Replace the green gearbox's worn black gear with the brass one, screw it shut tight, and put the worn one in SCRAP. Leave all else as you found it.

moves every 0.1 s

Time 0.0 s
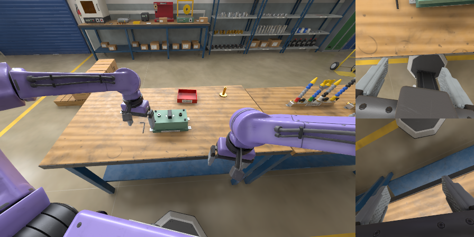C546 R542609294500600500402500519094e607525249 L460606339500600500598500481094e399530285 E510547

hold
B504500503
B514500509
B528500519
B541501529
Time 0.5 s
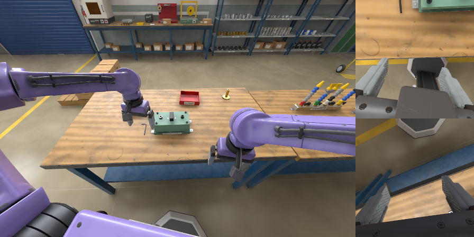C546 R542609295500600501402500519094e607525248 L460605339500600501598500481094e399530286 E510547

B552502537
L499502504 B560502541
L498501501 B564502542
R499500500 B564503544
B561503543
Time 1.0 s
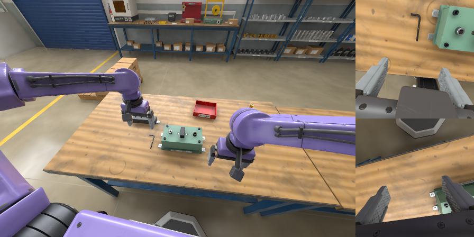C546 R542609294500600500402500519094e606525244 L459606339500600500598500481094e399530283 E510547

B555502537
B546501529
B534501523
L501498497 B520501514
hold
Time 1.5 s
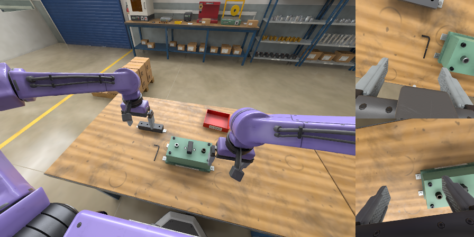C546 R542609294500600500402500519094e606524247 L459606338500600500598500481094e398530283 E510547

hold
hold
hold
hold
B500500500 E499500
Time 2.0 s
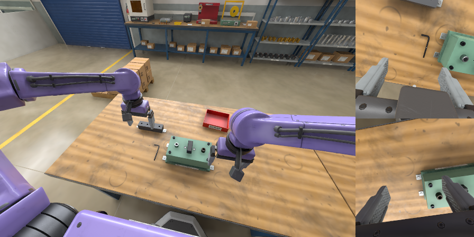C546 R542609294500600500402500519094e607525249 L459606339500600500598500481094e398530285 E510547

E486505
E462513
E437521
E429524
E443519
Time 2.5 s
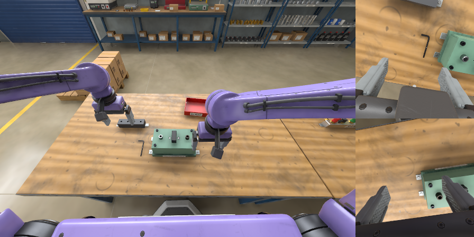C551 R526608303500600500400500495094e599523275 L435604327500600500600500505094e388528261 E497551

hold
hold
hold
hold
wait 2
R496502509500504500500 L510502504500510500500
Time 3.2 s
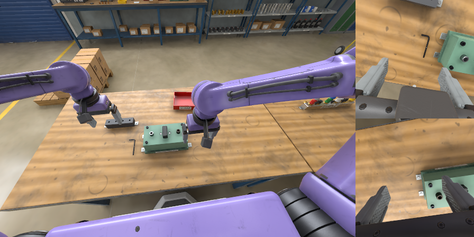C552 R520607306500600500401500487094e595522283 L427603322500600500599500513094e386528252 E492553

R491504518500508500500 L522504509500521500500
R485507531500514500500 L536507516500535500500
R482510540500517500500e471500520 L547510523500546500500e519508541
R482510541500517500500e471502520 L555512526500553500500e523513547
R484508535500515500500e476503517 L559513527500557499500e526516549
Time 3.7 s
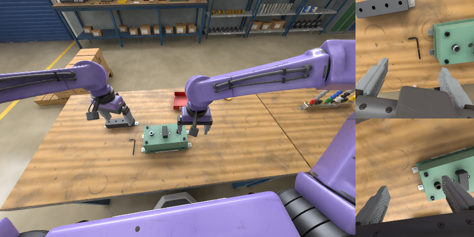C552 R515609316500600500400500503094e587522288 L440606328499600500595501470094e392529263 E492553

R490505523 L560512526500558499500e529518548
L559511525500557499500e531520545
R498501504 L552510521500550499500e528520539
L542508517500540499500
L528506511501526499500
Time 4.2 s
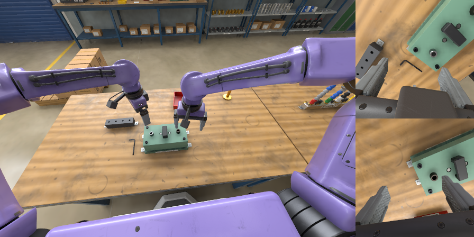C552 R512611322500600500401500512094e582522291 L459610337499600499557500418094e403536280 E492553

hold
hold
hold
hold
hold
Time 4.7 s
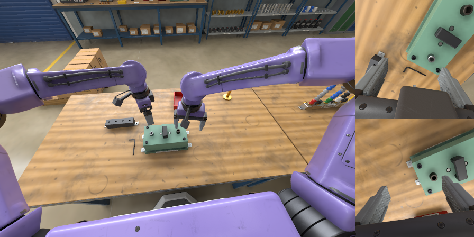C552 R512611322500600500401500512094e583523291 L465611339500600500542500409094e405538282 E492553

R498511499500516500477 L499506500500521500487
R495523497500533500460 L497512499500541500474e490520505
R491537495500552500460 L495518498500559500500e486529507
R489545494500563500460 L494521498500566500488e484533507
R490545495501563500467 L494522498500569500500e485533506
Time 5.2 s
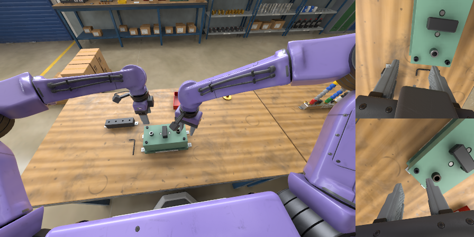C552 R510620321500600500415500552026e574520291 L463615338500600500494500400056e402545284 E492553

R493541496501557500500 L495522498500570500487e487533505
R496533497501546500500 L496522497500570500500e488533504
R498526498501537501500 L496521497500570500487e488532502
R499517499500524501500 L496521497500570500500e489531501
L495521497500570500491e491530501
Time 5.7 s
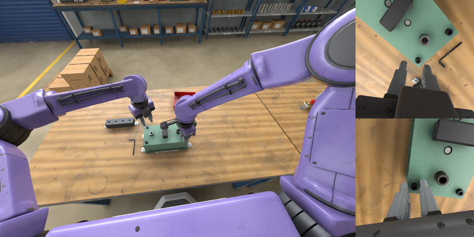C552 R508633320500600500461500592021e559518291 L462624337500600500417500445030e397557286 E492553

R500504500500505500500 L496522498500569500500e493530501
L497521498500569500500e492530499
L498521499500567499500
L499519499500562499500
L499514500500545499500
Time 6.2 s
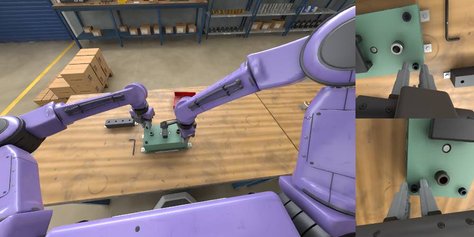C552 R508634320500600500465500594021e558518291 L461632337500600500405500531021e395568286 E492553

R500500500500496500479 L499508500501522500479
R500500500500476500500e513507508 L500503500501487500500e500500500
R500500499500452500500 L501501499500456500500
R500500501500433500500e532521520 L501501499499434500500e502486501
R500500501500423501500 L501501500499423500500
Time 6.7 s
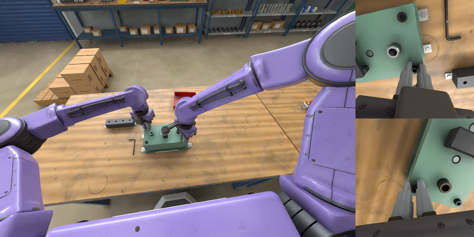C552 R508634320500600500433500575012e563521295 L460634337500600500402500518013e395568286 E492553

R501500501500419501500e536529522 L501501500500419500500e504481500
R500500501500418501500 L501500500500417500500
R500500501500417501500e531532518 L501500500500417500500e505480500
R500500501500418500500e528533516 L501500500500416500500
R500500501500417501500 L501500500500416500500
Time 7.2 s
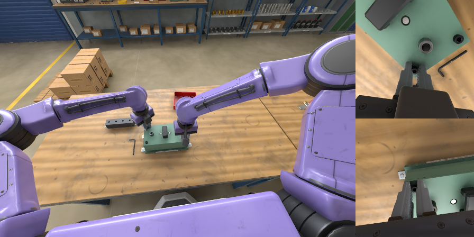C552 R508634320500600500401500487012e576532302 L460634337500600500429500429013e396560286 E492553

R500500501500417501500e523532513 L501499500500416500500e508478499
R499500501500417501500 L501499501500416500500
R499500501500418501500e518531510 L500499501500417500500
R499500500500418500500 L500499500500417500500
R500500500500418501500e515530508 L500499500500417500500e513475499
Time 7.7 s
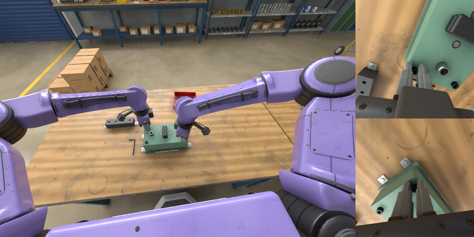C552 R508634320500600500476500403012e583544306 L460634337500600500541500409012e400551286 E492553

R500500500500418501500 L500499500500417500500
R500500500500418501500e512529506 L500499500500417500500e516475498
R500500500500417501500 L500499500500418500500
R500500500500417501500e509528504 L500499500500418500500e520474497
R500500500500417501500 L500499500500418500500
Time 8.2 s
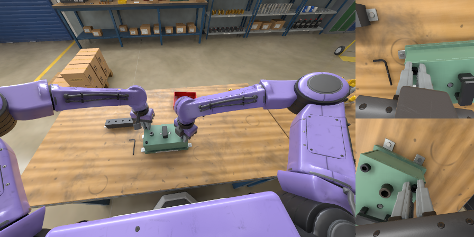C552 R509633320500600500575500434012e588554308 L460634337500600500600500495012e407541285 E492553

R500500500500418501500e507526503 L500499500500417500500e524474497
R500500500500418501500 L501499500500417500500
R500500500500418501500e505525502 L501499500500417500500e529475496
R500500500500417501500 L501499500500417500500
R500500500500421501500e504523501 L501499500500421500500e531478494
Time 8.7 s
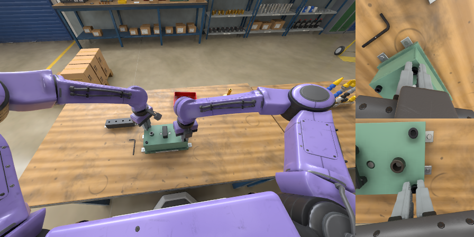C552 R508634320501600500593500536012e590563309 L460634337500600500550500586012e417531283 E492553

R500500500500442501500 L501499500500442500500
R500500500500466500500 L501499501500466500500
R500500500500485500500
hold
hold
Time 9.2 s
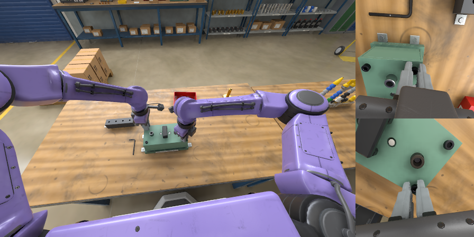C552 R508633320500600500563500577012e591567309 L460634337500600500501500600012e423527282 E492553

L501499501501500500500
hold
hold
hold
R501500500500524500510 L502499501500525500510
R501500500500548500509e498488499 L502499501500549500509e478514504
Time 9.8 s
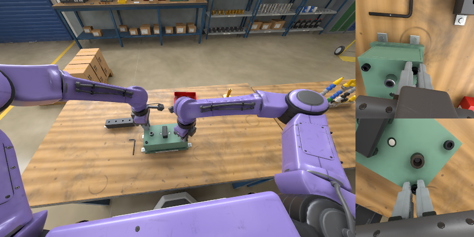C552 R508633320500600500566500575012e591566309 L460634337500600500504500600018e423527282 E492553

R501500500500569500500 L501500500500570500500
R499500500500578500500e496481499 L499500500500579500500e466525505
R499500499500581500500 L499500500500582500500
R500500499500582499500e494479498 L500500500500582500500e469528504
R500500500500583499500 L500500500500582500500
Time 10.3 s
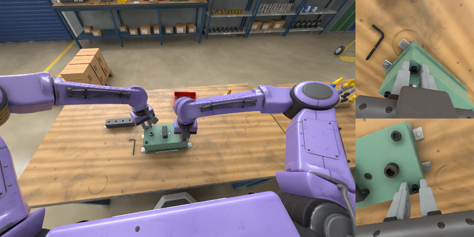C552 R508633320500600500599500488021e589559309 L461634337500600500586500551021e412536284 E492553

R500500500500583500500e493477497 L500500500500582500500
R500500501500583500500 L500500500500582500500
R500500500500583500500e492476496 L500500500500582499500e479528502
R500500500500582500500 L500500500500582499500
R500500500500582500500e489475495 L500500500500582500500e483528502
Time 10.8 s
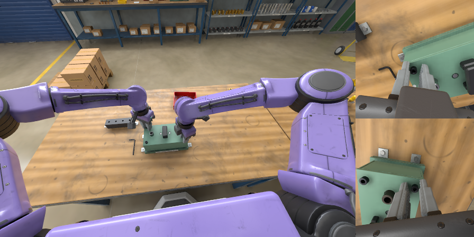C552 R508634320500600500534500406021e586549307 L461634337500600500585500448021e403546285 E492553

R500499500500582500500 L499500500500582500500
R500499500499583500500e487473493 L499500500500583500500e487527500
R500499500499583500500 L500500500500583500500
R500500500500583500500e483472490 L500500500500583500500e490525500
R500500500500582500500 L500500500501582500500
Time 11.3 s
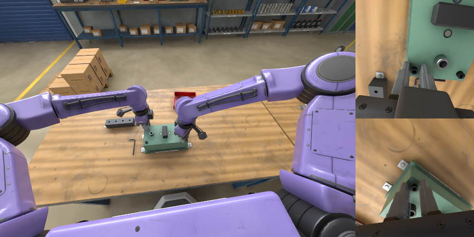C552 R508634320500600500433500426021e580539304 L460634337500600499492499400021e398556286 E492553

R500500500500582500500e479471488 L500500500501582499500e492523500
R500499500500582500500 L500500500500582499500
R500499500500583500500e474470484 L500500500500582500500e494523500
R501499500500583499500 L500500500500582500500
R501500500500583500500e469473481 L500500500501583500500e495523499
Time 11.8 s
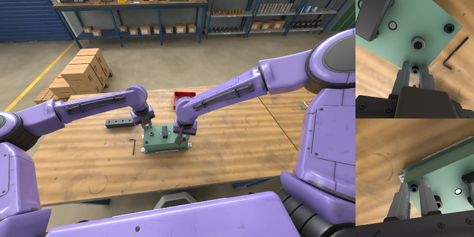C552 R508634320500600500403500526021e571527299 L460634337500600500408500460021e396564286 E492553

R500499501500582500500 L500500500501583500500
R500500500500574500479 L500500500500575500479e498520500
R500499501500534500500 L500500500500534500500
R500500501500487500500e508505505 L500500500500487500500
R500500501500448500500 L500500500500448500500e500487499
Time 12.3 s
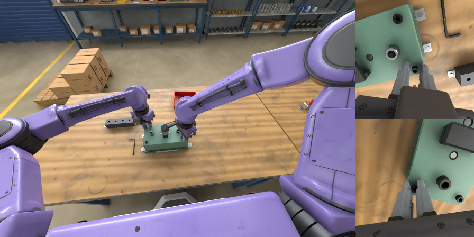C552 R508633320500600500445500583012e562520293 L460633337500600500405500531021e395569286 E492553

R500500501500428501500 L501499500500428500500
R500500501500420501500e534529521 L501500500500421500500e504481500
R500500501500418501500 L501500500500418500500
R500500501500417501500e531533518 L501500500500417500500e505480500
R500500501500417501500 L501500500500417500500
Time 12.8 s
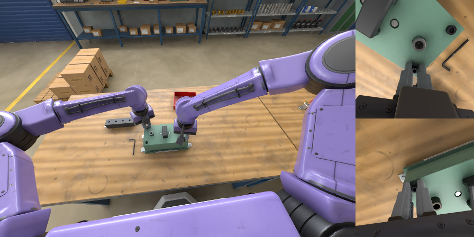C552 R508633320500600500400500499012e574530301 L460634337500600500422500437012e396562286 E492553

R500500501500417501500e526534515 L501500500500417500500e507479500
R499500501500417501500 L501500500500417500500
R499500501500417501500e521533512 L501500500500417500500e509478500
R499500501500417501500 L501500500500417500500
R499500501500417501500e517531509 L501500500500417499500e511477499
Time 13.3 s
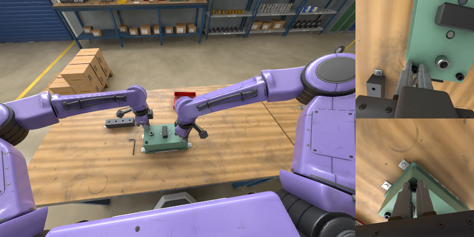C552 R508633320500600500455500411012e582542306 L460634337499600500520500402012e399553286 E492553

R499500500500417501500 L501500501500417499500
R499500500500417501500e513529507 L501500501500417499500e514475498
R499500500500417501500 L501500501500417500500
R499500500500417501500e510528505 L501500501500417500500e518475498
R499500500500417501500 L501500501500417500500
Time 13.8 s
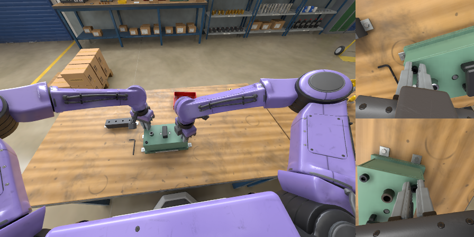C552 R508633320500600500559500419012e587552308 L460634337500600500596500473012e404543285 E492553

R500500500500417500500e508527504 L501500501500417500500e521475497
R500500500500417500500 L501500501500417500500
R500500500499417500500e507526503 L500500501500417500500e526474496
R500500500499417500500 L500500501501417500500
R500500500499418500500e505525502 L500500501500417501500e531475495
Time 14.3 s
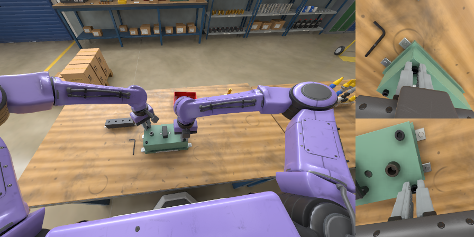C552 R508633320501600500599499516012e590561309 L460634337501600500568500573012e414533284 E492553

R500500500500422501500 L500499501500421501500
R500500500500442501500 L500499501500442501500
R500500500500465501500 L500499501501465501500
hold
hold
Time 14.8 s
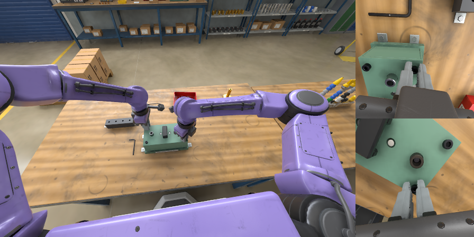C552 R508633320500600500564500577012e591567309 L460634337500600500502500600012e423527282 E492553

L500500501500499500500
hold
hold
R501500500500524500510e499496500 L500500501500525500510e486508502
R501500500500549500509 L500500501500549500509
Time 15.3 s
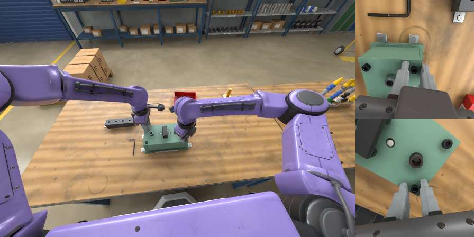C552 R508633320500600500566500575023e591567309 L460634337500600500505500600023e422527282 E492553

R500500500500569500500e497483499 L500500500500569500500e468521505
R499500499499578500500 L500500500500578499500
R499500499499581500500e495478499 L500500499500581499500e467527504
R500499500500582499500 L500500500500582500500
R501499500500583499500e494477498 L500500500500582500500e473528503
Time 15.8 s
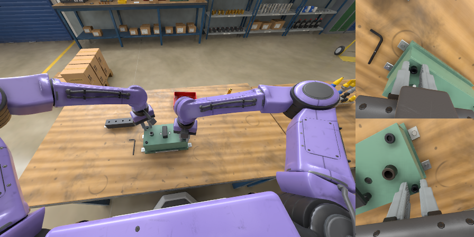C552 R508633320500600500597500477021e589559309 L461634337500600500591500542021e411536284 E492553

R500499501500583499500 L500500500500582500500
R500500500500583500500e493478497 L499500500500582500500e477528502
R500500500500582500500 L499500500500582500500
R500500500500582500500e491475495 L499500500500582500500e482528502
R500500500500582500500 L500500500500582500500
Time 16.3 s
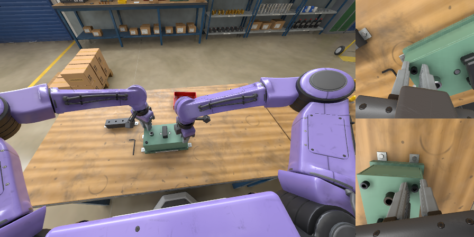C552 R508633320500600500524500403021e586550307 L460634337500600500579500439021e403546285 E492553

R500499500500583500500e488474494 L500500500500583499500e485527501
R500499500500583500500 L500500500500583499500
R500499500500583500500e485473492 L500500500500583499500e489525501
R500500500500582500500 L500500500501582500500
R500500500499582500500e481472489 L500500500501582500500e491524500
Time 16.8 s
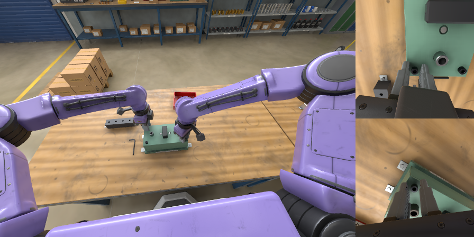C552 R508634320500600500425500434021e581539304 L460634337500600500482500402021e398556286 E492553

R501500500500582500500e479471488 L500500500501582500500
R500499500500583500500 L500500500500582500500
R500499500500583500500e474470484 L500500500500582500500e494523500
R500499500500583500500 L500500500500583500500
R500500500500582500500e470472481 L500500500500583499500e495523499
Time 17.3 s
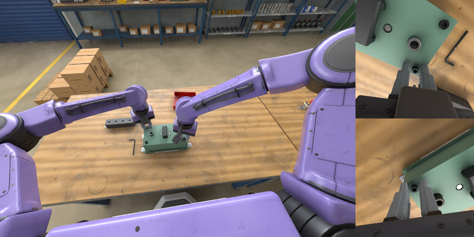C552 R508633320500600500407500537021e572527299 L460634337500600500404500471021e395564286 E492553

R500500501500582500500 L500500500500583499500
R500500501500574500479 L500500500500574499479e498520500
R501499501500534500500 L500500500501534500500
R500499501500487500500e508505505 L500500500501487500500
R500499501500448500500 L501500499500448500500e501488500
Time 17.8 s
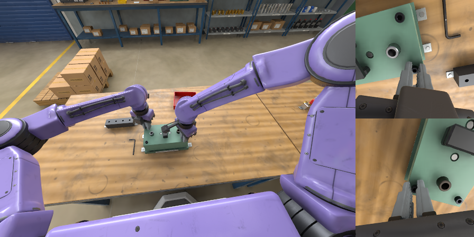C552 R509633320500600500445500583012e563520294 L460633337500600500405500531012e395569286 E492553

R500499501500428500500 L501500499500428500500
R500499501500420501500e534529520 L501500499499421500500e504481501
R500499501500418501500 L501500499499418500500
R500499501500417501500e532533517 L501500499499417500500e506479501
R500499501500417501500 L502500499499417500500
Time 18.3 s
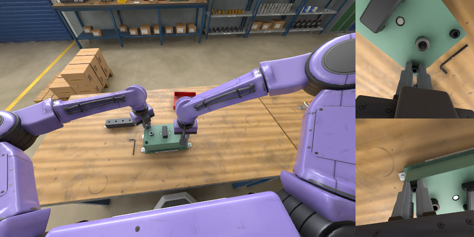C552 R508633320500600500401500487012e574530301 L460633337500600500430500429012e396562286 E492553

R500499501500417501500e526534514 L502500500500417500500e507479500
R499499501500417501500 L502500500500417500500
R499499501500417501500e521533511 L502500500500417500500e509478500
R499499501500417501500 L502500500500417500500
R499499501500417501500e517531509 L502500500500416500500e511477499
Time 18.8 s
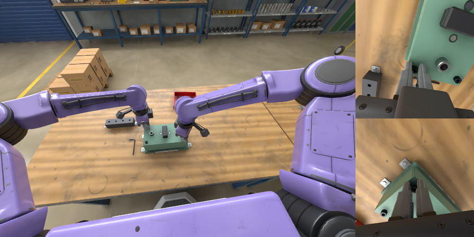C552 R509633320501600500465500406012e583542306 L460633337500600500530500405012e399553286 E492553

R499499500500417501500 L501500501500416500500
R499499500499417501500e513529507 L501500501500416499500e513476499
R499500500499417501500 L501500501500417499500
R499500500499417501500e510528505 L501500501500417500500e517474498
R499500500499417501500 L501500501500417500500
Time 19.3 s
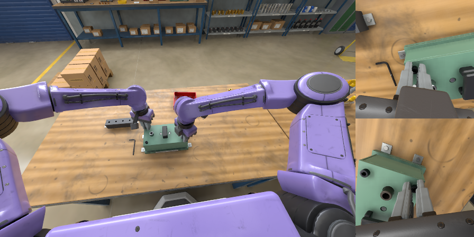C552 R508633320501600500559499419012e587553308 L460634337500600500596500473012e404544285 E492553

R499500500500417501500e508527503 L501500501500417500500e522474497
R500500500500417501500 L501500501501417500500
R500500500500417501500e507526502 L500500501501417500500e526474496
R500500500500417501500 L500500501501416501500
R500500500500417501500e505525501 L500500501500416500500e531475495
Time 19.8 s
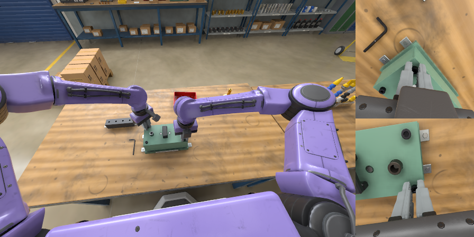C552 R508633320500600500597500526012e590562309 L460633337500600500560500580012e413534284 E492553

R500500500499421500500 L500500501500421500500
R500500500500441500500 L500499501500441500500e523485496
R501500500500465500500
hold
hold
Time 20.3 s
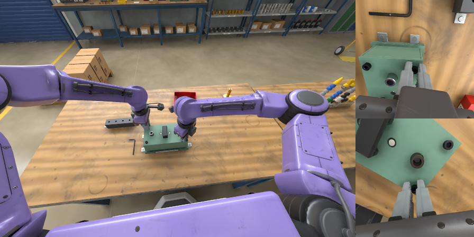C552 R508633320500600500563500577012e591567309 L461633337500600500502500600012e422528282 E492553

R501500500
hold
R501500500500504500510 L500500501500504501510
R501500500500525500509e499497500 L500500501500524501509
R500500500500548500500 L500500501500548500500
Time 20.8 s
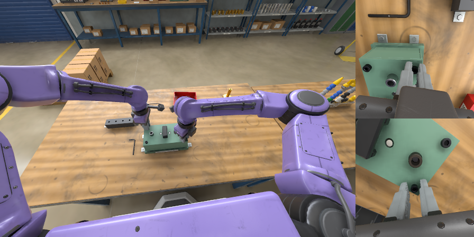C552 R508633320500600500571500570021e591567309 L460633337500600500512500599012e421528283 E492553

R500500500500568500500 L500500501500568500500e471520504
R499500500500577500500 L500500501500578499500
R500500500500581500500e495478499 L500500501500582499500e467527504
R500499500499582500500 L500500500500582499500
R500499500499582500500e494478498 L500499500501582500500e472528503
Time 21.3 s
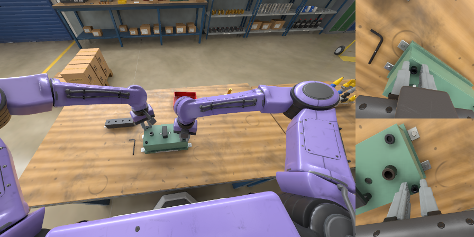C552 R508633320500600500597500477021e589560309 L460633337500600500591500542021e410536284 E492553

R500499500500582500500 L500500500501582500500
R500500500500582499500e492477497 L500500500501582500500e478529503
R500500500500583499500 L500500500500583500500
R500500500500583500500e491476496 L500500500500583500500e483527502
R500499500500583500500 L500500500500583500500
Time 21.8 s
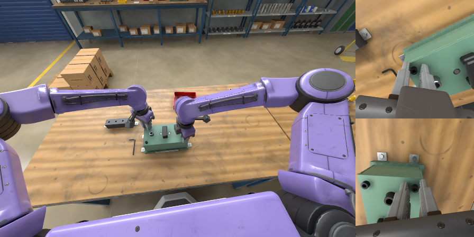C552 R508633320500600500535500406021e586550307 L460633337500600500585500447021e402547285 E492553

R500499500500582500500e489474494 L500500500500582500500e486526501
R500499500500582500500 L500500500500582500500
R500500500500582500500e486473492 L500500500500582500500e489526501
R500500500500583500500 L500500500500582500500
R500500500500583500500e482472489 L500500500500582500500e491524500
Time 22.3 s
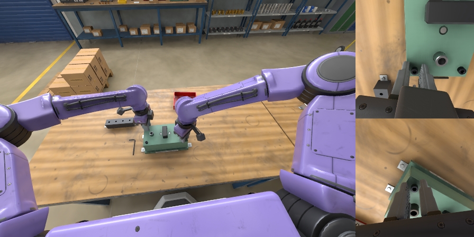C552 R508633320500600500433500426021e581540305 L461634337500600500493500400021e398556286 E492553

R500499500500583500500 L500500500500582500500
R500499500500582500500e478471486 L500500500500583499500e493523499
R500499500500582500500 L499500500501583499500
R500500500500582500500e473471483 L499500500500583499500e494523499
R500500500500583500500 L500500500501582500500
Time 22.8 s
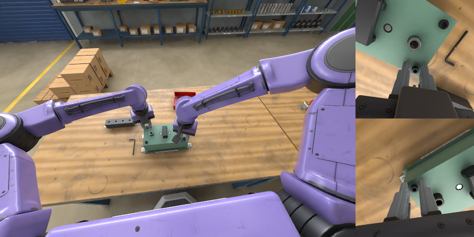C552 R508633320500600500407500536021e572527299 L460633337500600499404500471021e395564286 E492553

R500500500500583500500e468473480 L500500500501582500500e497522500
R500499501500575500479 L500500500501574500479
R501499501500534500500 L500500499500534500500
R501499501500486500500e508505505 L500500500500487500500e500497500
R500499501500447500500 L501500499500448500500
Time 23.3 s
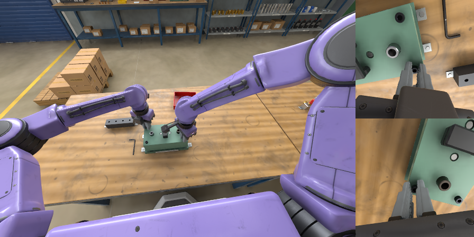C552 R509633320500600500439500579012e564521294 L460633337500600500403500524012e395570286 E492553

R500499501500427501500e532526520 L501500499500428500500e502484500
R500499501500421501500e533530520 L501500499500421500500
R500499501500418501500 L501500499499418500500
R500499501500417501500e530533517 L501500499499417500500e505479501
R500499501500417501500 L502500499499417500500
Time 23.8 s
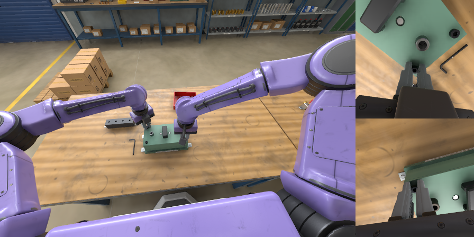C552 R508633319500600500400500499012e575531301 L460633337500600500422500437012e396563286 E492553

R500499501500417501500e525533514 L502500500500416500500e507478500
R499499501500417501500 L502500500500416500500
R499499501500417501500e520533511 L502500500500416500500e508477499
R499499501500417501500 L502500500500417500500
R499499501500417501500e517531508 L502500500500417499500e510477499
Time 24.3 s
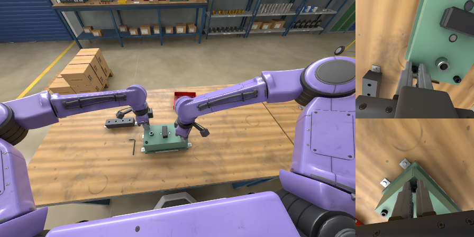C552 R509633320501600500465500406012e583542306 L460633337499600500530500405012e399554286 E492553

R499499501500417501500 L502500501500417499500
R499499500499416501500e513529506 L501500501500416500500e513476499
R499499500499416501500 L501500501500416500500
R499499500499416501500e510528505 L500500500500416500500e516474497
R499500500500417501500 L500500500501417500500
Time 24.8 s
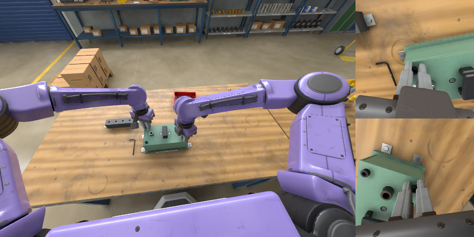C552 R509633320501600500567499426012e587553308 L460633337500600500599500484012e404544285 E492553

R499500500500417501500e509527503 L500500500501417500500e520474497
R499500500500417501500 L501500500500417500500
R500500499499417501500e507527502 L501500500500417500500e525474496
R500500499499417501500 L501500500500417500500
R500500499499417501500e506526501 L501500500500417500500e531475495
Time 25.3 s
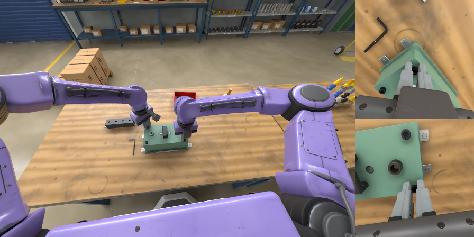C552 R508633320501600500597499525012e590562309 L460633337500600500560500580012e413534284 E492553

R500500499499421501500 L501499500500421500500
R500500499500441501500 L501499501500441500500
R501500499500464501500 L501499501501465500500
L501499501501484500500
hold
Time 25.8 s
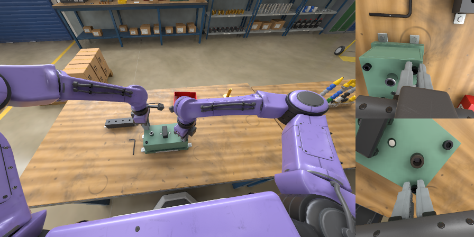C552 R508633320500600501563500577012e591567309 L460633337500600500502500600012e422527282 E492553

R501500500
hold
hold
R501500500500525499510e499495500 L501500501500525500510e487508503
R501500500500549499509 L501500501500549500509
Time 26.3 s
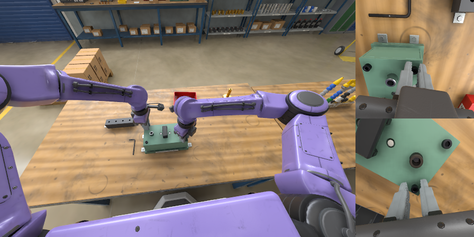C552 R508633320500600500570500571022e591568309 L460633337500600500511500599022e421528282 E492553

R500500500500569500500e497482500 L501500501500570500500e469522505
R499499500500578500500 L499500500500578500500
R499499499500581500500e496479498 L499500500500581500500e468527504
R500499499500582500500 L500499500500582500500
R501500500500582500500e495478498 L500499500500582499500e473529503
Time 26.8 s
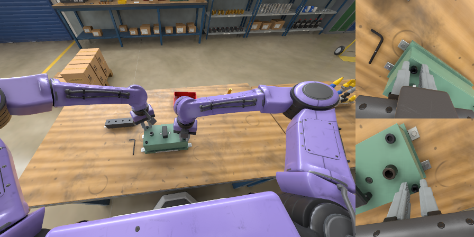C552 R508633320500600500597500477021e590560309 L461633337500600500591500542021e410537284 E492553

R501500500500582500500 L500500500500582499500
R500500500500583500500e493477497 L500500500500582499500e478529503
R499499500500583500500 L500500500501582500500
R499499500500583500500e491476496 L500500500501582500500e483527502
R500500500500583500500 L500500500501582500500
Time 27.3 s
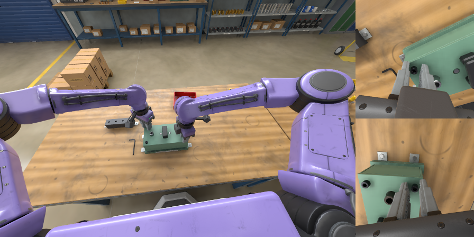C552 R508633320500600500524500403021e587550307 L461633337500600500579500439021e402547285 E492553

R500500500500582500500e489474494 L500500500500582500500e486527501
R500500500499582500500 L499500500500583500500
R500499500499582500500e486473492 L499500500500583500500e489526501
R500499501500583500500 L500500500500583500500
R500499500500583500500e483471489 L500500500500582500500e492524501
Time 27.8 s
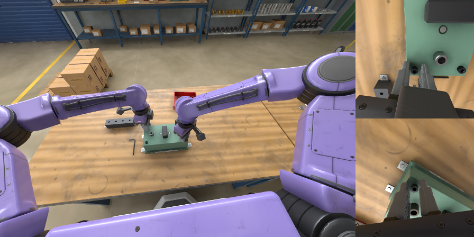C552 R508633320500600500425500434021e582540305 L460633337500600500482500402021e397557286 E492553

R500500500500583500500 L500500500500582500500
R501500500500582500500e478471487 L500500500500582500500e493523500
R500500500500582500500 L500500500501582499500
R500499500500582500500e473471484 L500500500500583499500e495522499
R500499500500583500500 L500500500500583499500
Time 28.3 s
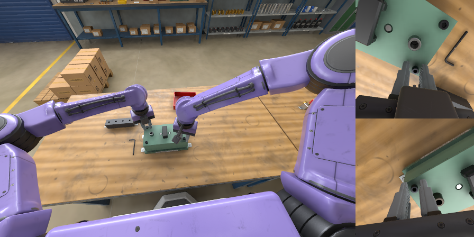C552 R508633320500600500407500536021e572528299 L460633337500600500404500471021e395565286 E492553

R500499500500583500500e469473480 L500500500501583500500e497522499
R501500501500575500479 L500500500501574500479
R500500501500534500500 L500500500501534500500
R500499501500486500500e507506504 L500500500500487500500e500497500
R500499501500447500500 L501500500500448500500
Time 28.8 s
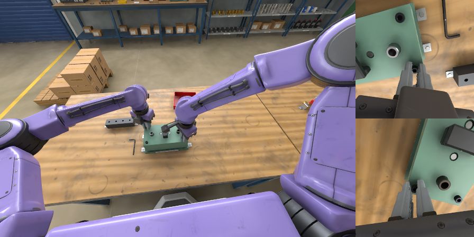C552 R509633320500600500439500579012e564521294 L460633337500600500403500525012e395570286 E492553

R500499501500428500500e532527520 L501500500499428500500e502483500
R500499501500420500500 L501500500500420500500
R500499501500418501500e532532519 L501500500500418500500e504481500
R500500501500417501500 L501500500500417500500
R500500501500417501500e527534515 L501500500500417500500e505480500
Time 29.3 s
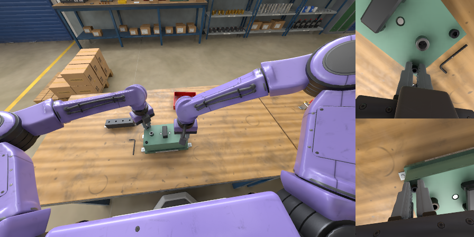C552 R508633320500600500401500488012e575531301 L460633337500600500430500429012e396563286 E492553

R500500501500417501500 L502500500500417500500
R499500501500417501500e522534513 L502500500500417500500e507478500
R499500501500417501500 L502500500500417500500
R499500501500417501500e517532510 L502500500500417499500e509477499
R499500501499417501500 L502500500500416499500
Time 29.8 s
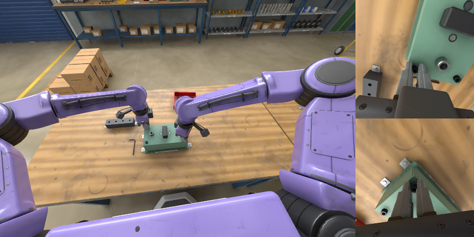C552 R509633320500600500466500406012e583543306 L460633337499600500530500405012e398554286 E492553

R499500500499417501500e514530507 L502500501500416499500e511477499
R499500500500417501500 L501500501500416500500
R499500500500417501500e511529505 L501500501500417500500e515476499
R499500500500417501500 L501500501500417500500
R499500500500417501500e509528504 L501500501501417500500e518475497
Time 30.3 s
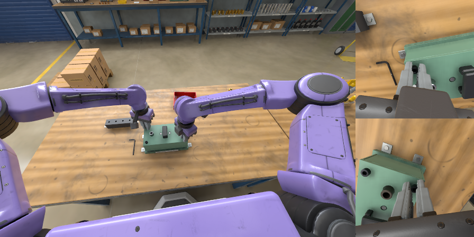C552 R508633320501600500567500426012e588553308 L460633336500600499599500483012e404544285 E492553

R500500500500417501500 L501500501501416500500
R500500500499417501500e507526503 L501500501501416500500e523474497
R500500500499417500500 L501500501501416500500
R500500500500418500500e505525502 L500500501500417500500e528474496
R500500500500418501500 L500500501500417500500
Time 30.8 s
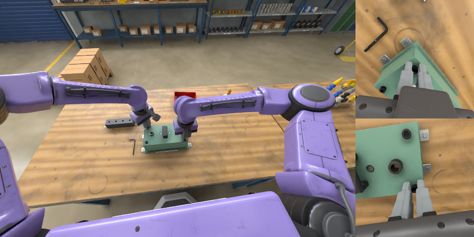C552 R508633320501600500597499526012e590562309 L460633336500600500560500580012e412534284 E492553

R500500500500422501500e505524501 L500500501500421500500e530477495
R500500500500441501500 L500500501501441500500
R501500500500465500500 L500500501501465501500
hold
hold
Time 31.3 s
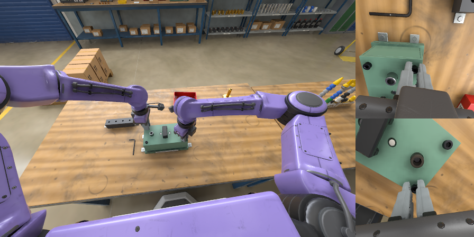C552 R508633320500600500563500577012e591568309 L461633337500600500502500600012e421528282 E492553

hold
hold
R501500500500525500510 L500500501500524500510
R501500500500549500509e498487500 L500500501500549500509e478515504
R500500500500570500500 L500500500500570500500
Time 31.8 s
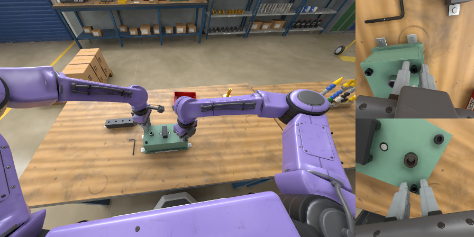C552 R508633320500600500581500558021e591567309 L460633337500600500529500596021e419529283 E492553

R499500499499579500500e496480499 L499500500500578500500e467526505
R499500499499582499500 L499500500500581500500
R500500500499583499500e495478498 L500500500500582500500e471529504
R501500500500583499500 L500500500500583500500
R501500500500583500500e494478497 L500500500500583500500e476529503
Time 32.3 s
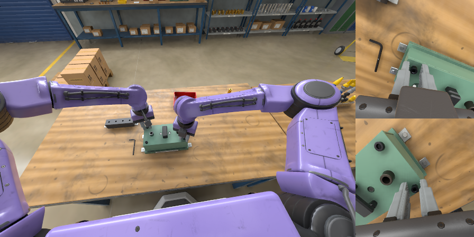C552 R508633320500600500590500455021e589558309 L460633337500600500598500520021e408539284 E492553

R500500500500583500500 L500500500500583499500
R500500500500583500500e492476496 L500500500500583499500e481528502
R500500500500583499500e490476496 L500500500500583500500
R500499500500575499479 L500500500500575500479
R500499500500534500500 L500500500500534500500
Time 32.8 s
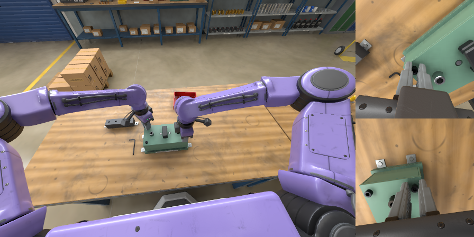C552 R508633320500600500505500400012e586549307 L460633337500600500565500424012e401549285 E492553

R500499500500487500500e502505501 L500500500500486500500e502496500
R500499500500448500500 L500500500500447500500
R500499500500428500500e509525505 L500500500500427500500e512479498
R500499500500420501500 L500500500500420500500
R500499500500418501500e509527504 L500500500500418500500e518475498
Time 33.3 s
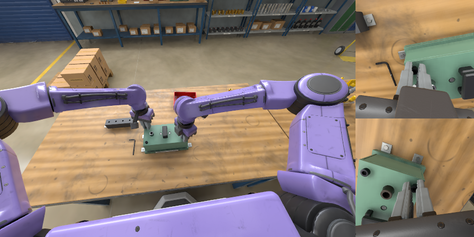C552 R508633320500600500567500426012e588553308 L460633337500600500599500483012e403545285 E492553

R500500500500417501500 L500500500500418500500
R500500500500417501500e506525503 L500500500500417500500e522474497
R500500500500417501500 L501500500500417500500
R500500500500417501500e505525502 L501500500500417500500e527475496
R500500500500417501500 L501500500500417500500
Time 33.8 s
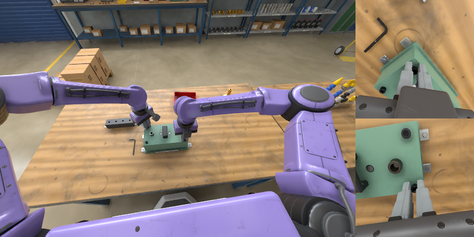C552 R508633320501600500597499526012e590563309 L460633337500600500560500580012e412534284 E492553

R500500501500421501500e504524501 L501500500500421500500e530478495
R500500501500441500500 L501500500500441500500
R500500500500465500500 L501500501500465500500
R500500500 L501500501
hold
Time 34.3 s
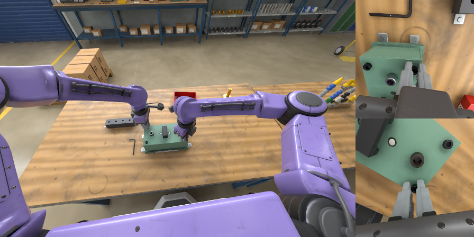C552 R508632320500600500563500577012e591568309 L460633337500600500502500600012e420528282 E492553

hold
hold
R500500500500500500510 L501500501500500500510
R500500500500500500509 L501500501500500500509
hold
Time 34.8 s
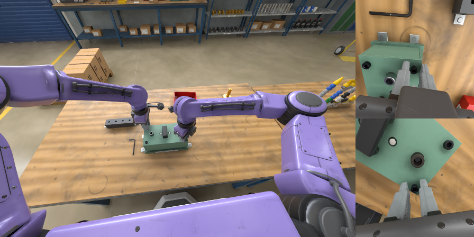C552 R508633320500600500563500578021e591568309 L460633337500600500501500600021e420528282 E492553

hold
R500499500500504500500 L500499499500504500500
R500495500500522500500 L500495499500522500500
R500491500500543500500e500484499 L500491499500543500500e479509500
R500488501500560500500e499478498 L500488499500561500500e472514500
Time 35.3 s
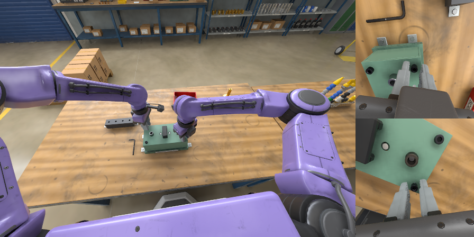C552 R508631320500600500580500560021e591566309 L460631336500600500526500597021e418529282 E492553

R500487502500569500500e498476498 L500487498500569499500e469517500
R499489504500572500500e496475497 L500489496500572500500e471518499
R499491507500573500500e495475497 L501492494500573500500e472519499
R499495510500573500500e493477498 L501495490500573500500e474520499
R499497512500574500500e492478498 L501498488500573500500e475521499
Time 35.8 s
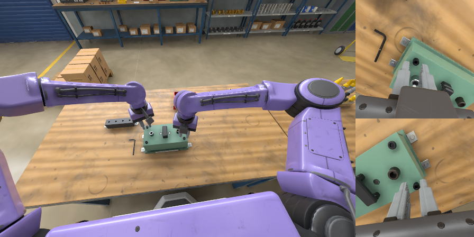C552 R508628322500600500595500470021e589557308 L461628334500600500594500535021e407536282 E492553

R499500514500574500500e491479498 L501500487500573500500e476521499
R498501515500574499500e489479498 L501501485500574500500e478522499
R498501516500573500500e488479498 L501501485500574500500e480522498
R498501516500573500500e487480497 L502502484500574500500e481522498
R499501515500573500500e487480497 L502502484500573500500e483522498
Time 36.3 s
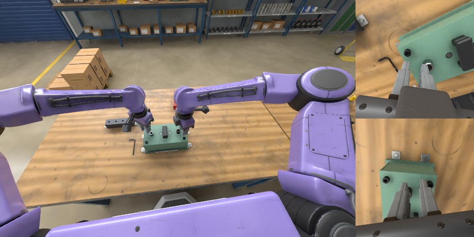C552 R507628328500600500528500404021e586549307 L461628329500600500581500442021e399544282 E492553

R499501515500574500500e486479497 L502502484500573500500e484521498
R499501515500574500500e484479497 L502502485500573500500e485521498
R498501516500574500500e483479496 L502502485500573500500e486521498
R498502516500573500500e481479495 L502502485500573500500e487521498
R498502516500573500500e480480495 L501501484500574500500e488521497
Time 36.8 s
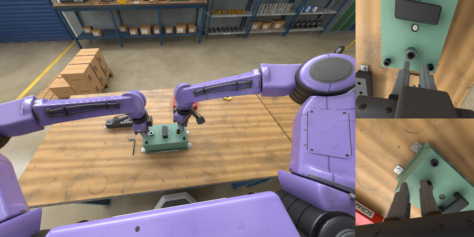C552 R507629334500600500436500423021e580541306 L462629323500600500498500400021e393552281 E492553

R499501516500573500500e478480494 L501501484500574500500e489520497
R499501516500573500500e477480494 L501502484500574500500e490520497
R499502515500574500500e476481493 L502503486500573500500e491520498
R499504513500574500500e474481493 L502504487500573500500e492521498
R499506511500574499500e472483492 L501506489500573500500e494521499
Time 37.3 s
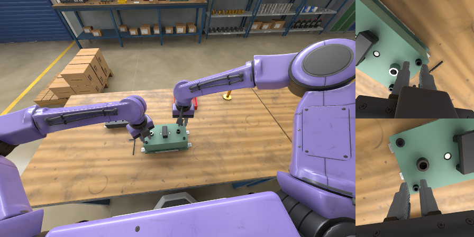C552 R506630339500600500400500500021e571534304 L462630318500600500422500438021e389560280 E492553

R499507509500573499500e471483492 L501508491500574500500e494522499
R499509506500573500500e470484491 L500511494500574500500e496524499
R500511504501570500500e470486491 L501512496500570500500e497523500
R500509502501552500500 L500509498500552500500e498517500
R500505501501527500479 L500506499500527500479e499509500
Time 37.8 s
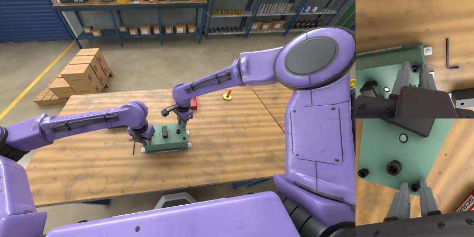C552 R506633341500600500440500580021e560528301 L463634315500600500403500526021e388569280 E492553

R500502500500489500500 L500502500500489500500e500498500
R501501500500456500500 L500501500500456500500
R500501501500433500500e527521513 L501501500500434500500e502485500
R501501501500422501500 L501500500500423500500
R500501501500418501500 L501500500500419500500e503482500
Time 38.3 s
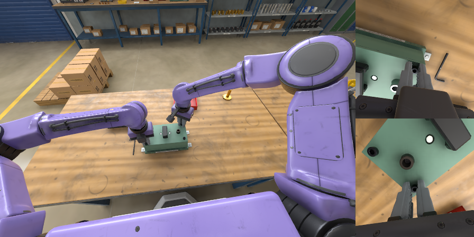C552 R506634341500600500406500535013e565532304 L462634315500600500405500470012e388565280 E492553

R500500501500417501500 L501500500499417500500
R500500501500417500500e525529512 L501500500500417500500e504480501
R500500501500417500500 L501499500500417500500
R500500501500417500500e522530510 L500499501500417500500e506479500
R500500500500417501500 L500499501500417500500
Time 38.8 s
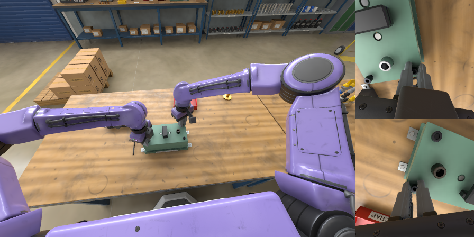C552 R506633341500600500426500433013e574542308 L463634315500600500483500401013e390557280 E492553

R500500500500417501500e518529508 L500499501500417500500e507478499
R500500500500417501500 L500499500500417500500
R501500500500417500500e513527506 L500499500500417500500e509477499
R501501500500417500500 L499499500500417500500
R501501500500417500500e511527504 L499499500500417500500e512476498
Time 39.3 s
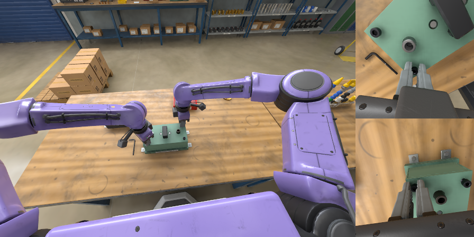C552 R506634341500600500526500403012e580552310 L463634315500600500580500440012e393548279 E492553

R501501500500417501500 L500499500500417500500
R501501500500418501500e509526503 L500499499499417500500e515474497
R501501500500418501500 L500499499499417500500
R501501500500418500500e506524502 L500499499499417500500e520473497
R501501500500417500500 L500499499500417500500
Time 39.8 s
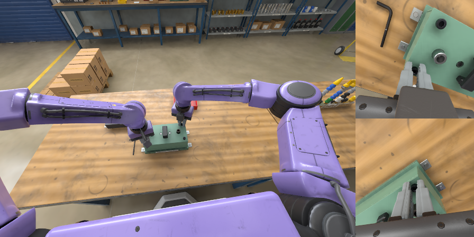C552 R506633341500600499598499478012e583561312 L463634315500600500590500544012e400538278 E492553

R500501501500417501500e505524501 L501499500500418501500e524472496
R500501501500417501500 L501499500500418501500
R500501501500418501500e504524500 L501499499499418500500e544461491
R500501501500422501500 L501499500500421500500e562453486
R500501501500442501500 L501499500500441500500e556461487
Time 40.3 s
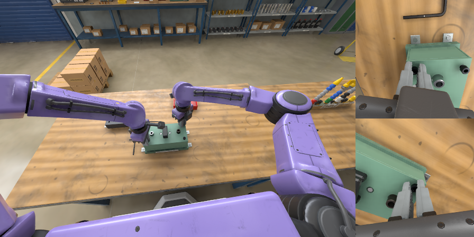C552 R506633341501600500566500575012e584570312 L463634315500600499505500600012e413524276 E492553

R500501500500465501500
L500499501501484500500
hold
hold
hold
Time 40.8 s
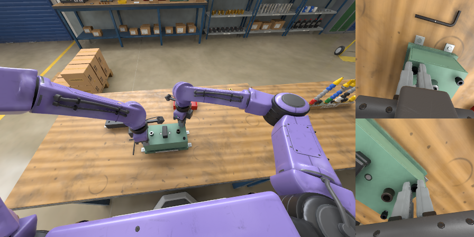C552 R506633341500600500548500588012e585572312 L462634315500600500483500599012e422519274 E492553

R500501500500524500510 L500499501500525500510e498501500
R500501500500549500509 L501499501500549500509
R500500500500570500500e498482500 L501500500500570500500e474516506
R500500500500578499500 L500500499500578500500
R499499500500581499500e496479500 L499500499500581500500e461527509
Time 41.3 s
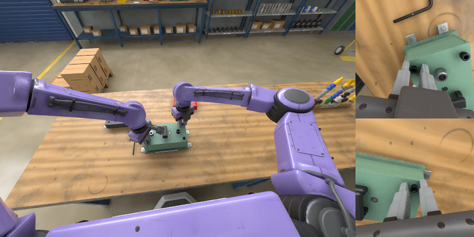C552 R506633341500600500593500537021e584568312 L463634315500600500550500586021e416522275 E492553

R499499500500582499500 L499500500500582500500
R500499500500583500500e495479499 L500500501500582500500e464532508
R501500500500583500500 L500500501500582500500
R501500500500583500500e494478498 L500500500500582500500e470532506
R500500500500582500500 L500500500501582499500
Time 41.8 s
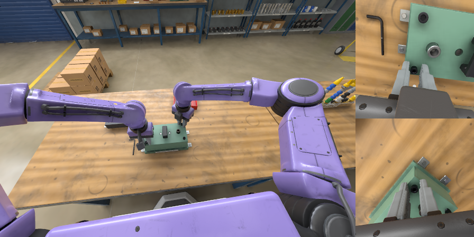C552 R506633341500600500582500443021e582559311 L463634315500600500600500506021e403533278 E492553

R499499500500582499500e492477497 L500500500500583499500e476531504
R500499500500583499500 L500500500500583499500
R500500500500583499500e490477496 L500500500500582500500e482529503
R500500500500583500500 L500500500501582500500
R500500500500582500500e488475494 L500500500501582500500e486527502
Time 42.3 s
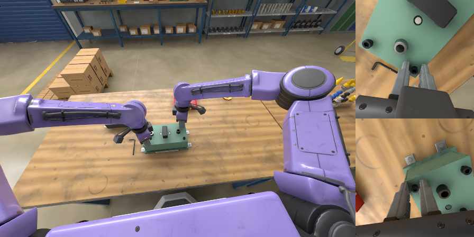C552 R506634341500600500476500403021e578550310 L463634315500600500542500409021e395544279 E492553

R500499500500582500500 L500500500501583500500
R500499500500583500500e484474492 L500500500500583500500e488526502
R500499500500583500500 L500500500500583500500
R500500500500583500500e481474491 L500500500500582500500e490525501
R500500501500582500500 L500500500500582500500
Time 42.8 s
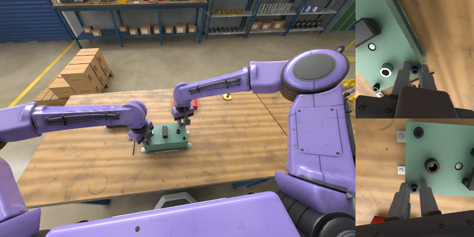C552 R506634341500600500403500477021e572539307 L463634315500600500438500421021e391554280 E492553

R500499501500582500500e476474488 L500500500500582500500e492524500
R500499501500582500500 L500500500500583499500
R500499500500583500500e472476485 L500500500500583499500
R501499500500575500479 L500500500500575499479
R501499500500534500500 L500500500500534500500
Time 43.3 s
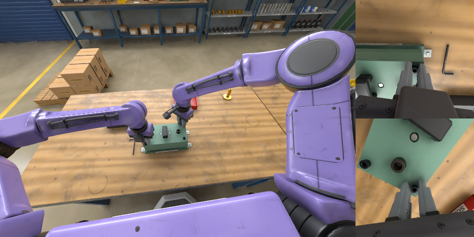C552 R506633341500600500426500567018e562530302 L462634315500600500400500507012e389562280 E492553

R501499500500487500500e506504503 L501500499500487500500e501497500
R500499501500448500500 L501500499500448500500
R500499501500428500500e528523515 L501500499500428500500e504484500
R500499501500421500500 L501500499500420500500
R500500501500418501500e528529514 L501500499500418500500e507480500
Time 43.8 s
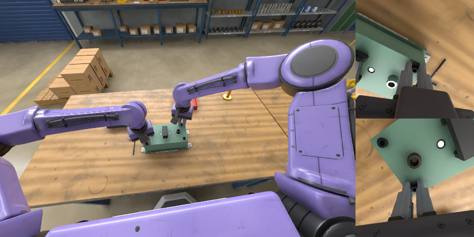C552 R506634341501600500401501514012e567534305 L462634315500600500413500450012e389559280 E492553

R500500501500418501500 L501500500500417500500
R500500501500417501500e524530511 L501500500499417500500e509478500
R500500501500417501500 L501500500499417500500
R500500501500417501500e520530509 L501500500499416500500e511477499
R500500501500417501500 L501500500500416500500
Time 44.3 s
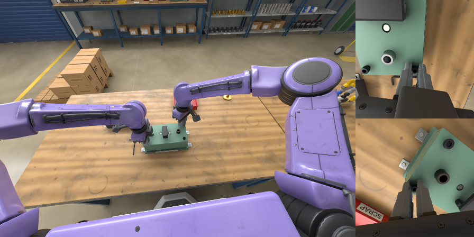C552 R506633341500600500442500418012e576544309 L462634315500600500505500400012e393549279 E492553

R500500500500417501500e516529507 L501500500500416500500e513476499
R500500500500418501500 L501500500500417500500
R500500500500418501500e512527505 L501500501500417500500e516474498
R500500500500418500500 L500500500500417500500
R500500500500417500500e509526504 L500500500500417500500e520472496
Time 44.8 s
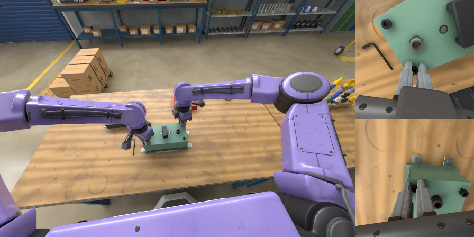C552 R506633341500600500546500411012e581554311 L463634315500600500591500459012e398539278 E492553

R500500500500417500500 L500500500500417500500
R500500500500417500500e507526503 L500500500500418500500e526471495
R500500500499417501500 L500500500500418500500
R500500500499418501500e506525502 L500500500500417500500e531471494
R500500500499418501500 L500500500500417500500
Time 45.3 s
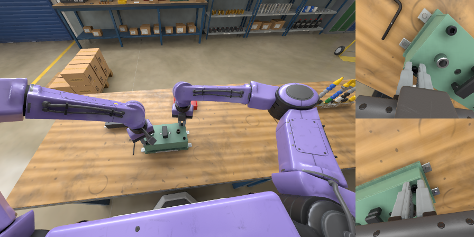C552 R506633341501600500600499500012e583564312 L463634315500600500578500562012e408528276 E492553

R500500500500418501500e505523501 L500500500500417501500e537473492
R500500500500417501500 L500500500500417501500
R501500500500421501500e504522500 L500500500500422501500e548474489
R501500500500441500500 L500499501500442500500
L500499501500465500500
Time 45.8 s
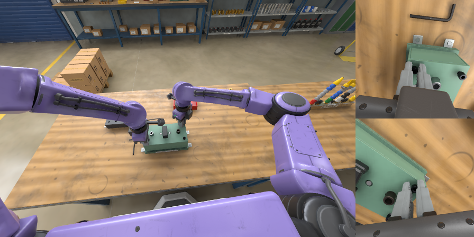C552 R506633341500600500555500583012e584571312 L463634315500600500492500600012e423518273 E492553

R501500500500485500500
hold
hold
hold
R501500500500525500510 L500500501500525501510
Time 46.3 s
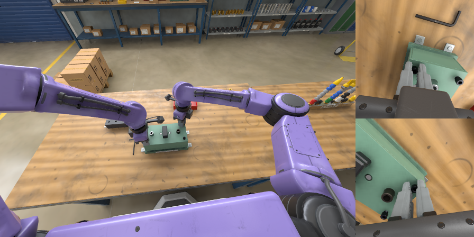C552 R506633341500600500548500588012e585573312 L463634315500600500483500599012e426517272 E492553

R501500500500549500509e499487500 L500500501501550500509
R500500500500570500500 L500500501500570500500
R499500500500578499500e497481500 L500500500500579500500e460522509
R499500500500581499500 L500500500500581500500
R500500500500582499500e496480499 L500500500500582500500e461528508
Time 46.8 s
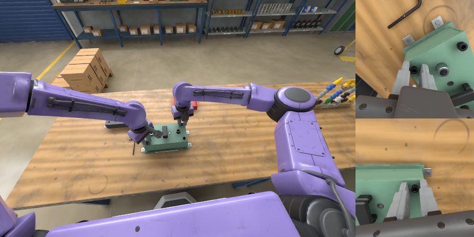C552 R506633341500600500599500516021e584566312 L463634315500600500568500573021e415523275 E492553

R501500500500583500500 L500500500500582500500
R501500500500583500500e496478498 L500500500500582500500e465531506
R500499500500583500500 L500499500500582499500
R500499499500583500500e493477498 L500500500500582499500e471532505
R500499500500582499500 L499500500500582499500
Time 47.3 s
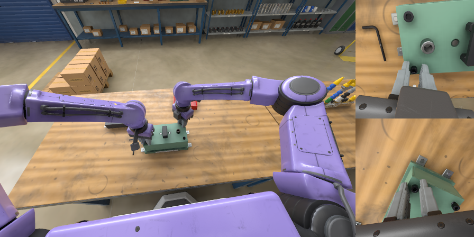C552 R506633341500600500559500420021e582557311 L463633315500600500596500474021e402534278 E492553

R500500500500582500500e491477497 L500500500501583500500e478530504
R500500500500582500500 L500500500501583500500
R500500500500583500500e489476495 L500500500500583500500e483529504
R500499500500583500500 L500500500500582500500
R500499500500583500500e486476494 L500500500500582500500e486527502
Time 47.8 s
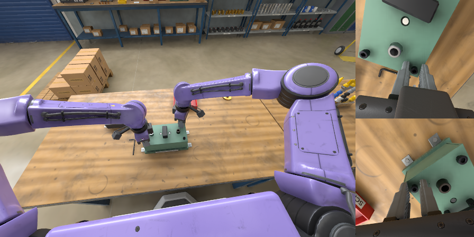C552 R506633341500600500466500406021e578548310 L463633315500600500531500405021e395545279 E492553

R500499500500583500500 L500500500500582500500
R500500500499583500500e483475492 L500500500500583500500e489526501
R501500500500582500500 L500500500500583500500
R501500501500582500500e478474490 L500500500500583499500e490525500
R500499500500582500500 L500500500500582499500
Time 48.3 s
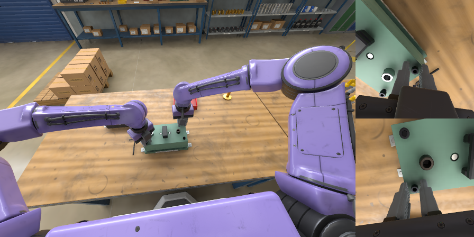C552 R506633341500600500400500498021e571538306 L463633315500600499422499437021e391554280 E492553

R500499500500583500500e474475487 L500500500500582499500e492523500
R500499500500583500500 L500500500501582499500
R500499501500575500479 L500500500501575500479e495520500
R500499501500534500500e488491494 L499500500501534500500
R500499501500487500500 L500500500500487500500
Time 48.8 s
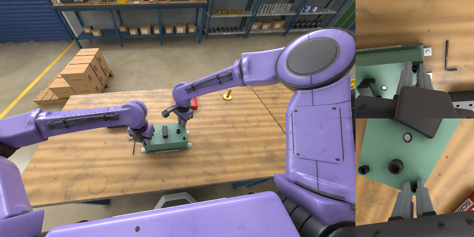C552 R506633341500600500434500575012e561529301 L463633315500600500402500518012e389562280 E492553

R500499501500448500500e522517511 L501500500500448500500e503487500
R500499501500428500500 L501500500500428500500
R500499501500420501500e529527514 L501500500500420500500e506480500
R500500501500418501500 L501500500500417500500
R500500501500417501500e526529512 L501500500500417500500e508478500
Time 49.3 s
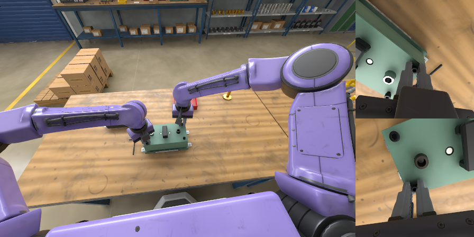C552 R506633341500600500400500492012e569536306 L462633315500600500426500432012e390556280 E492553

R500500501500417501500 L501500500500417500500
R500500501500417501500e522530510 L501500500500417500500e510477499
R500500501500417501500 L501500500500416500500
R500500500500417501500e518530508 L501500500500416500500e512475498
R500500500500417501500 L501500500500416499500
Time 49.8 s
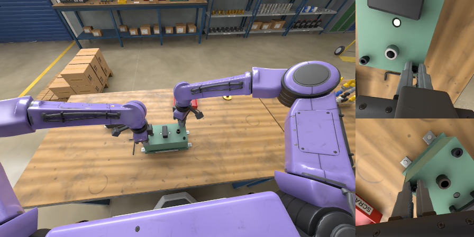C552 R506633341500600500461500408012e577547309 L462633315500600500526500403012e394546279 E492553

R500500500500417501500e513528506 L501500500500416499500e515474498
R500500500500417501500 L501500501500416500500
R500500500500417500500e510527505 L501500501500416500500e520472497
R500500500500417500500 L501500501500417500500
R500500500500418500500e508526503 L500500501500417500500e524471495
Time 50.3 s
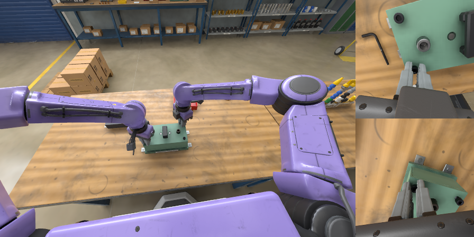C552 R506633341501600500564500424012e581557311 L463633315500600500598500479012e401536278 E492553

R500500500499418501500 L500500501500417500500e527470494
R500500500499418501500 L500500501500416500500e530470493
R500500500499417501500 L500500501500417501500e534470493
R500500500500417500500 L500500501500417501500
R500500500500417501500e504522500 L500500501501417501500e540472491
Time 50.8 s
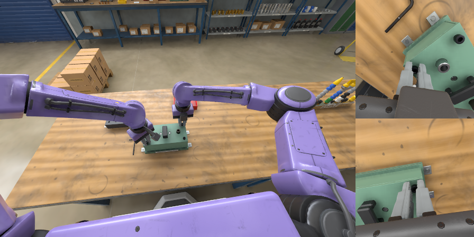C552 R506633341500600500599500511012e584566312 L463633315500600499571500570012e412524276 E492553

R501500500500417501500 L500500501501417501500
R501500500500421501500e503522501 L499500501501421501500
R501500500500442500500 L499500501501442500500
R501500500500465500500 L499500501501465501500
hold
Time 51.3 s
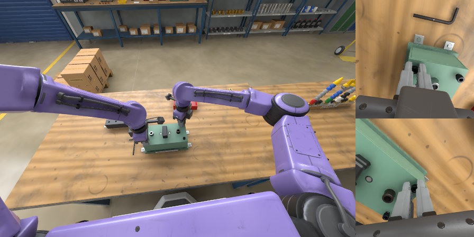C552 R506633341500600500550500586012e584573312 L463633315500600500486500599012e426516272 E492553

hold
L499500501500499500500
hold
hold
hold
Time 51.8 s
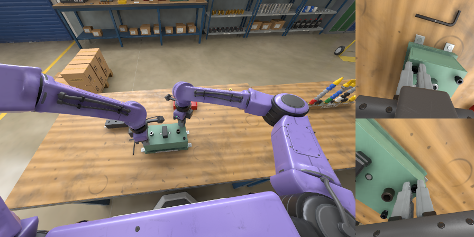C552 R506633341500600500548500588012e585573312 L463633315500600500483500599012e427516272 E492553

R501500500500525500510 L499500501500525501510
R501500500500550500509e499486500 L499500501500550501509
R500500500500570500500 L500500500500571500500
R499500500500579499500e497481500 L500500500500579500500
R499499500500581499500 L500500500500581499500
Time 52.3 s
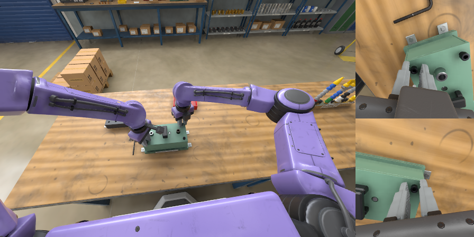C552 R506633341500600500593500537021e584568312 L463633315500600500551500586021e419520274 E492553

R500500500500582499500e496480499 L500500500500582500500e460528509
R500500500500583500500 L500500500500582500500
R500500500500583500500e495478498 L500500500500582500500e465532507
R500499500500583500500 L500499500500582500500
R500499500500582500500e494478497 L500499500500582499500e471532505
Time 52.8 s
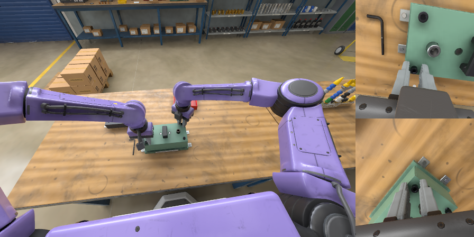C552 R506633341500600500575500434021e582560311 L463633315500600500600500495021e405531277 E492553

R500499500500582500500 L500500500500582499500
R500500500500583500500e492477497 L500500500500582499500e477531504
R500500500500583500500 L500500500501583500500
R500500500499583500500e489476495 L500500500501583500500e481528503
R501500500499583500500 L500500500501583500500
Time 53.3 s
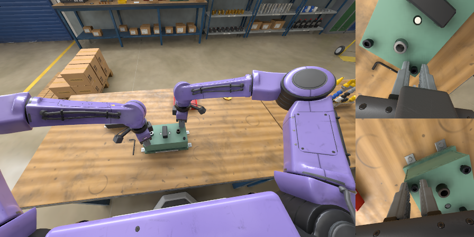C552 R506633341500600500487500401021e579550310 L463633315500600500551500414021e396542279 E492553

R501500500500583500500e486475494 L500500500500582500500e486528503
R500500500500582499500 L500500500500582500500
R500499500500582500500e483474492 L500500500500582500500e489527502
R500499500500582500500 L500500500500583500500
R501499500500583500500e480474489 L499500500500583500500
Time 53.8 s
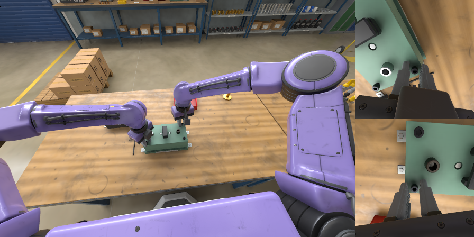C552 R506633341500600500406500466021e573540307 L463633315500600500447500415021e391552280 E492553

R500499500500583500500 L500500500500583500500
R500499500500583500500e475475487 L500500500500582499500e492524500
R500499501500582500500 L500500500500582499500
R500500501500574500479 L500500500500574499479
R500500501500534500500e488491494 L499500500501534500500e497510500
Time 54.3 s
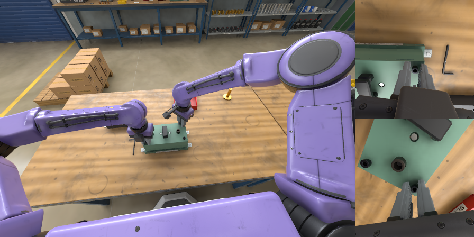C552 R506633341500600500431500573012e563530302 L462633315500600500401500514012e389560280 E492553

R500500500500487500500 L500500500500487500500
R500500500500448500500e521517511 L501500500500448500500e503488500
R500499500500428500500 L501500500500428500500
R500500500500420501500e529527514 L501500500500420500500e506480500
R500500500500418501500 L501500500500418500500
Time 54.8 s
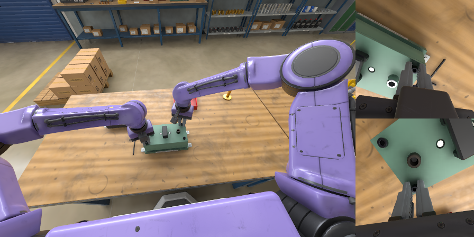C552 R506633341500600500401500514012e568534305 L462633315500600500413500450012e390557280 E492553

R500500500500417501500e526530513 L501500500500417500500e508478499
R500500500500417501500 L501500500500417500500
R500500500500417501500e521531510 L501500500500416500500e510476499
R500500500500417500500 L501500500500416500500
R500500500500417500500e516530508 L501500500500416500500e513475498
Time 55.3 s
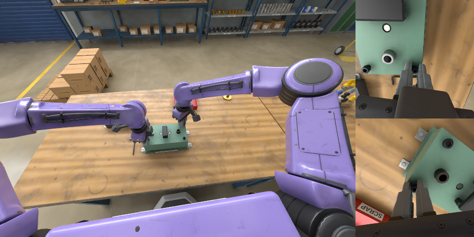C552 R506633341500600500442500419012e576545309 L462633315500600500504500400012e393548279 E492553

R500500500499417500500 L501500500500416500500
R500500500499417501500e513529506 L501500500500416500500e516474498
R500500500499417501500 L501500501500417500500
R500500500500417501500e511527504 L501500501500417500500e519472497
R500500500500417501500 L500500501500416500500
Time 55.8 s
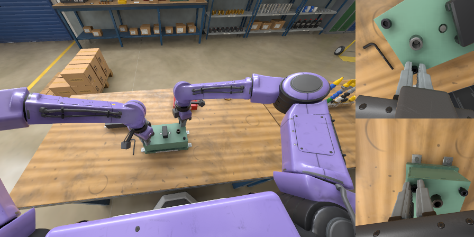C552 R506633341500600500536500407012e581555311 L463633315500600500585500448012e399538278 E492553

R500500500500417501500e508526503 L500500501500416500500e525470495
R500500500500417501500 L500500501500416500500
R500500500500417500500e506526502 L500500501500416500500e531470493
R500500500500417500500 L500500501500416500500e534471492
R500500500500417500500 L500500501500417501500
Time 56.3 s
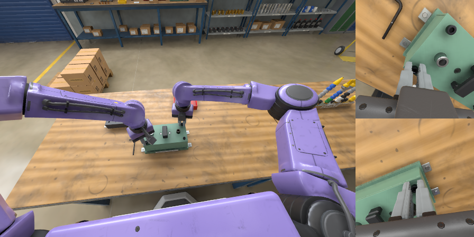C552 R506633341501600500600499500012e583564312 L463633315501600499578500562012e410526276 E492553

R500500500499417501500 L500500501501417501500e540473491
R500500500499417501500 L500500501501417501500
R501500500499421501500e504521500 L500500501501421501500
R501500500500442500500 L499500501501442500500
R501500500500465500500 L499500501501466500500
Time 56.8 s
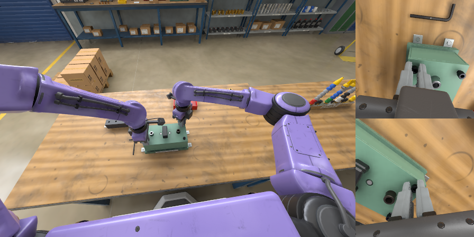C552 R506633341500600500559500580012e584572312 L463633315500600500497500600012e425517272 E492553

R501500500500485500500
L499500501500495501500
hold
hold
hold
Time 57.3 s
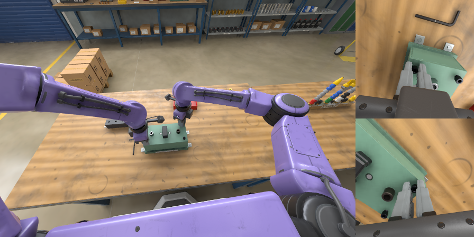C552 R506633341500600500548500588012e585573312 L463633315500600500483500599012e427516272 E492553

R501500500500525500510e500495500 L500500501500525500510e485506504
R501500500500549500509 L500500501500549500509
R500500500500570500500e498483500 L500500500500570500500e461520510
R499500500500578499500 L499500500500579500500
R499500500500581499500e496479500 L499500500500582500500e457528509
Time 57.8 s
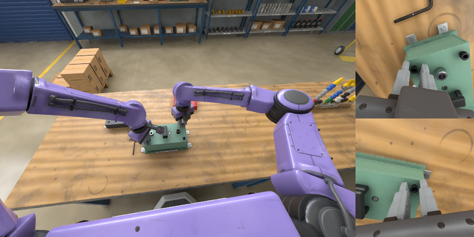C552 R506633341500600500593500537021e584569312 L463633315500600500551500586021e418520274 E492553

R500500500500582499500 L500500500500582500500
R500500500500583500500e496479499 L500500500500582499500e463531508
R501499500500583500500 L500500500500582499500
R500499500500583500500e495478498 L500500500500582499500e468532506
R500499500500583500500 L499500500501582500500
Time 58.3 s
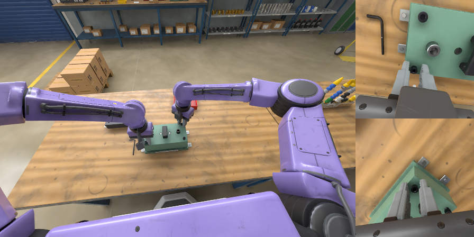C552 R506633341500600500582500443021e583560311 L463633315500600500600500506021e404531277 E492553

R500500500500583500500e492478497 L500500500501582500500e475532505
R500500500500583500500 L500500501501582500500
R500500500500582500500e491477496 L500500500500583500500e480530504
R500500500500582500500 L500500501500583500500
R500499500499582500500e488476495 L500500500500583500500e485528503
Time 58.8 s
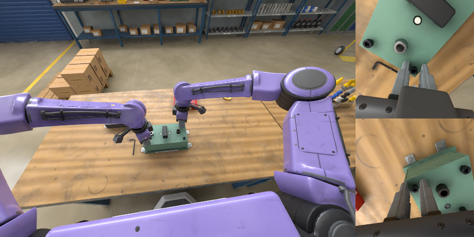C552 R506633341500600500487500401021e579551310 L463633315500600500551500414021e396543279 E492553

R500499500499583500500 L500500500500582500500
R500499500499583500500e485474493 L500500500500582500500e488527502
R500500500500583499500 L500500500500582500500
R500500500500583499500e481474491 L500500500500582499500e490525501
R500500500500582499500 L500500500500583499500
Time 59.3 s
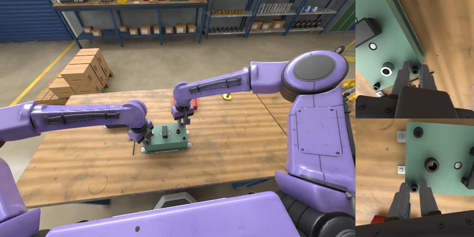C552 R506633341500600500403500477021e573540307 L463633315500600500438500421021e391553280 E492553

R501499500500582500500e479475489 L500500500500583499500e492524500
R501499500500582500500 L500500500501583500500
R501499500500583500500e474475486 L500500500501582500500e493523500
R500500501500575500479 L500500500501574500479
R500500501501534500500 L500500500500534500500
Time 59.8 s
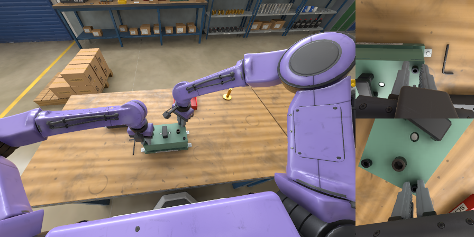C552 R506633341500600500432500573012e563530303 L462633315499600500401499515012e389561280 E492553

R500500500500487500500e506505503 L500500500500487500500e500497499
R500500500500448500500 L501500500500448500500
R500500500500428500500e527524514 L501500500500428500500e504483499
R500500500500420501500 L501500499500420500500
R500500501500418501500e527529513 L501500499500418500500e506479499
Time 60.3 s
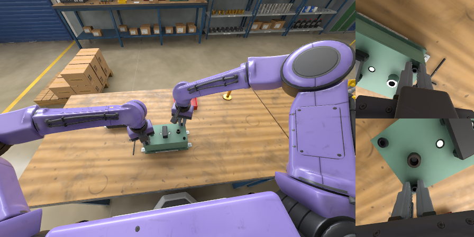C552 R506633341500600500401500514012e568535305 L462633315500600500413500450012e390557280 E492553

R500500501500417501500 L501500499500417500500
R500500501500417501500e523530511 L501500500500417500500e508478499
R500500500500416501500 L501500500500416500500
R500500500500417501500e519530509 L501500500500416499500e510476498
R500500500500417501500 L501500500500416500500
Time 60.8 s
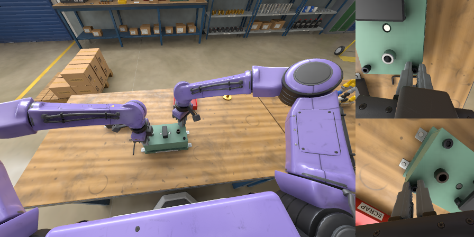C552 R506633341500600500442500419012e576545309 L462633315500600500505500400012e393548279 E492553

R500500500500417501500e514529507 L501500500500416500500e513475498
R500500500500417500500 L501500500500417500500
R500500500500417500500e511528505 L500500500500417500500
R500500500500417500500 L500500500500417500500
R500500500500417501500e509527504 L500500500500417500500e521471495
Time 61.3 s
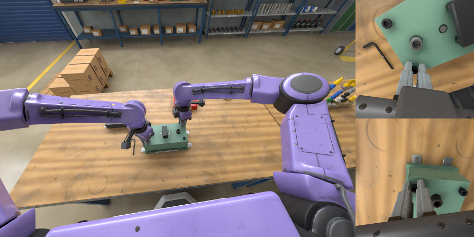C552 R506633341500600500546500411012e581555311 L463633315500600500591500458012e399538278 E492553

R500500500499417501500 L500500501500417500500
R500500500499417501500e507526503 L500500501500417500500e526471495
R500500500500418500500 L500500501500417500500
R500500500500418501500e505525502 L500500501500417500500e532471493
R500500500500418501500 L500500501501417500500
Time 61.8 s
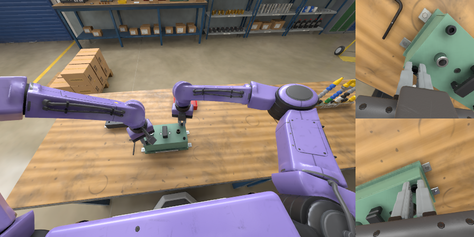C552 R506633341501600500599499489012e583564312 L463633315500600499585500553012e409527276 E492553

R500500500500417501500e504524500 L500500501501417501500e538473491
R500500500500417501500 L500500501501417501500
R501500500500421501500e503521501 L500500501500421501500
R501500500500442500500 L500500501500442500500e536482491
R501500500500465500500 L500500501500466500500
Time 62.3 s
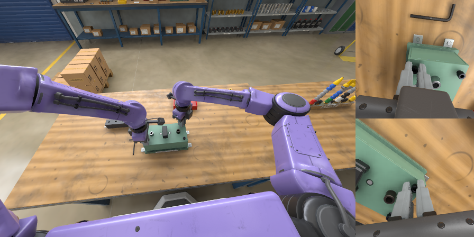C552 R506633341500600500555500583012e585572312 L463633315500600499491501600012e424517272 E492553

hold
hold
hold
hold
R501500500500525500510e500496500 L500500501501525500510
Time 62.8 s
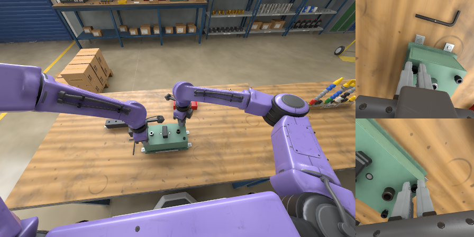C552 R506633341500600500548500588012e585573312 L463633315500600500484500599012e427516272 E492553

R501500500500549500509 L500500501501549500509e474512506
R500500500500570500500 L500500500500570500500
R499500500500578499500 L500500500500578500500e459524510
R499500500500581499500 L499500500500581500500
R500500500500582500500e496479499 L499500500501581500500e459529509
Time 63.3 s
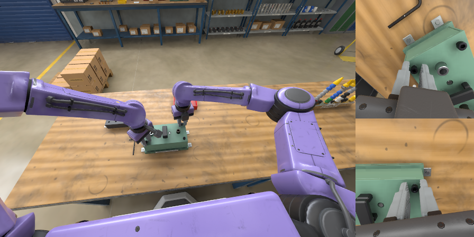C552 R506633341501600500599499516021e584567312 L463633315500600500568500574021e415522274 E492553

R500500500500582500500 L500500500501581500500
R501500500500582500500e496480498 L500500500500582500500e465531507
R500500500500582500500 L500500500500582500500
R500500500500582500500e494478497 L500500500500582500500e472532506
R500499500500582500500 L500500500500582500500
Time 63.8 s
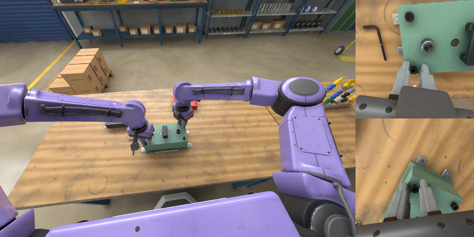C552 R506633341500600500561500420021e582558311 L463633315500600500597500474021e403533277 E492553

R500499500500575500479e493480497 L500500500500574500479e479528504
R500499500500534500500 L500500501500534500500
R500500500500487500500 L500500500500486500500e503497500
R500500500500448500500 L500500500500448500500
R500500500500429500500e507522503 L500500500500428500500e519474496
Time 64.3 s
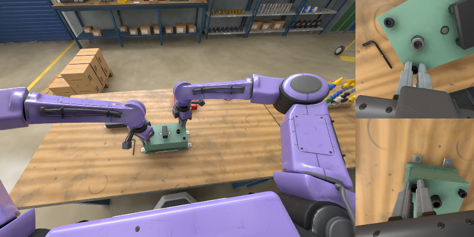C552 R506633341500600500549500413012e581556311 L462633315500600500592500461012e400537278 E492553

R500500500500421500500 L500500500500421500500
R500500500500419500500e507526502 L500500500500419500500e527471494
R500500500500418500500 L500500500500418500500
R500500500499418501500e505525501 L500500500500418500500e533471492
R500500500499418501500 L500500500500418501500
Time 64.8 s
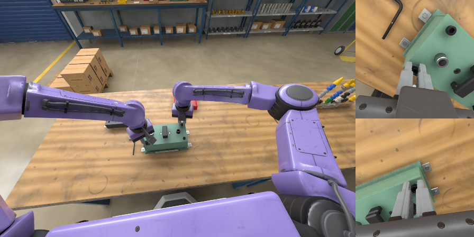C552 R506633341501600500600499501012e583564312 L463633315501600500578500562012e410526275 E492553

R500500500499418501500e504524501 L500500500500418501500e539473491
R500500500500418501500 L500500501500418501500
R500500500500422501500e503522500 L500500501500421501500e540479490
R500500500500442501500 L500500501501442500500
R501500500500465500500 L500500501501465500500
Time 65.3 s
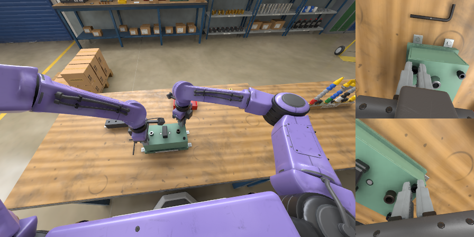C552 R506632341500600500560500580012e584572312 L463633315500600499497501600012e425517272 E492553

hold
hold
hold
R501500500500500500500
R501500500500500500510 L500500501500501501510
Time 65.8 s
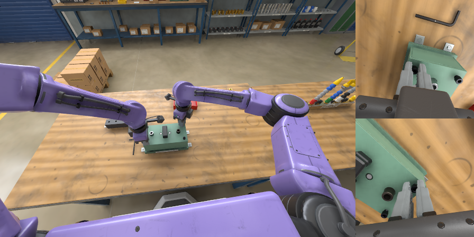C552 R506632341500600500548500588014e585573312 L463633315500600500483500599012e427516271 E492553

R501500500500501500509 L500500501500501501509
R500500500
hold
R499499500 L500498500500503500503
R500491499500501500500 L500490500500515500500
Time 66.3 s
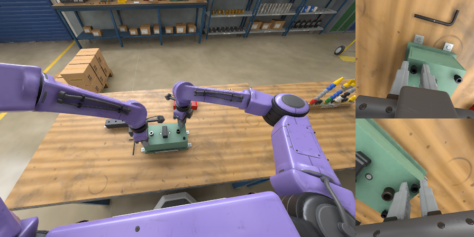C552 R506632341500600500549500587021e585573312 L463633315500600500484500599024e427516271 E492553

R503482498500502500505 L503482502500530500505e478502496
R512477493500503500500 L510480506500544499500e474507502
R522476487500504500507 L518482511500552499504e477514510
R535477481500506500500 L525487515500557500500e485519517
R546478478500507500504 L530490518500558500504e491523522
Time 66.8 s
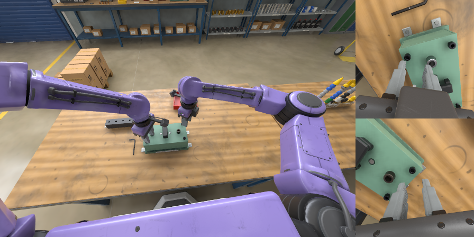C552 R513624337500600501553500585033e591569309 L468626319500600500544500590037e420519273 E492553

R555479481500507500500 L533492519500559500500e496525524
R560480486499507500503 L534492520500559500504e499526525
R562482494499507499500 L533493519500559500500e502527525
R560485500499507499500 L531495519500557499500e504527524
R552488503499506499500 L526503516500547499500e506525521
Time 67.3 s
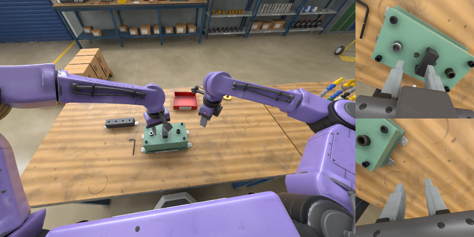C552 R535617334500600501561500579036e609566297 L480624326500600500594500534041e419529283 E492553

R542491503499505500500 L520512512500535499500e507522518
R527494502 L512519507e506519515
R514497501500502499503 L506522503501510500500
L502522501
L500521500
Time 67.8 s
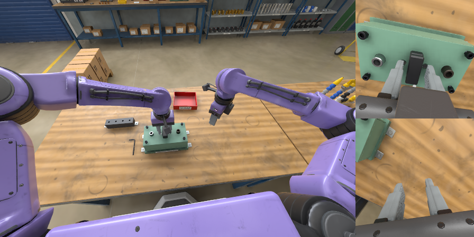C552 R544615334500600500564500577039e615566290 L484631328500600500599500510041e422536288 E492553

R500499500500500500500 L500515499
L500508499500500500460
hold
R500500500
hold
hold
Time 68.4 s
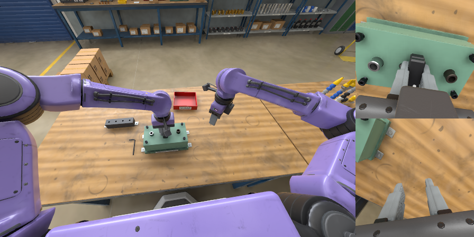C552 R544615334500600500564500577039e615566290 L484633328500600500599500510024e423537289 E492553

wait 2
L500499500
L500497500
L500494500
L500492500
L500488500
L500486500
hold
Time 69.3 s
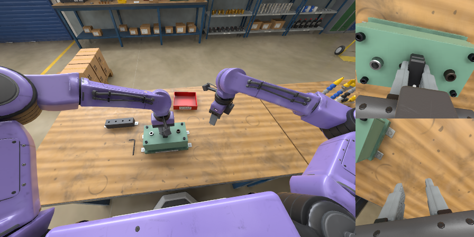C552 R544615334500600500564500577039e615566290 L484632328500600500599500510024e422536288 E492553

hold
hold
hold
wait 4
R501499498
R501499497
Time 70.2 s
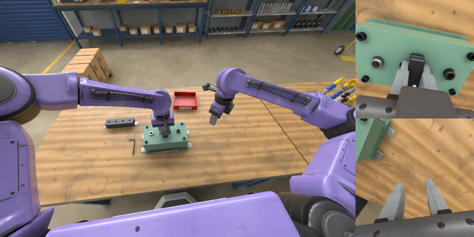C552 R544615334500600500564500577039e615566290 L484631328500600500599500510024e422536288 E492553

hold
R500499498
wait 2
L500496499
L500498499
L500500499
L500502499
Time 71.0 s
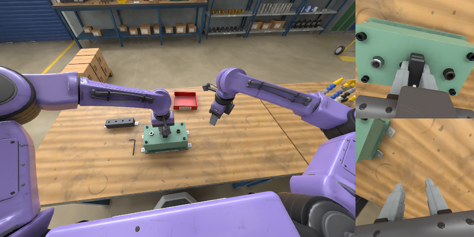C552 R544615334500600500564500577039e616566290 L484631328500600500599500510024e423536288 E492553

L500504499
L500504499e498505502
Le498504502
hold
hold
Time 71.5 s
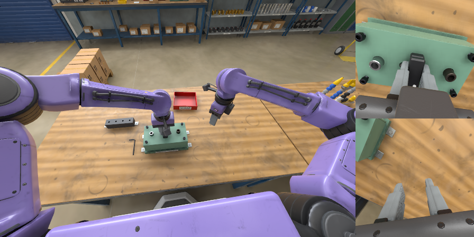C552 R544615334500600500564500577039e616566290 L484633329500600500599500510024e422537289 E492553

hold
hold
hold
L500501499500500500514
hold
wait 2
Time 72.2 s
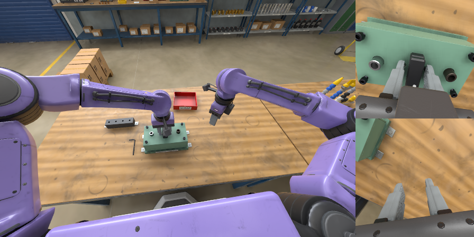C552 R544615334500600500564500577039e615566290 L484633328500600500599500510038e422537289 E492553

L500495500
L500485500
R497501498500512500497 L500477500500510500500
R491503496500533500500 L500473500500528500500
R484505493500553500500e493493507 L497476501500546500496e481509499
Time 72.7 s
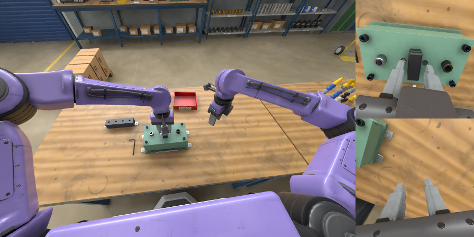C552 R543616333500600500576500565036e615565291 L484626328500600500600500496036e421535288 E492553

R480507492500566499500e490491509 L492482502500560500500e475518502
R478508492500572499500e489490510 L487490505500567500500e472525503
R478508492500575499500e488487510 L482497507500571500500e471528503
R478508491500576500496e487486509 L479502508500572500496e472531503
R479507490500576500500e487484509 L477505508500572500500e472532501
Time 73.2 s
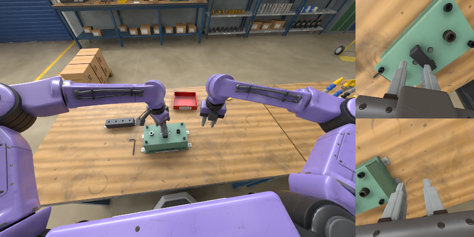C552 R535619330500600500597500476032e611561294 L479623330500600500559500420030e411544289 E492553

R479507490500576500500e486483509 L476506508500572500497e475532500
R479507491500576500500e484482509 L475507508500572500500e476531498
R478508491500576500497e483482509 L475507508500573500500e477531497
R478508491500576500500e481481509 L476507508500573500500e479530496
R478508491500576500500e480480509 L476507508501573500496e480529495
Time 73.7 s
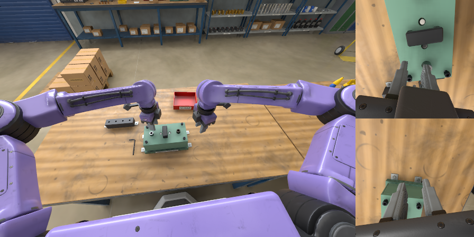C552 R527621327500600500541500409029e605554298 L470626333500600499477500403027e401556288 E492553

R479507491500576500500e479478508 L476507508501572500500e483528493
R479507491500576500497e477477507 L477508508501572500500e484528494
R479507491500576500500e475476506 L479510507500572500500e486528494
R479508491500576500500e473475505 L483512506500571500500e489527495
R479508491500576500500e471474504 L488516504500568500500e493527497
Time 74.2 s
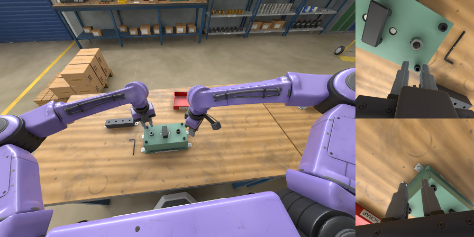C552 R519624324500600500445500417026e596545301 L462629336500600500407500462023e395567286 E492553

R479508491500576500496e469474503 L493515502500555500497e496522498
R479507491500576500500e467473501 L497510501500536500497
R480508492500576500500e466473499
R482510493500577500500e465473497 L500501500
R485513494500576500500e465475496
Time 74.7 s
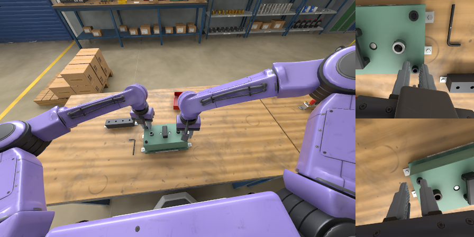C552 R510628320500600500401500512022e583535301 L460633337500600500401500511020e394572286 E492553

R490516496500574500500e467477495
R494515498500561500500e473482495
R498510499501540500500e483488496
R500505500501507501478e497499500 L500500500500486500480
R500501500500471501500e510512506 L500500500500463500500
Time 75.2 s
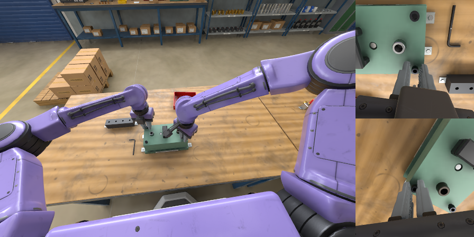C552 R508632320500600500424500565012e574529300 L460633337500600500400500505012e395572286 E492553

R500500500500442501500e519523511 L500500500500440500500
R500500500500426500500 L501500500500425500500
R500500500500419500500e522532513 L501500500500419500500e502479501
R500500500500417500500 L501500500500416500500
R500501500499416500500e520533511 L501500500500415500500e504479500
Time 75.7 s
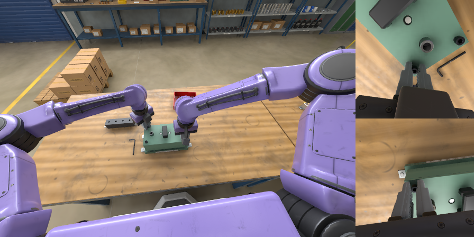C552 R508632320500600500403500474012e581538304 L460633337500600500440500420012e395565286 E492553

R500500500499415501500 L501500500500415500500
R500500500500415501500e516532509 L501500500500415500500e506480500
R500500500500415501500 L501500500500416500500
R500501499500416501500e512530507 L501500500500416500500e508479500
R500501499500416500500 L501500500500416500500
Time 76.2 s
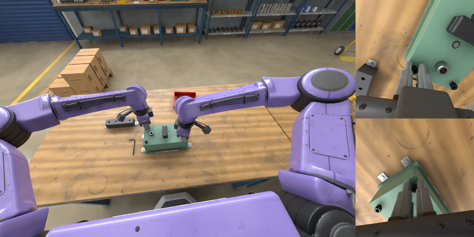C552 R508633320500600500482500402012e587550307 L460633337500600500546500411012e397557286 E492553

R500501499500416500500e509528505 L501500500500415500500e510477499
R500501499500415500500 L501500501500415500500
R500501499499415500500e507528504 L501500501500415500500e513476499
R500500499499415500500 L501500501500415500500
R500500499499415500500e505526503 L500500501500415500500e515475498
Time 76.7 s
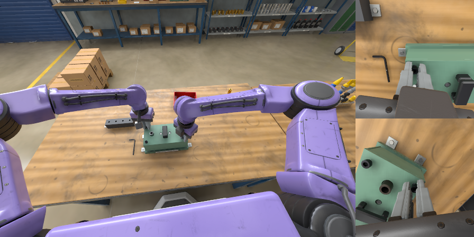C552 R508632320500600500573500432012e590559309 L460633337500600500600500492012e402547285 E492553

R500500499499415500500 L500500501500415500500
R500501499499416500500e504526501 L500500501500415500500e519474497
R500501499499416500500 L500500501501415500500
R500501499499416501500e504525500 L500500501501416500500e524474496
R500501499499415501500 L500500501500416500500
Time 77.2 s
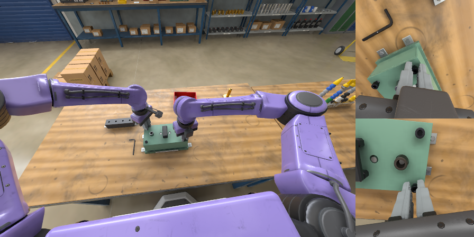C552 R508632320500600500589500546012e591568309 L460633337500600500541500591012e410537284 E492553

R500501499499428501500e503520500 L500500501500429500500
R500501499500452500500 L500500501500452500500
hold
hold
hold
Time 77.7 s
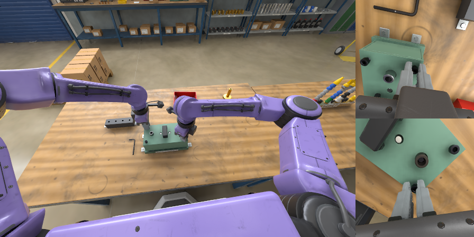C552 R508632320500600501554499584012e591573309 L460632337500600500490500599012e416531283 E492553

hold
hold
R501501499499500500510 L500500500500501500510
R501501499499500500509 L500500500500501500509
L500500500
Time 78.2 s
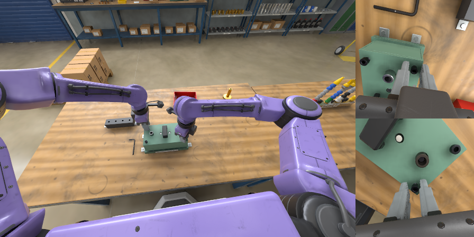C552 R508632319500600500553500585021e591573309 L460632337500600500489500599022e416531283 E492553

hold
R500497500500512500500 L500497500500512500500
R500492500500533500500e499490500 L500493500500533500500
R499488500500553500500e498482500 L500489499500553500500
R499487501500566500500e499476499 L500487498500566500500
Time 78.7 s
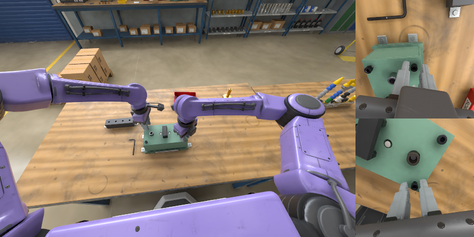C552 R508630319500600500578500562021e591571309 L460631337500600500523500597021e413532283 E492553

R499488503500572499500e498472499 L500488496500572500500
R499490505500574499500e496473499 L500490495501574500500
R499493508500575499500e495475499 L501493492500574500500
R499496511500575500500e493478499 L501496489500574500500
R499498513500575500500e492479499 L501498487500574500500
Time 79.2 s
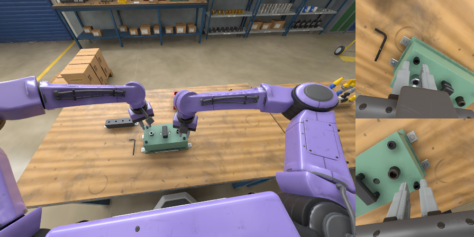C552 R508628322500600500595500470021e590561309 L461628334500600500594500535021e404539283 E492553

R499499515500575500500e491480499 L501500486500575500500
R498500515500575499500e491479499 L502501485500575500500
R498500516500575499500e490480499 L502501484500575500500
R498501516500574499500e489478498 L502501484500574500500
R499501516500574500500e488480498 L501501484500574500500
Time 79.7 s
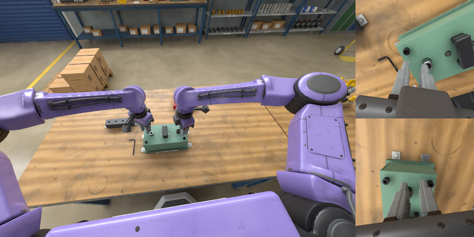C552 R507628328500600499527499404021e587553308 L461628328500600500581500441021e396548282 E492553

R499501515501574500500e488479497 L501501484500574500500
R499500515501575500500e487479497 L501501485500575500500
R498500516500575500500e485479497 L502501484500575500500
R498500516500575500500e484478496 L502501485500575500500
R498501516500575500500e482479496 L502501484500574500500
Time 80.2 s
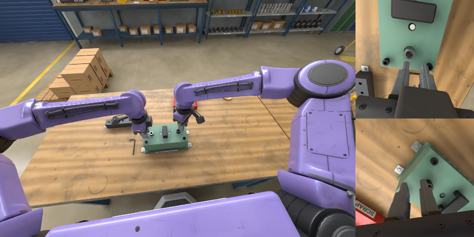C552 R507628334500600500434500425021e582545307 L462628322500600500495500400021e391556281 E492553

R498501515500575500500e481479495 L502501485500574500500
R499501515500574500500e480479495 L501501485500574500500
R499502514500574500500e479479494 L501503486500575500500
R499503512500574500500e477480494 L501504488500575500500
R499506510500575500500e476481493 L501507490500575500500
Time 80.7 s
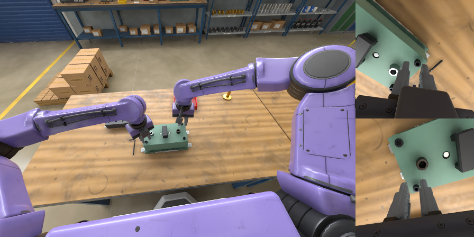C552 R506629339500600500401500513021e574537305 L462629317500600500414500449021e388564280 E492553

R499508507500575500500e474482493 L501509493500575500500
R499511505500575500500e472482492 L501511495500575500500
R500510503501563499500e476485493 L500511497500563500500
R500507502501542499500e483491495 L500508499500541500500
R500503501500509500479 L500504500500508500479
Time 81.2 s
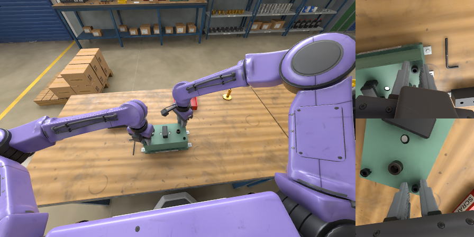C552 R506632341500600500442500582021e565531303 L462633315500600500404500528021e387572280 E492553

R501501500500473500500 L500501500500473500500
R501500500500445501500e520518510 L501500500500445500500e501485500
R501500500500429501500 L501500500500429500500
R501500500500422500500e525527513 L501500500500423500500e502482500
R500501500500420500500 L501500500500421500500
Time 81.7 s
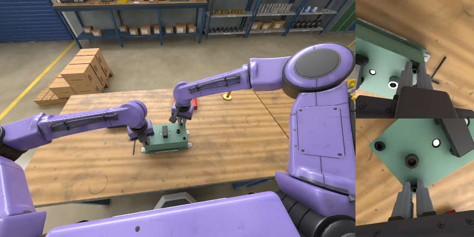C552 R506632341500600500402500522012e570536306 L462633315500600500410500457012e388567280 E492553

R500501500500420500500e522529511 L501500500500420500500e503482500
R500500500500420500500 L501500500500420500500
R500500500500420501500e518529508 L501500500500419500500e504481500
R500500500499420501500 L501500500500419500500
R500500500499420501500e515528506 L500500500500419500500e506480500
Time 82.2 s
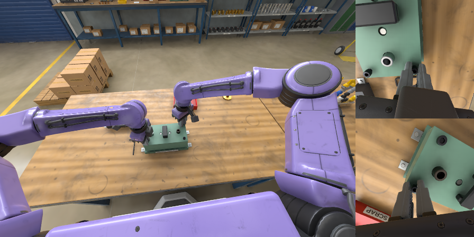C552 R506632341500600500434500425012e577546309 L462633315500600500494500400012e389559280 E492553

R500500500500420500500 L500500500500420500500
R500500500500420501500e511526505 L500500500500420500500e507479500
R500500499500420500500 L500500500500420500500
R500500499500419500500e509526504 L500500500500419500500e509478499
R499500499500419500500 L500500500500419500500
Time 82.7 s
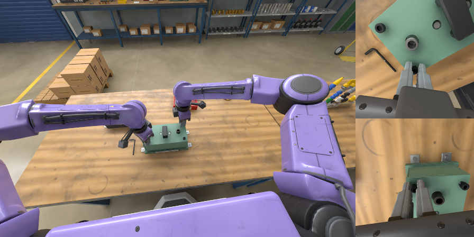C552 R506632341500600500533500406012e581556311 L462633315500600500584500446012e392551279 E492553

R499501499499419500500e507526503 L500500500500419500500e511479499
R499500499499420500500 L500500500500420500500
R500500498499420501500e505524502 L500500500500420500500e513476498
R500500498499420501500 L500500500500420500500
R500500498499420501500e505523501 L500500500500419500500e517473497
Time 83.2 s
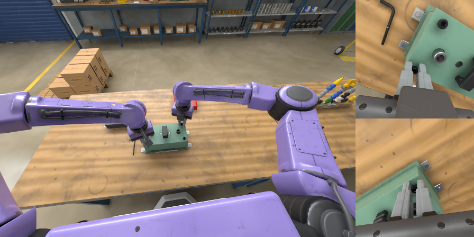C552 R506632341500600500599500483012e584565312 L463633315500600500588500548012e397541278 E492553

R500501498500419500500 L500500500500419500500
R500501498500419500500e502523501 L500500500500419500500
R500501498500419500500 L500500500500420500500e541457491
R501500498499432500500 L500500500500432500500e548455489
R501500498499455500500 L499500501501455501500
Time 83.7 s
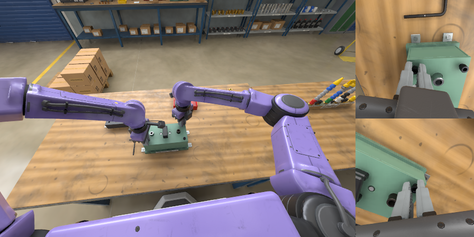C552 R506632341500600501567500575012e585573312 L463633315500600499506501600012e408527276 E492553

hold
hold
L500500500500497500500
hold
hold
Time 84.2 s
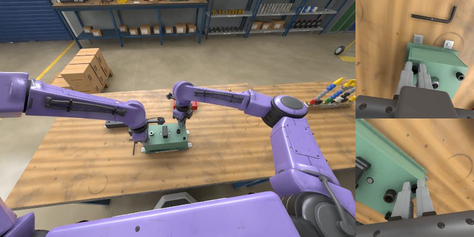C552 R506632341500600500556500583012e585575312 L463633315500600500492500600012e414523275 E492553

hold
R501501498500500500510 L500500500500501500510
R501501498500500500509 L500500500500501500509
hold
hold
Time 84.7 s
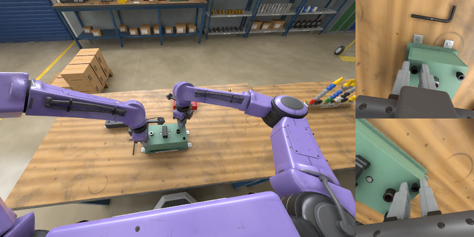C552 R506633341500600501556500583021e585575312 L462633315500600500493500600021e414523275 E492553

R500495500 L500495501500507500504e501496497
R501486499500501499500 L501486501500521500500e498495493
R507478496500502500504 L506480504501535500505e493499495
R516476490 L515480508500546500500e491508503
R528476484500503500504 L523484513500553500504e494516513
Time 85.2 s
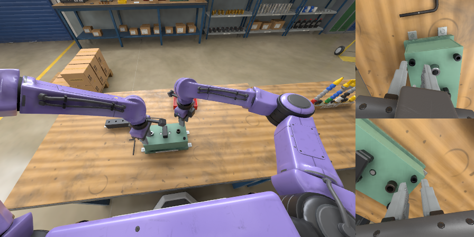C552 R509627339500600501557500582029e587572311 L465628317500600500528500596033e413522274 E492553

R540477478499503500500 L529489517500556500500e499521520
R551478479499504500504 L533491520500557500505e503523523
R559480483499504500500 L534492520500557500500e507525525
R562482491500504499503 L534492520500557500504e509525524
R562484497499504499500 L533493519500557499500e511526524
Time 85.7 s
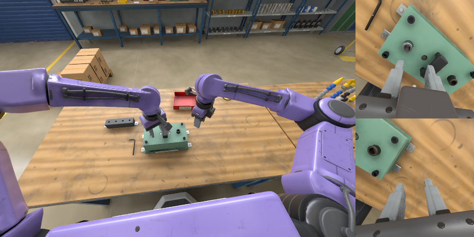C552 R528619333500600501561500579036e604568301 L477624324499600500587500550041e414531282 E492553

R556486502 L529499517500550499500e511525521
R547489503499502499500 L522509513500537499500e511523519
R534492503 L514518508500523500500e509519515
R520495502500501499500 L507522504501512500500e506515511
R509498501500501500503 L503522502
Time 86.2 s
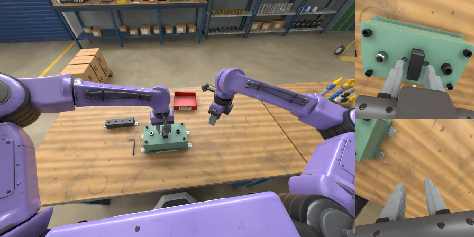C552 R543615334500600500563500578036e615568291 L484628328500600500599500511041e417540289 E492553

L501521500
R501500500 L500517500
hold
L500505500500500500460
hold
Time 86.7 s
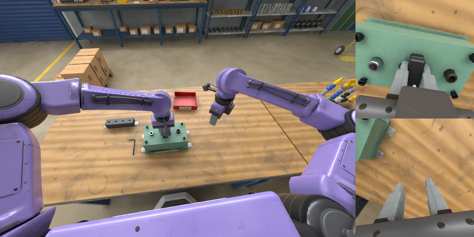C552 R544615334500600500564500577039e615568290 L484634328500600500600500510024e419542291 E492553

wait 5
L500499500
L500498500
L500497500
L500496500
L500495500
L500494500
L500493500
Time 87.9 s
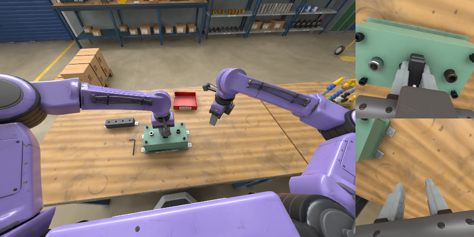C552 R544615334500600500564500577039e616568290 L484633328500600500599500510024e419542290 E492553

L500493500
L500493500
L500493500
L500493499
L500492499
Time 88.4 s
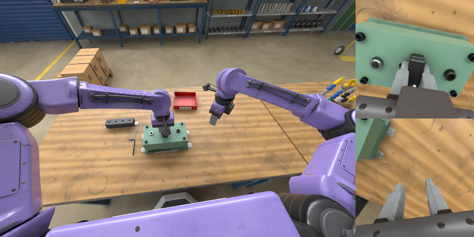C552 R544615334500600500564500577039e616568290 L484632328500600500599500510024e419541290 E492553

L501491499
L501492499
hold
L500492500
hold
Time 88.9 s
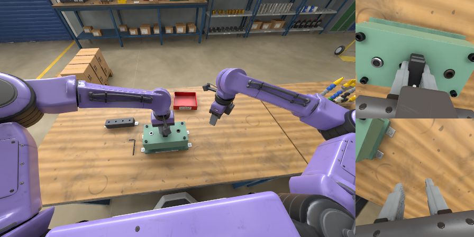C552 R544615334500600500564500577039e616568290 L484630328500600500600500510024e419540289 E492553

hold
hold
hold
hold
L500489499
L500481499e496496496
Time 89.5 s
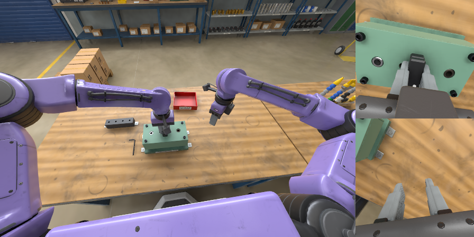C552 R544615334500600500564500577039e616568290 L484629328500600500599500510024e418540289 E492553

L500468499e495491493
L500459499e495486490
L501451499
L499448499
L495450497
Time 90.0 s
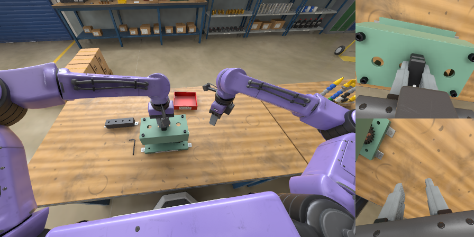C552 R544615334500600500564500577039e616568290 L484614328500600500600500510024e417535285 E492553

R498500499 L487456495
R489501498 L472468490e473490480
R476504496 L457480485
R459507495 L442489481
R444509493 L434494478e444505463
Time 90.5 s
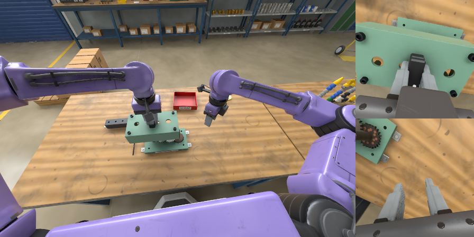C552 R536617333500600500564500577039e612567293 L471605324500600501600500510024e406530277 E492553

R435511492 L430496476
R430511491e450500537 L430497475
R429512491e445500535 L430497475
R428512491e442503532 L430497475
R428512491e439503528 L429497475
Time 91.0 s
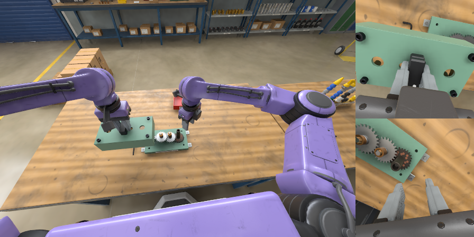C552 R510621331501600500564500577039e593567308 L444604315500600501600500510024e385535260 E492553

R428512491e435504524 L429498475
R429513491e435505519 L430498475
R432512491e436505514 L431498475
R442510492e443504509 L433500476
R454507493e454504505 L438504478
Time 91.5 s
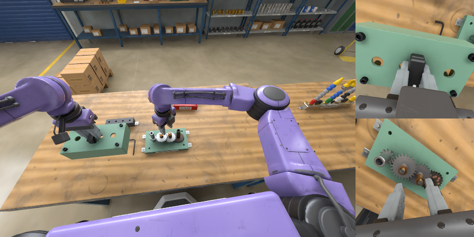C552 R485626328501600500564500577039e570568315 L417605306500600500599500510024e370551239 E492553

R471505495 L451516482
R485502497 L466530487
L482547492
L493558496
L498562498
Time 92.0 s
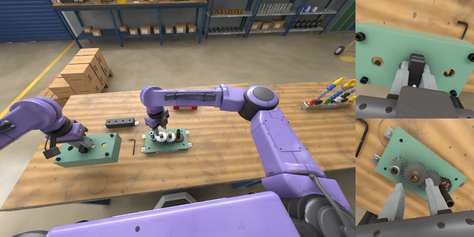C552 R479627327500600500564500577039e562569316 L405620303500600501599500510024e366567229 E492553

L500558498
L500546498
L501532498
L502521498
L502513499
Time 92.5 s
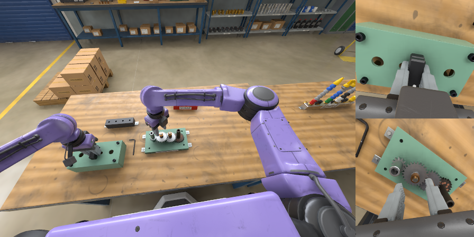C552 R479627327500600500564500577039e562569316 L405637303500600500599500510024e366569229 E492553

L502507499
L501502499
hold
hold
hold
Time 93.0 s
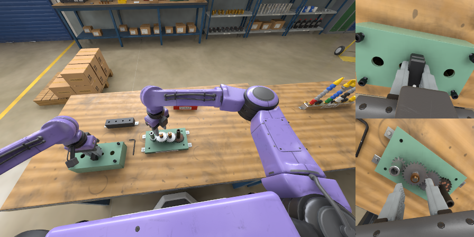C552 R479627327500600500564500577039e562569316 L405639303500600500599500510024e366569230 E492553

hold
hold
R501500501
hold
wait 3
R501509499500500500494
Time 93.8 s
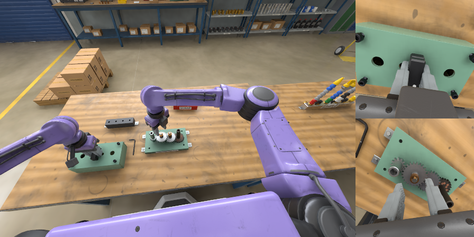C552 R479627327500600500564500577039e562569316 L405639303500600500599500510024e366569230 E492553

R501520499500499500493
R501530499
R501535499
R501533499e498520500
R501527499e500519499
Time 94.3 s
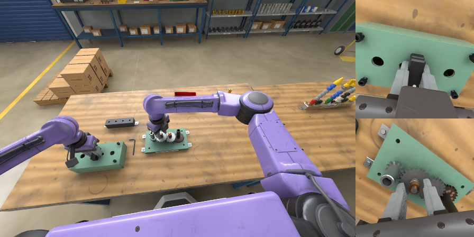C552 R479638327500600500563500578032e562574316 L405638303500600500599500510024e366569230 E492553

R501517499 Le500500501
R501509499
hold
hold
hold
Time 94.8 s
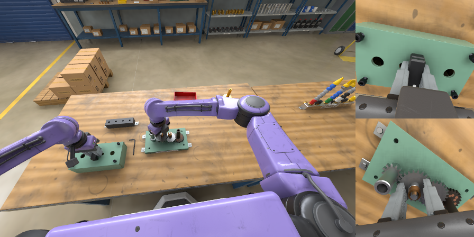C552 R479642327500600500563500578032e562578316 L405639303500600500599500510024e366569230 E492553

R500499500500500500468
hold
hold
R501499500
R501495500
R501488500
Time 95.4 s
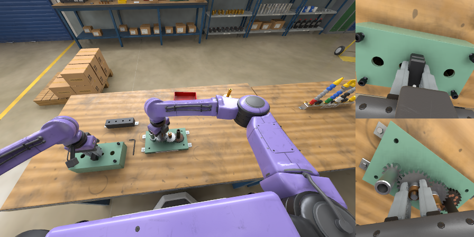C552 R479641327500600500563500578019e562578316 L405639303500600500599500510024e366569230 E492553

R501476500
R501464500
R501454499
R501450497
R502456488e502475499
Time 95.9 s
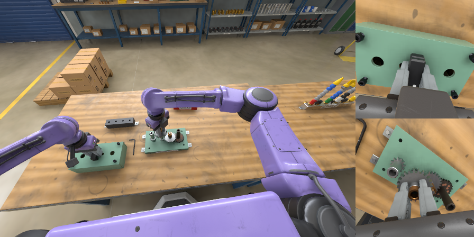C552 R479627327500600500563500578019e562570316 L405639303500600500599500510024e366569230 E492553

R503468474
R505480458
R508489445
R509498439e505489498
R508506440e502495499
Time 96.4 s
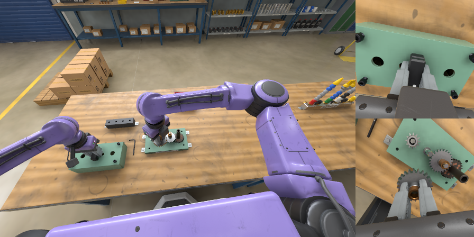C552 R481621310500600500563500578019e565563315 L405639303500600500599500510024e366569230 E492553

R507518451e498504500
R505530467e498515502
R504541481
R502546491
R501548496
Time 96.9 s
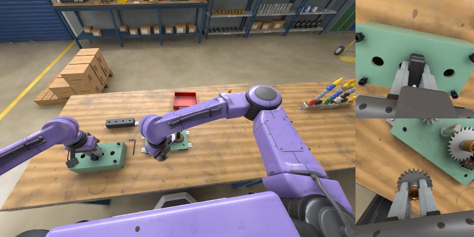C552 R482635300500600500563500578019e564568316 L405639303500600500599500510024e366569230 E492553

R501548497e496532500
R501542498
R501533499
R501522499
hold
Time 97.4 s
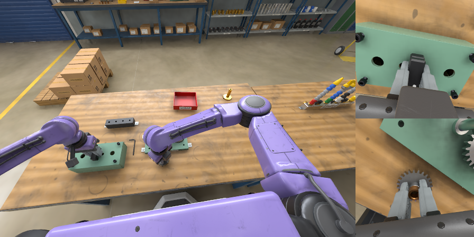C552 R482649299500600500563500578019e563578316 L405639302500600500599500510024e366569230 E492553

hold
hold
hold
hold
R501500500500500500513
hold
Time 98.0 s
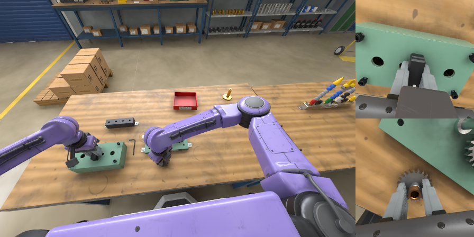C552 R482650299500600500563500578032e563579316 L405639303500600500599500510024e366569230 E492553

hold
hold
R500494499
R500484499
R500470500e501481501
R501456500500500500503e503474500
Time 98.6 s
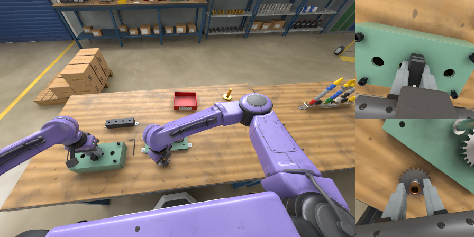C552 R482644299500600500563500578033e563576316 L405639303500600500599500510024e366569230 E492553

R501447500e505470500
R501445501
R503453507
R505467516
R509482530500500500503
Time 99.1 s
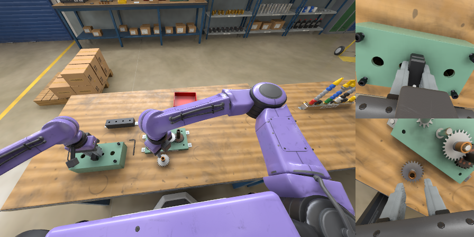C552 R483627302500600500563500578038e565566316 L405639303500600500600500510024e366569230 E492553

R512494544e517505499
R515501554e517512499
R516504558
R516506554
R514505546
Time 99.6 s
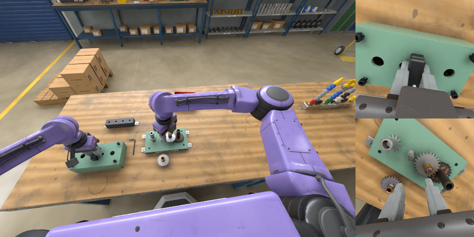C552 R488627322500600499563500578038e572568315 L405639302500600500599500510024e366569230 E492553

R510504533501500500503
R507502519
hold
hold
hold
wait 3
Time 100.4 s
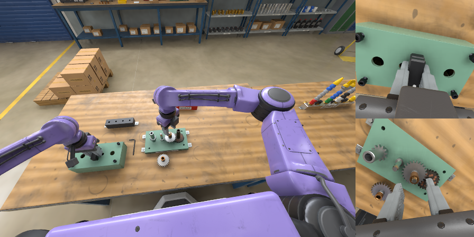C552 R490628328500600500563500578041e573569315 L405639303500600500599500510024e366569230 E492553

R500511500500500500492
R500523500500500500491e499516501
R500535500e497522501
R500539499e499526500 Le500500501
R501536499
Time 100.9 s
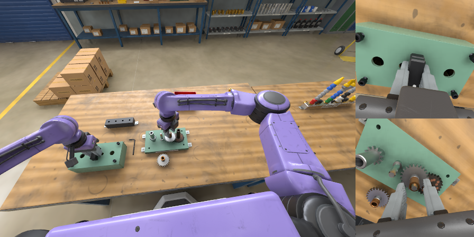C552 R490636329500600500563500578032e573573315 L405638303500600500600500510024e366569230 E492553

R501530499
R501521499
hold
hold
hold
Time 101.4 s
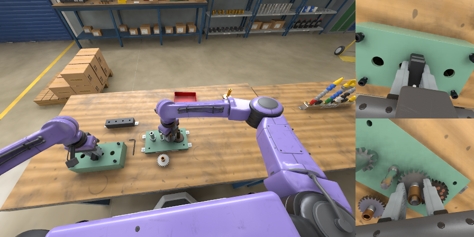C552 R490645328500600500563500578032e572579315 L405639303500600500599500510024e366569230 E492553

hold
R501499500500500500468
hold
hold
hold
R500498500
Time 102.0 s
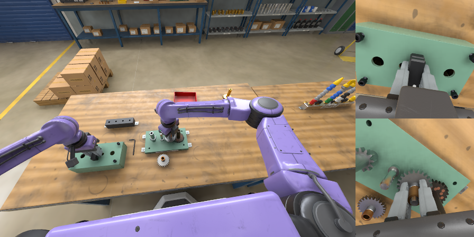C552 R490645329500600500563500578019e572579315 L405639303500600500599500510024e366569230 E492553

R500491500
R500482500
R501467500e501482501
R501456500e502477500
R501448499e502474500
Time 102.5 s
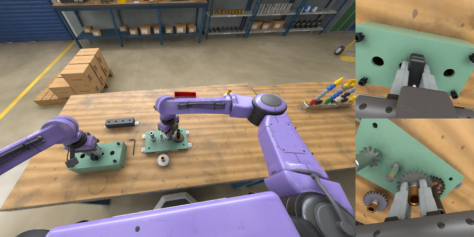C552 R490637328500600500563500578019e573575315 L405638303500600500599500510024e366569230 E492553

R502446496 Le501498501
R506455487
R512467474
R519479458
R525489445
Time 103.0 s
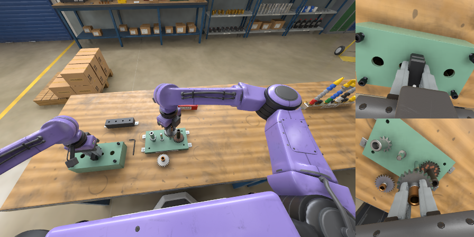C552 R493622323500600501563499578019e577566314 L405638303500600500599500510024e366569230 E492553

R527498439
R527507441e524496492
R521520454e517509496
R515533469
R508544483
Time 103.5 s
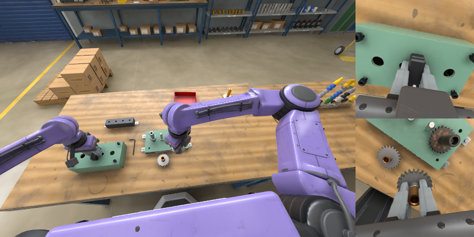C552 R501626304500600501563499578019e585565312 L405639303500600500599500510024e366569230 E492553

R504549491
R502551496e499532501
R501548497e499533500
R501541498
R501530498
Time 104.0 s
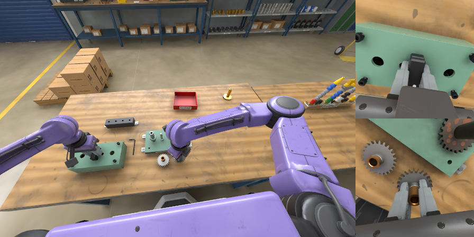C552 R502643301501600500563500578019e584577312 L405638302500600500599500510024e366569230 E492553

R501518499
hold
hold
hold
hold
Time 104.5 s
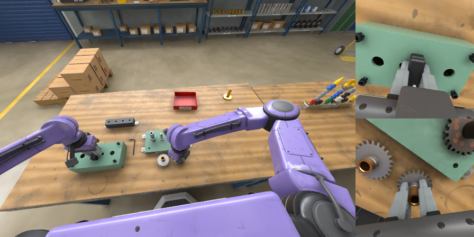C552 R502649301500600500563500578019e584580312 L405638303500600500599500510024e366569230 E492553

R501500499500500500513
hold
hold
hold
R500498500
R500489500
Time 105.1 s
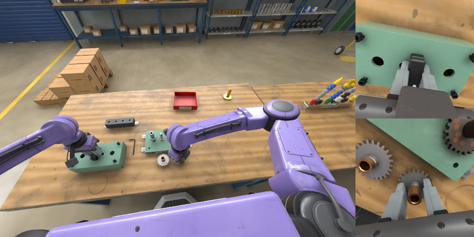C552 R502649301500600500563500578032e584580312 L405638303500600500599500510024e366569230 E492553

R500477500501500501500
R499461501504500506503e511479497
R498449502508500511504e520478493
R498444504511500514500e526480490
R499446507513500515500 Le500498501
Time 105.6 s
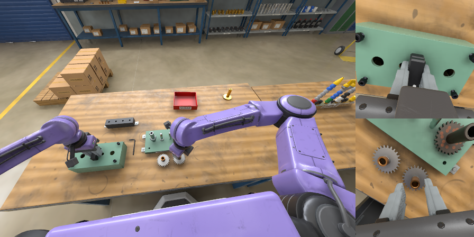C552 R501634302490599508563500578036e589573310 L405639303500600500599500510024e366569230 E492553

R504459516513500515500
R509473528513500516503
R516485541513500516500
R520493549513500517500
R521497547512500515500
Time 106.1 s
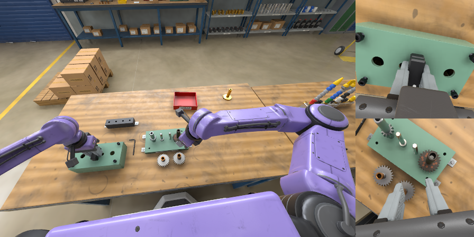C552 R506624315469592524563500578039e605574301 L405639303500600500599500510024e366569230 E492553

R518498540510500512500
R512499526507500508500
hold
L500497500
hold
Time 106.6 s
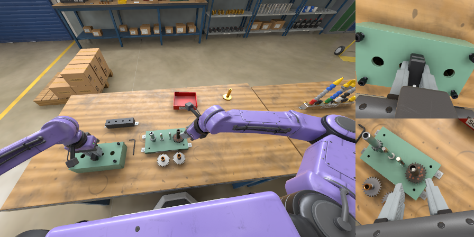C552 R509624323461587531563500578039e613577293 L405639303500600500599500510024e366569230 E492553

hold
hold
R496506503500501500495
R490513508501501500493
R484520512e483513515
R480523516e480516517
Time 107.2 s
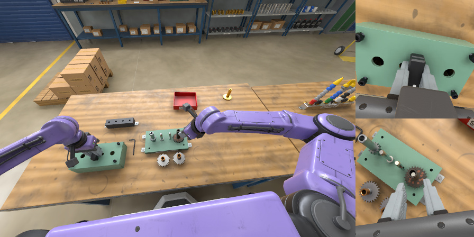C552 R506628326462587532563499577032e611578295 L405639303500600500599500510024e366569230 E492553

R480523515
R482519514
R488516509
R493512505
hold
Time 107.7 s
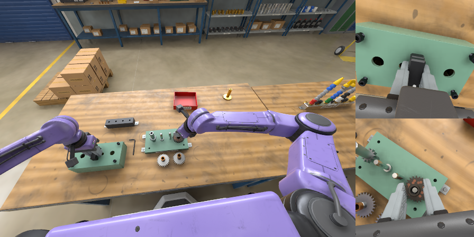C552 R501634330462587532564499577032e605582300 L405638303500600500599500510024e366569230 E492553

R500504500
hold
hold
hold
R501499500500500500468
hold
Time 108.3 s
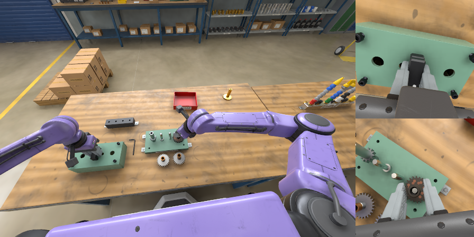C552 R500635330462587532564499577029e605583300 L405638303500600500599500510024e366569230 E492553

hold
hold
R500498500
R500491500
R500482500
R500468500
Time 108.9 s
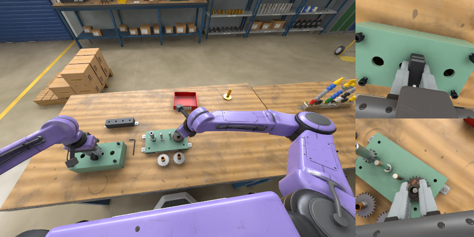C552 R500633330462587532563500577019e604582300 L405638303500600500599500510024e366569230 E492553

R501457500e501483501
R501450503500503500500
R502450508500506500500
R505461522500511500500
R509473538500514499500
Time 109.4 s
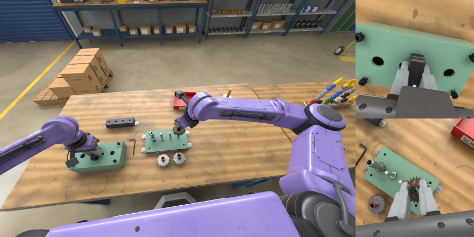C552 R501617334464587534569500573019e604574302 L405638303500600500599500510024e366569230 E492553

R511486553499518499500e489492508
R513492564499520499500e485497510
R514496570500521499500e481499512
R515497574500522499500e479500513
R515498575500522499500
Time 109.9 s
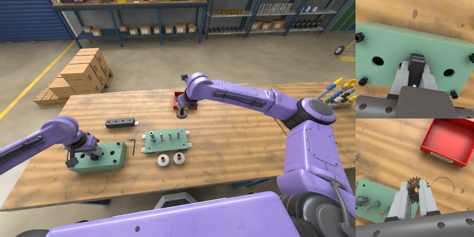C552 R506615359475588540585500553019e598572305 L405638303500600500599500510024e366569230 E492553

R515499575501522500500
R516499575502522500500e471498514
R516498575502522500500e466501515
R516498574503522501500
R515500572503522501500
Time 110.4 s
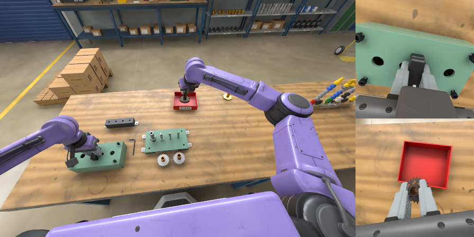C552 R511615388488588546597500526019e586572311 L405638303500600500599500510024e366569230 E492553

R513509561503519501500
R510519548503514500500
R507527530502509500500e477514505
R504530516
R502523506
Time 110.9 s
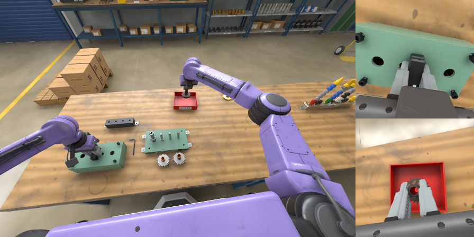C552 R514623404495587550599500510019e575574314 L405638303500600500599500510024e366569230 E492553

R501514501
hold
hold
hold
hold
R500508499
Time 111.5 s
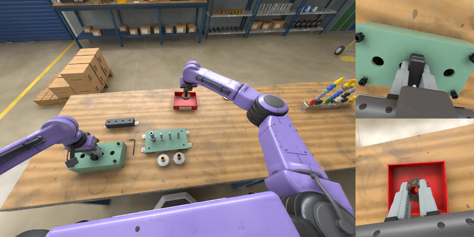C552 R514626404495587550600500510019e574576314 L405638303500600500599500510024e366569230 E492553

R498519498
R497530498
R496534498
R496530499e494516499
R498523498e496514499
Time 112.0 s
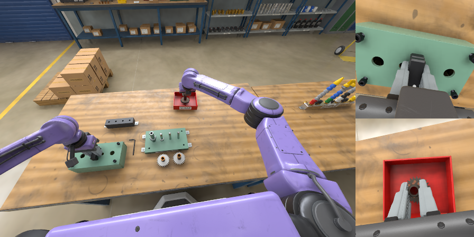C552 R513636404495587550599500510019e572580314 L405638303500600500599500510024e366569230 E492553

R500513498e499509499
R500506498e501502499
Re501501499
hold
hold
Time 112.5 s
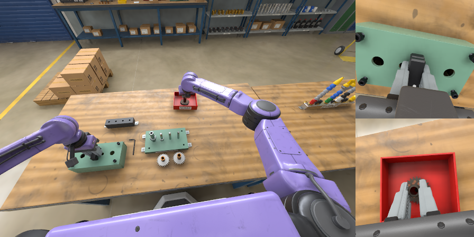C552 R513639404495586551600500510019e572582315 L405638303500600500599500510024e366569230 E492553

hold
R501502500500499500513
hold
hold
hold
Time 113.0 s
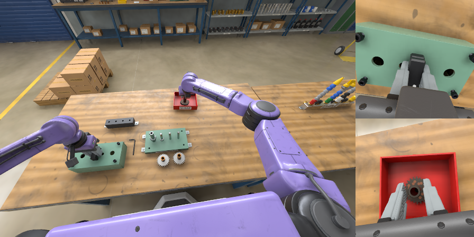C552 R513639404495586551599499510032e572583314 L405638303500600500599500510024e366569230 E492553

R500498499
R500488499
R500477499500501501503
R502464500500502501500
R505457500499503500500
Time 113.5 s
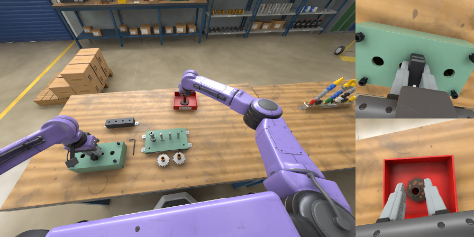C552 R513634404495586550600500510035e573580315 L405638303500600500599500510024e366569230 E492553

R514462500499504500500e509485499
R526473499499504500503
R543486500500505500500
R557495500500505500500
R566500501500506500500e542500487
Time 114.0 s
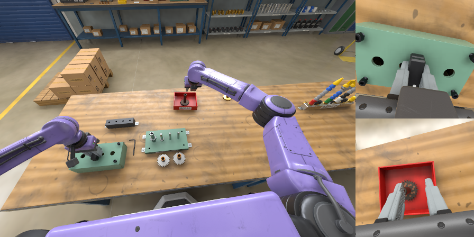C552 R523625404498586550600500504038e580576313 L405639303500600500599500510024e366569230 E492553

R570502500500506500505e543501485
R572502500500506500500e541503483 Le500502499
R573502500500506500500e539502482
R573501500500506500500e536503481
R573503500500507500504
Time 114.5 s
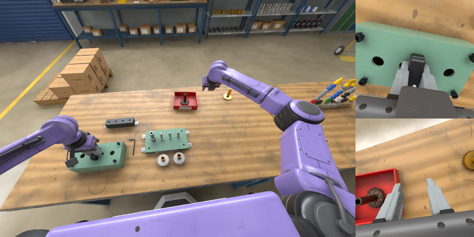C552 R550625404502586550600500496043e596576306 L405638303500600500599500510024e366569230 E492553

R573503500500507500500
R573502500500507500500
R571502500500506500500e524502482
R568502500500506500503
R558502500500505500500
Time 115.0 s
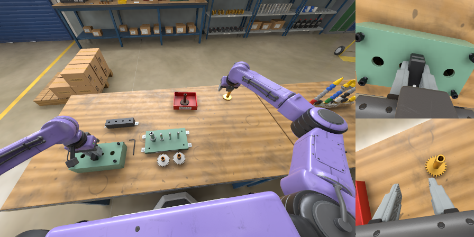C552 R578627404506586550599500488050e607577299 L405639303500600500599500510024e366569230 E492553

R547502500500504500500
R530500500
hold
hold
hold
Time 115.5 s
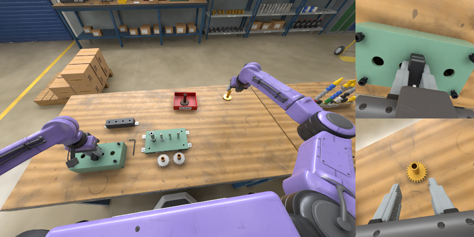C552 R590627404507587550599500485050e610577297 L405639303500600500599500510024e366569230 E492553

R501500499
hold
R501501501500500500489
R502508508
R504515516500501500482
R506523524
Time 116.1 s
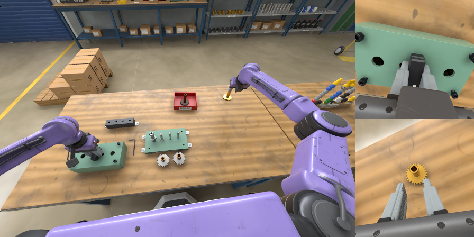C552 R590630407508587549599500484032e608578298 L405639303500600500599500510024e366569230 E492553

R507527528
R507528528
R506526525
R504520517
R503515509
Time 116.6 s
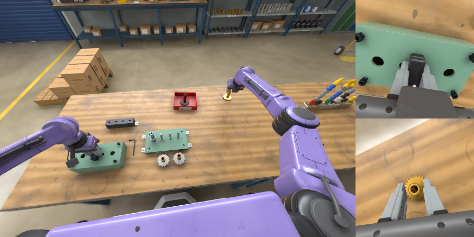C552 R592639417508587549599500484032e596581306 L405639303500600500599500510024e366569230 E492553

hold
R501504501
hold
hold
hold
R501500499500500500468
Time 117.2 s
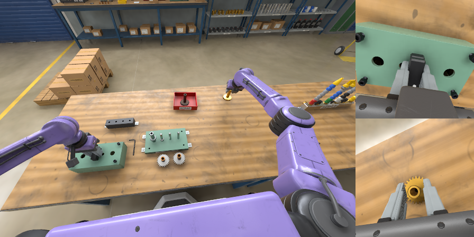C552 R593641417508587549599500484032e594582307 L405639303500600500599500510024e366569230 E492553

hold
hold
hold
R501498500
R501491500500499500500e502500499
R500480500499497499500e502496499
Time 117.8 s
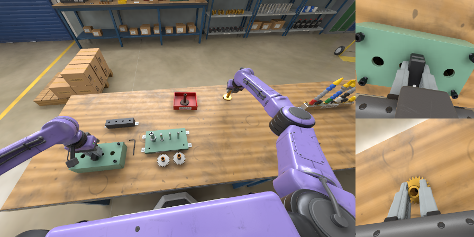C552 R593640417508587549599500484020e594582307 L405639303500600500599500510024e366569230 E492553

R499463499499493499500
R497448498498489499500
R493439494497485500500
R488438489497482500500
R476450477497481500500e521485487
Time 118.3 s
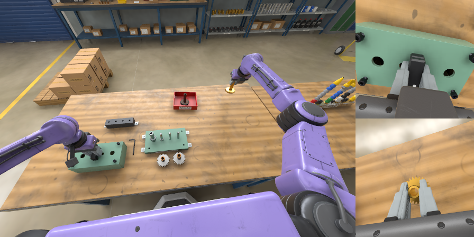C552 R590621415501588547600499500020e596576306 L405638303500600500599500510024e366569230 E492553

R464466465497480500500e529493482
R453481454497480500500
R447490448497480500500
R443496445497480500500
R442498443498480500500
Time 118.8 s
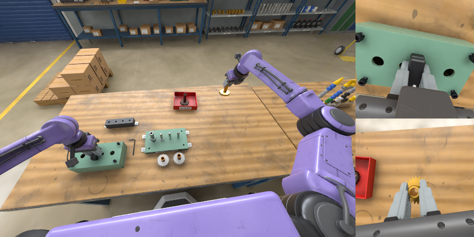C552 R572615399490590543597498526020e608574298 L405638303500600500599500510024e366569230 E492553

R441499443498480501500e518502483
R442499442498480501500
R441500442498480501500
R441499442499480501500
R441499442500480502500
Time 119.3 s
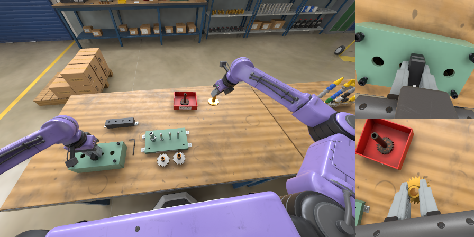C552 R550615378479591537586499550020e614573292 L405638303500600500599500510024e366569230 E492553

R442499442500480502500e504502495
R441499442500480502500e502504498
R441499442501480502500
R441498443501480502500
R441499442501480503500
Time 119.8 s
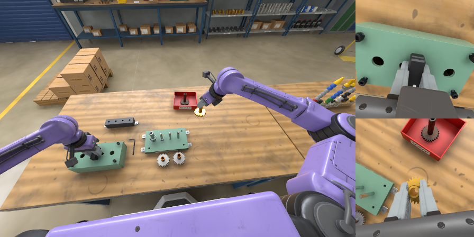C552 R527614357468590531571500571020e614574292 L405638303500600500599500510024e366569230 E492553

R442499442502481503500e489503510
R442499443502481503500
R444498445502482503500
R449499449502483503500
R460502458502486503500
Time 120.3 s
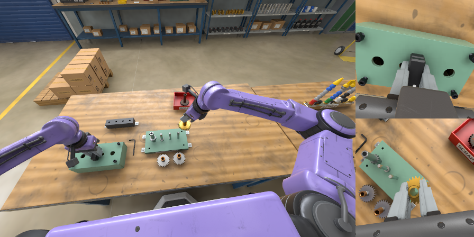C552 R508615338459588525553500585020e609575297 L405639303500600500599500510024e366569230 E492553

R471505470502490502500
R484505482501494502500
hold
R498501496
hold
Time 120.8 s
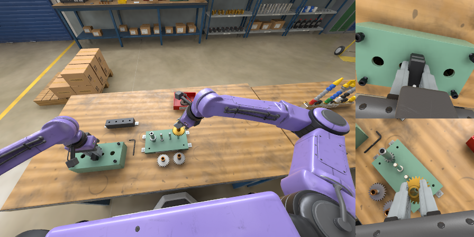C552 R500617330455586523545500589020e607576299 L405639303500600500599500510024e366569230 E492553

hold
hold
R501503499500499500500
R501507499e498508500
R501510500e498509500
R501512500
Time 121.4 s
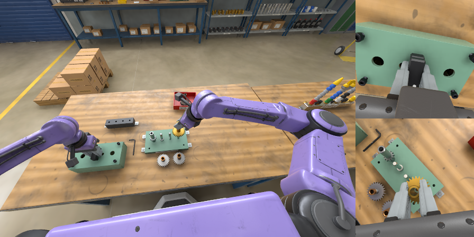C552 R500619330455587522545500589020e607578299 L405638303500600500599500510024e366569230 E492553

R501517500
R501523499501500500500
R501529499
R501532499
R501528499
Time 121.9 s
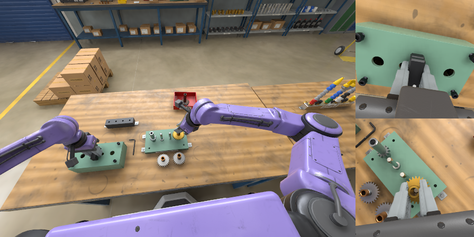C552 R500629330455586523545500589020e607581299 L405638303500600500599500510024e366569230 E492553

R501522499
R501517499
R501514499
Re499507499
hold
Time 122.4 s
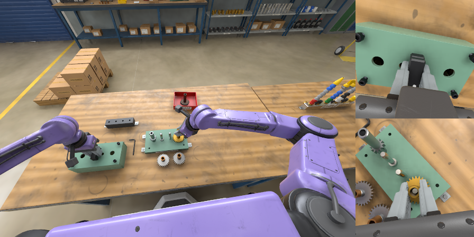C552 R500635330455586523545500589020e607584298 L405638303500600500599500510024e366569230 E492553

hold
hold
R501499499
R501499499500500500500
R501500499500500500512
hold
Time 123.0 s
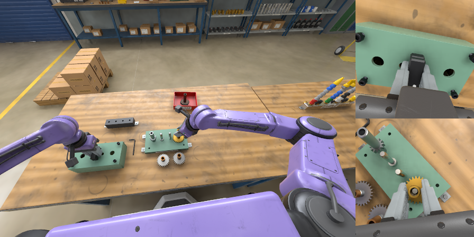C552 R500636330455586523545500589032e607585298 L405638303500600500599500510024e366569230 E492553

hold
hold
R501498500
R501488500
R501477499499500499503
R501470495496502494500
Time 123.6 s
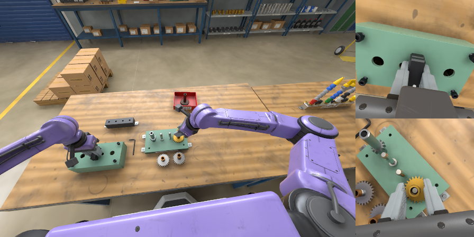C552 R500633330455587523545500589035e607584298 L405638303500600500599500510024e366569230 E492553

R502469487491505489500
R503478472488508483500e477475520
R504490456486510480504
R504500442485511477500
R505505435485511475500
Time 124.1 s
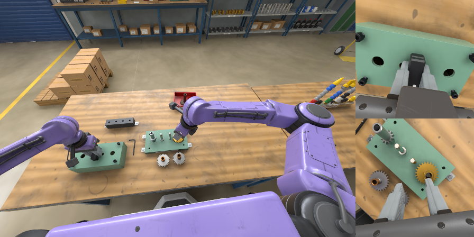C552 R501626322472595514552503585039e598575305 L405639303500600500599500510024e366569230 E492553

R505506440486510476500
R505505450489509480500e462477516
R504504467493506486500e474486510
hold
hold
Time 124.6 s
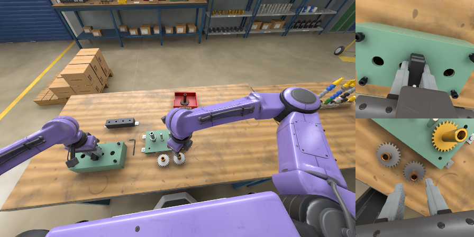C552 R502628302499600501562500578039e586566311 L405638303500600500599500510024e366569230 E492553

hold
hold
hold
R501510500500500500497
R501521500
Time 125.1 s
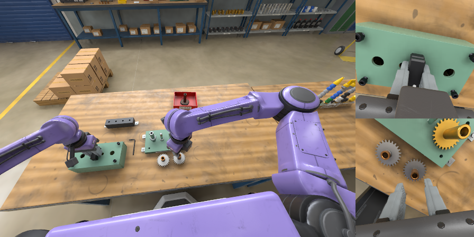C552 R502629301500600500563500578036e585566311 L405638303500600500599500510024e366569230 E492553

R501532500500501500496
R500539500
R500541499e498528501
R500540499
R501535499
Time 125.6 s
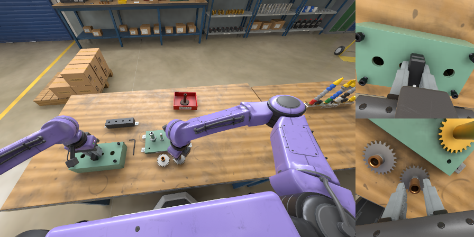C552 R502642301501600500563500577032e584574312 L405639303500600500599500510024e366569230 E492553

R501528499
R501518499
hold
hold
R501501500
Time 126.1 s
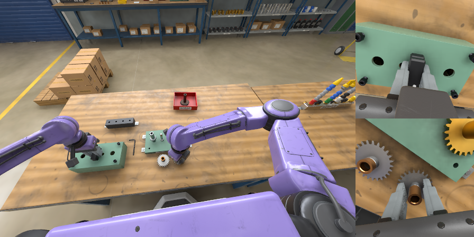C552 R502650301500600500563500577032e584579312 L405639303500600500599500510024e366569230 E492553

hold
R501500500500500500468
hold
hold
hold
R500495500
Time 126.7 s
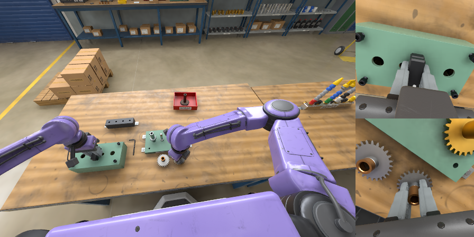C552 R502650301500600500563500577019e584579312 L405639303500600500599500510024e366569230 E492553

R500488500
R500475500
R500460499e504478500 Le501499500
R500447500e503471499
R499438502
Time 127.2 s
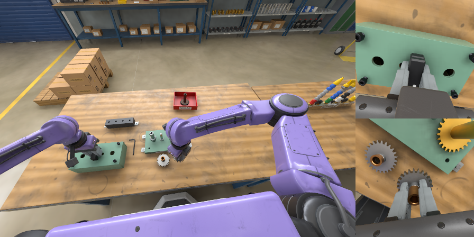C552 R502637302500600500563500577019e585573312 L405638303500600500599500510024e366568230 E492553

R496439510
R491447521
R484462535
R478478548e480496506
R475490555500500501500
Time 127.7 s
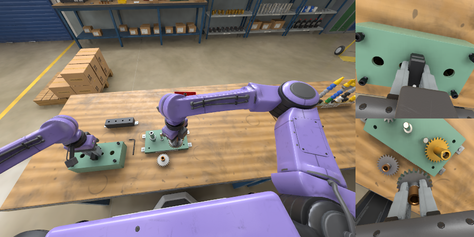C552 R497621313501600500563500577019e582562312 L405638303500600500599500510024e366569230 E492553

R475497556
R480505548
R485512534
R492515520
hold
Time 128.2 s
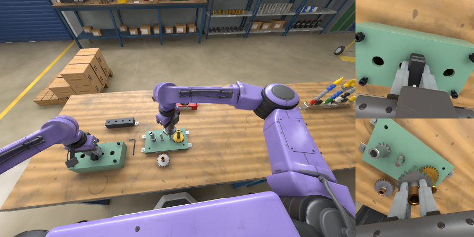C552 R491624327500600499563500577019e574566314 L405638303500600500599500510024e366568230 E492553

R499506504
R500502501
hold
hold
hold
R501503499
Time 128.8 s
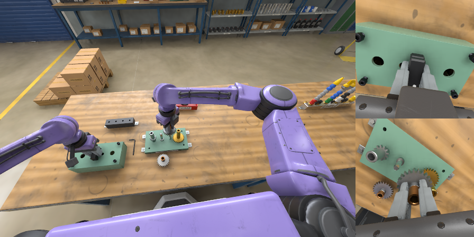C552 R490626329500600500563500577019e573567315 L405638303500600500600500510024e366568230 E492553

R500507499
R500510499
R500512499501499500500e498511501
R501517499
R501523499
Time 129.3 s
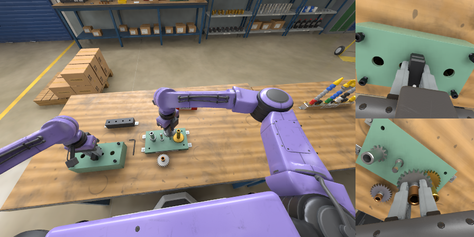C552 R490631328500600500563500578019e573570315 L405639303500600500600500510024e366569230 E492553

R501529500500500500500
R501532500
R501528499
R501523499
R500518500
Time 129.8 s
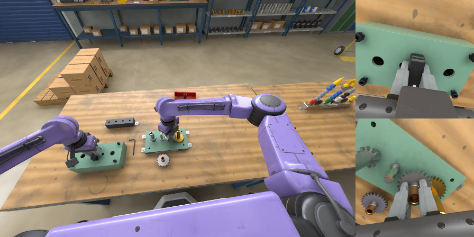C552 R490642328500600500563500578019e573576315 L405639303500600500599500510024e366568230 E492553

R500514500e498510500
R500508500e501509499
Re500506500 Le499503500
hold
hold
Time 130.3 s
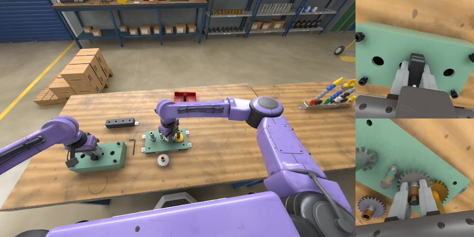C552 R490645328500600500563500578019e572579315 L405638303500600500599500510024e366569230 E492553

hold
hold
R500501500500500500513
hold
hold
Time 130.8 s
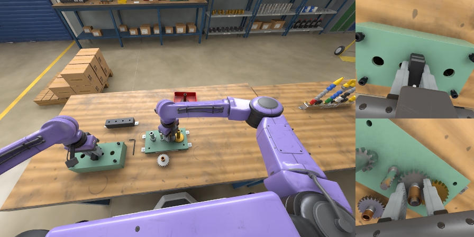C552 R490645329500600500563500578032e572579315 L405638303500600500599500510024e366569230 E492553

hold
R501498499
R501489499
R501476500500500500503
R500459500
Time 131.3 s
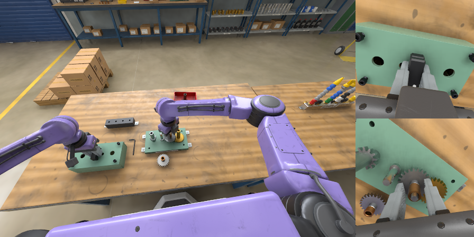C552 R490641328500600500563500578035e572577315 L405638303500600500600500510024e366569230 E492553

R500449499e502473500
R498452492
R496463483
R492479467
R488492453500500500504
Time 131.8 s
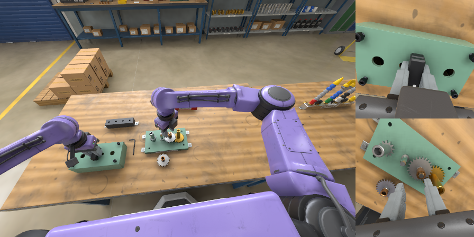C552 R488626323500600500563500578035e572568315 L405638303500600500600500510024e366569230 E492553

R486501441e484491501
R484504437e481495502
R486505443
R489504454
R494503470
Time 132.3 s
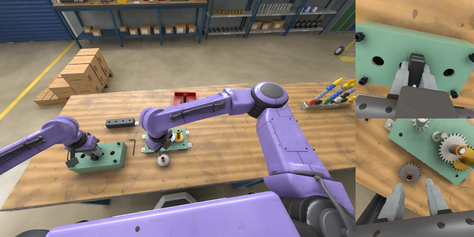C552 R483628302500600501563499578039e566565315 L405639303500600500600500510024e366569230 E492553

hold
hold
R500500497
hold
hold
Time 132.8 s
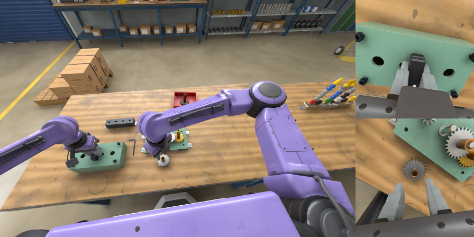C552 R482628299500600500563500578039e564565315 L405639303500600500599500510024e366569230 E492553

R500510500500500500497
R500521500500500500493
R500533500e498523502
R500538499 Le500501500
R500541499
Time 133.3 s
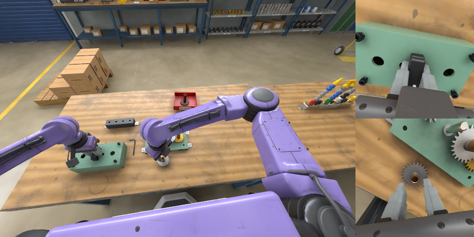C552 R482638299500600500563500578032e564570316 L405639303500600500599500510024e366569230 E492553

R500540499
R500534500
R501528500
R501518500500500500500
hold
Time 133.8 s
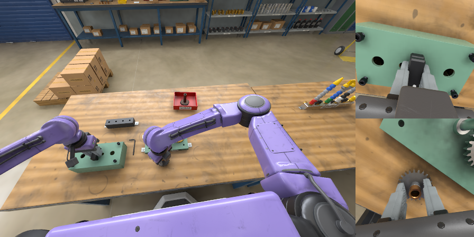C552 R482649299500600500563500578032e563577316 L405638303500600500599500510024e366569230 E492553

hold
hold
hold
R501500500500500500468
hold
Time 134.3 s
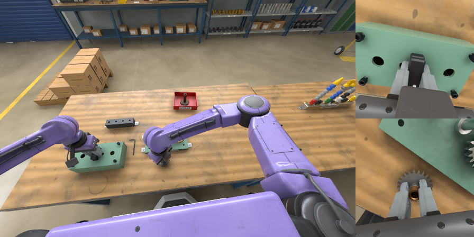C552 R482650299500600500563500578019e563578316 L405638303500600500599500510024e366569230 E492553

hold
hold
R500495499
R500488499
R500475499e502485501
R500461500e503478500 Le500501501
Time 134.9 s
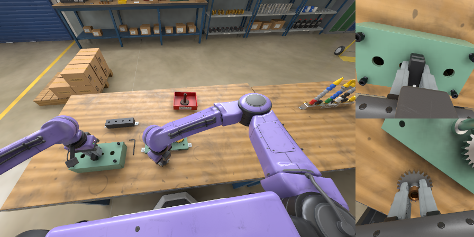C552 R482647299501600500563500578019e563576316 L405638303500600500599500510024e366569230 E492553

R500448501e505472500
R500439503
R499439509
R498448520
R496462536
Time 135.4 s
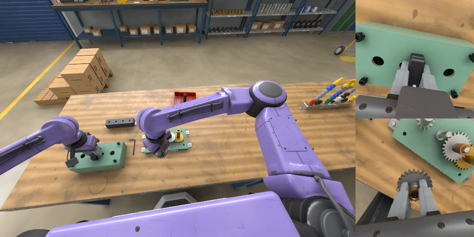C552 R482625303501600500563500578019e564564315 L405638303500600500599500510024e366569230 E492553

R494477551e500498500
R493489559
R493497560
R495504551
R497512536
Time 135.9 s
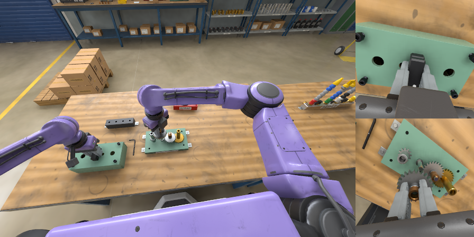C552 R479622323501600499563500578019e563565315 L405639303500600500599500510024e366569230 E492553

R499515521
R500512510
hold
R500501501
hold
hold
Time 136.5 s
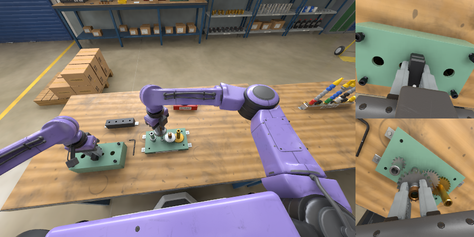C552 R479626327501600500563500578019e562568316 L405639303500600500599500510024e366569230 E492553

R501503500
R501508500500500501500
R501512500e503511500
R501515499e501513500 Le500501500
R500522499e500517501
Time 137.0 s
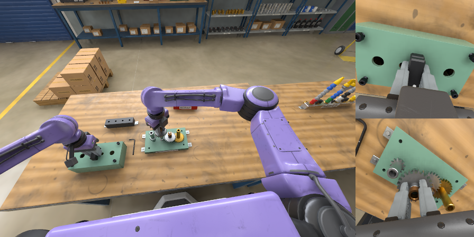C552 R479629327500600500563500578019e562569316 L405638303500600500599500510024e366570230 E492553

R500527499
R501529500
R501526500
R501520500
R501516500
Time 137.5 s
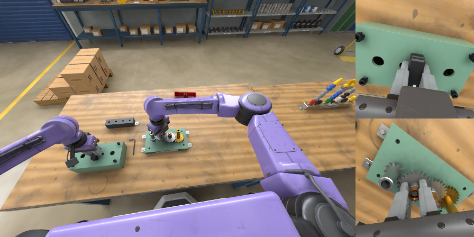C552 R479640328500600500563500578019e562575316 L405638303500600500599500510024e366569230 E492553

R501511500
hold
hold
hold
R501501500500500500513 L501492500
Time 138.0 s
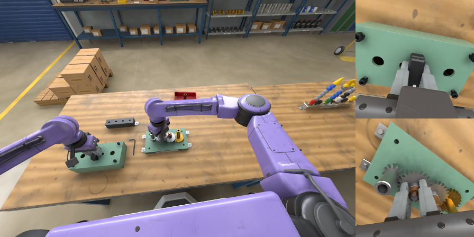C552 R479642328500600500563500578021e562577316 L405638303500600500599500510024e366569230 E492553

R501499500500500500512 L501485500
R500489499 L501470500
R500475499e500488501 L501456500
R502460499e502480500 L501442500e499500496
R506452499500500500497e506475500 L502432500e501491499
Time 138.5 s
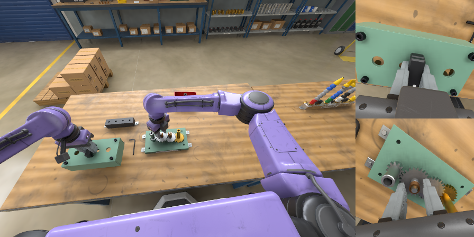C552 R479634328500600500563500578028e562573316 L405625302500600499599500510024e366569229 E492553

R518456501e517476499 L504430501e502482503
R532465503e529481497 L510434503
R549477505e545489494 L523449507
R563483506500500500497e559493489 L538464512
R571486507e565495484 L553479517
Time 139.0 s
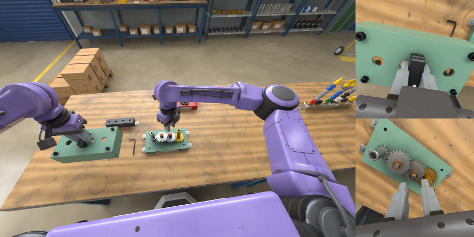C552 R494622329499600500563500578025e575567314 L412606305500600500599500510024e367559233 E492553

R575487507e566498479 L563488520500500500500
R576488507 L568493521
R576488506500500499497 L571495522
R576488506 L572496522e540461555
R573488506 L572496522e544468555
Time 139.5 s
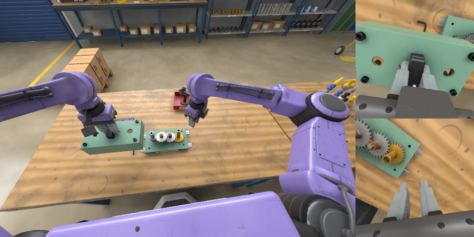C552 R519618332499600501563500578022e599566304 L435605312500600500599500510024e378540251 E492553

R563490505 L573496522
R551492504 L573496522
R533495502 L572497523e554482548
L572497523e556487545
L571497522e557492541
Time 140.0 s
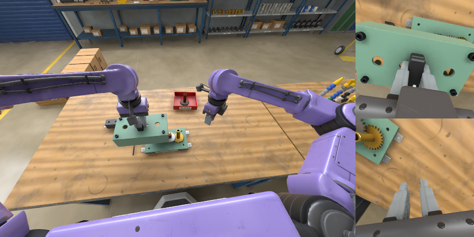C552 R537615333500600500563500578022e612566294 L464605322499600499599501510024e397531271 E492553

L568499521e557496537
L558508518
L546519514
L529535509
L515547505e516521520
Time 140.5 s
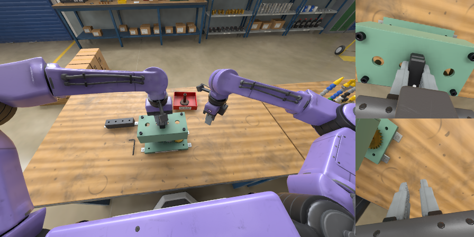C552 R538615333500600500563500578022e612566294 L484612328500600500600500510024e415532283 E492553

L505548501
L501541500
L500525499
L499512499
hold
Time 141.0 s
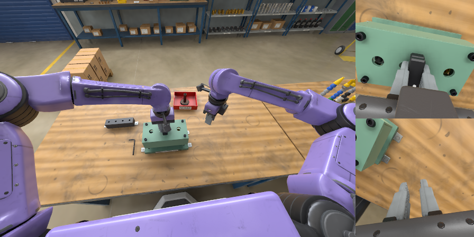C552 R538615333500600500563500578022e612566294 L485626328500600500599500510024e418538288 E492553

hold
hold
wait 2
L501499499
L501502499
L500505499
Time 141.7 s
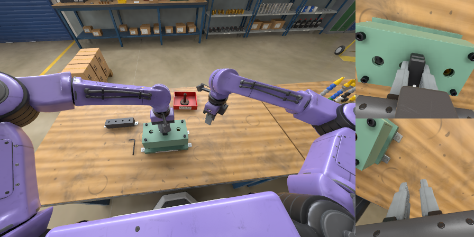C552 R538615333500600500563500578022e612566294 L484627328500600500599500510024e418539288 E492553

L500506499
L500508499
L500513499
L500516499e500511506
L500519499e500513507
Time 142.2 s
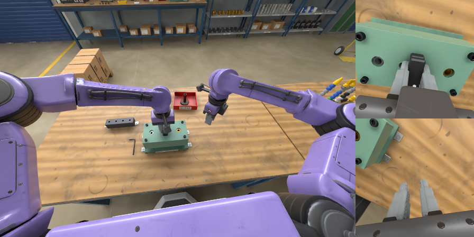C552 R538615334500600501563500578022e612566295 L484630329500600500599500510024e419540290 E492553

L500512501e499510505
Le500503502
L500500500500500500500
hold
hold
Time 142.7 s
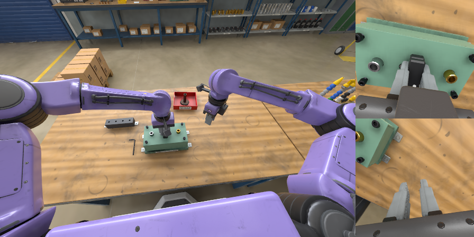C552 R538615333500600500563500578022e612566294 L484633328500600500599500510024e419543291 E492553

hold
L501501500500500500514
hold
L500501499
hold
L499494499
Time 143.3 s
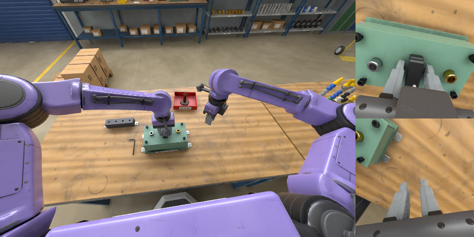C552 R538615333500600500563500578022e612566294 L484634328500600500599500510038e419543291 E492553

L500482500
R494502501500501500500 L499472499500493500497
R484506503500503500500 L497466498500482500500
R469513507500504500500e476505522 L488472493500468500495e495473482
R453519511500506500500e464507530 L477485486500457500500e489473479
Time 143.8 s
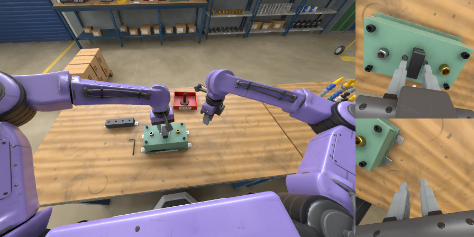C552 R534617334500600500565500576022e609566297 L483625328500600500597500524031e418536287 E492553

R441524514500507500500e453509535 L464500478500447500494e483473474
R435526515500509500500e446509535 L453510471500438500500e481472469
R438526513500508501500 L451515470500436500496e483473469
R448524511501508501500 L456516472500440500500e489476473
R462523508501506501500 L467517479500450500500e497482481
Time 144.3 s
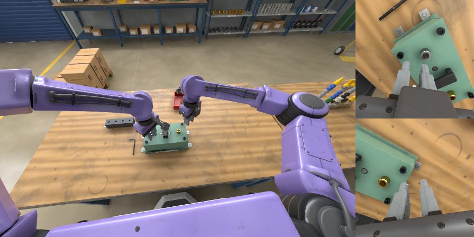C552 R512626340500600499572500569022e591570309 L468627318500600501553499585021e412526277 E492553

R477522505501505501500 L479519486500461500500e505489491
R488519503 L489516493500473501500e508494498
L495511497499484501500
R498506500500514500478 L499505499500505500479
R499502500500537500500 L500502499500534500500e485513505
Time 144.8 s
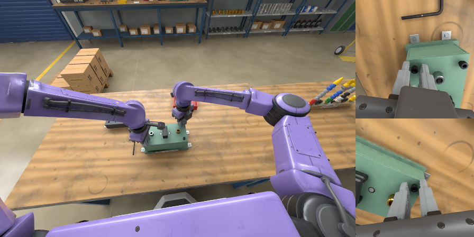C552 R506633341499600500576500565012e585573312 L462633315500600500521500598014e413523275 E492553

R500500500500560499500 L500501499500559500500
R500500500500574499500e498481500 L500501499500574500500e469529507
R500500500500580499500 L500501499500581500500
R500500500500582499500e496480499 L501501499499583500500e468533506
R500500500500583499500 L501501499499584500500
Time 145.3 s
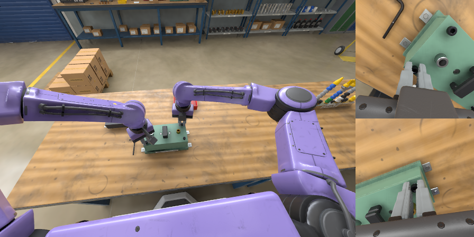C552 R506633341500600500598500481012e584565312 L463633315500600501589500546012e403532277 E492553

R501500500500584499500e495478499 L501501499499585500500e475535506
R501500500500584499500 L501501499499585499500
R501500500500584500500e493478498 L501501499499585499500e480533504
R501500500500583499500 L501501499500584499500
R501500500500583499500e491477497 L501501499500584499500e485529502
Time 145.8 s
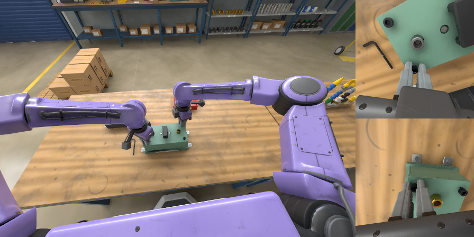C552 R506633341500600500537500407012e582556311 L463633315500600500587500451012e395544278 E492553

R501500500500583499500 L501501499500585499500
R501500499500584499500e489476495 L501501499500585500500e488528502
R501500499500584499500 L501501499500585500500
R501500499500584500500e487475494 L501501499500584500500e491527502
R501500499500583500500 L501501499500584500500
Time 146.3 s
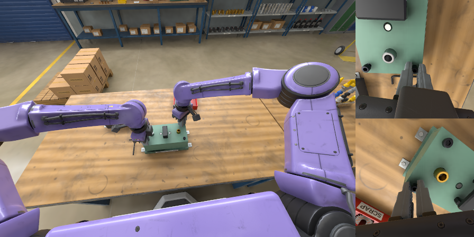C552 R506632341500600500434500425012e577546309 L462632315500600500495500400012e391553279 E492553

R501500499500583500500e483474492 L501500499500584499500e493525501
R500500499500583499500 L502500498500585499500
R500500499500584499500e479474490 L502500498499585499500e494525501
R500500499500584499500 L501500498500585500500
R500500499500584500500e476475488 L501500498499585499500e496524501
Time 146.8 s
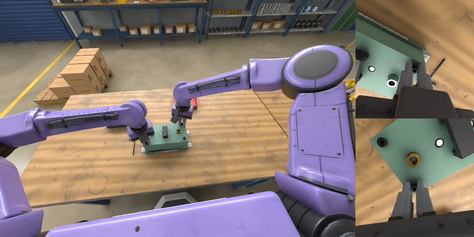C552 R506633341500600500407500536012e570536305 L462633315500600500405500470012e389562279 E492553

R500500499500570500500 L501500498500571499500
R500500499500547500500 L501500498499548499500
hold
hold
hold
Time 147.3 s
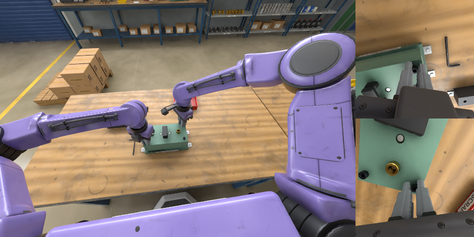C552 R506633341500600499446500584012e564531302 L462633315500600500405500531012e388566279 E492553

hold
L501500498500501500500
hold
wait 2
R499500499500475500510 L501500498499476500510
R499500499500451500509e518516509 L501500498499451500509e502490500
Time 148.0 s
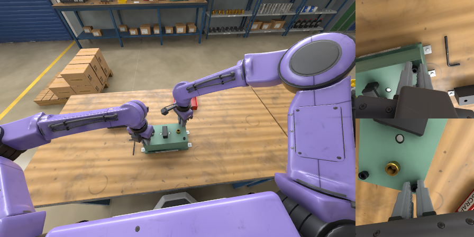C552 R506633341500600499443500582018e564531303 L463633315500600500404500529021e388566279 E492553

R500500499500430500500 L500500499500430500500
R501500500500421501500e527527513 L500500500500421500500e503483500
R501500501500418501500 L500500501500418500500
R501500501500417501500e523529511 L500500500500417500500e505480500
R501500501500417500500 L500500500500417500500
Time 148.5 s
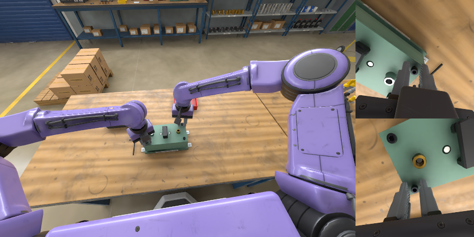C552 R506633341500600499400500497021e573540307 L463633315500600500423500436021e389559279 E492553

R501500500500417500500e519530509 L500500500500417500500e507479499
R500500500500417500500 L500499500500417500500
R500500500500417500500e515529507 L500500500499417500500e508478499
R500500500500417501500 L500499500499416500500
R500500500500417501500e513527505 L500500500499416500500e510477499
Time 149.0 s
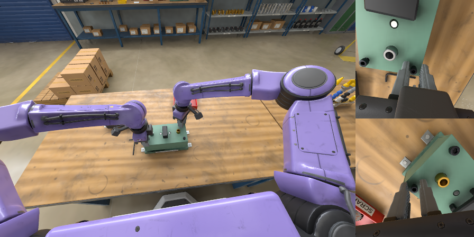C552 R506633341501600499448500415021e579551310 L463633315501600500511500401021e392550279 E492553

R500500500500417501500 L500500500500416500500
R501500500501417500500e510525503 L500500500500417501500e513475498
R500500500501417500500 L500500500500417501500
R500500500501416500500e508525502 L499499500500417500500e517473497
R500500500500416500500 L499499501500416500500
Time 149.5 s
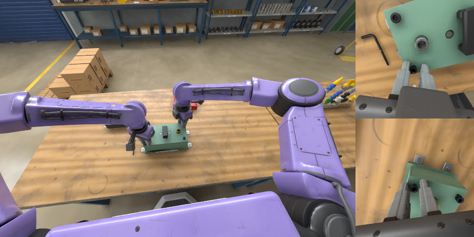C552 R506633341500600500562500421021e583560311 L463633315500600500597500476021e397540278 E492553

R500500500500416500500e506525502 L499499500500416500500e521472496
R500500500500417500500 L499500500500416500500
R501500501500417501500e505524500 L500500500500417500500e527472495
R501500500500417501500 L500500500500417500500
R501500500500425500479e503521500 L500499501500425500479e529474493
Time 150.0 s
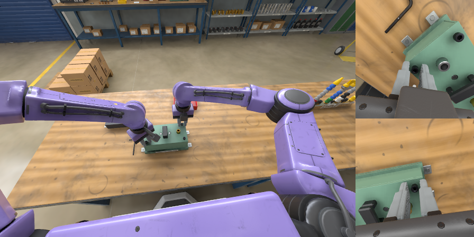C552 R506633341500600500598500520021e585569312 L463633315500600500565500576021e407529276 E492553

R500500500500465500500 L499499501500465500500
R500501500500513500500 L500500500500513500500e492507501
R500501500500553500500 L499500500500553500500
R500501500500573499500e498481500 L499500500500573500500e470529506
R500501500500581499500 L500500500500581500500
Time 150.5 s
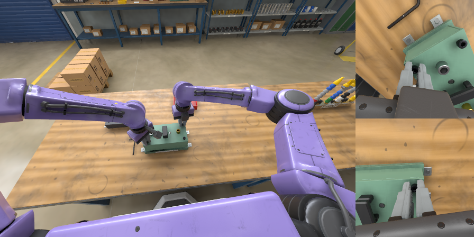C552 R506633341500600500599500513012e585568312 L463633315500600500570500572012e406529277 E492553

R500501500500583499500e495479499 L500500500500583500500e471532505
R501501500500583499500 L500500500500583499500
R501500500500583500500e494479499 L500500500500583499500e476532504
R501500500500584500500 L501500500500583499500
R501500500500584500500e493478498 L501500500500583500500e482530503
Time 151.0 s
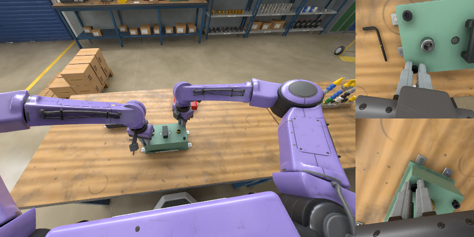C552 R506633341500600500557500418012e583560311 L463633315500600500595500470012e397541278 E492553

R501500500500584499500 L501500500500583500500
R501500500500583499500e490477497 L502500500500584499500e486529502
R501500499500583500500 L502500500500584499500
R501500499500583500500e489476495 L502500499500584499500e489527502
R501500499500584500500 L502500499500583499500
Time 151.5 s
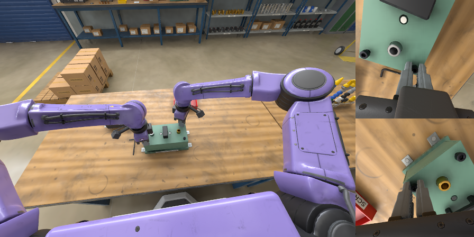C552 R506633341500600500452500412012e579550310 L462633315500600500516500401012e392551279 E492553

R501500499499584500500e485475494 L503500499500583499500e492526501
R501500499500584500500 L503500499500583499500
R501500499500583500500e482474492 L503500498500584499500e494524501
R500500498500583500500 L503500498500584499500
R500500498500583500500e479474490 L502500498499584499500e495523500
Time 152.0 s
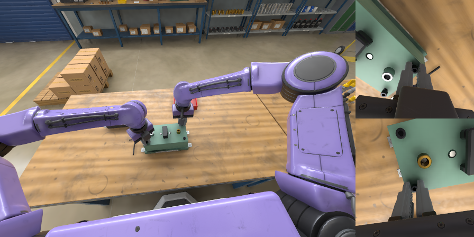C552 R506633341500600500400500503012e573540307 L462633315500600500419500441012e389560279 E492553

R500500498500584500500 L502500497499583499500
R500500498500580500500e476476488 L502500497499579499500e496522500
R500500499500559500500 L502500497500559499500
R500500499500535500500
L501500497500516500500
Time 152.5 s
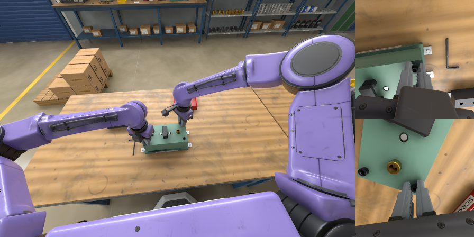C552 R506633341500600500442500582012e565531303 L462633315500600500404500528012e388567279 E492553

hold
L501500497499502500500
hold
hold
R499500499500475500510 L501500497499475500510
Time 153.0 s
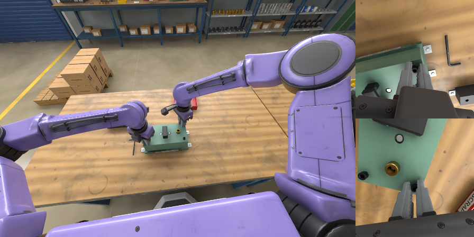C552 R506633341500600500446500584012e564531303 L462633315500600501406499533012e387567279 E492553

R499500499500451500509e516517509 L501500497499450500509e502488500
R500500499500430500500 L501500497499429500500
R501500500500421500500e525527513 L501499499499421500500e504482499
R501500501500418500500 L501499500499418500500
R500500501500417500500e522529511 L500500500500417500500e505480500
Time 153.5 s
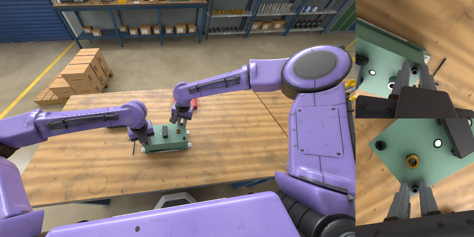C552 R506633341500600500402500519021e571538307 L463633315500600500411500455021e388561280 E492553

R500500501500417500500 L500500500500416500500
R500500500500417500500e519529509 L499500500500416500500e506479498
R501500500500417500500 L500500500500416500500
R501500500500417500500e515528506 L500500500499417500500e508478499
R501500500500417500500 L500500500499417500500e509477499
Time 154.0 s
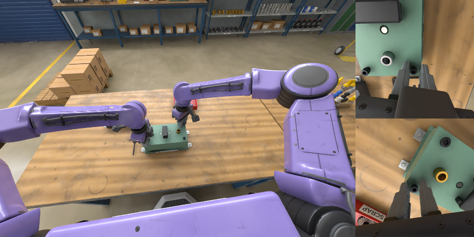C552 R506633341500600500430500428021e578549310 L463633315501600500490500401021e391552279 E492553

R500500500500417500500 L500499500499417500500e510477499
R500500500500417500500 L500499500500416500500
R500500500500417500500e509525503 L500500500500416501500e513473498
R500500500500416501500 L500500500500416501500
R500500500500416501500e508526502 L499500500500417500500e516474497
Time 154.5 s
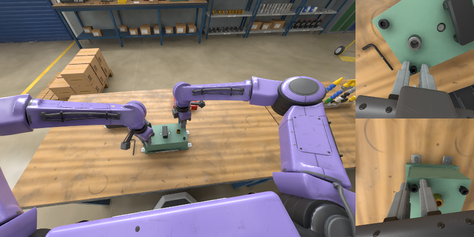C552 R506633341500600500543500410021e582559311 L463633315500600500590500456021e396543279 E492553

R500500500500416501500 L499499500500417500500
R500500500500417500500e505524501 L499500500500417500500e520473496
R500500500500417500500 L500500500500416500500
R501500500500417500500e504524501 L500500500500416500500e526472495
R500500500500417500500 L500499501500416500500
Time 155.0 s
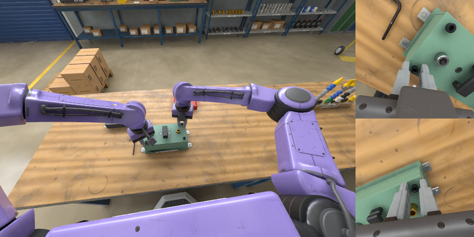C552 R506633341500600500600500498021e584567312 L463633315500600500580500560021e404531277 E492553

R500500500500425500479 L499499501500425500479e528474494
R500500500500465500500 L499499501500466500500
R500500500500513500500e501498500 L499500500500514500500e492507501
R500500500500553500500 L499500500500553500500
R499500500500573500500e499484500 L499500500500573500500e471529506
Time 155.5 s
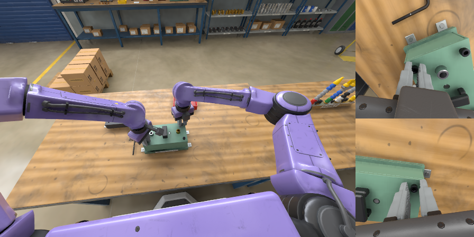C552 R506633341500600500595500532021e584570312 L463633315500600500554500584012e407528276 E492553

R499499500500580500500 L499500500500580500500
R500500500500582500500e496479499 L500500500500582500500e472532505
R500500500500583499500 L500500500500583499500
R501500500500583499500e494478499 L500500500500583499500e477532503
R501500500500584499500 L501500500500583499500
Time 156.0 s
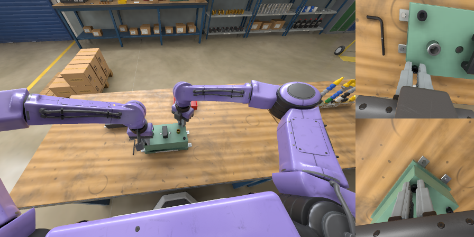C552 R506633341500600500574500432012e583561312 L463633315500600500600500492012e398539278 E492553

R501500500500584499500e493478498 L501500500500583499500e483530503
R501500500500584499500 L501500500500583499500
R501499500500583499500e491477497 L502500500500584499500e486528502
R501499499500583500500 L502500500500584499500
R501499499500583500500e489476495 L502500500500584499500e490527502
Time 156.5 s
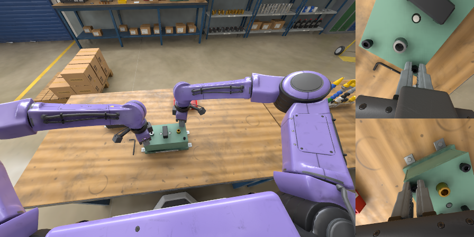C552 R506633341500600500473500404012e580553310 L462633315500600500538500407012e392550279 E492553

R501499499500584500500 L503500499500583499500
R501499499500584500500e486474494 L503500499500583499500e492526501
R501499499500584500500 L503500499500583499500
R500499499500583500500e483474492 L503500498500584499500e494524501
R500499499500583500500 L503500498500584499500
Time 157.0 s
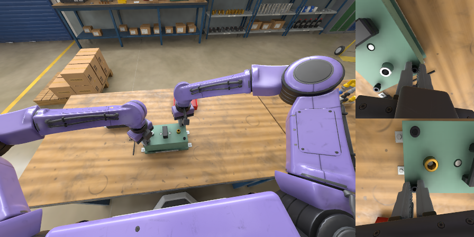C552 R506633341500600500402500482012e575542308 L462633315499600500434499425012e390559279 E492553

R500499499500583500500e479474490 L502500498500584499500e495523500
R500499499500583500500 L502500497500584499500
R500499499500579500500e476476488 L502500497499579499500e496522500
R500499499500559500500 L502500497499559499500
R500499499500535500500 L501500497499535499500
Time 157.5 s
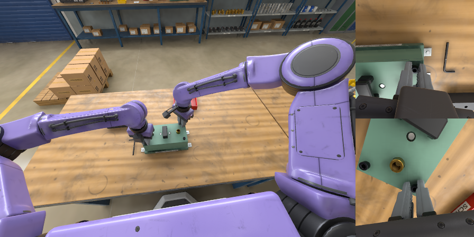C552 R506633341500600500435500576012e566533303 L462633315499600500402499519012e388566279 E492553

hold
hold
R500499499500502500500
hold
hold
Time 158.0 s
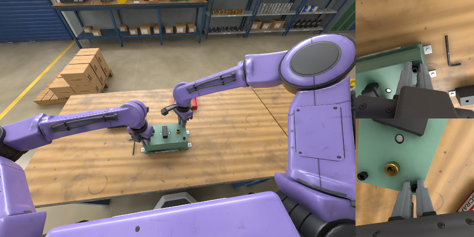C552 R506633341500600500446500584012e565531303 L462633315500600500406500533012e387568279 E492553

R499499499500475500510 L501500497500475500510
R499499499500451500509e517516509 L501500497499450500509e502488501
R500499499500430500500 L501499499500430500500
R501500500500421500500e525528513 L501500500499421500500e504481501
R501501501500418500500 L501500501499418501500
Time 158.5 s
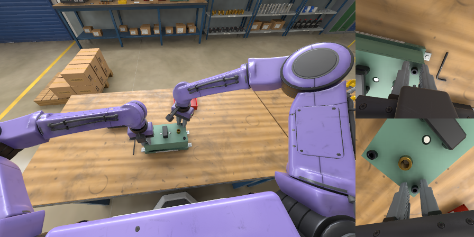C552 R506633341500600500408500540022e570537306 L463633315500600500403500475021e388563280 E492553

R501500501500417500500e522529511 L500500500499417501500e505480500
R500500501500417500500 L500499499500417501500
R500500500500417500500e518528508 L499499499500416500500e505480498
R500500500500417501500 L500500500500416500500
R501500500500417501500e515528506 L500500500500416500500e508478499
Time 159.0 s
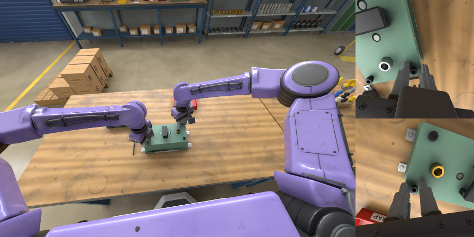C552 R506633341500600500417500445021e577548310 L463633315500600500468500405021e390555279 E492553

R501500500500417500500 L500500500500417500500
R501500500500417500500e512527505 L500500500500417500500e511477499
R500500500500417500500 L500500500500417500500
R500500500500417500500e510526503 L499500500499416500500e513476498
R500500500500417501500 L499499500499416500500
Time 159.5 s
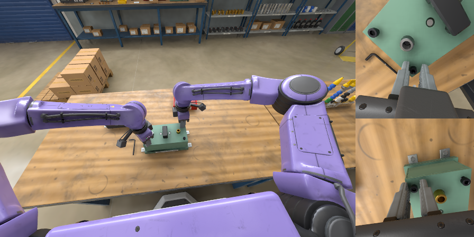C552 R506633341501600500522500402021e581557311 L463634315500600500578500437021e394545279 E492553

R500500500500417501500e508525502 L499499500500416500500e516474497
R500500500500416501500 L500499500500417500500
R500500500500416500500e506524501 L500500500500417500500e520472497
R500500500500416500500 L500500500500417500500e523471496
R500501500500417500500 L500500500500416500500
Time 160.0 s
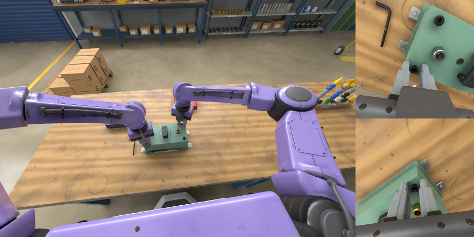C552 R506633341500600500597500476021e584566312 L463634315500600500591500541021e401535278 E492553

R500501500500417501500e504522500 L499499500500416500500e529470494
R500500500500425501479 L499499500500424500479
R500500500500466501500e502510499 L500499500500466500500e511490498
R500500500500513500500 L500500500500514500500
R500500500500553500500e499488500 L499500499500553500500e478522505
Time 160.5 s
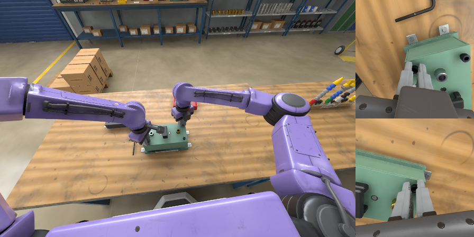C552 R506633341500600500586500550012e584572312 L462633315500600501537500593012e409527276 E492553

R500500500500573499500 L500500499500573500500
R500500500500580499500e497480500 L500500500500581500500e472533506
R500500500501582499500 L500500500500583500500
R501500500501583499500e495479499 L500500500500584500500e475533504
R501500500500583499500 L500500500500584500500
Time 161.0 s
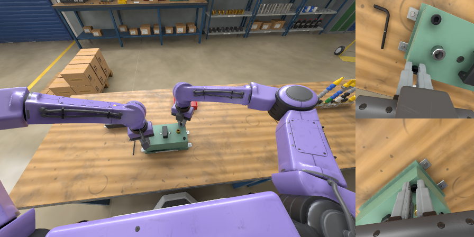C552 R506633341500600500587500450012e584564312 L463633315500600501599500514012e399537278 E492553

R501500500500584500500e494478498 L501500500500584499500e480531503
R501500500500584500500 L501500500500583499500
R501500500500584500500e492477497 L501500500500583499500e485530503
R501500500500583500500 L502500500500583500500
R501500499500583500500e490477496 L502500500500584500500e488528502
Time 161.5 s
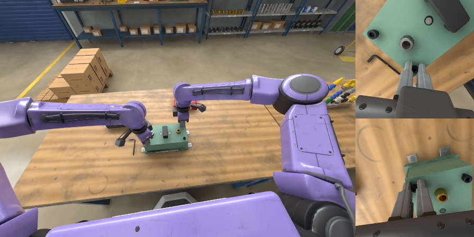C552 R506634341500600500505500400012e581555311 L462634315500600500566500425012e393548279 E492553

R501500499500583499500 L502500499500584500500
R501500499500584499500e487476495 L502500499500584499500e490527501
R501500499500584500500 L502500499500584499500
R500500499500584500500e485475493 L502500499499583499500e493525502
R500499499500583500500 L502500498500583499500
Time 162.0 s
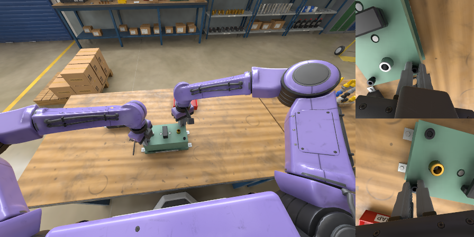C552 R506634341500600500408500461012e576545309 L462634315500600500452500412012e390557279 E492553

R500499499500583500500e481474491 L502500498500583499500e495524501
R500499499500583500500 L502500498500584499500
R500499499500583500500e478474489 L502500498499584499500e496523500
R500499499500580500500 L502500498499580499500
R500499499500559500500 L502500498499559499500
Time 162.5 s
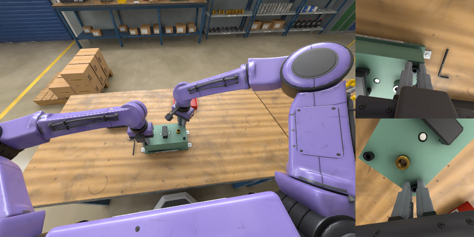C552 R506634341500600500423500564012e568535305 L462634315499600500400499503012e388565279 E492553

R500499499500535500500 L501500497500535499500
hold
hold
hold
hold
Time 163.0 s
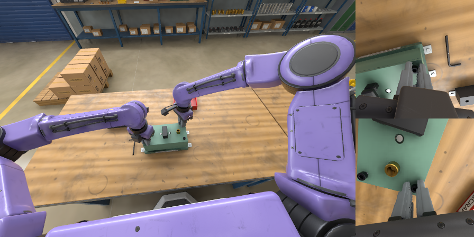C552 R506634341500600500446500584012e565532303 L462634315500600500406500533012e387567279 E492553

R499499499500476500510e510509505 L501500497499475500510e501496501
R499499499500451500509 L501500497499450500509
R500500499500430500500e524525512 L501500499499429500500e503485501
R501500500500421500500 L501500501499421500500
R501501501500418500500e524529511 L500500501499418500500e504481500
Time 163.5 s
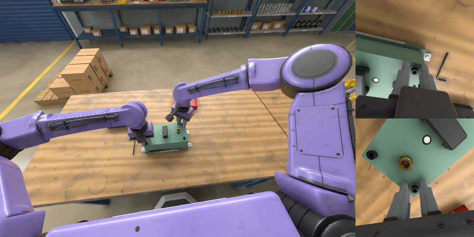C552 R506633341500600499408500540021e570537306 L463634315500600500403500475021e388564280 E492553

R501500501500417500500 L500500500500417501500
R500500500500417500500e520529509 L499499499500417501500e505479500
R500500500500417501500 L500499499500417501500
R501500500500417501500e516528507 L500499500500416500500e506480499
R501500501500417500500 L500500501500416500500
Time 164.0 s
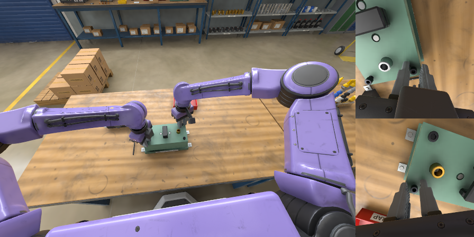C552 R506633341500600500423500436021e578548310 L463634315500600500479500402021e390555280 E492553

R501500500500417500500e512526505 L500500501500416500500e508478499
R500500500500417500500 L499500500500417500500
R500500500500417500500e510527504 L499500500500417500500e510476498
R500500500500417501500 L500500500500417500500
R500500500500417501500e509526502 L500500500499416500500e514475498
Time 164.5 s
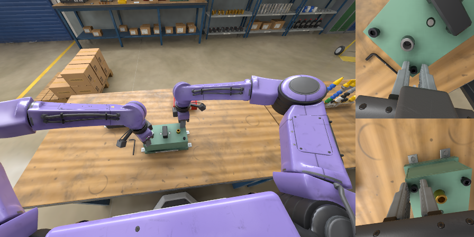C552 R506633341500600500522500402021e582558311 L463634315500600501578500437021e394546279 E492553

R500500500500417501500 L500499500500416500500
R500501500500416500500e506524502 L500499500500416500500e517473497
R500500500500416500500 L499499500500417500500
R500500500500416500500e505523501 L499500500500417500500e522472496
R500500500500417501500 L499500500500417500500
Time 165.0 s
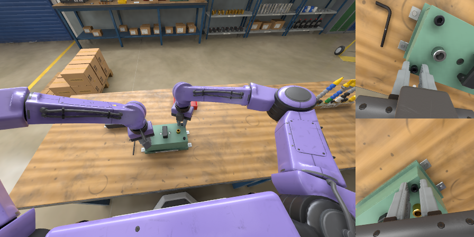C552 R506633341500600500597500476021e584566312 L463634315500600500591500541021e401535278 E492553

R500501500500417501500e504523500 L500500500500416500500e528471495
R500500500500425501479 L500499500500424500479
R500500500501466500500e502510500 L500500500500465500500e511489498
R500500500501513500500 L500500500500513500500
R500500500500553500500e499488500 L499500499500553500500e478521504
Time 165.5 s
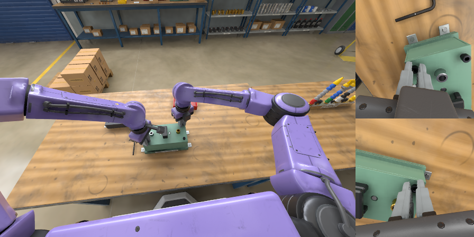C552 R506634341500600500588500547012e584572312 L463634315500600500540500592012e408528276 E492553

R500500500500573500500 L499500500500573500500
R500500500500580500500e497480500 L500500500500581500500e471532505
R500500500500582499500 L500500500500583500500
R501500500500583499500e495479499 L500500500500583500500e476532504
R501500500500583499500 L500500500500583499500
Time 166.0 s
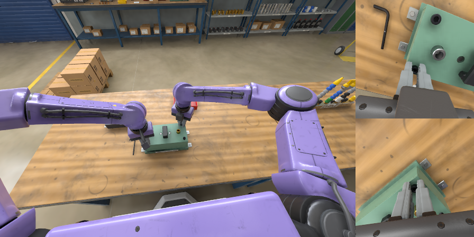C552 R506634341500600500592500460012e584564312 L463634315500600500597500525012e399538278 E492553

R501500500500584500500e494479498 L501500500500583499500e481531503
R501500500500584500500 L501500500500583499500
R501500500500584500500e492477497 L501500500500583499500e486529502
R501500500500583500500 L502500500500584500500
R501500499500583500500e490477497 L502500500500584500500e489527502
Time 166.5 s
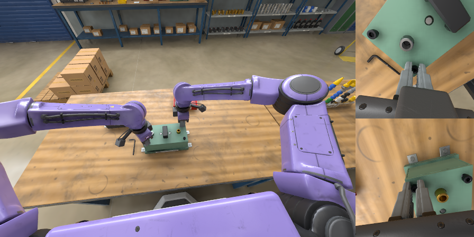C552 R506634341500600500505500400012e581555311 L462634315500600500566500425012e393549279 E492553

R501500499500583499500 L502500499500584499500
R501500499500584500500e487476496 L502500499500583499500e491526501
R500500499500584500500 L503500499500583499500
R500500499500584500500e485475493 L503500498500583499500e494524501
R500500499500583500500 L503500498500584499500
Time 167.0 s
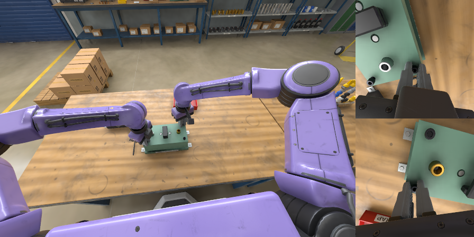C552 R506634341500600500408500461012e576545309 L462634315500600500453500412012e390558279 E492553

R500500499500583500500e482475491 L502500498499584499500e495524501
R500500499500583500500 L502500498499584499500
R500500499500584500500e478474489 L502500498499584499500e496523500
R500500499500580500500 L502500497500580499500
R500500499500559500500 L502500497500559499500
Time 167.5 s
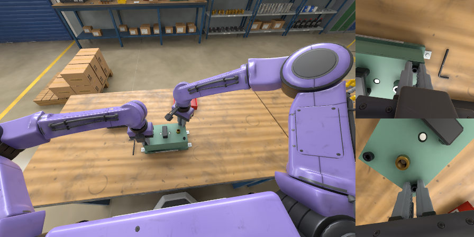C552 R506634341500600500417500555012e568535305 L462634315499600500400499492012e388566279 E492553

R500499499500535500500 L501500497500535499500
hold
hold
hold
L501500497499500500500
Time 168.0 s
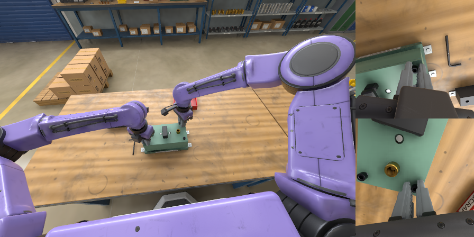C552 R506634341500600500446500584012e565532303 L462634315500600501406500533012e387568279 E492553

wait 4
R499499499
hold
hold
R498499498500476500510e509509506 L501500497499476500510e501497501
R499499498500452500509 L501500497499452500509
R500499499500432500500e523524512 L500499499499431500500e503485501
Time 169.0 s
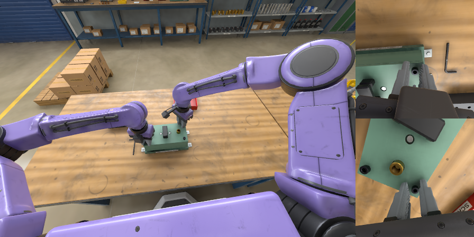C552 R506634341500600500425500567021e567534305 L463634315500600500400500507021e388567280 E492553

R501500501500424500500 L500500501500423500500
R501501501500421500500e522529511 L501500501500420500500e504481500
R500500501500419500500 L500500500500419500500
R500500500500419500500e519529509 L500500499499419500500e505481500
R500500500500419500500 L500499499499419500500
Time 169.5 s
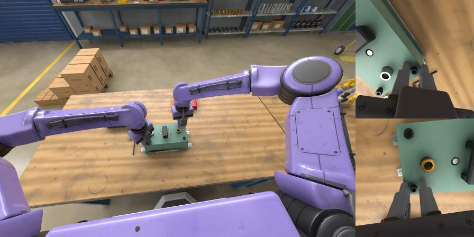C552 R506633341500600500405500468021e575544309 L463634315501600500445500417021e389559280 E492553

R501500500500419500500e515527507 L500500500499419500500e507480500
R501500500500419500500 L500500501500419501500
R501500500500419500500e512526505 L500500500500419501500e508479500
R500500500500419500500 L500499500500419501500
R500501500500419500500e510526504 L500499500500419500500e510478499
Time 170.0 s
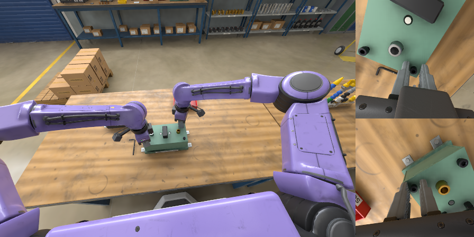C552 R506634341500600500483500402021e580554311 L463634315500600500547500412021e392551279 E492553

R500500500500419501500 L500500500500419500500
R500500500500419501500e508525503 L500500500500419500500e512476498
R500500500500419500500 L500500500500419500500
R500500500500419500500e506524502 L499499500500418500500e515475497
R500500500500419500500 L499499500500418500500
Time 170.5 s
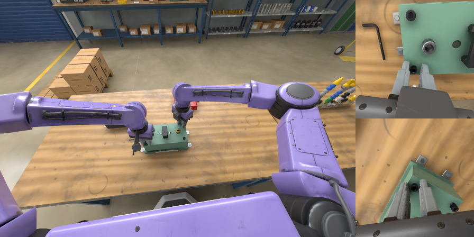C552 R506634341500600500578500438021e583563312 L463634315500600500600500499021e397541279 E492553

R500500500500419500500e505524501 L499500500500419500500e519473496
R501501500500419500500 L500500500500419500500
R501501500500419501500e504523500 L500500500500419500500e525472495
R500500500500427501479 L500499500500427500479
R500500500500467500500 L499499500500466500500e509490498
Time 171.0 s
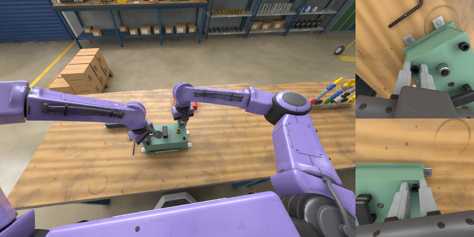C552 R506634341500600500593500536012e584571312 L463634315500600500552500586012e406530277 E492553

R500500500500513500500e500498500 L500499500500513500500
R499500500500551500500 L499500500500551500500
R499500500500571500500e498483500 L499500500500571500500e476527504
R499500500500578500500 L500500500500578499500
R499500500500580499500e495479499 L500500500500580499500e476532502
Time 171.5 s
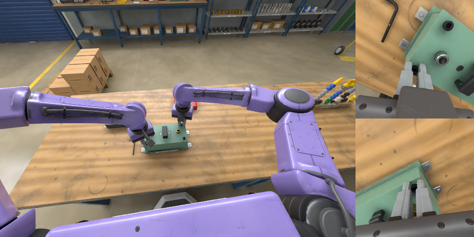C552 R506634341500600500595500470012e584567312 L462634315500600500594500535012e401535278 E492553

R500500500500581499500 L500500500500581499500
R500500499500581499500e494479499 L501500500500581499500e481530503
R500500499500581500500 L501500500500581499500
R500499499500581500500e493478498 L501499500500581499500e485528502
R500499499500581500500 L502499500500581499500
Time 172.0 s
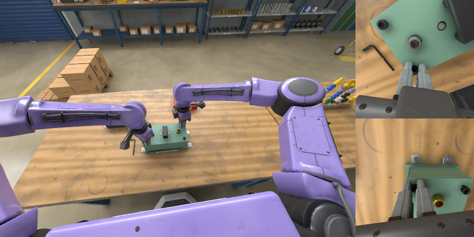C552 R506634341500600500519500402012e582559311 L462634315500600500576500435012e394546279 E492553

R500499499500581500500e491477497 L502499500500581499500e488527502
R500499499500581500500 L502499500500581499500
R500499499500581500500e489477496 L502499499500581499500e490526501
R500499498500581500500 L502500499500581499500
R500499498500582500500e487476494 L501500499500582499500e492524500
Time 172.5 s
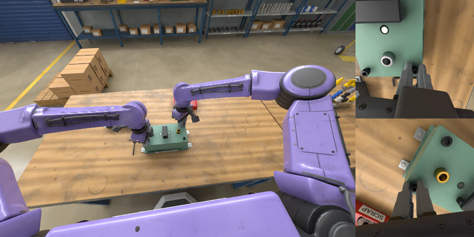C552 R506634341500600500423500436012e578549310 L462634315500600500479500402012e390555279 E492553

R499499498500582500500 L501500499500582499500
R499499499500582500500e484475493 L500500499500582499500e494522500
R499499499500582500500 L500500499500581499500
R499499500500581500500e481474491 L499500500501581499500e495522499
R499499500500581500500 L500500501501581499500
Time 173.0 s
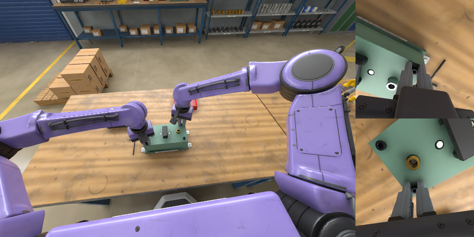C552 R506634341500600500407500537013e572540307 L462634315500600499404500472012e388563280 E492553

R499499501500577500500e478476488 L501500501501578500500e497521500
R500499501500558500500 L501500500501558500500
L501500500500535500500
hold
hold
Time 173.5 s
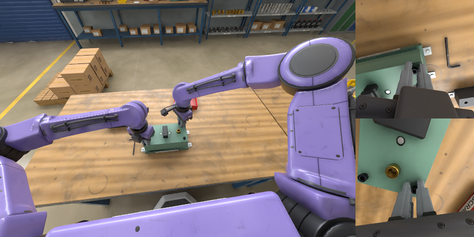C552 R506634341500600499445500584012e566533304 L462634315499600500405499532012e388568280 E492553

R501499500501502500500
hold
hold
R501499500500500500500
R501499500500500500510 L502500500500499499510
R501499500500500500509 L502500500500499499509
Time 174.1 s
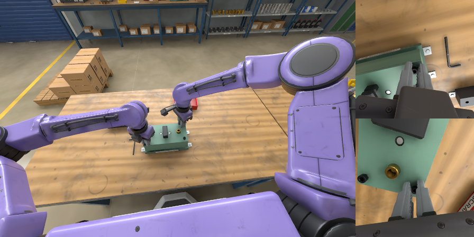C552 R506634341500600500446500584018e566533304 L463634315499600500406500533018e388568280 E492553

hold
L500500500500500500500
R500499500500496500500 L499500500500496500500
R500495500500478500500e509506503 L499495500500478500500
R500490500500456500500e517511506 L500490500500456500500
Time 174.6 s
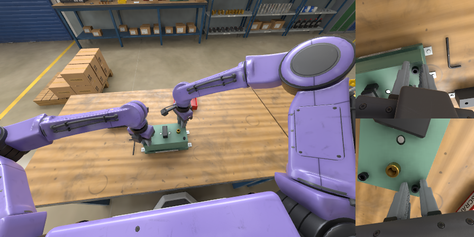C552 R506633341500600500442500581021e566533304 L463633315500600500404500528021e388568280 E492553

R500486499500438500500e523516507 L501486500500438501500
R501485499500429500500e524518507 L501484501500429501500
R501486497500426500500e523519506 L500486503500426501500
R501489494500425500500e522519506 L499489506500425500500
R501493490500425500500e520520506 L498493510500425500500
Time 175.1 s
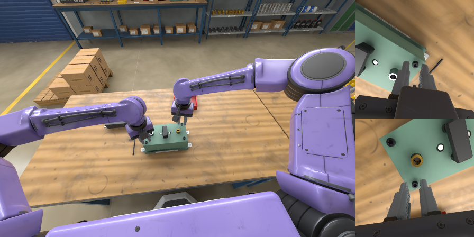C552 R506628340500600500400500506021e575539306 L463628316500600500417500444021e389559279 E492553

R502496487500425500500e519521505 L498496513500424500500
R502499485500425500500e518521504 L499498515500424500500
R502500484500425500500e517522504 L499499517500424500500
R502501483500424500500e516522504 L499500517500425500500
R502501483500424500500e515521503 L498501518500425500500
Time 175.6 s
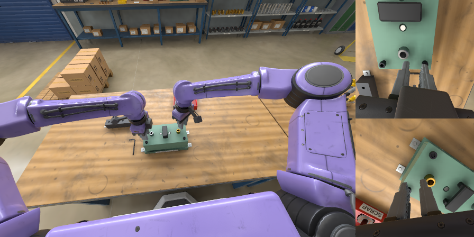C552 R506627335500600500433500426021e582547308 L462627321500600500493500400021e392551280 E492553

R502501483500424500500e514522503 L498501518500425500500
R502501483500425500500e513522502 L497501518500424500500
R502501482500425500500e512522502 L497500518500424500500
R502501482500425500500e511521501 L498500517500424500500
R502500482500424500500e510521501 L498500517500424500500
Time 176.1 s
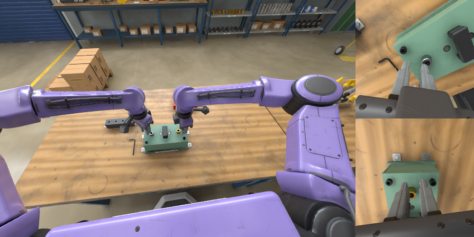C552 R507628328500600500536500407021e587556309 L461628328500600500586500449021e399543281 E492553

R502501482500424500500e508522501 L498501517500424500500
R502501483500424500500e510520500 L498501517500425500500
R502503485500425500500e509521500 L498502516500425500500
R502505487500425500500e507522500 L498504514500425500500
R501507490500425500500e504525501 L499507511500424500500
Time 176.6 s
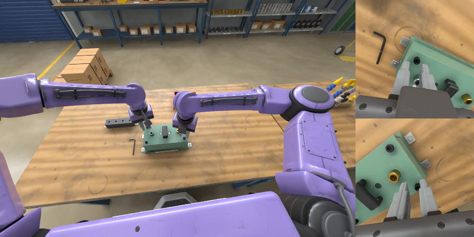C552 R508628322500600501596500471021e590564309 L461629334500600500593500536021e407535282 E492553

R500510492500424500500e504527501 L499510508500424501500e530482502
R500512495499428500500e503527500 L499512505501428501500e531483501
R500511497499447500500 L499510503501447501500
R501506499500472500479 L499506501501472500479
R500503499500510500500 L500502500500510500500
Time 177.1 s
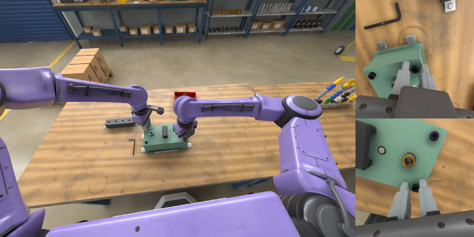C552 R508632320500600500581500558012e591572309 L460632336499600500527500596012e417530282 E492553

R499501499500542500500e500490500 L500501499500542500500e482514503
R499501499500564500500 L500501499500565500500
R499501499500575500500e498482500 L500501500500575499500e471525504
R499501499500579500500 L500501500500579499500e472528504
R499501499500581500500 L500501500499580499500
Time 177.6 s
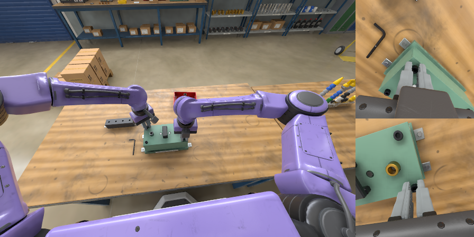C552 R508632320500600501600500491012e591567309 L460633336500600501584500554012e410536284 E492553

R499501499500582500500e496478499 L501501500500581500500e476529504
R499501499500582500500 L501501500500581500500
R499501499500582500500e495478498 L501501500500582499500e480529503
R499501499500582500500 L501501500500581499500
R499501499500582500500e494478497 L502501500500581499500e484529503
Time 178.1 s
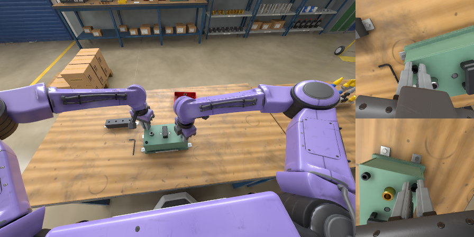C552 R508632320501600501540500409012e589558309 L460633336500600500588500453012e402546285 E492553

R499501499500582500500 L502501500500581499500
R500501499500581501500e493477496 L502501500500582499500e488528502
R500501499500581501500 L502501499500582499500
R500501499500581501500e491476495 L502500499500582499500e491526501
R500501498499581500500 L503500499500581499500
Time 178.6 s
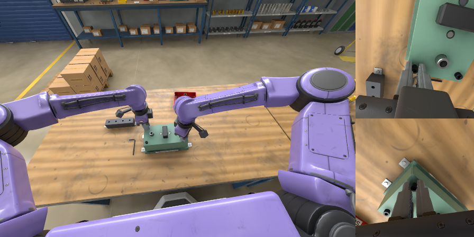C552 R508632320500600501440501420012e586549307 L460633336500600500501500400012e398555285 E492553

R500500498499582500500e488475494 L503500499500581499500e493525501
R500500498499582500500 L503500499500581499500
R499500498500582501500e486473491 L503500498500581499500e495524501
R499500497500581501500 L502500498500581499500
R499500497500581500500e482472489 L502500498500581499500e496524500
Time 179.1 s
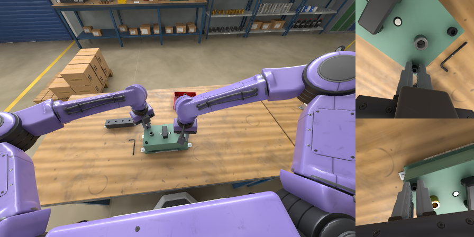C552 R508633320500600500401500514012e580538304 L460633336499600500413499450012e395564285 E492553

R499500497500581500500 L502500498500582499500
R498500497500582500500 L502500498500582499500e496523499
R498500497500578501500e460458475 L502500498499578499500
R498500498500558501500 L502500498499558499500
R498500499500535501500e473475482
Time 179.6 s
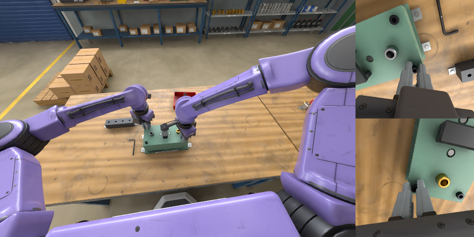C552 R508633319500600500459500591012e569525297 L460633336499600500412499547012e394572285 E492553

hold
L501500498500506499500
hold
hold
hold
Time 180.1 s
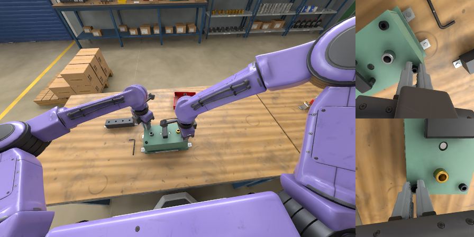C552 R508633319500600500472500596012e566522295 L460633337499600500419499558012e394573285 E492553

R499499499500477501510e502502502 L501500498499477499510
R499499499500453501509 L501500498499453499509
R500499499500433500500e521518513 L501500498499433500500e502484501
R501500500500425500500 L501499500500424500500
R501501501500422500500e528530518 L501500501500421501500e503481500
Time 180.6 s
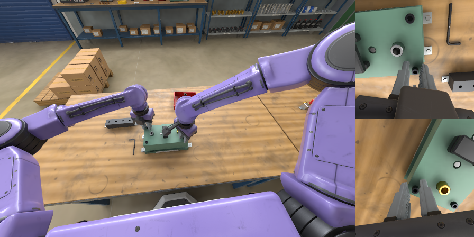C552 R508633319500600500432500574021e571526298 L461633336500600500401500517021e395569286 E492553

R501500501500420500500 L500500501500420500500
R500500500500420500500e525531516 L499500500500420500500e504480500
R500500500500420501500 L499500500500419500500
R500500500500420501500e521531513 L500500500500419500500e506480499
R500500501500420501500 L500500500499419500500
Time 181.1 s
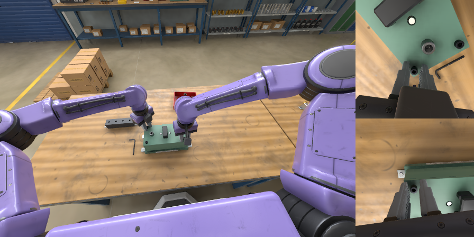C552 R508633319500600500406500467021e580537304 L460633336500600500446500416021e396560286 E492553

R500500501500420500500e516530510 L500500500499420500500e507480500
R500500500500420500500 L500499500500420500500
R500500500500420500500e513529508 L500499500500420500500e509479499
R501500500500420500500 L500499500500420500500
R501500500500420500500e511527505 L500500500500419500500e511478499
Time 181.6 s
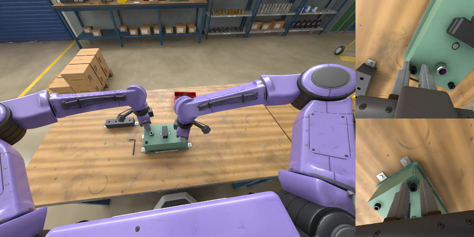C552 R508633319500600500483500401021e585548307 L461633336500600500547500412021e399552285 E492553

R501500500500420500500 L500500500500419500500
R500500500500420501500e509526504 L499500500500419500500e514476498
R500500500500420501500 L499500500499420500500
R500501500500419501500e508525503 L499499500500420500500e518475498
R500501500500419501500 L500499500500420500500
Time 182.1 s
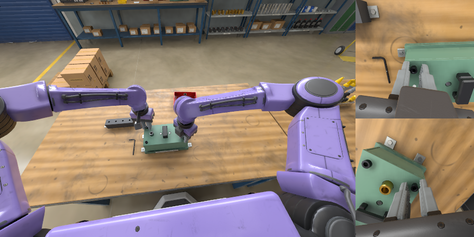C552 R508632319500600500578500437021e589557309 L460633336500600500600500499021e405542285 E492553

R500501500500419500500e506525502 L500499500500420500500e522474497
R500500500501420500500 L500500500500419500500
R500500500501420500500e505524501 L499500500500419500500e526476496
R500500500500428501479 L499499500500427500479
R500500500500467500500 L499499500500467500500
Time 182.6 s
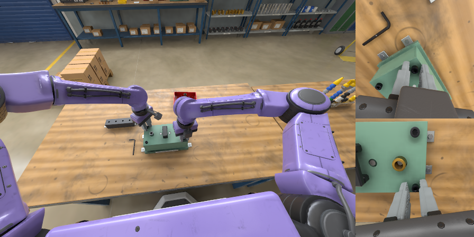C552 R508633319500600500593500536020e590566309 L461633336500600500550500586020e414532283 E492553

R500500500500513500500e500497500 L500499500500513500500e493505501
R499500499500551500500 L500500500500551500500
R499500499500570500500e497483499 L500500500500570500500e473524504
R499500499500577500500 L500500500500578499500
R499500499500580500500e494478499 L500500500500580499500e474528503
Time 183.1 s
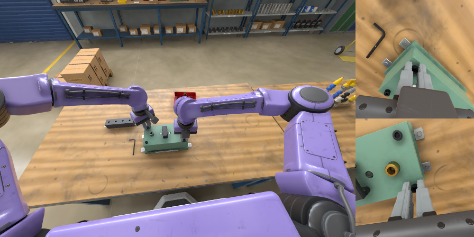C552 R508633320500600500600500501012e590563309 L460633336499600500578500562012e409537284 E492553

R499500499500581500500 L500500500500581499500
R499500499500581500500e493477498 L501500501500580499500e479528502
R499500499500581500500 L501500501500581499500
R499500499500581500500e492477497 L501500501500581499500e483529502
R499500499500582500500 L502500500500581499500
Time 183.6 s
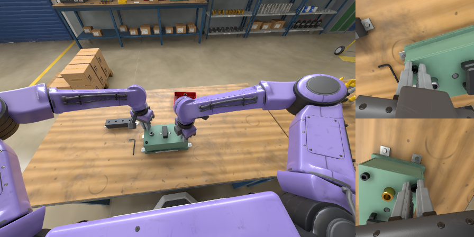C552 R508633320501600501541500409012e588553308 L460633336500600500588500452012e402547285 E492553

R499500499500582500500e490476495 L502500500500581499500e485527502
R499500499500582500500 L502500500500581499500
R499500499500582501500e489475494 L503500500500581499500e489526501
R499500499500582501500 L503500499500581499500
R499500499500581501500e486473491 L503500499500581499500e492525501
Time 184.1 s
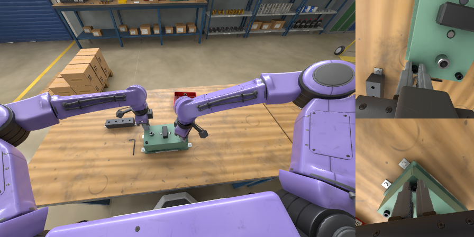C552 R508633320501600500448501414012e583544306 L460633336499600500512500401012e398556285 E492553

R499500498500581501500e484472490 L503500499500581498500
R499500498500581500500 L503500498500581498500
R499500498500582500500e480471488 L503500498499581498500e495523500
R499500498500582500500 L503500498500581499500
R499500498500582501500e477471485 L503500498500581499500e497522500
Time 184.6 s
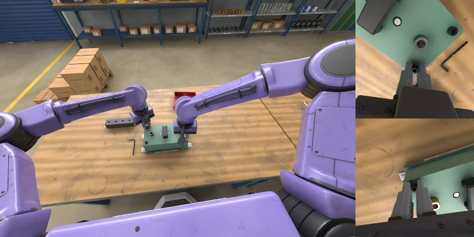C552 R508633319501600500401501514012e576532301 L460633336499600500413499451012e395564285 E492553

R499499498500582501500 L503500498500581499500
R498499498500582501500e471472482 L502500498499581499500e498522500
R498499498500578500500e463469477 L502500497499577499500
R498499499500558500500 L502499497499557499500
R498499499501535500500 L501499498500534499500
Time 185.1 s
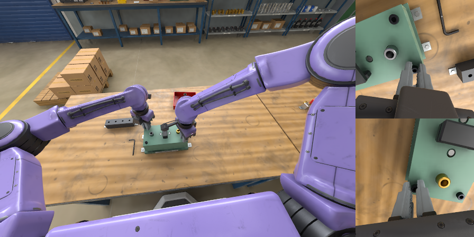C552 R508633319500600499459501591012e564521294 L460633336499600500412499547012e394572285 E492553

hold
hold
hold
hold
R499499499500477501510 L501499498500477500510
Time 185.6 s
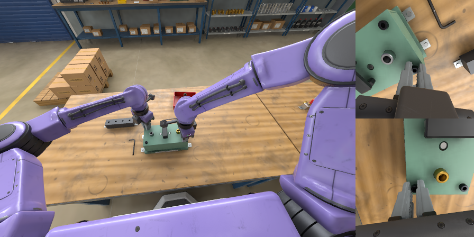C552 R508633319501600500472500596012e562520293 L460633337499600500419499559012e394573285 E492553

R499499499500453501509 L501499498500453500509e502488501
R499499499500433501500 L500500498500433500500
R500500500500425501500e531526519 L500500500499424500500e501484500
R501500501500422500500 L500500501499421500500
R501500501500421500500e528529520 L500500500500420500500e503482500
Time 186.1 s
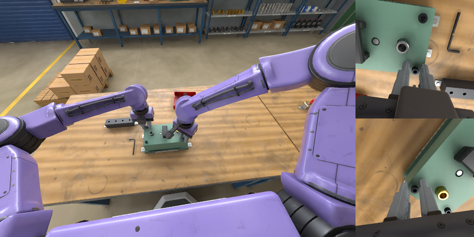C552 R508633319500600500413500549021e571526298 L460633336500600500401500485021e395567286 E492553

R500500500500420500500 L500500499500419500500
R500500500500420500500e525532516 L500500499500420500500e504481500
R500500500500420500500 L500500500500420500500
R501501501500420500500e520532512 L500500500500420500500e506480500
R500500501500420500500 L500499500500419500500
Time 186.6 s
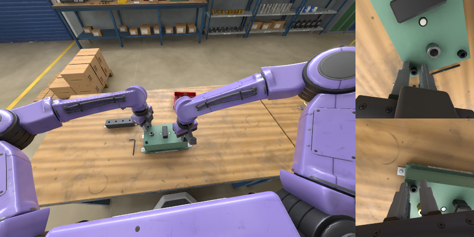C552 R508633319500600500415500448021e580538304 L460633336500600500465500406021e396560286 E492553

R500500500500420500500e516530509 L500499500500419500500e508479499
R500500500500420500500 L500499500500419500500
R500500500500420500500e514528507 L500500500499420500500e510478499
R501500500500420500500 L499500500499420500500
R500500500500420501500e511527505 L499500500499420500500e512477499
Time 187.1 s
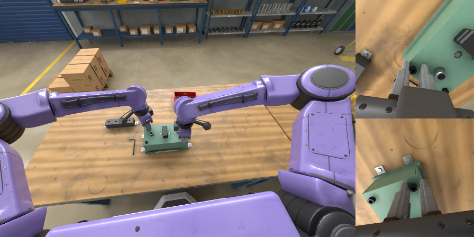C552 R508633319501600500504500400021e585549307 L461633336501600500565500424021e400550285 E492553

R500500500500420501500 L499500500500420500500
R500500500500420501500e509526504 L500500500500419500500e515476498
R500500500500419500500 L500500500500419500500
R500500500500419500500e507525503 L500499500500419500500e520475498
R500500500500419500500 L499499500500420500500
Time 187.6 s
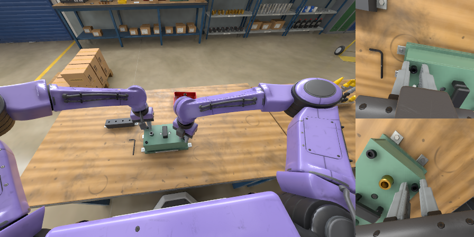C552 R508633319500600500589500455021e589558309 L461633336500600500598500520021e406541285 E492553

R500501500500420501500e506525502 L499499500500420500500e524475497
R500500500500420501500 L499500500500420500500
R500500500500428501479e505522501 L499500500500427500479e525479497
R501500500500467500500 L500500501500467500500
R500500500500513500500e500498500 L500500500500513500500e493506501
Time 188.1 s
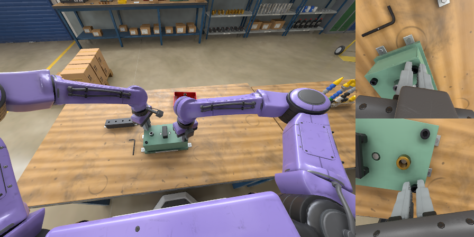C552 R508633320500600500588500547012e590566309 L460633336500600500540500592012e414532283 E492553

R499500499500551500500 L500500500500551500500
R499500499500570500500e496482499 L500500500500570500500e475524504
R499500499500577500500 L500500500500577500500
R499500499500580500500e494478499 L500500500500579500500e475529503
R499500499500581500500 L500500500500580499500
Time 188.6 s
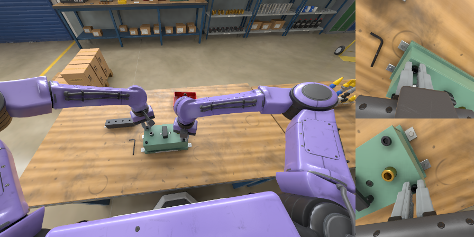C552 R508633320500600500595500470012e589560309 L460633336499600500594500535012e407539284 E492553

R499500499500581500500e492477498 L501500500500581499500e479529502
R499500499500581500500 L501500501500581499500
R499500499500581500500e491477497 L502500501500581499500e484528502
R499500499500582500500 L502500500500581499500
R499500499499582500500e489475495 L502500500500581499500e487527501
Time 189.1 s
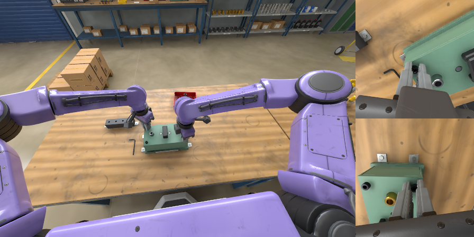C552 R508633320501600501520501402012e586550308 L460633336500600500576500435012e400549285 E492553

R499500499500582500500 L502500500500581499500
R499500499500582501500e487474493 L503500500500581499500e490526501
R499500499500581500500 L503500499500581499500
R499500499500581501500e485474492 L503500499500581499500e492525501
R499500498500581501500 L503500499500581499500
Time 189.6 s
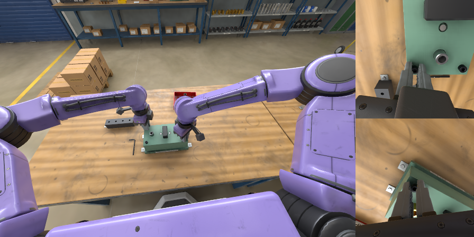C552 R508633320501600500424501435012e581540305 L460633336499600500480500402012e397558285 E492553

R499500498500582501500e482472489 L503500499500581499500e494524500
R499500498500582500500 L503500498500581499500
R499500498500582500500e476472486 L502500498499581499500e495523500
R499500498500582500500 L502500498499581499500
R498500498500582501500e472472482 L502500498499581499500e497522500
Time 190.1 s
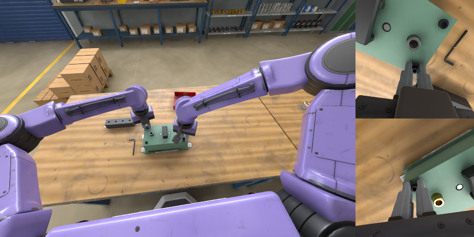C552 R508633319501600500406501535012e573529300 L460634336499600500405499470012e395566285 E492553

R498500498500581501500 L502500498499581499500
R498500498500577500500 L502500498500577499500e497521500
R498500499500558500500 L502500498500557499500
L502499498500534499500
hold
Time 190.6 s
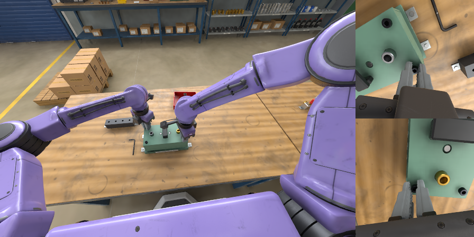C552 R508633319500600499467501594012e562520293 L460633337499600500416499555012e394572285 E492553

hold
R499499499500503501500 L501499498499502499500
hold
hold
hold
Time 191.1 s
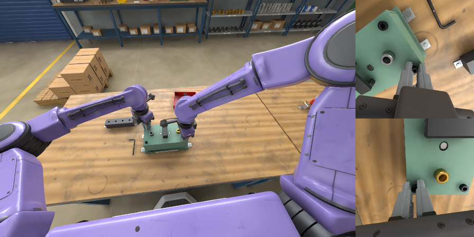C552 R508633319500600499472501596012e562519292 L460633336499600500419499559012e394573285 E492553

R499499499500477501510 L501499498500476500510
R499499499500453501509 L501499498500452500509e500489500
R499500499500433501500e527520518 L501500498500432500500
R500500500500424501500 L501500500500424500500
R500501501500422500500e530529519 L501501500499421500500
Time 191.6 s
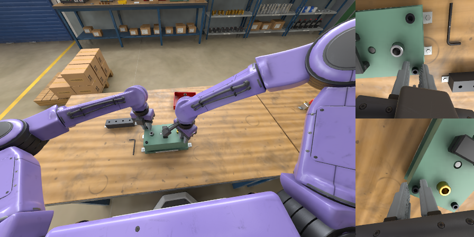C552 R508633319500600499425500566021e568524297 L460634336500600500400500506021e395570286 E492553

R500500501500421500500 L500500501500420500500
R500500501501420500500e527531517 L499500500500420500500e503480500
R500500500500420501500 L499499500500420500500
R500500500500420501500e523531513 L500499500500420500500e504481500
R501500500500420500500 L500499500500419500500
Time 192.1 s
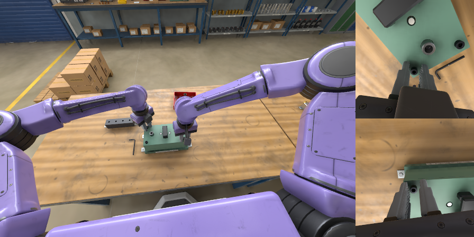C552 R508633319500600500403500477021e578536303 L460633336500600500437500422021e396561286 E492553

R501500501500420500500e519530510 L500500500500419500500e506480500
R501500500500420500500 L500500500500419500500
R500500500500420500500e515530509 L500500500500420500500e508479500
R500500500500420501500 L500500500499420500500
R500500500500420501500e512527506 L499500500499420500500e510477499
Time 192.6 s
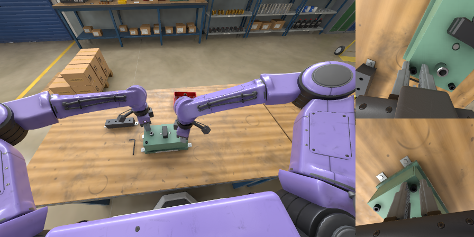C552 R508633319500600500483500401021e584547307 L461634336500600500547500412021e399553286 E492553

R500500500500420500500 L499500500500420500500
R500500500500420500500e509526504 L499499500500419500500e513476498
R500500500500420500500 L500499500500419500500
R500500500500420501500e509527503 L500499500500419500500e517476498
R500500500500419501500 L500500500500420500500
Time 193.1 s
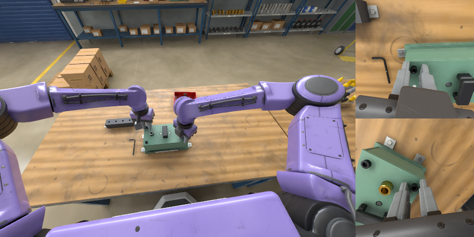C552 R508633319500600500578500437021e588556309 L461633336500600500600500499021e404543285 E492553

R501500500500419501500e508525502 L499500500500420500500e521475497
R501500500500419500500 L499500500500420500500
R500501500501420500500e505524501 L499499500500420500500e525475497
R500500500500428500479 L499499500500427500479
R500501500500467500500 L500499500500467500500
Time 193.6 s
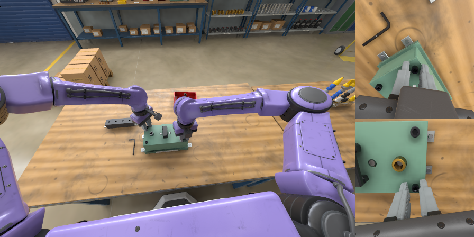C552 R508633319500600500593500537015e590565309 L460633336500600500551500586014e413533284 E492553

R500500500500513500500e500497500 L500500500500513500500e494506501
R499500499500551500500 L500500500500551500500
R499500499500570500500e497483499 L500500500500570500500e474525503
R499500499500578500500 L500500500500578500500
R499500499500580500500e494479498 L500500500500580499500e474529503
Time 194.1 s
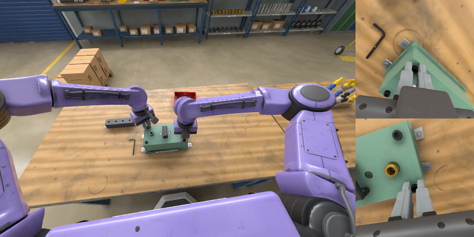C552 R508633320500600500600500491012e590561309 L460633336499600500584500554012e409538284 E492553

R499500499500581500500 L501500500500580499500
R499500499500581500500e493477497 L501500500500581499500e479529503
R499500499500581500500 L501500500500581499500
R499500499500582500500e491476496 L501500500500581499500e484528502
R499500499500582500500 L502500500500581499500
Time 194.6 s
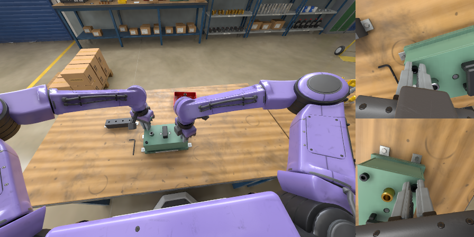C552 R508633320500600500541500409012e587552308 L460634336500600500588500452012e401548285 E492553

R499500499500582500500e489475495 L502500500500581499500e487527501
R499500499500581500500 L502500500500581499500
R499500499500581500500e487474494 L502500499500581499500e490526501
R499500499500582500500 L503500499500581499500
R499500499500582500500e484473491 L503500499500581499500e492525501
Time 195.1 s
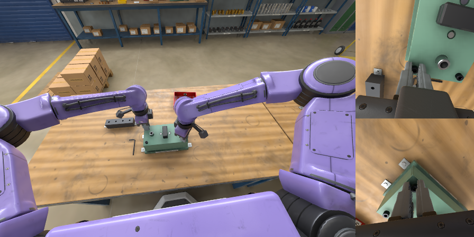C552 R508633320501600500449501414012e582542305 L460634336500600500512500401012e397557285 E492553

R499500498500582500500 L503500499500581499500
R499500498500582501500e481472488 L503500499500581499500e494524500
R499500498500582501500 L503500498499581499500
R499500498500582501500e477471486 L503500498499581499500e496523500
R499500498500581500500 L502500498499581499500
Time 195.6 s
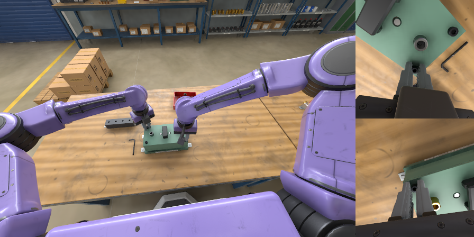C552 R508633319500600500401500514012e574531301 L460634336499600500413499450012e395565286 E492553

R498500498500581500500e471472482 L502500498499581498500e496523499
R498500498500581500500 L502500498499581498500
R498500498500578500500e476481485 L502500498500577499500e498521499
R499499499501559500500e472479482 L502500498500557499500
L502500498500534499500
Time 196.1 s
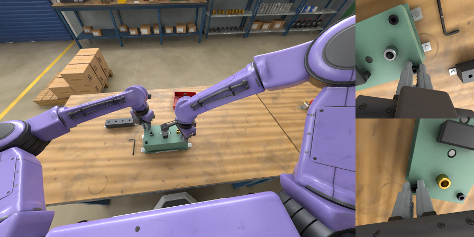C552 R508633319500600499459501591012e564521294 L460634336499600500412499547012e394572285 E492553

R499499499
hold
R499499499500503501500 L501500498
hold
hold
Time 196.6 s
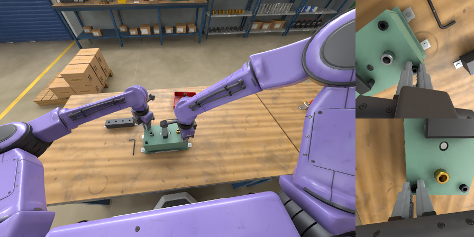C552 R508634319500600500472500596012e561519292 L460634337499600500419499559012e394574285 E492553

R499499499500477501510 L501500498500477499510
R499499499500453501509 L501500498500453499509e500491500
R500500499500433500500e529522518 L501500499500432500500
R500500500500425500500 L501500500499424500500
R501501501500422500500e531529519 L500500500499421500500
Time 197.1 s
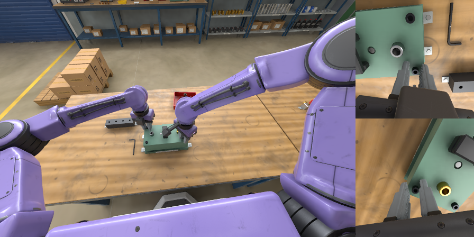C552 R508634319500600500425500566021e568524297 L461634336500600500400500506021e394570286 E492553

R500500501500420500500 L499500500499420500500
R500500501500420500500e528531517 L499499500500420500500e503479500
R500500500500420500500 L500500500500420500500
R501500501500420501500e524532514 L500500500500420500500e505481500
R501500501500420501500 L500500500500419500500
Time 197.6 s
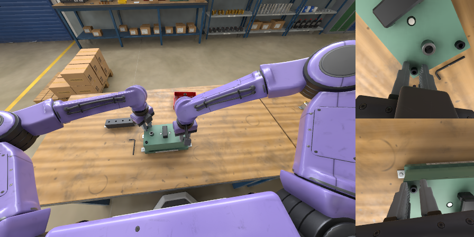C552 R508633319500600500406500467021e578535303 L461634336500600500446500416021e396562286 E492553

R501500500500420500500e519530511 L500500500499419500500e506480500
R500500500500420500500 L500499500499419500500
R500500499500420500500e515529509 L500499500499420500500e508480499
R500500500500420500500 L500499500500420501500
R500500500500420500500e513528506 L499500500500420501500e510478499
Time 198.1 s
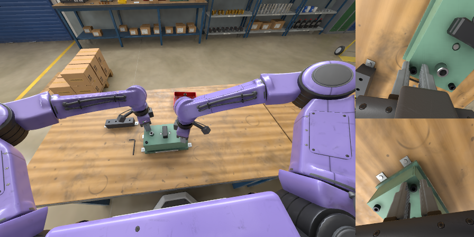C552 R508633319500600500483500401021e584546307 L461634336501600500547500412021e399554286 E492553

R500500500500420500500 L500500500500420500500
R500500500500420500500e511527505 L499500500500419500500e513476498
R500500500500420501500 L499499500500419500500
R500500500500420501500e509525503 L499499500500419500500e517475498
R500500500500419501500 L500499500500420500500
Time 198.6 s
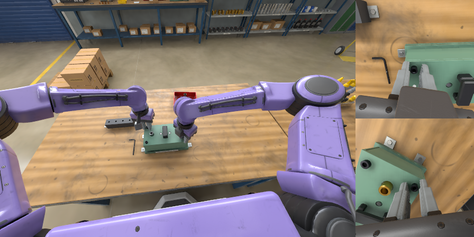C552 R508633319500600500571500429021e588556308 L460634336500600500599500488021e404544285 E492553

R501500500500419500500e507524502 L500500500500420500500e520475498
R500500500500419500500 L500500500500420500500
R500501500500420500500e505524502 L500500500500420500500e525475497
R500501500500428500479 L499499501500427500479
R500501500500467501500 L499499500500467500500
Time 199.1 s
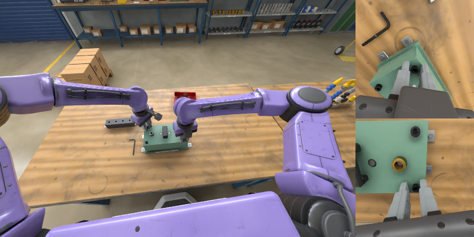C552 R508634319500600500593500537020e590565309 L461634336500600500551500586018e413534284 E492553

R500500500500513500500e501497499 L499499500500513500500e494505500
R499500499500551500500 L499499500500551500500
R499500499500570500500e496482499 L500499500500570500500e474525503
R499500499500577500500 L500499500500577500500
R499500499500580500500e494478498 L500499500500579499500e475528503
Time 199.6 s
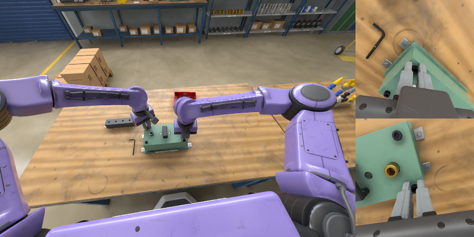C552 R508633320500600500600500491012e590561309 L460634336499600500585501553012e408539284 E492553

R499500499500581500500 L500500501500580499500
R499500499500581500500e492477498 L501500501500580499500e480528502
R499500499500581500500 L501500501500581499500
R499500499500581500500e491477496 L502500501500581499500e484527502
R499500499500582500500 L502500500500581499500
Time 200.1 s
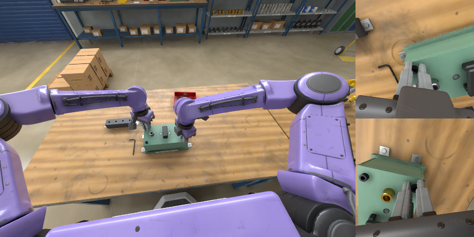C552 R508634320500600501541500409012e587552308 L460634336499600500588500452012e401549285 E492553

R499500499500582500500e489475495 L502500500500580499500e487527501
R499500499500582500500 L502500500500580499500
R499500499500581500500e487474493 L502500499500580499500e489526501
R499500499500581500500 L503500499500581499500
R499499498500581501500e485473491 L503500499500581499500e492524500
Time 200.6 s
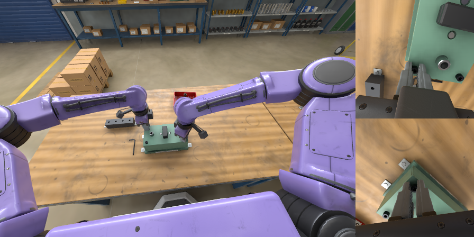C552 R508634320501600500440501420012e582542305 L460634336499600500501500400012e397558285 E492553

R499499498500582501500 L503500499500581499500
R499499498500582501500e481471488 L503500499499580499500e494523500
R499499498500582501500 L502500498499580499500
R499499498500581500500e475471485 L502500498499581498500e496523500
R499499498500581500500 L502500498500581498500
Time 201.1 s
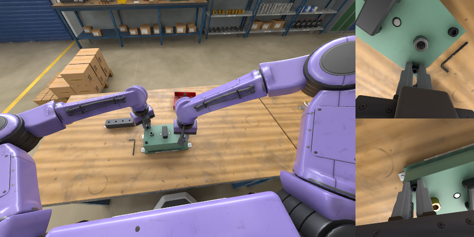C552 R508634320500600500401500514012e574530301 L460634336499600500413499450012e395566286 E492553

R498499498500581500500e471472482 L502500498500581498500e497522499
R498499498500582501500 L502500498500581499500
R498499498500578501500e477480484 L502500498500577499500e499521500
R498499499500558501500e471479481 L502500498500557499500
R498499499500535500500
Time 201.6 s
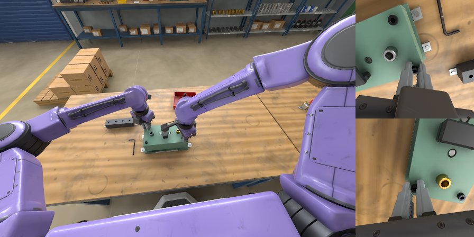C552 R508634319500600500459500591012e563521294 L460634336499600500412499548012e394573285 E492553

L502499498500515499500
hold
hold
hold
R498499499500477501510e513507507 L501499498499476500510
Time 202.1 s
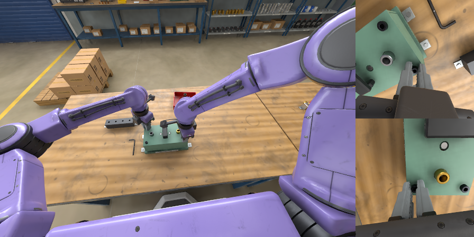C552 R508634319501600500472501596012e559519292 L460634336499600500419499559012e394574285 E492553

R498499499500452501509 L501499498499451500509
R499499499500431501500e533523520 L500500499500430500500e502484501
R501500500500422501500 L501500500500422500500
R501500501500420501500e534530521 L501501500500419500500e502482500
R501500501500419501500 L501500500500418500500
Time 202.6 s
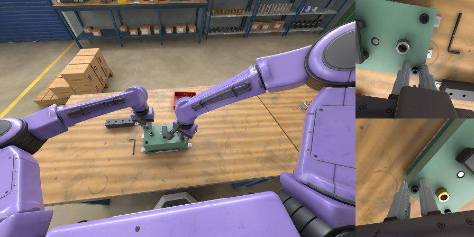C552 R508634319500600500412500547021e570526298 L460634336500600500401500483021e395568286 E492553

R500500500500418500500e528532518 L500500500500418500500e503481500
R500500500500418500500 L499500500500418500500
R500500500500418500500e523532514 L500500500500418500500e504480500
R500500501500418500500 L500500500499417500500
R501500501500418500500e519531511 L500499500500417500500e506480499
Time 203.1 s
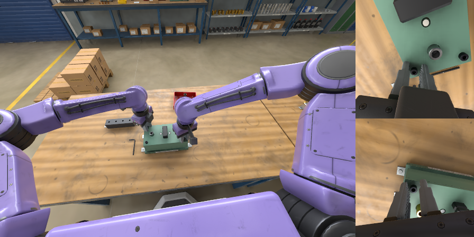C552 R508634319500600500417500444021e579538304 L461634336500600500469500405021e396560286 E492553

R500500501500418500500 L500499500500417500500
R500500500500418500500e516530508 L499499500500418500500e508478499
R500500500500418501500 L500500500500418500500
R500500500500418501500e514528506 L499500500499418500500e511477499
R501500500500426500479 L500500500500425500479
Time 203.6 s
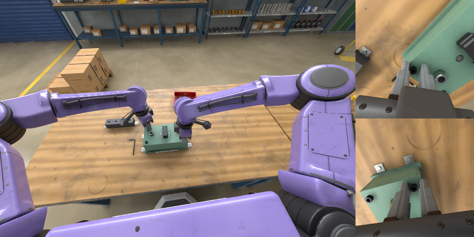C552 R508633319500600500511500401021e585549307 L461634336500600500570500429021e400551285 E492553

R501500500500466500500e505512502 L500499500500466500500e504492500
R500500499500513500500 L501499499500513500500
R500500500500552500500e494485497 L501500499500552500500e491518501
R500500499500572500500 L501500499500572500500
R500500499500579500500e488475494 L501500499500580499500e489525501
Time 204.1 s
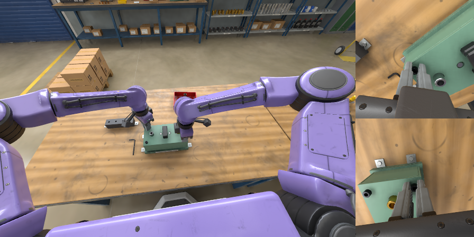C552 R508634320500600500504500400012e585548307 L460634336500600501566501425012e399552285 E492553

R500500499500581499500 L501499499499583499500
R500500499500582499500e484473492 L501499499499584499500e491526501
R500500498500582499500 L501499499500584499500
R500500498500583500500e482472490 L501499499500584499500e493526500
R500500498500583500500 L501499499501584499500
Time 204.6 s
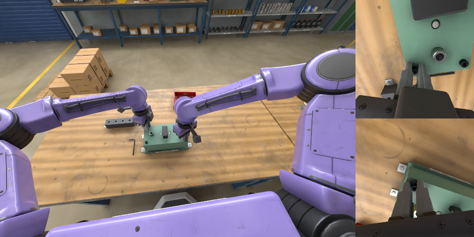C552 R508634320501600500420501440012e579537304 L460634336500600499475499403012e396560285 E492553

R499500498500583500500e478471487 L501499499501584499500e495524500
R499500497500583500500 L500499500501584499500
R499500498500583500500e472471483 L500500500501584500500e497523500
R498500499500583500500 L500500501501584500500
R499500500500583500500e468472479 L501500501500583499500e498522500
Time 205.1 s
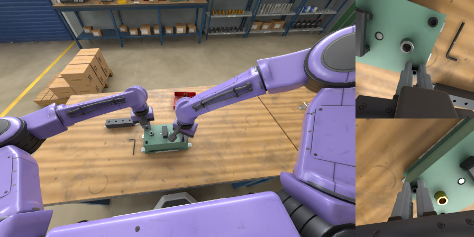C552 R508634319500600500415501553013e569526298 L460634336499600500401499488012e395569286 E492553

R500499501500578500500 L501500502500580499500
R501499502501558500500 L502500501500559499500
R502499501501535500500 L502500500500536499500
hold
hold
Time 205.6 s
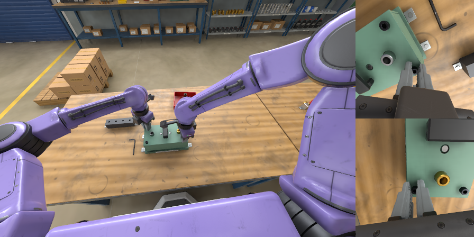C552 R508634319500600500470500595013e560519292 L460634336499600500417500556013e395573286 E492553

hold
hold
R501499500500500500510 L502500499500501500510
R501499500500499500509 L502500499500501500509
hold
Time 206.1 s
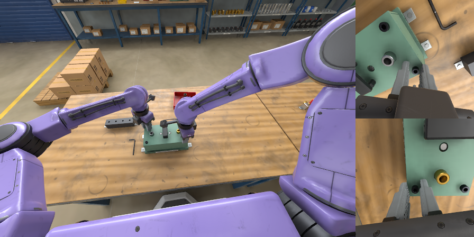C552 R508634319500600500473500596022e560519292 L461634336500600500419500558022e394573286 E492553

R500500500
R499499500500497500500 L499498501500499500503
R499494500501483503500e518504504 L499489500500493500500
R499488500503465506503e534507506 L499477500500486500505e499488499
R499483500505451508500e546511506 L497468497500479500500
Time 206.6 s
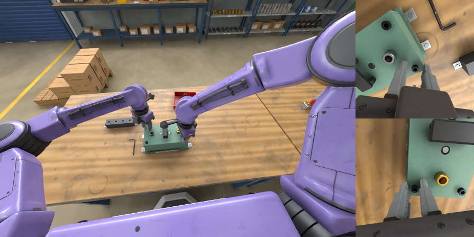C552 R508632319497600501460498592022e564519293 L461632336500600500416500554029e395572285 E492553

R499481501507444509503e550514505 L491465494500473500505
R498480501509442509500e551517504 L479474486500469500500
R497479501511442508500e550520503 L466485478500466500507
R498479501513442507500e548522501 L455501471499462500500
R499479501514442507503e546525499 L452513469499460500507
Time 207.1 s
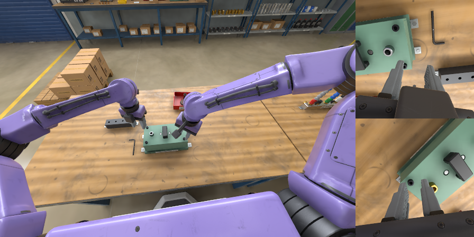C552 R507625320484599505409483538025e583526294 L452623331500600500401500517041e386566278 E492553

R501480502516442506500e545526497 L460530473499469500500
R503480502517442506500e543528496 L471542481
R504481503519443505500e542529494 L484546489
R505481503520443505503 L492541494
R506481503522444504500 L497528497
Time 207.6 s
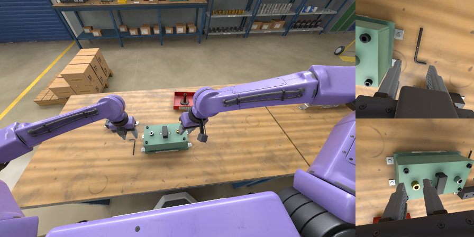C552 R508617320470595510411476460031e600536292 L441636324500600499401500490048e378571269 E492553

R506480503524444504500 L499515499500500500503
R506480502526445503500
R506480502527446503503e531531487
R506481502529447502500e528529486
R507481503530448502500
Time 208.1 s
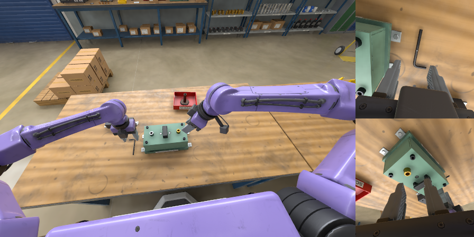C552 R510609321457589514463497407034e612547287 L440640324500600499401500490051e378572269 E492553

R507481503532448501500
R507480503533449501503
R506480502535450501500
R506479502536451500500
R506480502537452500500
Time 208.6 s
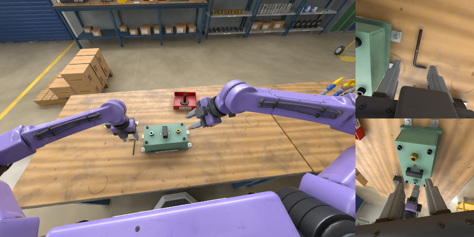C552 R512602322444581519528539412037e621556280 L440640324500600499401500490051e378572269 E492553

R507480502539453499503
R507480502540455499500
R506481502539458498500
R505485502530469499500
hold
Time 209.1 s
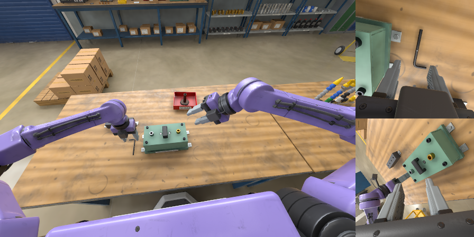C552 R515594323434572522565569469040e626562273 L440640324500600499401500490051e378572269 E492553

hold
R500499500
hold
hold
L501507491500499500489
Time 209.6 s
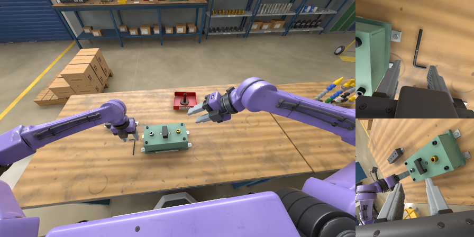C552 R515593323433570522567571478040e626563272 L440640324500600499401500490051e378572269 E492553

L501515482501499500474
L502525472
L502529467
L501529472
L501526479
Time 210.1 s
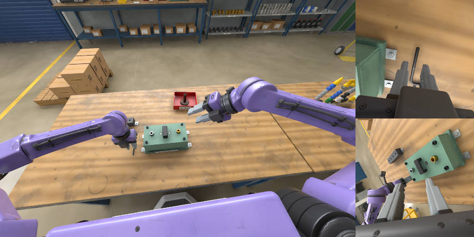C552 R515593323433571522567571478040e626563272 L441649315500600500401500489025e376575265 E492553

L501522489
L501519494500500500497
hold
L500507499500500500479
Le500506499
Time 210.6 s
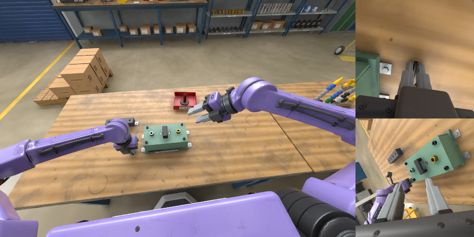C552 R515593323433571522567571478040e626563272 L441655312500600501401500489006e376577264 E492553

hold
hold
L500500500
L500494500
L500484500
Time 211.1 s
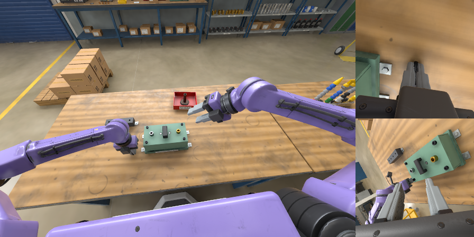C552 R515593323433571522567571478040e626563272 L441655312500600500401500489006e375578264 E492553

L500468500
L500454500
L500442500
R498500499 L500434500e497474494
R490501499 L502434500498503496500e497478492
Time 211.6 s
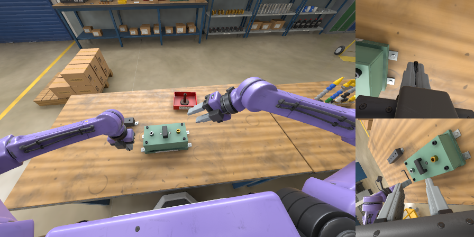C552 R515593323433570522567571478040e626563272 L441638312500600501401500489006e374571262 E492553

R480503498 L505439499496506490500
R465505497 L512448499495511481500
R452506497e471479541 L520455500494514474500
R443508496 L531464502494516468500
R438509495 L539470504495517466500
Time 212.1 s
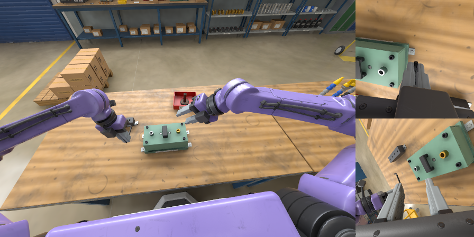C552 R502595323433571522567571478040e619556284 L446618312523597493403523501006e372567259 E492553

R438509494 L546475506496517464500e504514510
R440508494 L549476506498516464500
R449506495 L548478506499514466500
R459505496 L542481505501512470500
R474503497 L529487504501508479500
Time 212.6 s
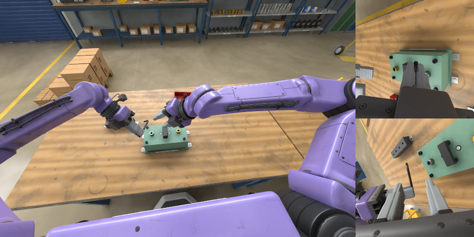C552 R481598321433571522567570478040e601547298 L464609313560578480424563518006e375572263 E492553

L517492502
L508496501500501494500
hold
L501500500
hold
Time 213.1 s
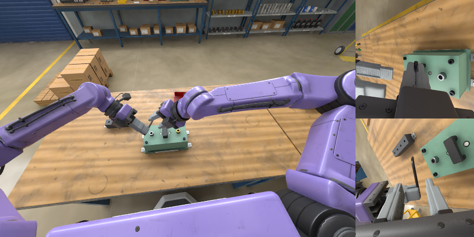C552 R477599320433571522567571478040e597546300 L468607314567571478433571521006e375574264 E492553

hold
hold
R501500501
hold
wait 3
R495507502500500500492
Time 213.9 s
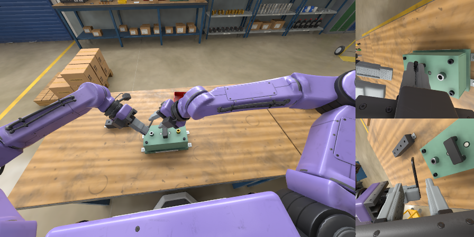C552 R478599321433571522567571478040e597546300 L468607314567571478433571521006e375574264 E492553

R489513504500499499483e488506510
R483521505
R480523506
R482521505500499500500
R485517504
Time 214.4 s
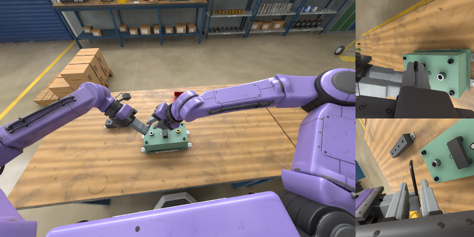C552 R472605322433571521568570478023e591549305 L468607314567571478433571521006e375574264 E492553

hold
R495505501
hold
hold
R500500500
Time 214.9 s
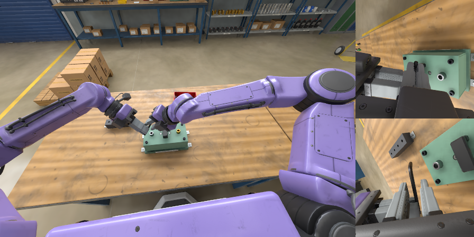C552 R470608323433571521568570479023e588550306 L468607314567571478433571521006e375574264 E492553

R500500500500500500477
hold
hold
hold
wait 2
L500500500500501500518
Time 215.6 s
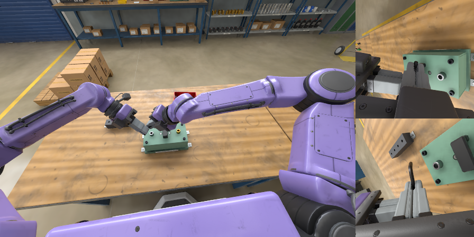C552 R470608323433571521568570478005e588550306 L468607314568571479433571521006e375574264 E492553

hold
hold
hold
L496496501
L489488503
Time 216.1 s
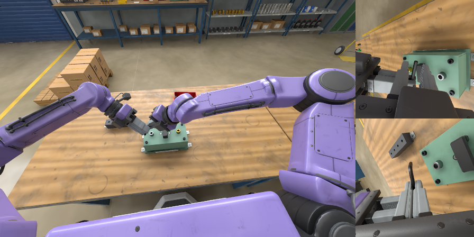C552 R470608323433571521568570479005e588550306 L468607314567571478433571522024e375574264 E492553

L477478505
L464469505
R506502499499500496500 L452467501
R515505495497500490500 L442471493
R526509491495500483500 L437478485
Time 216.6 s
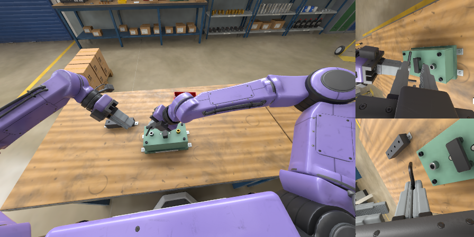C552 R472609322436575520571567478005e588549306 L452596315567571479433571521024e372570257 E492553

R535511487493500476500e498483494 L434483479
R540513485491500472500 L433486477
R543513484490500470500 L434487477
R545513484490500469500 L440489479
R546513484490500469500 L450492482
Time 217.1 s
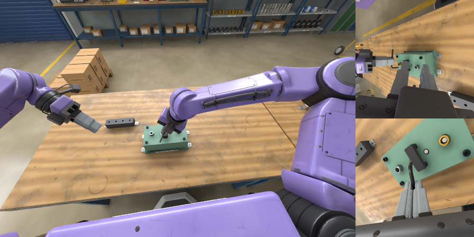C552 R485614318463592512588539472005e587542304 L429591308568570479433571522024e367569241 E492553

R545513485490500470500 L464494486
R542515486491500470500
R535518489492500475500
R524522492e485499504 L497500499
R514520495e493505505
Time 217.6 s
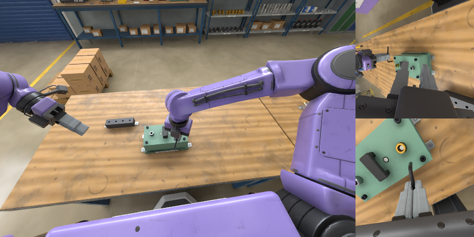C552 R500620313497600501595503470005e580536303 L420590304567571478433571522024e366569236 E492553

R507514498e498506504
Re499503502
hold
hold
hold
R508500499493487500500
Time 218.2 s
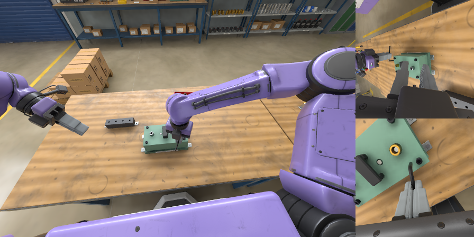C552 R502623312500600500595500469005e580538304 L420590304567571478433571522024e366569236 E492553

R515500498487475501500
R522499498481465503500
R523499498480463505500e526533505
R518501499484472505500e519527504
R510504499492483503500
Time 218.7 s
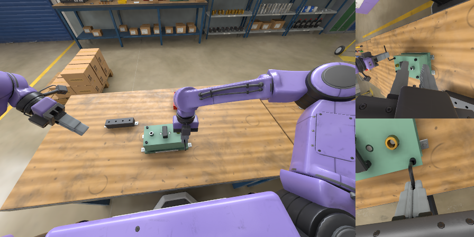C552 R508623311500598480600501507005e587547306 L420590304567571478433571522024e366569236 E492553

R504506498502493501500
R501507497511498500500
R501508496518500500500
R501509495520499501500
R502506496516497501500
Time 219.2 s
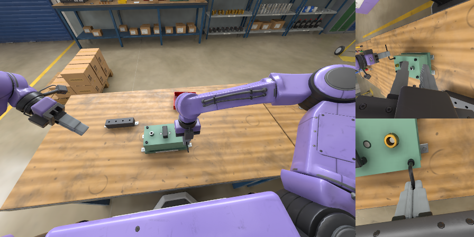C552 R510626311501600492599501513005e589546305 L420590304567571478433571522024e366569236 E492553

R503503498510493501500
R503501499504491500500
R503501500501491500500
R501501499500497500500
R499501499500504500500
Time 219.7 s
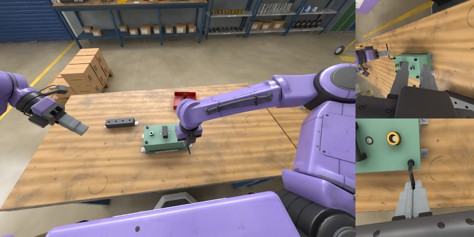C552 R510627310500600501598500522005e590545304 L420590304567571478433571522024e366569236 E492553

R497501499500510500500
R496500499499513500500e494498502
R496500499499514500500e494498502
R496500499500514500500e494498502
R497500499500510500500e495498501
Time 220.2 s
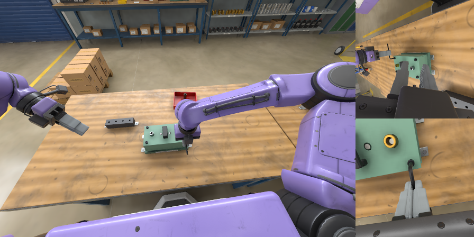C552 R509627310500600500600500507005e588545304 L420590304567571478433571522024e366569236 E492553

hold
hold
hold
hold
R498501500500508500500
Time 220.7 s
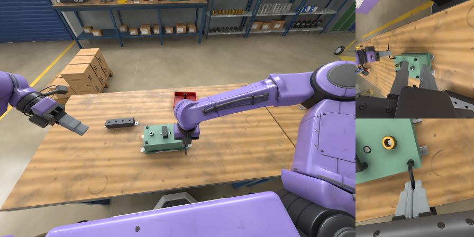C552 R509627310500600500600500502005e587544304 L420590304567571478433571522024e366569236 E492553

R495501500500515500500
R493501500500521500500
R492501501500524500500
R492501501500525500500
R492501502500526500500
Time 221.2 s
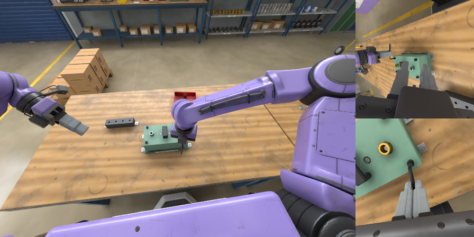C552 R506627310500600500597500476005e584541304 L420590304567571478433571522024e366569236 E492553

R492501503500526500500e488492500
R492501503500525500500e489493500
R494501503500520500500e491496500
hold
R497501501
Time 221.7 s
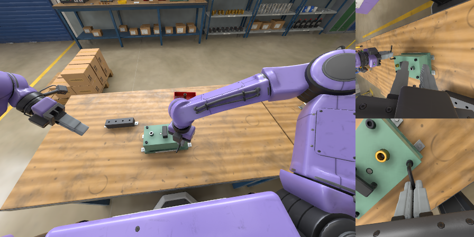C552 R504627311501600500589499454006e580538305 L420590304567571478433571522024e366569236 E492553

hold
hold
hold
R496501502501510500500
R494501503501516500500
R494501504500516500500
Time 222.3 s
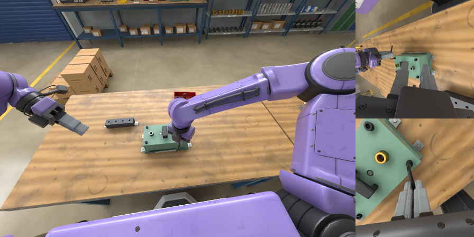C552 R504627311501600500586499449007e579537304 L420590304567571478433571522024e366569236 E492553

R495501503
R496501502500507501500
hold
hold
hold
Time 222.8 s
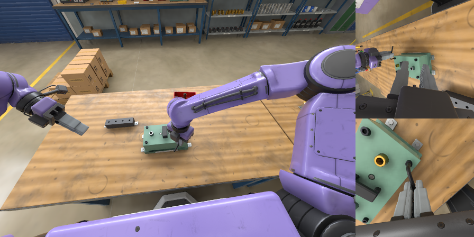C552 R503627312501600500581499442007e578537304 L420590304567571478433571522024e365569236 E492553

R499501500500494501500
R501501499500486501500
R502501499500485501500
hold
hold
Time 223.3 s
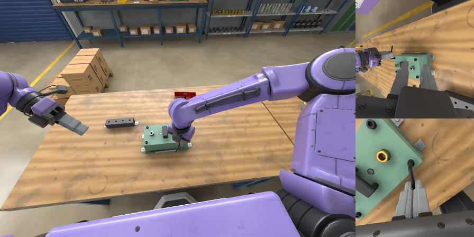C552 R504627311500600500588500453005e580538304 L420590304567571478433571522024e366569236 E492553

hold
R501499500
R500496500
R500493500
R500490500
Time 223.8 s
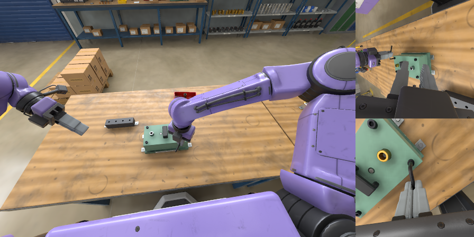C552 R504626311500600500589500454005e580538304 L420590304567571478433571522024e366569236 E492553

R499484500e502496497
R495480501
R485481505
R473486509
R459491514
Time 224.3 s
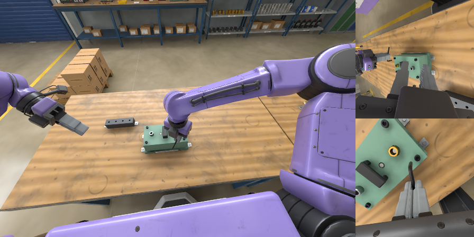C552 R499620313500600500589500454005e578536303 L420590304567571478433571522024e366569236 E492553

R447495518e450504511
R439497521e443508511
R435497522e440512510
R434497522e438514506
R435498521e439517503
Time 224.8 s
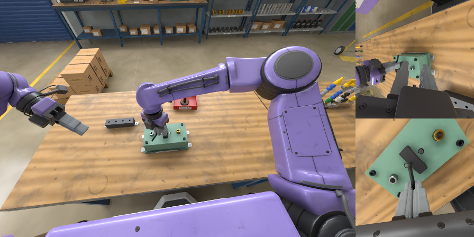C552 R476618321501600499589499454005e557538307 L420590304567571478433571522024e366569236 E492553

R440500519e444518500
R449504516e451519498
R464511511e464518499
R478517507e477516500
R490515504e488511501
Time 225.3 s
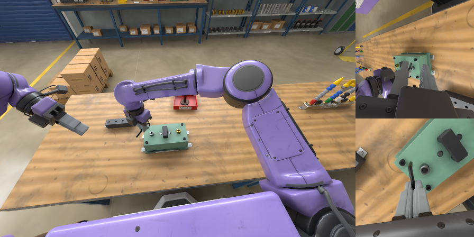C552 R461621326501600499589499454005e540545307 L420590304567571478433571522024e366569236 E492553

R496510502e495507501
hold
hold
hold
hold
R502500502493487501500
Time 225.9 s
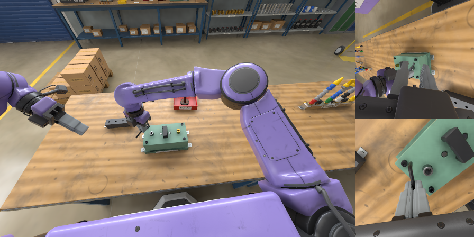C552 R459623326500600500589500454005e538546308 L420590304567571478433571522024e366569236 E492553

R503500503486473503500
R503499505480462507500
R504500506479459509500
R503502505484469508500
R502504502491481505500
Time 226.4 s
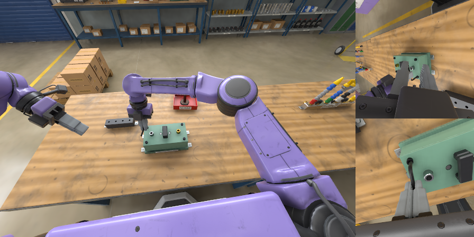C552 R460623328497597477600502496005e539557311 L420590304567571478433571522024e366569236 E492553

R501505499502492502500
R500506497510497499500e504496500
R500508495518499498500
R500509495520499498500
R501507496516497499500
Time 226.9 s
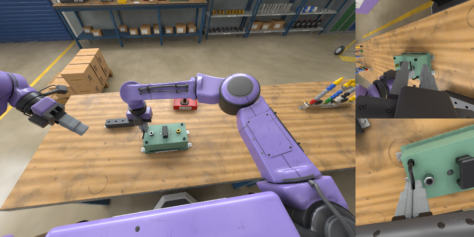C552 R460626327500600493600500501005e540556311 L420590304567571478433571522024e366569236 E492553

R502504498509494500500
R503502499504491500500
R504500500501490500500
R502500500500496500500
R499500500500504500500
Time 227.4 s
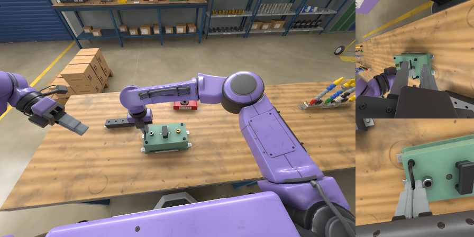C552 R461627327500600498599500510005e542554311 L420590304567571478433571522024e366569236 E492553

R497500500500510500500
R496500500500513500500
R496500500500514500500
R496500500500514500500
R497500500500511500500
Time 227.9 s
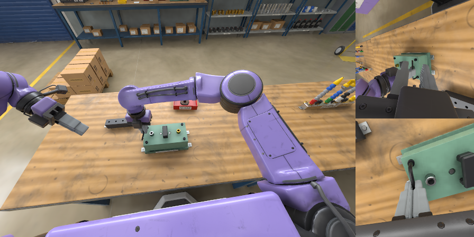C552 R460627327500600498600500494005e540553310 L420590304567571478433571522024e366569236 E492553

hold
hold
hold
hold
R498501500500507499500e497503500
R496501501500514499500
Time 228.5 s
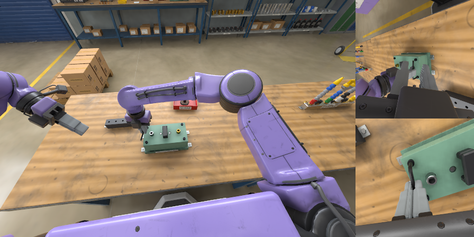C552 R459627327499600498599500489005e539552310 L420590304567571478433571522024e366569236 E492553

R494501501500520500500
R493501502500522500500
R492501503500523500500
R492501503500524500500
R492501504500524500500
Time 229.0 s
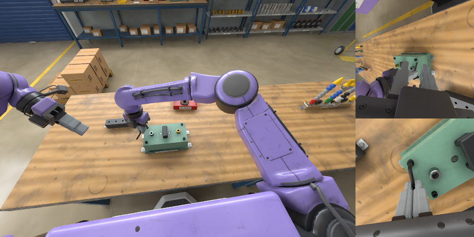C552 R457627328500600499593500463005e536551309 L420590304567571478433571522024e366569236 E492553

R493501504500524500500
R493501505500525500500
R493501505500524501500
R494501504500518501500
hold
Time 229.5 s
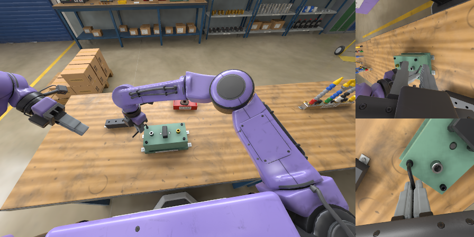C552 R455627329499600498579499439006e532550307 L420590304567571478433571522024e366569236 E492553

R497501503 L499500501
R497501502500504500500
hold
hold
hold
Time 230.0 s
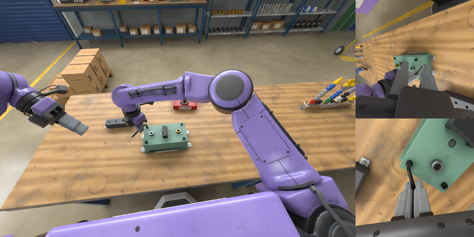C552 R454627329500600498577499436007e531550307 L420590304567571478433571522024e366569236 E492553

R500501500501494501500
R502501499501487501500e507504505
R502501499500486501500
hold
R501499499
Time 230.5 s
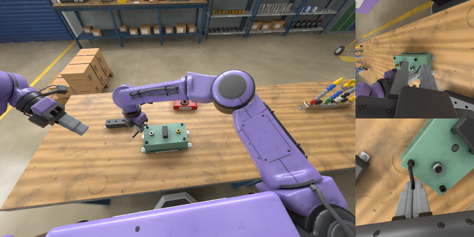C552 R455627328499600499584500445005e534551307 L420590304567571478433571522024e366569236 E492553

R501497499
R500494500
R500490500
R501484498
R502480495
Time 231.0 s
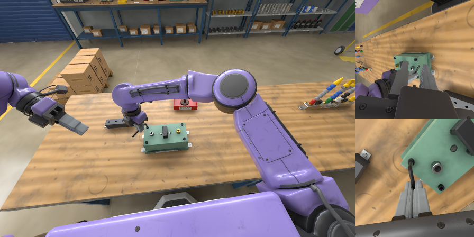C552 R455625328499600498585500447005e534550307 L420590304567571478433571522024e366569236 E492553

R504481486
R506485475
R510489461
R512493451e515478495
R513497449e513480495
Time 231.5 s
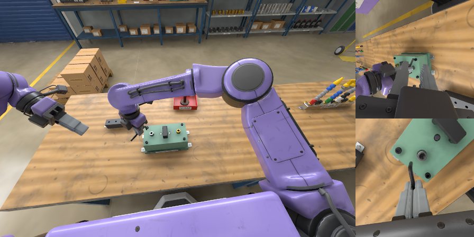C552 R458619318499600499585500447005e538542305 L420590304567571478433571522024e366569236 E492553

R512502454e510486496
R509510467
R506516479
R503515490
hold
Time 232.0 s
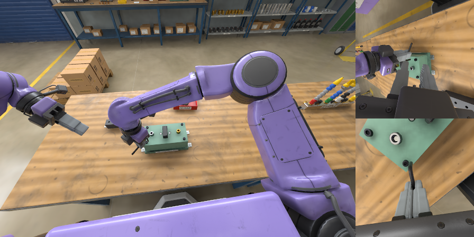C552 R461622306499600498585500447005e540539305 L420590304567571478433571522024e366569236 E492553

hold
hold
hold
R497500502495500504500
R495499504490500509500
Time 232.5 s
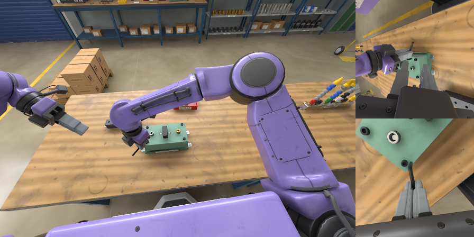C552 R461624306498600496585500447005e540540305 L420590304567571478433571522024e366569236 E492553

R493499507485500512500
R494499508484500513500
R495501507487500510500
R497504504493500506500
R498506500502500499500
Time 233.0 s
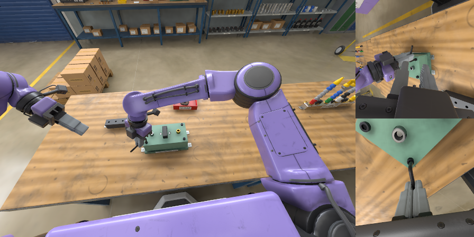C552 R458624308485597480584503446005e547548310 L420590304567571478433571522024e366569236 E492553

R498506498509500494500
R498508496514500489500e473485487
R497508496516499487500
R499507496513496490500
R501504497508493494500
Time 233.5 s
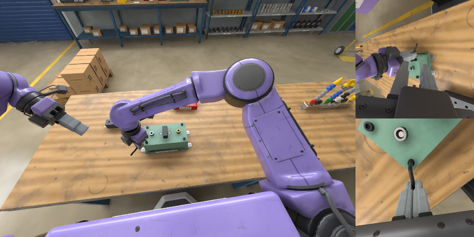C552 R458627307498600497586500448005e539543306 L420590304567571478433571522024e366569236 E492553

R502502497503491498500
R503501498501491500500
R501500499500497500500
R499501500500504500500
R497501501500510500500
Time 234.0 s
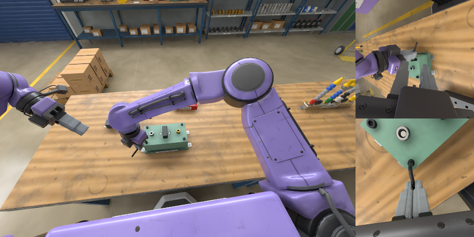C552 R458627306499600499589500454005e537543306 L420590304567571478433571522024e366569236 E492553

R496500502500513500500
R496500502499514500500
R497500502500514500500
R498500502500510500500
R499500501
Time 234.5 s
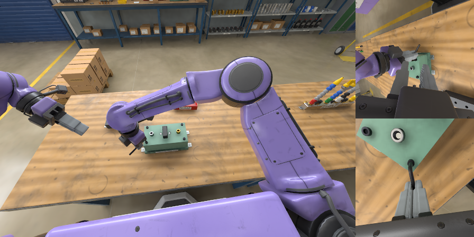C552 R457627307499600499580500440005e535541304 L420590304567571478433571522024e366569236 E492553

hold
hold
hold
R498500501500507500500
R497501503500514500500e496500498
R496501504500520500500
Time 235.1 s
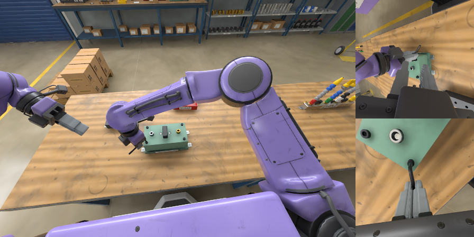C552 R456627308499600499575500434005e535541304 L420590304567571478433571522024e366569236 E492553

R495501505500522500500
R495501506500523500500
R495501507500524500500
R496501507500524500500
R496501507500524500500
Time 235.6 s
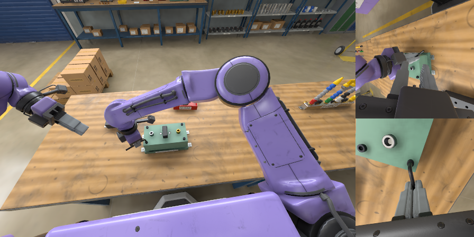C552 R455627310499600499554500416005e532539302 L420590304567571478433571522024e366569236 E492553

R496501508500525500500
R497501508500524500500
R498501507500519500500
hold
hold
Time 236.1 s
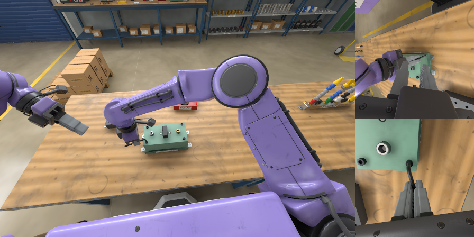C552 R454627312499600499532499405007e530538300 L420590304567571478433571522024e366569237 E492553

hold
hold
R500501500501494500500e503503503
R501501498501486500500
R501501498501486500500
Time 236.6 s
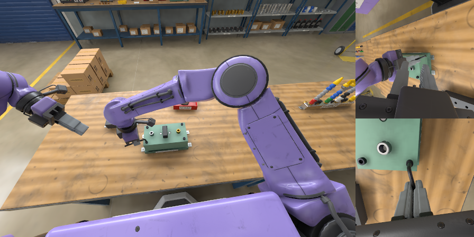C552 R454627312499600499535500406006e530538301 L420590304567571478433571522024e366569236 E492553

hold
R501501499500496500500
hold
R501499499
R501497499
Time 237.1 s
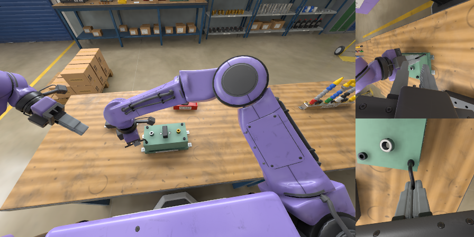C552 R454627311499600500543500409005e531539301 L420590304567571478433571522024e366569236 E492553

R500494499
R501490500
R502483501
R506479503
R516481508
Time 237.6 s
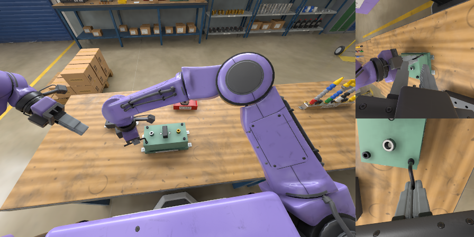C552 R454623311498600499543500410005e533537300 L420590304567571478433571522024e366569236 E492553

R528486514
R543492522
R554495527e549492511
R561497531e555495511
R564497532e558497509
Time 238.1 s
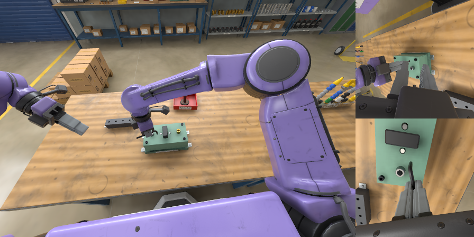C552 R470619319498600499543500410005e547533303 L420590304567571478433571522024e366569236 E492553

R566498533
R565498532
R560500529
R552503525
R537511519e529508502
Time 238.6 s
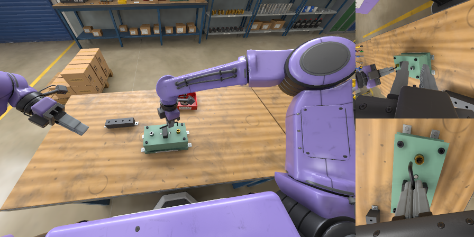C552 R493619331498600499543500410005e567533304 L420590304567571478433571522024e366569236 E492553

R523517512
R511516506
hold
hold
hold
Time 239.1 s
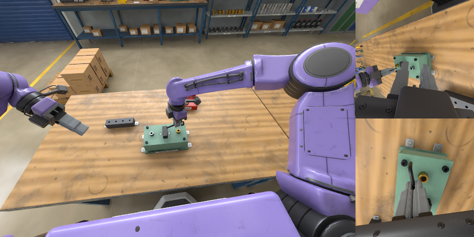C552 R499624334499600499543500410005e572536305 L420590304567571478433571522024e366569236 E492553

hold
hold
R499500504498502507500
R498500508496505514500
R498500512494507520500
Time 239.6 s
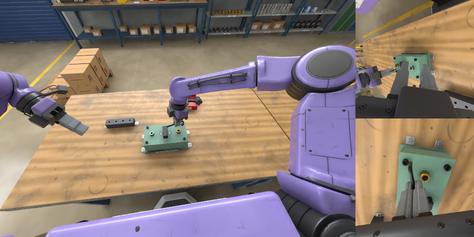C552 R499624335491600497540501409005e574537305 L420590304567571478433571522024e366569236 E492553

R499500513494508521500
R499501510496506516500
R499504506
R498505502501502499500
R497507500502501490500
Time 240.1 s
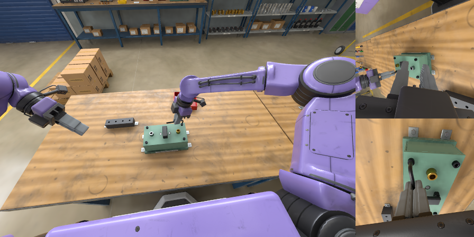C552 R498625338476597495534503406005e582543306 L420590304567571478433571522024e366569236 E492553

R496509499504500483500e464488504
R495510499505499480500e456487503
R497508498504497484500e466492502
R499505498503494490500
R501502497501491496500
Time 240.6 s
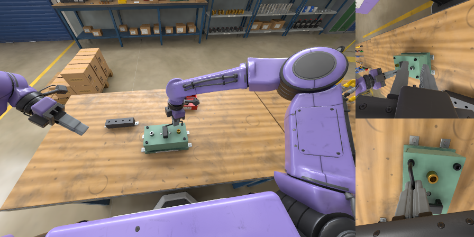C552 R497627338497600499538500407005e570538307 L420590304567571478433571522024e366569236 E492553

R501501497500490499500
R501500498500496500500
R500501501500504500500
R499501503500510500500
R499501504500513500500
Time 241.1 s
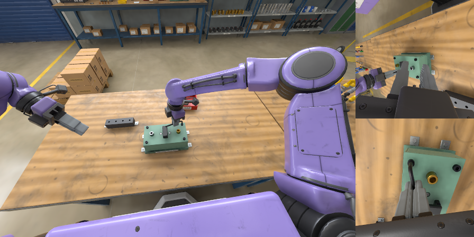C552 R497627338497600499538500407005e569538307 L420590304567571478433571522024e366569236 E492553

R499501504500514500500
R499501504500514500500
R500501503500511500500
hold
hold
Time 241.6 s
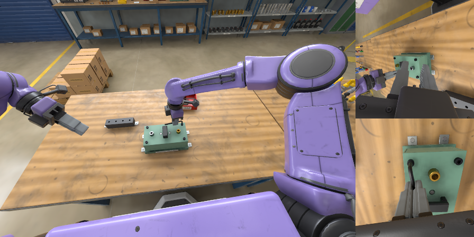C552 R497627339497600500524501403005e568537306 L420590304567571478433571522024e366569236 E492553

hold
hold
R500501503500507500500
R500502505500514500500
R500502507500520500500e494498500
R500502508500522500500
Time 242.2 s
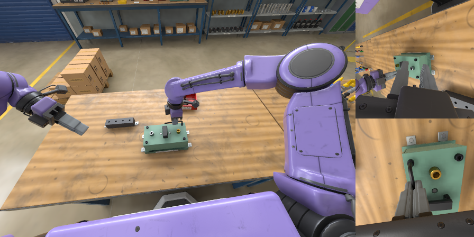C552 R497627340496600500517501401005e566536306 L420590304567571478433571522024e366569236 E492553

R500502508500523500500
R501502508500524500500
R501502509500525499500
R502502509500525499500
R502502509500525499500
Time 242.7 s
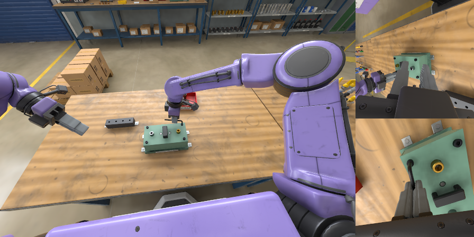C552 R497627343497600501485500401006e564535306 L420590304567571478433571522024e366569236 E492553

R503502509500524500500
R503502508500519500500
hold
hold
hold
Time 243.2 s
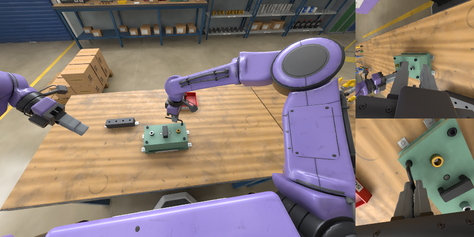C552 R497627344497600501466500406007e562533305 L420590304567571478433571522024e366569237 E492553

hold
R501502501501493499500e503504502
R500502498501485500500
R500502498501485500500
R500502498500490500500
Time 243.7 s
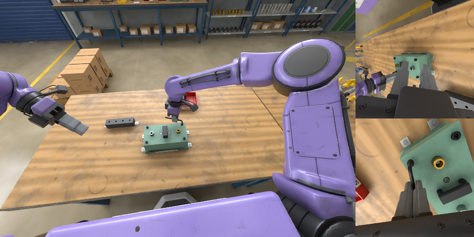C552 R497627343497600501476500403005e563534305 L420590304567571478433571522024e366569236 E492553

hold
hold
R500500500
R501498500
R500494500
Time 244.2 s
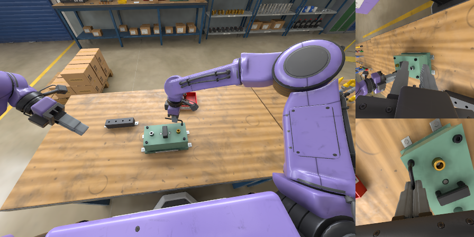C552 R497627343497600501480500402005e563534305 L420590304567571478433571522024e366569236 E492553

R500490499
R500481499
R499473498500499500500
R495469496501496502500
R490469492502490505500
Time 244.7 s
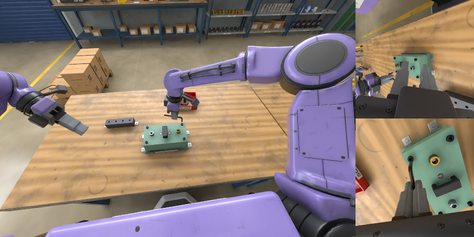C552 R496619342496600501482501402005e564531303 L420590304567571478433571522024e366569236 E492553

R485475489505479510500
R481481486507469514500e531506500 L502500500
R478487484511461517500 L510501503
R475491482514458519500 L520503507
R474493481517457519500 L534505513
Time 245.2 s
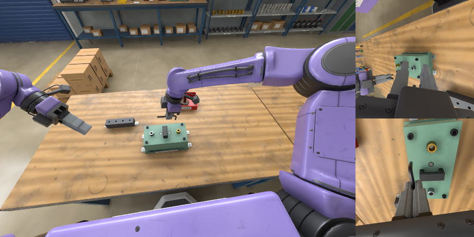C552 R488613337475597507524513404005e574533303 L423590305567571478433571522024e366569237 E492553

R472493480519458519500 L545507518e504502527
R472493479522459518500 L554508521e507503535
R472493479524460517500 L559508522
R472493479527461517500e520521504 L562509523
R472493478529462516500e518520504 L562511521500499500503
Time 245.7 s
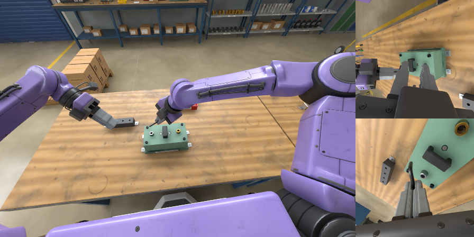C552 R477610329449585514562548438005e584540304 L444593313567571478433571522024e369570250 E492553

R474493479530465515500e514519504 L560517516
R476493480529469514500 L555522509
R483494485521478510500 L544524502
R490496491 L533523497
L519516497
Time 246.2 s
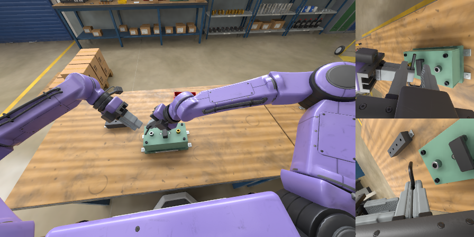C552 R470608323432571518567570478005e587545305 L462601316567571478432571521027e374571262 E492553

L510509498
L504504499
hold
hold
hold
L502503499
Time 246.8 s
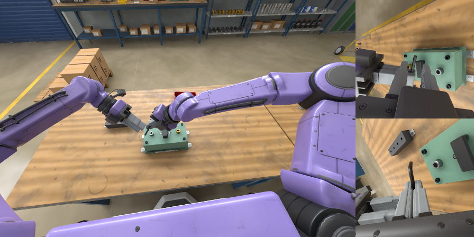C552 R470608323431571518567571479005e588545305 L464603315567571478433571521027e374572263 E492553

L505506498
L508508498
L509509497
L510509497
L509509497
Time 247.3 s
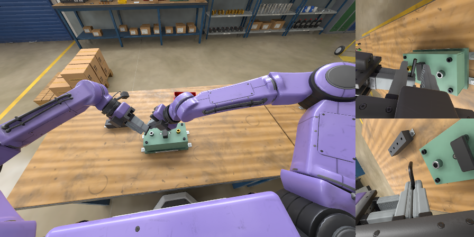C552 R470608323432571518567571478005e587545305 L466606315567571478433571521027e375573263 E492553

L507507498
hold
L501502499501500500500
hold
L500500500
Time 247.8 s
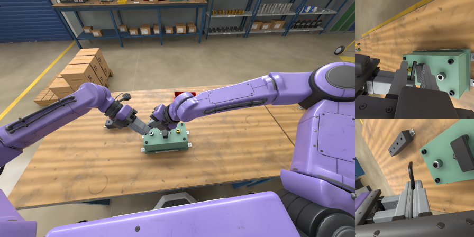C552 R470608323432571518567571478005e587545305 L468608314567571479433571521027e375574264 E492553

L500500500500500500473
hold
hold
hold
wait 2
R500499500501500500525
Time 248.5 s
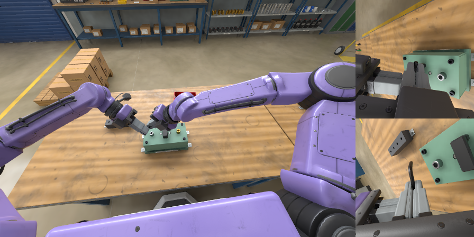C552 R470608323432571518567571478005e587545305 L468607314567571479433571522006e375574264 E492553

hold
hold
L500499500
R504496499
R511489497
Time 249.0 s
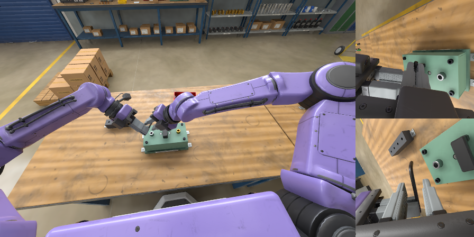C552 R470608323432571518567571479030e588545305 L468608314567571478432571521006e375574264 E492553

R523479495
R536470493
R548469494500500500511e552506469 L496503499500498505500
R558475497e559517464 L486509498500495514500
R565482500499500500518 L476516497500491523500
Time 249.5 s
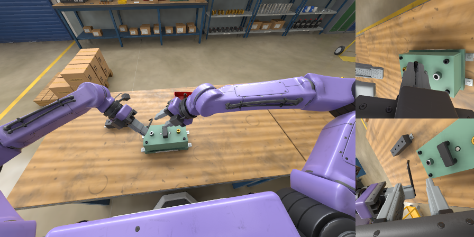C552 R486598321432570519567571479051e602545296 L466609314563575480427566519006e375573264 E492553

R569488503 L468520497500488529500
R570491504499499500510 L463523497501486532500
R570493505 L462523497502485533500e499489497
R571494505500499500509 L463524497504484534500e500489499
R571494505 L465525498505484534500
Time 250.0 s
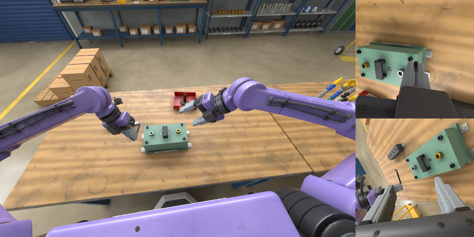C552 R512594323431570518567571479070e623559277 L452618313529595491405530504006e374568261 E492553

R571494505500500499510 L468526498506485531500
R571494505 L472528498506486527500
R570494506499500499509 L476535498505490520500
R569494506 L480546498
R562494505499500500505 L486557498502497506500e497522499
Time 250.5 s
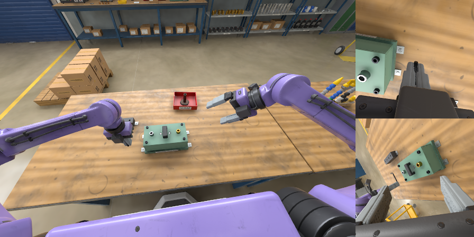C552 R536592325431570519567571479089e632573257 L443629312502600499400502491006e375566263 E492553

R552496504 L491563499e499526502
R537497503 L496561499e501526503
R522499502 L498552499e502523503
L500537499
L500521499
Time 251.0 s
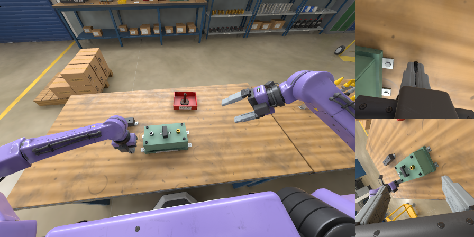C552 R551591326431570518567571478094e632579250 L441651312499600500401499489006e375575264 E492553

L500510500
hold
hold
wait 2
L500502499
L500504499
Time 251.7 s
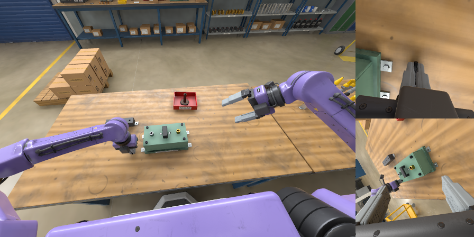C552 R551591326431571518567571478094e632579250 L441653312500600500401500489006e375577264 E492553

L501506499
L501507500
hold
L500503500499500499524
hold
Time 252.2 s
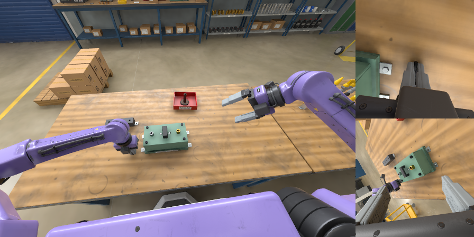C552 R551591326431571518567571478094e632579250 L441655312500600500401500489009e376577265 E492553

hold
L500501500500500500500
L500499500
L500491500
L500480500500500500510
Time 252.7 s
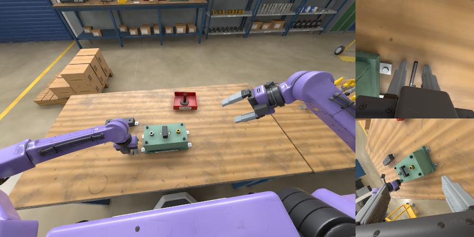C552 R551591326431571518567571478094e632579250 L441654312500600500401500490031e376577265 E492553

L500465500
L500452500500500500522
L500443500e497479494
L500439500500500500521
L500439499
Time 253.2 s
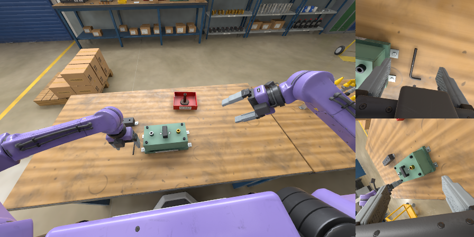C552 R551591326431571518567571478094e632578250 L441635312500600500401500489084e374570263 E492553

L500441500500500500509
L500450499
L500460500
L500475500
L500487500
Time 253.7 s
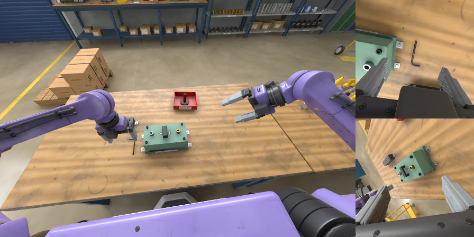C552 R551591326431571518567571478094e632578250 L441618312500600500401500489094e374562261 E492553

hold
hold
hold
hold
hold
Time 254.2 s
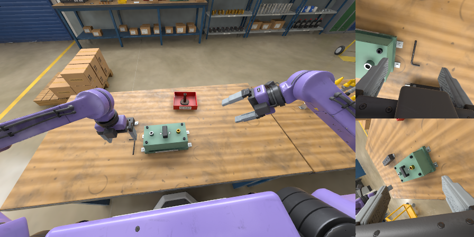C552 R551591326431571518567571478094e632578250 L441618312500600500401500489094e374561261 E492553

hold
hold
hold
hold
hold
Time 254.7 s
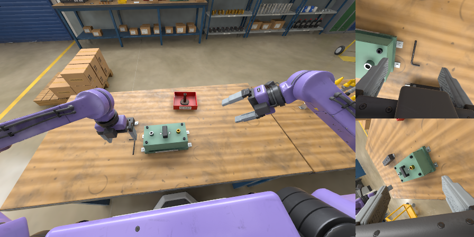C552 R551591326431571518567571478094e632578250 L441618312500600500401500489094e374561261 E492553

done
